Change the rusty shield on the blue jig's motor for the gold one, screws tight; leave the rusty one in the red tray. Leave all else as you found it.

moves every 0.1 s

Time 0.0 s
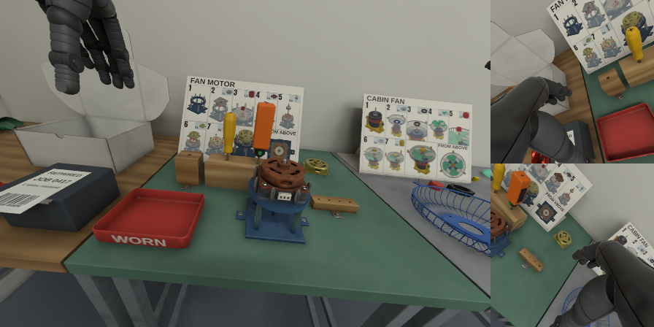C527 R580488293500600500483500599096t515488623i521606624m504606625r487607622l472604602e614498228 L455504308500600500517500401096t515512623i521394624m504394625r487393622l472396602e412504242 E489499

R499499499 L499499499
R499497498 L499497498
R499493497e499493496 L499493497e502499503
R500488495501500500500e500486491 L500488496501500500500e502496503
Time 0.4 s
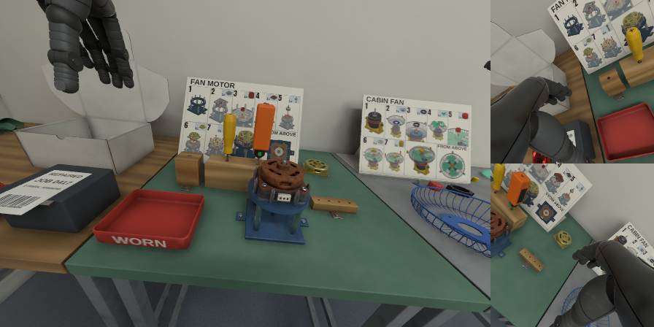C527 R580488293500600500483500599096t515488623i521606624m504606625r487607622l472604602e614499228 L455504308500600500517500401096t515512623i521394624m504394625r487393622l472396602e412505243 E489499

R500483494e501479488 L500483495e503491502
R500480495501500500500e501475489 L500480496501500500500e503486500
R499478497e500470488 L499477498e505482498
R499475499e499467488 L499475498e506479497
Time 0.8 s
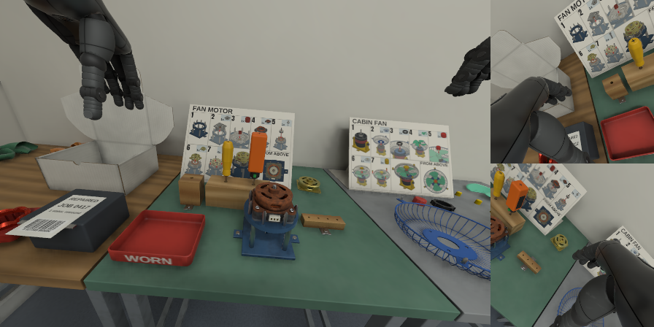C523 R579493301500600501482499598096t515488623i521606624m504606625r487607622l472604602e613502232 L453509315500600501517501402096t515512623i521394624m504394625r487393622l472396602e412513250 E489499

R499472499501500500500e497466489 L499473498e508478497
R499471499e497467491 L500472499e509477497
R499474498e498468491 L500474499e508478496
R499475499e498468491 L499475499501500500500e506477495
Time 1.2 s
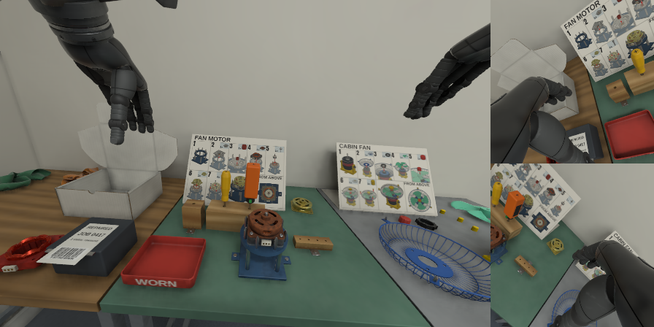C518 R577497310499600502482498598096t515488623i521606624m504606625r487607622l472604602e610502237 L451513324500600501518501402096t515512623i521394624m504394625r487393622l472396602e414517257 E489499

R499476499e498470492 L499477499e505478495
R499475499e498470493 L499476499e506478495
R499478499e500472493 L499479499e506479495
R499478499e499471493 L499478499e506478495
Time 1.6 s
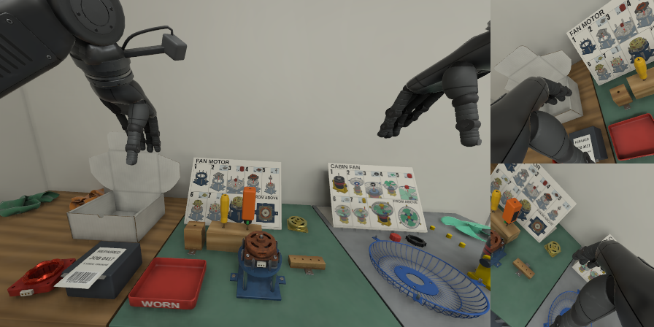C514 R574502321499600501481498598096t515488623i521606624m504606625r487607622l472604602e608506245 L449519334500600501519501402096t515512623i521394624m504394625r487393622l472396602e414524265 E489499

R499477499e498471493 L499477499e507477495
R499477499e498472494 L499477499e507478495
R499478499e498473495 L499479499e506479495
R499477499e497473495 L499478499e507479495
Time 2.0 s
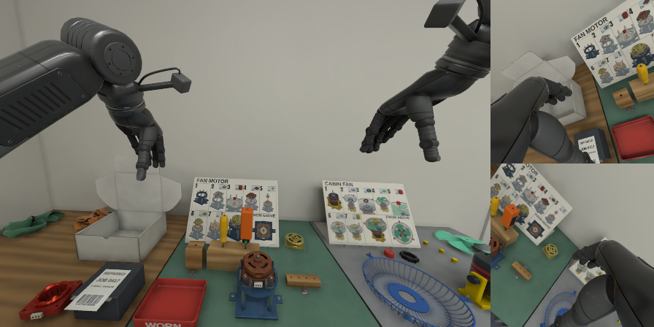C510 R572506330499600501481499598096t515488623i521606624m504606625r487607622l472604602e606507251 L447523343500600501519501402096t515512623i521394624m504394625r487393622l472396602e415527271 E489499

R499477499e497473496 L499478499e508478495
R499478499e497474496 L499478499500500500500e508478496
R499481499e498476496 L498481499e506481496
R499481500500500500500e498477497 L499481499e506481496
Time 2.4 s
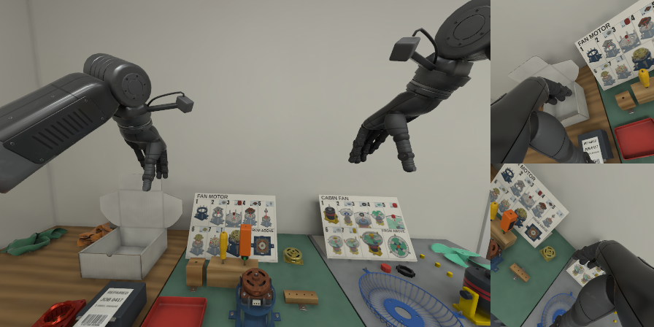C508 R571509337499600501481498598096t515488623i521606624m504606625r487607622l472604602e603507255 L445525349500600501519501402096t515512623i521394624m504394625r487393622l472396602e416528275 E489499

R499479500e498476498 L499480500e506481496
R498477499e497474497 L499478500e508478496
R498477499e497474497 L499478499e507479496
R499478499e496475498 L498479499500500500500e507479497
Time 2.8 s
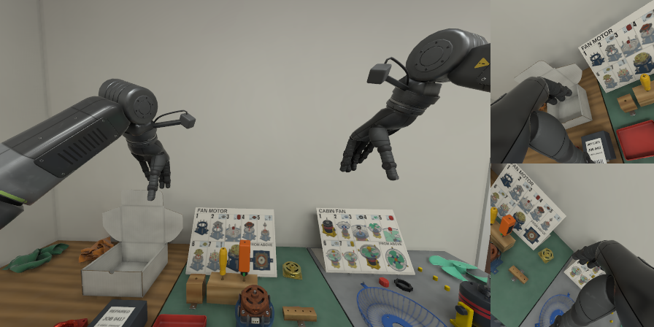C505 R569512344499600501480499598096t515488623i521606624m504606625r487607622l472604602e601509261 L443528356500600501519501402096t515512623i521394624m504394625r487393622l472396602e418532280 E489499

R499479500e497476498 L498479499e507480497
R499478500e497476498 L499479500e508479497
R499479499e498476498 L500479500e507480497
R499479499500500500500e498476498 L499479499e506480498
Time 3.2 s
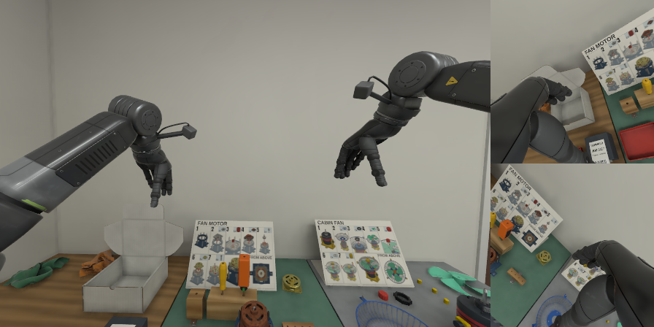C503 R568513350499600501480499598096t515488623i521606624m504606625r487607622l472604602e598509265 L442530362500600501519501402096t515512623i521394624m504394625r487393622l472396602e420533284 E489499

R498479499e497477499 L499480499e506480498
R498478500e496477500 L498479499500500500500e507479498
R499480499e498479500 L499481499e506481499
R499480499e498479499 L498481499e506481499
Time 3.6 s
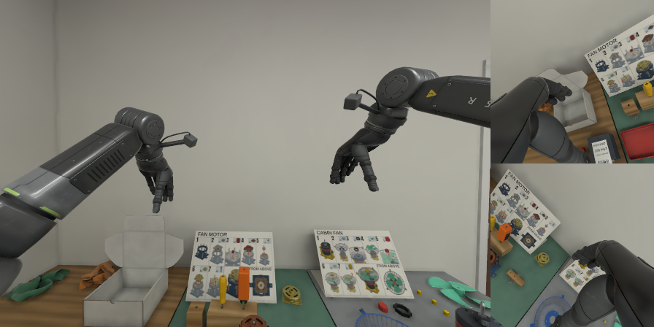C501 R567515354499600501480499598096t515488623i521606624m504606625r487607622l472604602e597509269 L441531366500600501519501402096t515512623i521394624m504394625r487393622l472396602e421535287 E489499

R499480499500500500500e498479499 L499481499500500500500e505482499
R499480499e497478500 L499480499e506481500
R499480499e498478500 L499480499e506481500
R498481499e499478499 L499482499e504483500
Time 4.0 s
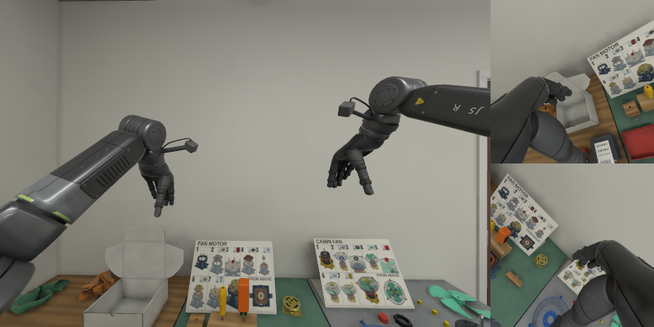C500 R567516357499600500480500598096t515488623i521606624m504606625r487607622l472604602e595509271 L441532369500600500519500402096t515512623i521394624m504394625r487393622l472396602e423536289 E489499

R498484499e501479499 L498485499e501486502
R498488499e502483499 L498489499e500491502
R499493499e501489499 L499493499500500500500e502495502
Re499496500 Le503499502
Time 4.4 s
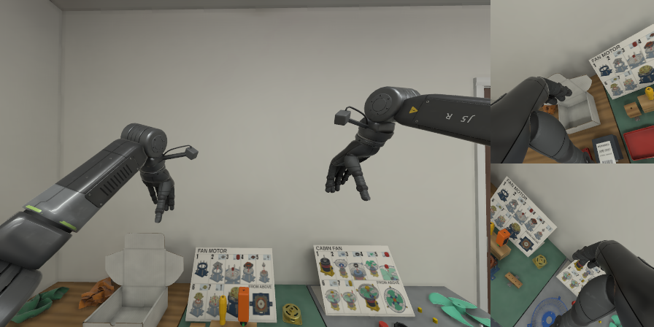C500 R566518359499600500480500598096t515488623i521606624m504606625r487607622l472604602e595508272 L440535370500600500519500402096t515512623i521394624m504394625r487393622l472396602e423538291 E489499

R499497498500500500500
L499497498
hold
hold
hold
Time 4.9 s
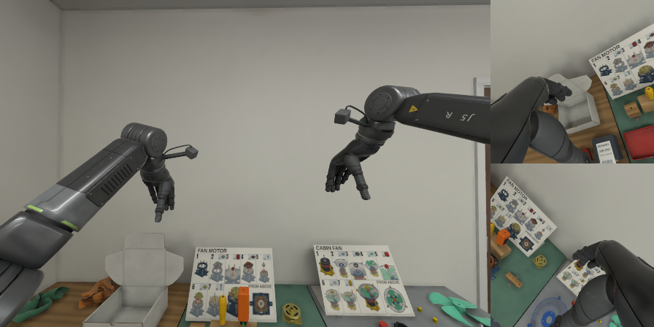C500 R566518359499600500480500598096t515488623i521606624m504606625r487607622l472604602e595508272 L440535370500600500519500402096t515512623i521394624m504394625r487393622l472396602e423538291 E489499

R500499498
R503499497500501500500
R507499495500503501500
R512499493500505503500
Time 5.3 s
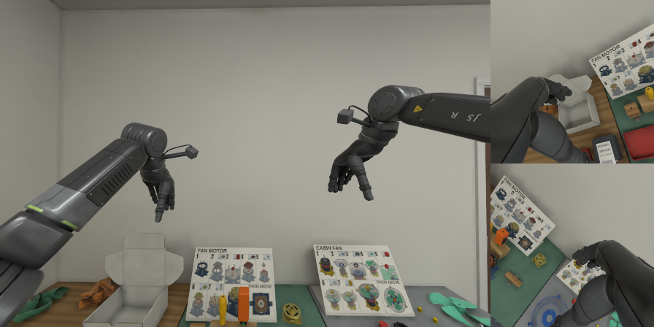C500 R568518358498600500483500598096t515488623i521606624m504606625r487607622l472604602e596508271 L441535370500600500519500402096t515512623i521394624m504394625r487393622l472396602e423538291 E489499

R518501490500506504500
R524502488500508505500e516504484
R528505486500509507500e518505480
R530508484500510509500e521508478
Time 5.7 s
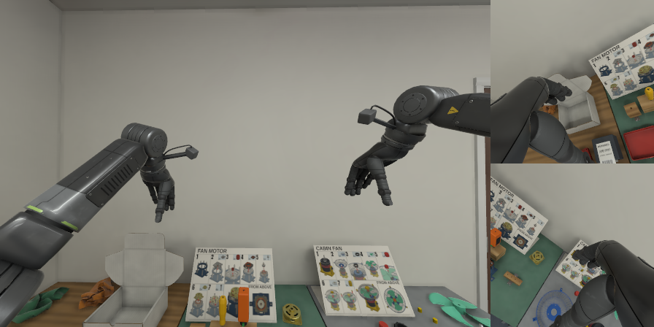C500 R578520354490599501494499600096t515488623i521606624m504606625r487607622l472604602e602510265 L441535370500600500519500402096t515512623i521394624m504394625r487393622l472396602e423538291 E489499

R531513482499511510500e523513477
R532516481498512512500e525516476
R531521481497512514500e526520476
R528527480496512515500e528524476
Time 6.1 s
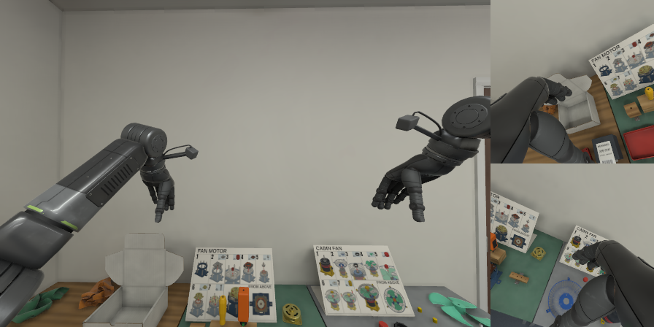C500 R590528347472596501511502599096t515488623i521606624m504606625r487607622l472604602e612517255 L440535370500600500519500402096t515512623i521394624m504394625r487393622l472396602e423538292 E489499

R523533481496511516500e528529477
R517537483495510518500e527533479
R510542485494508519500e526538484
R504546488493506518500
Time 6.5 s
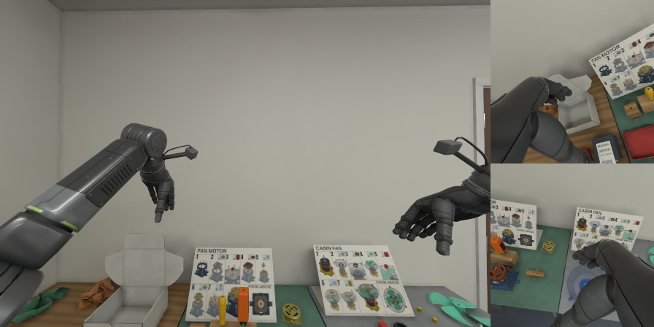C500 R596544341448586500522513597096t515488623i521606624m504606625r487607622l472604602e624530247 L440535370500600500519500402096t515512623i521394624m504394625r487393622l472396602e423538292 E489499

R498551491492505517500
R493555496492503514500e520549502
R487558502492500510500e517551511
R480561507492497506500e513553521
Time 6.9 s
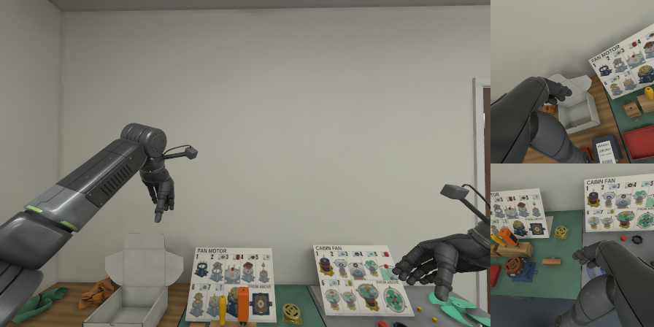C500 R592567340433574493521528594096t515488623i521606624m504606625r487607622l472604602e632550247 L440535370500600500519500402096t515512623i521394624m504394625r487393622l472396602e423538292 E489499

R473560511492495502500e507550529
R465557515494493497500e502547538
R456552517496490494500
R450542518499489491500e490534547
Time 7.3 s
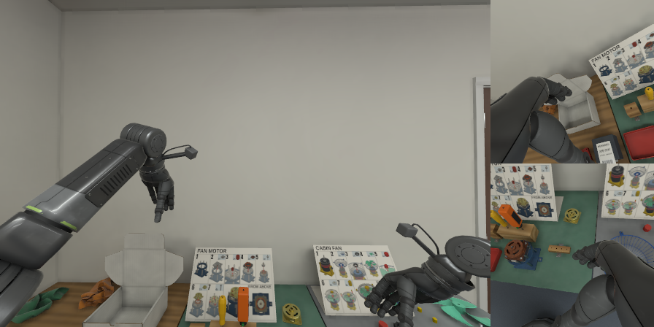C500 R580587345436575481513534593096t515488623i521606624m504606625r487607622l472604602e633569260 L440535370500600500519500402096t515512623i521394624m504394625r487393622l472396602e422538291 E489499

R445536517500488488500e485526548 Le499499500
R443526515503487486500e480516550
R443518513506487485500e478508547
R445511510508488485500e477501542
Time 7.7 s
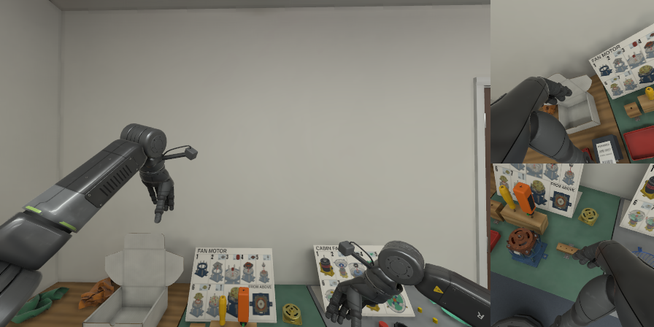C500 R559600351455585474502531595096t515488623i521606624m504606625r487607622l472604602e626577280 L440535370500600500519500402096t515512623i521394624m504394625r487393622l472396602e423538291 E489499

R448504509510488485500e474495541
R452500507510489485500e473491538
R457498505511490486500e475488532
R462494504511491487500e477487527
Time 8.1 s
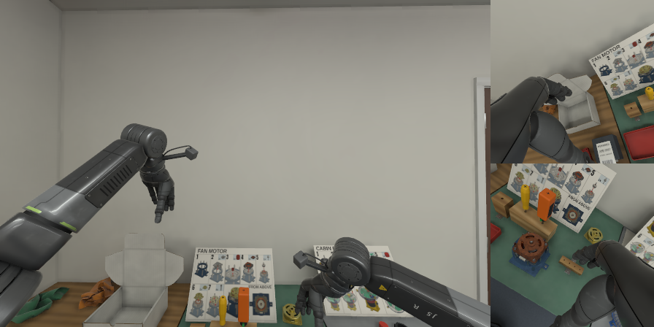C500 R540602355478596481492518598096t515488623i521606624m504606625r487607622l472604602e615574296 L440535370500600500519500402096t515512623i521394624m504394625r487393622l472396602e423538291 E489499

R467492502511492488500e478484523
R472492501511494489500e480485519
R477492501510495491500e483487515
R482494500508495493500e485489511
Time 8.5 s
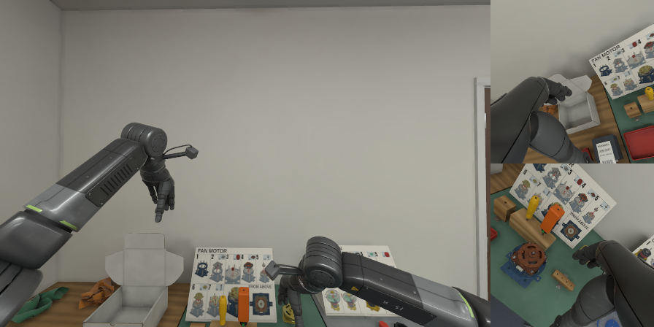C500 R528599357496600495483504599096t515488623i521606624m504606625r487607622l472604602e607568304 L441535370500600500519500402096t515512623i521394624m504394625r487393622l472396602e423538291 E489499

R486495500505497495500e489489508
R491496500504498497500
R496497499
hold
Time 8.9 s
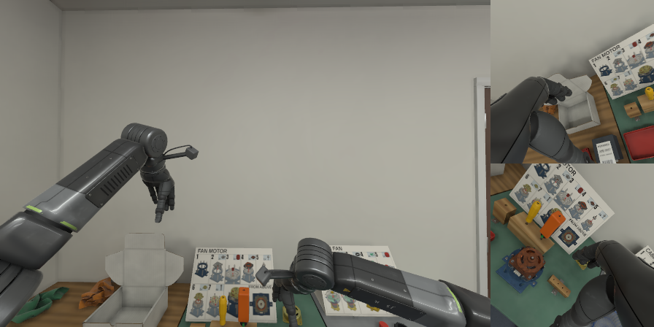C500 R526598357500600500481500598096t515488623i521606624m504606625r487607622l472604602e604565306 L441535370500600500519500402096t515512623i521394624m504394625r487393622l472396602e423538291 E489499

R499499498
hold
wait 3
R498497498
hold
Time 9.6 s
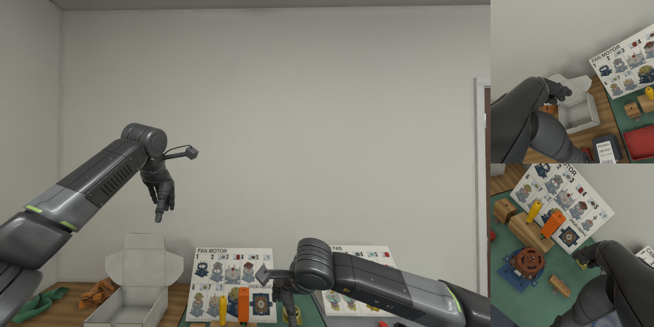C500 R525598357500600500481500598096t515488623i521606624m504606625r487607622l472604602e604565306 L441535370500600500519500402096t515512623i521394624m504394625r487393622l472396602e423538291 E489499

hold
hold
R500499498
B506499496
B516497490
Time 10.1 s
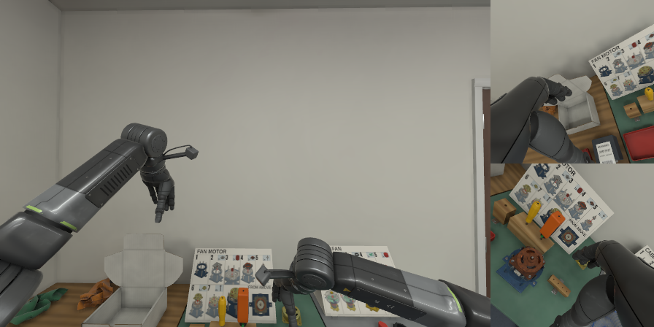C499 R525598357500600500481500598096t515488623i521606624m504606625r487607622l472604602e603565307 L440535370500600501519501402096t515512623i521394624m504394625r487393622l472396602e423538292 E489499

B528494483
B538492477
B547490472
B552489469
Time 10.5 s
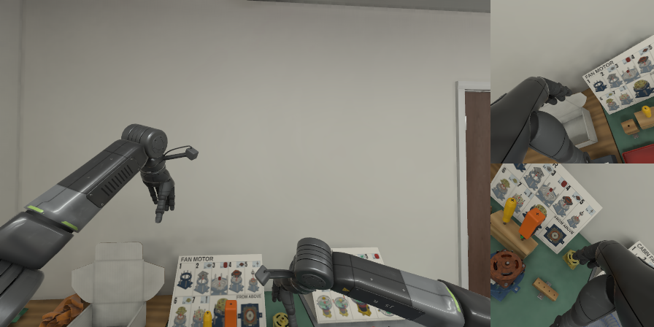C500 R525598357500600500481500598096t515488623i521606624m504606625r487607622l472604602e603565305 L440535371500600500519500402096t515512623i521394624m504394625r487393622l472396602e423538288 E489499

B555488467
B554488467
B551489469
B545491473
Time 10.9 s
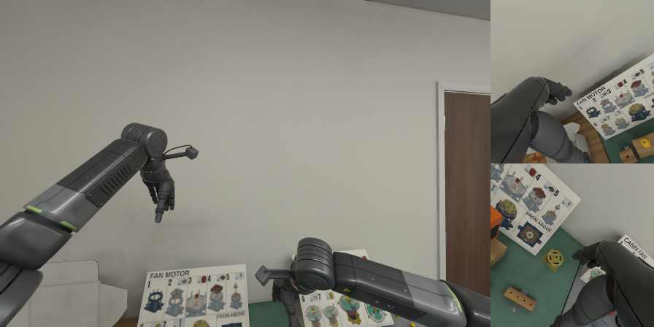C500 R525598356500600500481500598096t515488623i521606624m504606625r487607622l472604602e604565305 L441535370500600500519500402096t515512623i521394624m504394625r487393622l472396602e423538290 E489499

B537492477
B527494483
B515497491
hold
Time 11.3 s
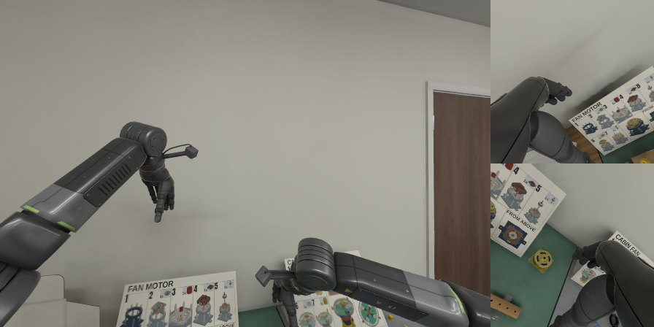C500 R525598355500600500481500598096t515488623i521606624m504606625r487607622l472604602e604565304 L441535369500600500519500402096t515512623i521394624m504394625r487393622l472396602e422538289 E489499

hold
hold
hold
hold
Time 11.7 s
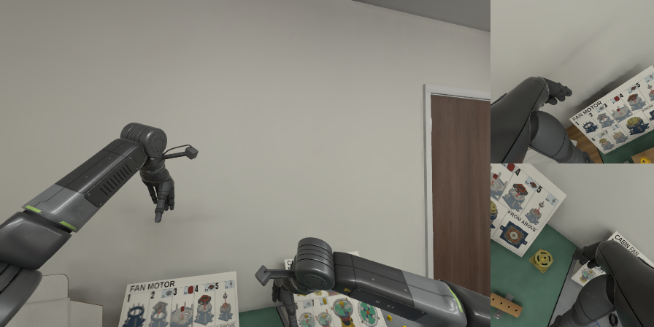C500 R525598357500600500481500598096t515488623i521606624m504606625r487607622l472604602e604565307 L441535370500600500519500402096t515512623i521394624m504394625r487393622l472396602e423538292 E489499

hold
hold
hold
hold
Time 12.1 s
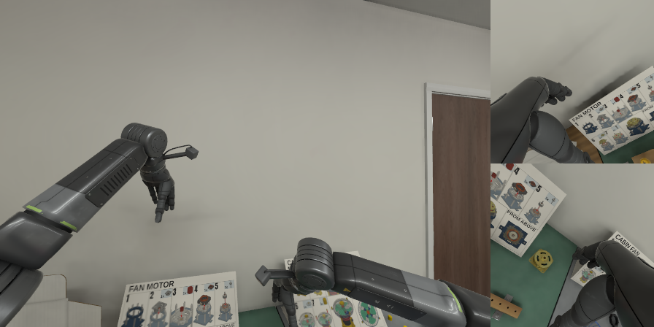C500 R525598357500600500481500598096t515488623i521606624m504606625r487607622l472604602e604565306 L441535370500600500519500402096t515512623i521394624m504394625r487393622l472396602e423538291 E489499

hold
E500501
E503515
E510543
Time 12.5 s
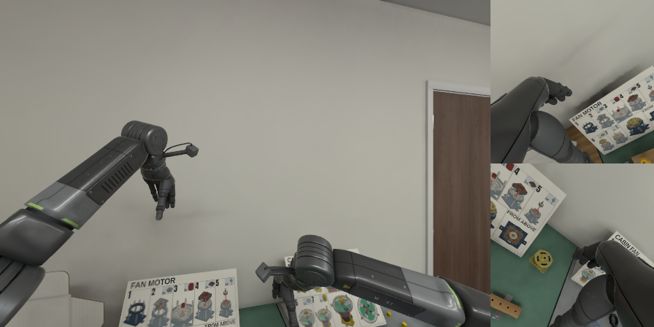C501 R526597356500600500481500598096t515488623i521606624m504606625r487607622l472604602e604564305 L441534370500600500519500402096t515512623i521394624m504394625r487393622l472396602e423537291 E489500

E517578
E524610
E529630
E530634
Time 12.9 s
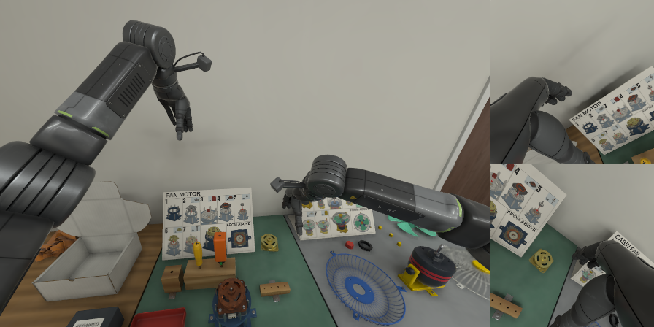C527 R539587352500600500492500600096t515488623i521606624m504606625r487607622l472604602e612554293 L456524375500600500509500400096t515512623i521394624m504394625r487393622l472396602e430527298 E495526

E527621
E520593
E512556
hold
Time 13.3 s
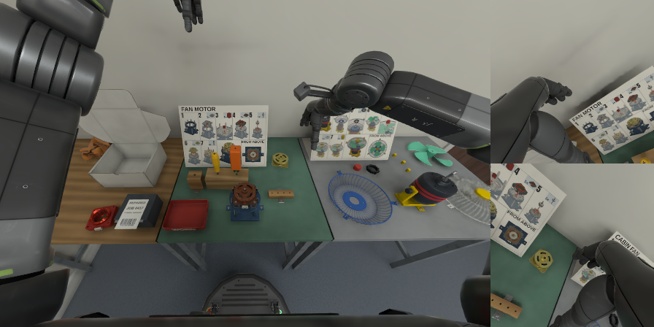C549 R550578352500600500500500600096t515488623i521606624m504606625r487607622l472604602e617545287 L470515381500600500500500400096t515512623i521394624m504394625r487393622l472396602e437518307 E500548

hold
hold
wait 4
Li499500500m500508500r500503501
Li497500500m500530494r500525500l501510505
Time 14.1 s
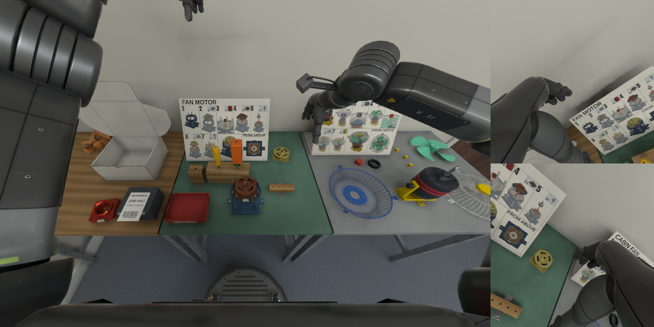C550 R551578352500600500501500600096t515488623i521606624m504606625r487607622l472604602e617545286 L470515382500600500499500400096t515512623i521394624m504395625r487394622l472396602e437518308 E500549

Li495500500m501553474r501555484l504540505
Li495500500m502552453r502560458l507563484
Lm502532456r502540445l506553458
Lr501514460l502526457
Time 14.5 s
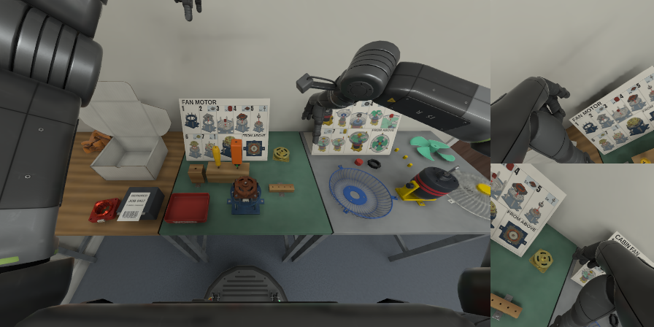C550 R551578352500600500501500600096t515488623i521606624m504606625r487607622l472604602e617545286 L470515382500600500499500400072t515512623i516395624m506455583r489458584l478458589e437518308 E500549

Ll501504471
Lr501500496l500499489
hold
Ll501500498
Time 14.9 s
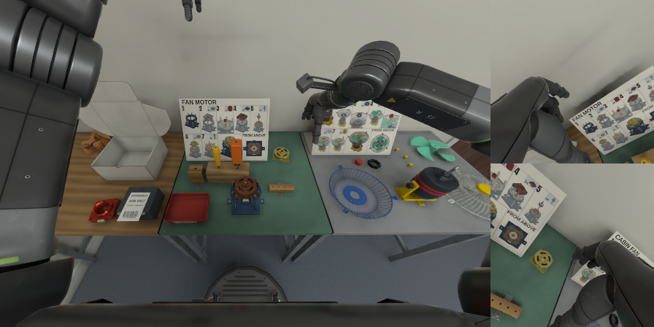C550 R551578352500600500501500600096t515488623i521606624m504606625r487607622l472604602e617545286 L470515382500600500499500400071t515512623i515395624m506457575r490460566l479461560e437518308 E500549

hold
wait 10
R488502501t500505501i500495501m500495500r500495500l500497502 L496507495500500496500t500495502i500509502
R475506504t500510501i500490501m500489500r500489500l500492504 L492516491500500491500
R460510507t500511501i500488501m500488500r500488500l500491504 L486526488500500485500t500496501
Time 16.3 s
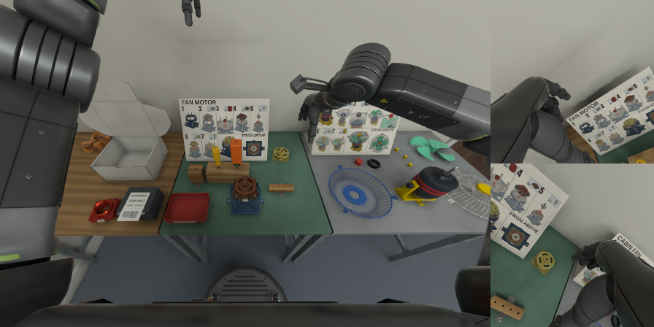C550 R546579353499600500501500600093t515493624i521600625m504602625r488602622l472601604e614545290 L469518380505600500499500400064t515509624i515401625m506457575r491460566l479461560e431523310 E500549

R450512509t500512500i500489500m500488500r500488500l501492504 L483532486500500481500t500494500
R446513509t500507501i500498500m500499500r500495500 L483536484500500480500t500490502i500508501m500500499r500500499l500499499
R447513509t501522500i500490501m500495500r500496500l500496502 L484536482499500480500t500498500i500500499r499500500l500499500
R447514509t500503500i500499500m500499500l500497501 L486536481499500479500t500494501i500505501
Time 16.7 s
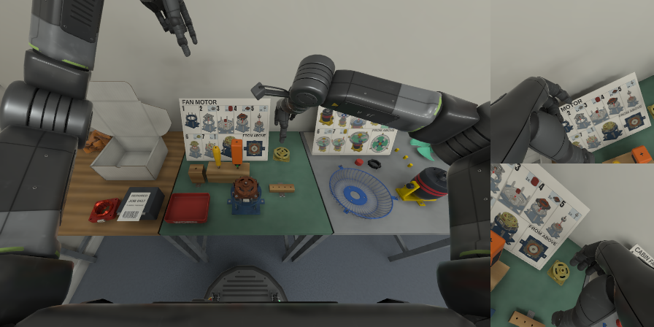C550 R526585357500600500501500600071t515506625i521591626m504593625r488591622l472593608e600546302 L465532374531595501500501400053t515501625i515408626m506457574r490460566l479461559e415544310 E500549

R448514509t501516499i500491500m500494500 L486536482499500479500t500502499i500495499
R447514509t499491499i500502499m500499500 L486538482500500479500i500497500
R448514509m500499500 L486538483500501480500m500500501e469554474
R450513509 L486538483499501480500
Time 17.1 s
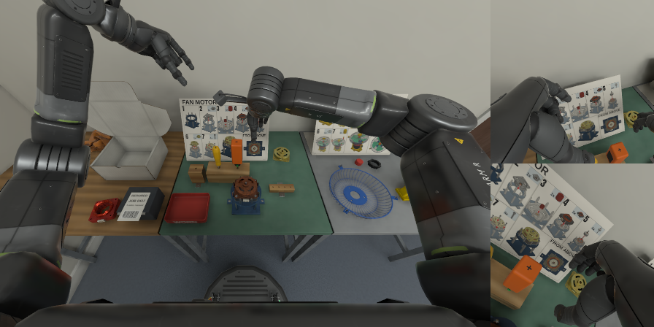C550 R508590360500600499501501600060t515512625i521586626m504589625r488590622l472591608e580548311 L461544369554584501500501400057t515502625i515404626m506457574r490460566l479460560e402567302 E500549

R456511508t500495500i500502500 L486538483499501479500
R469507505 L487537482500500479500
R482504503 L488538482500500480500
R493501501 L490537483500500481500
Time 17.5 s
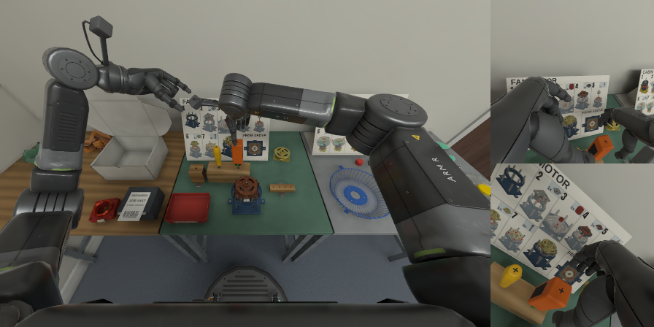C550 R491594364500600500501500600070t515504624i521589625m504589625r488590622l472591608e568549314 L455561361578563500500501400058t515503624i515403626m506457575r490460566l479460560e394588287 E500549

L490539483500500480500
L489539483500500480500
L488538483499501480500
L488537484499501481500
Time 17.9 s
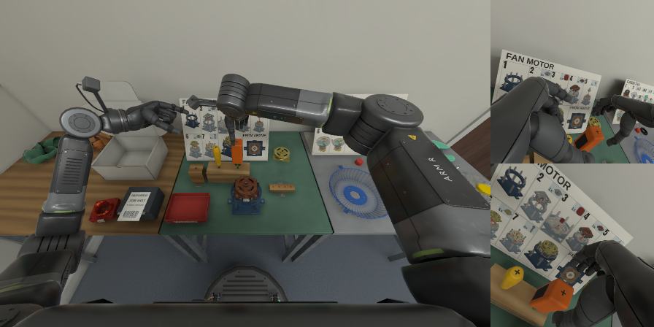C550 R490595364500600500501500600070t515504624i521589625m504589625r488590622l472591608e566549314 L451576355592539500500500400058t515503624i515403626m506457575r490460566l479460560e393605268 E500549

L490532486500500483500
L494524489500500488500
L497515493500500492500
L499506496500500496500
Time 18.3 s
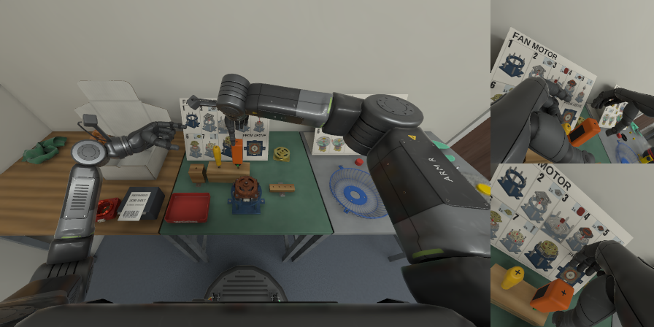C550 R490595365500600500501500600070t515504624i521589625m504589625r488590622l472591608e567549315 L448586351598522500500500400058t515503624i515403626m506457575r490460566l479460560e398615257 E500549

hold
L501499499
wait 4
R503499499 L503497499
L503497498
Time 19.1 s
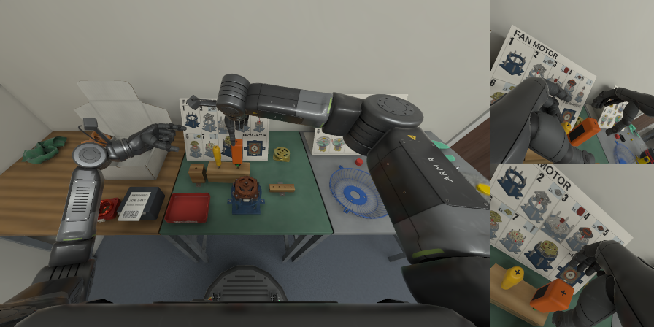C550 R490595365500600500501500600070t515504624i521589625m504589625r488590622l472591608e567549315 L447587350598519500500500400058t515503624i515403626m506457575r490460566l479460560e398616257 E500549

hold
hold
hold
R501510498500502500500
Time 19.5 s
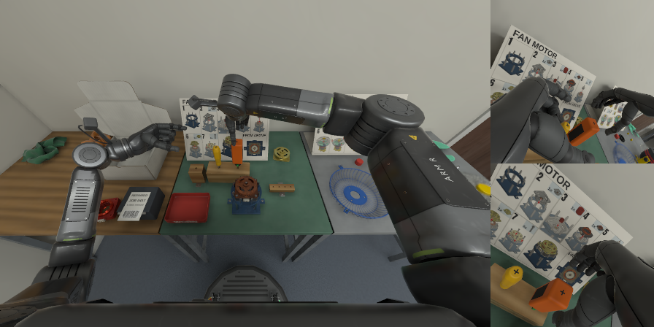C550 R491595365500600500501500600070t515504624i521589625m504589625r488590622l472591608e567549315 L448586350598519500500500400058t515503624i515403626m506457575r490460566l479460560e398616257 E500549

R502521498500504500500
R502530499
R502531500
R501532499
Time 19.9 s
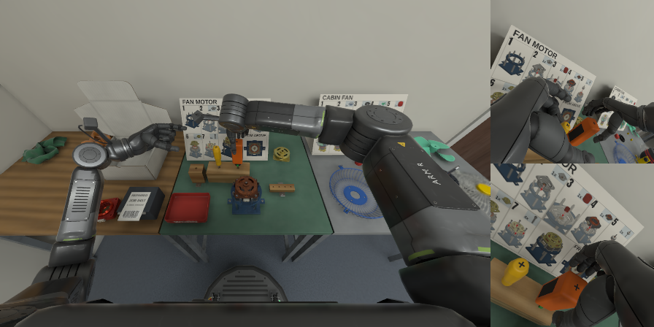C550 R491607364500600500504500600070t515504624i521589625m504589625r488590622l472591608e566555315 L448586350598519500500500400058t515503624i515403626m506457575r490460566l479460560e398616257 E500549

R501531498
R501525499
R501517499
R501507499
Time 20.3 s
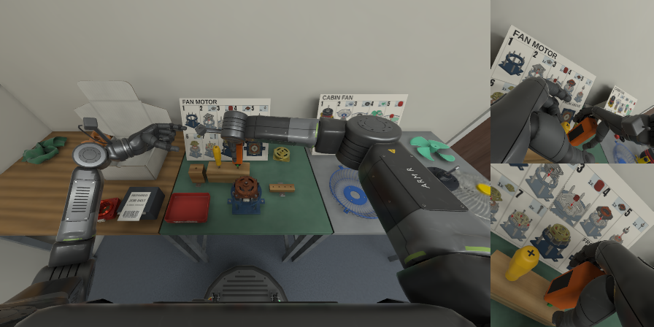C550 R491617364500600500504500600070t515504624i521589625m504589625r488590622l472591608e566560314 L448586350598519500500500400058t515503624i515403626m506457575r490460566l479460560e398616257 E500549

hold
hold
Rt500503500i500497500m500497500r500497500l500494501
Rt500505500i500495500m500495500r500495500l500492501
Rt500505500i500495500m500495500r500495500
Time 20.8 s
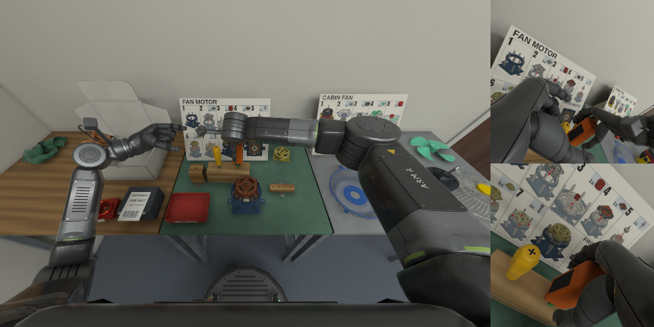C550 R491617364500600500504500600063t515507624i521586625m504586625r488587622l472585609e566560314 L448586350598519500500500400058t515503624i515403626m506457575r490460566l479460560e398616257 E500549

Rt500505500i500495500m500495500r500495500l500495500
Rt500504500i500495500m500495500r500495500l500496500
Rt500504500i500495500m500495500r500495500l500496500
Rt500504500i500495500m500495500r500495500l500495500
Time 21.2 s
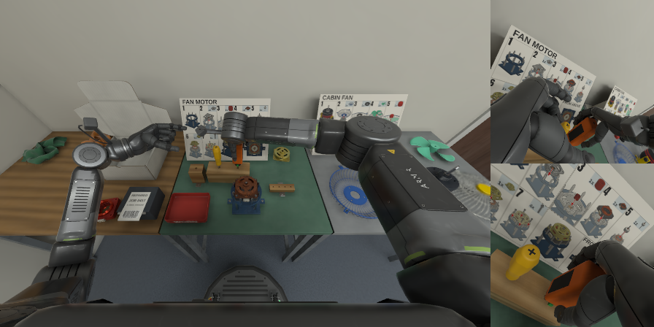C550 R491617364500600500504500600053t515512624i521580625m504580625r488581622l472579609e566560314 L448586350598519500500500400058t515503624i515403626m506457575r490460566l479460560e398616257 E500549

Rt500504500i500495500m500495500r500495500l500495500
Rt500504500i500495500m500495500r500495500l500495500
Rt500504500i500495500m500495500r500495500l500495500
Rt500504500i500495500m500495500r500495500l500495500
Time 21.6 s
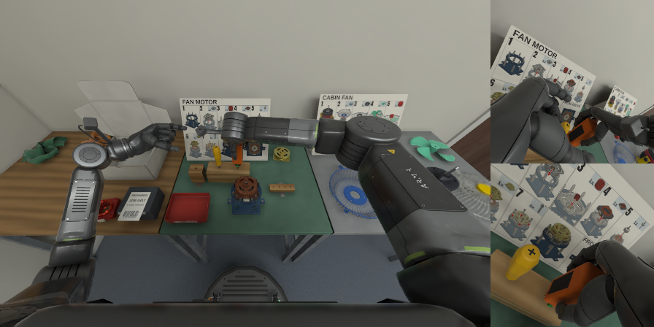C550 R491617364500600500504500600042t515517624i521574625m504574625r488575622l472573609e566560314 L448586350598519500500500400058t515503624i515403626m506457575r490460566l479460560e398616257 E500549

Rt500504500i500495500m500495500r500495500l500495500
Rt500504500i500495500m500499500r500495500l500495500
Rt500508499i500496499m500498499r500495500l500498500
Rt502526494i500488497m500494498r500497499
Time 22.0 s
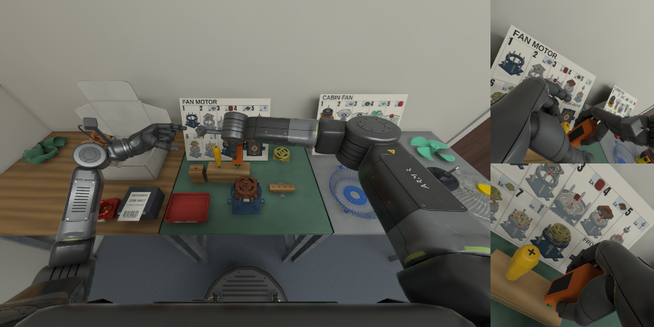C550 R491617364500600500504500600039t515518625i521571625m504572625r488570622l472568609e566560314 L448586350598519500500500400058t515503624i515403626m506457575r490460566l479460560e398616257 E500549

Rt504542485i499480494m500489496r500494498
Rt505545482i499477493m500488496r500493498
R501499499t504545481i499475492m500486496r501494498
Ri500474491m501485495l500498500
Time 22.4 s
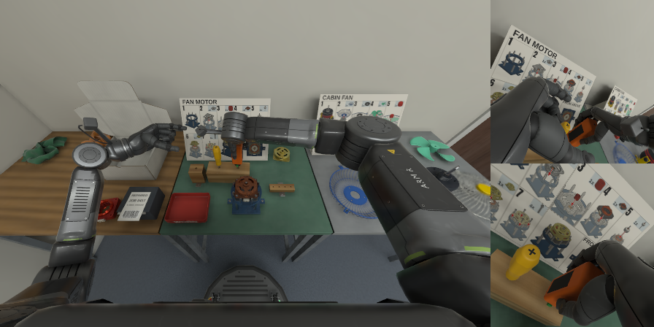C550 R491617364500600500504500600035t517521624i520572625m503571625r487570621l472569609e566560314 L448586350598519500500500400058t515503624i515403626m506457575r490460566l479460560e398616257 E500549

Ri500473491r501494499
hold
hold
R501491499
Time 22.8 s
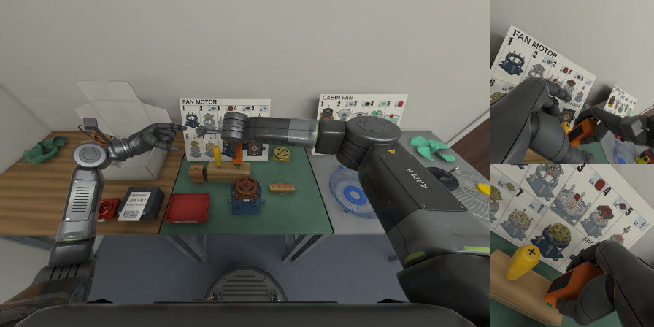C550 R491617364500600500504500600035t517521624i522572625m504571625r487570622l472567609e566560314 L448586350598519500500500400058t515503624i515403626m506457575r490460566l479460560e398616257 E500549

R501481499
R501472500
R501468499 L503498498
R501468499 L512499496
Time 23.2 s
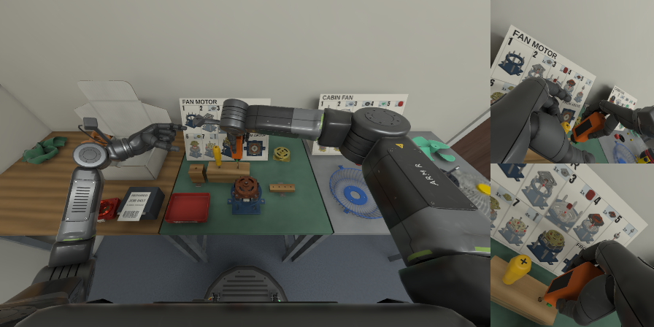C550 R491607364500600500504500600035t517521624i522571625m505571625r487570622l472567609e566556314 L448586350598519500500500400058t515503624i515403626m506457575r490460566l479460560e398616256 E500549

R501469498t502544481r501493498 L524500494e510506500
R502470497 L535500492
R504470494 L541500490
R509469483500498500500 L544501489
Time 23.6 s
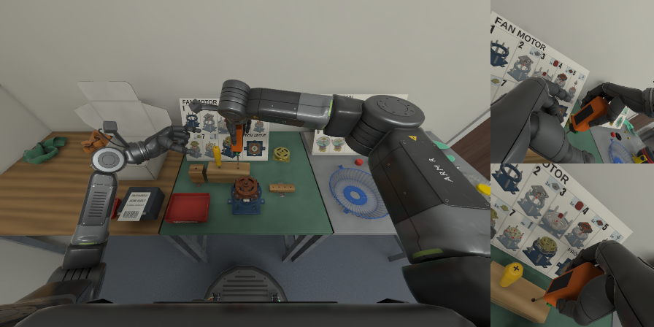C550 R492596363500600500504500600035t517521624i522571625m505571625r488570622l472567609e567550314 L462587347598520500500500400058t515503624i515403626m506457575r490460566l479460560e403619256 E500549

R515466472500497500500 L545501489
R519465465499496500500e525486495 L546501489
R520466464499496500500 L544500489
R518468466499496500500 L543501490
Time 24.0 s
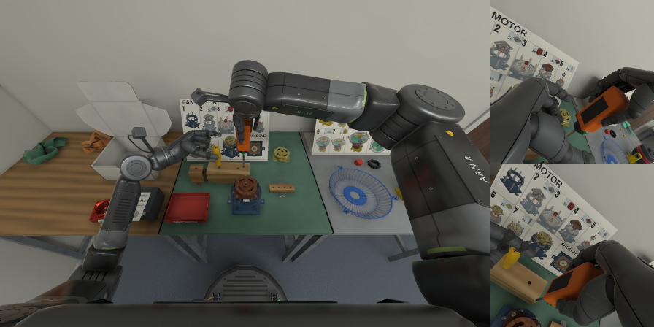C550 R499583350500600500499500600035t517521624i522571625m505571625r488570622l472567609e576544312 L480588343598519500500500400058t515503624i515403626m506457575r490460566l479460560e409623256 E500549

R515472470499497500500 L539501491
R511478478499498499500t501544481m500486496 L530500493
R508486486499498499500 L519499495
R504492493 L509499497
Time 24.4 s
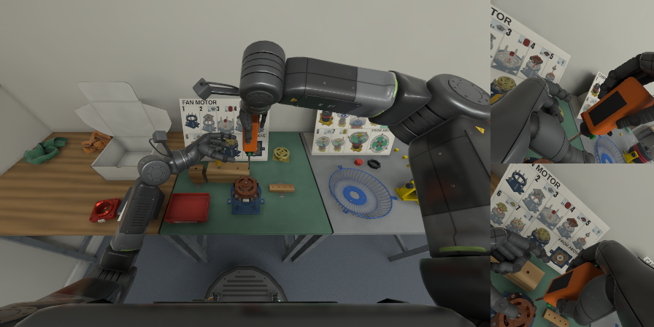C550 R503576342500600499495501600035t516521624i522571625m504571626r488570622l472567609e582539310 L490589341598519500500500400058t515503624i515403626m506457575r490460566l479460560e416625258 E500549

hold
hold
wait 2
R500498498
L500500498
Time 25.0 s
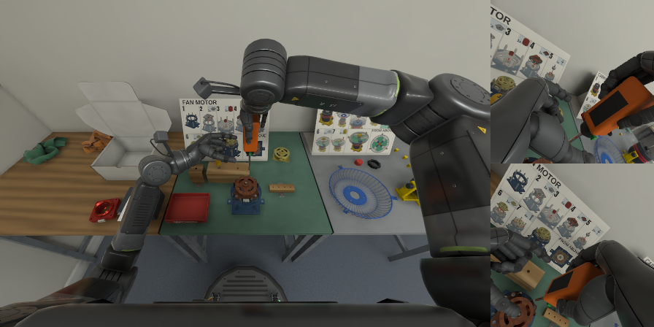C550 R503575342500600498495502600035t516521624i522571625m504571626r488570622l472567609e582539310 L491589341598519500500500400058t515503624i515403626m506457575r490460566l479460560e417625257 E500549

L499500498
hold
R500498499
hold
hold
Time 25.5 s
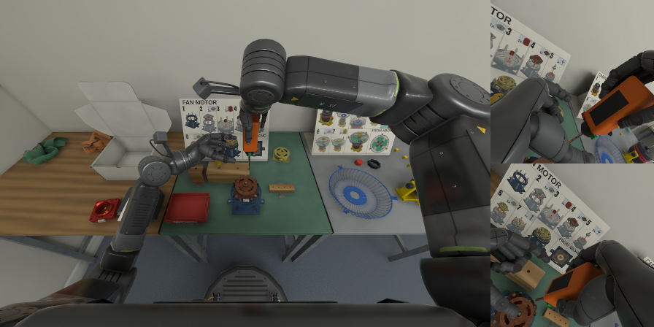C550 R502575342500600498495502600035t516521624i522571625m504571626r488570622l472567609e582539310 L490589341598519500500500400058t515503624i515403626m506457575r490460566l479460560e416625257 E500549

L511500500
R500498498 L521502500500499500500
L527503499
L526504498501499500500
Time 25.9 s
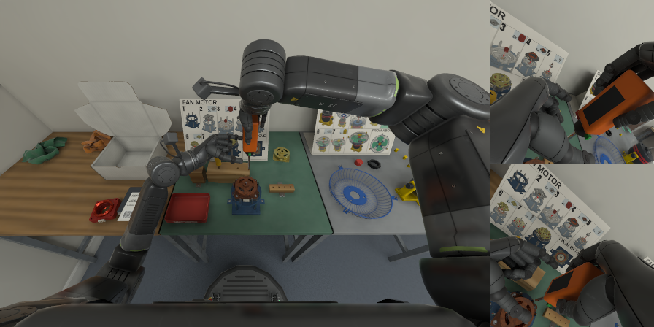C550 R502575342500600498495502600035t516521624i522571625m504571626r488570622l472567609e582539310 L497590341598519501501500400058t515503624i515403626m506457575r490460566l479460560e421627258 E500549

L522503495
L516502492500499500500
L508500489
L503499487
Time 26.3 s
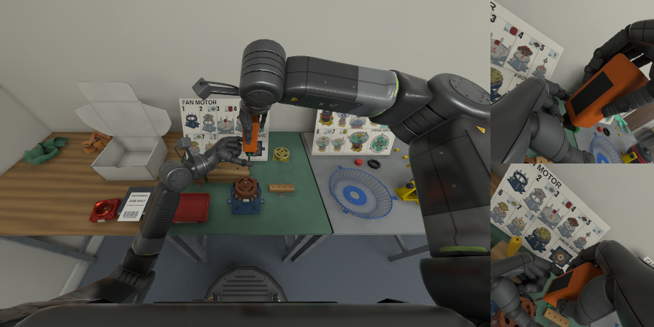C550 R502575342500600498495502600035t516521624i522571625m504571626r488570622l472567609e581539310 L503591339598519502502500400058t515503624i515403626m506457575r490460566l479460560e426629256 E500549

Rt500544481 L501500487
L501500488
L500499491i500504501
L500499497i500504500
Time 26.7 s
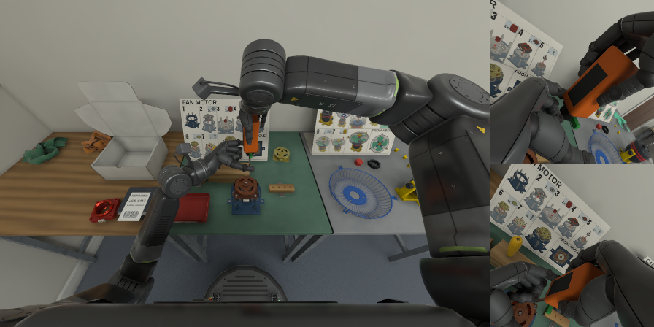C550 R502575341500600498495502600035t512520624i522570625m504571626r488571622l472567609e582539310 L504591335598519502502500400059t515503624i515401625m506457575r490460566l479460560e426630253 E500549

Rt505545481i498476492 L500499506
L499499512i500505501
L492497513i500502501e496497511
L483495510500501500500i500499500e489496509
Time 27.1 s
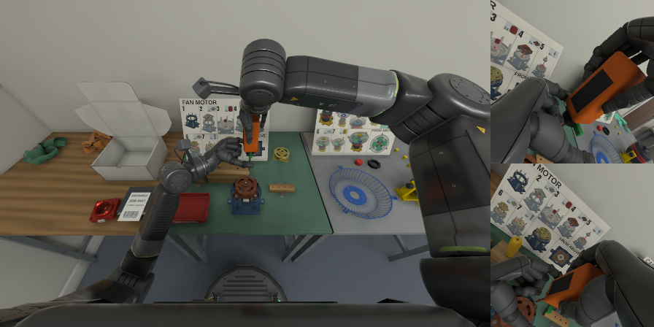C550 R502575342500600498495502600035t513520624i520570625m504571626r488571622l472567609e581539310 L502591339598519502502500400057t515503624i515405626m506457575r490460566l479460560e426629256 E500549

L475494506
L471493503500501500500
L475494500500501500500i500499500
L484496499
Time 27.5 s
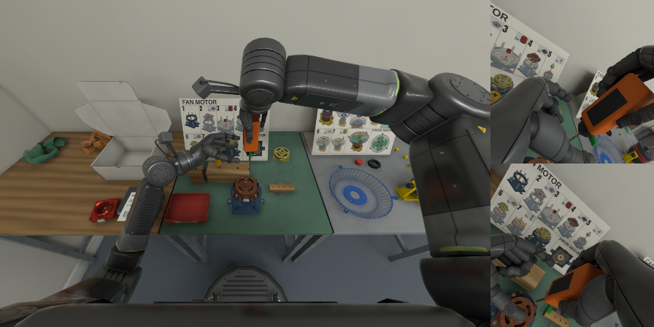C550 R502575342500600498495502600035t513520624i520570625m504571626r488571622l472567609e582539310 L492589341598519500500500400057t515503624i515404625m506457575r490460566l479460560e418626258 E500549

Rt506545481 L493498499
hold
hold
hold
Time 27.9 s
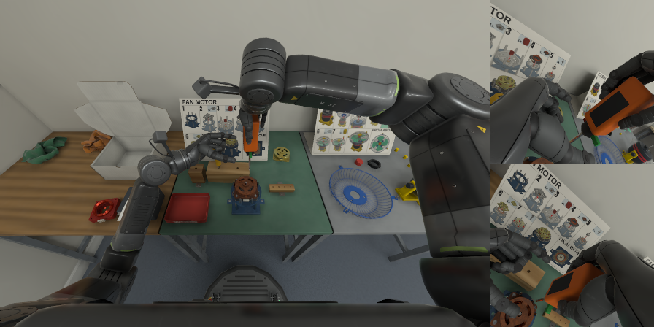C550 R502575342500600498495502600035t514520624i520571625m504571626r488571622l472567609e582539310 L490588341598519500500500400058t515503624i515403625m506457575r490460566l479460560e416625257 E500549

hold
R508507498500502501500 L491498501t500495500i500506500
R516516497500504501500 L480497504t500492497i500511493
R517522497500504500500 L468497507t500489491i500512491
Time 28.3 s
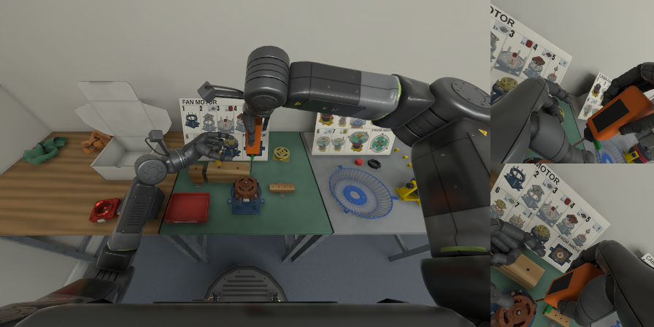C550 R505579341499600498498502600035t514520624i520571626m504571626r488571622l472567609e585541309 L487588342598519500500500400050t515498624i515410625m506457575r490460566l479460560e414624257 E500549

R510519498500503500500 L461497509t500488485i501511484
R504512498 L455496510t500490485i501510487
L454496510t501489490i501510492
L458496509t501488495i501510497
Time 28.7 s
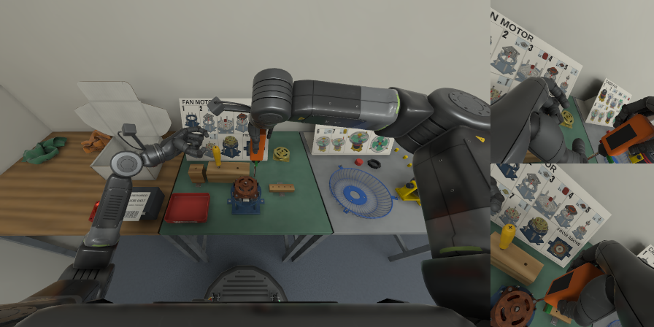C550 R508584341499600498501502600035t514520624i520571626m504571626r488571622l472567609e587544309 L469587346598519500500500400029t516484608i516424608m506457575r490460566l479460560e404620257 E500549

L464496508t501490498i501511500
L476497506t501490499i501512500
L485497503i501505500
L494498501t501495500i501505500
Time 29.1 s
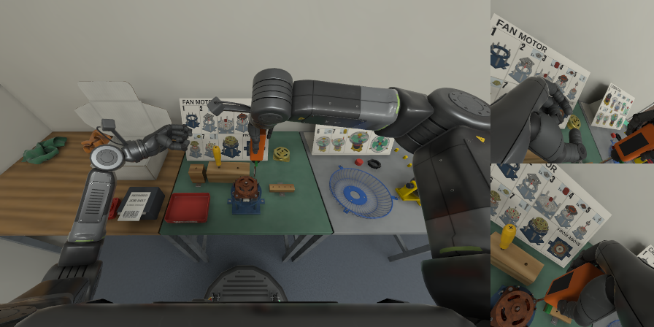C550 R508584341499600498501502600035t514520624i520571626m504571626r488571622l472567609e587544309 L458586349598519500500500400010t517472606i518437608m506457575r490460566l479460560e400617257 E500549

Lt500495500
Lt500501499i501507498m500500499r500500499l500500499
Lt500503500i500501500r501500500l500501500
Lt500498500
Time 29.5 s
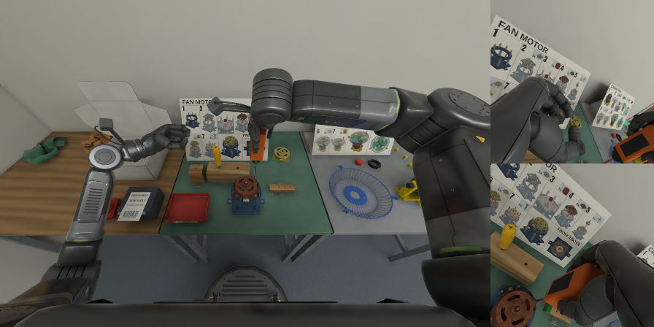C550 R508584341499600498501502600035t514520624i520571626m504571626r488571622l472567609e587544309 L457586349598519500500500400006t517470606i519441607m506457574r490460566l478461559e400617257 E500549

Lt501493498i501505498m500500499r500500499l501500499
Lt500499500i499499500m500500501r499500500l501500500
Lt500499499i500501499m500500501
Lt500501501i499496501r500500501l500500501
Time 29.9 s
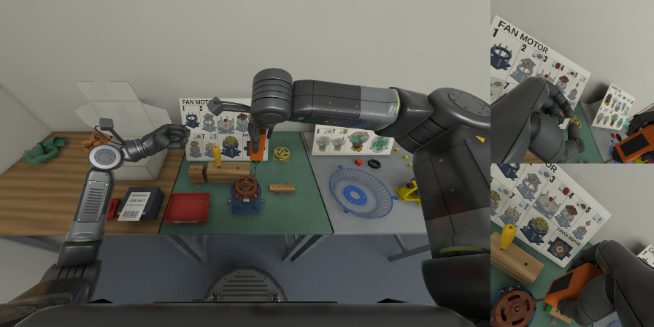C550 R508584341499600498501502600035t514520624i520571626m504571626r488571622l472567609e587544309 L457586349598519500500500400003t517467606i518441607m506457574r490460566l479461559e400617257 E500549

hold
hold
R501500499
R502504500501500499500
R502509500t506545481m500486495
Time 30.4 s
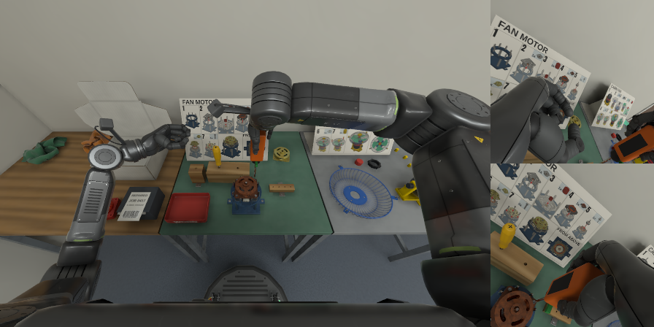C550 R508585341500600499501501600035t514520624i520571626m504571626r488571622l472567609e587545309 L457586349598519500500500400003t518467606i518439607m506457575r490460566l479461560e400617257 E500549

R501513500
R501515499
R501515499
R501513498
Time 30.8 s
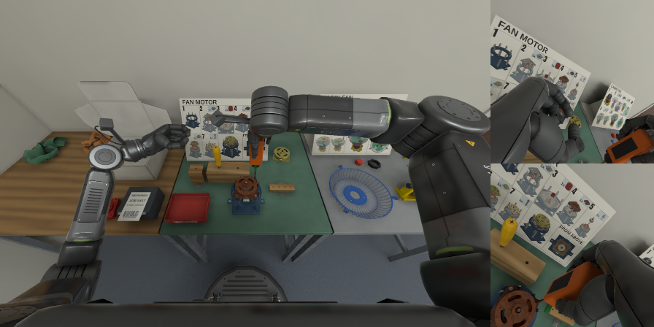C550 R508591342500600500500500600035t517521624i520571626m503570625r488569621l472567609e587548309 L457586349598519500500500400003t518467606i518439607m506457575r490460566l479461560e400617257 E500549

R502513498
R502512498499500499500t500544481i501474491r500495499
R503510499t501545481 L502500501
R503509500
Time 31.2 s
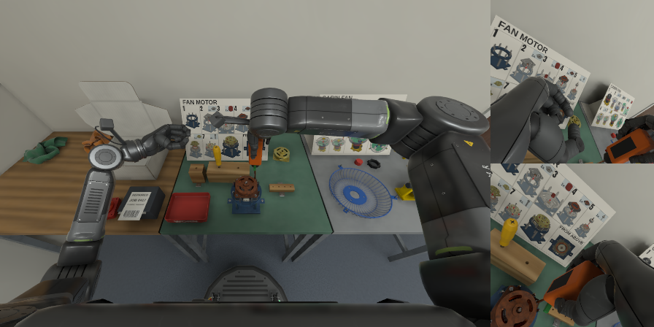C550 R508591342500600500501500600035t519521624i521571626m503570625r487568621l472567609e587548310 L457586350598519500500500400003t518467606i518439607m506457575r490460566l479461560e400617258 E500549

hold
hold
R502509499
hold
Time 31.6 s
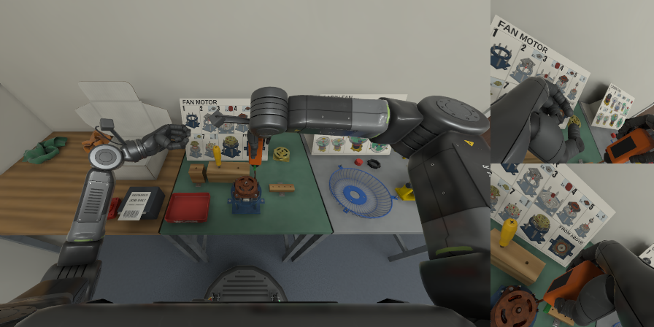C550 R508591342500600500501500600035t519521624i521571626m503570625r487568621l472567609e587548310 L458586349598519500500500400003t518467606i518439607m506457575r490460566l479461560e400617258 E500549

R502508499 L501499501
hold
R503509499
hold
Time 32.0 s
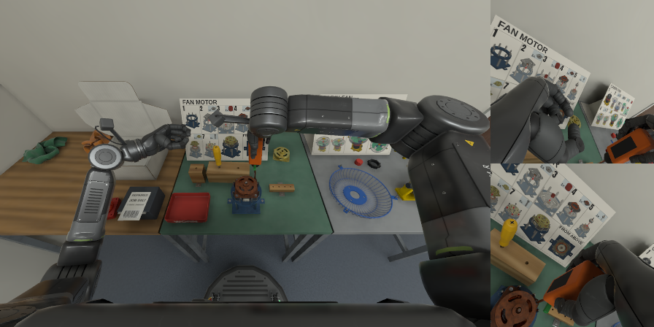C550 R508591342500600500501500600035t519521624i521571626m503570625r487568621l472567609e587547310 L457586350598519500500500400003t518467606i518439607m506457575r490460566l479461560e400617258 E500549

R503509499
hold
R503509499
hold
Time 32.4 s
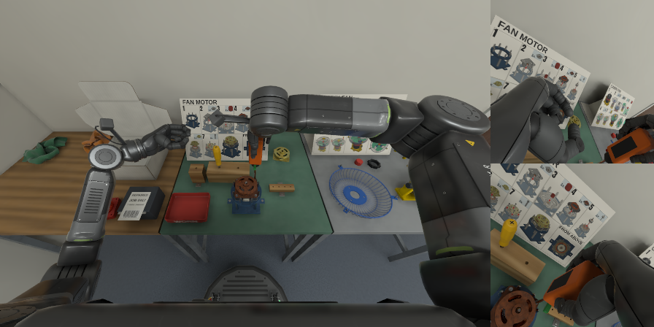C550 R508591342500600500501500600035t519521624i521571626m503570625r487568621l472567609e587547310 L457586350598519500500500400003t518467606i518439607m506457575r490460566l479461560e400617258 E500549

R502508499
hold
R502509499
hold
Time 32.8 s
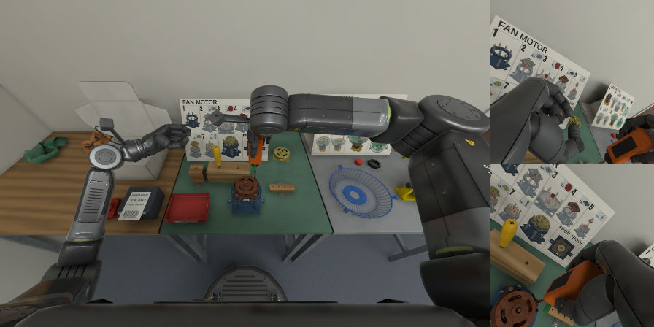C550 R508590342500600500501500600035t519521624i521571626m503570625r487568621l472567609e587547310 L457586350598519500500500400003t518467606i518439607m506457575r490460566l479461560e400617258 E500549

hold
R503509499
hold
hold
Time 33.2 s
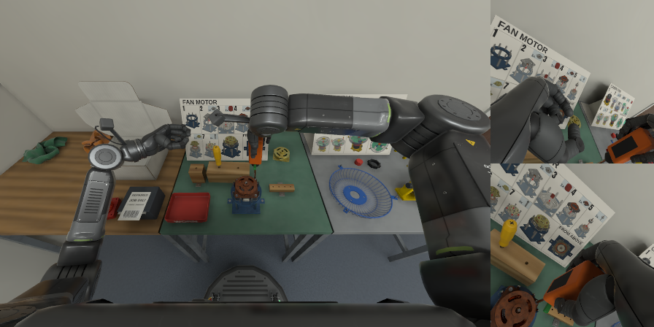C550 R508590342500600500501500600035t519521624i521571626m503570625r487568621l472567609e587547310 L457586350598519500500500400003t518467606i518439607m506457575r490460566l479461560e400617258 E500549

hold
hold
hold
hold
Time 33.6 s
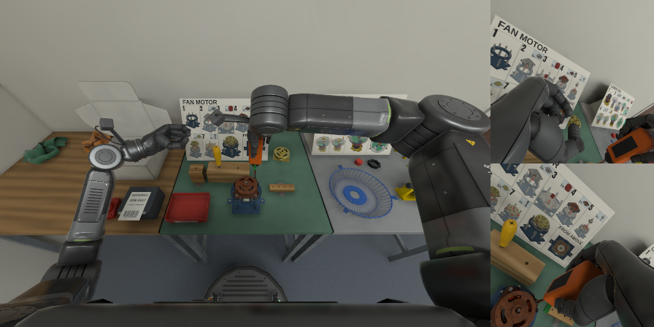C550 R508590342500600500501500600035t519521624i521571626m503570625r487568621l472567609e587547310 L457586350598519500500500400003t518467606i518439607m506457575r490460566l479461560e400617258 E500549

R503509499
hold
hold
R502509499
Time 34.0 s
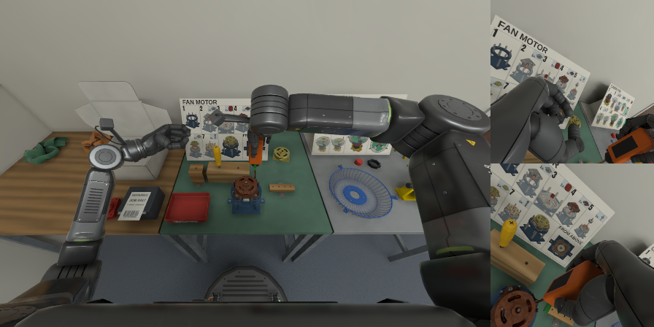C550 R508590342500600500501500600035t519521624i521571626m503570625r487568621l472567609e587547310 L457586350598519500500500400003t518467606i518439607m506457575r490460566l479461560e400617258 E500549

hold
hold
hold
hold
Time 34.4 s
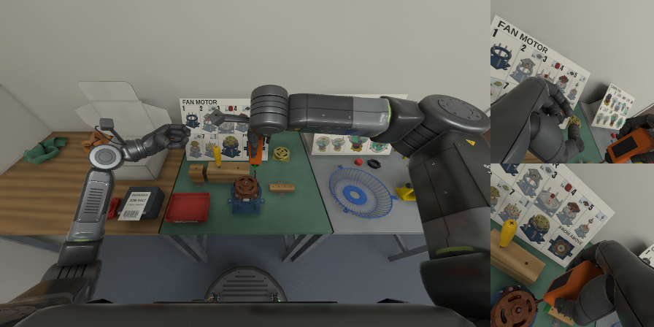C550 R508590342500600500501500600035t519521624i521571626m503570625r487568621l472567609e587547310 L457586350598519500500500400003t518467606i518439607m506457575r490460566l479461560e400617258 E500549

hold
hold
R502497499
R501485499
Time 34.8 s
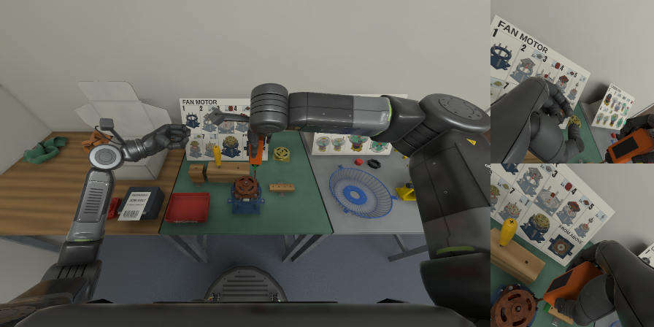C550 R508589341501600499501501600035t519521624i521572626m503570625r487568621l472567609e587547309 L457586349598519500500500400003t518467606i518439607m506457575r490460566l479461560e400617258 E500549

R495475500
R485471499
R469479498
R458491498
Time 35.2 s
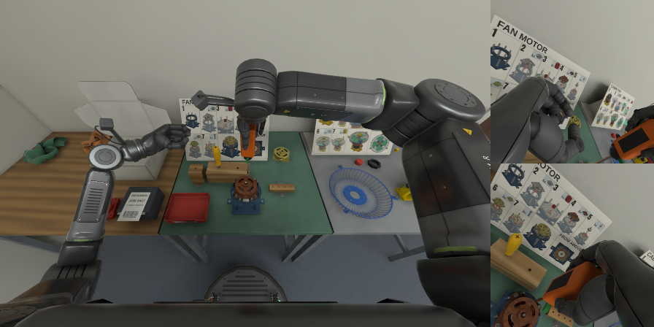C550 R499581341501600499500501600035t519521624i522572626m503570625r487569621l472567609e580541311 L457586349598519500500500400003t518467606i518439607m506457575r490460566l479461560e400617257 E500549

R463504498
R477510499
R492507499
hold
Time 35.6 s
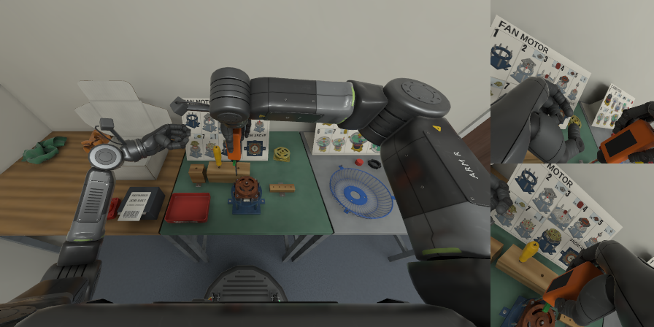C550 R491584341501600499501501600035t519521624i522572626m503570625r487569621l472567609e570542313 L458586349598519500500500400003t518467606i518439607m506457575r490460566l479461560e401617257 E500549

R502498498
hold
hold
R501501499
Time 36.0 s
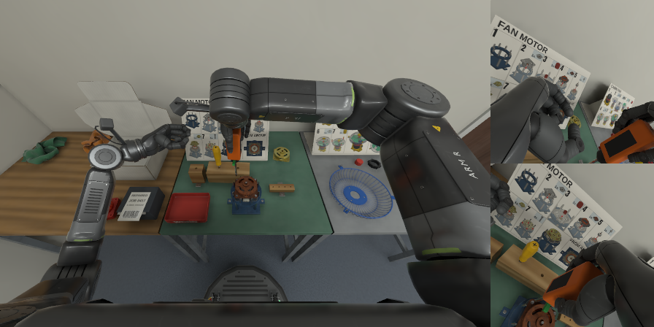C550 R491584341501600499501501600035t519521624i522572626m503570625r487569621l472567609e570542314 L458586349598519500500500400003t518467606i518439607m506457575r490460566l479461560e400617257 E500549

R503504499
R504509499
R503514499
R502516499
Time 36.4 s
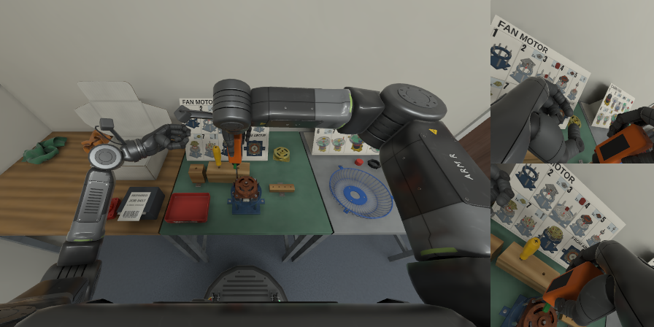C550 R491589341501600499501501600035t519521624i522572626m503570625r487569621l472567609e570544314 L458586349598519500500500400003t518467606i518439607m506457575r490460566l479461560e400617257 E500549

R501515499
R501513499
R502514498
R502513498
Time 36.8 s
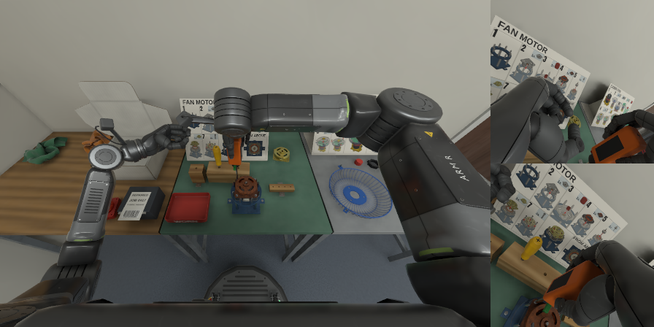C550 R491591342500600500501500600035t519521624i522571625m503570625r487568621l472567609e571546315 L458586350598519500500500400003t518467606i518439607m506457575r490460566l479461560e400617258 E500549

R502511499
R503510500
R503509500
R503509500
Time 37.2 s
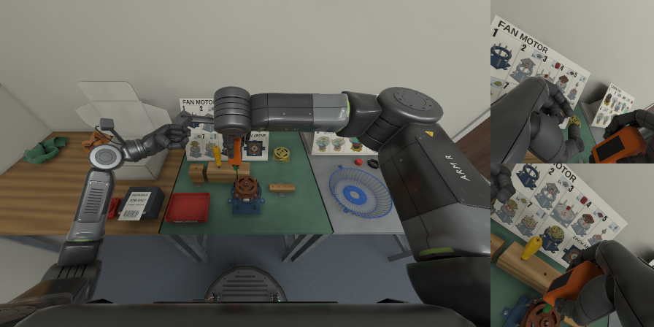C550 R491591342500600500501500600035t519521624i522571625m504570625r487568621l472567609e571546314 L458586350598519500500500400003t518467606i518439607m506457575r490460566l479461560e400617258 E500549

hold
hold
R503509499
R503508499
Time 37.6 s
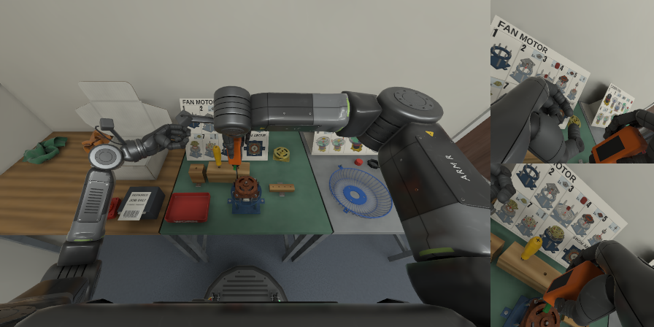C550 R491591342500600500501500600035t519521624i522571625m503570625r487568621l472567609e571546314 L458586350598519500500500400003t518467606i518439607m506457575r490460566l479461560e400617258 E500549

hold
R502509500
hold
R502508499
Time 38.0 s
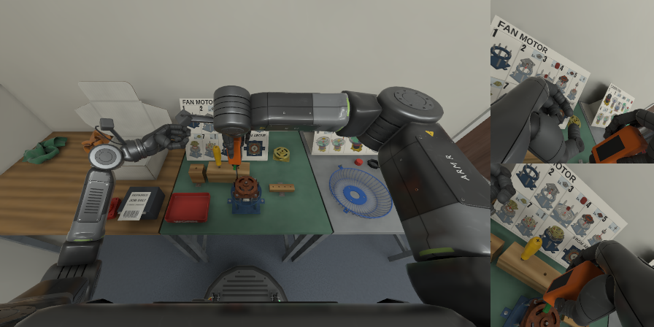C550 R491590342500600500501500600035t519521624i522571625m503570625r487568621l472567609e571546314 L458586350598519500500500400003t518467606i518439607m506457575r490460566l479461560e400617258 E500549

hold
hold
hold
hold
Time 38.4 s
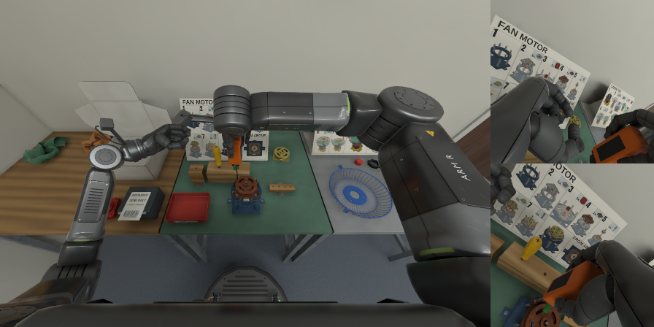C550 R491590342500600500501500600035t519521624i522571625m503570625r487568621l472567609e571545314 L458586350598519500500500400003t518467606i518439607m506457575r490460566l479461560e400617258 E500549

hold
hold
hold
hold
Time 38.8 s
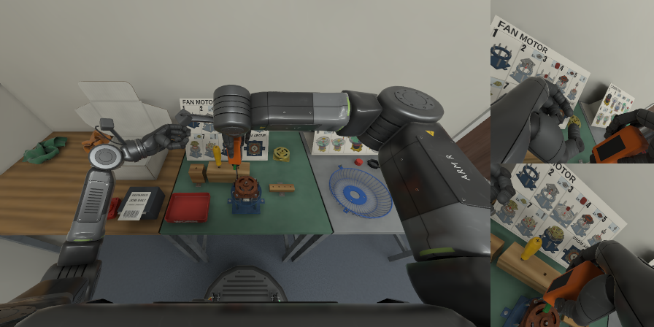C550 R491590342500600500501500600035t519521624i522571625m503570625r487568621l472567609e571545314 L458586350598519500500500400003t518467606i518439607m506457575r490460566l479461560e400617258 E500549

hold
R503509500
hold
hold
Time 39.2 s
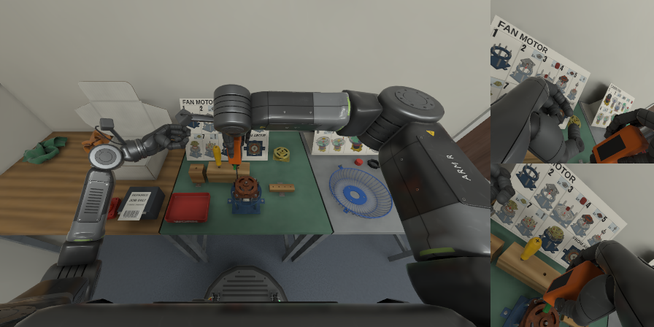C550 R491590342500600500501500600035t519521624i522571625m503570625r487568621l472567609e571545314 L458586350598519500500500400003t518467606i518439607m506457575r490460566l479461560e400617258 E500549

hold
R502509499
hold
hold
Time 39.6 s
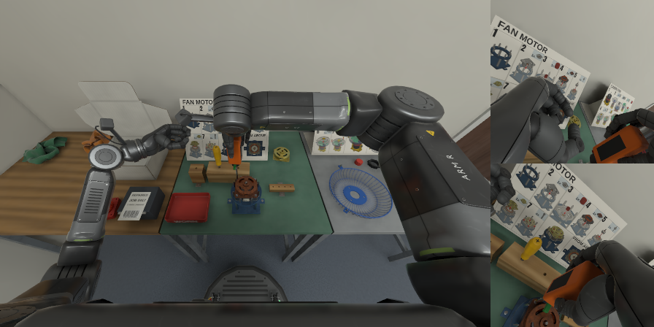C550 R491590342500600500501500600035t519521624i522571625m503570625r487568621l472567609e570545314 L458586350598519500500500400003t518467606i518439607m506457575r490460566l479461560e400617258 E500549

hold
hold
hold
hold
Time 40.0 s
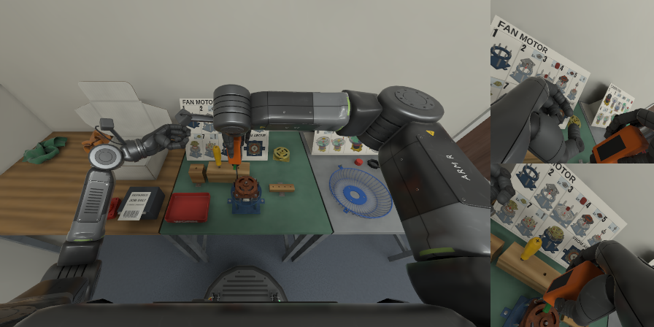C550 R491590342500600500501500600035t519521624i522571625m503570625r487568621l472567609e571545314 L458586350598519500500500400003t518467606i518439607m506457575r490460566l479461560e400617258 E500549

hold
hold
hold
hold
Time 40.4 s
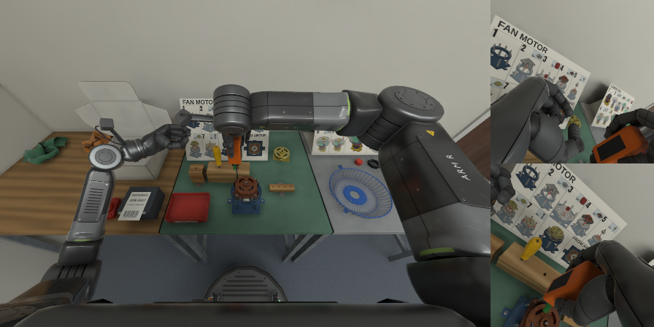C550 R491590342500600500501500600035t519521624i522571625m503570625r487568621l472567609e571545314 L458586350598519500500500400003t518467606i518439607m506457575r490460566l479461560e400617258 E500549

R503497499
R503486498
R502475493
R501471483
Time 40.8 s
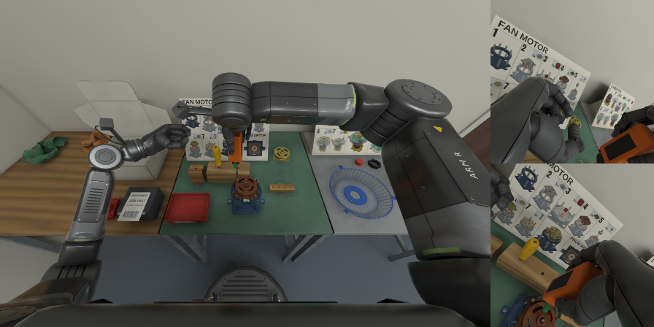C550 R491584339501600499501501600035t519521624i522571625m503570625r487569621l472567609e571542313 L458586349598519500500500400003t518467606i518439607m506457575r490460566l479461560e400617257 E500549

R500479467
R500492456e497483498
R501503462e497484498 Le503502501
R501509476e497487498
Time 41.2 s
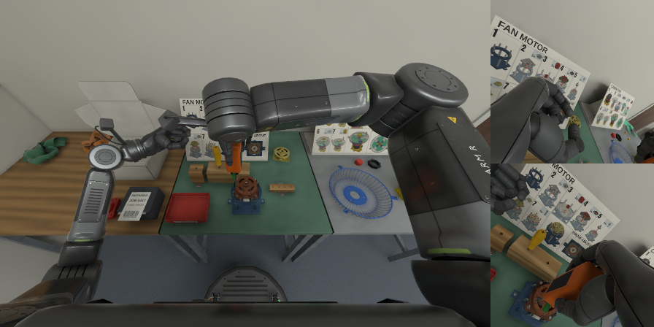C550 R491582326501600500501500600035t519521624i522571625m503570625r487569621l472567609e570536313 L458586349598519500500500400003t518467606i518439607m506457575r490460566l479461560e401617258 E500549

R501509490e499493499
hold
R501499499
hold
hold
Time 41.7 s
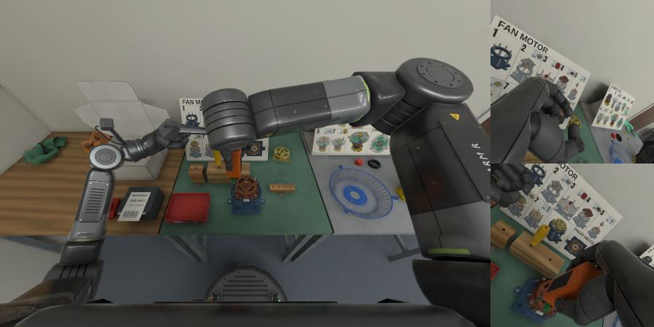C550 R491584324501600499501501600035t519521624i522571625m503570625r487569621l472567609e569534312 L458586349598519500500500400003t518467606i518439607m506457575r490460566l479461560e401617257 E500549

R502500499
R502504499
R502509499
R502514498
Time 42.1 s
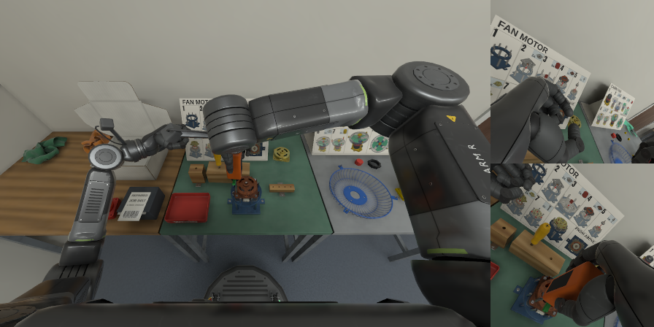C550 R491587324501600499501501600035t519521624i522571625m503570625r487569621l472567609e569535313 L458586349598519500500500400003t518467606i518439607m506457575r490460566l479461560e401617257 E500549

R502516498
R501515499500500501500
R501513499
R502513498
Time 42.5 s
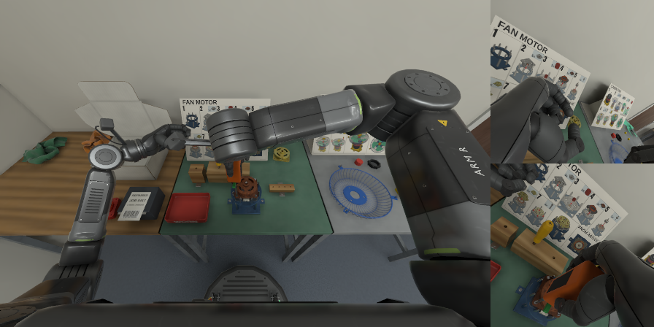C550 R491591325499600500501500600035t519521624i522571625m503570625r487568621l472567609e570538313 L458586349598519500500500400003t518467606i518439607m506457575r490460566l479461560e401617258 E500549

R502512498
R503510499
R503508500
hold
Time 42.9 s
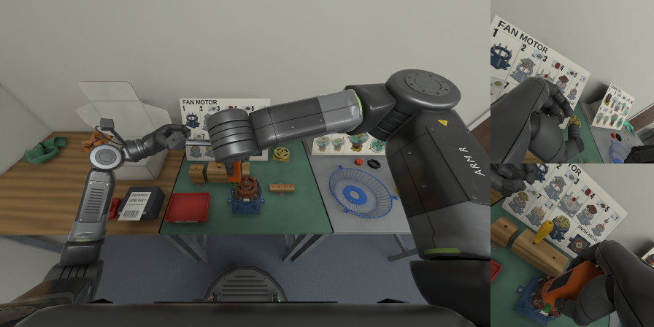C550 R491591325499600500501500600035t519521624i522571625m503570625r487568621l472567609e570538314 L458586350598519500500500400003t518467606i518439607m506457575r490460566l479461560e401617258 E500549

hold
R502508499
hold
R502508499
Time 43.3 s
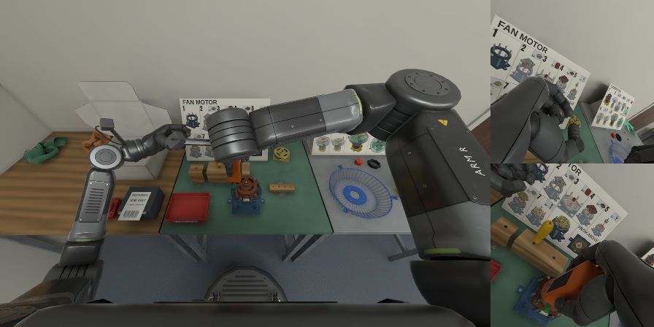C550 R491591325499600500501500600035t519521624i522571625m503570625r487568621l472567609e570538314 L458586350598519500500500400003t518467606i518439607m506457575r490460566l479461560e401617258 E500549

hold
R503507499
hold
hold
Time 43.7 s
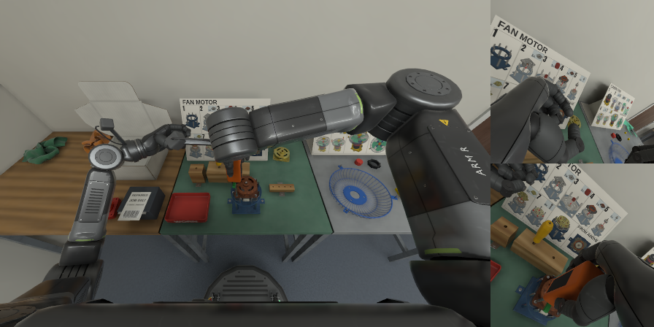C550 R491590324499600500501500600035t519521624i522571625m503570625r487568621l472567609e570538314 L458586350598519500500500400003t518467606i518439607m506457575r490460566l479461560e401617258 E500549

R502508499
hold
hold
hold
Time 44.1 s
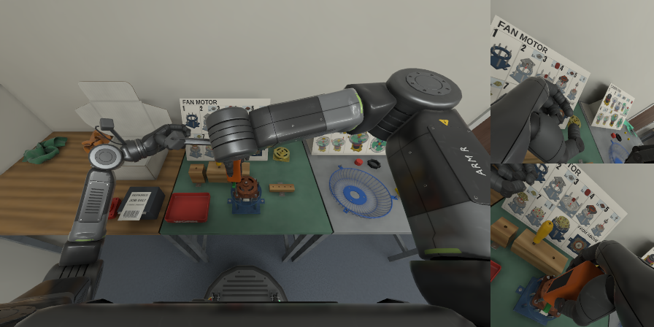C550 R491590325499600500501500600035t519521624i522571625m503570625r487568621l472567609e570538314 L458586350598519500500500400003t518467606i518439607m506457575r490460566l479461560e401617258 E500549

R502508499
hold
R502508500
hold
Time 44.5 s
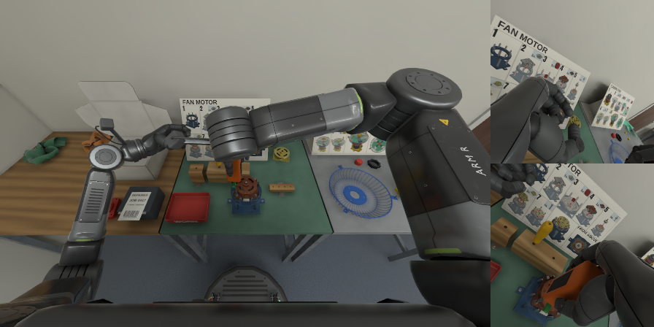C550 R491590325499600500501500600035t519521624i522571625m503570625r487568621l472567609e570538314 L458586350598519500500500400003t518467606i518439607m506457575r490460566l479461560e401617258 E500549

R503508499
R503508499
hold
hold
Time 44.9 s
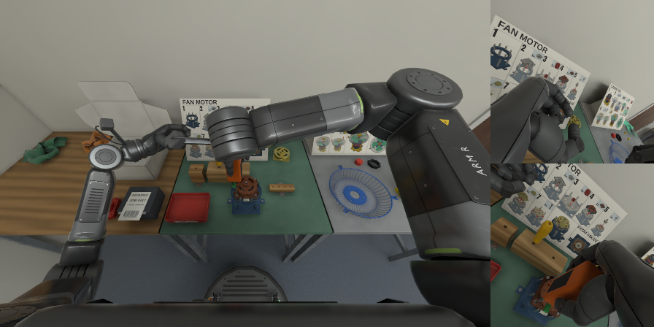C550 R491590325499600500501500600035t519521624i522571625m503570625r487568621l472567609e570538314 L458586350598519500500500400003t518467606i518439607m506457575r490460566l479461560e401617258 E500549

hold
hold
hold
hold
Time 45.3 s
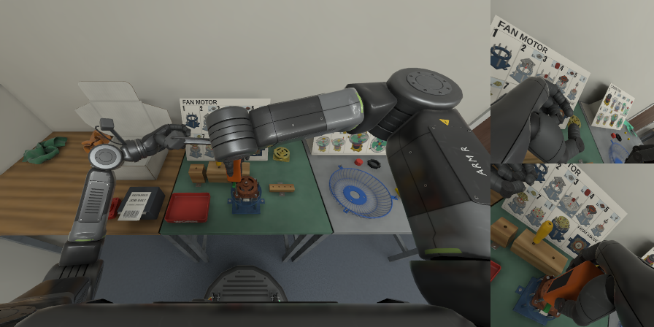C550 R491590325499600500501500600035t519521624i522571625m503570625r487568621l472567609e570538314 L458586350598519500500500400003t518467606i518439607m506457575r490460566l479461560e401617258 E500549

hold
hold
hold
hold
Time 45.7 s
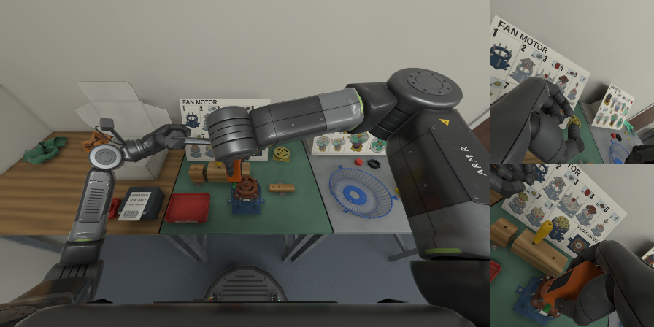C550 R491590325499600500501500600035t519521624i522571625m503570625r487568621l472567609e570538313 L458586350598519500500500400003t518467606i518439607m506457575r490460566l479461560e401617258 E500549

hold
hold
hold
hold
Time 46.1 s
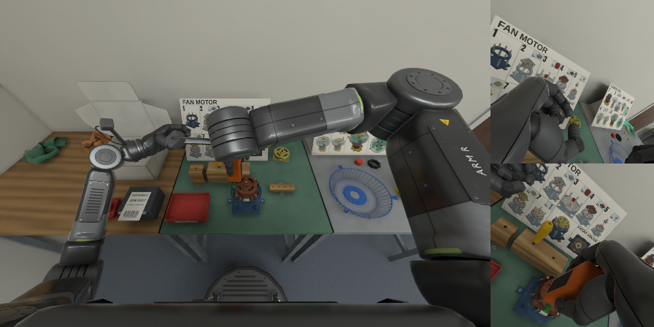C550 R491590325499600500501500600035t519521624i522571625m503570625r487568621l472567609e570538314 L458586350598519500500500400003t518467606i518439607m506457575r490460566l479461560e401617258 E500549

hold
hold
R502496499
R503484499
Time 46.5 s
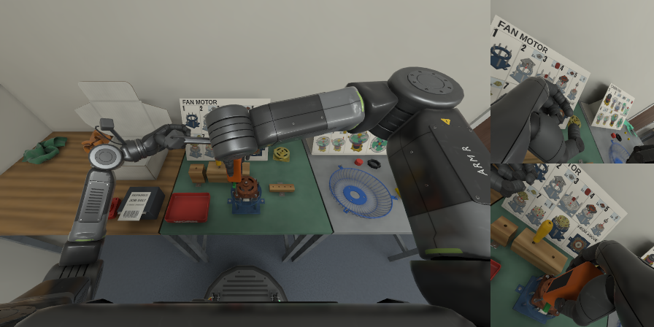C550 R491590324500600499501501600035t519521624i522571625m503570625r487568621l472567609e570538313 L458586349598519500500500400003t518467606i518439607m506457575r490460566l479461560e401617258 E500549

R508474500
R517471499
R533480498
R543491498
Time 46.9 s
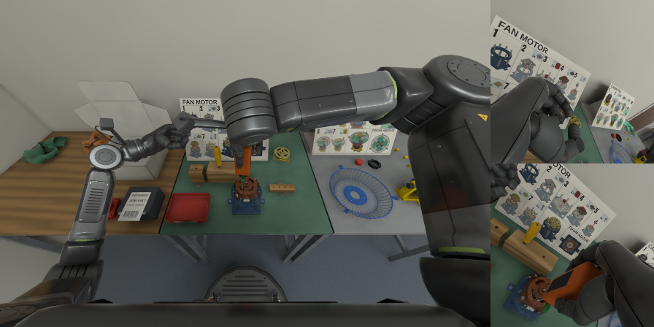C550 R500581324500600499501501600035t519521624i522571625m503570625r487568621l472567609e577533310 L458586349598519500500500400003t518467606i518439607m506457575r490460566l479461560e401617258 E500549

R538503499
R524509500
R510508499
R503503499
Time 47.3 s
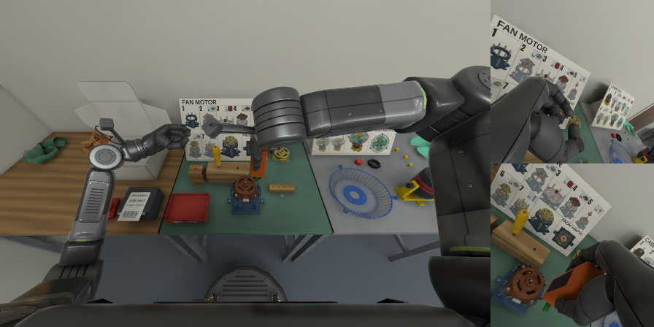C550 R508584324500600499500501600035t519521624i522571625m503570625r487568621l472567609e587535307 L457586349598519500500500400003t518467606i518439607m506457575r490460566l479461560e401617257 E500549

hold
R500498499
hold
R501500499
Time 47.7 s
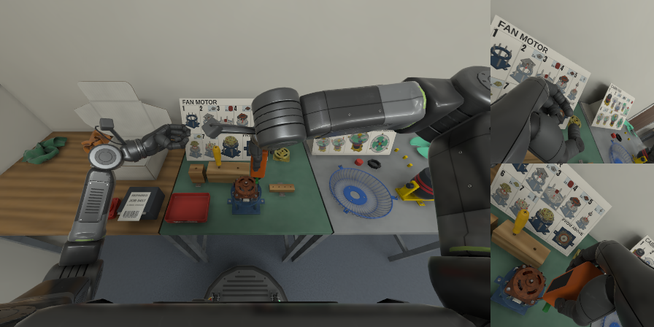C550 R508584324500600499500501600035t519521624i522571625m503570625r487568621l472567609e588536307 L457586349598519500500500400003t518467606i518439607m506457575r490460566l479461560e401617258 E500549

R501504499
R501510499
R501514500
R501516499
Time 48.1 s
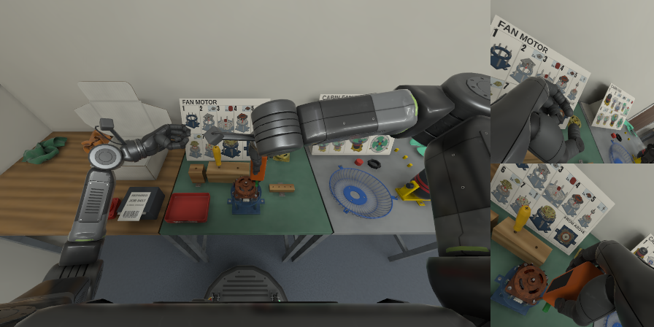C550 R508588324500600499500501600035t519521624i522571625m503570625r487568621l472567609e588538308 L457586349598519500500500400003t518467606i518439607m506457575r490460566l479461560e401617258 E500549

R501515499
R501514499
R502513498499500499500
R502512498
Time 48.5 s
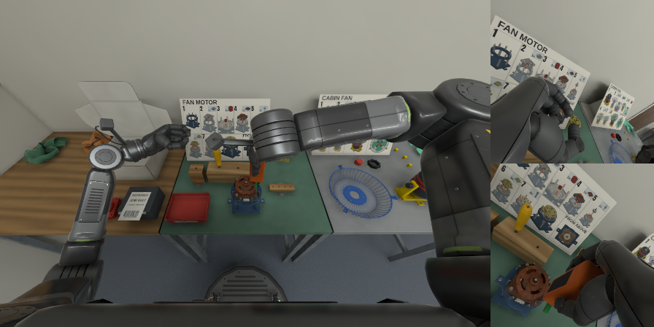C550 R508591325499600500501500600035t519521624i522571625m503570625r487568621l472567609e587540309 L457586350598519500500500400003t518467606i518439607m506457575r490460566l479461560e401617258 E500549

R503510499
R503509500
R503508500
R503508499
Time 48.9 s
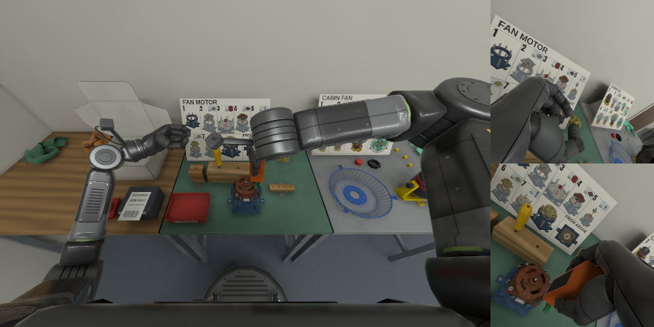C550 R508591325500600499501501600035t519521624i522571625m504570625r487568621l472567609e587540309 L457586350598519500500500400003t518467606i518439607m506457575r490460566l479461560e401617258 E500549

hold
hold
R503508499
hold
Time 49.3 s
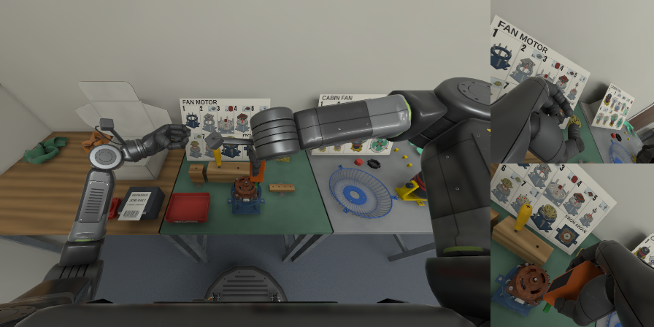C550 R508591325500600499500501600035t519521624i522571625m504570625r487568621l472567609e587540309 L457586350598519500500500400003t518467606i518439607m506457575r490460566l479461560e401617258 E500549

R503508499
hold
hold
R502508499
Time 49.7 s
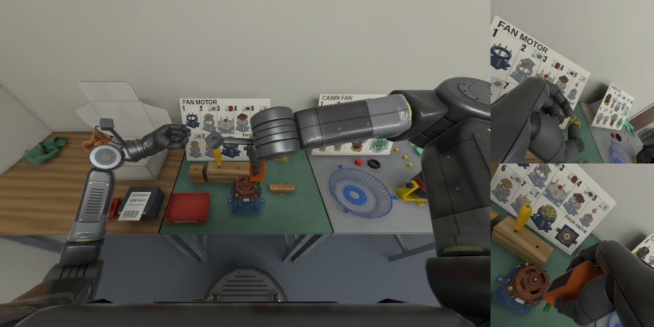C550 R508591325500600499500501600035t519521624i522571625m504570625r487568621l472567609e587540309 L457586350598519500500500400003t518467606i518439607m506457575r490460566l479461560e401617258 E500549

hold
R503508499
R503508499
hold
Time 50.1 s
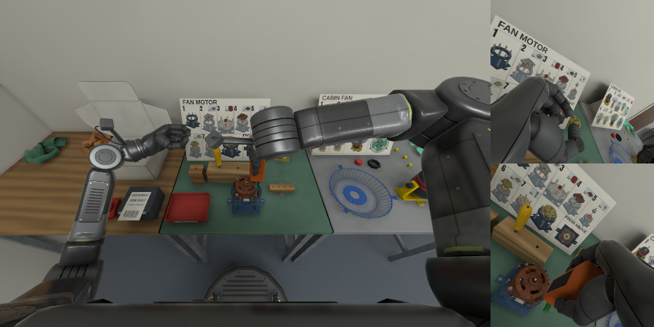C550 R508590325500600499500501600035t519521624i522571625m504570625r487568621l472567609e587539309 L457586350598519500500500400003t518467606i518439607m506457575r490460566l479461560e401617258 E500549

hold
R503508499
hold
R503508499
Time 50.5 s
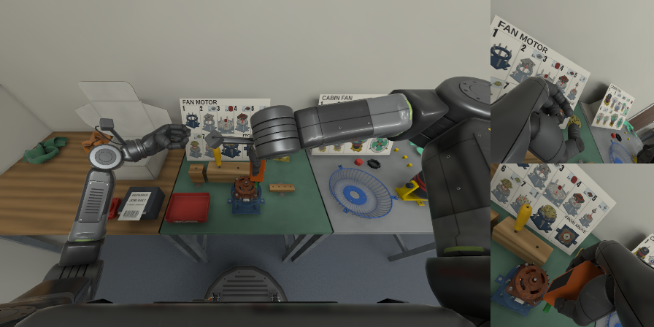C550 R508590325500600499500501600035t519521624i522571625m504570625r487568621l472567609e587539309 L457586350598519500500500400003t518467606i518439607m506457575r490460566l479461560e401617258 E500549

hold
hold
hold
R502508499
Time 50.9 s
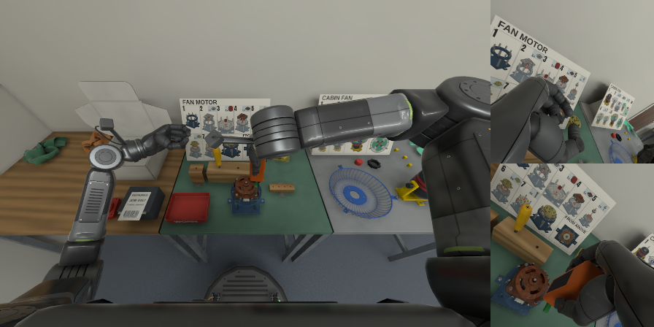C550 R508590325500600499500501600035t519521624i522571625m504570625r487568621l472567609e587539309 L457586350598519500500500400003t518467606i518439607m506457575r490460566l479461560e401617258 E500549

hold
hold
hold
hold
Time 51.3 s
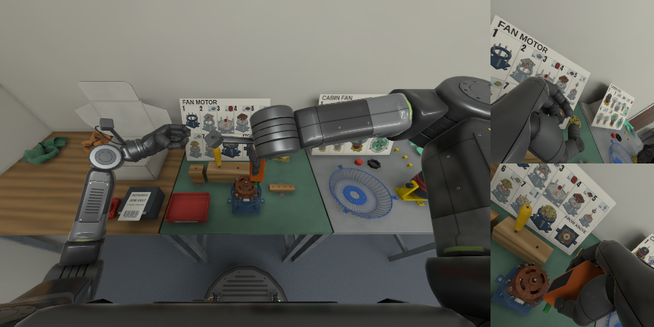C550 R508590325500600499501501600035t519521624i522571625m504570625r487568621l472567609e587539309 L457586350598519500500500400003t518467606i518439607m506457575r490460566l479461560e401617258 E500549

hold
hold
hold
hold
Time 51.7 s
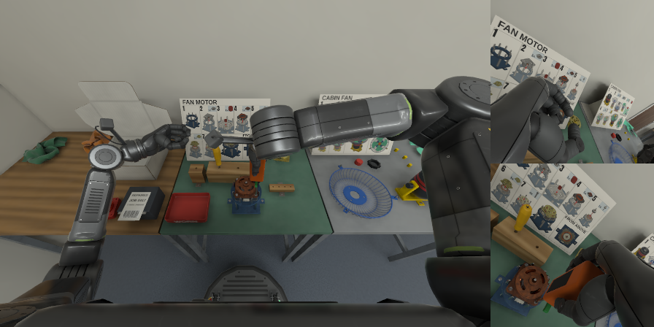C550 R508590325500600499500501600035t519521624i522571625m504570625r487568621l472567609e587539309 L457586350598519500500500400003t518467606i518439607m506457575r490460566l479461560e401617258 E500549

hold
hold
hold
hold
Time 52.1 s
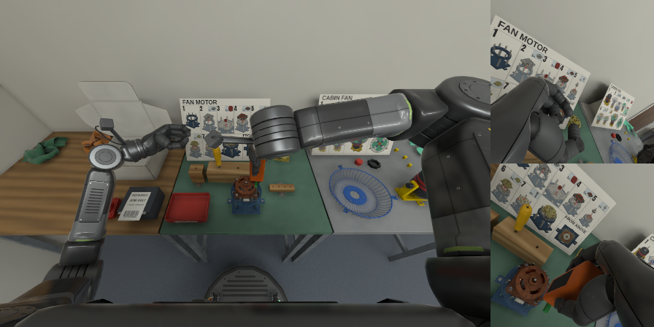C550 R508590325500600499500501600035t519521624i522571625m504570625r487568621l472567609e587539309 L457586350598519500500500400003t518467606i518439607m506457575r490460566l479461560e401617258 E500549

hold
hold
hold
hold
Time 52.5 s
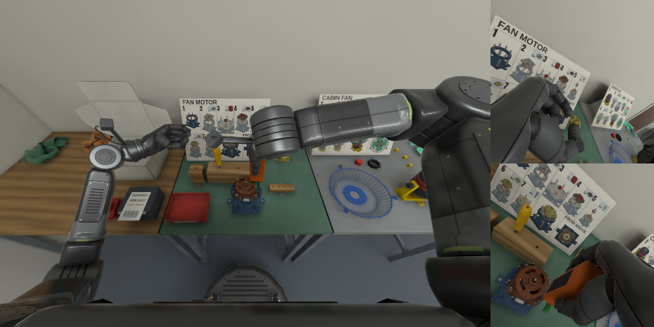C550 R508590325500600499500501600035t519521624i522571625m504570625r487568621l472567609e587539309 L457586350598519500500500400003t518467606i518439607m506457575r490460566l479461560e401617258 E500549

hold
hold
hold
R503494499 L505502498499499504500
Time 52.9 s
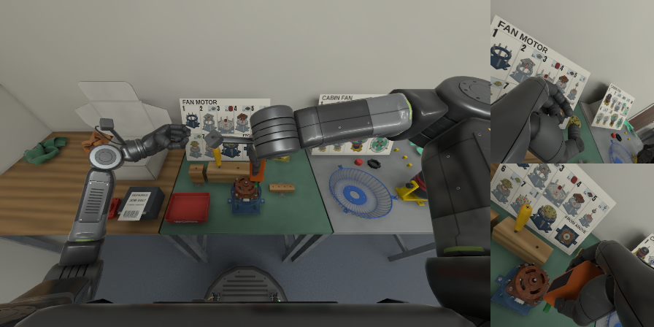C550 R508590325500600499500501600035t519521624i522571625m504570625r487568621l472567609e587539309 L458586349598519500500500400003t518467606i518439607m506457575r490460566l479461560e401617258 E500549

R505480499 L508505495498497508500
R514466502500501500500 L513508491496495512500
R526461503500502500500 L515509487495494515500
R541467505500503500500 L518510485494493517500
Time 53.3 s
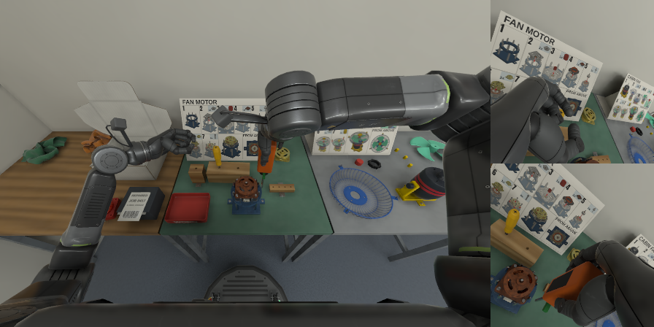C550 R515578325500600498502502600035t519521624i522571625m503570625r487568621l472567609e592534305 L462591346593537505507495400003t518467606i518439607m506457575r490460566l479461560e398615256 E500549

R552477507500504500500 L518510485495493517500
R557483510500505500500 L518511486495493517500
R558483511500505500500 L518511487494493517500
R556484510500505500500 L517512487494493517500
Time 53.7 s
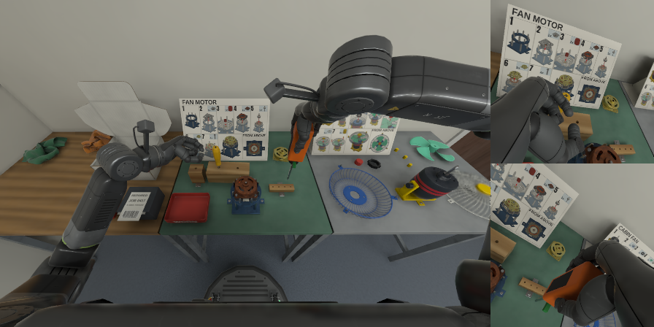C550 R537571330500600498509502600035t519521624i522571625m503570625r487568621l472567609e610534292 L468596341581558510519490402003t518467606i518439607m506457575r490460566l479461560e396613259 E500549

R555484509500505500500 L517511487495493517500
R555484509500505500500 L517512487495493517500
R555484509500504499500 L517511488494493517500
R556483510501505499500 L517512487494493517500
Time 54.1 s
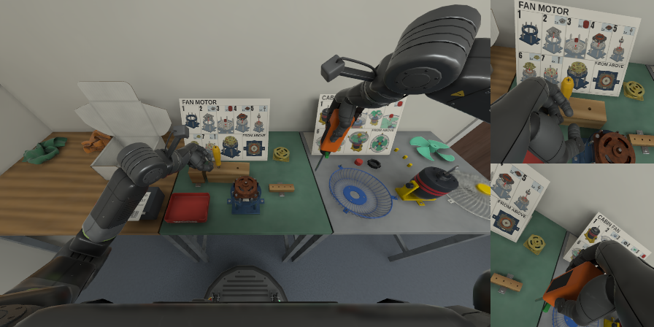C550 R560565334500600498515502599035t519521624i522571625m503570625r487568621l472567609e623538278 L474602336564576513532489406003t518467606i518439607m506457575r490460566l479461560e401613268 E500549

R556483510500505500500e520505467 L518512487494493517500
R555484510500505500500e516503470 L518513487494493517500
R553484509500505499500 L517512488494493517500
R544486508501504499500 L514510490495494515500
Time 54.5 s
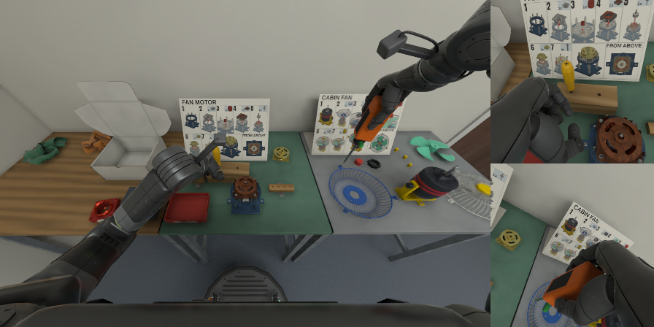C550 R582559338500600498522502597035t519521624i522571625m503570625r487568621l472567609e630540265 L481608331543590512544491411003t518467606i518439607m506457575r490460566l479461560e412612280 E500549

R534489506500503500500 L515507491496496512500e513481530
R528490505500503500500 L514507491496496511500e490449546
R522491504 L511509491496495512500e484423556
R517493503 L509512491495494513500e498417554
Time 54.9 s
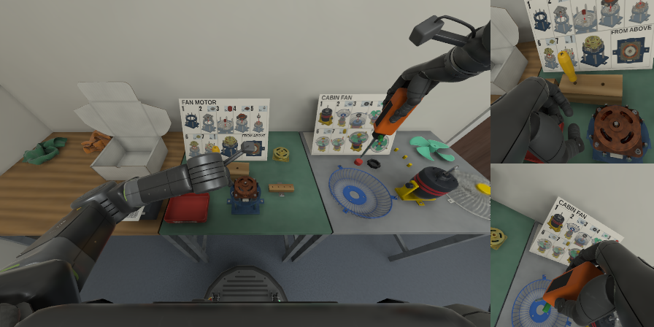C550 R594557340499600498525502597035t519521624i522571625m503570625r487568621l472567609e632541261 L486612327526596510551495414003t518467606i518439607m506457575r490460566l479461560e412595296 E500549

R511495501500501499500 L511513490494494514500e519425546
L513514489493493515500e535438537
L511518490495494513500e537455525
R498498499501500500500 L507525493496496509500e528471515
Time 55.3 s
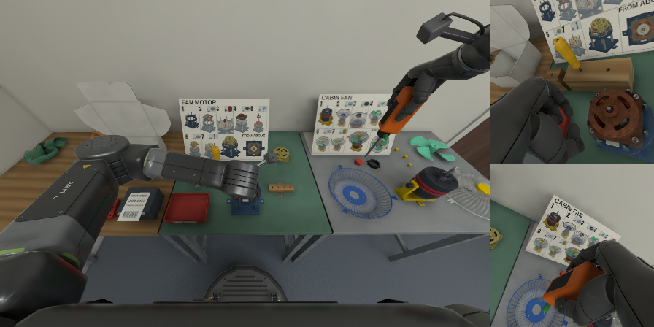C550 R596556340500600498526502597035t519521624i522571625m503570625r487568621l472567609e632541260 L490620323507600505559500419003t518467606i518439607m506457575r490460566l479461560e423570311 E500549

L503529496498498505500e519485508
L500525498e512492504
L499516498e507495502
L499507499e504497501
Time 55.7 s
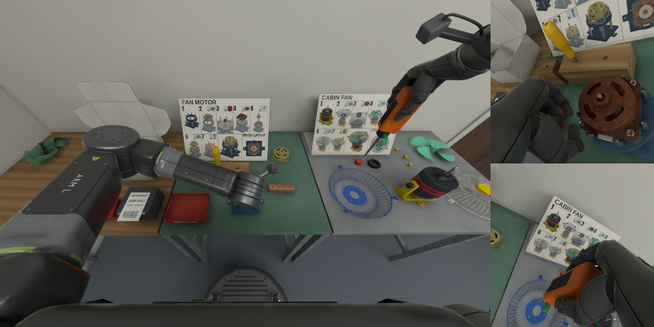C550 R596556340500600499526501597035t519521624i522571625m503570625r487568621l472567609e632541260 L490628323504600504560501420003t518467606i518439607m506457575r490460566l479461560e428565313 E500549

hold
hold
hold
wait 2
R498497498 L498499499
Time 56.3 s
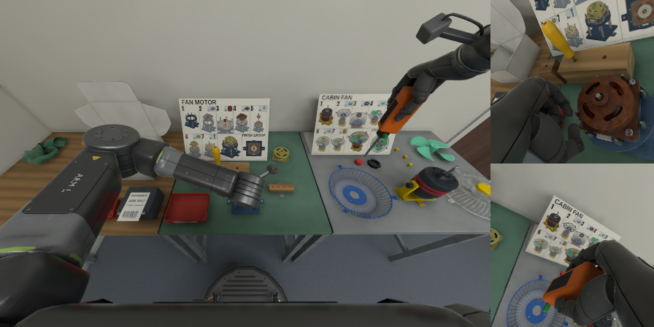C550 R596556340500600499526501597035t519521624i522571625m503570625r487568621l472567609e632541260 L491629323504600503560501420003t518467606i518439607m506457575r490460566l479461560e428565313 E500549

R497497499 L497499499
R497497499 L497499499
hold
hold
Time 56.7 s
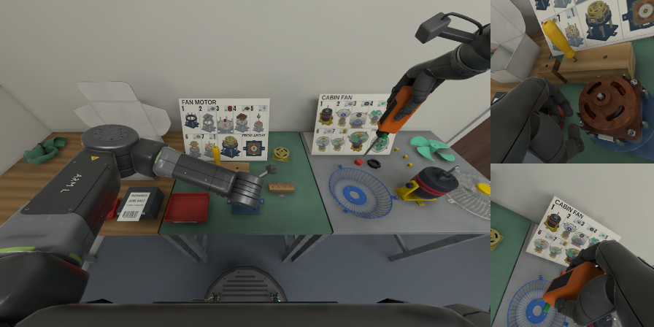C550 R595556340500600499526501597035t519521624i522571625m503570625r487568621l472567609e632541260 L490629323504600503560500420003t518467606i518439607m506457575r490460566l479461560e428565313 E500549

L502504500
L504509501
L503511501
L501508500
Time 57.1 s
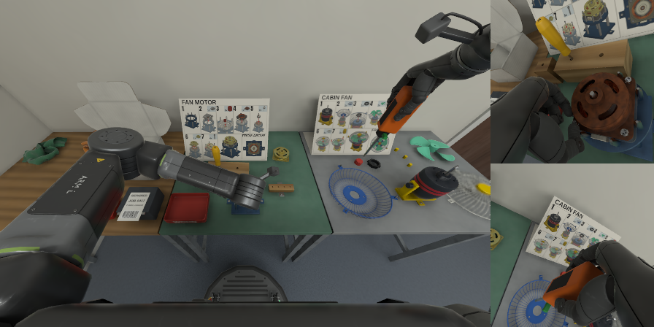C550 R595556340500600499526501597035t519521624i522571625m503570625r487568621l472567609e632541260 L491632324504600503560501420003t518467606i518439607m506457575r490460566l479461560e429567313 E500549

Rt503545481r501494498
Lt500498500i500502500
L499500499500499500500t500496501i501504501
L499500499500498500500
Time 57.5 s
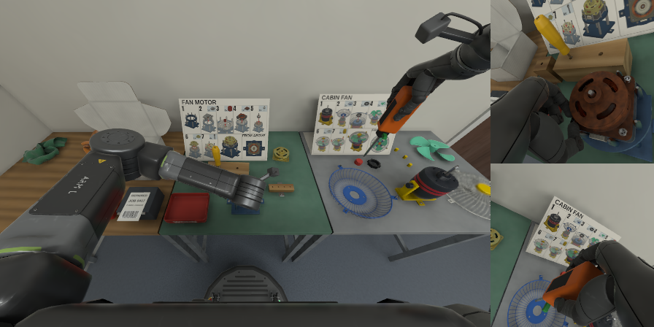C550 R595556340500600499526501597035t520521624i522571625m503570625r488568621l472567609e632541260 L491633324504600504560501420001t518465606i518441607m506457575r490460566l479461560e429567313 E500549

L499500499500495500500i501504500
L499500499500493500500t500498500i500505500
L499500499500490500500t500503500i500503500
L499500498500489499500t500500499i500502499m500500499r500500499l500500499
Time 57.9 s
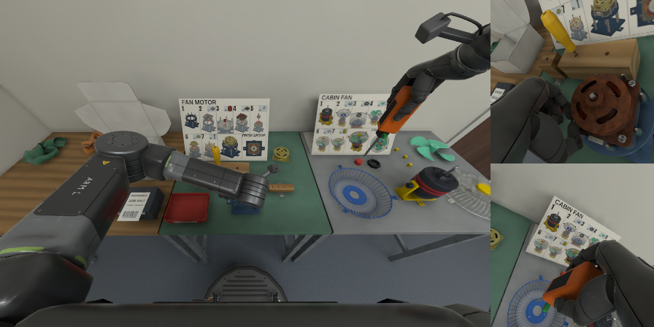C550 R595556340500600499526501597035t520521624i522571625m503570625r488568621l472567609e632541260 L491633324503600504569501427000t517464607i519445608m506457575r490460566l479461560e431569313 E500549

L499500498500489499500t500499498m500500497r500500497l500500497e508504500
L499500498500489500500t500499499
L499500498500489500500m500500497r500500497e510498502
L499500498500489500500t500498499i500502499m500500497r500499498l501499498e510493503
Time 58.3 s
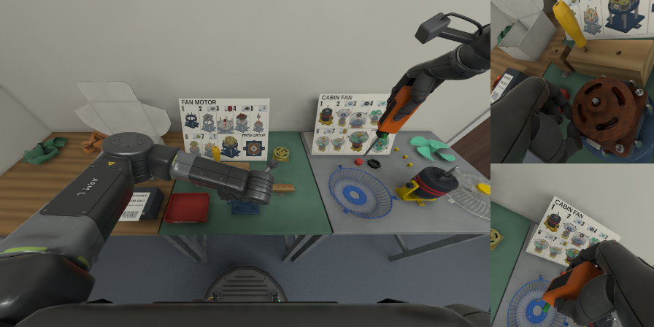C550 R595556340500600499526501597035t520521624i522571625m503570625r488568621l472567609e632541260 L491633324503600505578500437000t517464606i519445608m506457572r490460563l478461557e434570313 E500549

L499499498m500500497r500499498
Lr500499498
L499498499l500500499
L499497499
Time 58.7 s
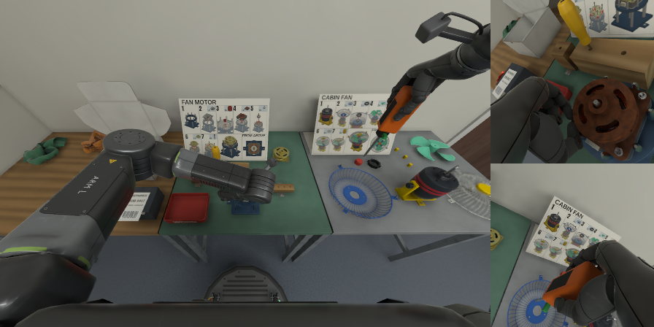C550 R595556340500600499526501597035t520521624i522571625m503570625r488568621l472567609e632541260 L491633323503600505581500442000t517464606i519445608m507457569r490459561l479460555e435568314 E500549

L500496499
L500497499500499500500
Rt501545481r500495499
hold
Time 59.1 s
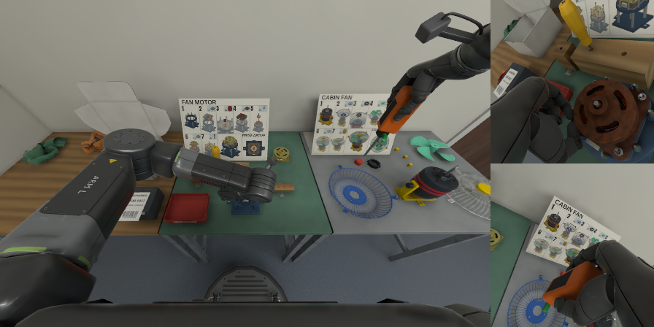C550 R595556340500600499526501597035t520521624i522571625m503570625r487568621l472567609e632541260 L492632323503600504582500443000t517464606i519445608m507457569r490459561l479460555e436568314 E500549

hold
L499494499e500491502
L499489499e502485503
L499482499e502477504
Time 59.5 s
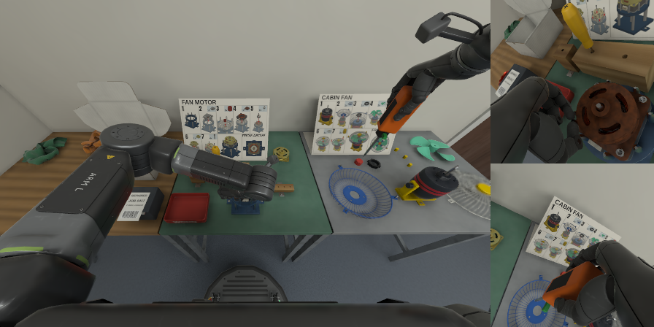C550 R595556340500600499526501597035t520521624i522571625m503570625r487568621l472567609e632541260 L492630323503600505582500443000t517464606i519445608m507457569r490459561l479460555e436565314 E500549

L499477499500501500500e503470504
L501467501500502500500e505460503
L504462502500504500500e507454501
L511470507500510500500e507463500
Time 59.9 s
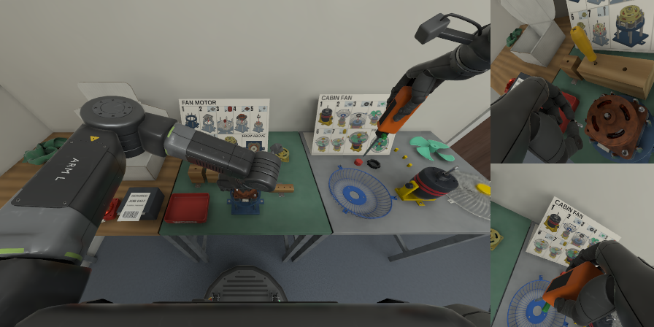C550 R595556340500600499526501597035t520521624i522571625m503570625r487568621l472567609e632541260 L493619324503600505580500440000t517464606i519445608m507457569r490459561l479460555e437550316 E500549

L517486511500516500500e509479500
L521497513499519500500
L521498514500519500500
L521498514500519500500
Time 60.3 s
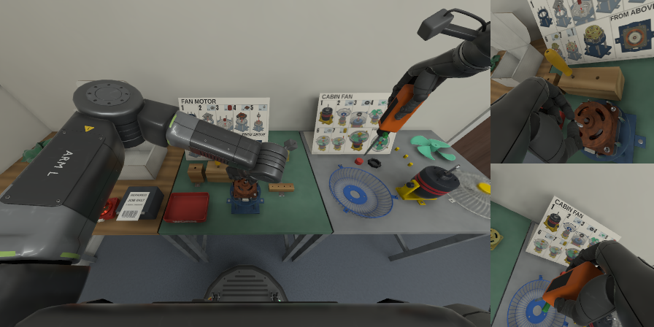C550 R595555340500600499526501596035t520521624i522571625m503570625r487568621l472567609e631541260 L501614329504600503563500423000t517464606i519445608m507457569r490459561l479460555e440543315 E500549

L520499513500519500500
L521499512500519499500
Re501500499 L521499513501518499500e503504500
L521500513501518499500e505503501
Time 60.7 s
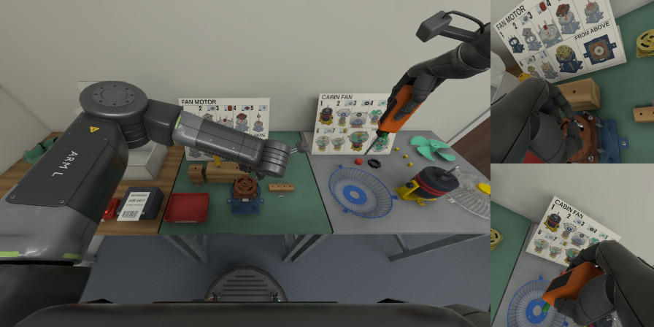C550 R595556340500600499526501597035t520521624i522571625m503570625r487568621l472567609e632541260 L510615335504600502541500409000t517464606i519445608m507457569r490459561l479460555e442544316 E500549

Re501499498 L521503514500519499500e505503501
L521511514500519499500
L522515513500519499500
L522522512501519500500
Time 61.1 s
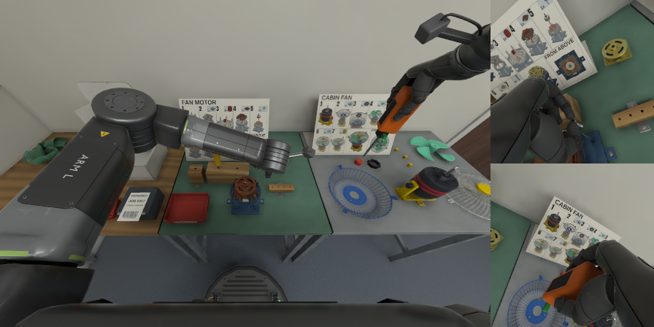C550 R595556340500600499526501597035t520521624i522571625m503570625r487568621l472567609e632541260 L520620341505600500512499401000t517464606i519445608m507457569r490459561l479460555e444547316 E500549

L521524513501519500500
L520527513500518499500
L518528511500516499500e510518499
Rt500545481i499475492m501486495r501494498 L513528508500512499500e510517499
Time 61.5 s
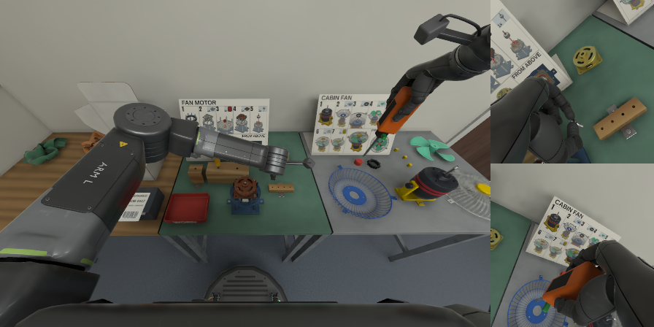C550 R595556340500600499526501597035t520521624i522571625m503570625r487568621l472567609e632541260 L528630346504600499490499400000t517464606i519445608m507457569r490459561l479460555e448554316 E500549

L508526504501507499500e509516499
L503527501501503499500
L501526499500502499500e502525497
L499523500e499528496
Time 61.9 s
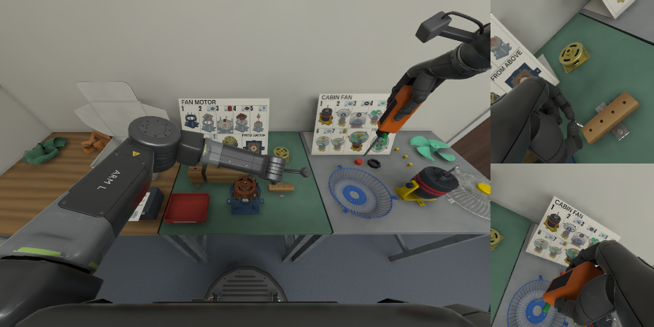C550 R595556340500600499526501597035t519521624i522571626m504570625r487568621l472567609e631541260 L530643348505600499482499402000t517464606i519445608m507457569r490459561l479460555e450562315 E500549

L498519499
L499511499
hold
R499497498
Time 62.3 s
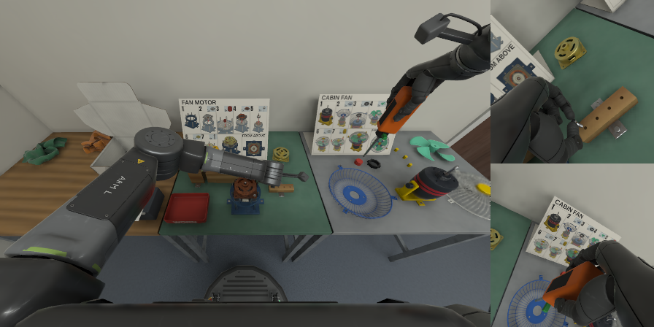C550 R595556340500600499526501597035t519521624i522571626m504570625r487568621l472567609e632541260 L530647348505600499482500402000t517464606i519445608m507457569r490459561l479460555e450567314 E500549

hold
hold
L498500499
L499502498
L500504497e500509498
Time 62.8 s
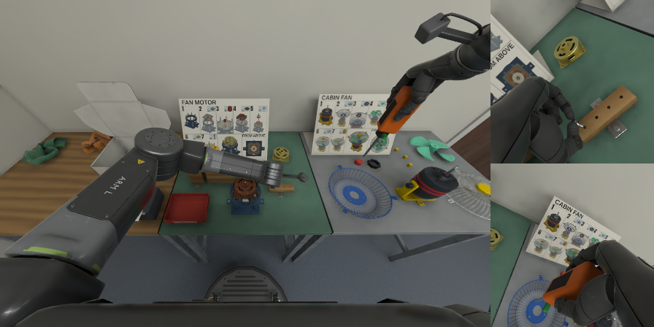C550 R595556340500600499526501597035t519521624i522571626m504570625r487568621l472567609e632541260 L530648347505600499482500402000t517464606i519445608m507457569r490459561l479460555e450568314 E500549

L500504497e501510498
L499503498e499510498
L498502500e499509498
L497502501
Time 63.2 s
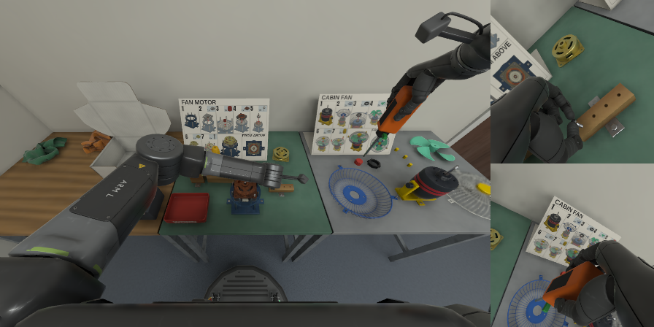C550 R595556340500600499526501597035t519521624i522571626m504570625r487568621l472567609e631541260 L530649347505600499483500402000t517464606i519445608m507457569r490459561l479460555e449572313 E500549

L498502501
L499503500
L499503499
L499503498
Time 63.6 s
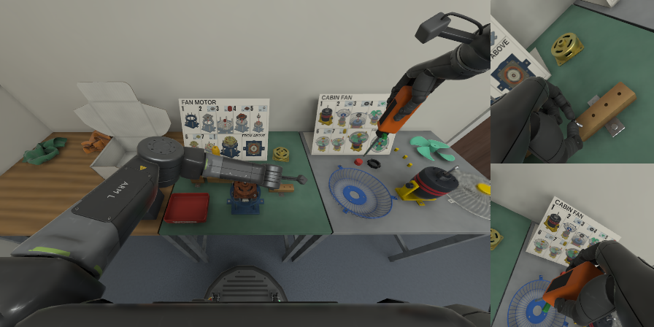C550 R595556340500600499526501597035t519521624i522571626m504570625r487568621l472567609e632541260 L530651348505600499482500402000t517464606i519445608m507457569r490459561l479460555e449573313 E500549

L499503499
L500503499
L500503499
hold
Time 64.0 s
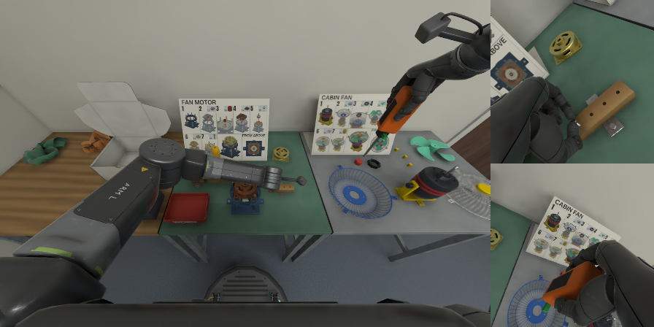C550 R595556340500600499526501597035t519521624i522571626m504570625r487568621l472567609e632541260 L530653348505600499483500402000t517464606i519445608m507457569r490459561l479460555e450574312 E500549

L499501499t500499500
Lt500499500i500501500
Lt500501500i500499500
L499498499t500502500i500498500
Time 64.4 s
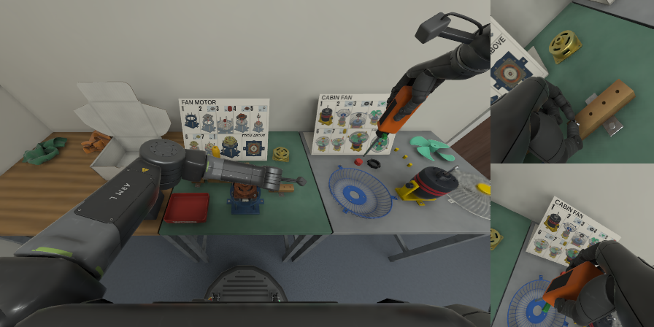C550 R595556340500600499526501597035t519521624i522571626m504570625r487568621l472567609e632541260 L530653348505600499483500402000t517464606i519445608m507457569r490459561l479460555e450575312 E500549

Lt500503500i500497500
Li499495500m500500502r500500502l500500502
Lt500501500l500501502
Lm500501503r500500503l500501503
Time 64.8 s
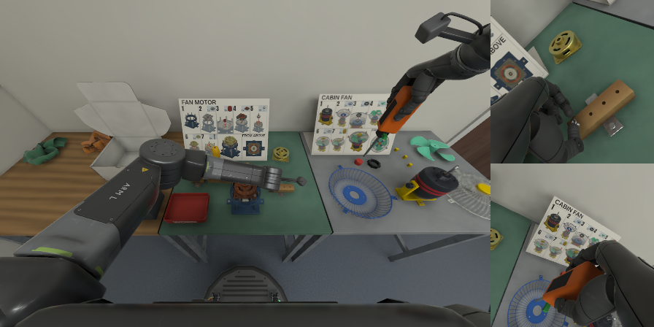C550 R595556340500600499526501597035t519521624i522571626m504570625r487568621l472567609e632541260 L530653348505600499483500402003t517467606i518439608m507457571r490459563l478461557e450575312 E500549

Lm500500502
Lm500500502r500500502
Lm500500502r500500502l501500502
Lm500500502
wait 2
L499490499
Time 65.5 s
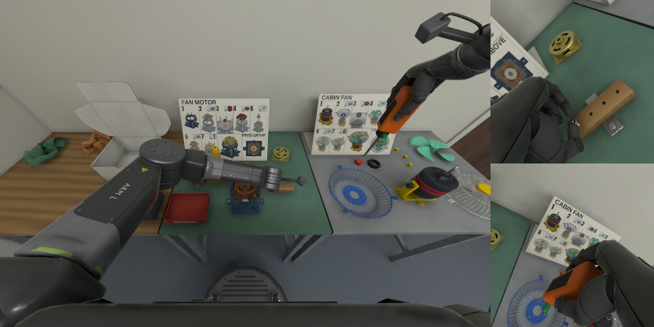C550 R595556340500600499526501597035t519521624i522571626m504570625r487568621l472567609e632541260 L530653348505600499483500402003t517467606i518439608m507457574r490459566l479461560e450575312 E500549

L498477499501499500500
L496464498500496501500e498477506
Rt502545481m500486494 L492457496499492503500
L488460495499488504500
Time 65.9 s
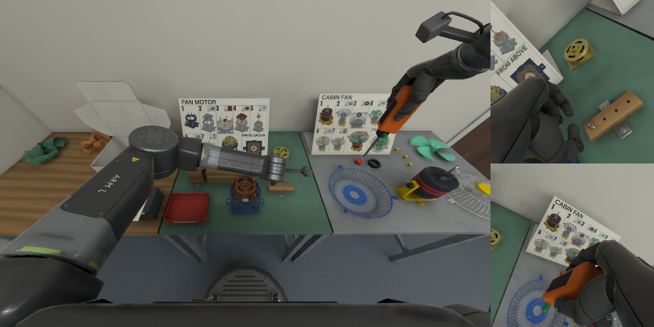C550 R595556340500600499526501597035t519521624i522571626m504570625r487568621l472567609e632541260 L529640347504600499488499401003t517467606i518439608m507457574r490459566l479461560e448567314 E500549

L485471494499485505500
L484479494499483506500
L484482493498482506500
L483482494498482506500
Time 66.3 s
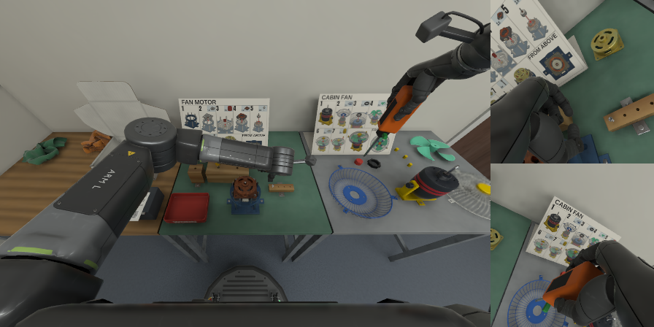C550 R595556340500600499526501597035t520521624i522571626m504570625r487568621l472567609e632541260 L522630345496600497514498401003t517467606i518439608m507457574r490459566l479461560e449562315 E500549

L483483494498483506500
L483483494499483506500e506501499
L483484494499483506500e505510498
L483487494498482506500e507513498
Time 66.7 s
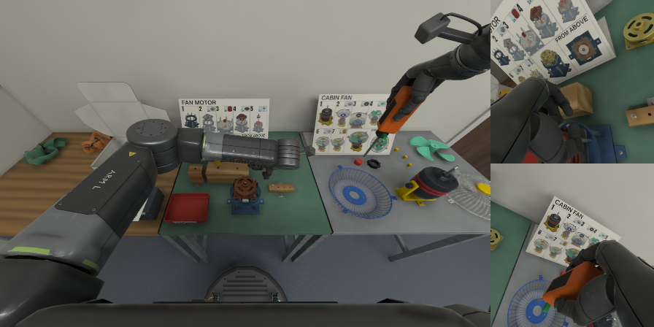C550 R595556340500600499526501597035t520521624i522571626m504570625r487568621l472567609e632541260 L515624343489599493537498407003t517467606i518439608m507457574r490459566l479461560e451562315 E500549

L483491494498482506500e507511498
L484498494499483506500e508508498
L485503495499485505500
L489512495499489504500
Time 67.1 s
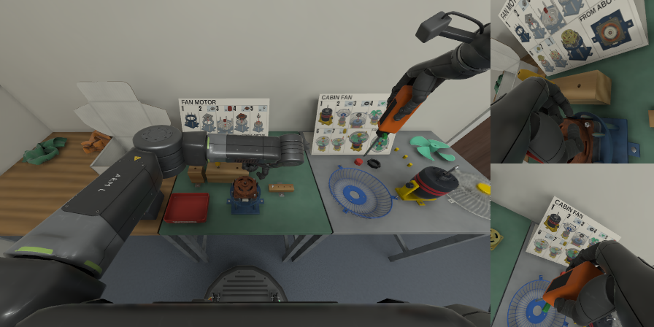C550 R595556340500600499526501597035t520521624i522571625m504570625r487568621l472567609e631541260 L509623341485598489556499417003t517467606i518439608m507457574r490459566l479461560e453566314 E500549

L493518497
L497515498500498501500
L499507499
hold
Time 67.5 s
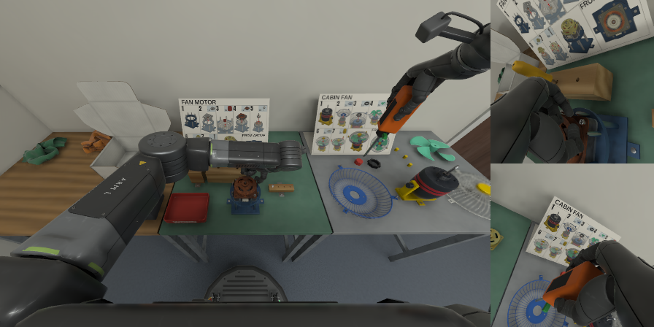C550 R595556340500600499526501597035t520521624i522571626m504570625r487568621l472567609e632541260 L508629340483598487560500420003t517467606i518439608m507457574r490459566l479461560e454569313 E500549

hold
hold
L500504500
L500509501
L500510501
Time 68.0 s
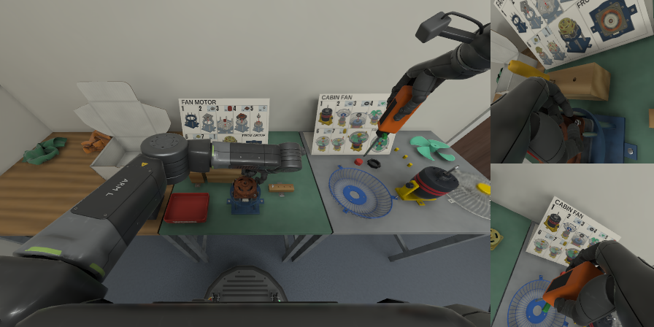C550 R595556340500600499526501597035t520521624i522571625m504570625r487568621l472567609e631541260 L508631341483598487560500420003t517467606i518439608m507457574r490459566l479461560e454570313 E500549

L500507500
L499504499
Lt500498500i500503500
L498499499500499500500t501496500i501505500
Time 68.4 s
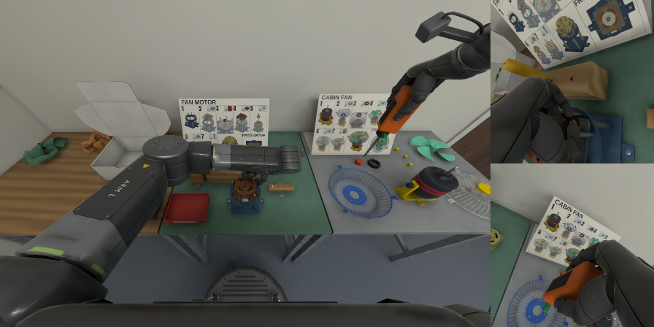C550 R595556340500600499526501597035t520521624i522571625m504570625r487568621l472567609e631541260 L508633341483598487560500420003t517466606i518439608m507457574r490459566l479461560e455572313 E500549

L499499499500498500500
L499499499500495500500t500497501i500505500
L499499499501493500500t500503500i500505500
L499499499501490500500t500502500i500501500
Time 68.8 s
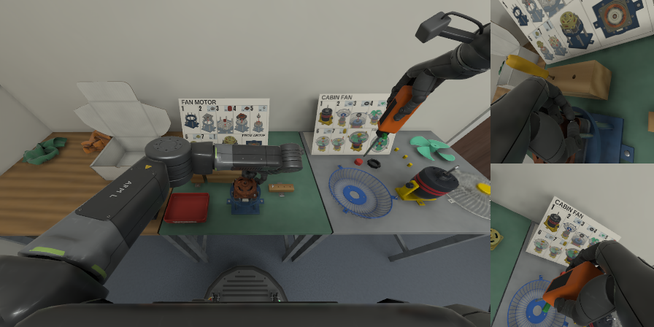C550 R595556340500600499526501597035t520521624i522571626m504570625r487568621l472567609e631541260 L508633341484598487565500424000t517464607i518444609m507457574r490459566l479461560e456572312 E500549

L499499499500489500500t500500498i500502498m500499499r500500499l500500498
L499499498500489499500t500499499m500500497r500500497
L499499498500489500500t500497499i500503498l500500497
L499499498500489500500t500498500m500500497r500500497e509499498
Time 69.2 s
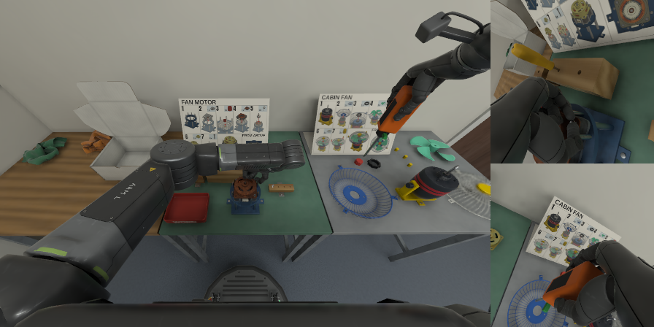C550 R595556340500600499526501597035t520521624i522571626m504570625r487568621l472567609e632541260 L508633341486598484577500437000t518464606i519445608m507457571r490459563l479461557e459574311 E500549

L499499498500490500500m500500497r500500498l500499498
L499499498500494500500r500499498
L499499499500497500500l500499499
L499498499e503495501
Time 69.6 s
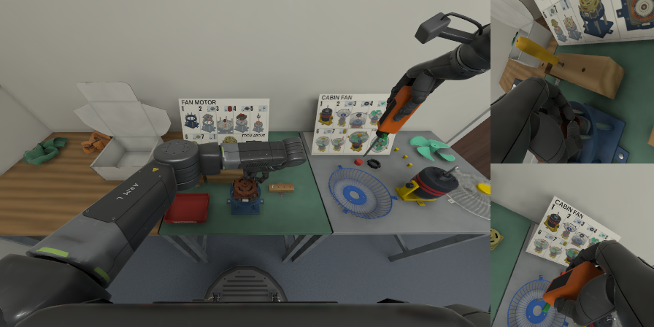C550 R595556340500600499526501597035t520521624i522571626m504570625r487568621l472567609e632541260 L508633341488598483582500443000t518464606i519445608m507457569r490459561l479460556e461573311 E500549

L499497499
hold
L499497499
hold
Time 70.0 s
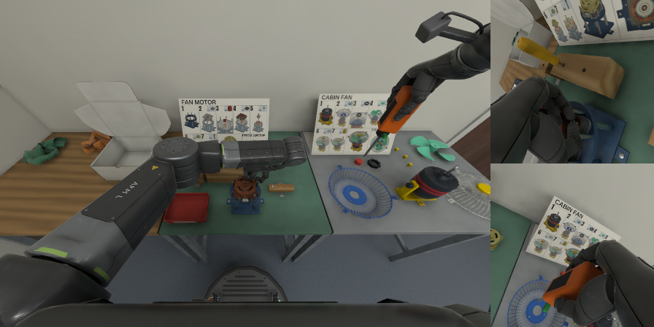C550 R595556340500600499526501597035t520521624i522571625m504570625r487568621l472567609e631541260 L508632341488598483582500443000t518465606i519445608m507457569r490458561l478460555e461572311 E500549

hold
Rt500545481m501486495
hold
hold
L499494498
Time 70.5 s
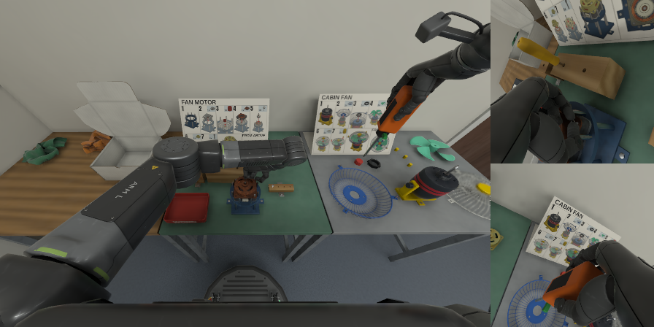C550 R595556340500600499526501597035t519521624i522571625m504570625r487568621l472567609e631541260 L508632341488598483582500443000t518465606i519445608m507457569r490458561l478460555e461572311 E500549

L499489498e501489502
L499482499e501480504
L499478500500501500500e501477504
L502478500500505500500e501481503
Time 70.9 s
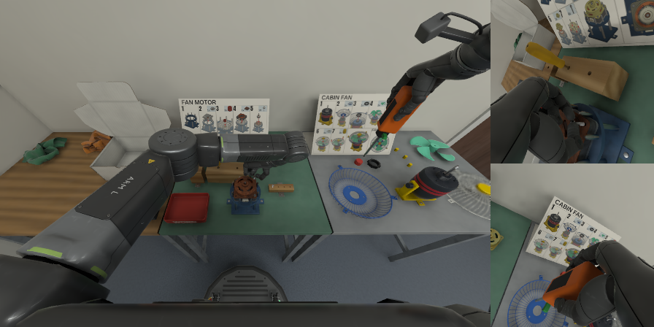C550 R595556340500600499526501597035t519521624i522571625m504570625r487568621l472567609e631541260 L509626341488598483582500442000t518465606i519445608m507457569r490458561l478460555e460566313 E500549

L506481500500510500500
L509489501500515500500
L511495502500517500500
L512500502500519500500t500497498i500502499
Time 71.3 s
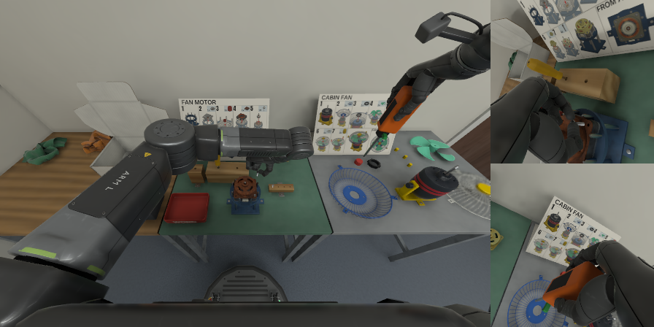C550 R595556340500600499526501597035t519521624i522571625m504570625r487568621l472567609e631541260 L512621342485598485570500429000t518465606i519445608m507457569r490458561l478460555e461561313 E500549

L513502501500519499500
L513504501500519499500
L512506501500519500500e502508499
L512506502500519500500e500514498
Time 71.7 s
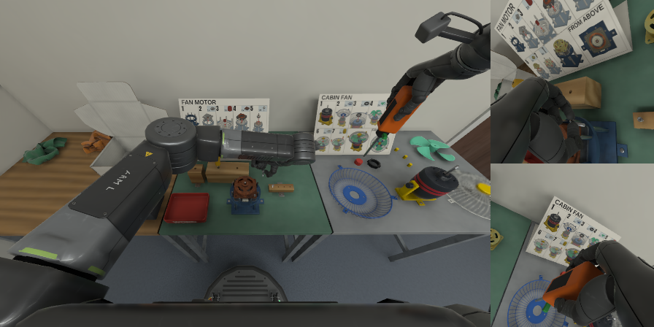C550 R595556340500600499526501597035t519521624i522571625m504570625r487568621l472567609e631541260 L517623343481598490548500412000t517464606i519445608m507457569r490458561l478460555e461561313 E500549

L512507501500519499500e498517498
L512506502501519499500e497515498
L512507502501519500500e498514498
L512506502500519500500e498516497
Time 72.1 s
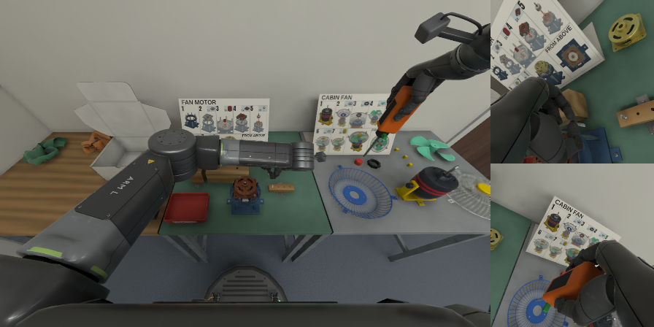C550 R595556340500600499526501597035t519521624i522571625m504570625r487568621l472567609e631541260 L523626344479598495523500403000t517464606i519445608m507457569r490458561l478460555e460567313 E500549

L512506502500519499500e497513498
L512506501500519499500e496510498
L511506501501519499500e497509499
L512505501501519499500e497511498
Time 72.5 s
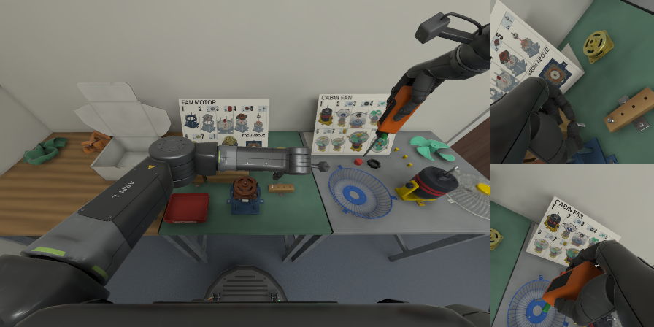C550 R595556340500600499526501597035t519521624i522571625m504570625r487568621l472567609e631541260 L528629345479598501497500400000t517464606i519445608m507457569r490458561l478460555e458572312 E500549

L512506502500519500500e497510498
L512506502500519500500e498511497
L511507502500518500500e497513496
L510512501500516499500
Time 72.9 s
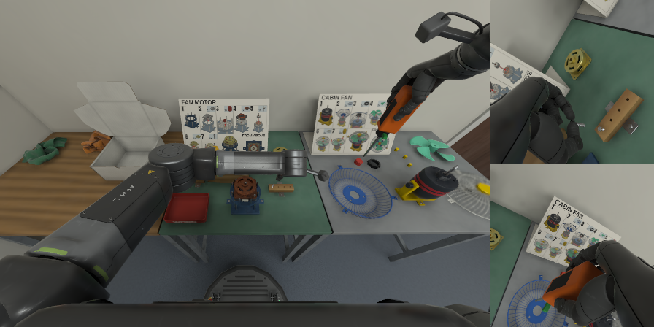C550 R595556340500600499526501597035t519521624i522571625m504570625r487568621l472567609e631541260 L533632347479598506470499404000t517464606i519445608m507457569r490458561l478460555e457577311 E500549

L508517501500513499500
L504522500501508499500
L501524499501504499500e502518493
L500524498e503523490
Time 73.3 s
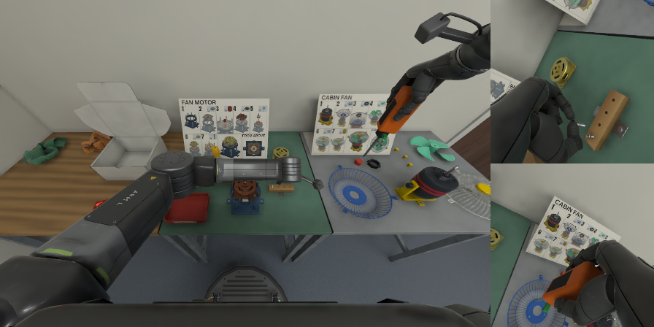C550 R595556340500600499526501597035t519521624i522571625m504570625r487568621l472567609e631541260 L536641347481598509458500409000t517464606i519445608m507457569r490458561l478460555e456582309 E500549

L499519499e503518492
L499510499e503509496
hold
L499499499
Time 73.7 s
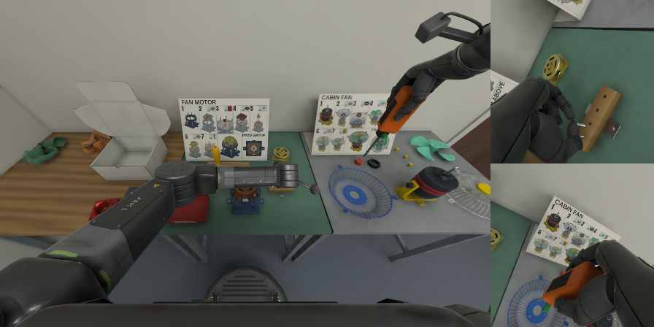C550 R595556340500600499526501597035t519521624i522571625m504570625r487568621l472567609e631541260 L536646347481598509458500409000t517464606i519445608m507457569r490458561l478460555e457587307 E500549

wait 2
L500500499
L501502498
L502503498
L502503498
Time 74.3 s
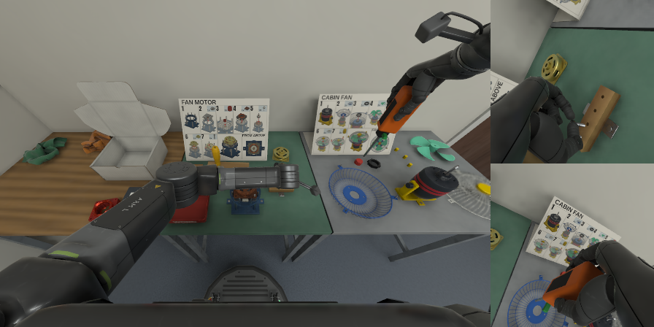C550 R595556340500600499526501597035t519521624i522571625m504570625r487568621l472567609e631541260 L537647347481598509458500409000t517464606i519445608m507457569r490458561l478460555e457587306 E500549

L502503498
Rt502545481 L500503499
L499502501
L498502502
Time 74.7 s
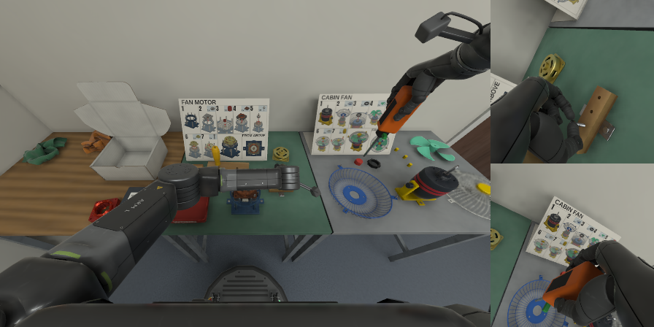C550 R595556340500600499526501597035t520521624i522571626m504570625r488568621l472567609e631541260 L537649347481598509458500409000t517464606i519445608m507457569r490458561l478460555e458588306 E500549

L498502501
L498503500
L499503499
L499503498
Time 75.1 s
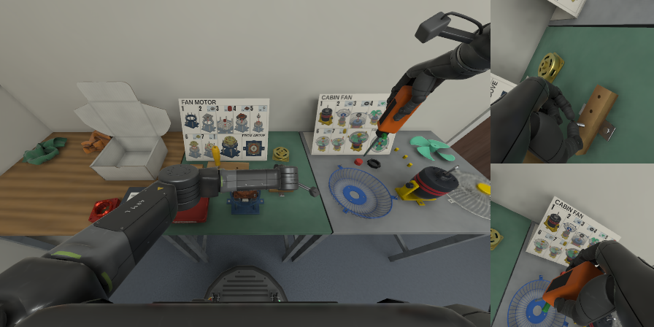C550 R595556340500600499526501597035t520521624i522571626m504570625r488568621l472567609e631541260 L537650348481598509458500409000t517464606i519445608m507457569r490458561l478460555e458589305 E500549

L500503498
L499503498
L499503499
L499502499
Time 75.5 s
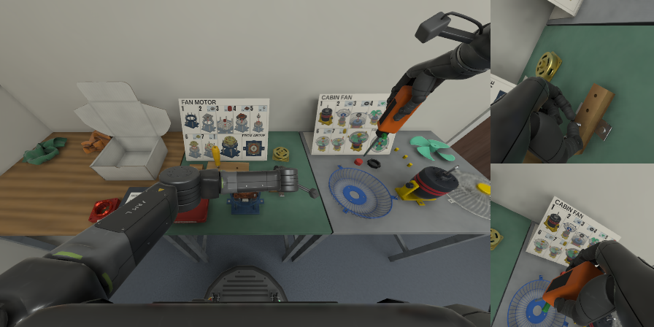C550 R595556340500600499526501597035t520521624i522571626m504570625r488568621l472567609e631541260 L537652348481598509458500409000t517464606i519445608m507457569r490458561l478460555e458590305 E500549

Lt500499499i500502499
L500499499500500500500t500499500i500501500
Lt500501500i500499500
Lt500502500i500498500
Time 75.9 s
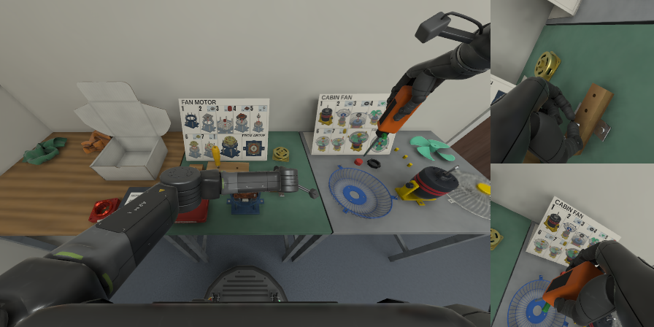C550 R595556340500600499526501597035t520521624i522571626m504570625r488568621l472567609e631541260 L537653348481598509458500409000t517464606i519445608m507457569r490458561l478460555e459590305 E500549

Lt500503500i500497500
Li499495500m500500502r500500502l500500501
Lt500501501r500501503l500500502
Lm500500504r500502503
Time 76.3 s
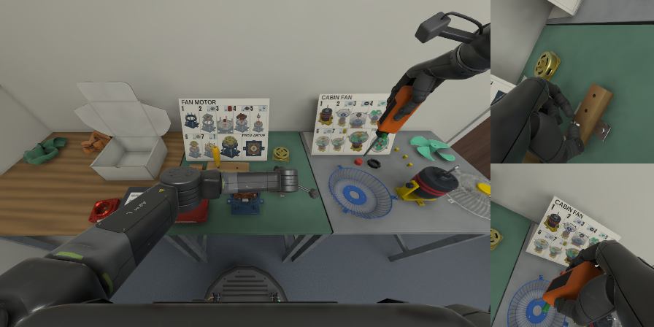C550 R595556340500600499526501597035t520521624i522571626m504570625r488568621l472567609e631541260 L537653348481598509458500409003t517467606i518440608m507457570r490459563l478460556e459590305 E500549

Lr500501503l500500502
hold
Lm499500502
Ll501501501
Ll501501501
hold
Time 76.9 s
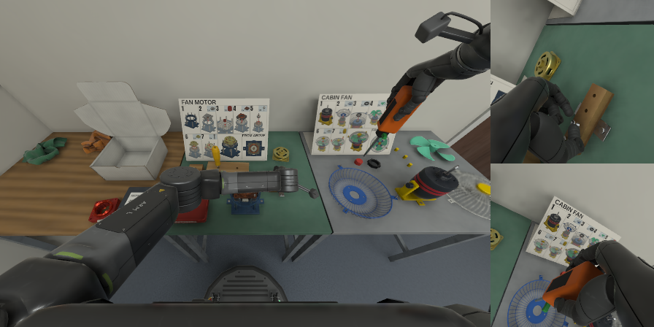C550 R595556340500600499526501597035t520521624i522571626m504570625r488568621l472567609e631541260 L537653348481598509458500409004t517467607i518439608m506457574r490460565l479461559e459590305 E500549

L498489498
L497475498500501500500
L493461494500503500500
L485454487500507500500e475479513
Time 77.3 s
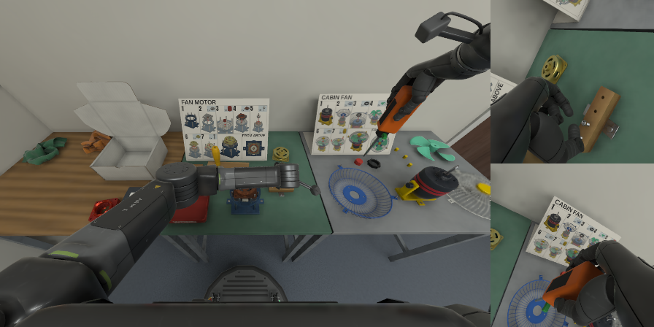C550 R595556340500600499526501597035t520521624i522571626m504570625r488568621l472567609e631541260 L536644347481598509456500410004t517467607i518439608m506457574r490460566l479461559e456587307 E500549

L475454480500511500500e462478513
L466459474500515500500e453480510
L461465469499518500500
L459469466499520501500
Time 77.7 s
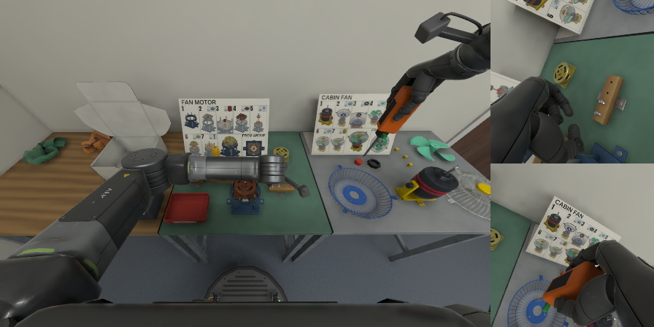C550 R595556340500600499526501597035t520521624i522571626m504570625r488568621l472567609e631541260 L525628338484598513440501420004t517467607i518439608m506457574r490460566l479461559e437579311 E500549

L460479467499519501500
L462492468499518500500
L471507475499514500500
L482518484499509500500
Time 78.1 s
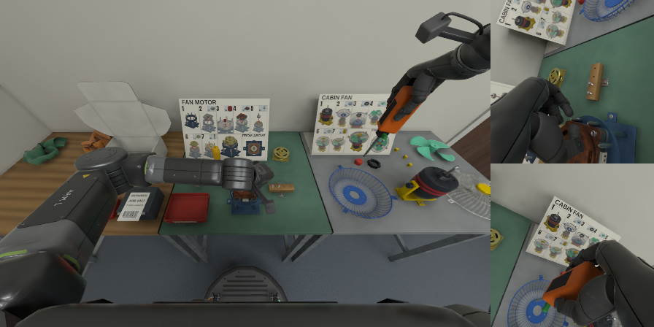C550 R595556340500600499526501597035t520521624i522571626m504570625r488568621l472567609e632541260 L511624326487598517422501437004t517467607i518439608m506457574r490460566l479461559e418577308 E500549

L492517493
L497509498
hold
L499499499
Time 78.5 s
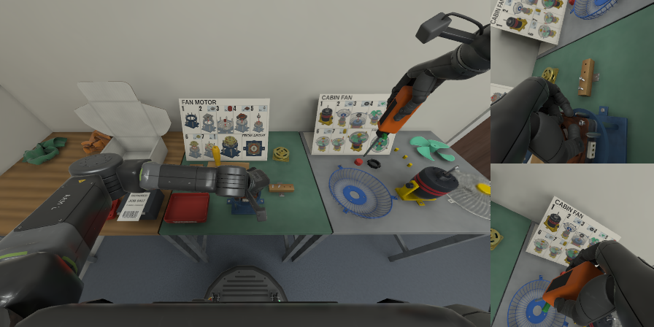C550 R596556340500600499526501597035t520521624i522571626m504570625r488568621l472567609e632541260 L509629325488598516420500440004t517467607i518439608m506457574r490460566l479461559e416579306 E500549

hold
L499500499
L499505499e502500501
L500510499
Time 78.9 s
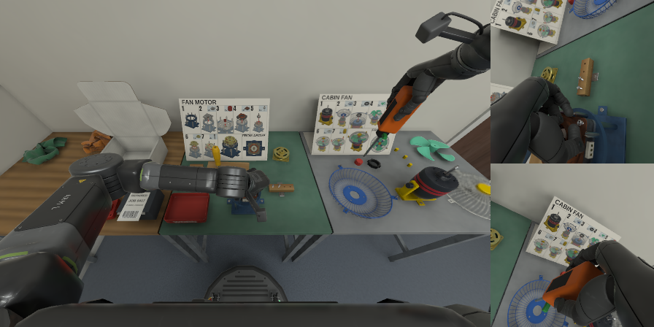C550 R595556340500600499526501597035t520521624i522571626m504570625r488568621l472567609e632541260 L509630324488598516420500440004t517467607i518439608m506457574r490460566l479461559e416579306 E500549

L500510499
L499507499
L499503499
Lt500497500i500504500
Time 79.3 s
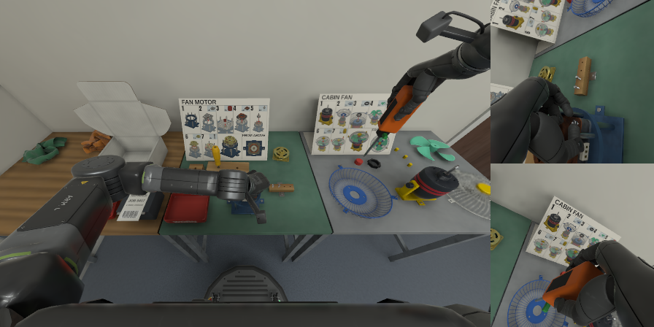C550 R595556340500600499526501597035t520521624i522571626m504570625r488568621l472567609e632541260 L509632325488598516420500440003t517467607i518439608m506457574r490460566l479461559e416580306 E500549

Lt500495500i500505500
L498500499500498500500
L498500499500495500500i501505500
L499500499500492500500t500503500i501505500
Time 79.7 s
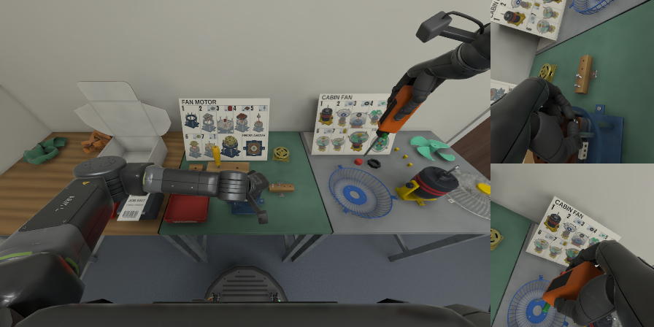C550 R595556340500600499526501597035t520521624i522571626m504570625r488568621l472567609e632541260 L509632324487598516423500436000t517463607i519444608m506457574r490460566l479461559e416581306 E500549

L499500499500490500500i500501500
L499500500500489500500t501500498i500502498m500499499r500500499l500500499
L498500500500488500500m500500498r500500498l500500498
L498500500500488500500t500497499i500502499m500500497r500500497l500500497
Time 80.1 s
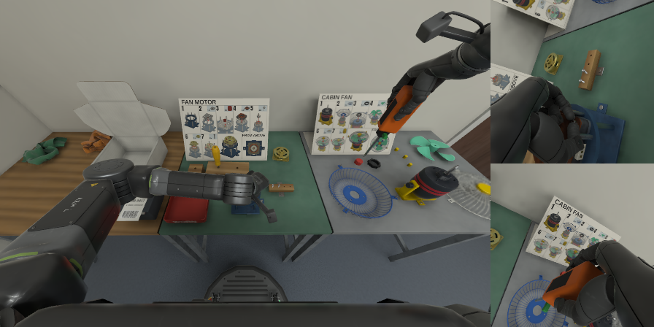C550 R595556340500600499526501597035t520521624i522571626m504570625r488568621l472567609e632541260 L509632325485598513434500425000t518465606i519445607m506457572r491460564l479461558e419583306 E500549

L498500499500489500500m500500497
Rt500544481 L498500499500490501500m500500497r499499498l500499498
L498499499r499499498
L498499499500497500500m500500498
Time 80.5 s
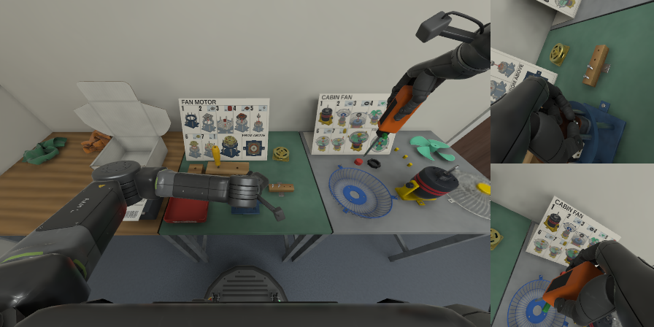C550 R595556340500600499526501597035t520521624i522571625m504570625r488568621l472567609e632541260 L509632324483598512442500418000t518464606i519445608m506457569r490459562l479460556e423585306 E500549

L498498499
hold
L499497499
L499497499
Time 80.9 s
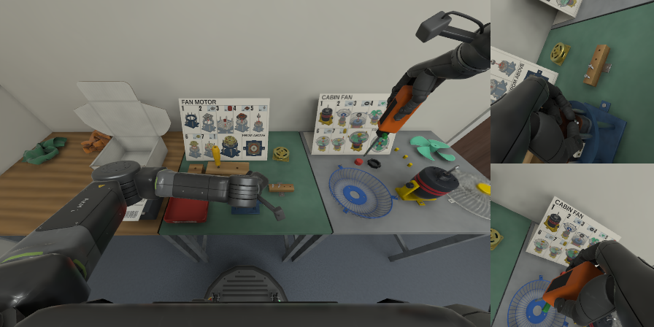C550 R595556340500600499526501597035t520521624i522571625m504570625r488568621l472567609e632541260 L509632324483598511443500418000t517464606i519445608m506457568r490459561l478460555e423585306 E500549

hold
L499498499
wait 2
L499498499
L499495499
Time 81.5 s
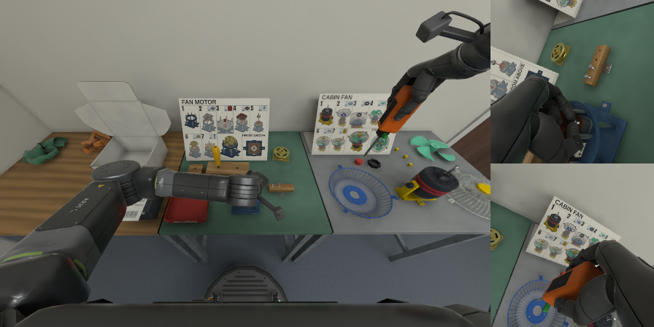C550 R595556340500600499526501597035t520521624i522571625m504570625r488568621l472567609e632541260 L509631324483598512443500418000t517464606i519445608m506457568r490459561l478460555e423585306 E500549

L499490499e502493503
L499483499e502489505
L501479500501501500500
L510479506500503500500
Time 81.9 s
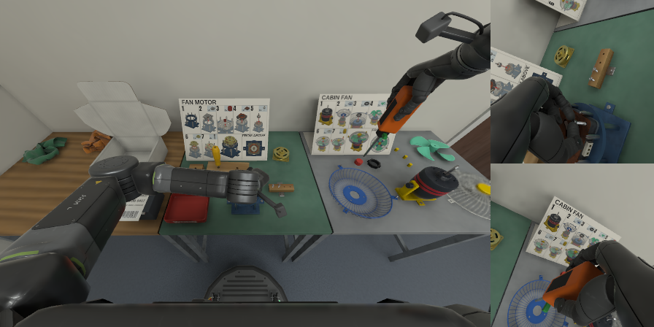C550 R595556340500600499526501597035t520521624i522571625m504570625r488568621l472567609e632541260 L509627324483598512443500418000t517464606i519445608m506457568r490459561l478460555e423582308 E500549

L520481513500506500500
L531492521500509500500
L538504526500511500500
L541514527500512500500
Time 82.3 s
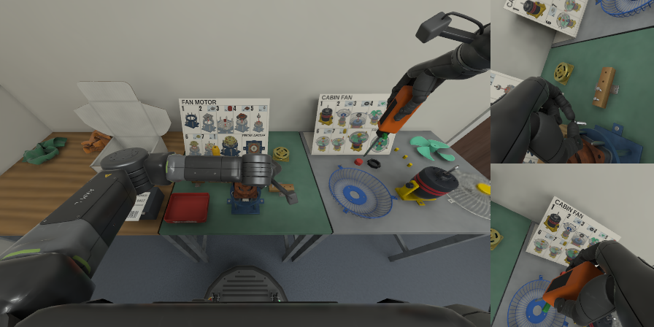C550 R595556340500600499526501597035t520521624i522571625m504570625r488568621l472567609e632541260 L518622331484598513435500424000t517464606i519445608m506457568r490459561l478460555e432579311 E500549

L540518527501512500500e532500503
L539520526501512499500
L536520525501512499500
L529522519500509499500
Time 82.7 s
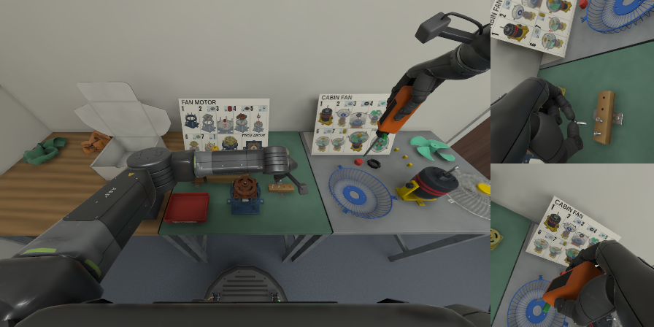C550 R595556340500600499526501597035t520521624i522571625m504570625r488568621l472567609e632541260 L537631343486598516422499437000t517464606i519445608m506457568r490459561l478460555e445579311 E500549

L519523513500506499500
L510524507501504499500
L505525503
L501523500
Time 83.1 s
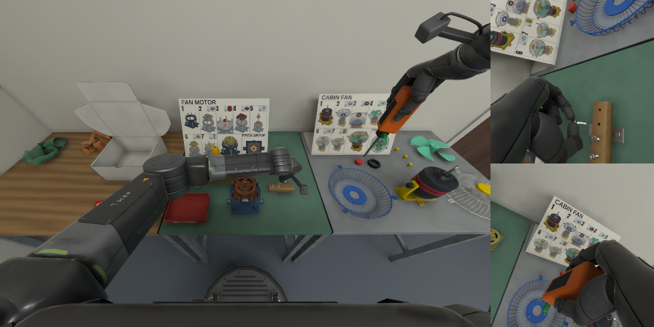C550 R595556340500600499526501597035t520521624i522571625m504570625r488568621l472567609e631541260 L543641347488598517418499442000t517464606i519445608m506457568r490459561l478460555e452583309 E500549

L500519499
L499511499
hold
hold
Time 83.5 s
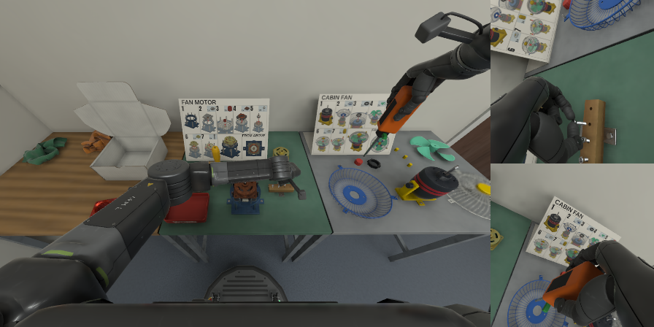C550 R595556340500600499526501597035t520521624i522571625m504570625r488568621l472567609e631541260 L543646348488598517418500442000t517464606i519445608m506457568r490459561l478460555e453586308 E500549

L498499499
hold
L499500499
L499502498
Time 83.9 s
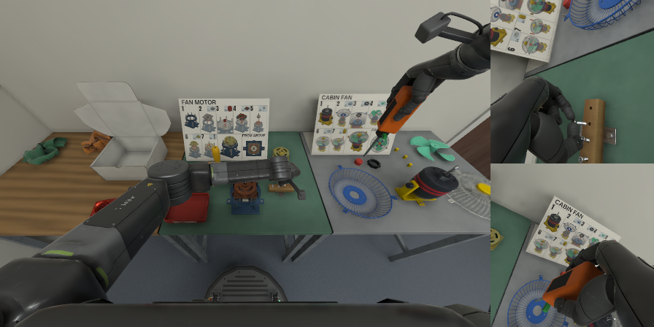C550 R595556340500600499526501597035t520521624i522571625m504570625r488568621l472567609e631541260 L543646348488598517418500442000t517464606i519445608m506457568r490459561l478460555e452587308 E500549

L499504497
L499505497
L499504499
L499502501e503498501
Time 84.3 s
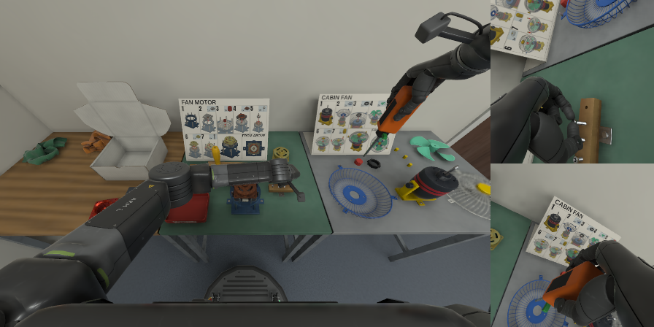C550 R595556340500600499526501597035t520521624i522571625m504570625r488568621l472567609e631541260 L543649347488598517418500442000t517464606i519445608m506457568r490459561l478460555e453588307 E500549

L499502502
L499502502
L499502500
L499502499
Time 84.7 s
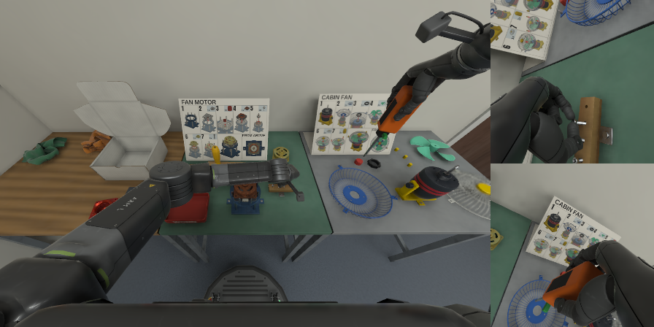C550 R595556340500600499526501597035t520521624i522571625m504570625r488568621l472567609e631541260 L543650348488598517418500442000t517464606i519445608m506457568r490459561l478460555e453587307 E500549

L500503498i501503498
L500503499
L500503499
L499503499
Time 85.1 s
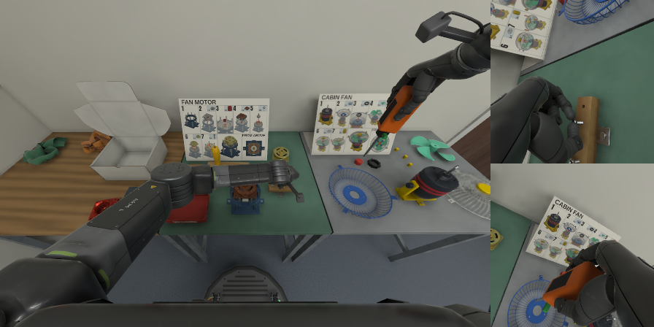C550 R595556340500600499526501597035t520521624i522571625m504570625r488568621l472567609e631541260 L543652348488598517418500442000t517465606i519446607m506457568r490459561l478460555e454588307 E500549

hold
L499500499i500502499
Lt500499500i500501500
Lt500501500i500499500
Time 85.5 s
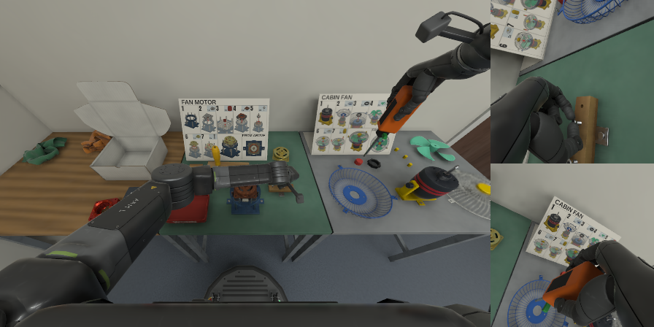C550 R595556340500600499526501597035t520521624i522571625m504570625r488568621l472567609e631541260 L543653348488598517418500442000t517465606i519446608m506457568r490459561l478460555e454589306 E500549

L499499499
Lt500503500i500497500
Li499495500m500500502r500500502l500500501
Lt500501500i499495500m500500504l500500502
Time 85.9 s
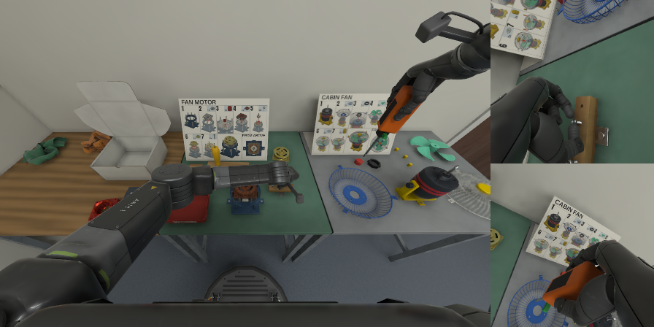C550 R595556340500600499526501597035t520521624i522571625m504570625r488568621l472567609e631541260 L543653348488598517418500442003t517467606i519442608m506457569r490459562l478460556e454589306 E500549

Lm500500505r500501503
Lm500500502r500500502l500500502
Lm500500502r500500502
Lr500500502
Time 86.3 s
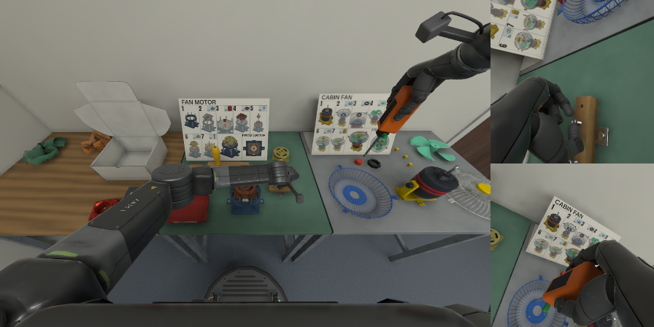C550 R595556340500600499526501597035t520521624i522571625m504570625r488568621l472567609e631541260 L543653348488598517418500442003t517467606i518439608m506457572r490460565l478460558e454589306 E500549

Lm500500502l501501501
hold
Rt502545481m499486494r501494498
L499493499l500501501
L498481499
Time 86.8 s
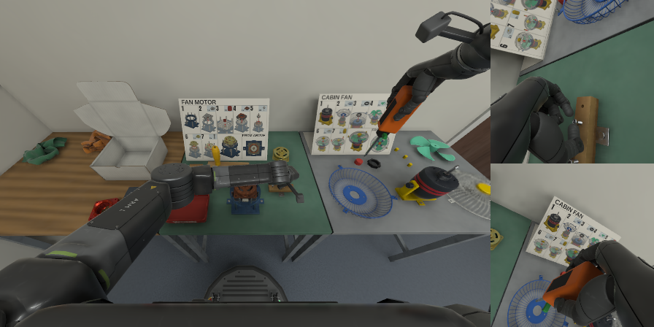C550 R595556340500600499526501597035t520521624i522571625m503570625r488568621l472567609e631541260 L543651348488598517418500442003t517467606i518439608m506457574r490460566l479461559e454589306 E500549

L494468499499500499500
L487459498498500499500
L476458497497500498500e472479510
L466462495496499497500e462481508
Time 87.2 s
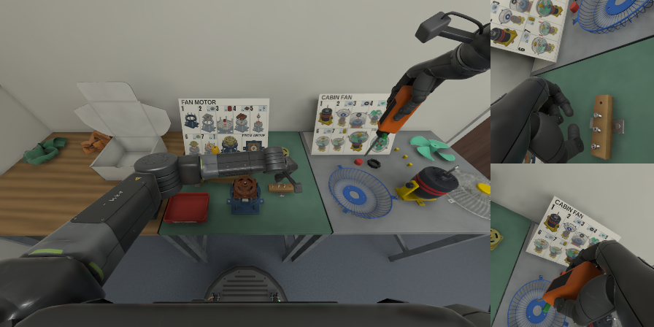C550 R595556340500600499526501597035t520521624i522571625m502570625r488567621l472567609e631541260 L537636347490598515418500442003t517467606i518439608m506457574r490460566l478461560e446583310 E500549

L457467495495499496500e454485504
L454473494495499496500e453489499
L453475494494499496500
Rt500545481m501487495r501495499 L452479493494499496500
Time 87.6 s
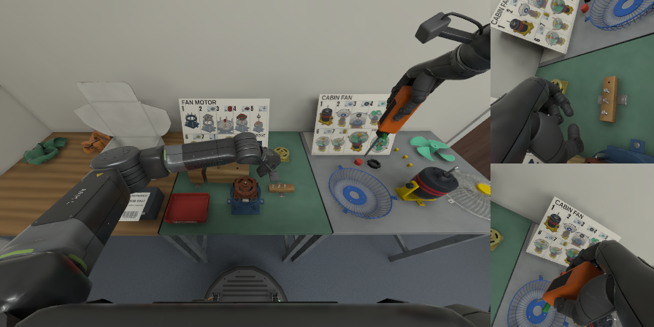C550 R595556340500600499526501597035t520521624i522571625m502570625r488567621l472567609e632541260 L519625345496600507419501441003t517467606i518439608m506457574r490460566l478461560e427577310 E500549

L449484493494499496500
L448491493493499496500
L448497494493499496500
L454505494494500496500
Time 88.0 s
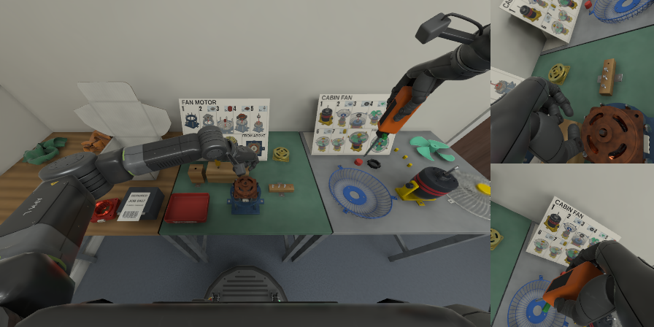C550 R595556340500600499526501597035t520521624i522571625m503570625r488568621l472567609e632541260 L499622342501600499420501440003t517467606i518439608m506457574r490460566l478461560e407576303 E500549

L464511495496500497500e470500482
L479517496
L491516498499500500500
L497510499
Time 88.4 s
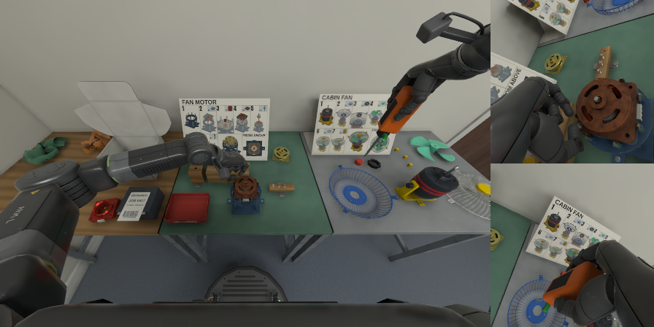C550 R596556340500600499526501597035t520521624i522571625m503570625r488568621l472567609e632541260 L492628341503600496420500440003t517467606i518439608m506457574r490460566l478461560e399577298 E500549

hold
hold
hold
L499504499
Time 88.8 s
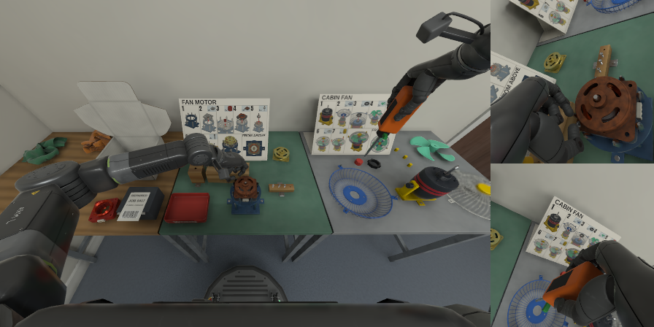C550 R596556340500600499526501597035t520521624i522571625m503570625r488568621l472567609e632541260 L492629341503600496420500440003t517467606i518439608m506457574r490460566l478461560e399577298 E500549

L500508499
L500510498
L500507499
hold
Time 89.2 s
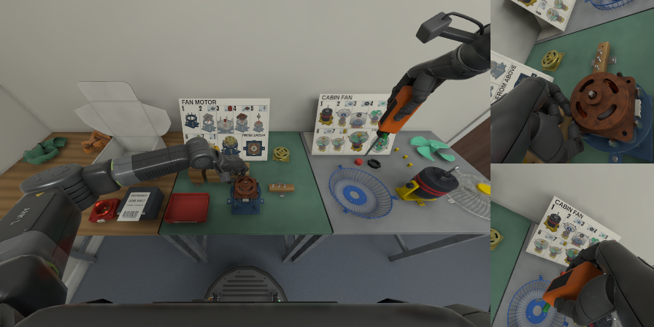C550 R596556340500600499526501597035t520521624i522571625m503570625r488568621l472567609e632541260 L492633341503600496420500440003t517467606i518440607m506457574r490460566l478461560e399579297 E500549

L499501499t500498500i500503500
L499500498500499500500t500495500i500504501
L499500498500498500500
L499500499500495500500i500505500
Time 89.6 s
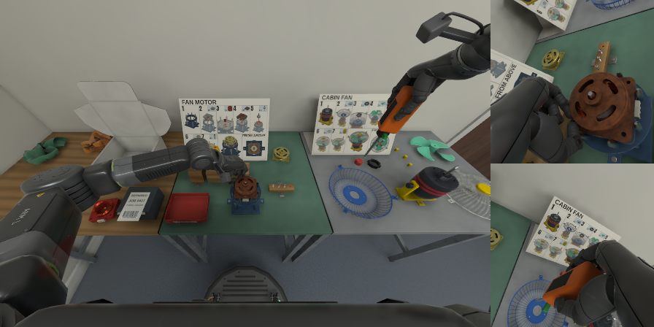C550 R596556340500600499526501597035t520521624i522571625m503570625r488568621l472567609e632541260 L492633341503600496421500438000t517463607i518443608m506457574r490460566l478461560e399579297 E500549

L498500499500492500500t501503500i501505500
L499499499500490500500i501505500
L499500500500489500500t500500499i500502499m500500499r500500499l501499499
Rt499545481m502487495r500494498 L498500499500489500500t500498499i500501498m500500497r500500497l501499498
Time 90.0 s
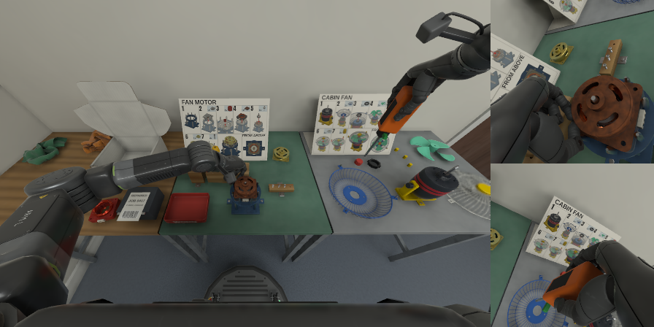C550 R596556340500600499526501597035t520521624i522571625m503570625r488568621l472567609e632541260 L492633341504600496429500429000t518466606i519446609m506457574r490460566l478461560e399581297 E500549

L497500498500489500500l501500497
L497500499500489500500m500500497r500500497l500500497
L498499499500490500500m500500497r500499498
L499499499500493500500r500499498l500499498
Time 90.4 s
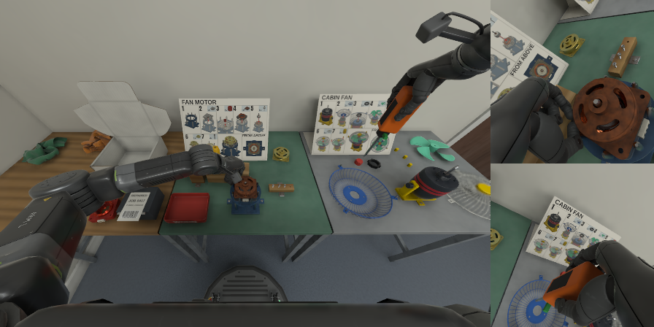C550 R596556340500600499526501597035t519521624i522571625m504570625r487568621l472567609e632541260 L492633341504600497442500419000t518464606i519445608m506457570r490460562l479461556e400583296 E500549

L499498499r500499498
L499497499m500499499
Lt500499499i500503499
L499496499
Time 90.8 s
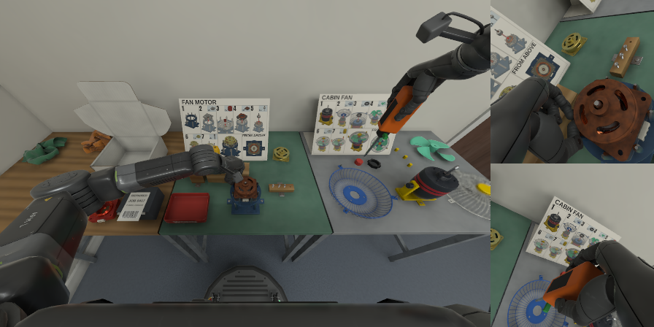C550 R596556340500600499526501597035t519521624i522571625m504570625r487568621l472567609e632541260 L492632341504600497443500418000t518464606i519445608m506456568r490459561l479460555e401583296 E500549

hold
L499497498
Lt500498499
hold
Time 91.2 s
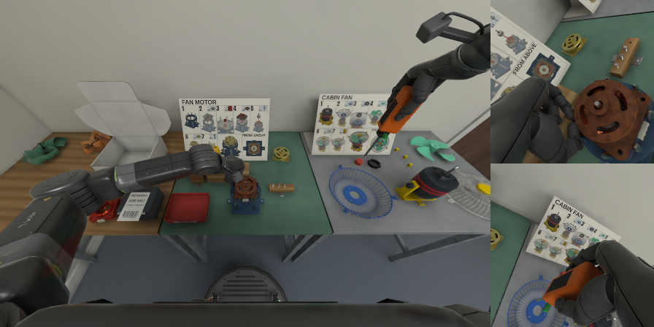C550 R596556340500600499526501597035t519521624i522571625m504570625r487568621l472567609e632541260 L492632341504600497443500418000t517465606i519445608m506456568r490459561l479460555e400583296 E500549

hold
Rt501544481m500486495 L499495499
L499490499
L499483499
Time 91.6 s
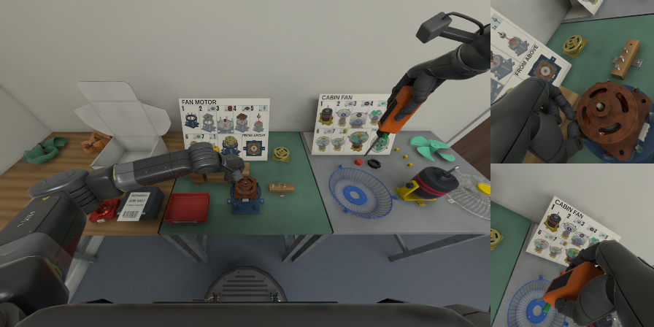C550 R596556340500600499526501597035t519521624i522571625m504570625r487568621l472567609e632541260 L492629341504600497443500418000t517465606i519445608m506456568r490459561l479460555e400582297 E500549

L500478499e500487506
L506473500500501500500
L515472501500502500500
L531480503500504500500
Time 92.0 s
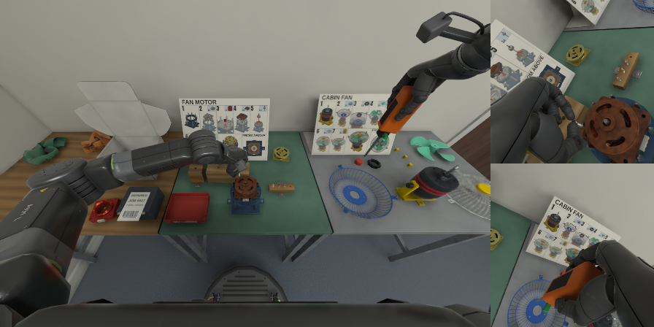C550 R596556340500600499526501597035t519521624i522571625m504570625r487568621l472567609e632541260 L496619342504600497441500419000t517465606i519445608m506456568r490459561l479460555e402577300 E500549

L545491504500506500500
L552501504500507500500
L552506505500507500500e546502517
L550511505500507499500e546503513
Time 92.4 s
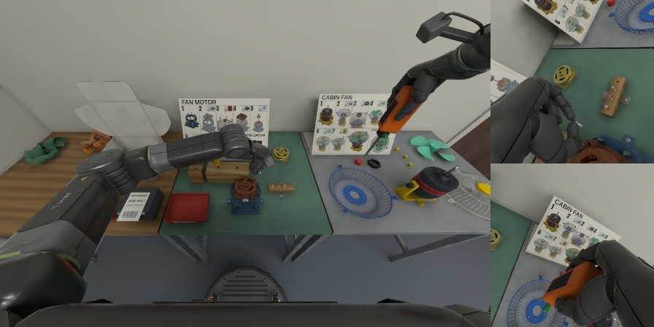C550 R596556340500600499526501597035t519521624i522571625m504570625r487568621l472567609e632541260 L517620344503600496434499425000t517465606i519445608m506456568r490459561l479460555e419578308 E500549

Rt502545481 L548515504501507499500e545505509
L549518504501507499500
L548519504501506500500
L546519504501506500500
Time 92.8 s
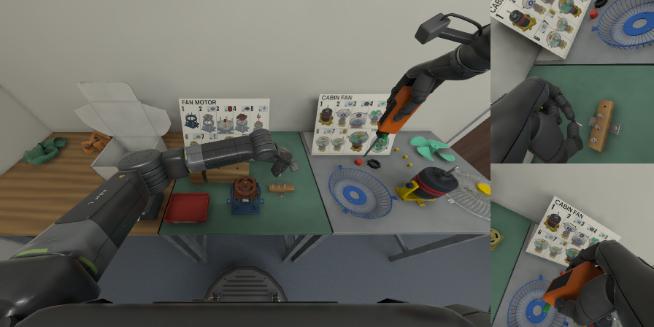C550 R595556340500600499526501597035t519521624i522571626m504570625r487568621l472567609e632541260 L537628346503600496427499432000t517465606i519445608m506456568r490459561l479460555e439580311 E500549

L541520503501506499500
L531522502501504499500e534502498
L519524501501502499500e524497500
L509524501501501499500
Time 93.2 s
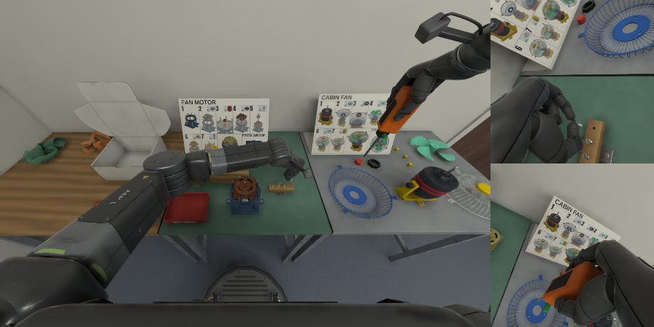C550 R595556340500600499526501597035t519521624i522571626m504570625r487568621l472567609e631541260 L549637347503600496423500436000t517465606i519445608m506456568r490459561l479460555e452581310 E500549

L503524500
L501522499
L499518499500500500500
L499510499
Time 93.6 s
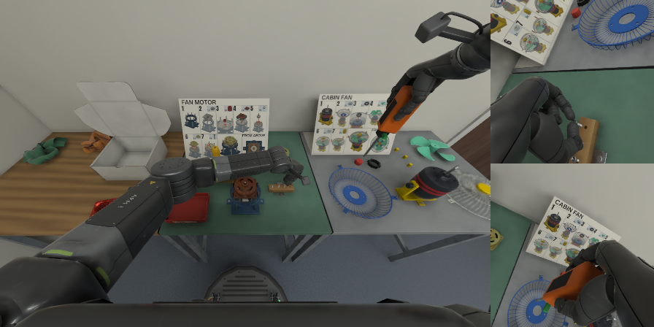C550 R595556340500600499526501597035t519521624i522571626m504570625r487568621l472567609e631541260 L550646347503600496423500436000t517465606i519445608m506456568r490459561l479460555e455585308 E500549

hold
L499499499
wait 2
L499500499
L499502499
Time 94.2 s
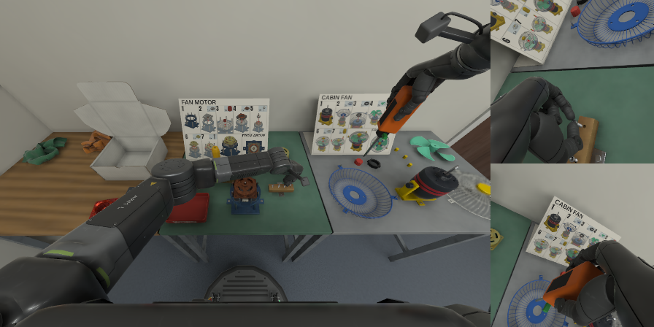C550 R595556340500600499526501597035t519521624i522571626m504570625r487568621l472567609e631541260 L550647347503600496423500436000t517465606i519445608m506456568r490459561l479460555e455585308 E500549

L499504498
L500504498
L500503499
L499503500
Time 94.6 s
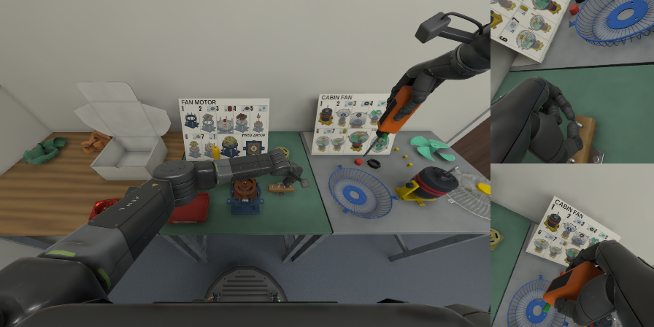C550 R595556340500600499526501597035t519521624i522571626m504570625r487568621l472567609e631541260 L550649347503600496423500436000t517465606i519445608m506456568r490459561l479460555e456586307 E500549

L499502500
L499502500
L499502500
L499503499
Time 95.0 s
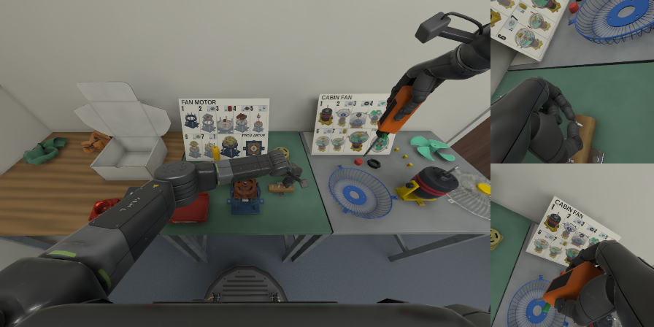C550 R595556340500600499526501597035t519521624i522571626m504570625r487568621l472567609e631541260 L550650348503600496423500436000t517465606i519445608m506456568r490459561l479460555e456587307 E500549

L500503499
L500503499
L500503499
L500503499
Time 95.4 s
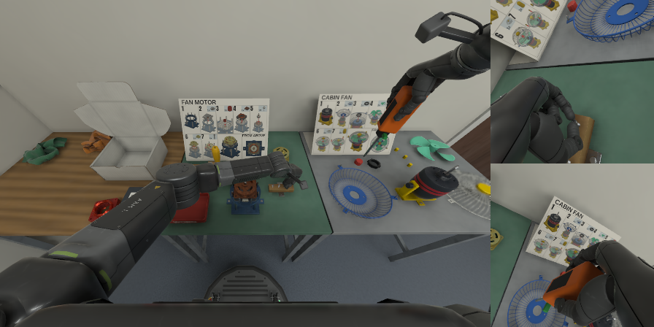C550 R595556340500600499526501597035t519521624i522571626m504570625r487568621l472567609e631541260 L550652347503600496423500436000t517465606i519445608m506456568r490459561l479460555e457588306 E500549

hold
L499500499t500498500i500501499
Lt500499500i500501500
Lt500501500i500499500
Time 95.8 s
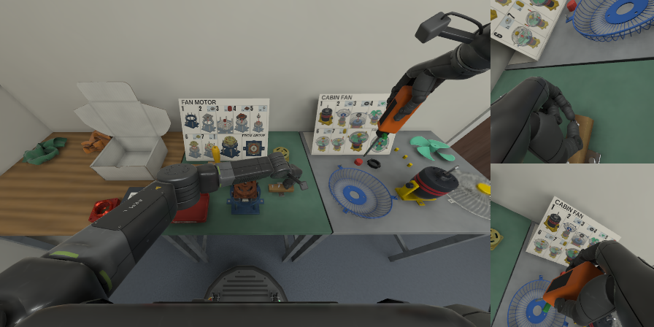C550 R595556340500600499526501597035t519521624i522571626m504570625r487568621l472567609e631541260 L550653347503600496423500436000t517464606i519445608m506456568r490459561l479460555e458588306 E500549

Lt500502500i500498500
Lt500503500i500497500
Rt503545481 Li499495500m500500502r500500502l500500502
Lt500501500m500501503
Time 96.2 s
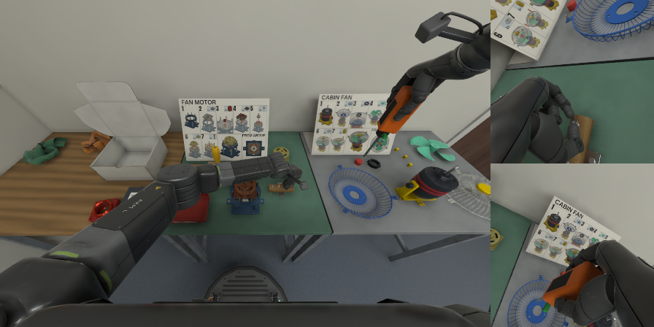C550 R595556340500600499526501597035t520521624i522571626m504570625r488568621l472567609e631541260 L550653347503600496423500436003t517467606i518441608m506456569r490459562l478460556e458588306 E500549

Lm500501504
Lm500501503r500500502l500500502
Lm500500502r500500502
Lm500500502r500500502
Lr500500502
Ll501501501
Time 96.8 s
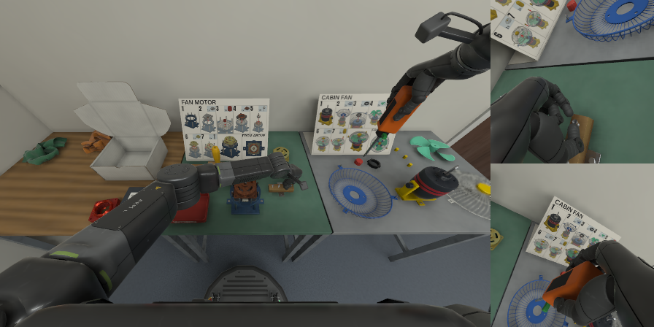C550 R595556340500600499526501597035t520521624i522571626m504570625r488568621l472567609e631541260 L550653347503600496423500436003t517467606i518439608m506457574r490459565l478460558e458588306 E500549

Lt500501501i500499500r500501501
L498488499t500507501i499493500
L496474498t499512501i498488500
L488461496501499500500t497516501i498484500e481482511
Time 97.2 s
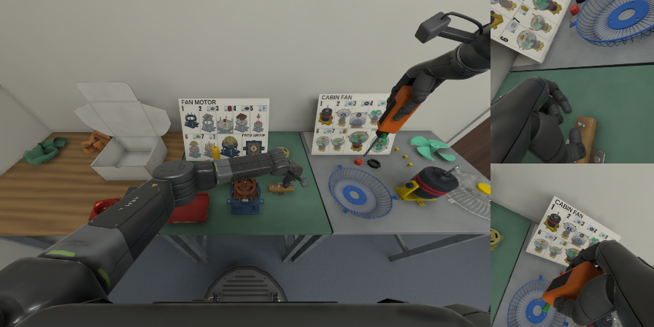C550 R595556340500600499526501597035t520521624i522571626m504570625r488568621l472567609e631541260 L549646347503600496423500436016t517475607i517431608m506457574r490460566l479461559e456587307 E500549

L477456491501498500500t497515507i498483508e470479512
L464459487501497501500t498516513i498482516
Rt501544481 L456466484500496501500t500518516i499483516
L450473482500495501500t503520511i500486509
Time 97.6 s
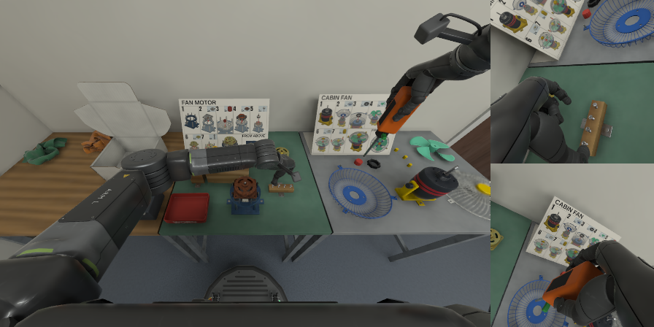C550 R595556340500600499526501597035t520521624i522571626m504570625r488568621l472567609e632541260 L535632342503600498426501432049t515497622i514407625m506457574r490460566l479461559e440580311 E500549

L449475482500495501500t502516504i501488501
L449475482500495501500t500509500i500491499e453487496
L450475482500495502500t498505499i500494499
L451476482500495502500t499503499
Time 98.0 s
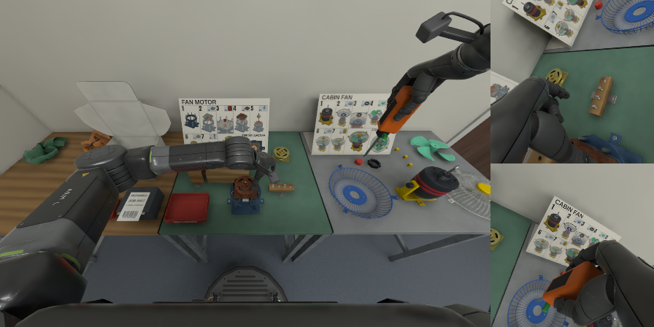C550 R595556340500600499526501597035t520521624i522571626m504570625r488568621l472567609e632541260 L515621336501600499432500427068t515510624i515396624m506457574r490460566l479461559e420575309 E500549

L454477483501495502500
L463482486500496501500
L474488490500498501500
L486493495
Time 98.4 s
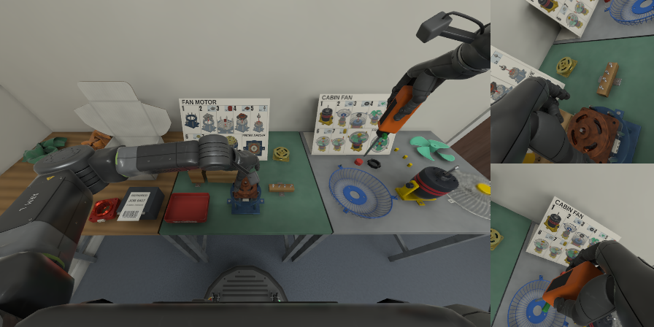C550 R596556340500600499526501597035t520521624i522571626m504570625r488568621l472567609e632541260 L502615331500600501435501424068t515511623i515397625m506457574r490460566l479461559e407572305 E500549

L494496498
Rt500544481
hold
hold
hold
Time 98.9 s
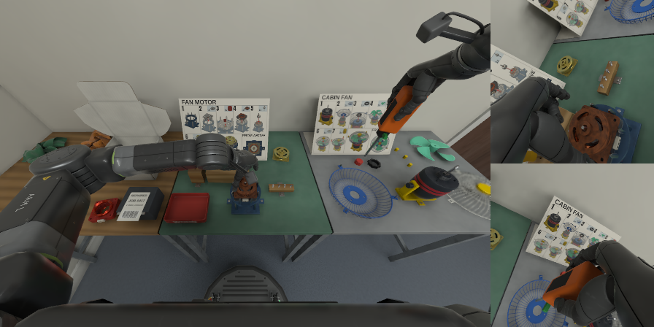C550 R596556340500600499526501597035t520521624i522571626m504570625r488568621l472567609e632541260 L501615331500600500435500424068t515511623i515397625m506457574r490460566l479461559e406571304 E500549

hold
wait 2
Li501498500m499499507r500500502l500500501
Li504498499m498492527r499500519l501502509
Lt500501500i505497500m498465546r498487543l500497531
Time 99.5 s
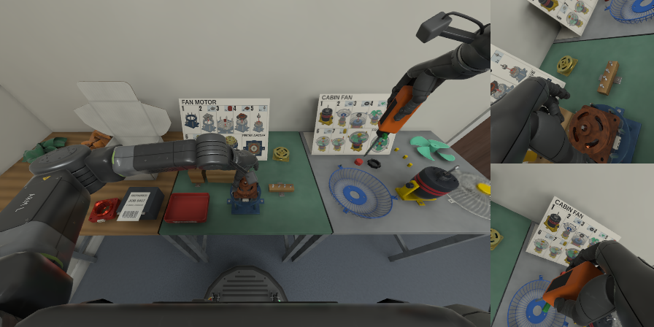C550 R596556340500600499526501597035t520521624i522571626m504570625r488568621l472567609e632541260 L501615331500600500435500424069t515511623i516397624m506456583r490461570l479462561e406571304 E500549

Li505498500m498442542r495452553l496469547
Lt500501500m498446524r498439537l492439535
Lm501471505l491439513
Lm501487500r501477500l496462495
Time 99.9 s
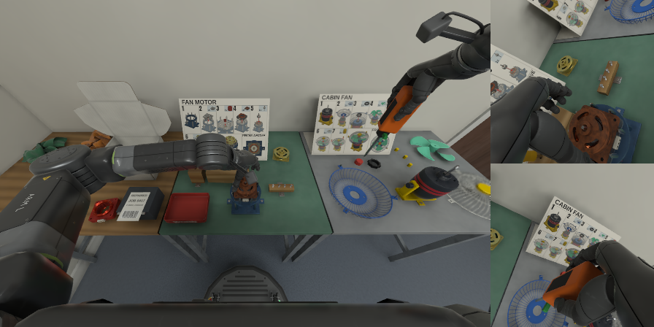C550 R596556340500600499526501597035t520521624i522571626m504570625r488568621l472567609e632541260 L501615331500600500435500424096t515512623i521394624m503399626r487405623l472410608e406571304 E500549

Lr501488498l500486495
L499502499t500497501i500503501m501500500r500496499l501499499
L499510499t500496501i500502501m500504500
L499519498t500501500i500501500m499500500r500499500l500498499
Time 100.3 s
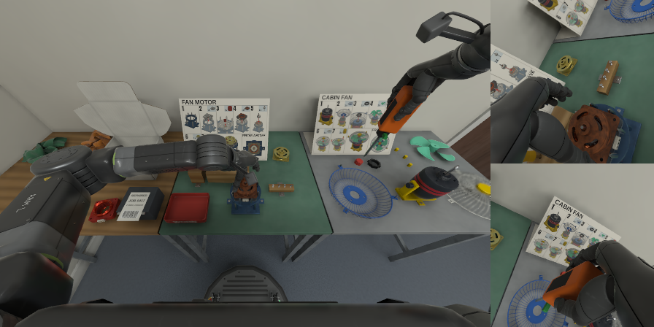C550 R596556340500600499526501597035t520521624i522571626m504570625r488568621l472567609e632541260 L501616331500600500435500424096t515510624i521396625m505397625r487396622l472398604e406572304 E500549

L499523498t500499501i500501501m499501500r500501500l501501501e501510497
L499522499
L499518499l500502501
L499513498
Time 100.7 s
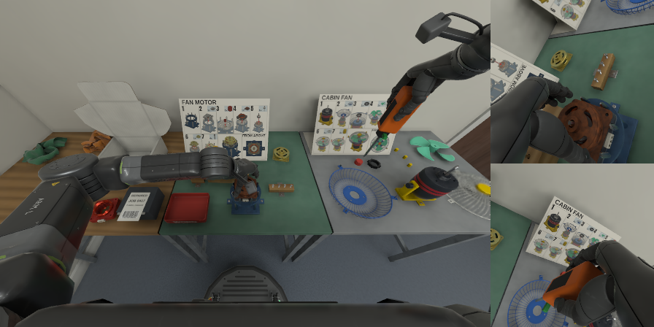C550 R596556340500600499526501597035t520521624i522571626m504570625r488568621l472567609e632541260 L501626331500600500435500424096t515509624i521398625m504397625r487397622l473399604e406577303 E500549

L499506499
hold
hold
Lt500499501i500502501m500501500l500502501
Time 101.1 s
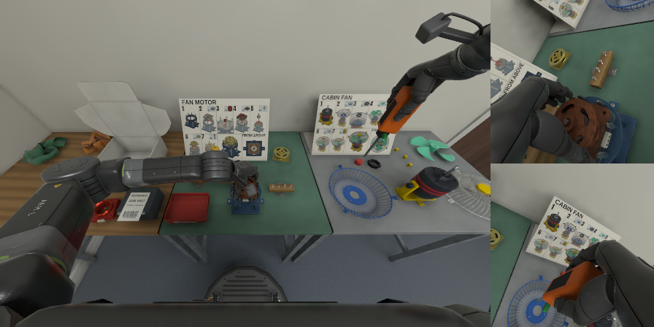C550 R596556340500600499526501597035t520521624i522571626m504570625r488568621l472567609e632541260 L501628331500600500435500424096t515509624i521398625m504397625r487397622l472401605e406578302 E500549

Lt500495501i500506501m500505500r500504500l500505502
Li500506500l500505502
Li500503500m500505500r500504500l500505502
Lt500497499i500502499m500505500r500504500l500506501
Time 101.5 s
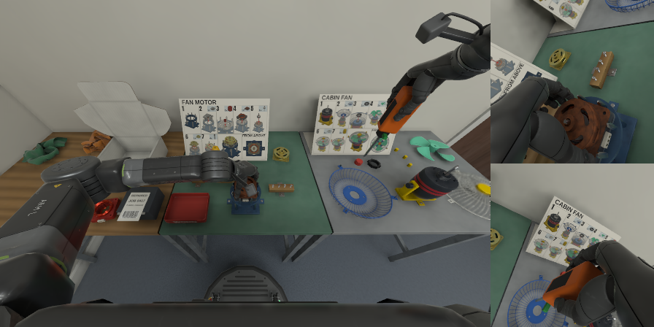C550 R596556340500600499526501597035t520521624i522571626m504570625r488568621l472567609e632541260 L501628331500600500435500424085t515503625i521403626m504403625r488402622l473410609e406578302 E500549

Rt499544481r501495499 Li500504500m500505500r500504500l499505501
Lt500497500i500504500m500505500r500504500l499503500
Lt500495500i500504500m501500500r500504500l499499499
Lt500494500i500504500m500499500r500504500l499497498
Li500499500r500504500l499497498
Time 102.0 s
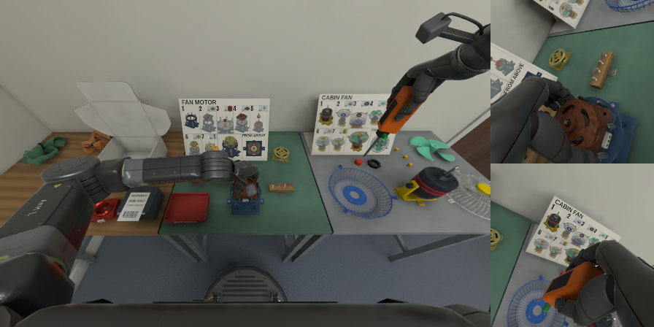C550 R596556340500600499526501597035t519521624i522571626m504570625r488568622l472567609e632541260 L501628331500600500435500424077t515498624i521408625m504405625r488407622l473418611e406578302 E500549

Li500502500m500502500r500505500l499492498
Lt500488501i500507501m500505500
Lt500480500i500513501m500507500r500502500
Lt501478500i500513501m500507500r500503500
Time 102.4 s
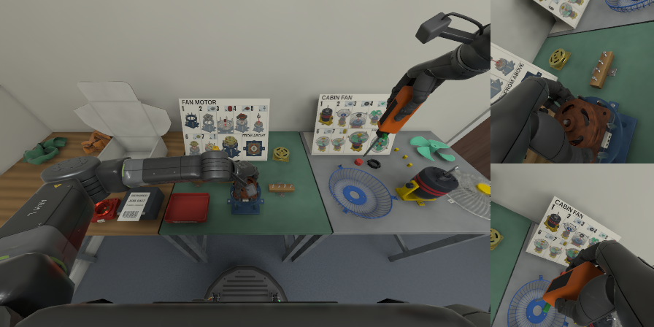C550 R596556340500600499526501597035t519521624i522571626m504570625r488568622l472567609e632541260 L501628331500600500435500424074t516496625i521408626m504406625r488411622l472410609e406578302 E500549

Lt500478499i499513500m500508500l500501500
L499491499
L499481499
L499471499
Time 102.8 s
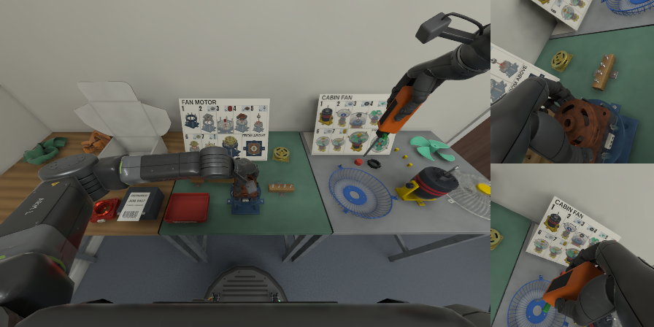C550 R596556340500600499526501597035t519521624i522571626m504570625r488568622l472567609e632541260 L501624331500600500435500424073t515496625i521409626m504407626r487412622l472411609e406576303 E500549

L499467499
Rt501544482r500493498 L499470499
L499478498
L491489497e494490499
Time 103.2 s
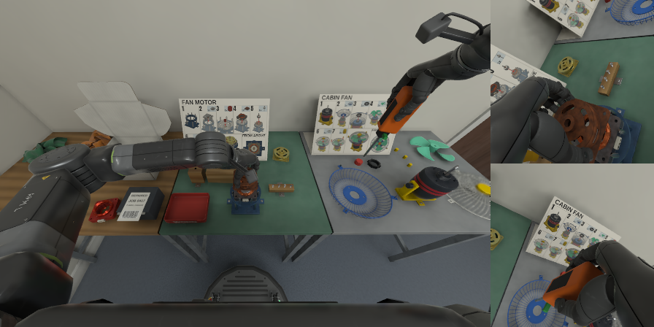C550 R596556340500600499526501597035t519521624i522571626m504570625r487568621l472567609e632541260 L501613331500600500435500424073t515496625i521409626m504407626r487412622l472411609e406571304 E500549

L480497496
L465504495
L455507493
L449509493
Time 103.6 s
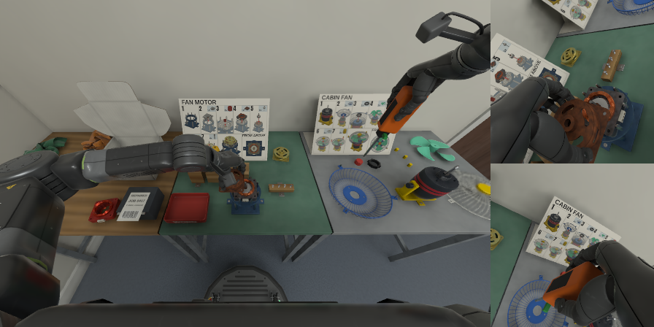C550 R595556340500600499526501597035t519521624i522571626m504570625r487568621l472567609e632541260 L487615329500600500435500424073t515496625i521409626m504407626r487412622l472411609e395569297 E500549

L447509492
L447509492
L448509492e463489457
L448510492
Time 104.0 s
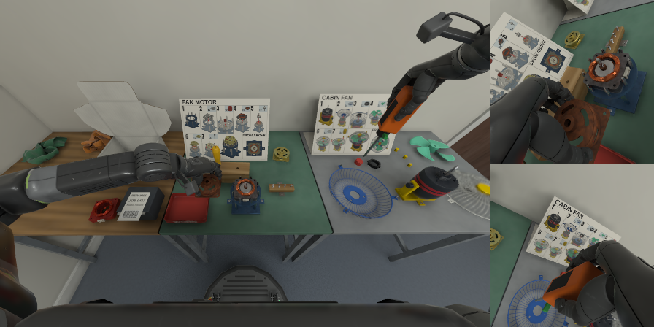C550 R596556340500600499526501597035t519521624i522571626m504570625r487568621l472567609e632541260 L466619326500600500435500424073t515496625i521409626m504407626r487412622l472411609e378567281 E500549

L447510492
Rt502545481 L451514493
L456520494
L465525495
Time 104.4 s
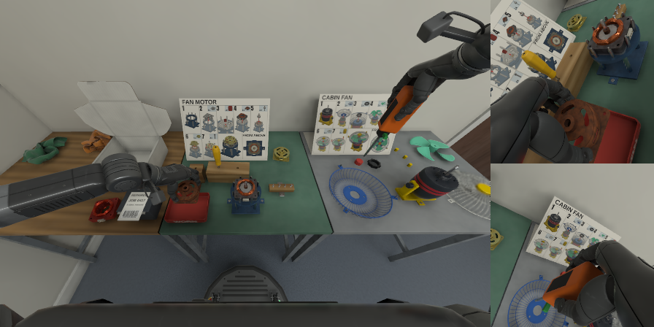C550 R596555340500600499526501597035t519521624i522571626m504570625r487568621l472567609e632541260 L447626324500600500435500424073t515496625i521409626m504407626r487412622l472411609e368563264 E500549

L475527496
L485528498
L490531498
L494528499
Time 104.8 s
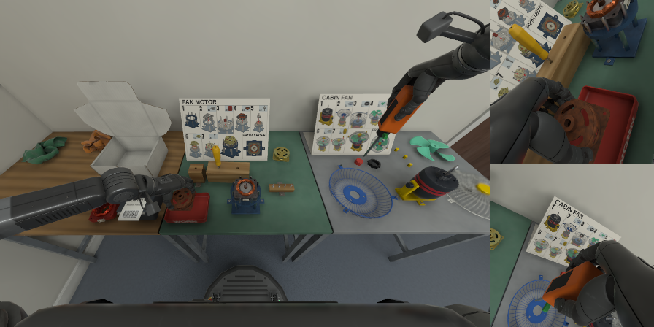C550 R596556340500600499526501597035t519521624i522571626m504570625r487568621l472567609e632541260 L441638323500600500435500424073t515496625i521409626m504407626r487412622l472411609e367564259 E500549

L498525499
L500516499
hold
hold
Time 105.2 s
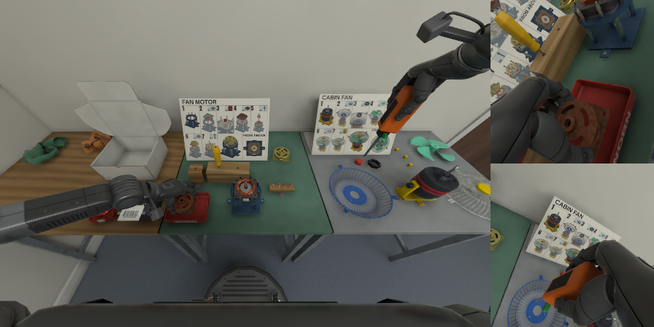C550 R596556340500600499526501597035t519521624i522571626m504570625r487568621l472567609e632541260 L441643323500600500435500424073t515496625i521409626m504407626r487412622l472411609e367567259 E500549

hold
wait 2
L500499501
hold
hold
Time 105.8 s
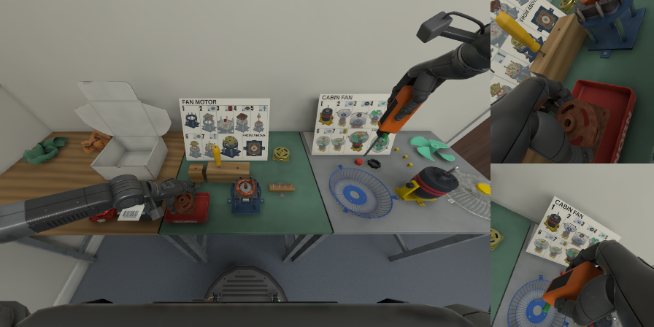C550 R596556340500600499526501597035t519521624i522571626m504570625r487568621l472567609e632541260 L441643323500600500435500424073t515496625i521409626m504407626r487412622l472411609e368567260 E500549

hold
L501499498502503500500
L503499496504507500500
L504500493505510501500
L504502492506511501500
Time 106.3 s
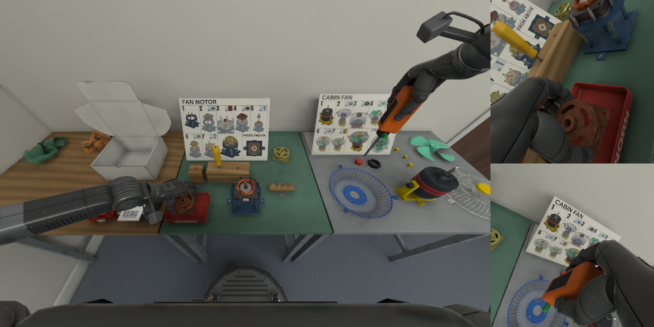C550 R596556340500600499526501597035t519521624i522571626m504570625r487568621l472567609e632541260 L442643322500600504429503430073t515496625i521409626m504407626r487412622l472411609e367567259 E500549

L503512494504509501500
L501521497502504500500e503505505
L500521499
L499514500
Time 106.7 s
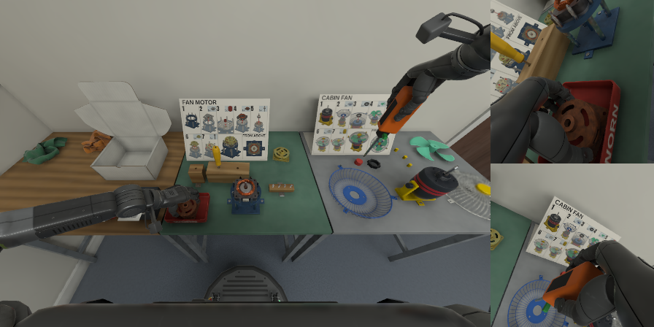C550 R596556340500600499526501597035t519521624i522571626m504570625r487568621l472567609e632541260 L443650321500600509424505435073t515496625i521409626m504407626r487412622l472411609e368569260 E500549

hold
L500502499t500484500i500510501m501505500
L500499499t500495500i500503500m500502500r500501500
Lt500501500i500499500m500499500r500499500
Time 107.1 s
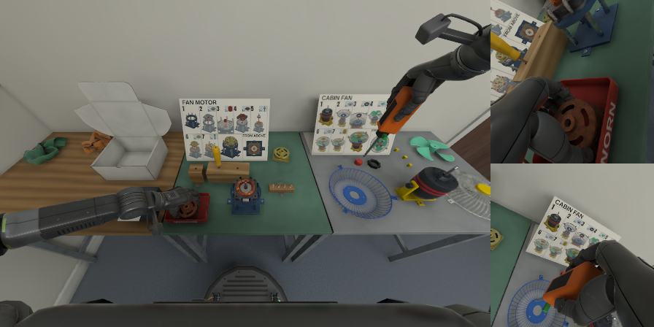C550 R596556340500600499526501597035t519521624i522571626m504570625r487568621l472567609e632541260 L443652321500600508424505435074t515497625i521408626m504407626r487412622l472411609e368570260 E500549

Lt500501500i500499500m500499500r500498500l500498500
Lt500501500i500498500m500498500r500497500l500497499
Lt500502500i500498500m500497500r500497500l500497499
Lt500506500i500495500m500495500r500493500l500495498
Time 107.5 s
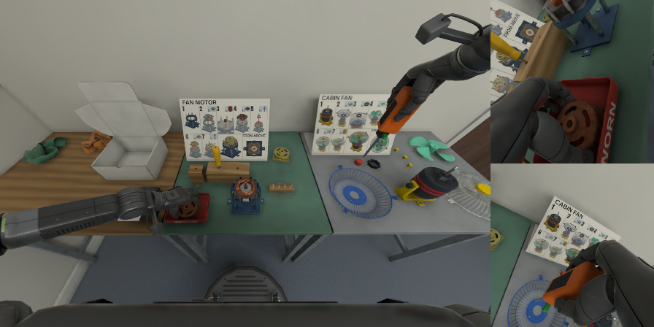C550 R596556340500600499526501597035t519521624i522571626m504570625r487568621l472567609e632541260 L443652321500600509424505435078t515499624i521406626m504405626r487409622l472409608e368570260 E500549

Li500496500m500497500r500492500l500493497
hold
Ll500496498
hold
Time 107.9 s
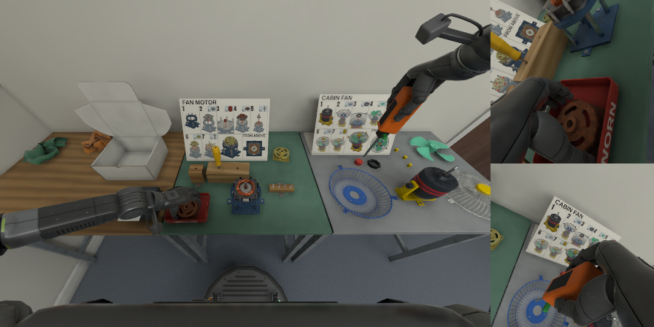C550 R596556340500600499526501597035t519521624i522571626m504570625r487568621l472567609e632541260 L443652321500600509424505435087t515505624i521402626m504402626r487401622l472401605e368570260 E500549

Ll501500500
Ll500499500
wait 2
L500488500
L500475500t500503500i500496500m500497500r500497500l500498499
L499461500t500506499i500494499m500494499r500494500l500496498
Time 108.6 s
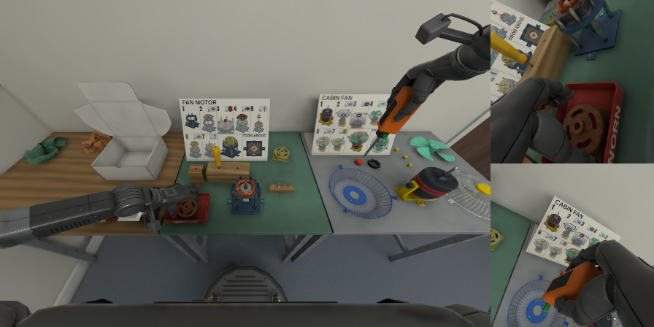C550 R596556340500600499526501597035t519521624i522571626m504570625r487568621l472567609e632541260 L443646321500600509424505435091t515507625i521399626m504400626r487400622l472400605e368568259 E500549

L500452499i500495499m500494500
L500446499
L501444500
L504445503500499500500
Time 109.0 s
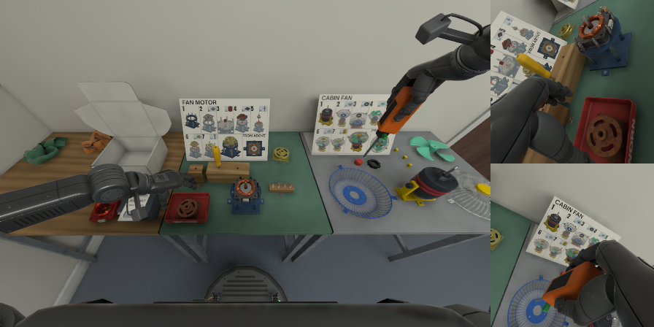C550 R596556340500600499526501597035t519521624i522571626m504570625r487568621l472567609e632541260 L443624321500600509424506435096t515511623i521396625m504395626r487395622l472397603e365561255 E500549

L510447506499497500500
L521456513499493500500
L532465520498490499500e514499542
L541479526498487499500
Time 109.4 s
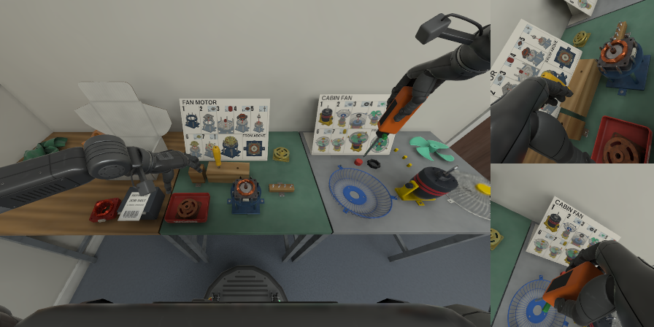C550 R596556340500600499526501597035t519521624i522571626m504570625r487568621l472567609e633541261 L453608327499600507431505427096t515511623i521396625m504395626r487395622l472397603e368559264 E500549

L545490529498486499500
L547497529499485499500
L548499529499485499500
L548499529499485499500
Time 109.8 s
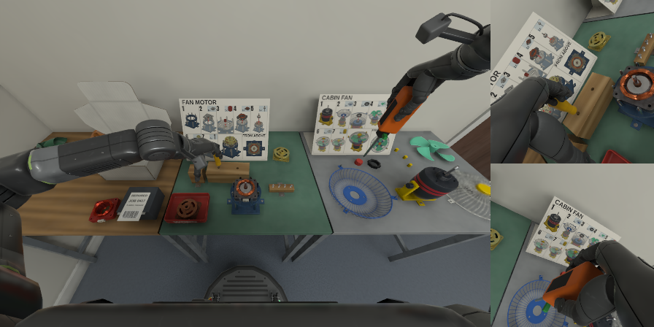C550 R596556340500600499526501597035t519521624i522571626m504570625r487568621l472567609e632541260 L472607339499600504448503415096t515511623i521396625m504395626r487395622l472397603e382562287 E500549

L547499528499485500500e551504548
L547499528499485500500e554501543
L546499528499485499500e554501536
L544500527499485499500e555501530
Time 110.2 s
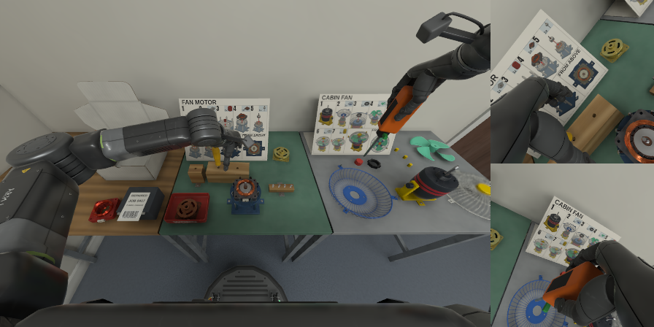C550 R596556340500600499526501597035t519521624i522571626m504570625r487568621l472567609e632541260 L491607351500600501467501405096t515511623i521396625m504395626r487395622l472397603e404563304 E500549

L541503524499486499500
L528510517500491499500
L514516508500496500500
L503513502500498500500
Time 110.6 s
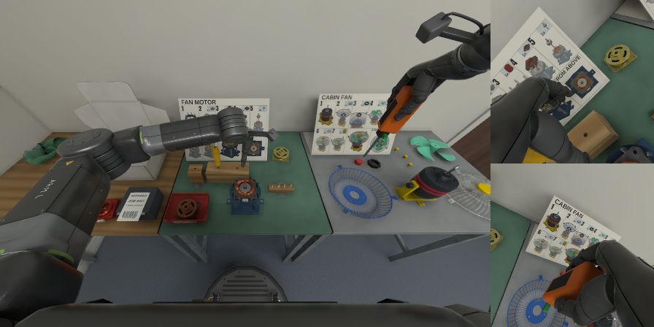C550 R595556340500600499526501597035t519521624i522571626m504570625r487568621l472567609e631541260 L502611357499600500478499402096t515511623i521396625m504395626r487395622l472397603e419565311 E500549

L499505499
hold
hold
Ri498474491r502493498
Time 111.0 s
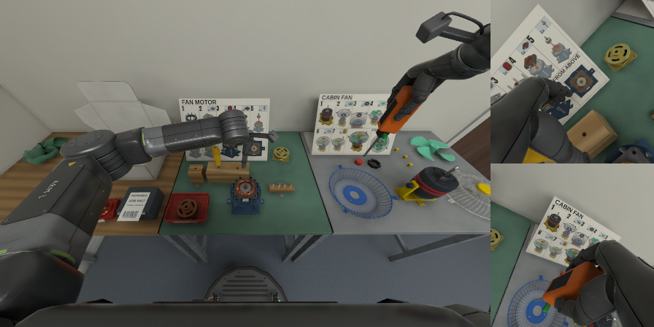C550 R595556340500600499526501597035t519521624i522571626m504570625r487568621l472567609e632541260 L502612357500600500479500402096t515511623i521396625m504395626r487395622l472397603e420566311 E500549

hold
hold
hold
hold
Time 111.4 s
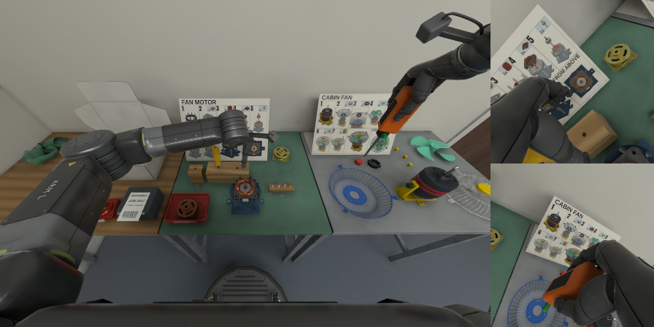C550 R595556340500600499526501597035t520521624i520571625m503570625r488568621l472567609e632541260 L502612357500600500479500402096t515511623i521396625m504395626r487395622l472397603e420566311 E500549

B503500496
B510501483
B520502465
B529502448
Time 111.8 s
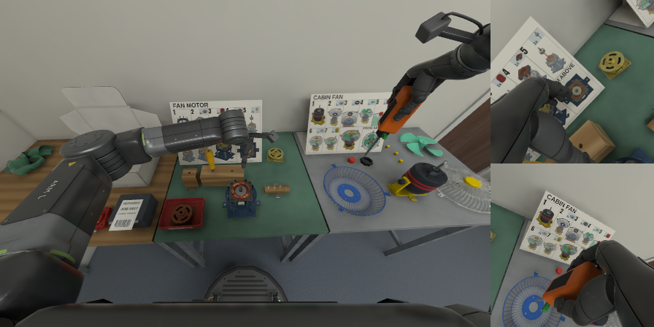C550 R595555340500600499526501597035t520521624i520571625m503570625r488568621l472567609e632541262 L502612357500600500479500402096t515511623i521396625m504395626r487395622l472397603e420566313 E500549

L498501503 B536502438
B539502434
B537502436
B532502444
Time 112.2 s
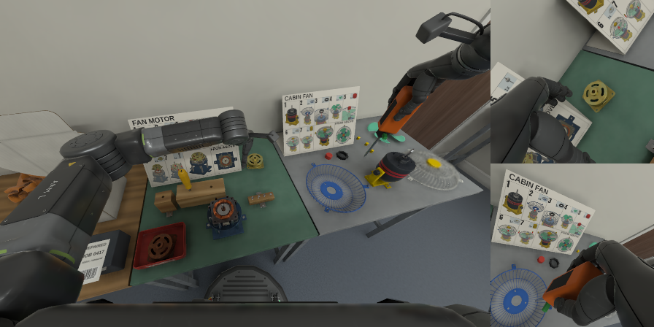C550 R596556340500600498526502597035t520521624i520571625m503570625r488568621l472567609e632541259 L502612356500600499479499402096t515511623i521396625m504395626r487395622l472397603e420566310 E500549

B523502458
B513501477
hold
hold
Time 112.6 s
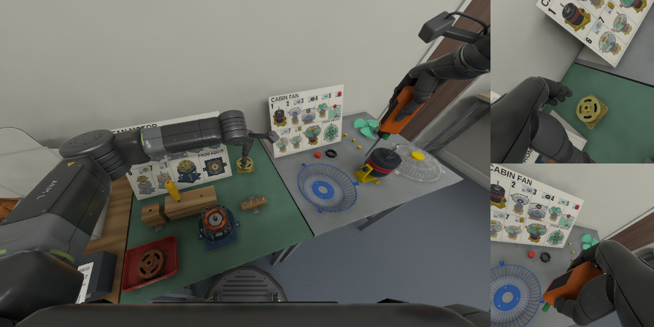C550 R595556339500600499526501597035t520521624i520571625m503570625r488568621l472567609e632541259 L502612356500600500479500402096t515511623i521396625m504395626r487395622l472397603e419566310 E500549

hold
hold
hold
hold
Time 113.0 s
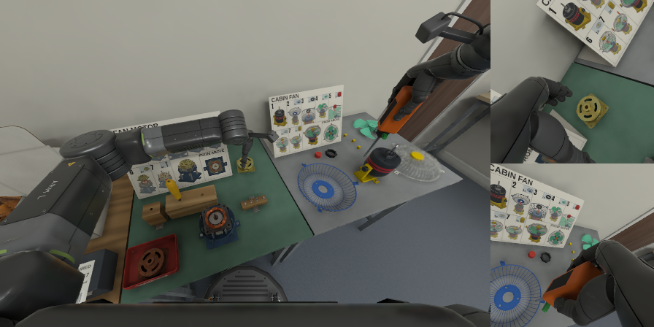C550 R595556340500600499526501597035t520521624i520571625m503570625r488568621l472567609e632541260 L502612357500600500479500402096t515511623i521396625m504395626r487395622l472397603e419566311 E500549

Rt500544481m501487495r500494498
hold
hold
hold
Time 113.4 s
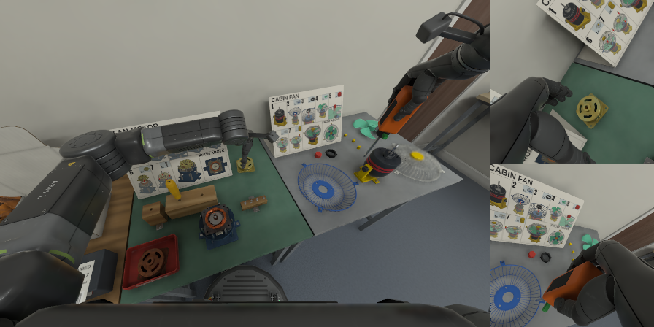C550 R595556340500600499526501597035t520521624i520571625m504570625r488567621l472567609e632541260 L502612357500600500479500402096t515511623i521396625m504395626r487395622l472397603e419566311 E500549

L499507509
L499516519
L499526530
L499531536
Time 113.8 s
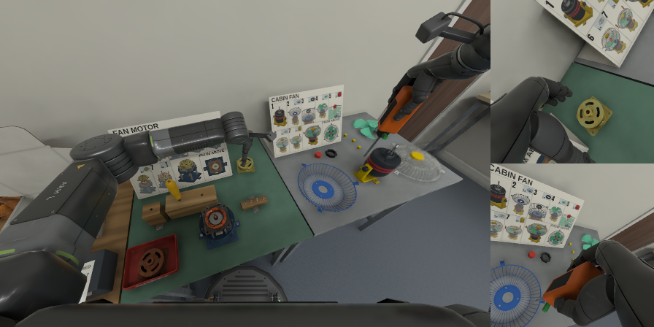C550 R595556340500600499526501597035t520521624i520571625m504570625r487567621l472567609e632541260 L502620366500600499479499402096t515511623i521396625m504395626r487395622l472397603e422569311 E500549

L499535540
L499535540
Rt499544481 L499534533e523512501
L498533524e520512500
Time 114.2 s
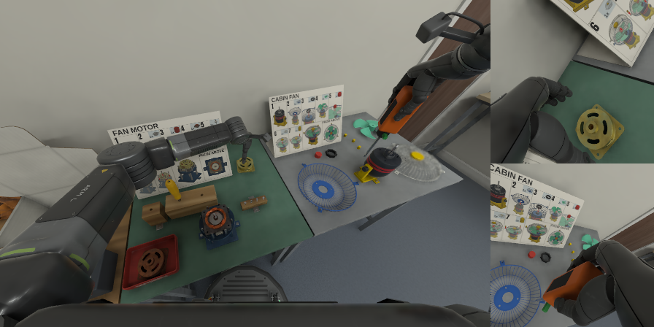C550 R595556340500600499526501597035t520521624i520571625m504570625r487567621l472567609e632541260 L502633379499600499479499402096t515511623i521396625m504395626r487395622l472397603e431575311 E500549

L499528513e514512498
L499521504e508511497
L500512499e504506498
hold
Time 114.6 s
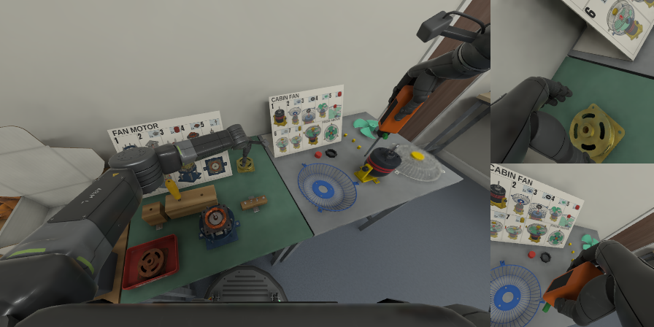C550 R595556340500600499526501597035t519521624i520571625m504570625r487568621l472567609e632541260 L502642383500600500479499402096t515511623i521396625m504395626r487395622l472397603e435579311 E500549

hold
hold
L499508498t500498501i500502501m500503500r500502500l500501501
L500517497
L500524496
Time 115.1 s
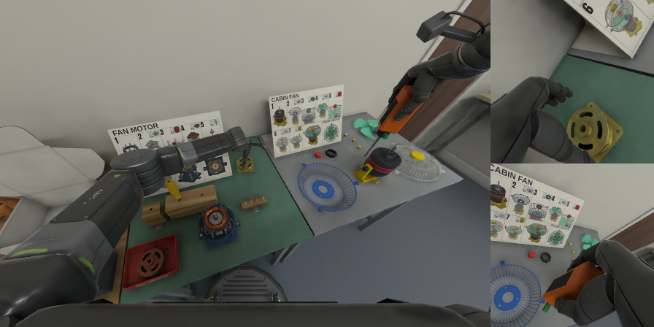C550 R595556340500600499526501597035t519521624i520571625m504570625r487568621l472567609e632541260 L502646383500600500479500402096t515510624i521397625m504397626r487397622l472398604e435581310 E500549

L500522497
L499519498
L499514499
L499507499
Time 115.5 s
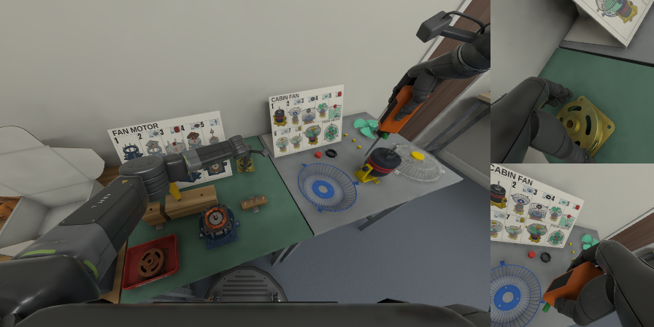C550 R595556340500600499526501597035t519521624i520571625m504570625r487568621l472567609e632541260 L502654382500600500479500402095t515509624i521398626m504398626r487397622l472398604e438585309 E500549

hold
hold
hold
Lt500495500i500503500m500504500r500504500l500502501
hold
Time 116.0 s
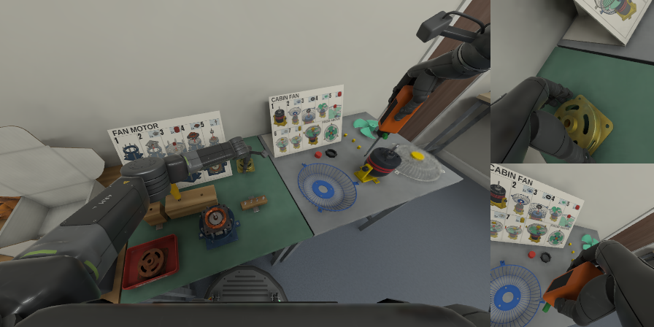C550 R595556340500600499526501597035t519521624i520571625m504570625r487568621l472567609e632541260 L502655382500600500479500402094t515508624i521399626m504399626r487398622l472398604e438585308 E500549

L499499499i500504500m500504500r500504500
Li500503500m500504500r500504500
Li500504500m500504500r500504500
Lt500502500i500503500m500505500r500504500l500498499
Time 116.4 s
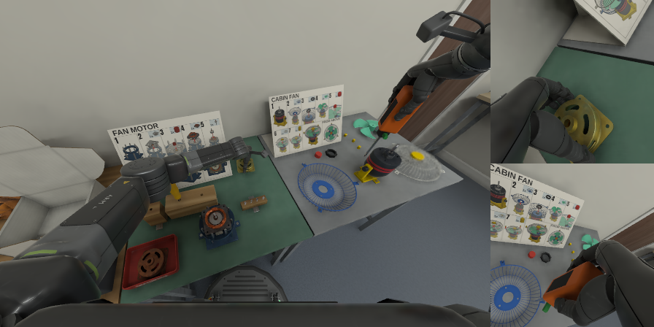C550 R595556340500600499526501597035t519521624i520571625m504570625r487568621l472567609e632541260 L502655382500600500479500402083t515502626i521404626m504404626r487404622l472400605e438585308 E500549

Rt498544482i501475492 Lt500506499i500503500m500505500r500504500l500497498
Li500503500m500505500r500504500
Li500503500m500505500r500504500l500497498
Li500503500m500505500r500504500l500498499
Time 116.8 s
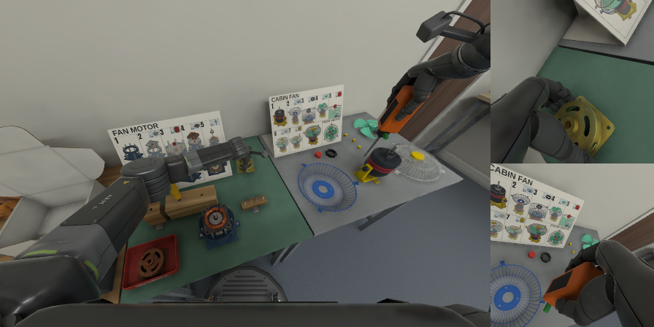C550 R595556340500600499526501597035t517520624i523571626m504571625r487569621l472567609e632541260 L502655382500600500479500402084t515508624i521408626m504410626r487408622l472397603e438585308 E500549

Rt501545481i498477492m500486495 Li500503500m500505500r500504500
Li500503500m500505500r500504500
Li500503500m500505500r500505500
Li500503500m500500499r500505500
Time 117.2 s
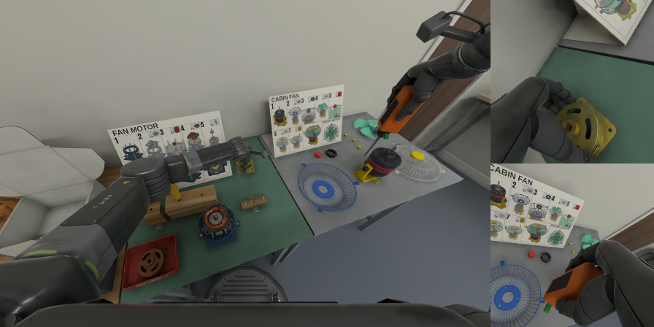C550 R595556340500600499526501597035t517520624i523571625m504571625r487569621l472567609e632541260 L502655382500600500479500402080t515509624i521412626m504414626r487413622l472396602e438585308 E500549

Rt503545481i498477493 Li500503500m500499500r500505500
Li500503500r500505500
Li500504500r500505500
Lr500505500
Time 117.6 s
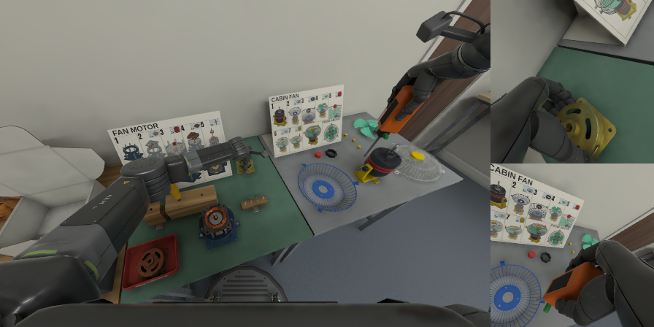C550 R595556340500600499526501597035t518520624i522571626m504570625r487569621l472567609e632541260 L502655382500600500479500402080t515509624i521415626m504413626r488419622l472396602e438585308 E500549

Li500499500r500505500
Lt500491502i500502499m500502499r500498500
Lt500482503i500506499m500505499
Lt500475503i500510499m500506499l500501501
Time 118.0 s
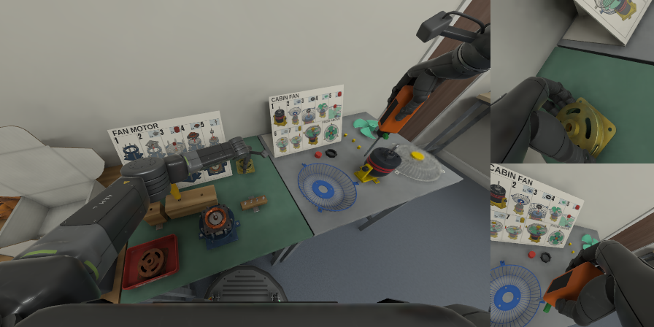C550 R595556340500600499526501597035t518520624i522571626m504570625r487569621l472567609e632541260 L502655382500600500479500402075t516505625i521415625m504414625r487419622l472396602e438585308 E500549

Rt504545481i499476492 Lt500478503i500511500r500503499
Lt500480502i500513499m500508499r500505499
L499491499
L499479498i499513499r501505500
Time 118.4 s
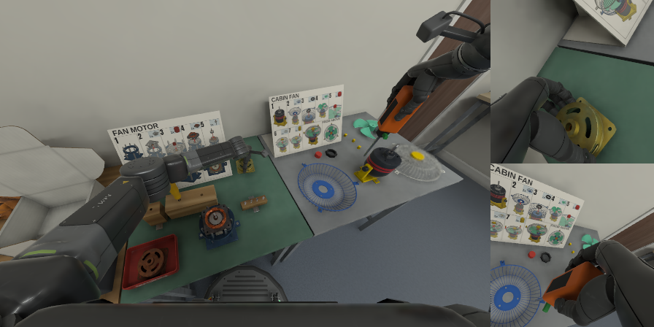C550 R595556340500600499526501597035t519520624i523571626m504570625r488568621l472567609e632541260 L502654382500600500479500402074t516504625i521416625m503414625r487420621l472397603e438585309 E500549

L499466491501501499500t499480502m501508499l500501501e484484505
L498461477500502500500
L498461463500503500500
L498465454500503500500
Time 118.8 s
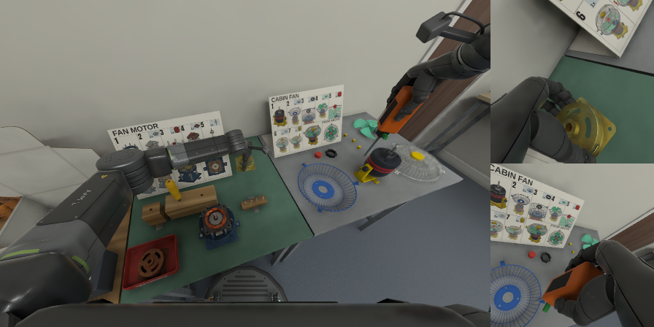C550 R595556340500600499526501597035t519520624i523571626m504570625r488568621l472567609e632541260 L502640374500600501477501403074t516504625i521416625m504415625r488420622l472398604e428579309 E500549

L498468451499503500500
L498468449499504500500e476487497
L499467449499504500500e480486498
L498467449499504500500e483487498
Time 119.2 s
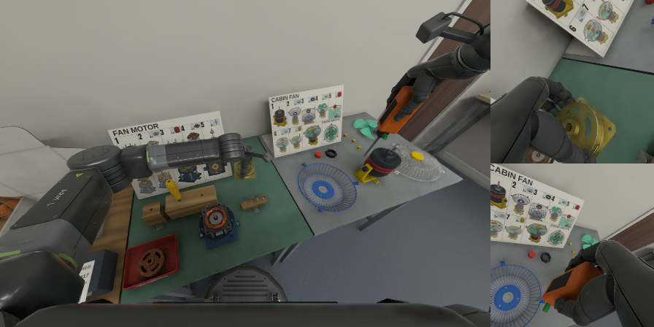C550 R595556340500600499526501597035t519520624i523571626m504570625r488568621l472567609e632541260 L501627355500600501472501404074t516504625i521416625m504415625r488420622l472398604e417575308 E500549

L499469451499503500500e488489499
L498471454499503500500e491489499
L498477462499503500500e495491500
L499482473
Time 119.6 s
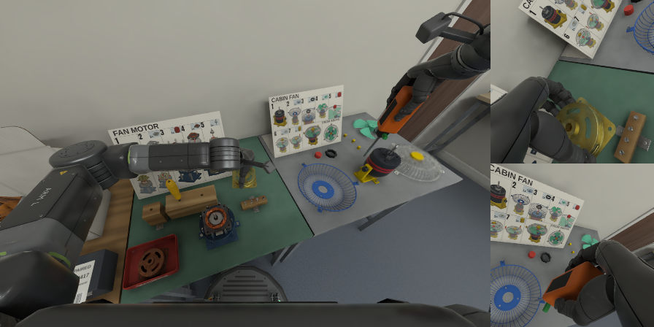C550 R595556340500600499526501597035t519520624i523571626m504570625r488568621l472567609e632541260 L501616337501600501468501405074t516504625i521416625m504415625r488420622l472398604e413571308 E500549

L499490484
L499495492
L499498497
hold
hold
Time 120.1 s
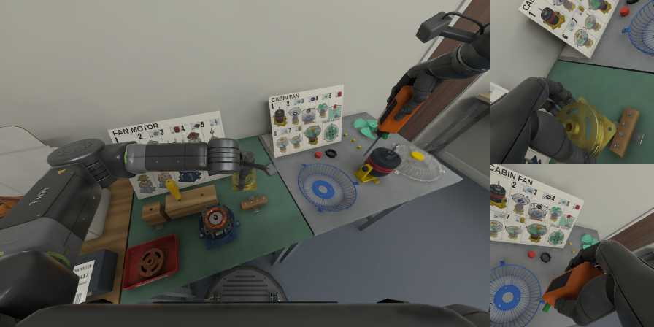C550 R595556340500600499526501597035t519520624i523571626m504570625r488568621l472567609e632541260 L501614333500600500467500405074t516504625i521416625m504415625r488420622l472398604e413570308 E500549

B498500504
B490498517
Rt504545481i497476492 Lt498480502l500499500 B480496535
B471495551
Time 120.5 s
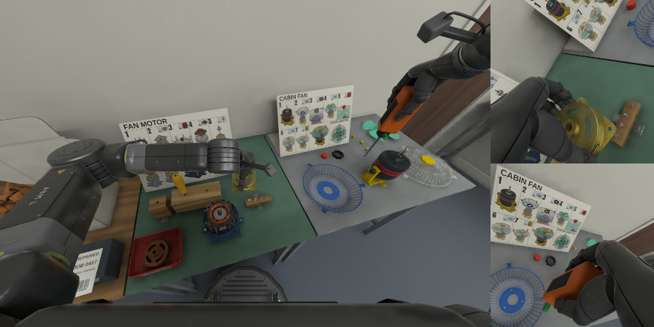C550 R595556339500600498526502597035t520521624i521571625m504570625r488568621l472567609e632541257 L501614332500600499467500405074t516505625i521416625m504415625r488420622l471397603e414570309 E500549

B464494561
Ll500502501 B461492567
Rt500544481i500474491 B463492564
Lm500507499l500502501 B467494557
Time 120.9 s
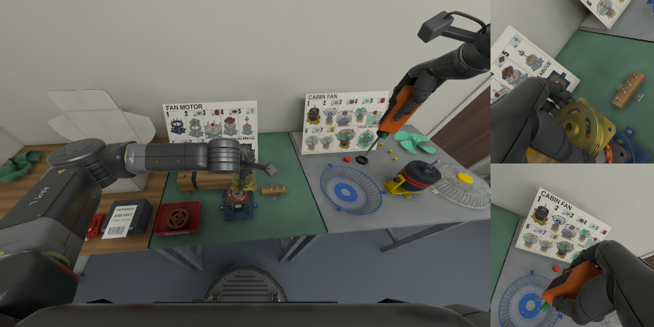C550 R596555340500600499526501597034t523521624i520572625m503569625r488566621l472567609e633541260 L501613333501600500467500405074t515505625i521416625m504415625r488420622l472401605e415570313 E500549

Ll500502501 B475496542
B486497525
Rt498544481 Ll500502501
hold
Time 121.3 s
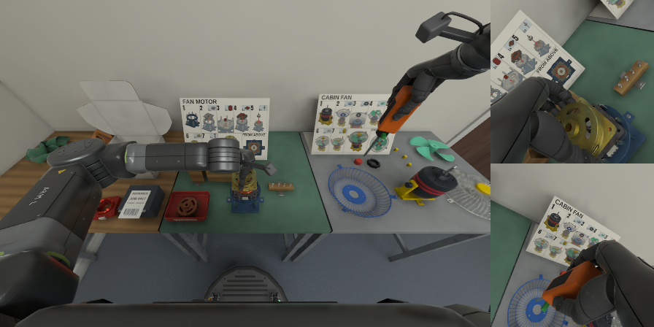C550 R596556340500600499526501597034t522521624i520572625m503569625r488566621l472567609e632541261 L501613333500600500467500405074t515505625i521416625m504415625r488420622l472404607e413570309 E500549

hold
hold
hold
Rt497544481
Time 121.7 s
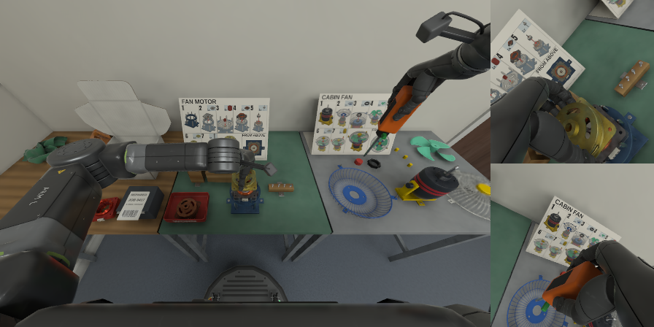C550 R595556340500600499526501597034t522521624i520572625m503569625r488566621l472567609e632541260 L501614333500600500467500405074t515505625i521416625m504415625r488420622l472404607e413570308 E500549

hold
hold
hold
hold
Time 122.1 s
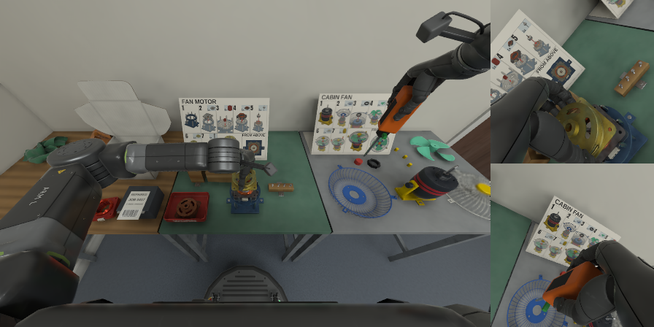C550 R595556340500600499526501597035t521521624i520572625m503570625r488567621l472567609e632541260 L501614333500600500467500405074t515505625i521416625m504415625r488420622l472404607e413570308 E500549

L501506501500502501500
L503513502500503502500
L503520501
L501521500500501501500
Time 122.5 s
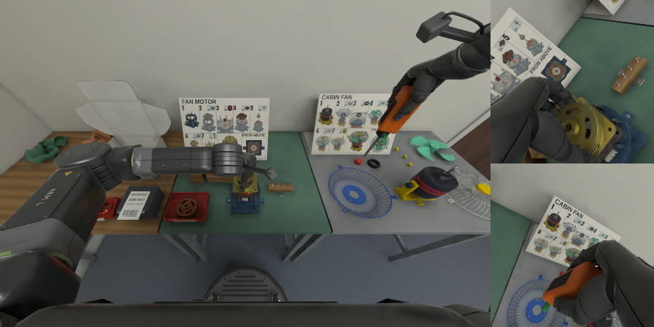C550 R595556340500600499526501597035t521521624i520572625m503570625r488567621l472567609e632541260 L502620334498600499465499406074t515505625i521416625m504415625r488420622l472404607e414572308 E500549

L499517499
L498512499t499481502l500501500
Rt497544481i500474492 L498508499
L498508499
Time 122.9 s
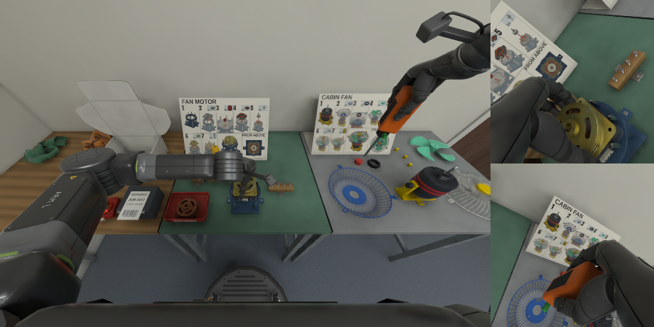C550 R595556340500600499526501597035t520521624i521572626m503570625r487567621l472567609e632541260 L502625334498600500465499407074t515505625i521416625m504415625r488420622l472406607e414575307 E500549

L499507499i500511499l500507502
L499507499
hold
Ll500503501
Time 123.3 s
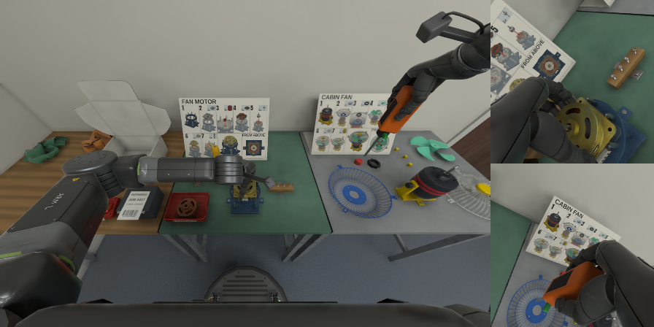C550 R595556340500600499526501597035t519521624i522572626m503570625r487568621l472567609e632541260 L502628334498600500465499406074t515505625i521416625m504415625r488420622l472413609e414577306 E500549

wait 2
Lt500491502i500506500m500503500r500502500
Lt500501500i500501500m500501500r500501500l500499500
Li500499500m500499500r500499500l500498500
Lt500501500i500498500m500498500r500498500l500497500
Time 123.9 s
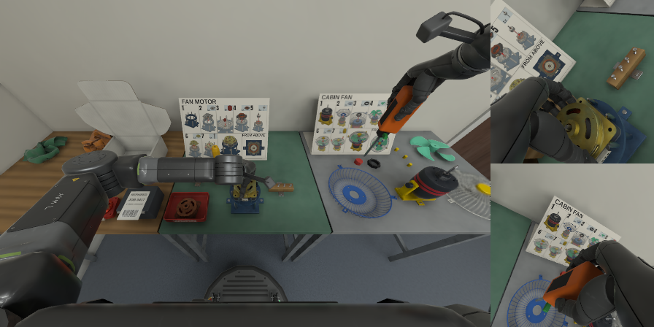C550 R595556340500600499526501597035t519521624i522572626m504570625r487568621l472567609e632541260 L502628334498600500465499406078t515507624i522415625m504414625r487419622l472412609e414577306 E500549

Lt500501500i500498500m500497500r500497500l500497499
Lt500501500i500497500m500497500r500497500l500497499
Lt500503499i500489500m500489500r500489500l500492497
Lt500503499i500486500m500487500r500484500l501492497
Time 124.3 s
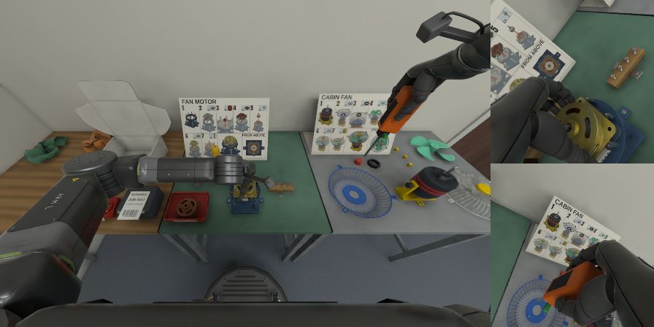C550 R596556340500600499526501597035t519521624i522572626m504570625r487568621l472567609e632541260 L502628334498600500465499406087t515509624i522407626m504406626r487412622l472407608e414577306 E500549

L499500499t500503499r500483499l500492496
Li499494500r500490499l500494497
L499494499i499495499m500495500r500492499l499492496
L499485499t500501500i500495499m500495500r500494500l499493497e499491503
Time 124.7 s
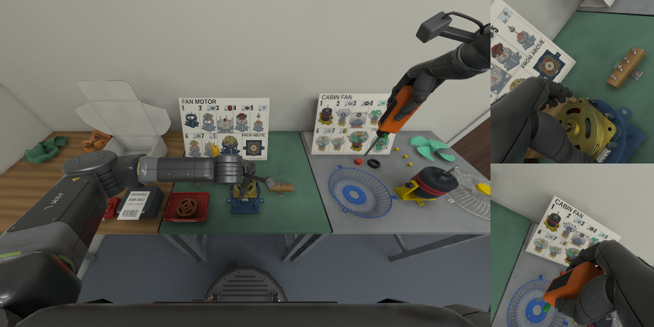C550 R595556340500600499526501597035t519521624i522572626m504570625r487568621l472567609e632541260 L502626334498600500465499406096t515511623i521397625m504397625r487397621l472399604e414577306 E500549

L499476499l499494497e500485505
L499472499e500484505
L499474499e501486504
L499481499
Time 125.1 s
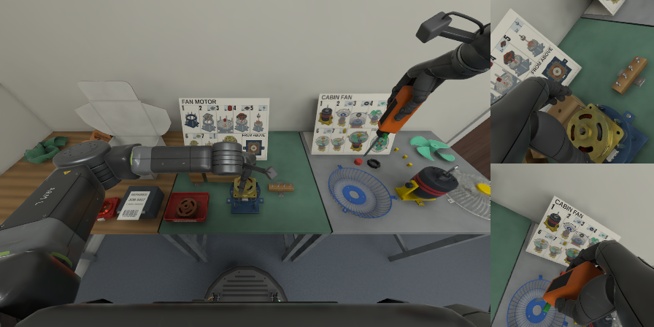C550 R595556340500600499526501597035t519521624i522572626m504570625r487568621l472567609e632541260 L502617334498600500465499406096t515512623i521394624m504394625r487393621l472395602e414571308 E500549

L499488499
hold
Rt500544481i499475492r500494498
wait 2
Li499500500m500501500
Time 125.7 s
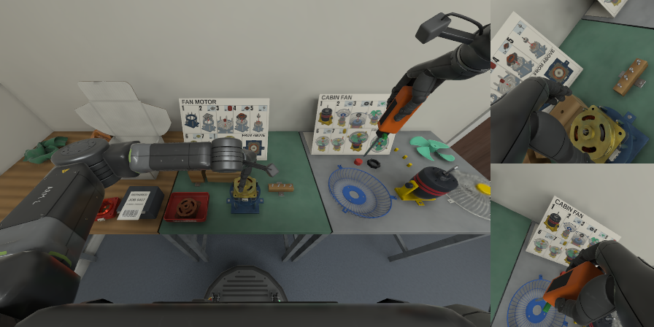C550 R595556340500600499526501597035t519521624i522572626m503571625r487568621l472567609e632541260 L502615334498600500465499406096t515512623i521394624m504394625r487393621l472395602e414570308 E500549

Li498500500m500515500r500508501l501502501
Li496500500m501541488r501538497l502520507
Li495501500m502555465r502563471l506552499
Lm502545452r502555450l507563472
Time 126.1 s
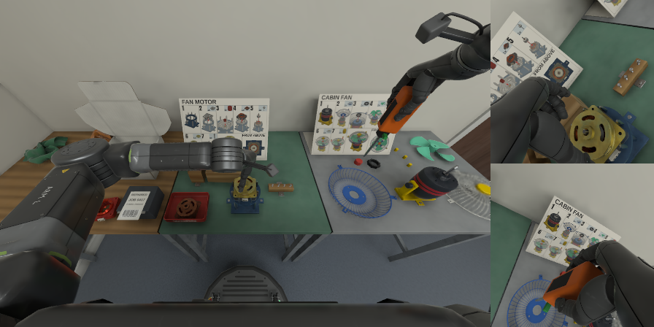C550 R595556340500600499526501597035t519521624i522572626m503571625r487568621l472567609e632541260 L502615334498600500465499406078t515512623i517394624m504444604r488445608l475432608e414570308 E500549

Lm502522462r501528452l505544452
Li499500500r501506474l502516460
Lm500501494r501501493l500500483
Lr501500498l501500497
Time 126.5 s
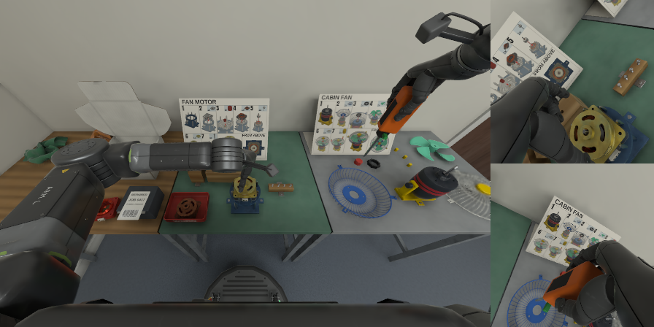C550 R595556340500600499526501597035t519521624i522572626m503571625r487568621l472567609e632541260 L502615334498600500465499406072t515512623i515395624m506456575r490460570l479462563e414570308 E500549

L502500500500501499500t500490501i500505501r500500496l500499497
L507502502500503499500t500488501i500511501
L510504503500504500500t500489501i500511501r500500497
L511506503500504500500t500491499i500512496
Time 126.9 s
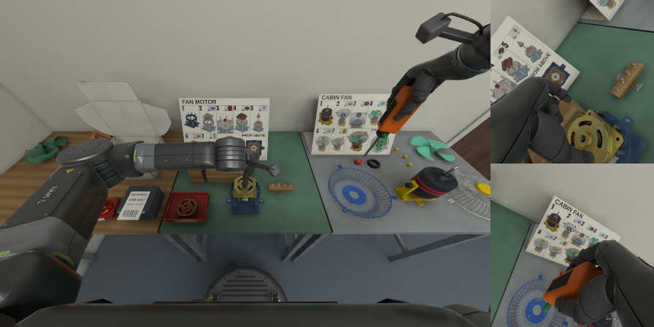C550 R595556340500600499526501597035t519521624i522572626m503571625r487568621l472567609e632541260 L505616335498600500461499408054t515500624i515406625m506456575r490460566l478461560e416571309 E500549

L514507503499504499500t500490494i500513488
L517508505499505499500t500487486i501514483
L519508506500507499500t501489484i501511487
L521510506500507499500t501491487i501510493
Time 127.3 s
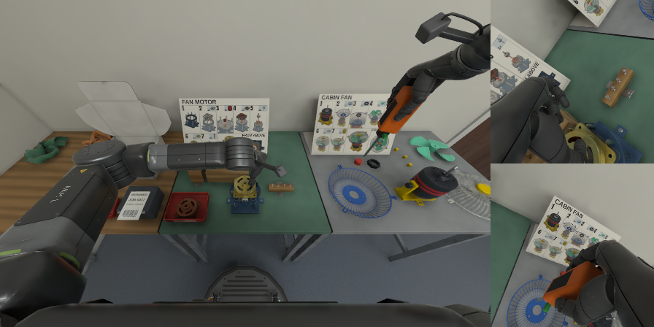C550 R595556340500600499526501597035t519521624i522572626m503571625r487568621l472567609e632541260 L513620337499600499454498411031t516486610i516423609m506456575r490460566l478461560e421573310 E500549

L521510506500507499500t501490494i501510499
L521510507500507498500t500490498i501511500e517503504
L522510507500507498500t501488499i501511500
Rt501544481 L522510507500507498500i501506500
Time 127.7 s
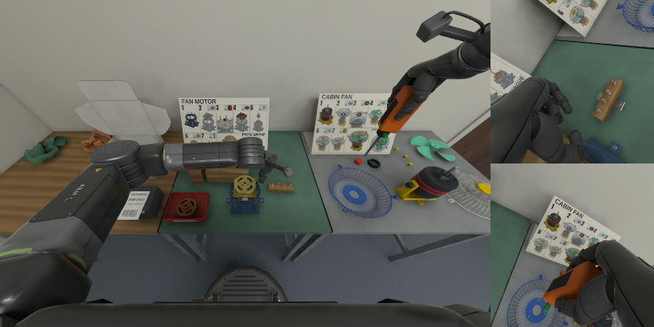C550 R595555340500600499526501597035t519521624i522572626m503571625r487568621l472567609e632541260 L522624340500600498445498416012t517473606i518436608m506456574r490460566l478461560e428574311 E500549

L522510507500507499500t501495500i501505500
L521510507500507499500t500495500
L522510506500508499500t499505500i500503499
L522510506500508498500t500500498i501506497m500500498r500499498l501500498
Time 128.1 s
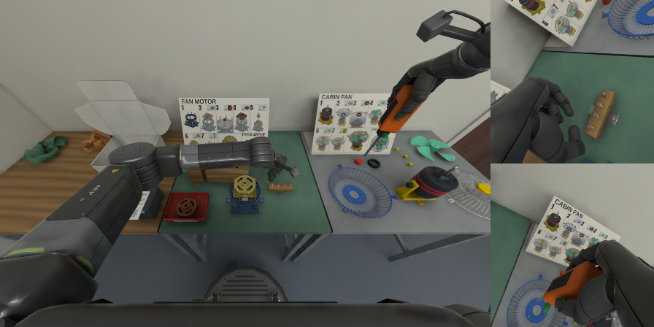C550 R595555340500600499526501597035t519521624i522572626m503571625r487568621l472567609e632541260 L531629343501600497436498423008t517471606i518439608m506456574r490460566l478461560e435576312 E500549

L522510507500507498500t501499500i500500499m501500500r500499500l501500500
L521510507500507498500t501497500i500499500r500500501
L520510506500507499500t500497501m500500501r500500501l500500501
L520511506500506499500t500498499i500503499m500500499r500500499l500500499e522501499
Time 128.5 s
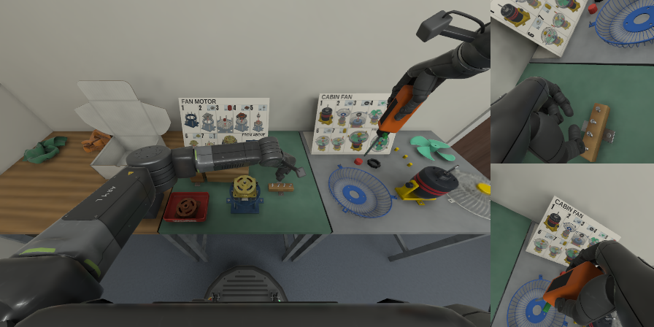C550 R595556340500600499526501597035t519521624i522572626m503571625r487568621l472567609e632541260 L539633346502600496430499429005t518468606i518440607m507456574r490460566l479461560e444578311 E500549

L518511506501506499500t500498500i500500501m499500500r500500499l499500500
L516511505501506499500t500499500l500500501
L513512503500504499500r500500501l500500501
L509513502500503499500
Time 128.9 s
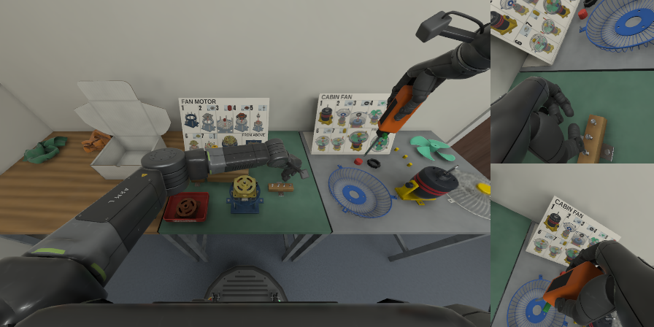C550 R595556340500600499526501597035t519521624i522572626m503571625r487568621l472567609e631541260 L547639349503600496424499435003t518466606i519440608m506456574r490460566l478461560e451579311 E500549

L505514501
L503514501500501499500
L502513500500501499500
L501511499
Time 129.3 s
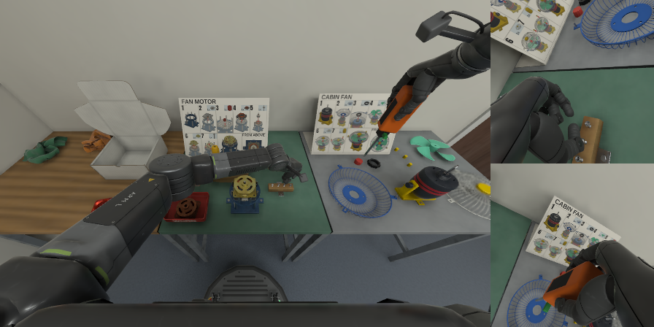C550 R595556340500600499526501597035t519521624i522572626m503571625r487568621l472567609e631541260 L549646349504600495423500436003t518466606i519440608m506456574r490460566l478461560e455583309 E500549

L499509499
L499509500
L499507499
hold
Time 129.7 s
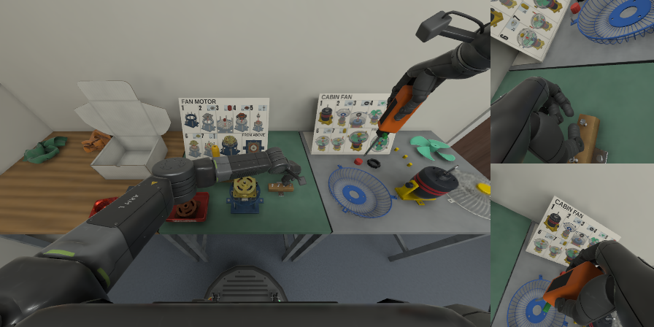C550 R595556340500600499526501597035t519521624i522572626m503571625r487568621l472567609e631541260 L549649349504600495423500436003t518466606i519440608m506456574r490460566l478461560e456585308 E500549

hold
hold
L501503497
L503508495
L503509494
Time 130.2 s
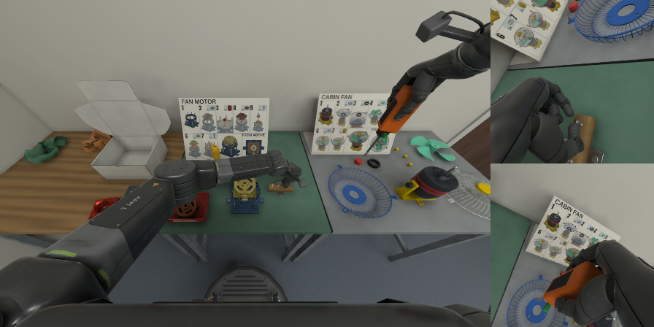C550 R595556340500600499526501597035t519521624i522572626m503571625r487568621l472567609e631541260 L550652348504600496423500436003t518466606i519440608m506456574r490460566l478461560e457586307 E500549

L501506497
L499503499
hold
hold
Lt500497500i500503500
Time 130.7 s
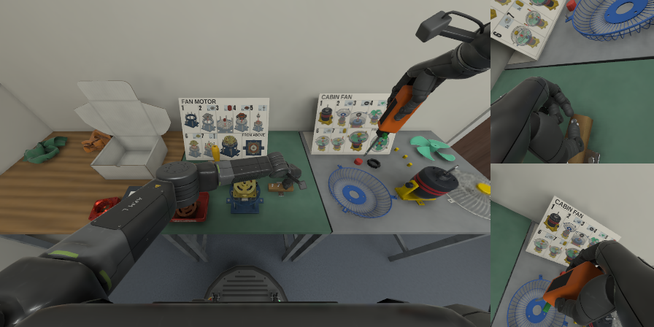C550 R595556340500600499526501597035t519521624i522572626m503571625r487568621l472567609e631541260 L550653348504600496423500436003t518466606i519440608m506456574r490460566l478461560e457587307 E500549

Lt500495500i500505500
Li500505500
Li501506499
Lt500502500i500502499
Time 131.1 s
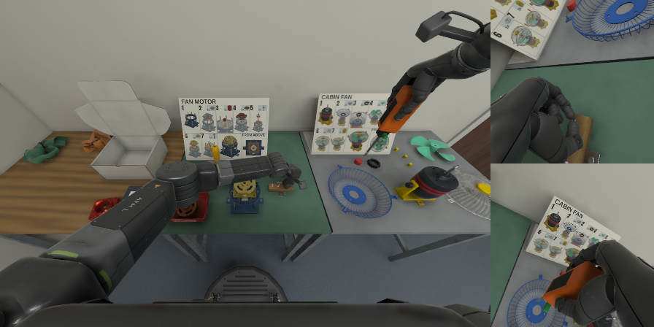C550 R595556340500600499526501597035t519521624i522572626m503571625r487568621l472567609e631541260 L550653348504600496423500436000t518463607i519444609m506456574r490460566l478461560e457587307 E500549

Lt500501499i500503498m500500498r500500498l501500498
Lt500500498i500501498m500500497r500500497l501500497
L498497499t500498498i500502499
L498494500m500500497r500500497l500500498
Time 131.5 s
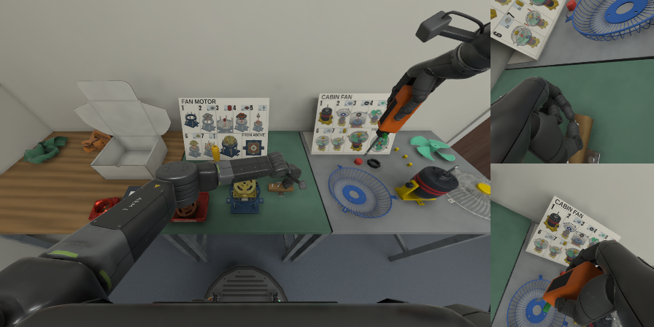C550 R595556340500600499526501597035t519521624i522572626m503571625r487568621l472567609e631541260 L550653348504600496423500436000t518464606i519445607m506456571r490460563l479461557e457587307 E500549

L498489500m500500497l500499498
L499485499r500499498
L499485498e500490505
L499488499l500500499
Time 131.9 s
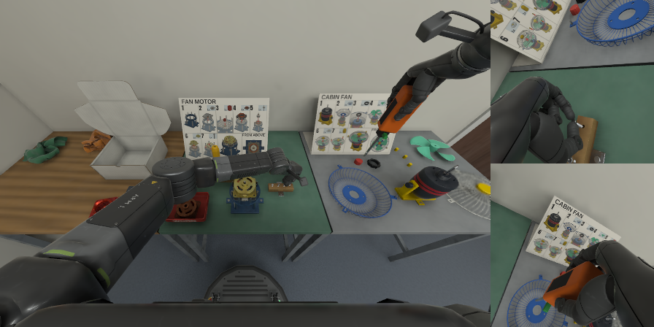C550 R595556340500600499526501597035t519521624i522572626m503571625r487568621l472567609e631541260 L549648348504600496423500436000t517464606i519445608m506456569r490459561l479460556e456585308 E500549

hold
hold
hold
L499485499
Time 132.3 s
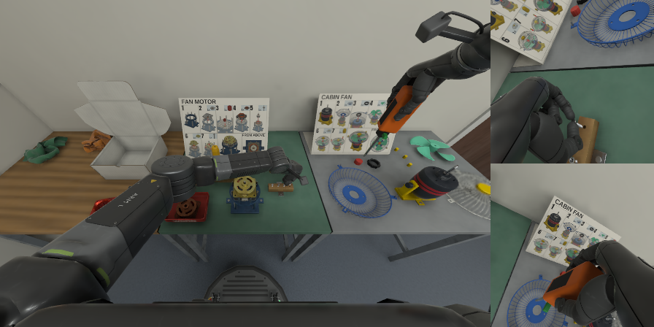C550 R595556340500600499526501597035t519521624i522572626m503571625r487568621l472567609e631541260 L549647348504600495423500436000t517464606i519445608m506456569r490459561l479460555e456583308 E500549

L497471499
L487460498
Rt502544481i499474492r502495499 L474459496500499500500
L460464494500498500500
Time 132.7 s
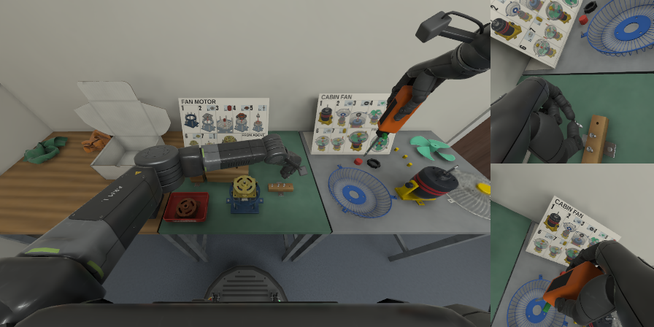C550 R595556340500600499526501597035t519521624i522572626m503571625r487568621l472567609e631541260 L545634348504600496423500436000t517464606i519445608m506456569r490459561l479460555e448578311 E500549

L451471493500498500500e452484504
L447476493499498500500
L447477494499498500500
L446480493499498501500
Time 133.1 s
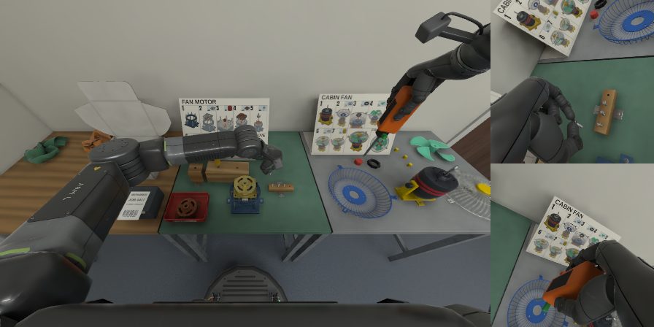C550 R595556340500600499526501597035t520521624i522572626m504571625r488569621l472567609e632541260 L523623345504600496426501433000t517464606i519445608m506456569r490459561l479460555e428573312 E500549

L446483493500498501500
L444489492499498500500e449490484
L444495492499497500500
L451502494
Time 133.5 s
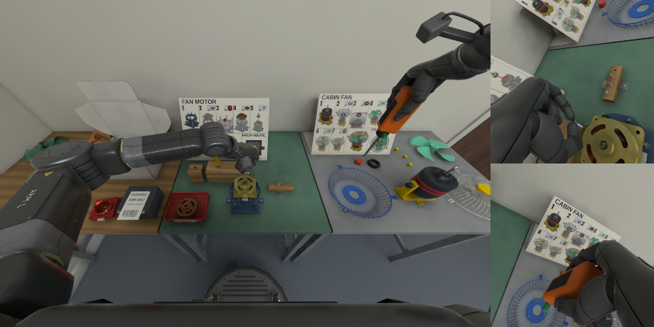C550 R595556340500600499526501597035t520521624i522572626m504571625r488569621l472567609e632541260 L501619343504600497428501431000t517464606i519445608m506456569r490459561l479460555e408569306 E500549

L459508495
L474515496499499500500
L487517497
L496512498
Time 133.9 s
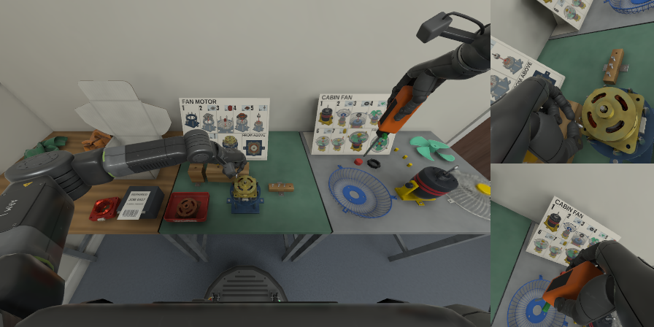C550 R596556340500600499526501597035t520521624i522572626m504571625r488569621l472567609e632541260 L492625342504600496429500430000t517464606i519445608m506456569r490459561l479460555e399571300 E500549

hold
hold
hold
L499499499
L499500498
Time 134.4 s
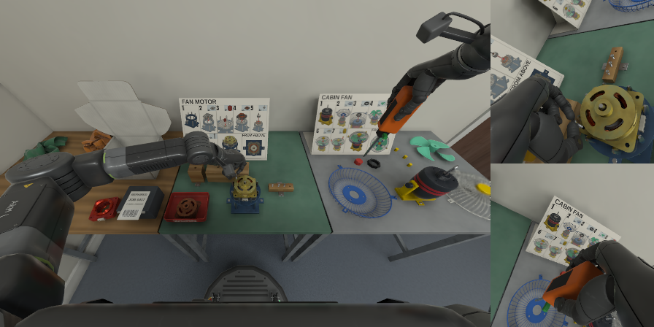C550 R596556340500600499526501597035t520521624i522572626m504571625r488569621l472567609e632541260 L492625342504600496429500430000t517464606i519445608m506456569r490459561l479460555e398572299 E500549

L499502497
L499502498
L499502500
L499502501
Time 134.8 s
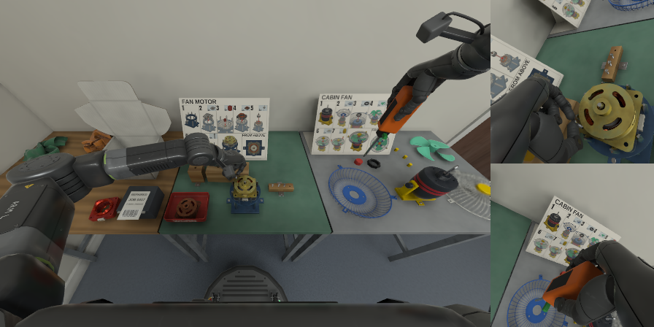C550 R596556340500600499526501597035t520521624i522572626m504571625r488569621l472567609e632541260 L492626342504600496429500430000t517464606i519445608m506456569r490459561l479460555e398572299 E500549

L499503500
L499503500
L499503499
L499503499t501498500r500500499
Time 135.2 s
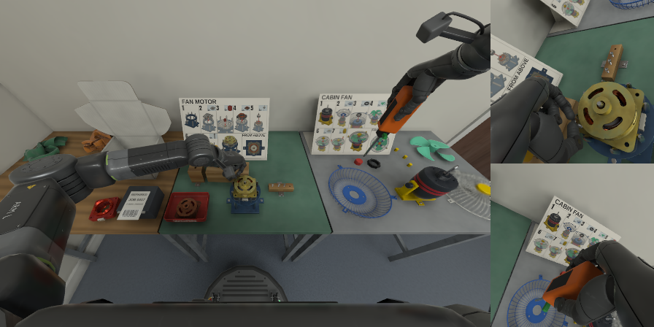C550 R596556340500600499526501597035t520521624i522572626m504571625r488569621l472567609e632541260 L492628342504600496429500430000t517464606i519445608m506456569r490459561l479460555e399573299 E500549

L499503499
L499503499501500500500
L499503499
L499504499
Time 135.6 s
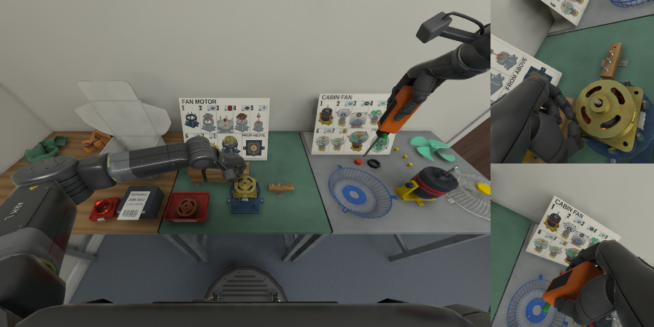C550 R596556340500600499526501597035t520521624i522572626m504571625r488569621l472567609e632541260 L492630342504600496429500430000t518464606i519445608m506456569r490459560l479460555e399574299 E500549

L499505499
L499505499
L499504499
Lt500499500i500501500
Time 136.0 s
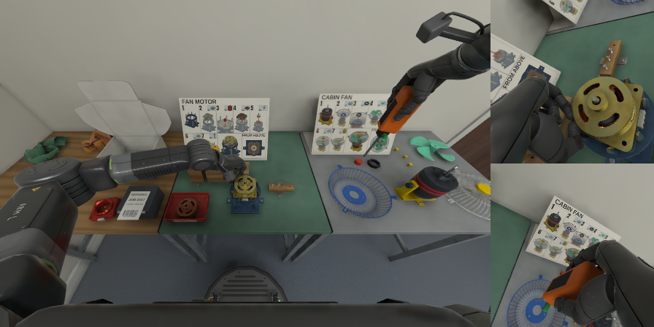C550 R596556340500600499526501597035t520521624i522572626m504571625r488569621l472567609e632541260 L492632342504600496429500430000t518464606i519445608m506456569r490459560l479460555e399575299 E500549

Lt500501500i500499500
Lt500502500i500498500
Lt500503500i500497500
L499499499t500503500i499495500m500500502r500500502l500500501
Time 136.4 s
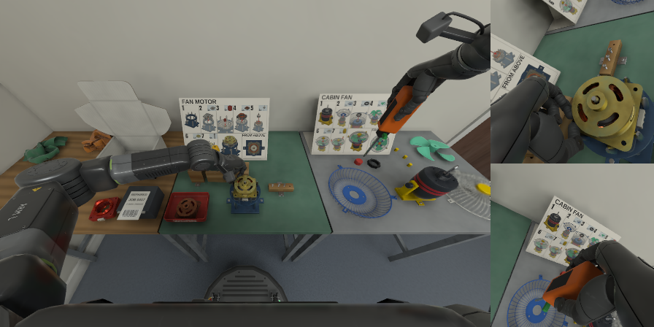C550 R596556340500600499526501597035t520521624i522572626m504571625r488569621l472567609e632541260 L492632342504600496429500430001t518466606i519443608m506456568r490459560l479460555e399575299 E500549

Lt499501500m500501503r500501503l500501502
Lm500501503r500501504l500501504
Lm500500502l501501503
Lm500500502r500500502
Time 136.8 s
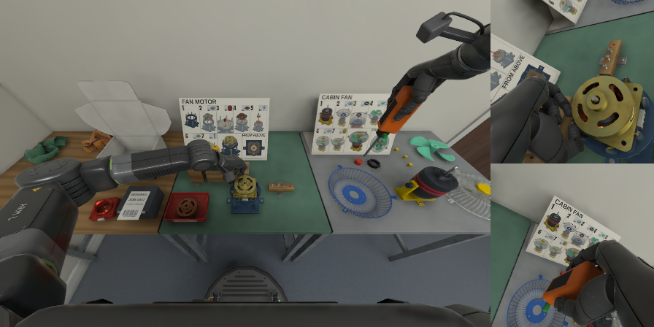C550 R596556340500600499526501597035t520521624i522572626m504571625r488569621l472567609e632541260 L492632342504600496429500430003t517467606i518439608m506457572r491460564l479461559e399575298 E500549

Lm500500502r500500502l500500501
Lm500500502
hold
Lm500499501
L500492499
L501480499e501487505
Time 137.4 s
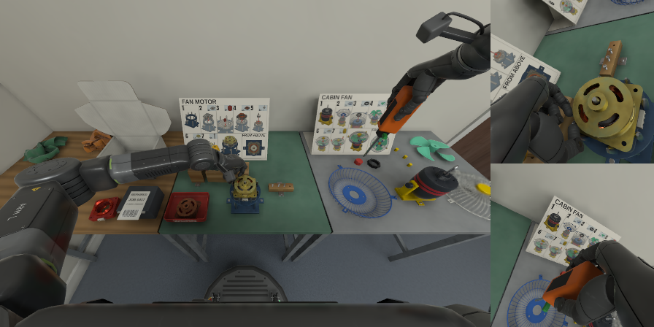C550 R596556340500600499526501597035t520521624i522572626m504571625r488569621l472567609e632541260 L492630342504600496429500430004t517467606i518439608m506457574r491460566l478461559e399575299 E500549

L512472501501501501500
L529475503503503503500
L545485505505505504500
L552495506506505505500
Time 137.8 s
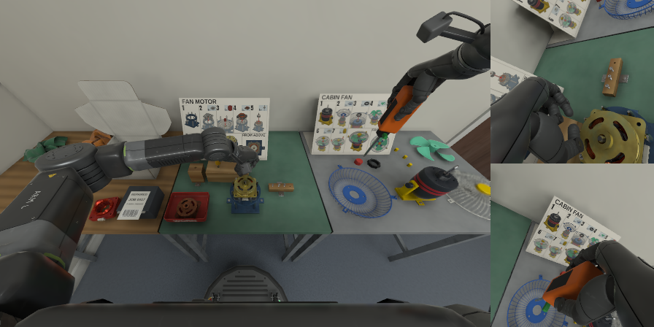C550 R596556340500600499526501597035t520521624i522572626m504571625r488569621l472567609e632541260 L502623344501600500426500432004t517467606i518439608m506457574r491460566l478461559e408571305 E500549

L554505507507505505500
L553512506507505505500e556503517
L551518505506505505500
L550520506506505505500
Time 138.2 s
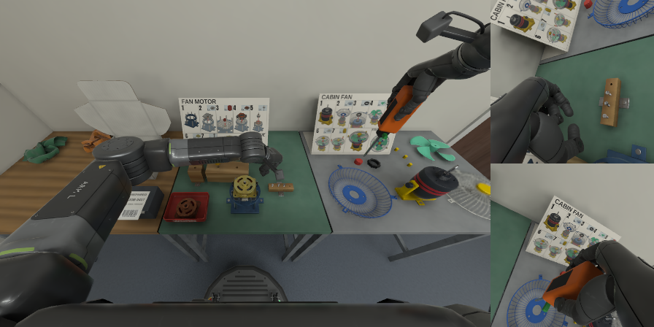C550 R595556340500600499526501597035t520521624i522572626m504571625r488569621l472567609e632541260 L526628347492599509421499439004t517467606i518439608m506457574r491460566l478461559e430572312 E500549

L547524505506505504500
L539526504506504503500
L528529503505503502500
L517531501e525522491
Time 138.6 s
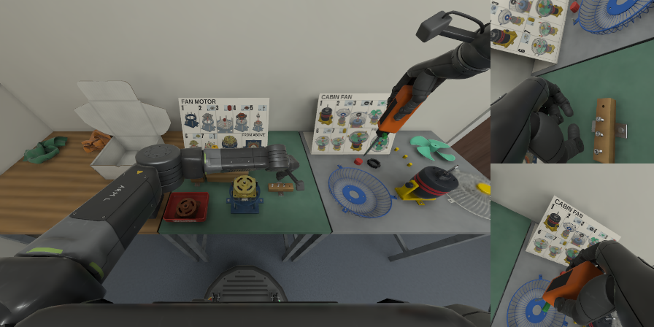C550 R595556340500600499526501597035t520521624i522572626m504571625r488569621l472567609e631541260 L540638349488598516418499443004t517467606i518439608m506457574r491460566l478461559e449577312 E500549

L507530500e514526489
L501526499
L498518499
L498508500501500500500
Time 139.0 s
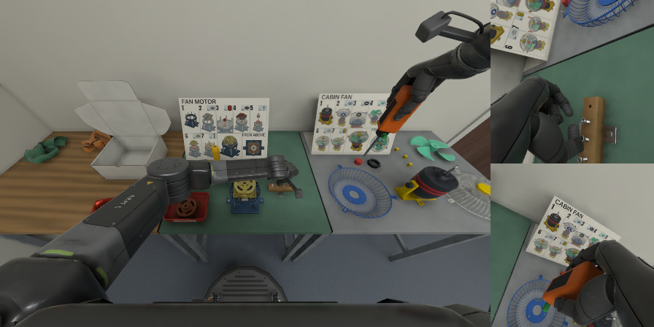C550 R595556340500600499526501597035t520521624i522572626m504571625r488569621l472567609e631541260 L542649349488598516418500443004t517467606i518439608m506457574r491460566l478461559e452585308 E500549

L499502499
hold
hold
L500503497
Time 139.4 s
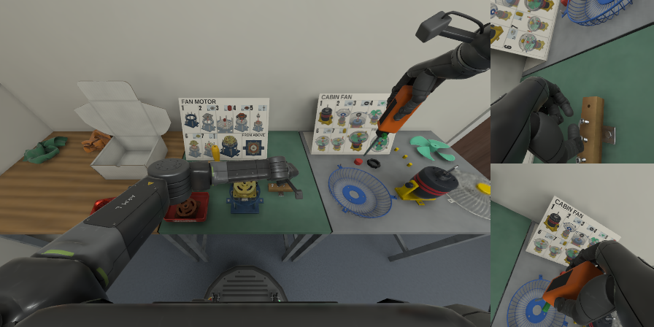C550 R595556340500600499526501597035t520521624i522572626m504571625r488569621l472567609e631541260 L542649349488598517418500443004t517467606i518439608m506457574r491460566l478461559e452586308 E500549

L501507496
L502509496
L501507497
hold
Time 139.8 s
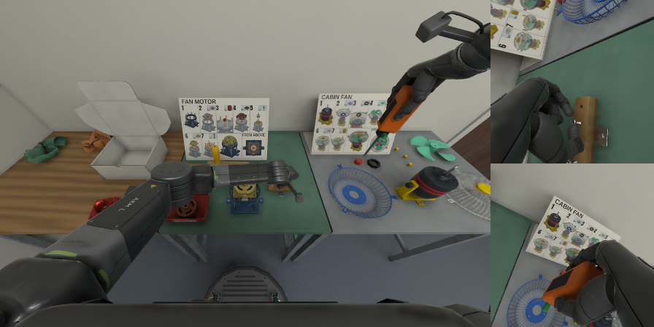C550 R595556340500600499526501597035t520521624i522572626m504571625r488569621l472567609e631541260 L543653348488598517418500443004t517467606i518439608m506457574r491460566l478461559e454588307 E500549

L499500499
hold
Lt501495500i501505500
hold
Lt500496500i500505500
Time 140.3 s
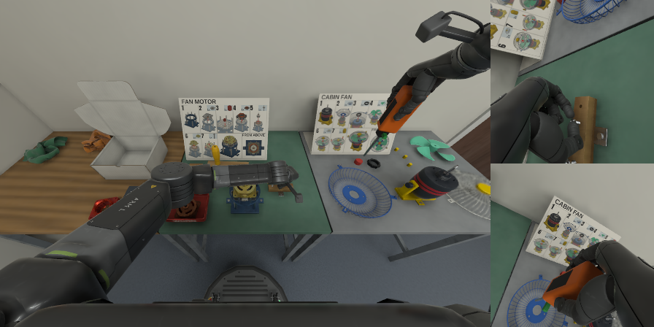C550 R595556340500600499526501597035t520521624i522572626m504571625r488569621l472567609e631541260 L543653348488598517418500443000t518463606i519443608m506456574r491460566l478461559e454588307 E500549

Li501505500
Lt500503499i500501499
Lt500501498i500502498m500500498r499500498l501499499
L499495499i500501498m500500497r500500497l501499498
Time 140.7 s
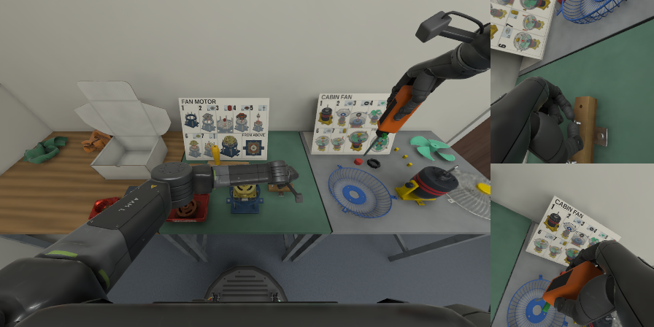C550 R595556340500600499526501597035t520521624i522572626m504571625r488569621l472567609e631541260 L543653348488598517418500443000t518465605i519445607m506456573r490460565l479461559e454588307 E500549

L499488499t500498499i500503499m500500497l501500497
L499483499t500498500m500500497r500500497l500500498
L499484499m500500497l500500498
L499489499
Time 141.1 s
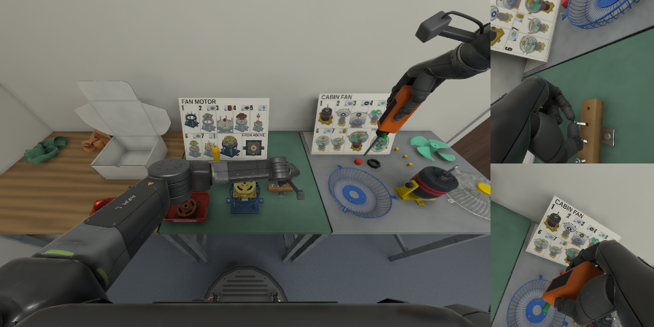C550 R595556340500600499526501597035t520521624i522572626m504571625r488569621l472567609e631541260 L543647348488598517418500443000t517465606i519446608m506456569r490460562l479460556e453586308 E500549

L499494499r500499498l500499499
hold
hold
L497484498
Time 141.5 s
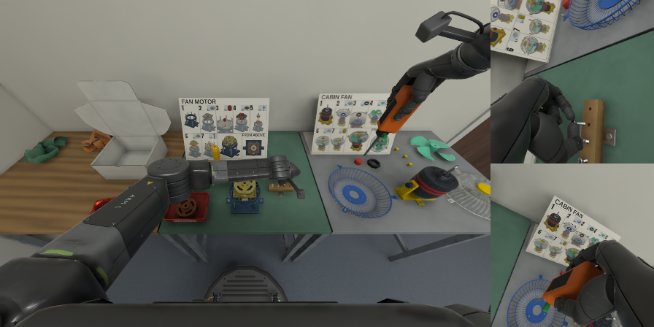C550 R595556340500600499526501597035t520521624i522572626m504571625r488569621l472567609e631541260 L543647348488598517418500443000t517465606i519446608m506456569r490459561l479460555e453585308 E500549

L494469496
L484460489500498500500e481481509
L474461481500496500500e472481508
L464466475500495500500
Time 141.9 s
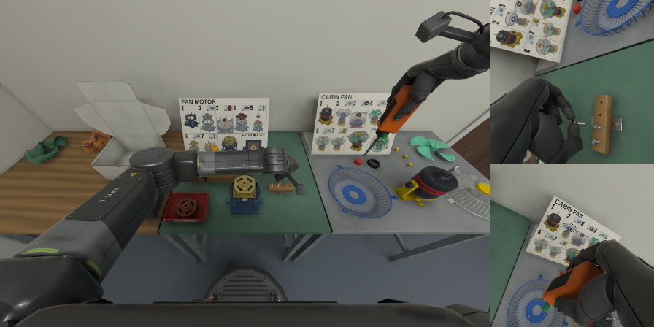C550 R595556340500600499526501597035t520521624i522572626m504571625r488569621l472567609e631541260 L536632343488598517420501440000t517465606i519446608m506456569r490459561l479460555e445579311 E500549

L459472471499494500500
L456477470499494500500
L457479470500494501500
L457485470500494501500
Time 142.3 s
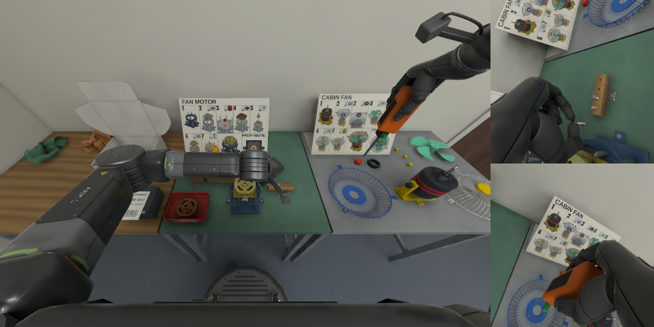C550 R595556340500600499526501597035t520521624i522572626m504571625r488569621l472567609e632541260 L519623332487598516425501434000t517465606i519446608m506456569r490459561l479460555e429577311 E500549

L460492471499494501500e469496494
L470503478499495500500
L483511487
L493510494
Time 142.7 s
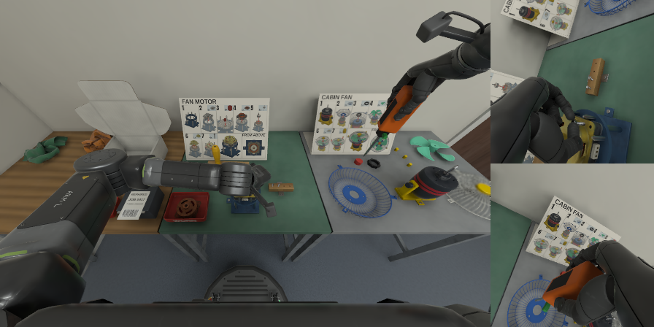C550 R596556340500600499526501597035t520521624i522572626m504571625r488569621l472567609e632541260 L509624325486598515429501430000t517465606i519446608m506456569r490459561l479460555e419577308 E500549

L497504498
hold
Rr499495499
hold
L499500498t500497498
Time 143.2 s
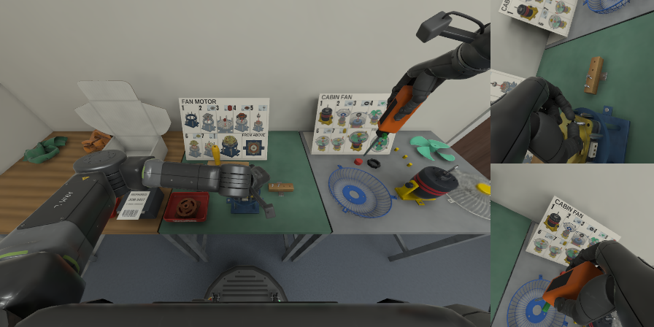C550 R595556340500600499526501597035t520521624i522572626m504571625r487568621l472567609e632541260 L509625325486598515429500430000t517465606i519446608m506456569r490459561l479460555e418578308 E500549

L499502496
L499503495
L499503497
L499503499
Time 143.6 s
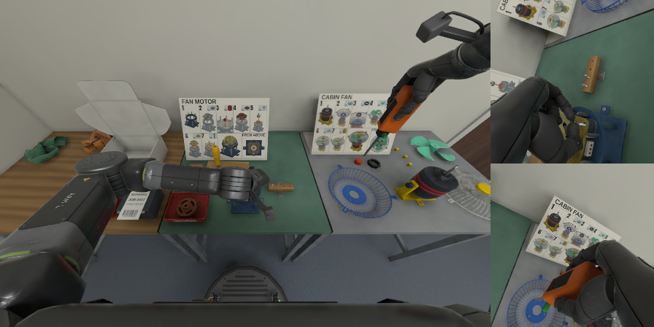C550 R595556340500600499526501597035t520521624i522572626m504571625r486568621l472567609e632541260 L509626324486598515429500430000t517465606i519445608m506456569r490459561l479460555e418579307 E500549

L498502501
L498502502
L499502501
L499503500
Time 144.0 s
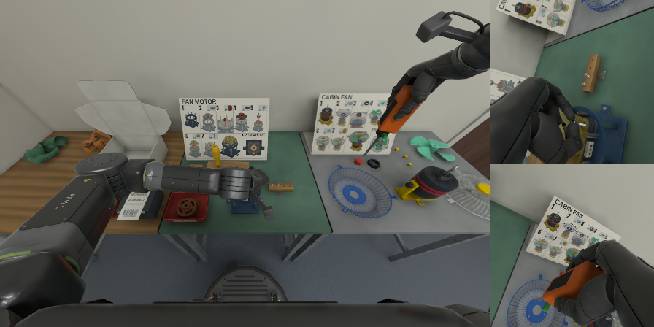C550 R595556340500600499526501597035t520521624i522572626m504571625r486568621l472567609e632541260 L508627324486598515429500430000t517465606i519445608m506456569r490459561l479460555e418579307 E500549

L500504499
Rt500544481i499474491r501494499 L499499499
L498498498
L498498499
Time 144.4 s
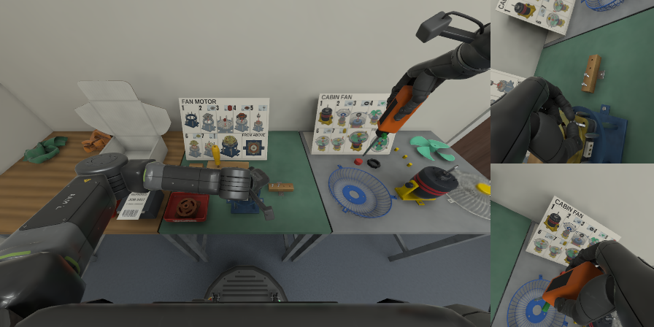C550 R595556340500600499526501597035t519521624i523572626m504571625r487568622l472567609e632541260 L508627324486598515429500430000t517464605i519445608m506456569r490459561l479460555e418579307 E500549

hold
hold
hold
L499496498
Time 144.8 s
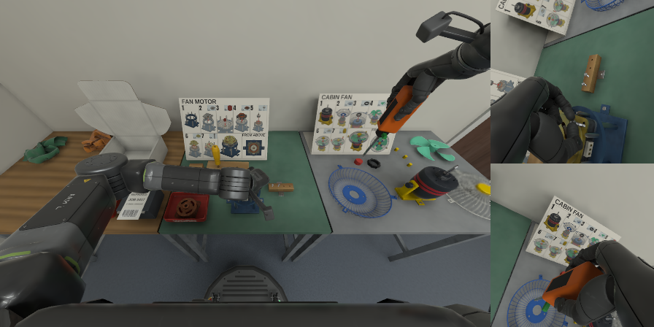C550 R595556340500600499526501597035t519521624i523572626m504571625r487568622l472567609e632541260 L508627324486598515429500430000t517464605i519445608m506456569r490459561l479460555e418579307 E500549

L499494498
L500493497
L500493497t501498500
hold
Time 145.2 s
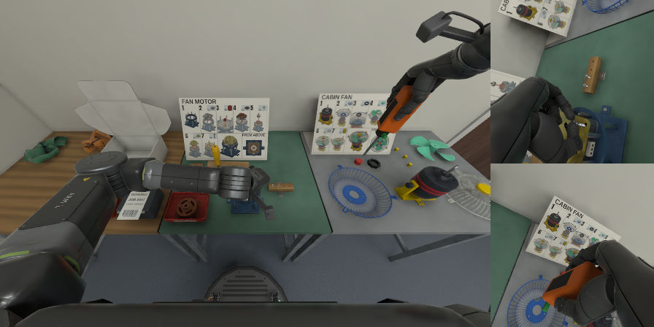C550 R595556340500600499526501597035t519521624i523572626m504571625r487568622l472567609e632541260 L509625324486598515429500430000t517465606i519445608m506456569r490459561l479460555e418579307 E500549

L499498498
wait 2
Rr501493498
L499500498
L499502498
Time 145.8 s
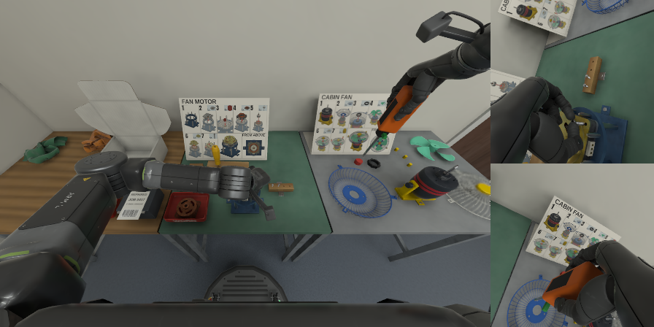C550 R595556340500600499526501597035t519521624i523572626m504571625r487568622l472567609e632541260 L509625323486598515429500430000t518465606i519445608m506456569r490459561l479460555e418579307 E500549

L499503498
L499502500
L499502501
L499502502
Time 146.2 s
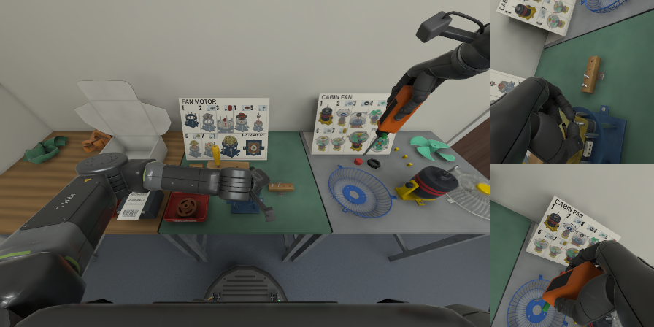C550 R595556340500600499526501597035t519521624i523572626m504571625r487568622l472567609e632541260 L509626323486598515429500430000t518465606i519445608m506456569r490459561l479460555e418579307 E500549

L498503501
L498503500
L499503499
L500503500
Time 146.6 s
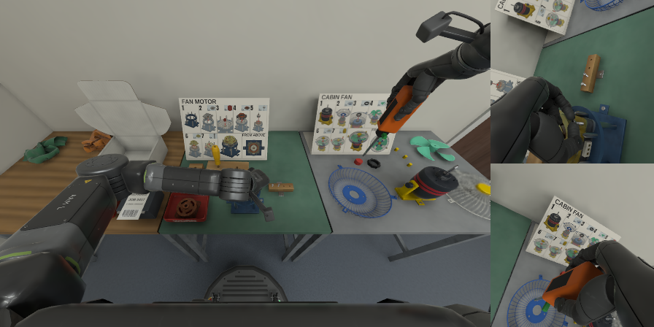C550 R595556340500600499526501597035t519521624i523572626m504571625r487568622l472567609e632541260 L508628324486598515429500430000t518465606i519445608m506456569r490459561l479460555e418580307 E500549

L500503500
L500503500
L499504500
L499504499
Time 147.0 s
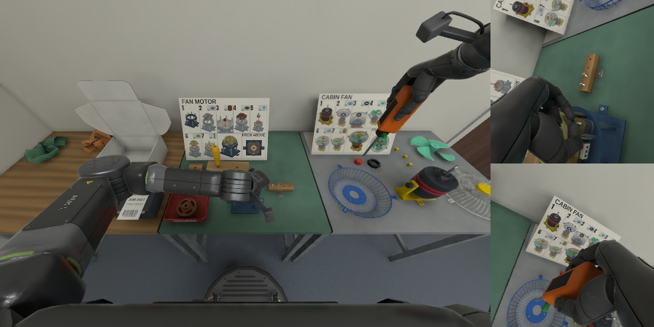C550 R595556340500600499526501597035t519521624i523572626m504571625r487568622l472567609e632541260 L509630324486598515429500430000t518465606i519445608m506456569r490459561l479460555e418581306 E500549

L498504499
L499504499
L499504499t500499499i500501499
Lt500500499i500501500
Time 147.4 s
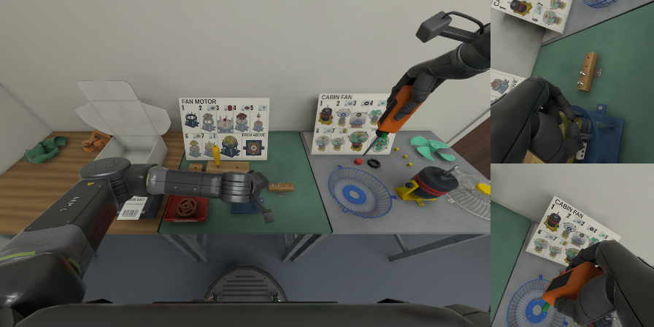C550 R595556340500600499526501597035t519521624i523572626m504571625r487568622l472567609e632541260 L509632325486598515429500430000t518465606i519445608m506456569r490459561l479460555e418582306 E500549

Lt500501500i500499500
Lt500502501i500498500
Lt500504501i499495500m500500501r500500501
Lt500502500i499495500l500500501
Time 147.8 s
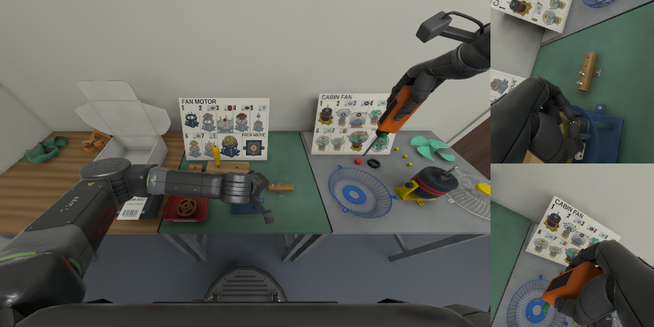C550 R595556340500600499526501597035t519521624i523572626m504571625r487568622l472567609e632541260 L509632324486598515429500430001t518466607i519443608m506456569r490459561l479460555e418582306 E500549

Lm500500502r500500502l500501502
Lt500499500m500501503r500500502l500501503
Lm500501503r500500502
Lm500500502r500500502
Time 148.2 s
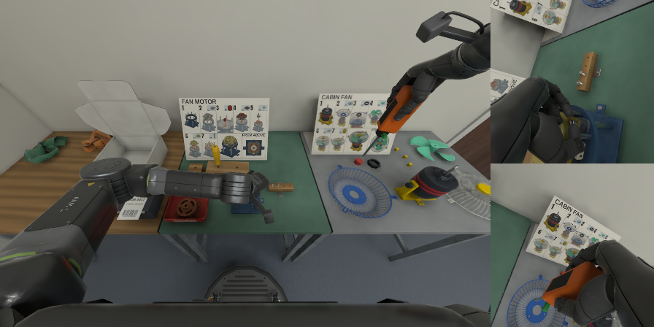C550 R595556340500600499526501597035t519521624i523572626m504571625r487568622l472567609e632541260 L509632324486598515429500430003t518467606i518439608m506457572r490459563l478461558e418582306 E500549

Lm500499502r500500502l501500501
Ll501500501
Lr500500502
L499497499m500500501l500500501
L499486500500499500500
L502474502500498499500
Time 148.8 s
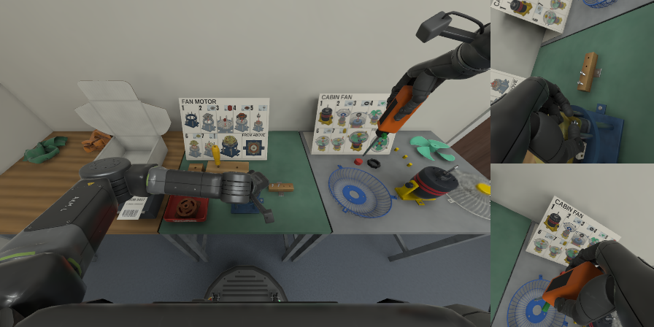C550 R595556340500600499526501597035t519521624i523572626m504571625r487568622l472567609e632541260 L509630324486598515429500430003t518467606i518439608m506457574r490459566l479461560e418582306 E500549

L510472509499493497500e513488509
L518479516497488495500e523492510
L523491522496484494500
Rt501544481r502492498 L524502524496483494500
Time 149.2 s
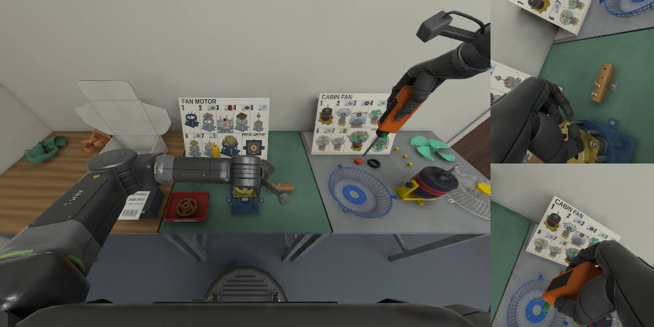C550 R596555340500600499526501597035t519521624i523572626m504571625r487568622l472567609e632541260 L515622330490599509440501420003t518467606i518439608m506457574r490459566l479461560e426579309 E500549

L524512524497482494500
L524516524497482493500
L525519523497482493500
L524520523498483493500
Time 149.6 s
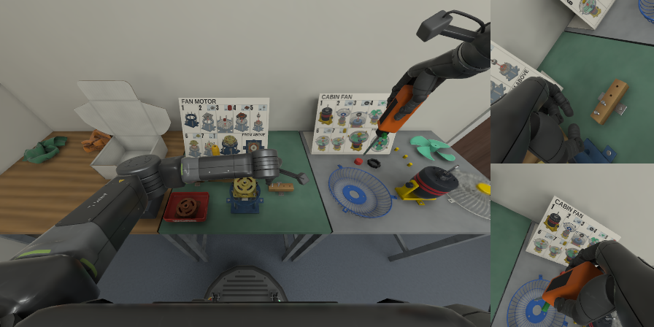C550 R595555340500600499526501597035t520521624i523572626m504570625r488568622l472567609e632541260 L525627339496600503459501409003t518467606i518439608m506457574r490459566l479461560e438584309 E500549

L522523520498484494500
L519526518498486494500e528512493
L513530512499491496500e520511493
L506531506500495497500
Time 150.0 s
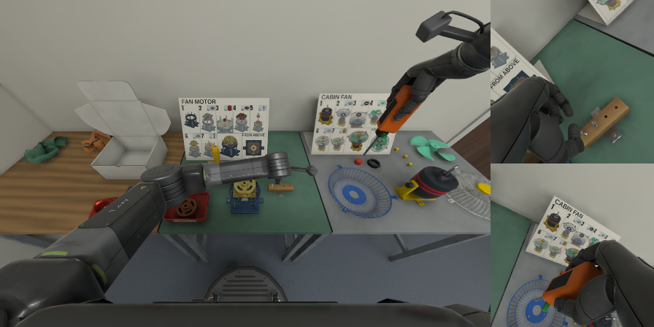C550 R595556340500600499526501597035t520521624i523572626m504570625r488568622l472567609e631541260 L534638347504600498479499402003t518467606i518439608m506457574r490459566l479461560e449590306 E500549

L501528501
L499522499
L499512499501500500500
hold
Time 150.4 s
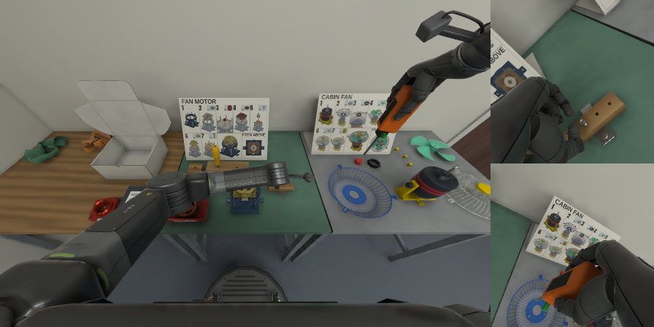C550 R595556340500600499526501597035t520521624i523572626m504570625r488568622l472567609e632541260 L535649348505600498482499402003t518467606i518439608m506457574r490459566l479461560e451594304 E500549

hold
hold
L502503499
L504508499
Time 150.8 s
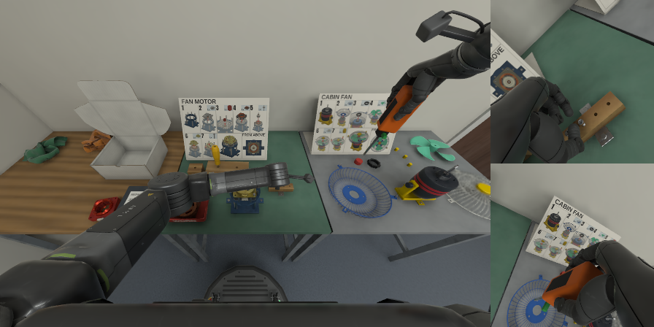C550 R595556340500600499526501597035t520521624i523572626m504570625r488568622l472567609e632541260 L536650348505600499482500402003t518467606i518439608m506457574r490459566l479461560e451594304 E500549

L504509499
L502507499
hold
hold
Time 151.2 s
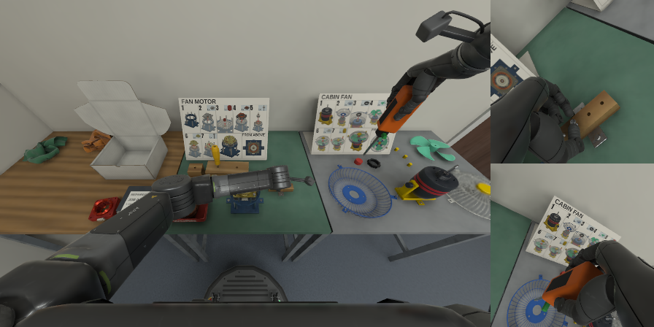C550 R595556340500600499526501597035t520521624i523572626m504570625r488568622l472567609e631541260 L537653348505600499482500402003t518467606i518439608m506457574r490459566l479461560e453595303 E500549

hold
Lt500495500i501505500
hold
Lt500496500i501505500
Li500505500
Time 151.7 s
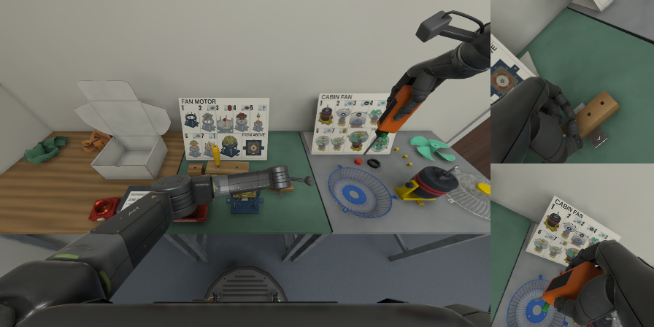C550 R595556340500600499526501597035t520521624i523572626m504570625r488568622l472567609e631541260 L537653348505600499482500402000t518463607i519443609m506457574r490459566l479461560e453595303 E500549

Lt500502499i500502499
Lt500501498i500502498m500500498r500500498l500500498
L498499499t501498498i501503498m500500497r500500497
L498496499m500500497l500500497
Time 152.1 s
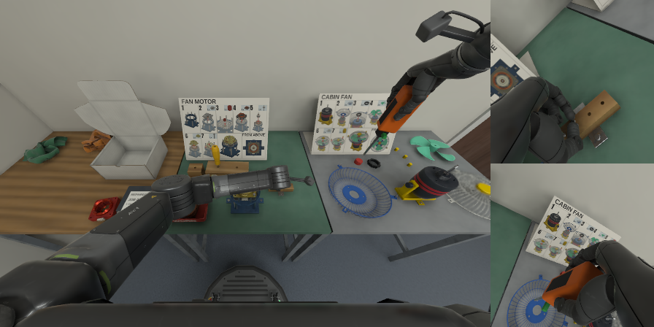C550 R595556340500600499526501597035t520521624i523572626m504570625r488568622l472567609e631541260 L537653348505600499482500402000t518465606i519445608m507457572r490459564l479461558e453595303 E500549

L498491499m500500497r500500497
L498486499t500497499m500500497l501499498
L499485499r499499498
L499487500l500499499
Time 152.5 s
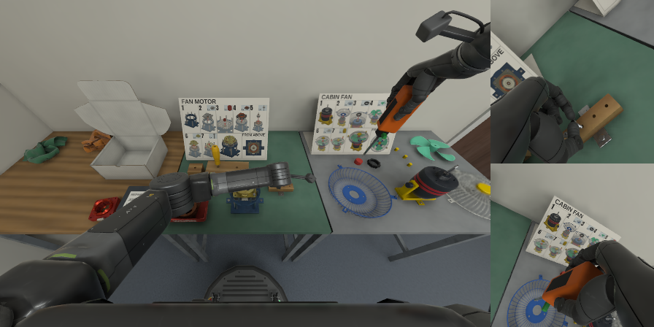C550 R595556340500600499526501597035t520521624i523572626m504570625r488568622l472567609e631541260 L536648348505600499482500402000t518464606i519445608m507457569r490459561l479460556e452594304 E500549

L499491499
hold
L499498499
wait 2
L499486499e500491505
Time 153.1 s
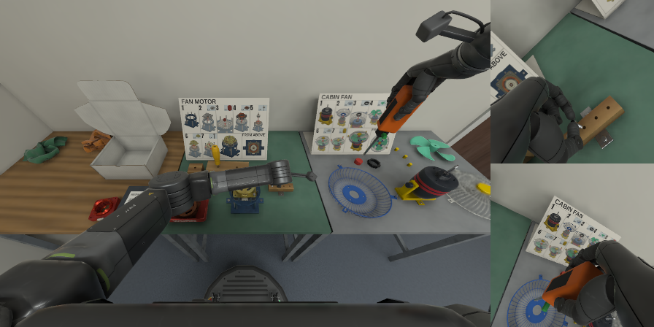C550 R595556340500600499526501597035t520521624i523572626m504570625r488568622l472567609e631541260 L536647348505600499482500402000t518464606i519445608m507457569r490458561l478459555e452593304 E500549

L498471498500499500500e498481510
L491457495500495500500e493473514
L484453491500491500500e490474513
L475457487500486500500e487482509
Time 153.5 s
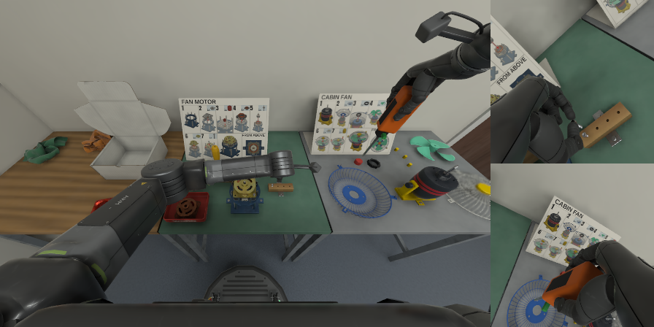C550 R595556340500600499526501597035t520521624i523572626m504570625r488568622l472567609e631541260 L533633346505600499488500401000t518464606i519445608m507457569r490458561l478459555e449585309 E500549

L470464483500483500500e487490505
L467470481499481500500
L466471482499480500500
L466477482499480501500e490488504
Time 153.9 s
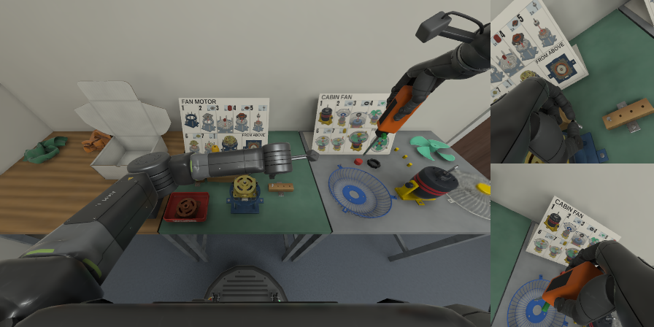C550 R595556340500600499526501597035t520521624i523572626m504570625r488568622l472567609e632541260 L521620340506600501513500401000t518464606i519445608m507457569r490458561l478459555e443582310 E500549

L467482481500480501500e489480507
L467490482500480501500e488478507
L466496482499480500500e488481505
L466499482499480500500e487480504
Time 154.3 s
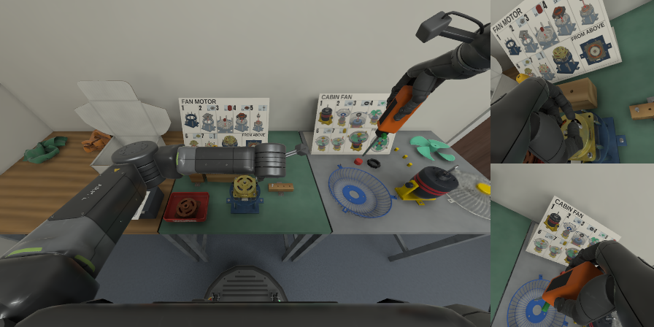C550 R595556340500600499526501597035t520521624i523572626m504570625r488568622l472567609e632541260 L508615333505600502540500408000t518464606i519445608m507457569r490458561l478459555e437574312 E500549

Ri497474491r501491497 L467500482499480501500e488474505
L468500482500480501500e491471505
L469503483500481501500e490472504
L475511486499485500500e493481502
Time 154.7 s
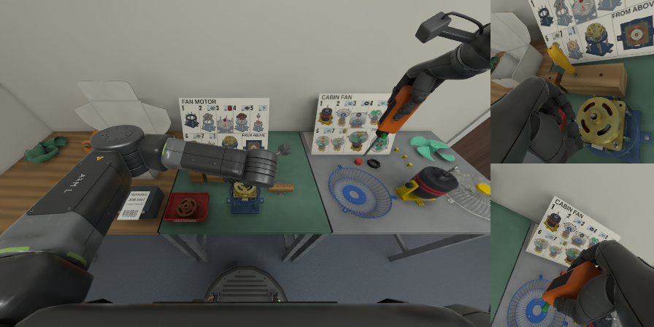C550 R595556340500600499526501597035t521521624i520572625m503570625r487567621l472567609e632541260 L496616327504600504563500423000t518464606i519445608m507457569r490458561l478459555e432564314 E500549

L483518491499490500500e497490501
L490522495e500495501
L496520497500498500500e504502500
L499513498e503503500
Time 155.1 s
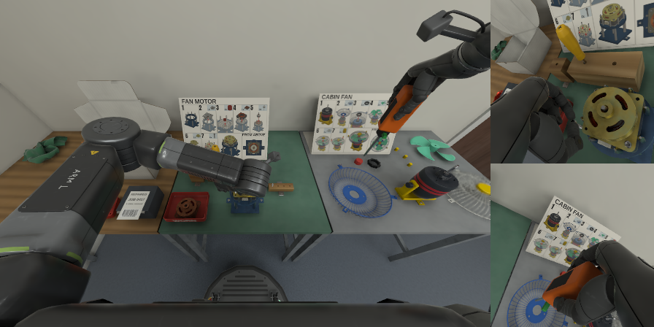C550 R595555340500600499526501597035t521521624i519572625m503570625r487567621l472567609e632541260 L491623324504600504570500429000t518464606i519445608m507457569r490458561l478459555e431561314 E500549

hold
Rt498544481r501493497
hold
hold
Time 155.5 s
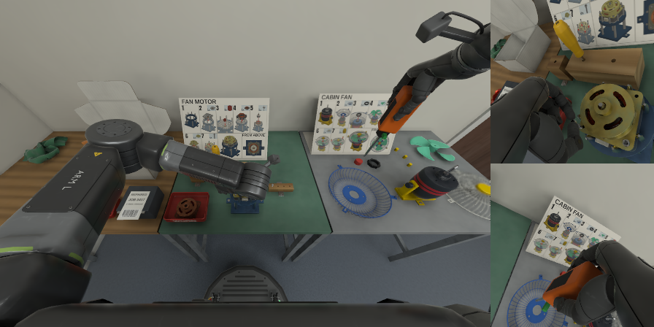C550 R595556340500600499526501597035t521521624i519572625m503570625r487567621l472567609e632541260 L491625324504600504570500429000t518464606i519445608m507457569r490458561l478459555e431562314 E500549

L499500500
L500501501
L500503501
Rt497544481i501474492r501494498 L499503500
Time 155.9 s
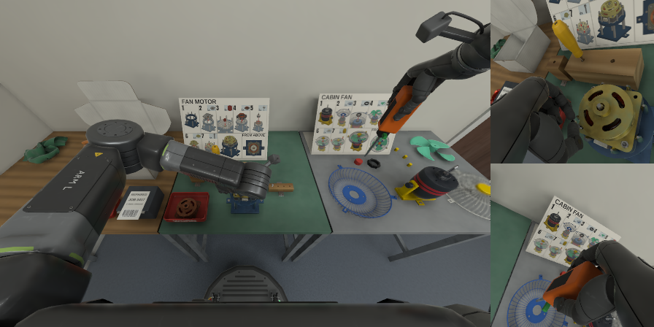C550 R595556340500600499526501597035t521521624i519572625m503570625r487567621l472567609e632541260 L491626325504600504570500429000t518464606i519445608m507457569r490458561l478459555e432562314 E500549

L498502499
L497502499
L497503499
L498503499
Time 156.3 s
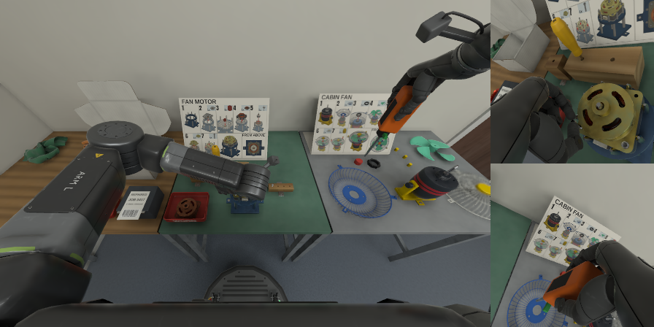C550 R595556340500600499526501597035t519521624i521572626m503570625r487568621l472567609e632541260 L491627325504600503570500429000t518464606i519445608m507457569r490458561l478459555e431563314 E500549

L499503499
L499503499
L499503499
L499503499
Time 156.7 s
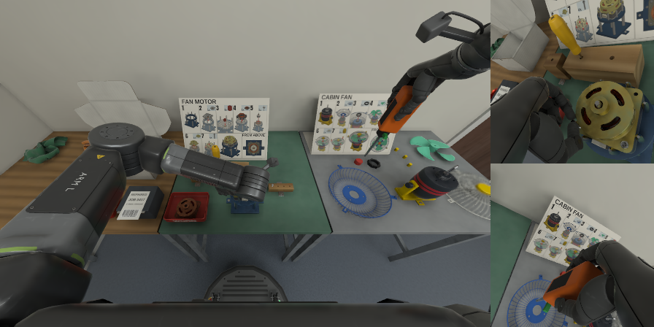C550 R595556340500600499526501597035t519521624i521572626m503570625r487568621l472567609e632541260 L491629325504600504570500429000t518464606i519445608m507457569r490458561l478459555e431564314 E500549

L499504499
L499504499
L499505499
L499505499
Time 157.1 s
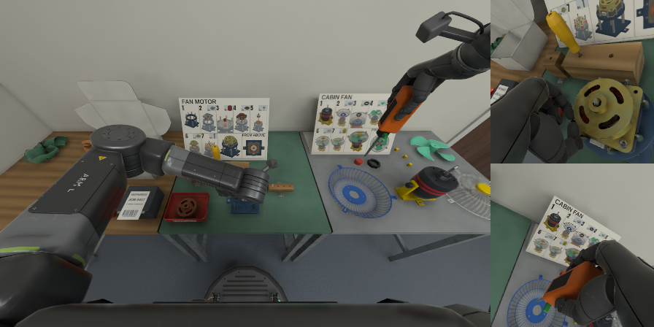C550 R595556340500600499526501597035t519521624i521572626m503570625r487568621l472567609e632541260 L491631325504600504570500429000t518464606i519445608m507457569r490458561l478459555e431565314 E500549

L499504499t500499499i500501499
Lt501500500i500501500
Lt500501500i500499500
Lt500502500i500498500
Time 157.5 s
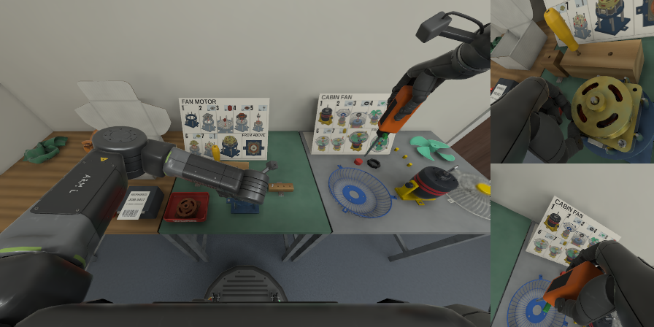C550 R595556340500600499526501597035t519521624i521572626m503570625r487568621l472567609e632541260 L491632325504600504570500429000t518465606i519445608m507457568r490458561l478459555e431566314 E500549

Lt500503500i500496500
Lt500503500
Lt500501500i499496500m500500502r500500501l500500501
Lt500499500m500500503r500501503l500501502
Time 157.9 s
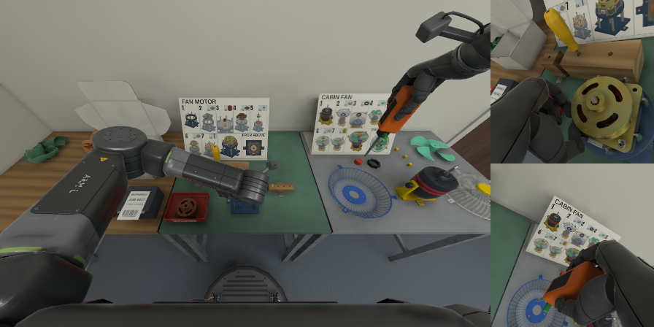C550 R595556340500600499526501597035t519521624i521572626m503570625r487568621l472567609e632541260 L491632325504600504570500429003t518468606i519441608m507457569r490459561l478459556e431566314 E500549

Lt500499500m500500504l501501503
Lm500500503r500501503l501501503
hold
hold
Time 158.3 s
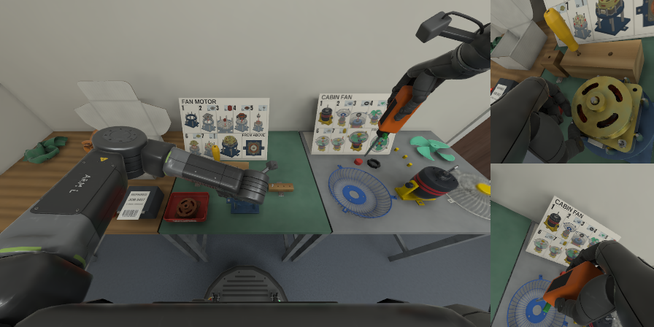C550 R595556340500600499526501597035t519521624i521572626m503570625r487568621l472567609e632541260 L491632325504600504570500429003t518467606i518439608m507457573r490460565l479461559e431566314 E500549

L500485499
L502473500500502501500
L508472505500508502500m500500501r500500501
L515479509499514503500e510479504
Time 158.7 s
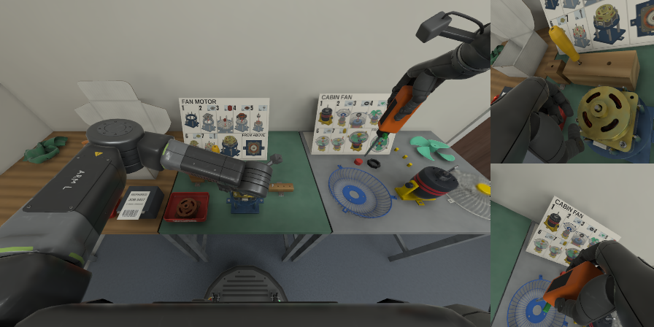C550 R595556340500600499526501597035t519521624i521572626m503570625r487568621l472567609e632541260 L493624326502600503565501424003t518467606i518439608m507457573r490460565l479461559e432562314 E500549

L519488512499518504500
L520495512499519504500
L519499512500519504500
L519499512500519504500
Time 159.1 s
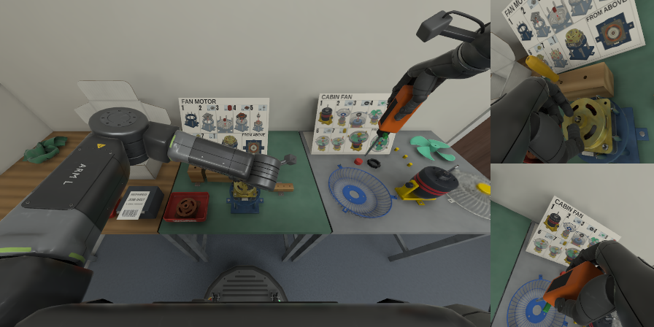C550 R595556340500600499526501597035t519521624i521572626m503570625r487568621l472567609e632541260 L501622332497600502543503410003t518467606i518439608m507457574r490460566l479461559e437556315 E500549

L519499512500519504500
L520499512499519504500
Rt500544481r501494498 L520498512499519504500e512490501
L520499512500519504500
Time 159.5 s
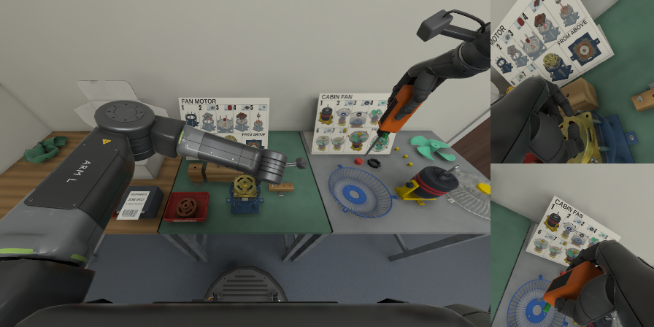C550 R595555340500600499526501597035t519521624i521572626m503570625r487568621l472567609e632541260 L510621337491600502517504401003t518467606i518439608m507457574r490460566l479461559e441553316 E500549

L520501512500519503500
L520504512500519503500
L520510512499519504500
L520515511499519504500
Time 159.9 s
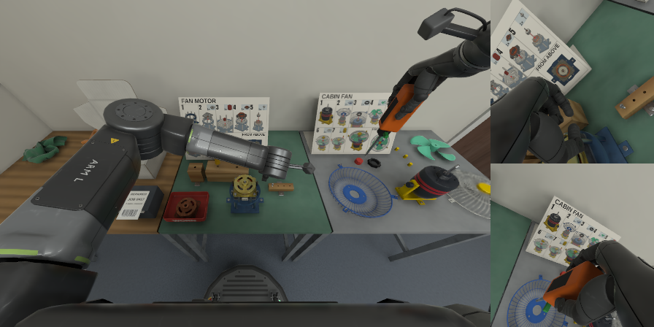C550 R595555340500600499526501597035t519521624i521572626m503570625r487568621l472567609e631541260 L518624342485599504490502401003t518467606i518439608m507457574r490460566l479461559e446552316 E500549

L520518512500519504500e514506499
L520520512500519503500
L518523511500518503500e511521498
L515528509500516503500e505536496
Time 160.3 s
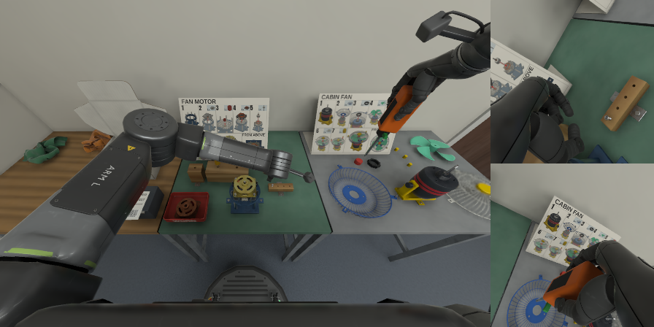C550 R595556340500600499526501597035t519521624i521572626m503570625r487568621l472567609e631541260 L526634347481598508464500407003t518467606i518439608m507457574r490460566l479461559e450557315 E500549

L511531505500511501500e503543494
L505532502500506500500e502543492
L501530500500502500500e501540491
L499523499e501532491
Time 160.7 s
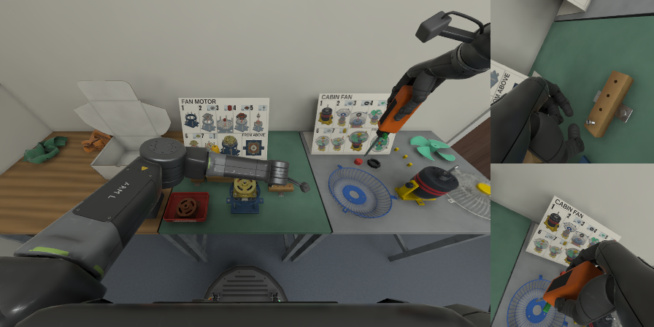C550 R595556340500600499526501597035t519521624i521572626m503570625r487568621l472567609e631541260 L529645349481598508457499410003t518467606i518439608m507457574r490460566l479461559e451574312 E500549

L499513499e501519494
hold
hold
hold
L501503498
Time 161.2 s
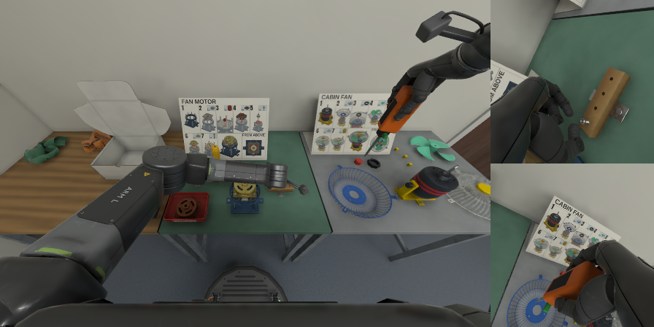C550 R595556340500600499526501597035t519521624i521572626m503570625r487568621l472567609e631541260 L529649349481598509457500410003t518467606i518439608m507457574r490460566l479461559e451578311 E500549

L503508497e505512495
L503510497e504515494
L500507498e502513495
Le501507497
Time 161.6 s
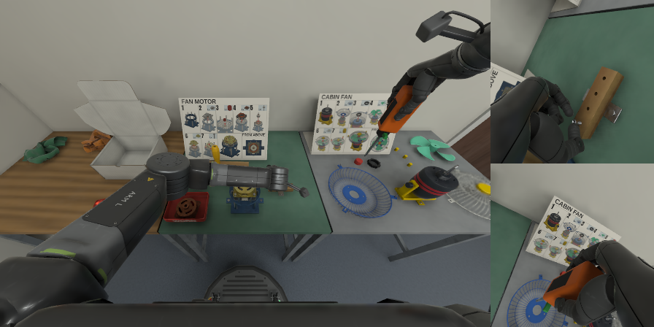C550 R595556340500600499526501597035t519521624i521572626m503570625r487568621l472567609e631541260 L530652348481598509457500410003t518467606i518439608m507457574r490460566l479461559e452583309 E500549

L498500499
hold
hold
Lt500498500i500503500
Lt500495500i501505500
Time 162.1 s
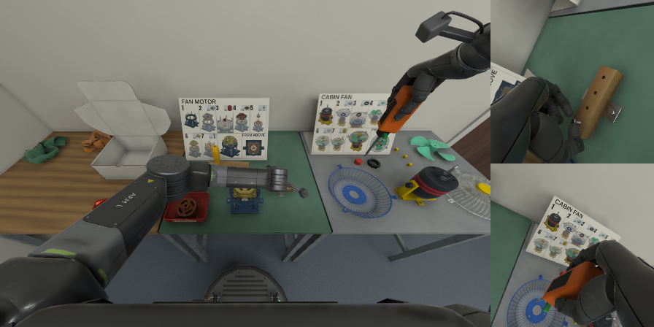C550 R595556340500600499526501597035t519521624i521572626m503570625r487568621l472567609e631541260 L529653348481598509457500410002t518466606i518440608m507457574r490460566l479461559e452584309 E500549

hold
Li501505500
Lt500503500i500501500
Lt500501499i500502498m500500499r500500499l500500499
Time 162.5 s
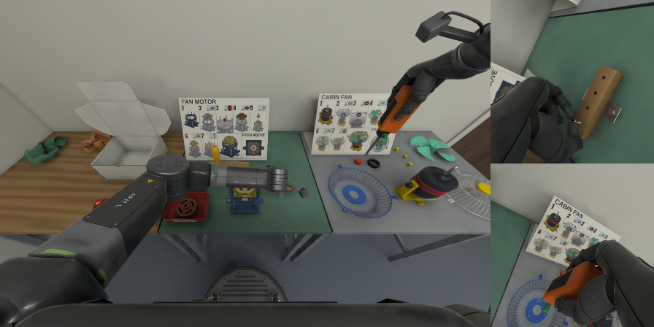C550 R595556340500600499526501597035t519521624i521572626m503570625r487568621l472567609e631541260 L530653348481598509457500410000t518464606i519444608m507457574r490460566l479461559e452584309 E500549

L499498499m500500497r500500497l500500498
L499492499t500498499i500503499e500503499
L499485499i500502500m500500497r500500497l501500497e499504499
L499483499m500500497r500499498l501499498e498502499
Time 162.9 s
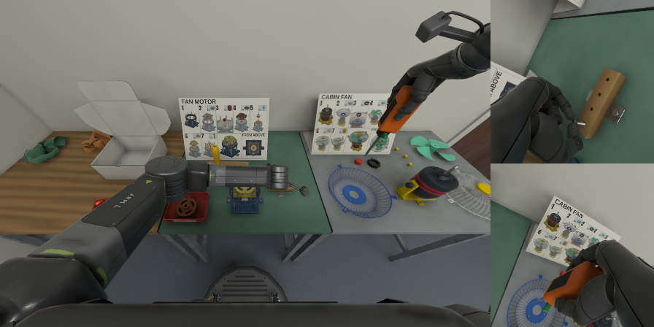C550 R595556340500600499526501597035t519521624i521572626m503570625r487568621l472567609e631541260 L529650348481598509457500410000t517465606i519445608m507457571r490460563l478461557e451584309 E500549

Rr501495499 L499486499i500502499r500499498
L499492499l500499499
Ll500500499
hold
hold
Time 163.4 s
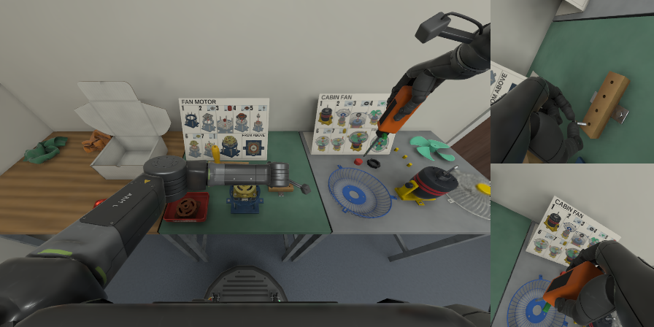C550 R595556340500600499526501597035t519521624i521572626m504571625r487568621l472567609e631541260 L529647348481598509457500410000t517465606i519445608m507457569r490459561l479460555e450584309 E500549

L499484499500499500500
L498470498500497500500
L494463497500492500500
L490467496500487500500
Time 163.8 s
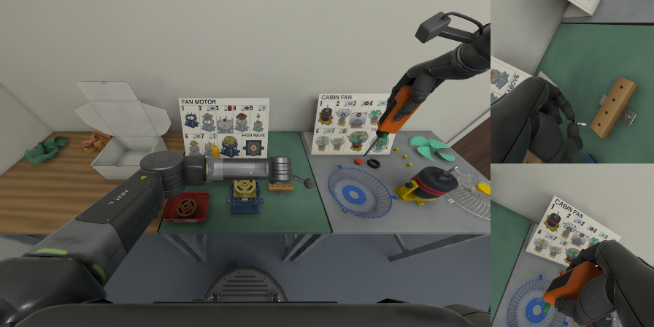C550 R595556340500600499526501597035t519521624i521572626m504571625r487568621l472567609e631541260 L529638348481598508462500408000t517465606i519446608m507457569r490459561l479460555e450581310 E500549

L488475496500483500500e504490504
L488483496500481500500e507493502
L488488495500481500500
L488489495500482500500
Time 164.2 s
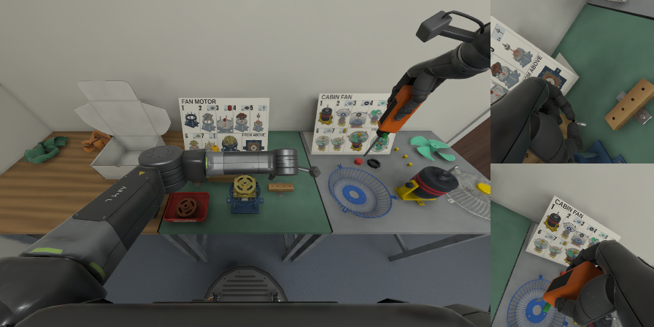C550 R595556340500600499526501597035t519521624i521572626m504571625r487568621l472567609e632541260 L525630347480598503483500401000t517465606i519446608m507457569r490459561l479460555e451578311 E500549

L488490495500482501500
L488489495500481501500
L487489495500481500500e508492502
L487489496500481500500e506486504
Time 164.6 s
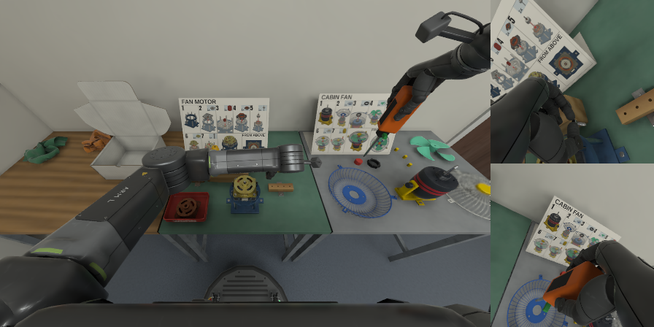C550 R595556340500600499526501597035t519521624i521572626m504571625r487568621l472567609e631541260 L519626344479598497512500401000t517465606i519446608m507457569r490459561l479460555e453577311 E500549

L487488496500481500500e507484504
L487489495500481500500e507486503
L487490495500481500500e506484503
L487492496500481501500e506485503
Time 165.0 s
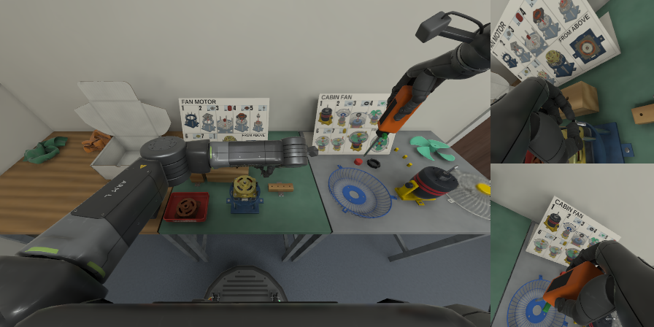C550 R595556340500600499526501597035t519521624i521572626m504571625r487568621l472567609e631541260 L515622343481598492538500408000t517465606i519446608m507457569r490459561l479460555e454571313 E500549

L487494496500481501500e506487502
L487497495499481500500e505489502
L488497496500482500500e504491501
L489500496500484500500e504492501
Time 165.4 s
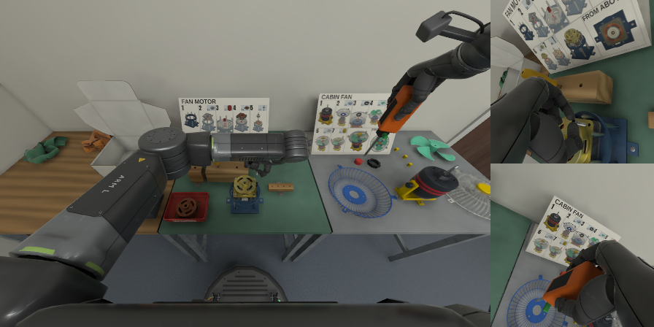C550 R595556340500600499526501597035t519521624i521572626m504571625r487568621l472567609e631541260 L510621341484598487561500421000t517465606i519446608m507457569r490459561l479460555e455566314 E500549

L492505497500488500500e504496500
L494511497500493500500
L497510498
hold
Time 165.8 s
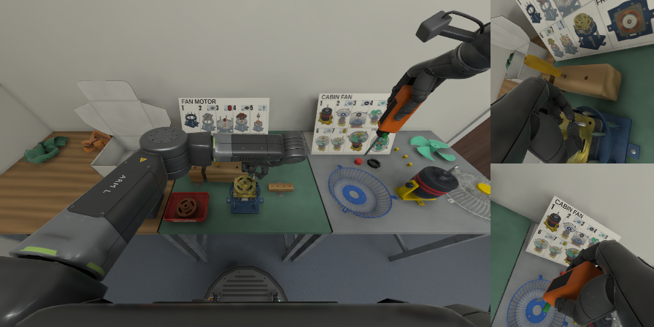C550 R595556340500600499526501597035t519521624i521572626m504571625r487568621l472567609e631541260 L508624341485598485570500429000t517465606i519446608m507457569r490459561l479460555e456567313 E500549

L499499499500500500500
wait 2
L500500500
L501501501
L502503501
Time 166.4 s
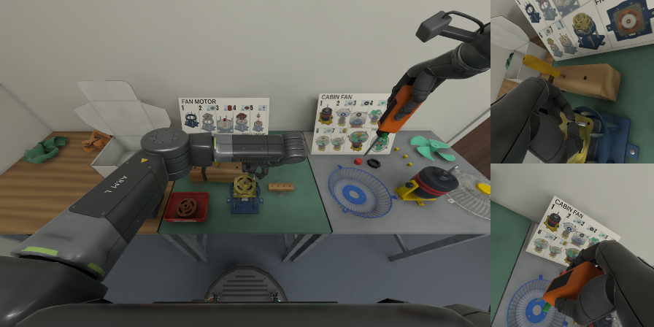C550 R595556340500600499526501597035t519521624i521572626m504571625r487568621l472567609e631541260 L508625341485598485570500429000t517465606i519446608m507457569r490459561l479460555e457567313 E500549

L501503501
L499503500
L497502499
L496502498
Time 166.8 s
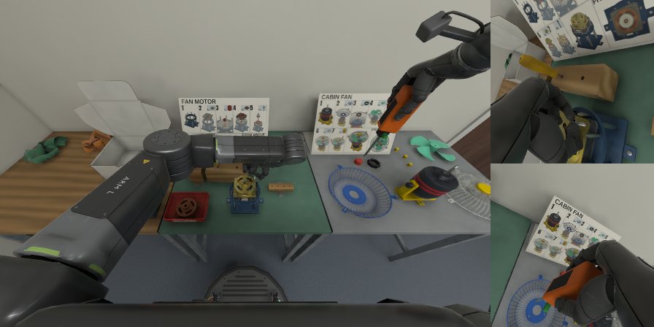C550 R595556340500600499526501597035t519521624i521572626m504571625r487568621l472567609e631541260 L508626341485598485570500429000t517465606i519446608m507457569r490459561l479460555e457568313 E500549

L497502498
L498503499
L499503499
L499503499
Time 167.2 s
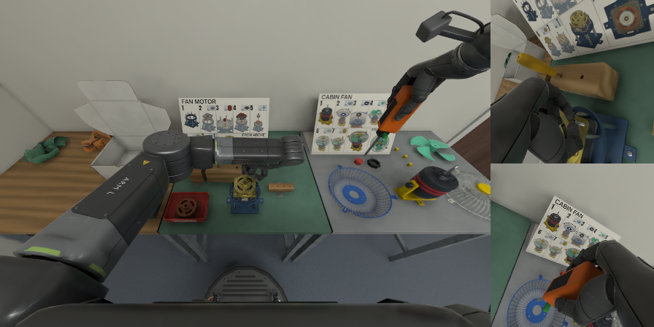C550 R595556340500600499526501597035t519521624i521572626m504571625r487568621l472567609e631541260 L508628341485598485570500429000t517465606i519446608m507457569r490459561l479460555e457569313 E500549

L500503499
L499503499
L499504499
L498504499
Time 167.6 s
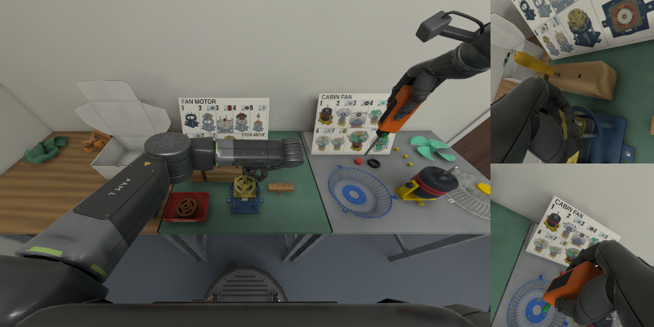C550 R595556340500600499526501597035t519521624i521572626m504571625r487568621l472567609e631541260 L508630341485598485570500429000t517465606i519446608m507457569r490459561l479460555e457570313 E500549

L499504499
L499504499i500503499
L499503499t500499500i500501500
Lt500501500i500499500
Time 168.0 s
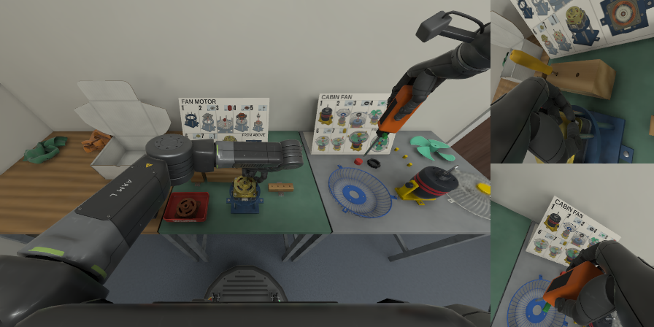C550 R595556340500600499526501597035t519521624i521572626m504571625r487568621l472567609e631541260 L508632341485598485570500429000t517465606i519445608m507457568r490459561l479460555e457571312 E500549

hold
Lt500502500i500498500
Rt501544481m501485494 Lt500503500i499495500m500500501r500500501l500500501
Lt500502500i499495500m500500502r500500502l500501502
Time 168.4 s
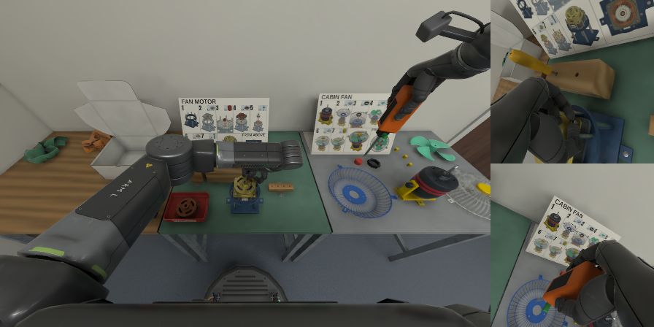C550 R595556340500600499526501597035t519521624i521572626m504571625r487568621l472567609e631541260 L508632341485598485570500429001t517466606i519443608m507457569r490459561l478460555e457571312 E500549

L499499499m500499503r500501503l501501503
Lm499499503r500501503l501501503
Lm499500502r500500502l500500502
Lt500499500m500500502r500500502l500500502
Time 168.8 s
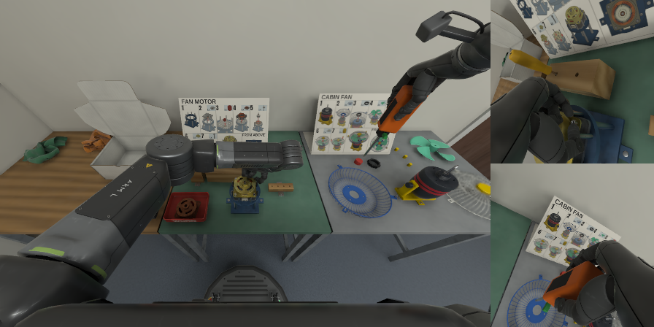C550 R595556340500600499526501597035t519521624i521572626m504571625r487568621l472567609e631541260 L508632341485598485570500429004t517467606i518439608m506456572r490460564l479461558e457571312 E500549

Lm500500502
Lm500500502
hold
L499496499t500504501i499496500
L499484499t500509501i499491500
L498472499501501498500t499514501i498486500
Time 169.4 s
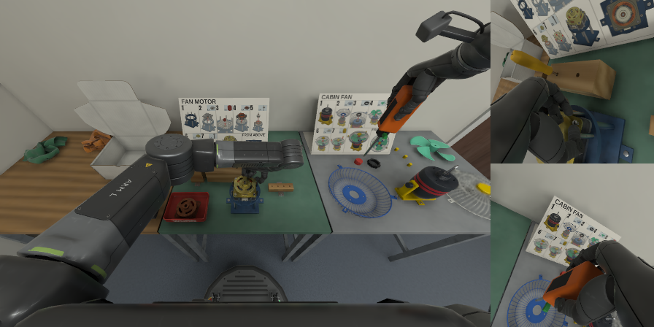C550 R595556340500600499526501597035t519521624i521572626m504571625r487568621l472567609e631541260 L508631341485598485570500429006t517468606i518437608m506457574r490460566l479461560e457570313 E500549

L495467499503503492500t498516504i497484503e479483506
L491470498505505487500t497517510i498483511e467478507
L489477498506506484500t498516515i499483517e461474506
R495498499 L489482498507507483500t502518513i500483513e459474503
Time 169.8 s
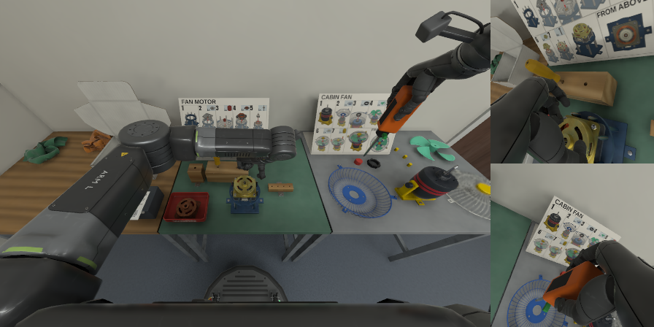C550 R595556340500600499526501597035t519521624i521572626m504571625r487568621l472567609e631541260 L506619342500600492565494424040t515490617i515414620m506456574r490460566l479461560e445561315 E500549

R487500499500499500500 L489485497507507483500t503513508e457484499
R475503499500497500500 L489485498507507483500t501507503e457493496
R461506499500495500500 L489486498507507482500t499503501e456500493
R452507500500495499500 L489486498507507482500t498501500e456506490
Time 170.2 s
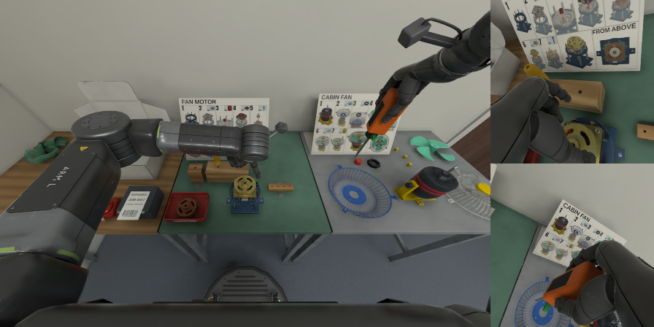C550 R586558340500600499523502597035t519521624i521572626m504571625r487568621l472567609e630540264 L503613342523597501555488417058t516503625i515403625m506456574r490460566l479461560e427557314 E500549

R446507500500494500500 L489486498507507482500e457511487
R446508500500494500500 L489487499507507483500e459512485
R446509500500494500500 L489487499507507482500
R446509500500494500500 L490486499507507482500
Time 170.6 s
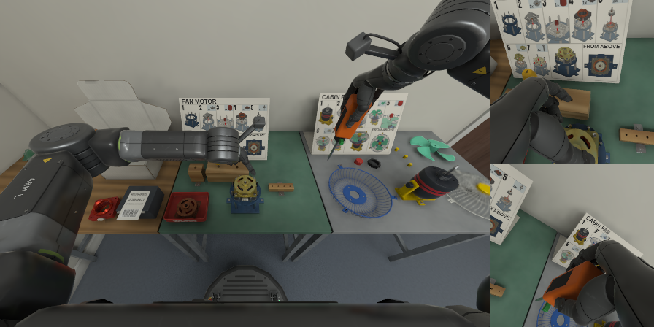C550 R568561341500600498515501599035t519521624i521572626m504571625r487568621l472567609e624538275 L501608341544590506544484412058t515504625i515403625m506456574r490460566l479461560e410561308 E500549

R446508500500494500500 L490487498507508482500
R445508499500494500500 L490486499508508482500
R446509500500494500500 L489487499507507482500
R445509500500494500500e468494531 L489487499507507482500
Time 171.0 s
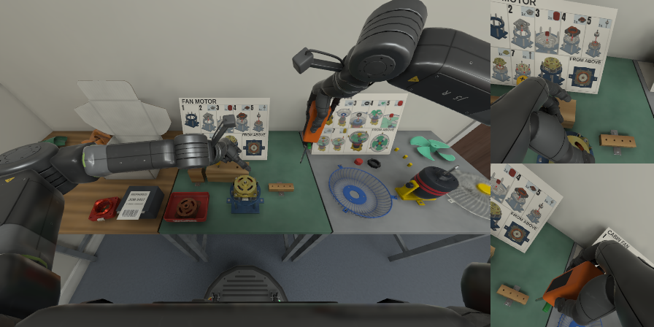C550 R543566341501600498506502600035t519521624i521572626m504571625r487568621l472567609e613536289 L498601342568573508529484406058t515504625i515403625m506456574r490460566l479461560e395566298 E500549

R446508500501494501500e465494529 L490488499507507483500
R446508499501494501500e463496528 L491488499508507482500
R447509500500494500500e461498527 L491487499508507482500
R448509500500494500500e459499525 L491487499507507482500
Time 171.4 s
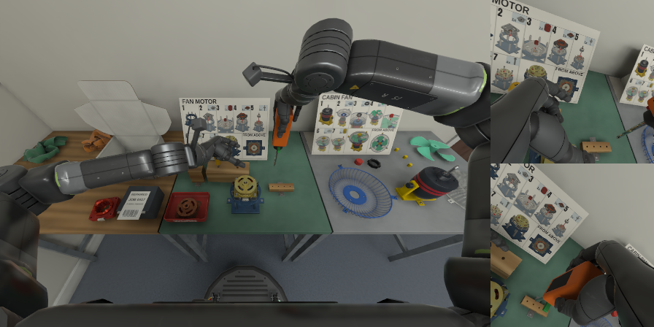C550 R522571342501600498498502600035t519521624i521572626m504571625r487568621l472567609e599534301 L495596342584553507516488402058t515504625i515403625m506456574r490460566l479461560e384570287 E500549

R451508500500495500500e461499521 L491487500507507482500
R458507499500496500500 L492488500507507482500
R470504499501497501500 L493489500507507483500
R482501499501498501500 L495490499506506485500
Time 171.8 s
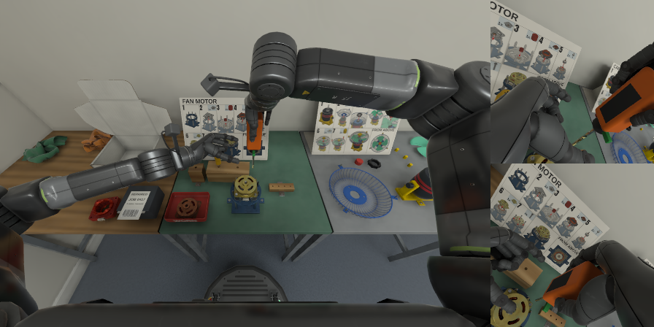C550 R505574342501600498492502600035t519521624i522572626m504571625r487568621l472567609e585534308 L492590342595531502504495400058t515504625i515403625m506456574r490460566l479461560e380575278 E500549

L497492499505504489500
L499495499503503494500
R502498499 L500497499501501497500
L500498499
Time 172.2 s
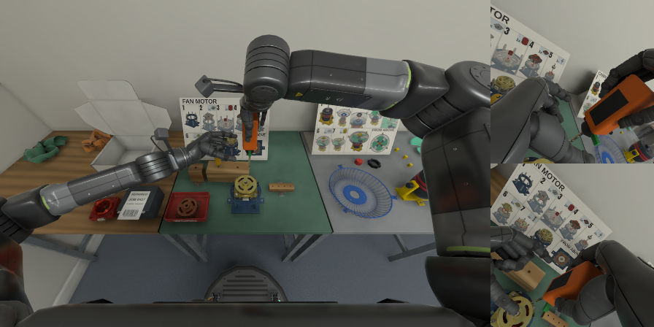C550 R503574342500600499491501600035t519521624i522572626m504571625r487568621l472567609e584534308 L491588342598520499499500400058t515504625i515403625m506456574r490460566l479461560e378578275 E500549

hold
hold
hold
Rt502544481m500485494
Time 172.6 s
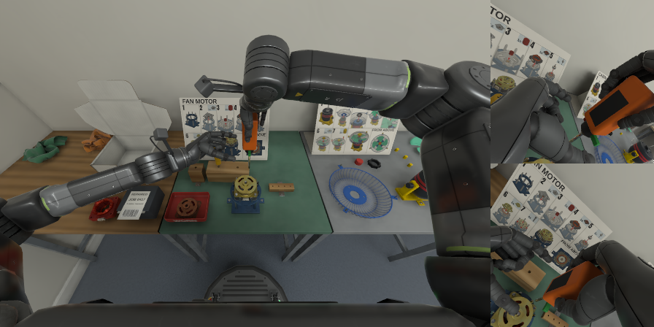C550 R502574342500600499491501600035t519521624i522572626m504571625r487568621l472567609e584534308 L491588342598520499499500400058t515504625i515403625m506456574r490460566l479461560e378578275 E500549

L502499499
R503498499 L504499499
R504498499
hold
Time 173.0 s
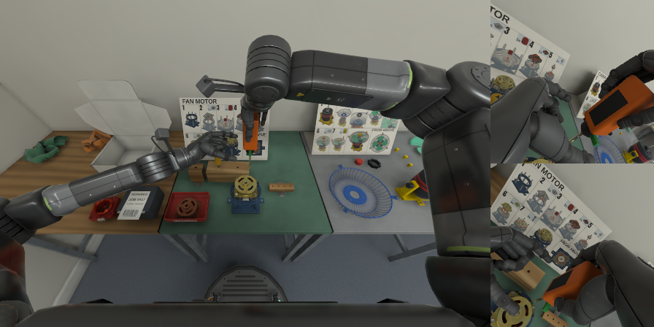C550 R503574342500600499491501600035t520521624i521572626m503570625r487568621l472567609e584534308 L491588342598520499499499400058t515504625i515403625m506456574r490460566l479461560e379579275 E500549

hold
hold
L512500499501501500500
L522502500501502500500
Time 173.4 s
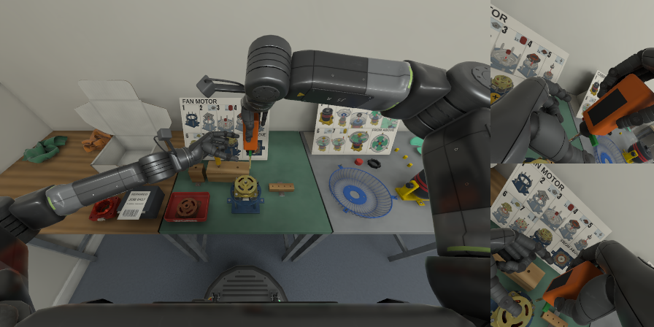C550 R503574342500600499491501600035t520521624i521572626m503570625r487568621l472567609e584535308 L494588342598520499498500400058t515504625i515403625m506456574r490460566l479461560e380579276 E500549

L528504501500503500500
L526504503500502500500
L521502504
L515501506e512503512
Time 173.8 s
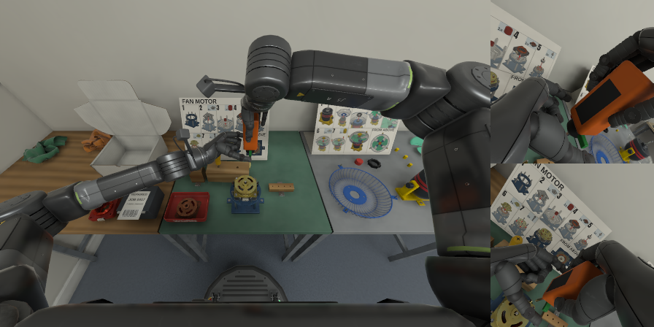C550 R503575342500600499491501600035t520521624i521572626m503570625r487568621l472567609e584534308 L503590343598520496496500400058t515504625i515403625m506456574r490460566l479461560e386584282 E500549

L508500508
L503499511
L501499511
L501498511t500498500
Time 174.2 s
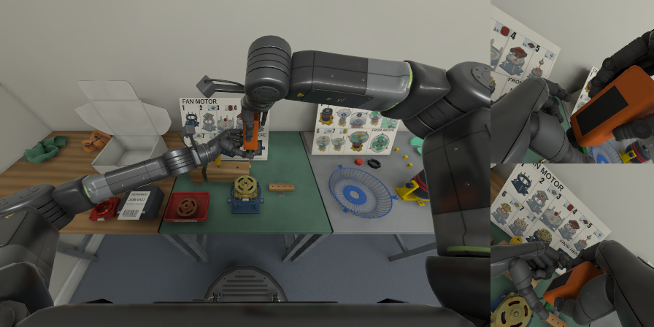C550 R503575343500600499491501600035t520521624i521572626m503570625r487568621l472567609e584535308 L505591348598519496496500400061t515507624i515403625m506456574r490460566l479461560e389583286 E500549

L500499507
L501499500t500496500
L500499492t501495501
L499499485t501495501
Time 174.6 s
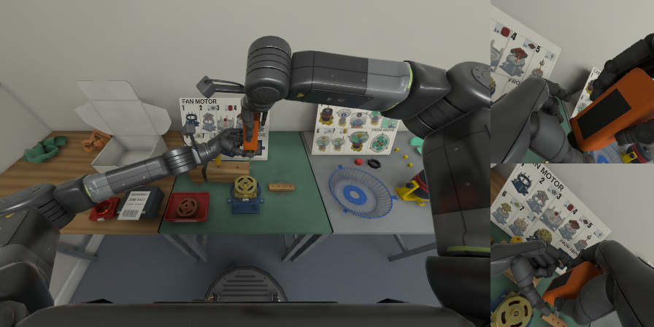C550 R503575342500600499491501600035t520521624i521572626m503570625r487568621l472567609e584534308 L504591347598520496496500400058t515503624i515403625m506456574r490460566l479461560e389583286 E500549

L493497483t501496501
L485496485500499500500t500500501
Rt500544481 L476494489t500501500
L472494492500498500500
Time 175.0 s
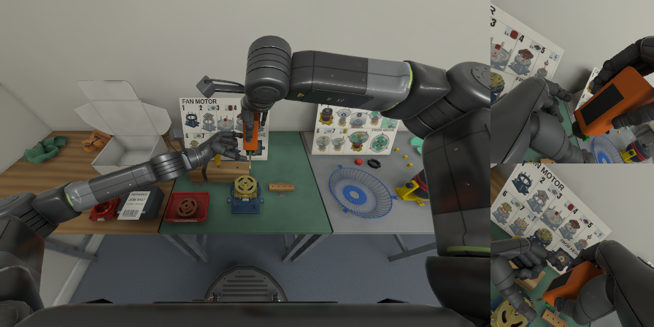C550 R503575342500600499491501600035t520521624i521572626m503570625r487568621l472567609e584535308 L497589343598520498498500400057t515502625i515403625m506456574r490460566l479461560e384582280 E500549

L476494494
L485496496
L493497498500500500500
L499499499
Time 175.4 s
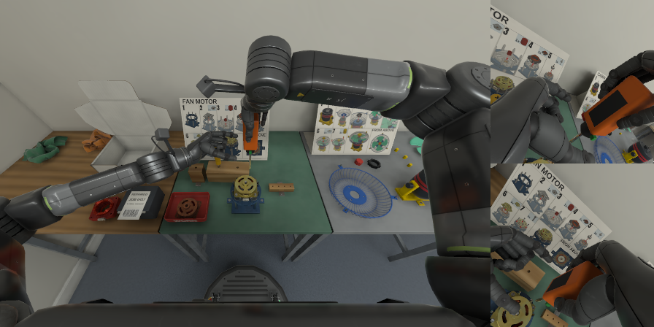C550 R503575343500600499491501600035t520521624i521572626m503570625r487568621l472567609e584535308 L491588342598520499499500400058t515503625i515403625m506456574r490460566l479461560e379578275 E500549

hold
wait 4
L500499499
hold
hold
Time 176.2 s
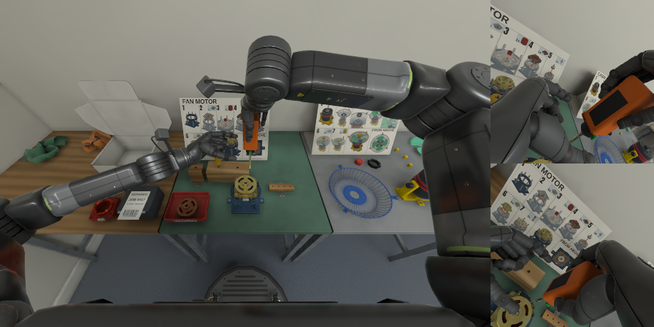C550 R503575342500600499491501600035t520521624i521572626m503570625r487568621l472567609e584535308 L491588342598520499499500400058t515503625i515403625m506456574r490460566l479461560e379579275 E500549

hold
R503500499500503500500 L491498501
R505503498500507501500 L481498504
R508507498500512501500 L469497507
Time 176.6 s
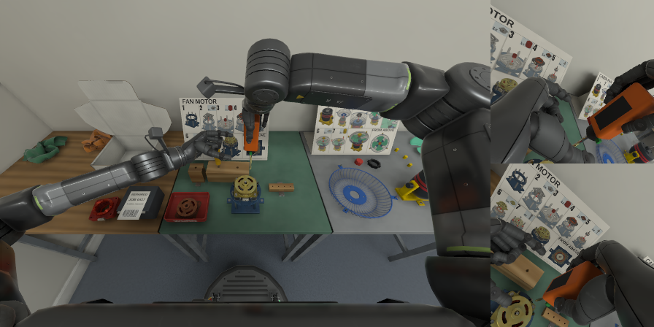C550 R504576342499600499497501600035t520521624i521572626m503570625r487568621l472567609e584535308 L486588343598520499499500400058t515503625i515403625m506456574r490460566l479461560e377576274 E500549

R510509497500515501500t499544481 L461497509
R510509497500515501500 L455496511
R509509498500514501500 L454496512
R507512498500511501500 L460496510
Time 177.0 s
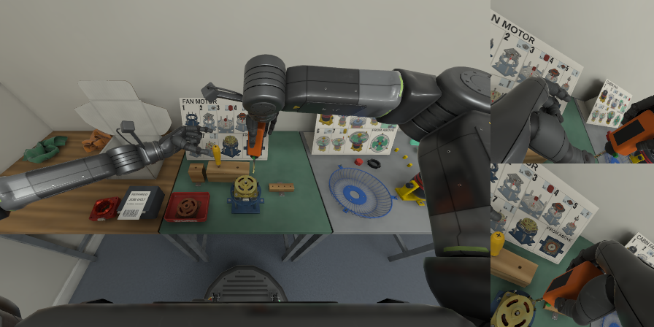C550 R508580342498600499517502598035t519521624i521572626m503570625r487568621l472567609e584536309 L468587348598519499499500400058t515503625i515403625m506456574r490460566l479461560e371562269 E500549

R505514498500507500500 L467497508
R503509499500503500500 L476497505
R502502499 L485498503
L494498501
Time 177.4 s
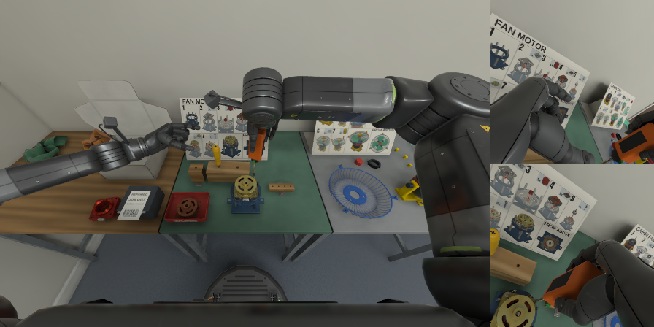C550 R508584342497600499522502598035t519521624i521572626m503570625r487568621l472567609e584538309 L459586350598520499499500400058t515503625i515403625m506456574r490460566l479461560e369556266 E500549

hold
hold
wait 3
R501501500500500499500
R501506501500500498500
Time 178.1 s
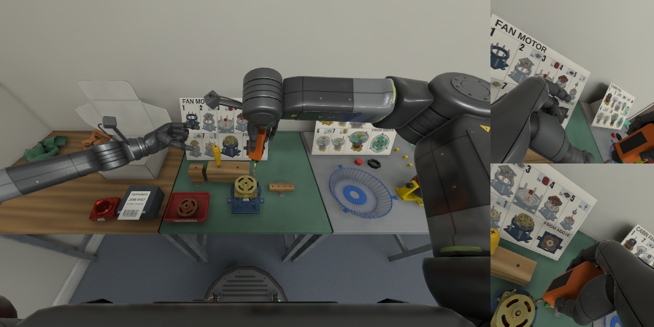C550 R508585342498600499521502598035t519521624i521572626m503570625r487568621l472567609e583538309 L459586351598520499499500400058t515503625i515403625m506456574r490460566l479461560e369556266 E500549

R501511500
R501513499
R501513499
R501512499
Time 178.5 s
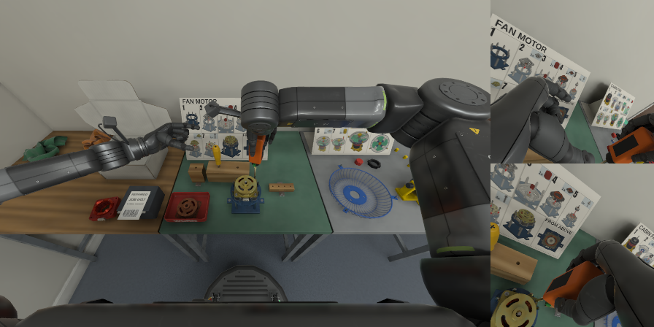C550 R508590342499600499522501598035t519521624i521572626m503570625r487568621l472567609e583541310 L459586351598520499499500400058t515503625i515403625m506456574r490460566l479461560e369556266 E500549

R501513498
hold
R502511499t501544480m501487496
R503509499
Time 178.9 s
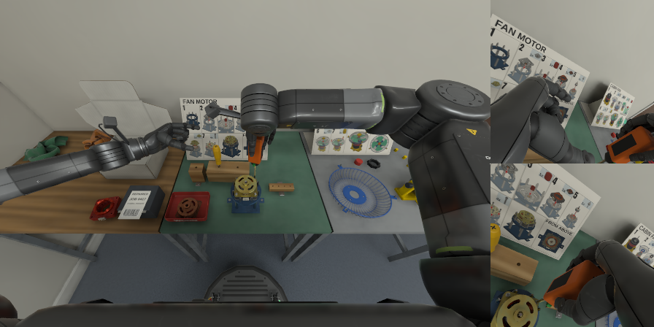C550 R508590343499600500522500598035t519521624i521572626m503570625r487568621l472567609e583541311 L459586351598520499499500400058t515503625i515403625m506456574r490460566l479461560e369556267 E500549

hold
hold
hold
hold
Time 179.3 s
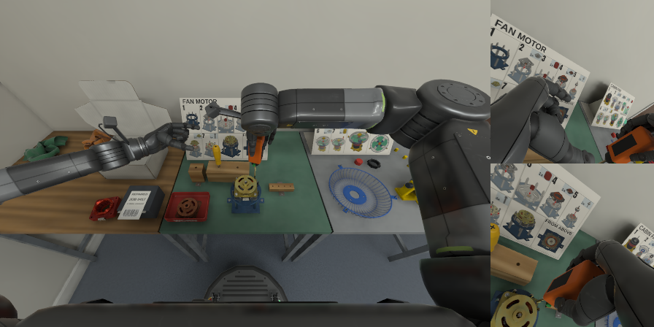C550 R508590343499600500522501598035t520521624i521572626m504571625r487568621l472567609e583541311 L459586351598520499499500400058t515503625i515403625m506456574r490460566l479461560e369556266 E500549

hold
hold
hold
hold
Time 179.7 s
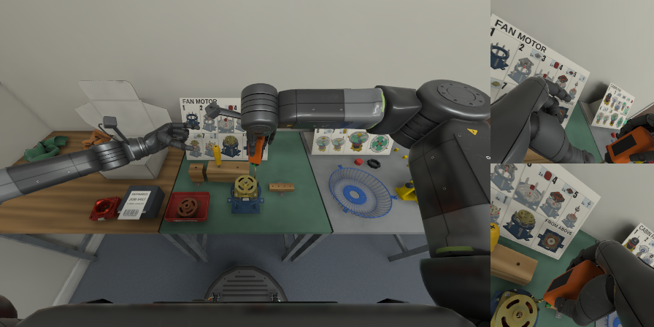C550 R508590343499600500522501598035t520521624i521572626m504571625r487568621l472567609e583541311 L459586351598520499499500400058t515503625i515403625m506456574r490460566l479461560e369556266 E500549

hold
hold
R502508498
hold
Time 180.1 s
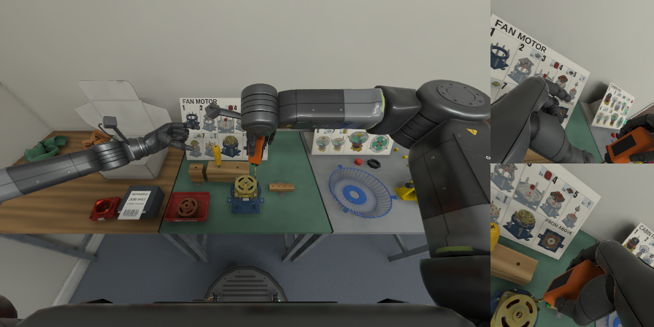C550 R508590343499600500522501598035t520521624i521572626m504571625r487568621l472567609e583541311 L459586351598520499499500400058t515503625i515403625m506456574r490460566l479461560e369556266 E500549

R502509498
hold
hold
hold
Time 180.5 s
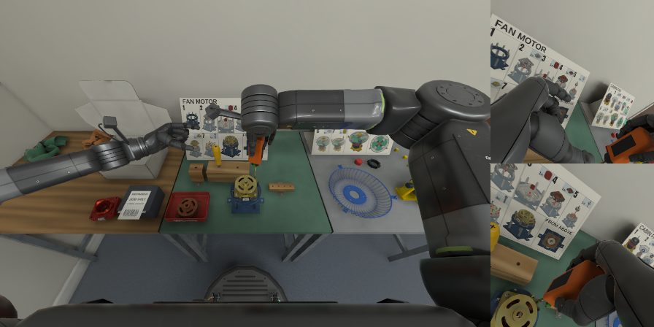C550 R508591343499600500522501598035t520521624i521572626m504571625r487568621l472567609e583541311 L459586351598520499499500400058t515503625i515403625m506456574r490460566l479461560e369556266 E500549

hold
hold
hold
R501508499
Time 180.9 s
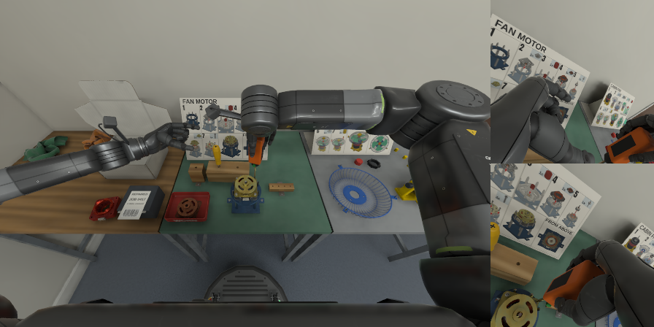C550 R508591343499600500522501598035t520521624i521572626m504571625r487568621l472567609e583542311 L459586351598520499499500400058t515503625i515403625m506456574r490460566l479461560e369556266 E500549

hold
R502509498
R502508498
Rt505544481m500485495
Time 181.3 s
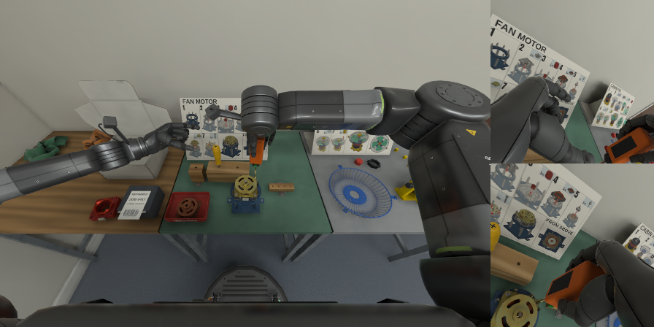C550 R508591343499600500521501598035t512521624i522570626m504572625r487572622l472567609e583542311 L459586351598520499499500400058t515503625i515403625m506456574r490460566l479461560e369556266 E500549

Rt510545481i498477492m500484495r501492498
Rt517546481i498480493
Rt522547480i498483494r500490498
Rt524548480
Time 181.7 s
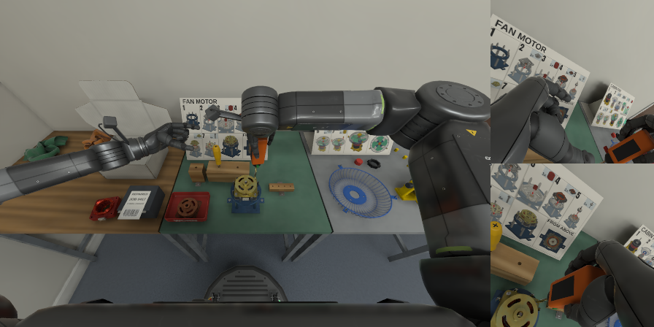C550 R508591343499600500519500598035t504520623i522567625m505572625r488574622l472567609e583542311 L459586351598520499499500400058t515503625i515403625m506456574r490460566l479461560e369556267 E500549

R503508499t525548479
hold
hold
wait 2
R502505499499496500500
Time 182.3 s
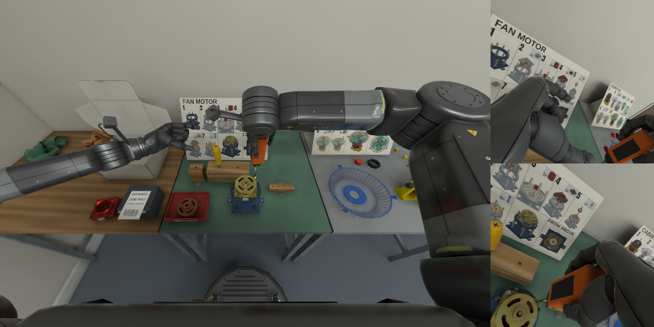C550 R508591343499600500518501598035t505520623i522567625m505572625r487574622l472567609e583542311 L459586351598520499499500400058t515503625i515403625m506456574r490460566l479461560e369556267 E500549

R502502498499488500500
R501500498499484500500
R501498499500484500500t521548479i498480494m499484495r500491498
R500495499500487500500
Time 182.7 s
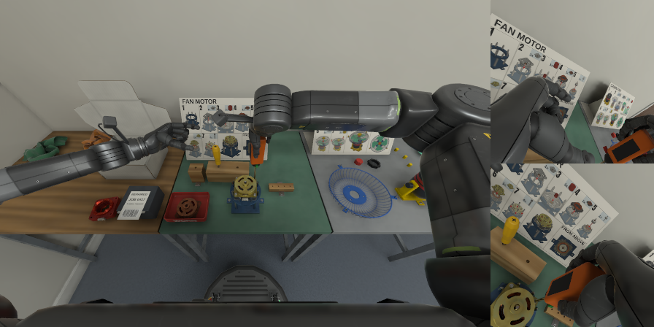C550 R508591342500600499494501600036t515521624i522571626m504572625r487571622l472567609e588542308 L458586351598520499499500400058t515503625i515403625m506456574r490460566l479461560e369556266 E500549

R500492499500490501500t516547479i498477492
R499490499500492501500
R499490499501494500500
R499490498501495500500t512545479i499474491r501494498
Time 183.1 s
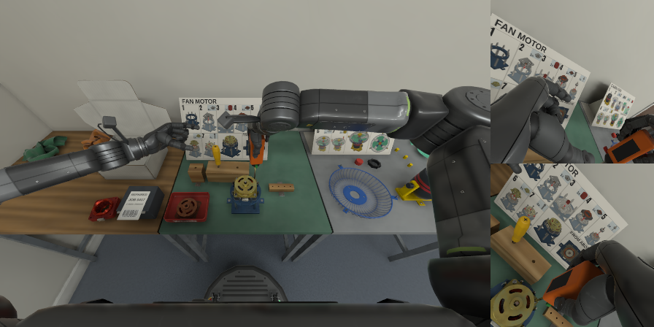C550 R508590341500600498481502598035t520522624i521572626m503572626r487569621l472567609e592542306 L458586350598520499499500400058t515503625i515403625m506456574r490460566l479461560e369556265 E500549

R499489498501495501500
R499488498501495501500t500544481m501486495r501495499
R500486498501496500500
R500476499
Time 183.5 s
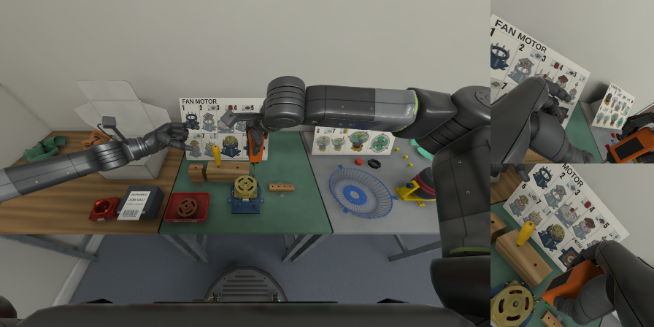C550 R508587341500600500473500596035t521522624i521573626m504571626r487567621l472567609e594542305 L458586350598520499499500400058t515503625i515403625m506456574r490460566l479461560e369556265 E500549

R500474496499501500500r501495499
R495474492499506500500
R489478487499512500500
R482486481500516500500
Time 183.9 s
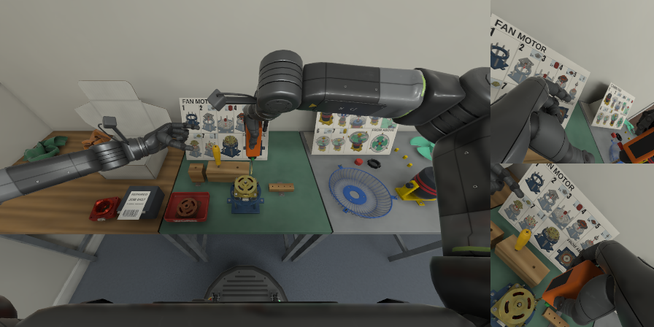C550 R505578339499600499481501598035t521522624i521573626m504571626r487567621l472567609e589536306 L458586351598520499499500400058t515503625i515403625m506456574r490460566l479461560e369556266 E500549

R479493476500518500500
R478498474500519500500
R478499475500519500500
R480503478500517500500e461486505
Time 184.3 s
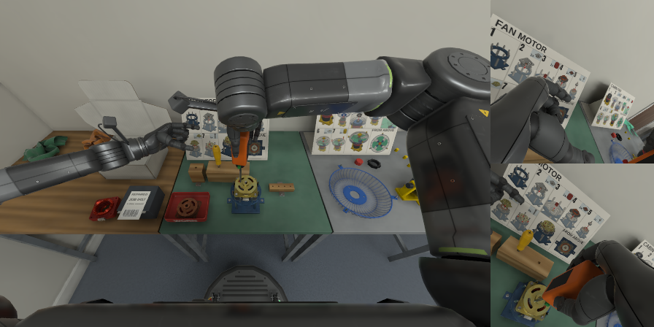C550 R495577329499600499510501599035t521522624i521573626m504571626r487567621l472567609e575531310 L459586351598520499499500400058t515503625i515403625m506456574r490460566l479461560e369556266 E500549

R485508482500514499500e467483501
R492515489500509500500e479493501
R497518494500504500500e488503502
R500513497
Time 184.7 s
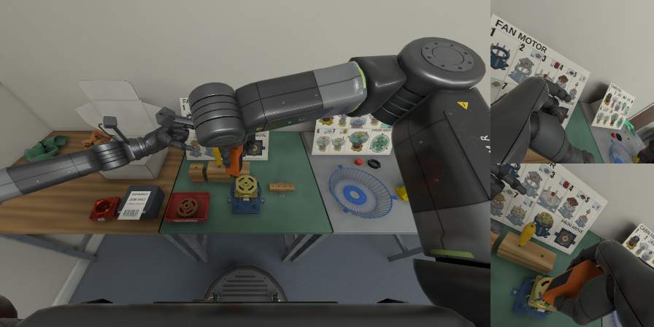C550 R492584325499600499521501598035t521522624i521573626m504571626r487567621l472567609e566528311 L459586351598520499499500400058t515503625i515403625m506456574r490460566l479461560e370556266 E500549

R501504498500500500500
R501498499t501544481r501494498
hold
hold
hold
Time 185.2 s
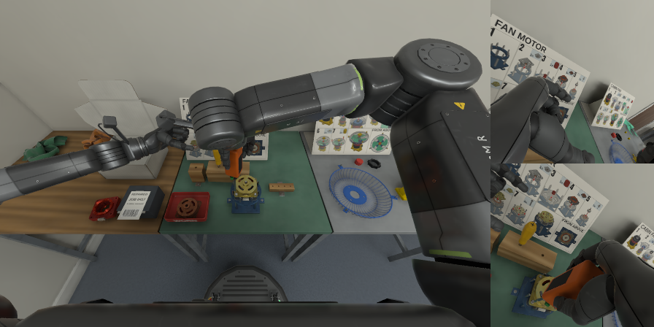C550 R491584325499600499521501598035t521522624i521573626m504571626r487567621l472567609e565528311 L459586351598520499499500400058t515503625i515403625m506456574r490460566l479461560e369556266 E500549

hold
R502502499
R502506499501501499500
R502511498
R501513498
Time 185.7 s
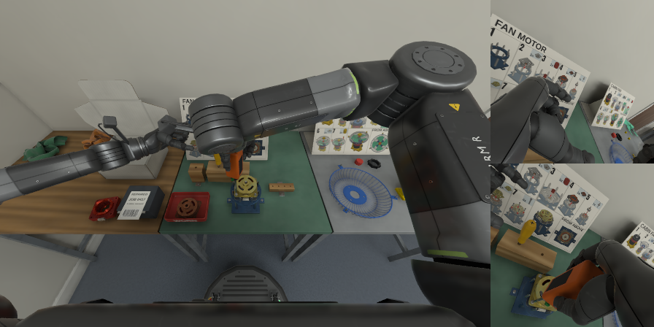C550 R492586325500600500522500598035t521522624i521573626m504571626r487567621l472567609e564529312 L459586351598520499499500400058t515503625i515403625m506456574r490460566l479461560e369556266 E500549

R501513499
R501512499
R501512498
hold
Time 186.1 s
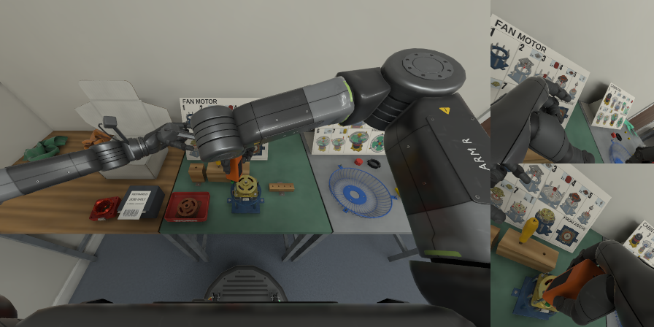C550 R491590326499600501522499598034t522522624i521572626m504570625r487566621l472567609e564531313 L459586351598520499499500400058t515503625i515403625m506456574r490460566l479461560e369556267 E500549

R503509499
R503508499
hold
hold
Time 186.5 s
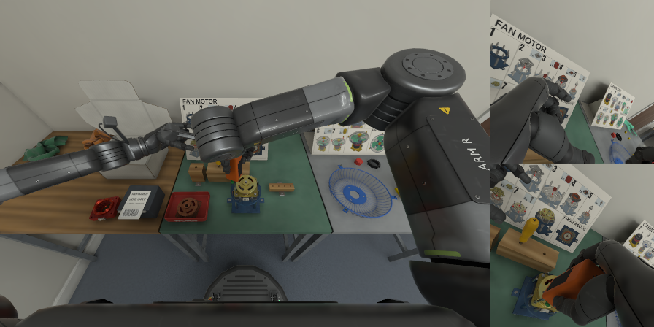C550 R491590325499600501522499598034t523522624i521573626m504570625r487566620l472567609e564531313 L459586351598520499499500400058t515503625i515403625m506456574r490460566l479461560e369556266 E500549

R502507499
hold
hold
hold
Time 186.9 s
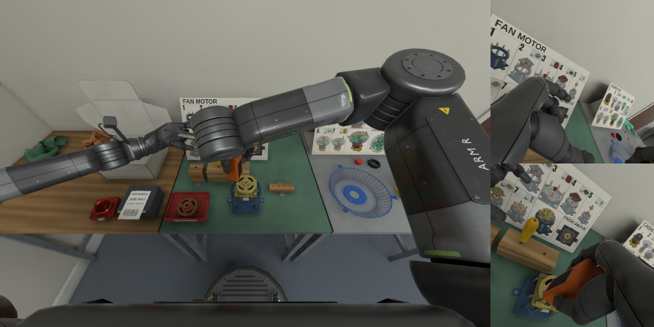C550 R491590325500600501522499598034t523522624i521573626m504570625r487566620l472567609e564531313 L459586351598520499499500400058t515503625i515403625m506456574r490460566l479461560e369556266 E500549

hold
R502507498
hold
R503507499
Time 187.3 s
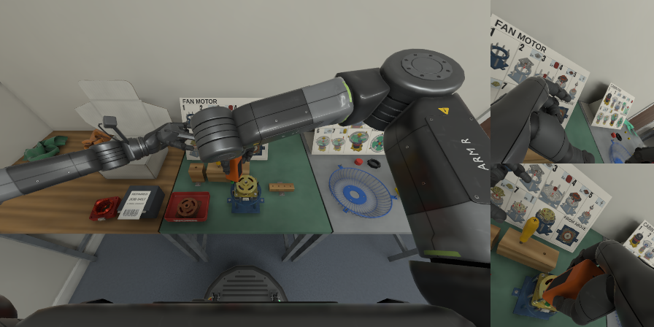C550 R491590325500600501522499598034t523522624i521573626m504570625r487566620l472567609e564532313 L459586351598520499499500400058t515503625i515403625m506456574r490460566l479461560e369556266 E500549

R503507499
hold
R502508498
hold
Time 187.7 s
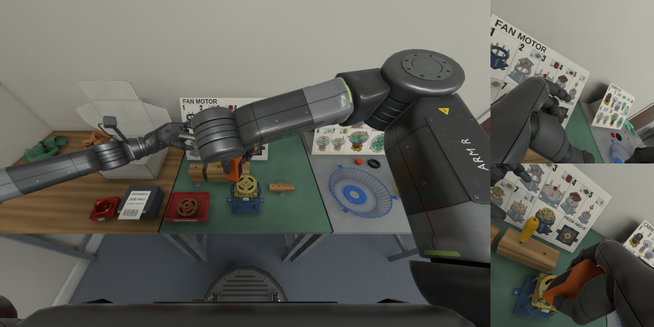C550 R491591325499600501522499598034t523522624i521573626m504570625r487566620l472567609e564532313 L459586351598520499499500400058t515503625i515403625m506456574r490460566l479461560e369556266 E500549

R502507499
hold
R502507499
hold
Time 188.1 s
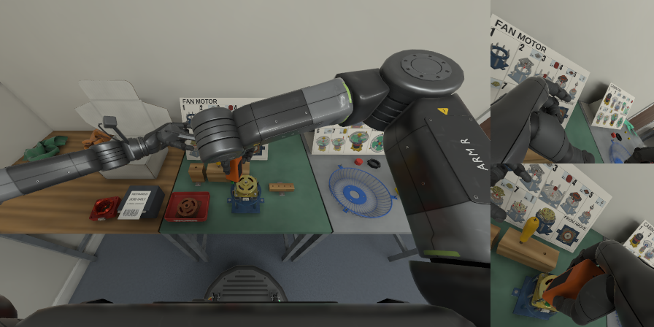C550 R491591325500600501522499598034t523522624i521573626m504570625r487566620l472567609e564532313 L459586351598520499499500400058t515503625i515403625m506456574r490460566l479461560e369556266 E500549

R502507498
R503508498
hold
hold
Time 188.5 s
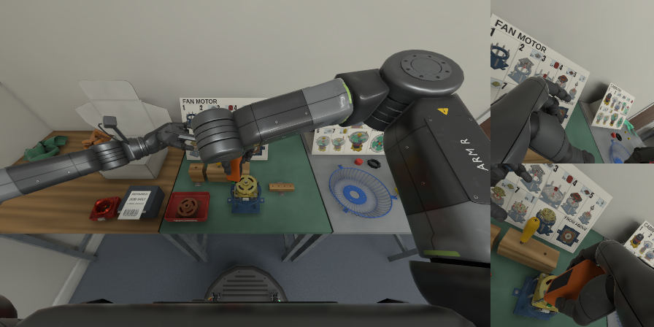C550 R491591325499600501521499598035t516522624i522572625m504573625r487570621l472567609e564532313 L459586351598520499499500400058t515503625i515403625m506456574r490460566l479461560e369556266 E500549

Rt504544481r501494499
hold
R504507499
hold
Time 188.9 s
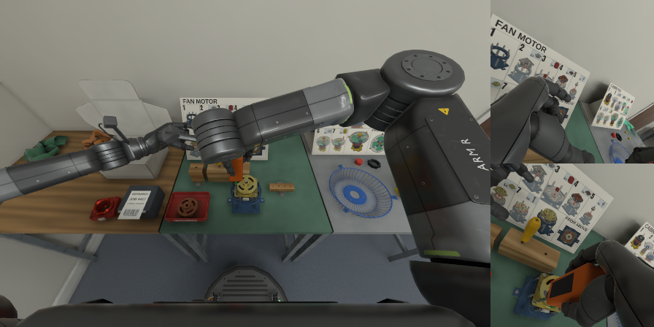C550 R491591325500600501520499598035t508521624i522569625m505573625r487573622l472567609e564532313 L459586351598520499499500400058t515503625i515403625m506456574r490460566l479461560e370556267 E500549

hold
R503504499500497500500t513545481i498478492r501492498
R503502499500492500500
R502500499499489500500
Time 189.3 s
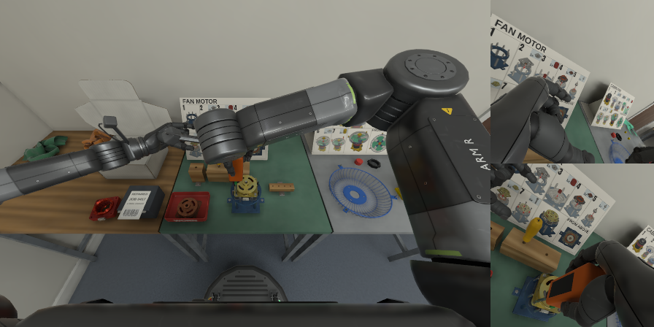C550 R491591325500600501515499599035t510521624i522570625m505573626r487572622l472567609e566532313 L459586351598520499499500400058t515503625i515403625m506456574r490460566l479461560e370556266 E500549

R502497499499489500500
R501494499500489500500
R501491499501490500500
R501490499501491500500i499475492
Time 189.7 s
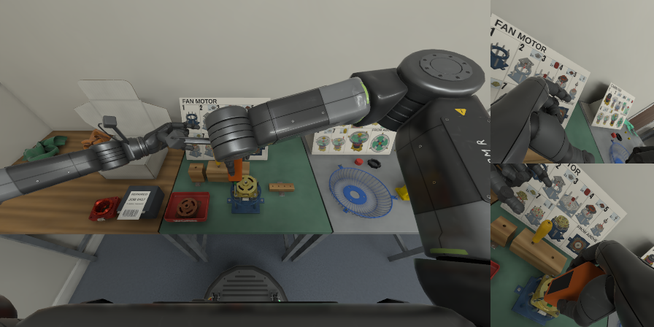C550 R491590325500600500501500600035t515521624i521571625m504572625r487570621l472567609e570531311 L459586351598520499499500400058t515503625i515403625m506456574r490460566l479461560e369555266 E500549

R501492498500492500500
R501495498500493500500t503545481i499474492
R501497499500493500500
R501497499500494500500t502544481i498473491
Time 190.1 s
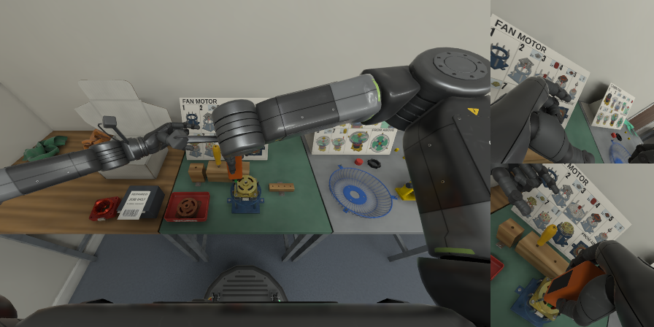C550 R491588325500600500490500599035t517521624i522572625m504572625r487569621l472567609e573531311 L459586351598520499499500400058t515503625i515403625m506456574r490460566l479461560e369556266 E500549

R501494499500495500500
R502486499t501544481i499473491
R504479499500501500500
R512480499500507500500t500544481
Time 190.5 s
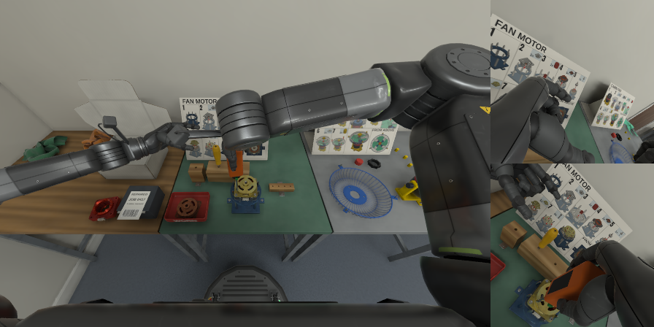C550 R492584325500600500485500599035t515521624i521571625m504572626r486570621l472567609e575529310 L459586351598520499499500400058t515503625i515403625m506456574r490460566l479461560e369556266 E500549

R520487498500512500500
R526494499500515500500
R529497499500517500500
R528498499500517500500
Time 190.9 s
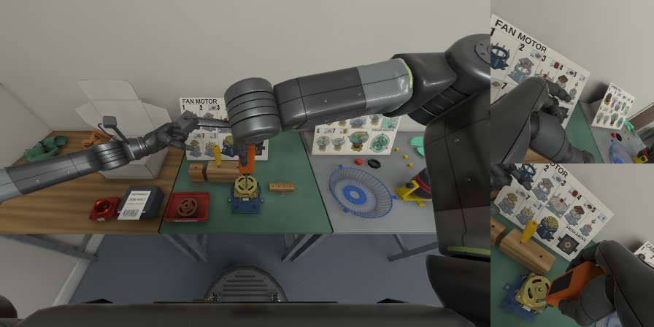C550 R501581325500600500504500600035t513521624i522571626m504573626r486571622l472567609e579526308 L459586351598520499499500400058t515503625i515403625m506456574r490460566l479461560e369556266 E500549

R525499499500516500500
R518505499500511500500t502544481
R512509499500507499500
R505508499
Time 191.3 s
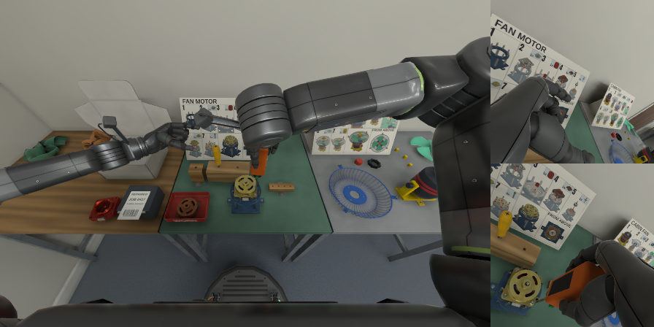C550 R508583325500600500521500598035t511521624i522571625m504573626r486572622l472567609e582527307 L459586351598520499499500400058t515503625i515403625m506456574r490460566l479461560e369556266 E500549

R502502499
hold
hold
R500500498501500500500
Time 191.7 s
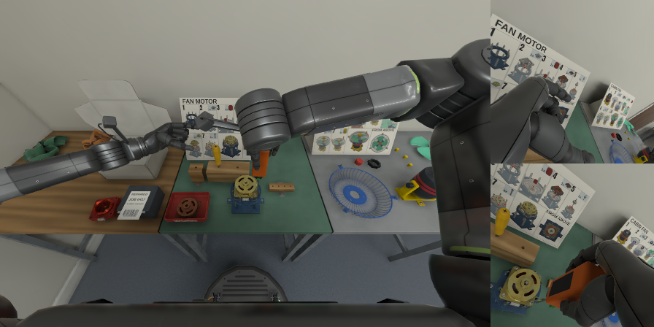C550 R509584325500600500522500598035t511521624i522571625m504573626r486572622l472567609e582528307 L459586351598520499499500400058t515503625i515403625m506456574r490460566l479461560e369556266 E500549

R498503498
R497508498501499500500
R498513499
R500515499
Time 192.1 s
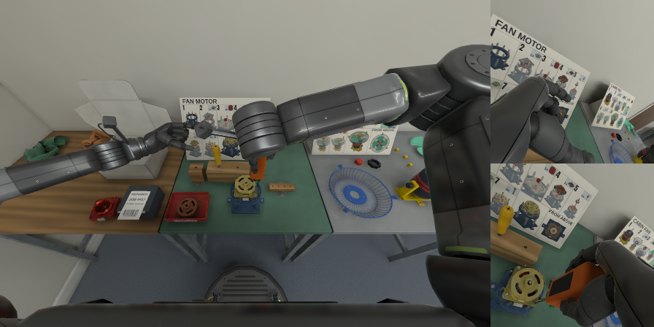C550 R507589325500600501521499598035t511521624i522571625m504573626r486572622l472567609e580529308 L459586351598520499499500400058t515503625i515403625m506456574r490460566l479461560e369556266 E500549

R501514499
R501512498
R502513498500500500500
R502511498t510544482i498475492m500484495r502493499
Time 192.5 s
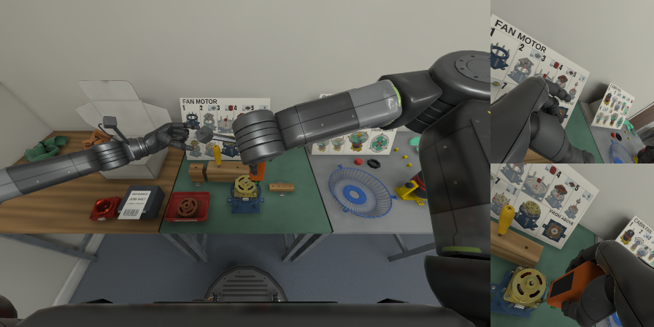C550 R507590326500600503521497598035t508521623i522570625m504573626r486573622l472567609e580531310 L459586351598520499499500400058t515503625i515403625m506456574r490460566l479461560e369556267 E500549

R503509499
R502508499
hold
hold
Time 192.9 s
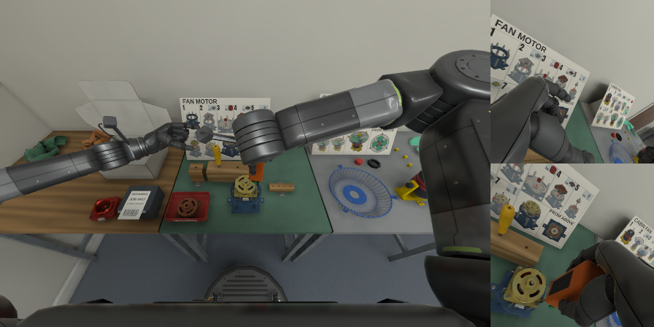C550 R507590325500600503521498598035t513521624i521571626m504572626r487571622l472567609e580531309 L459586351598520499499500400058t515503625i515403625m506456574r490460566l479461560e369556266 E500549

hold
R502507498
hold
R502507499
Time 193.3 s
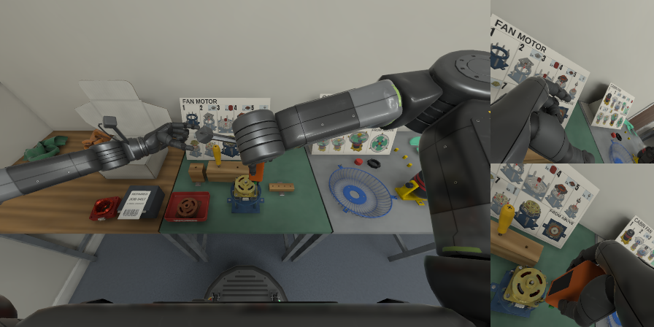C550 R507590325500600502521498598035t514521624i521571626m504572626r487571622l472567609e580531309 L459586351598520499499500400058t515503625i515403625m506456574r490460566l479461560e369556266 E500549

hold
R502507499
hold
R502508499
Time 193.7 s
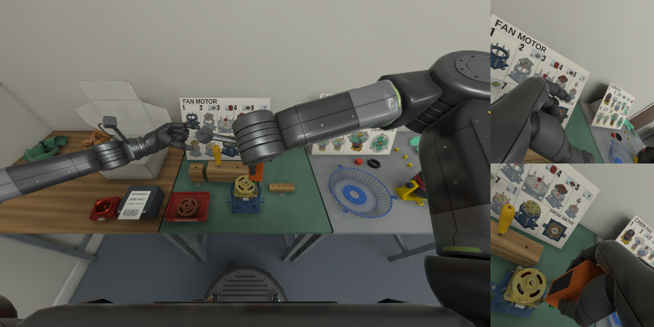C550 R507590325500600502521498598035t514521624i521571626m504572626r487571622l472567609e580531310 L459586351598520499499500400058t515503625i515403625m506456574r490460566l479461560e369556266 E500549

hold
hold
hold
hold
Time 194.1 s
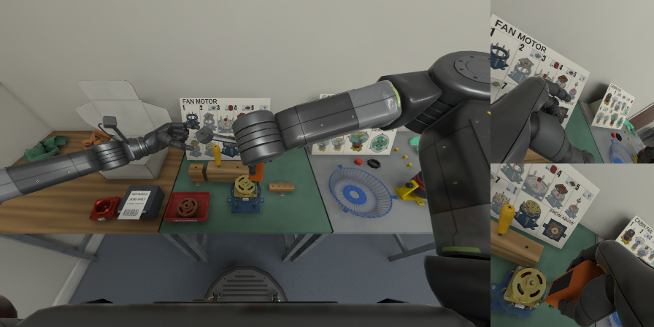C550 R507591325500600502521498598035t514521624i521571626m504572626r487571622l472567609e580531310 L459586351598520499499500400058t515503625i515403625m506456574r490460566l479461560e369556266 E500549

hold
R502507498
hold
R502507498
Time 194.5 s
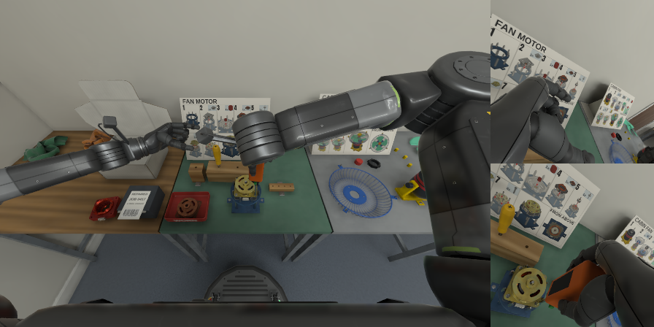C550 R507591325500600502521498598035t514521624i521571626m504572626r487571622l472567609e580531310 L459586351598520499499500400058t515503625i515403625m506456574r490460566l479461560e369556266 E500549

R502508499
hold
hold
R503507498
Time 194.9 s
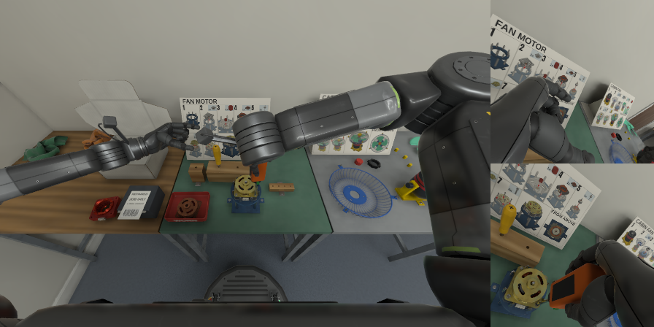C550 R507591325500600503520497598034t500521622i521566625m505574626r488577622l472567609e580531309 L459586351598520499499500400058t515503625i515403625m506456574r490460566l479461560e369556266 E500549

Rt519544482i499480493m500482494r501490497
Rt524545482i499482494
Rt526545481r500490497
hold
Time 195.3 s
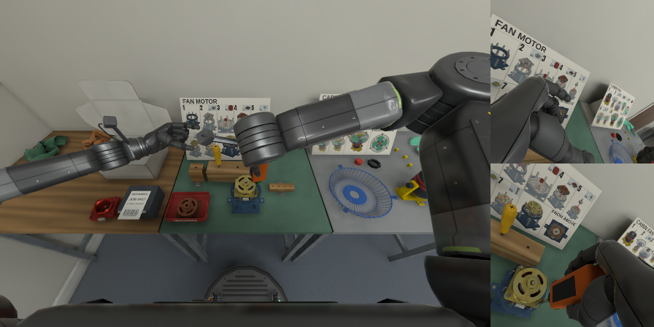C550 R507591325500600503519497598034t501521622i522566625m506574626r487576621l472567609e580532309 L459586351598520499499500400058t515503625i515403625m506456574r490460566l479461560e369556266 E500549

R503506498499501500500t527546480m498483494r500491498
R502504498499495500500
R502501498499489499500t528546480i498481493m498481494r501493499
R502499498499485500500
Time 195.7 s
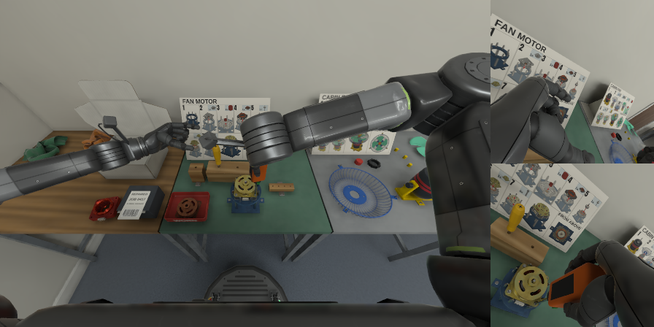C550 R507591324500600502507498600035t507521623i523569625m506574626r486574621l472567609e583532308 L459586351598520499499500400058t515503625i515403625m506456574r490460566l479461560e369556266 E500549

R501498498499484500500i497478492m498481494
R500497498500483500500
R500496498500484500500
R500493498500487500500t518546479m499484495r501495499
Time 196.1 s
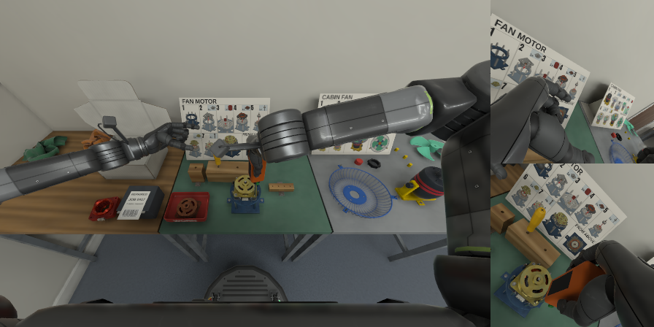C550 R507591324500600501482499598036t516521624i521571626m504572626r486570621l472567609e590533305 L458586351598520499499500400058t515503625i515403625m506456574r490460566l479461560e369555266 E500549

R500491499501490500500
R500490499501492501500t513545479i499474491
R500489499501494501500
R500489498501495500500t501544481m501485495r501496499
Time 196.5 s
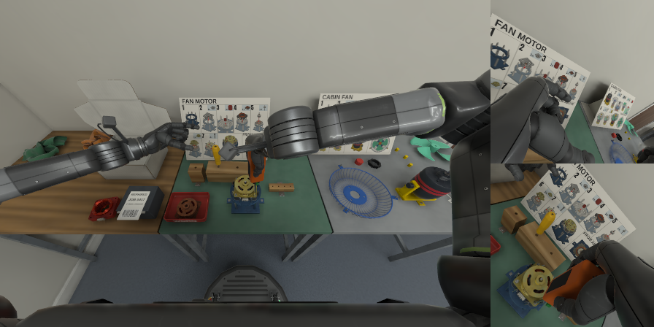C550 R507590323500600501470499595035t521522624i520572626m503572626r487568621l472567609e594534303 L458586350598520499499500400058t515503625i515403625m506456574r490460566l479461560e369555265 E500549

R500489498501495500500
R500489498500495501500
R502492497499496500500
R502487499
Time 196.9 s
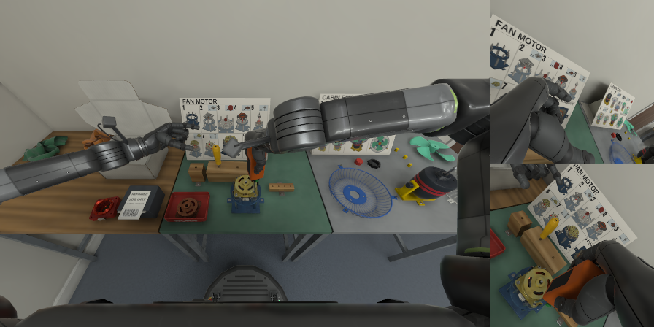C550 R507586323499600501463499593035t520522624i520572626m503571626r486568621l472567609e597533302 L458586351598520499499500400058t515503625i515403625m506456574r490460566l479461560e369556266 E500549

R501478501500501500500
R496473505500506500500
R491476509500510500500
R486485514500514500500
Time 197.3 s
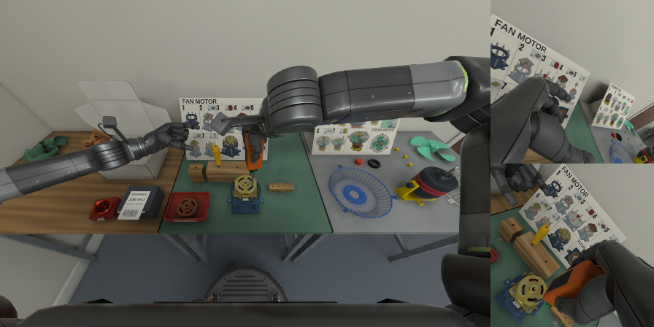C550 R504577327499600501472499596035t520522624i520572626m503571626r486568621l472567609e593528302 L458586351598520499499500400058t515503625i515403625m506456574r490460566l479461560e369556266 E500549

R483493518500517500500
R482498520500519500500e463489511
R483498520501520500500
R484498519501520500500
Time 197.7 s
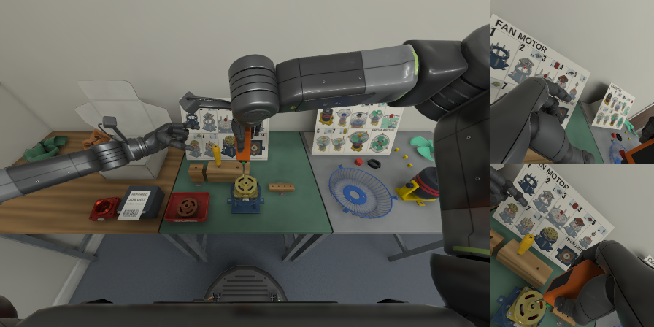C550 R497577335500600501498499600035t520522624i520572626m503571626r486568621l472567609e580524307 L459586351598520499499500400058t515503625i515403625m506456574r490460566l479461560e369556266 E500549

R484499518501519500500
R485504516500516500500
R488509513500513500500
R493515507500508500500
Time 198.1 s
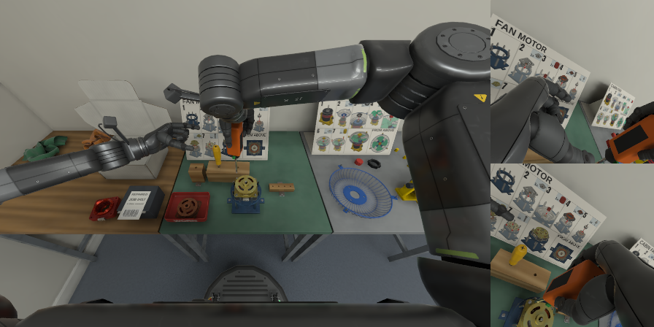C550 R491580342500600501520499598035t520522624i520573626m503571626r486568621l472567609e567524310 L459586351598520499499500400058t515503625i515403625m506456574r490460566l479461560e370556266 E500549

R498517503501504500500
R501511500
hold
hold
hold
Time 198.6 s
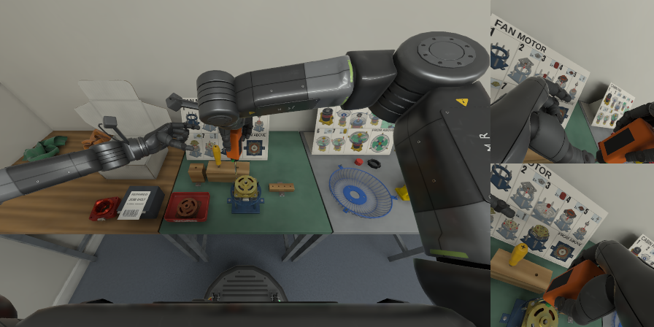C550 R491584342500600502521498598035t520522624i520572626m503571626r486568621l472567609e564526311 L459586351598520499499500400058t515503625i515403625m506456574r490460566l479461560e369556266 E500549

hold
R502500499
R503504498
R504509498
R503512498
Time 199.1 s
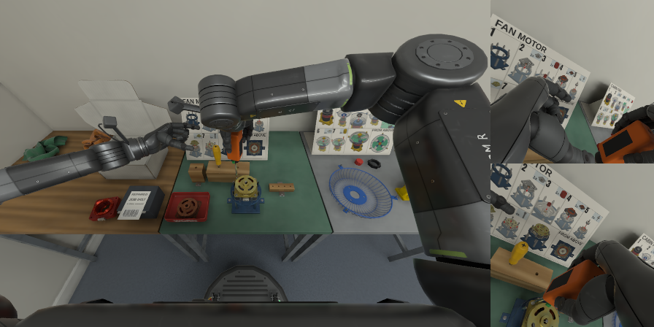C550 R491586342500600502521498598035t520522624i520572626m503571626r486568621l472567609e565527311 L459586351598520499499500400058t515503625i515403625m506456574r490460566l479461560e369556266 E500549

R502513499
R501513499
R501512499
R501513498
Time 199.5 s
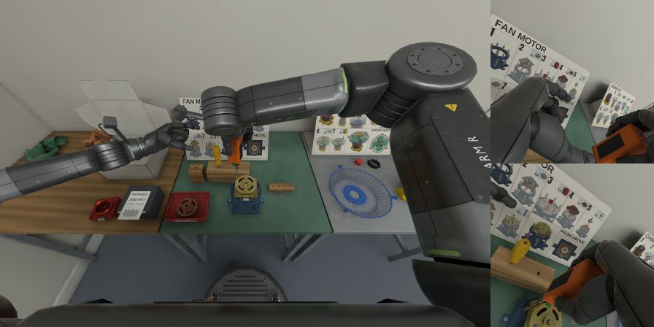C550 R491590343499600503521498598035t520522624i519573626m503571626r486567620l472567609e565530312 L459586351598520499499500400058t515503625i515403625m506456574r490460566l479461560e369556266 E500549

R502512498
R502510499
R503509499
hold
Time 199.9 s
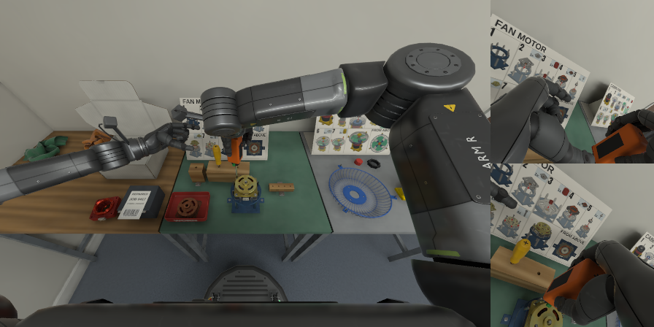C550 R491590343500600503521497598034t520522624i519573626m503571626r486567620l472567609e565530312 L459586351598520499499500400058t515503625i515403625m506456574r490460566l479461560e369556267 E500549

hold
R502508498
hold
hold
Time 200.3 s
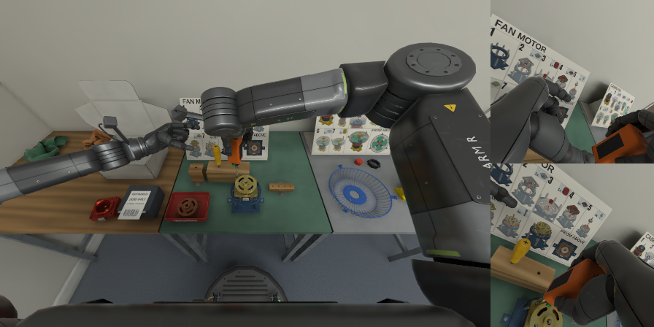C550 R491590343500600502521498598034t520522624i519573626m503571626r486567620l472567609e565530312 L459586351598520499499500400058t515503625i515403625m506456574r490460566l479461560e369556267 E500549

R502508499
hold
R502509498
hold
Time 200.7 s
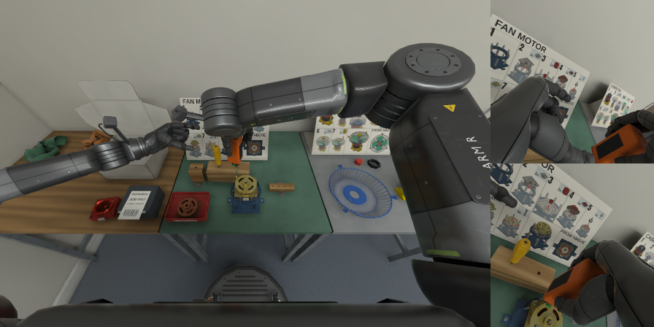C550 R491590343500600503521498598034t520522624i519573626m503571626r486567620l472567609e565530312 L459586351598520499499500400058t515503625i515403625m506456574r490460566l479461560e369556266 E500549

R502508498
hold
R502508499
hold
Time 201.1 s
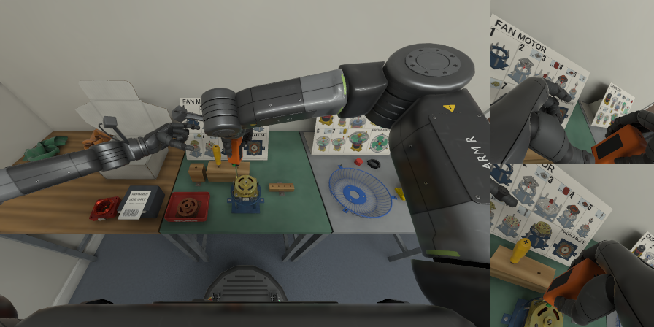C550 R491591343500600503521498598034t520522624i519573626m503571626r486567620l472567609e565530312 L459586351598520499499500400058t515503625i515403625m506456574r490460566l479461560e369556266 E500549

R502508499
R502509498
hold
hold
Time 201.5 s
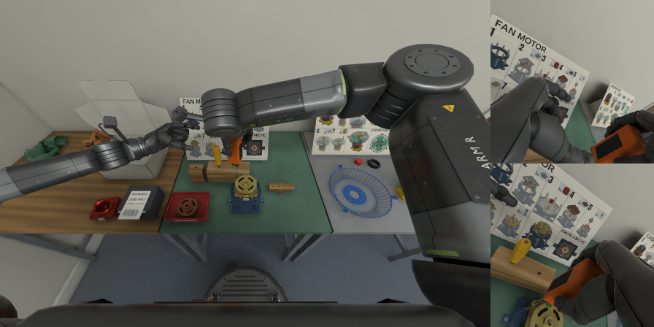C550 R491591343500600503521498598034t520522624i519573626m503571626r486567620l472567609e565530312 L459586351598520499499500400058t515503625i515403625m506456574r490460566l479461560e369556267 E500549

hold
hold
hold
hold
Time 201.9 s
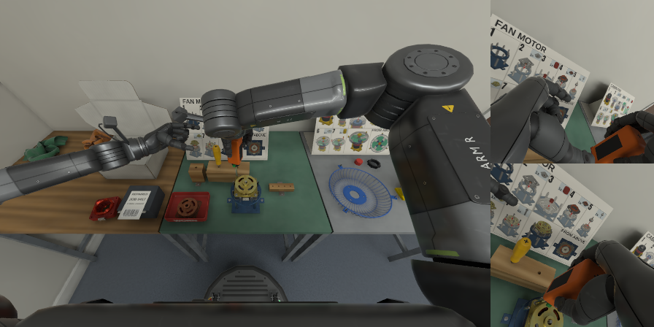C550 R491591343500600503521498598035t519522624i520572626m503572626r486568620l472567609e565530312 L459586351598520499499500400058t515503625i515403625m506456574r490460566l479461560e369556266 E500549

hold
R503508498499501500500
R503508498t509543481i500475492m501483494
Rt514544481i500477493
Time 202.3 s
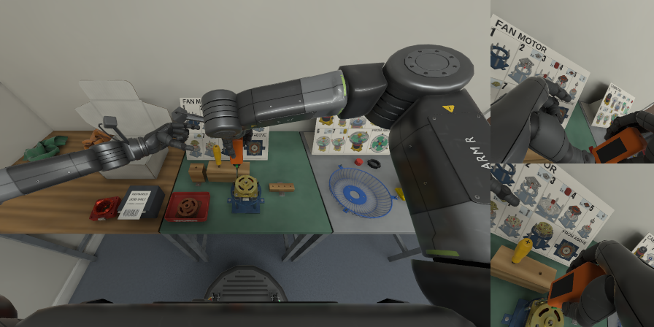C550 R491591342499600503520498598035t505521623i521568625m505574626r486574621l472567609e565530312 L459586351598520499499500400058t515503625i515403625m506456574r490460566l479461560e370556266 E500549

Rt520546480i499480493
R504507498499501500500t522546480i498481494 L500499500
R503504499499495500500t523546480 L493499500
R503502499499488499500t524547479 L486499501
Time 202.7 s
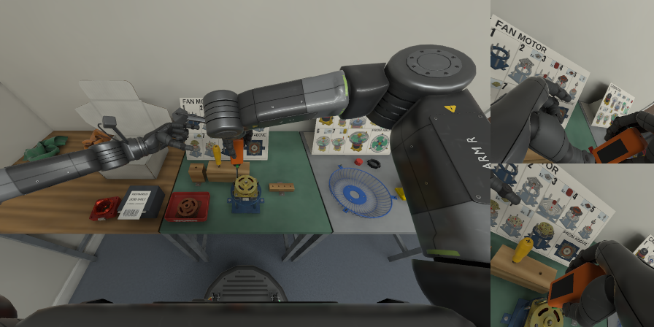C550 R491591342499600503518497598035t506521623i522569625m505574626r486573621l472567609e566530312 L458586351598520499499500400058t515503625i515403625m506456574r490460566l479461560e369555266 E500549

R502500498499484500500 L480500501
R501498498499483500500t520547479i498479493 L479499501
R501494499500486500500 L482499500
R500491499500490500500t515546479i498476492r501493498 L489499499
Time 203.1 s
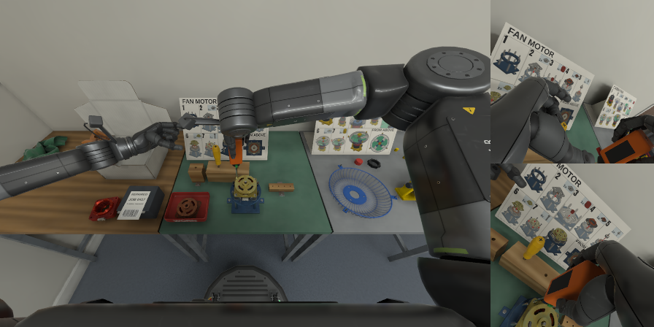C550 R491591342500600501491499600036t518521624i521572626m505573626r487569621l472567609e572530311 L449586351598520499499500400058t515503625i515403625m506456574r490460566l479461560e368554262 E500549

R500490499500493501500 L495499499
R500489499501494501500
R500489499501494501500 L501498498
R500489498501494500500t500544480i500474491m500485495r501496499
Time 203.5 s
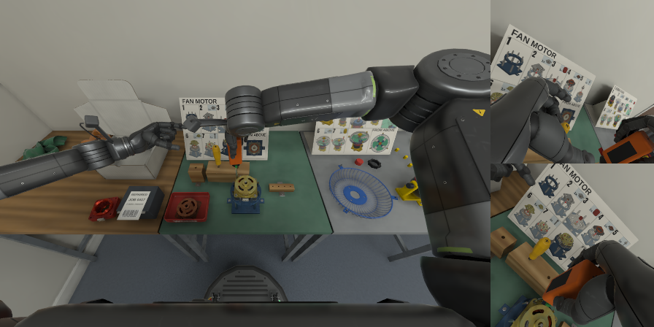C550 R491590341499600501479499598035t522522624i520572626m504571626r487567621l472567609e576531309 L448586351598520499499500400058t515503625i515403625m506456574r490460566l479461560e368553261 E500549

R500488499501495500500
R500486499501496500500
R502486498
R502483501499500500500
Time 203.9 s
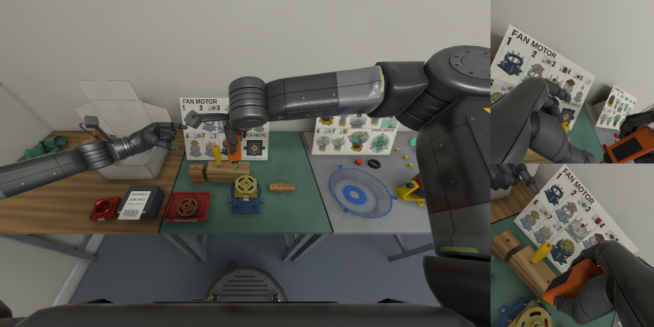C550 R491586342499600502473498596034t522522624i520573626m503571626r486566621l472567609e578529309 L448586351598520499499500400058t515503625i515403625m506456574r490460566l479461560e368554262 E500549

R502487514499504500500
R502498527500508500500
R501511537500510500500
R501519542500511500500
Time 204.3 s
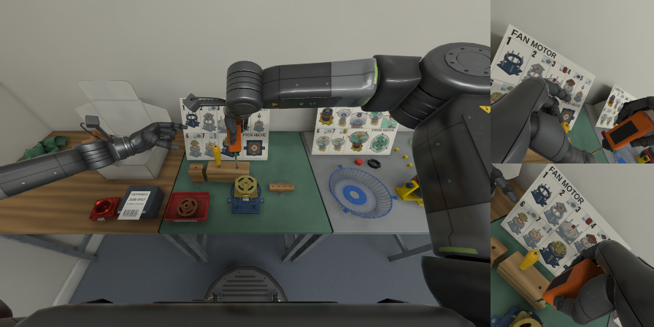C550 R491584351499600501482499598034t522522624i520573626m503571626r486566621l472567609e574530310 L448586351598520499499500400058t515503625i515403625m506456574r490460566l479461560e368554262 E500549

R501523539500510500500
R501522533501509500500
R501520519501506500500
R501516506
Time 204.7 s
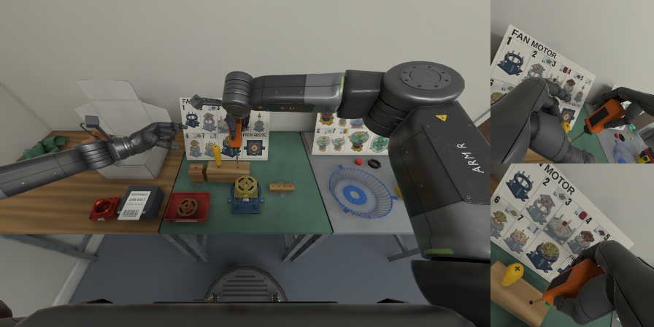C550 R491594365500600501494499600034t522523624i520573626m503571626r486566621l472567609e568536312 L448586351598520499499500400058t515503625i515403625m506456574r490460566l479461560e368554262 E500549

R502510499
hold
hold
hold
hold
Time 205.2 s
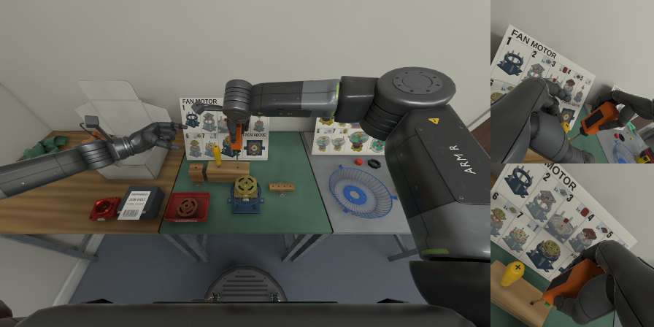C550 R491597365500600501494499600034t522522624i520573626m503571626r486566621l472567609e568538313 L448586351598520499499500400058t515503625i515403625m506456574r490460566l479461560e368554262 E500549

R500500499500499501500
R501502499500498501500
R501503498
R502503498501498500500
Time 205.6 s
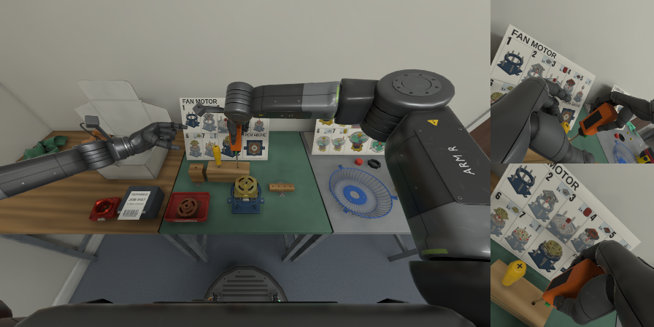C550 R491599365499600501492499600034t522522624i520573626m503571626r486566621l472567609e568539313 L448586351598520499499500400058t515503625i515403625m506456574r490460566l479461560e368554262 E500549

R501503499t500543481i500472491r502496499
R501503499
R501502499
R501502498
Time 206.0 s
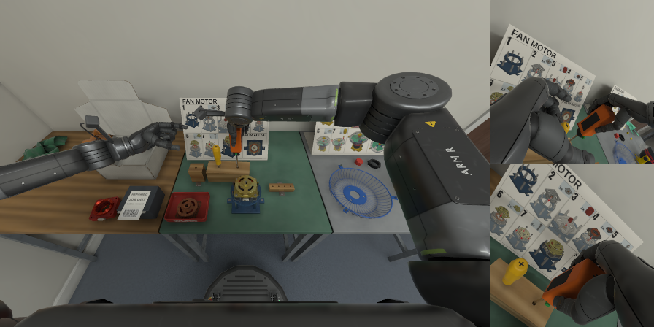C550 R491600365499600502491498600034t522522624i520573626m503571626r487566621l472567609e569540313 L448586351598520499499500400058t515503625i515403625m506456574r490460566l479461560e368554262 E500549

R501503499
R501503499
R501501499
hold
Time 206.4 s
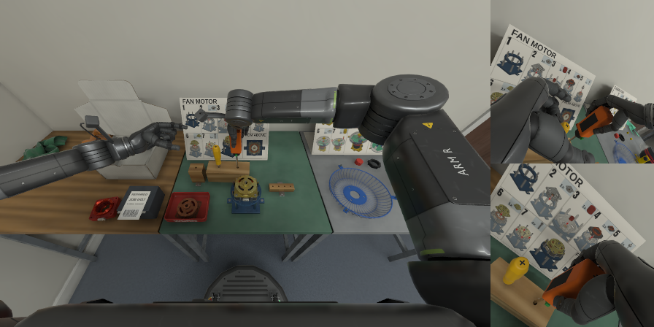C550 R491602365499600502491498600034t522522624i520573626m503571626r487566621l472567609e569541313 L448586351598520499499500400058t515503625i515403625m506456574r490460566l479461560e368554262 E500549

hold
R501506498
R501514499
R501522499
R501521499
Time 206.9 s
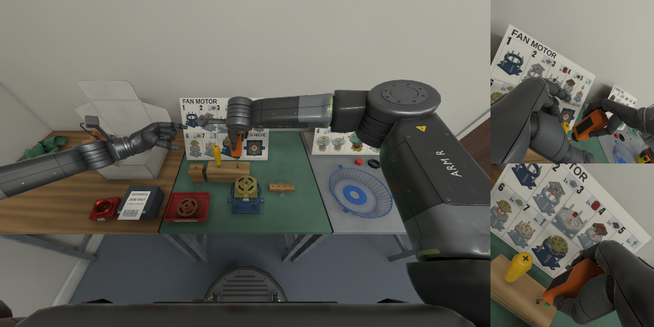C550 R491607365499600502491498600034t522522624i520573626m503571626r487566621l472567609e568543314 L448586351598520499499500400058t515503625i515403625m506456574r490460566l479461560e368554262 E500549

R501521498
R501517499
R501513499
R501508499
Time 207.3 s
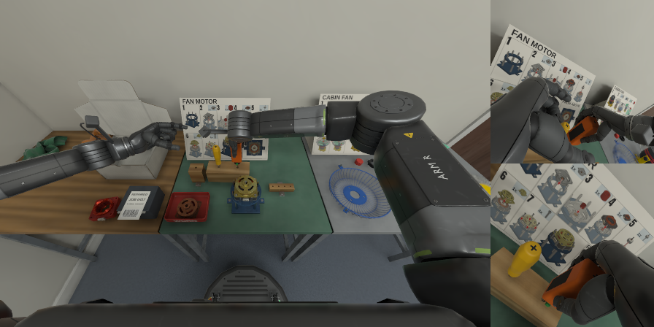C550 R491615365499600502491498600034t522522624i520573626m503571626r487566621l472567609e567548314 L448586351598520499499500400058t515503625i515403625m506456574r490460566l479461560e368554262 E500549

R501503499
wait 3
R501500499t499533488i500479494m501489496r501497499
Rt499512498i500493499m500496499r500499500
Rt500499500i500501500m500501500r500501500l500501500
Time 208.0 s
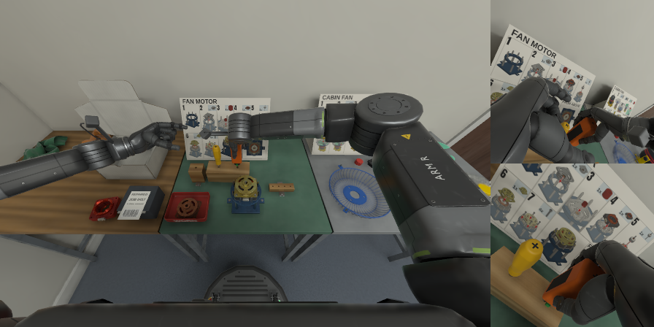C550 R491617365499600502491498600035t522522624i520573626m504571626r487566621l472567609e567549314 L448586351598520499499500400058t515503625i515403625m506456574r490460566l479461560e368554262 E500549

Rt500499500i500501500r500502500l500502500
Rt500499500i500502500m500502500r500503500l500503500
Rt500499500i500502500m500502500r500503500l500503500
Rt498495500i500505500m500506500r500507500l500507500
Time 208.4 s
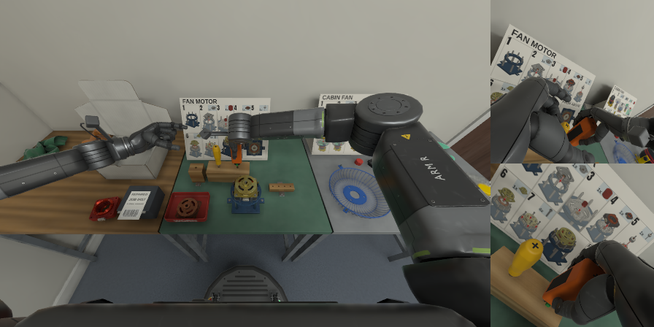C550 R491617365499600502491498600040t522519625i520576626m503574626r486569621l472569609e567549314 L448586351598520499499500400058t515503625i515403625m506456574r490460566l479461560e368554262 E500549

Rt495489499i500510499m500510499r501512501l500514500
Rt494490500i501510500m500510500r501513501l500515500
Rt495494500i501505500m500505500
Rt497499500i501500500
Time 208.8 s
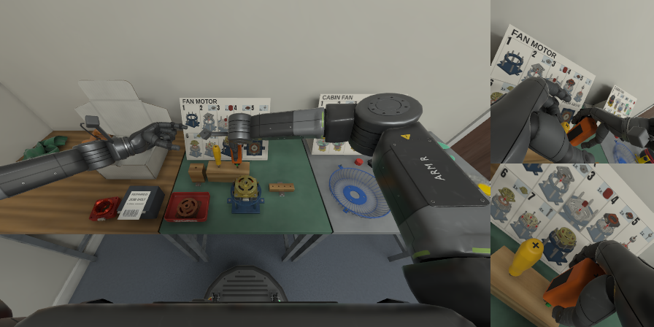C550 R491617365499600502491498600060t517509624i521586626m503584626r487582622l472585609e567549314 L448586351598520499499500400058t515503625i515403625m506456574r490460566l479461560e368554262 E500549

Rl501501500
R501496499t499498500i500501500m501502500r500504500l501503500
R501485499t499492500i500508500m501508499r500509500l500508498
R501472499t499490500i500510500m500511499r500511500l500509497
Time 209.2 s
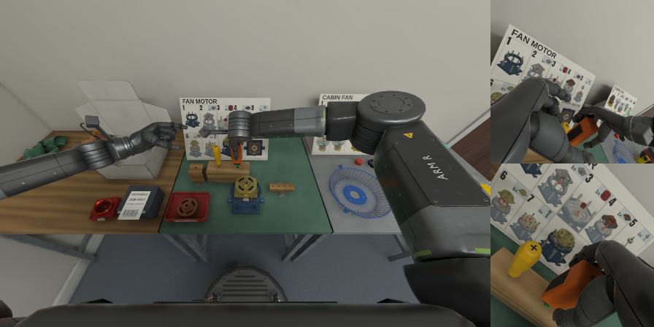C550 R491614365499600502491498600068t515505624i521589626m504588625r487589622l472591609e567548314 L448586351598520499499500400058t515503625i515403625m506456574r490460566l479461560e368554262 E500549

R501460499t500492500
R502454498m500504500
R505451492
R509454485
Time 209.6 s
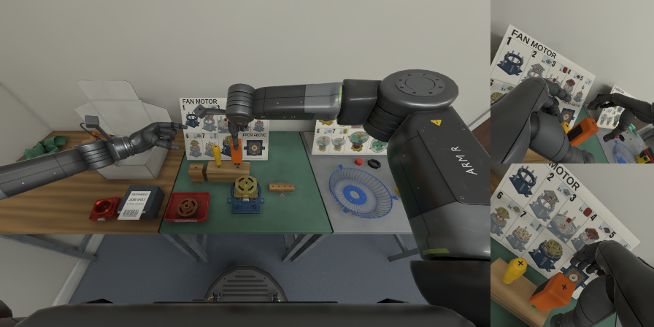C550 R492596363499600502491498600080t515499624i521594625m504594625r487595622l473593608e570538313 L448586351598520499499500400058t515503625i515403625m506456574r490460566l479461560e368554262 E500549

R515458477
R518464472
R516473474
R511483482
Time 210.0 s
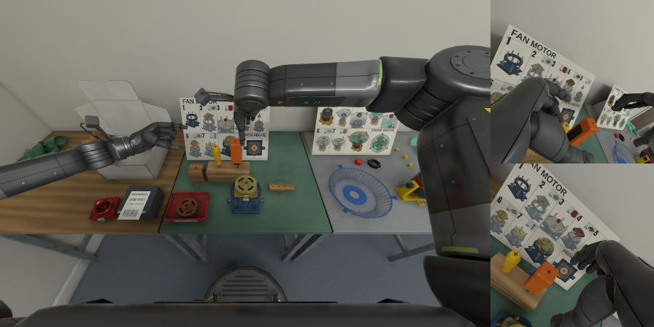C550 R497584355499600503491497600080t515499624i521594625m504594625r487595622l473593608e578530309 L448586351598520499499500400058t515503625i515403625m506456574r490460566l479461560e368554262 E500549

R505492491
R502497497
hold
hold
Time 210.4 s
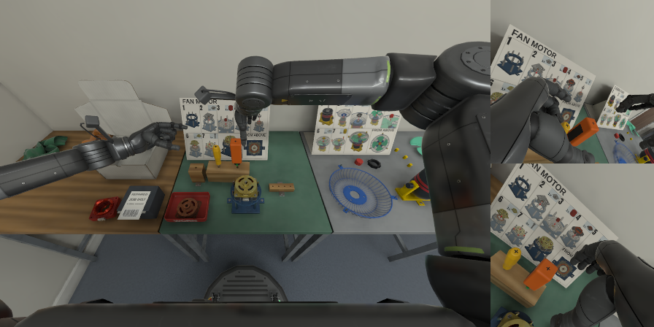C550 R498582353499600502491498600080t515499624i521594625m504594625r487595622l473593608e579529308 L448586351598520499499500400058t515503625i515403625m506456574r490460566l479461560e368554262 E500549

hold
hold
hold
hold
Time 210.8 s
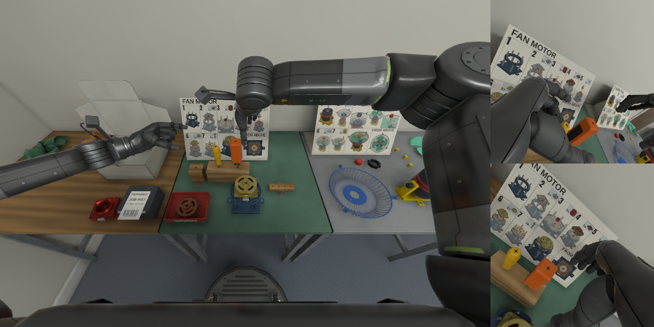C550 R498582353499600502491498600080t515499624i521594625m504594625r487595622l473593608e579529309 L448586351598520499499500400058t515503625i515403625m506456574r490460566l479461560e368554262 E500549

hold
hold
hold
hold
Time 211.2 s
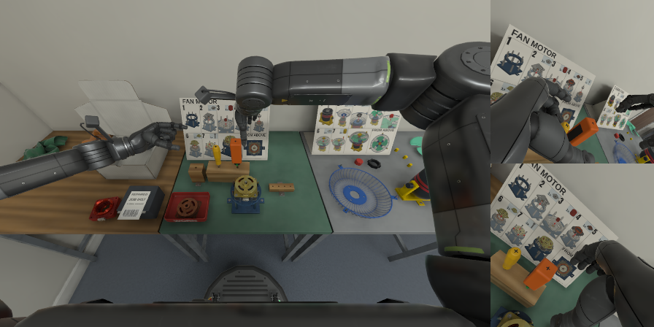C550 R498582353499600502491498600080t515499624i521594625m504594625r487595622l473593608e579529308 L448586351598520499499500400058t515503625i515403625m506456574r490460566l479461560e368554262 E500549

done
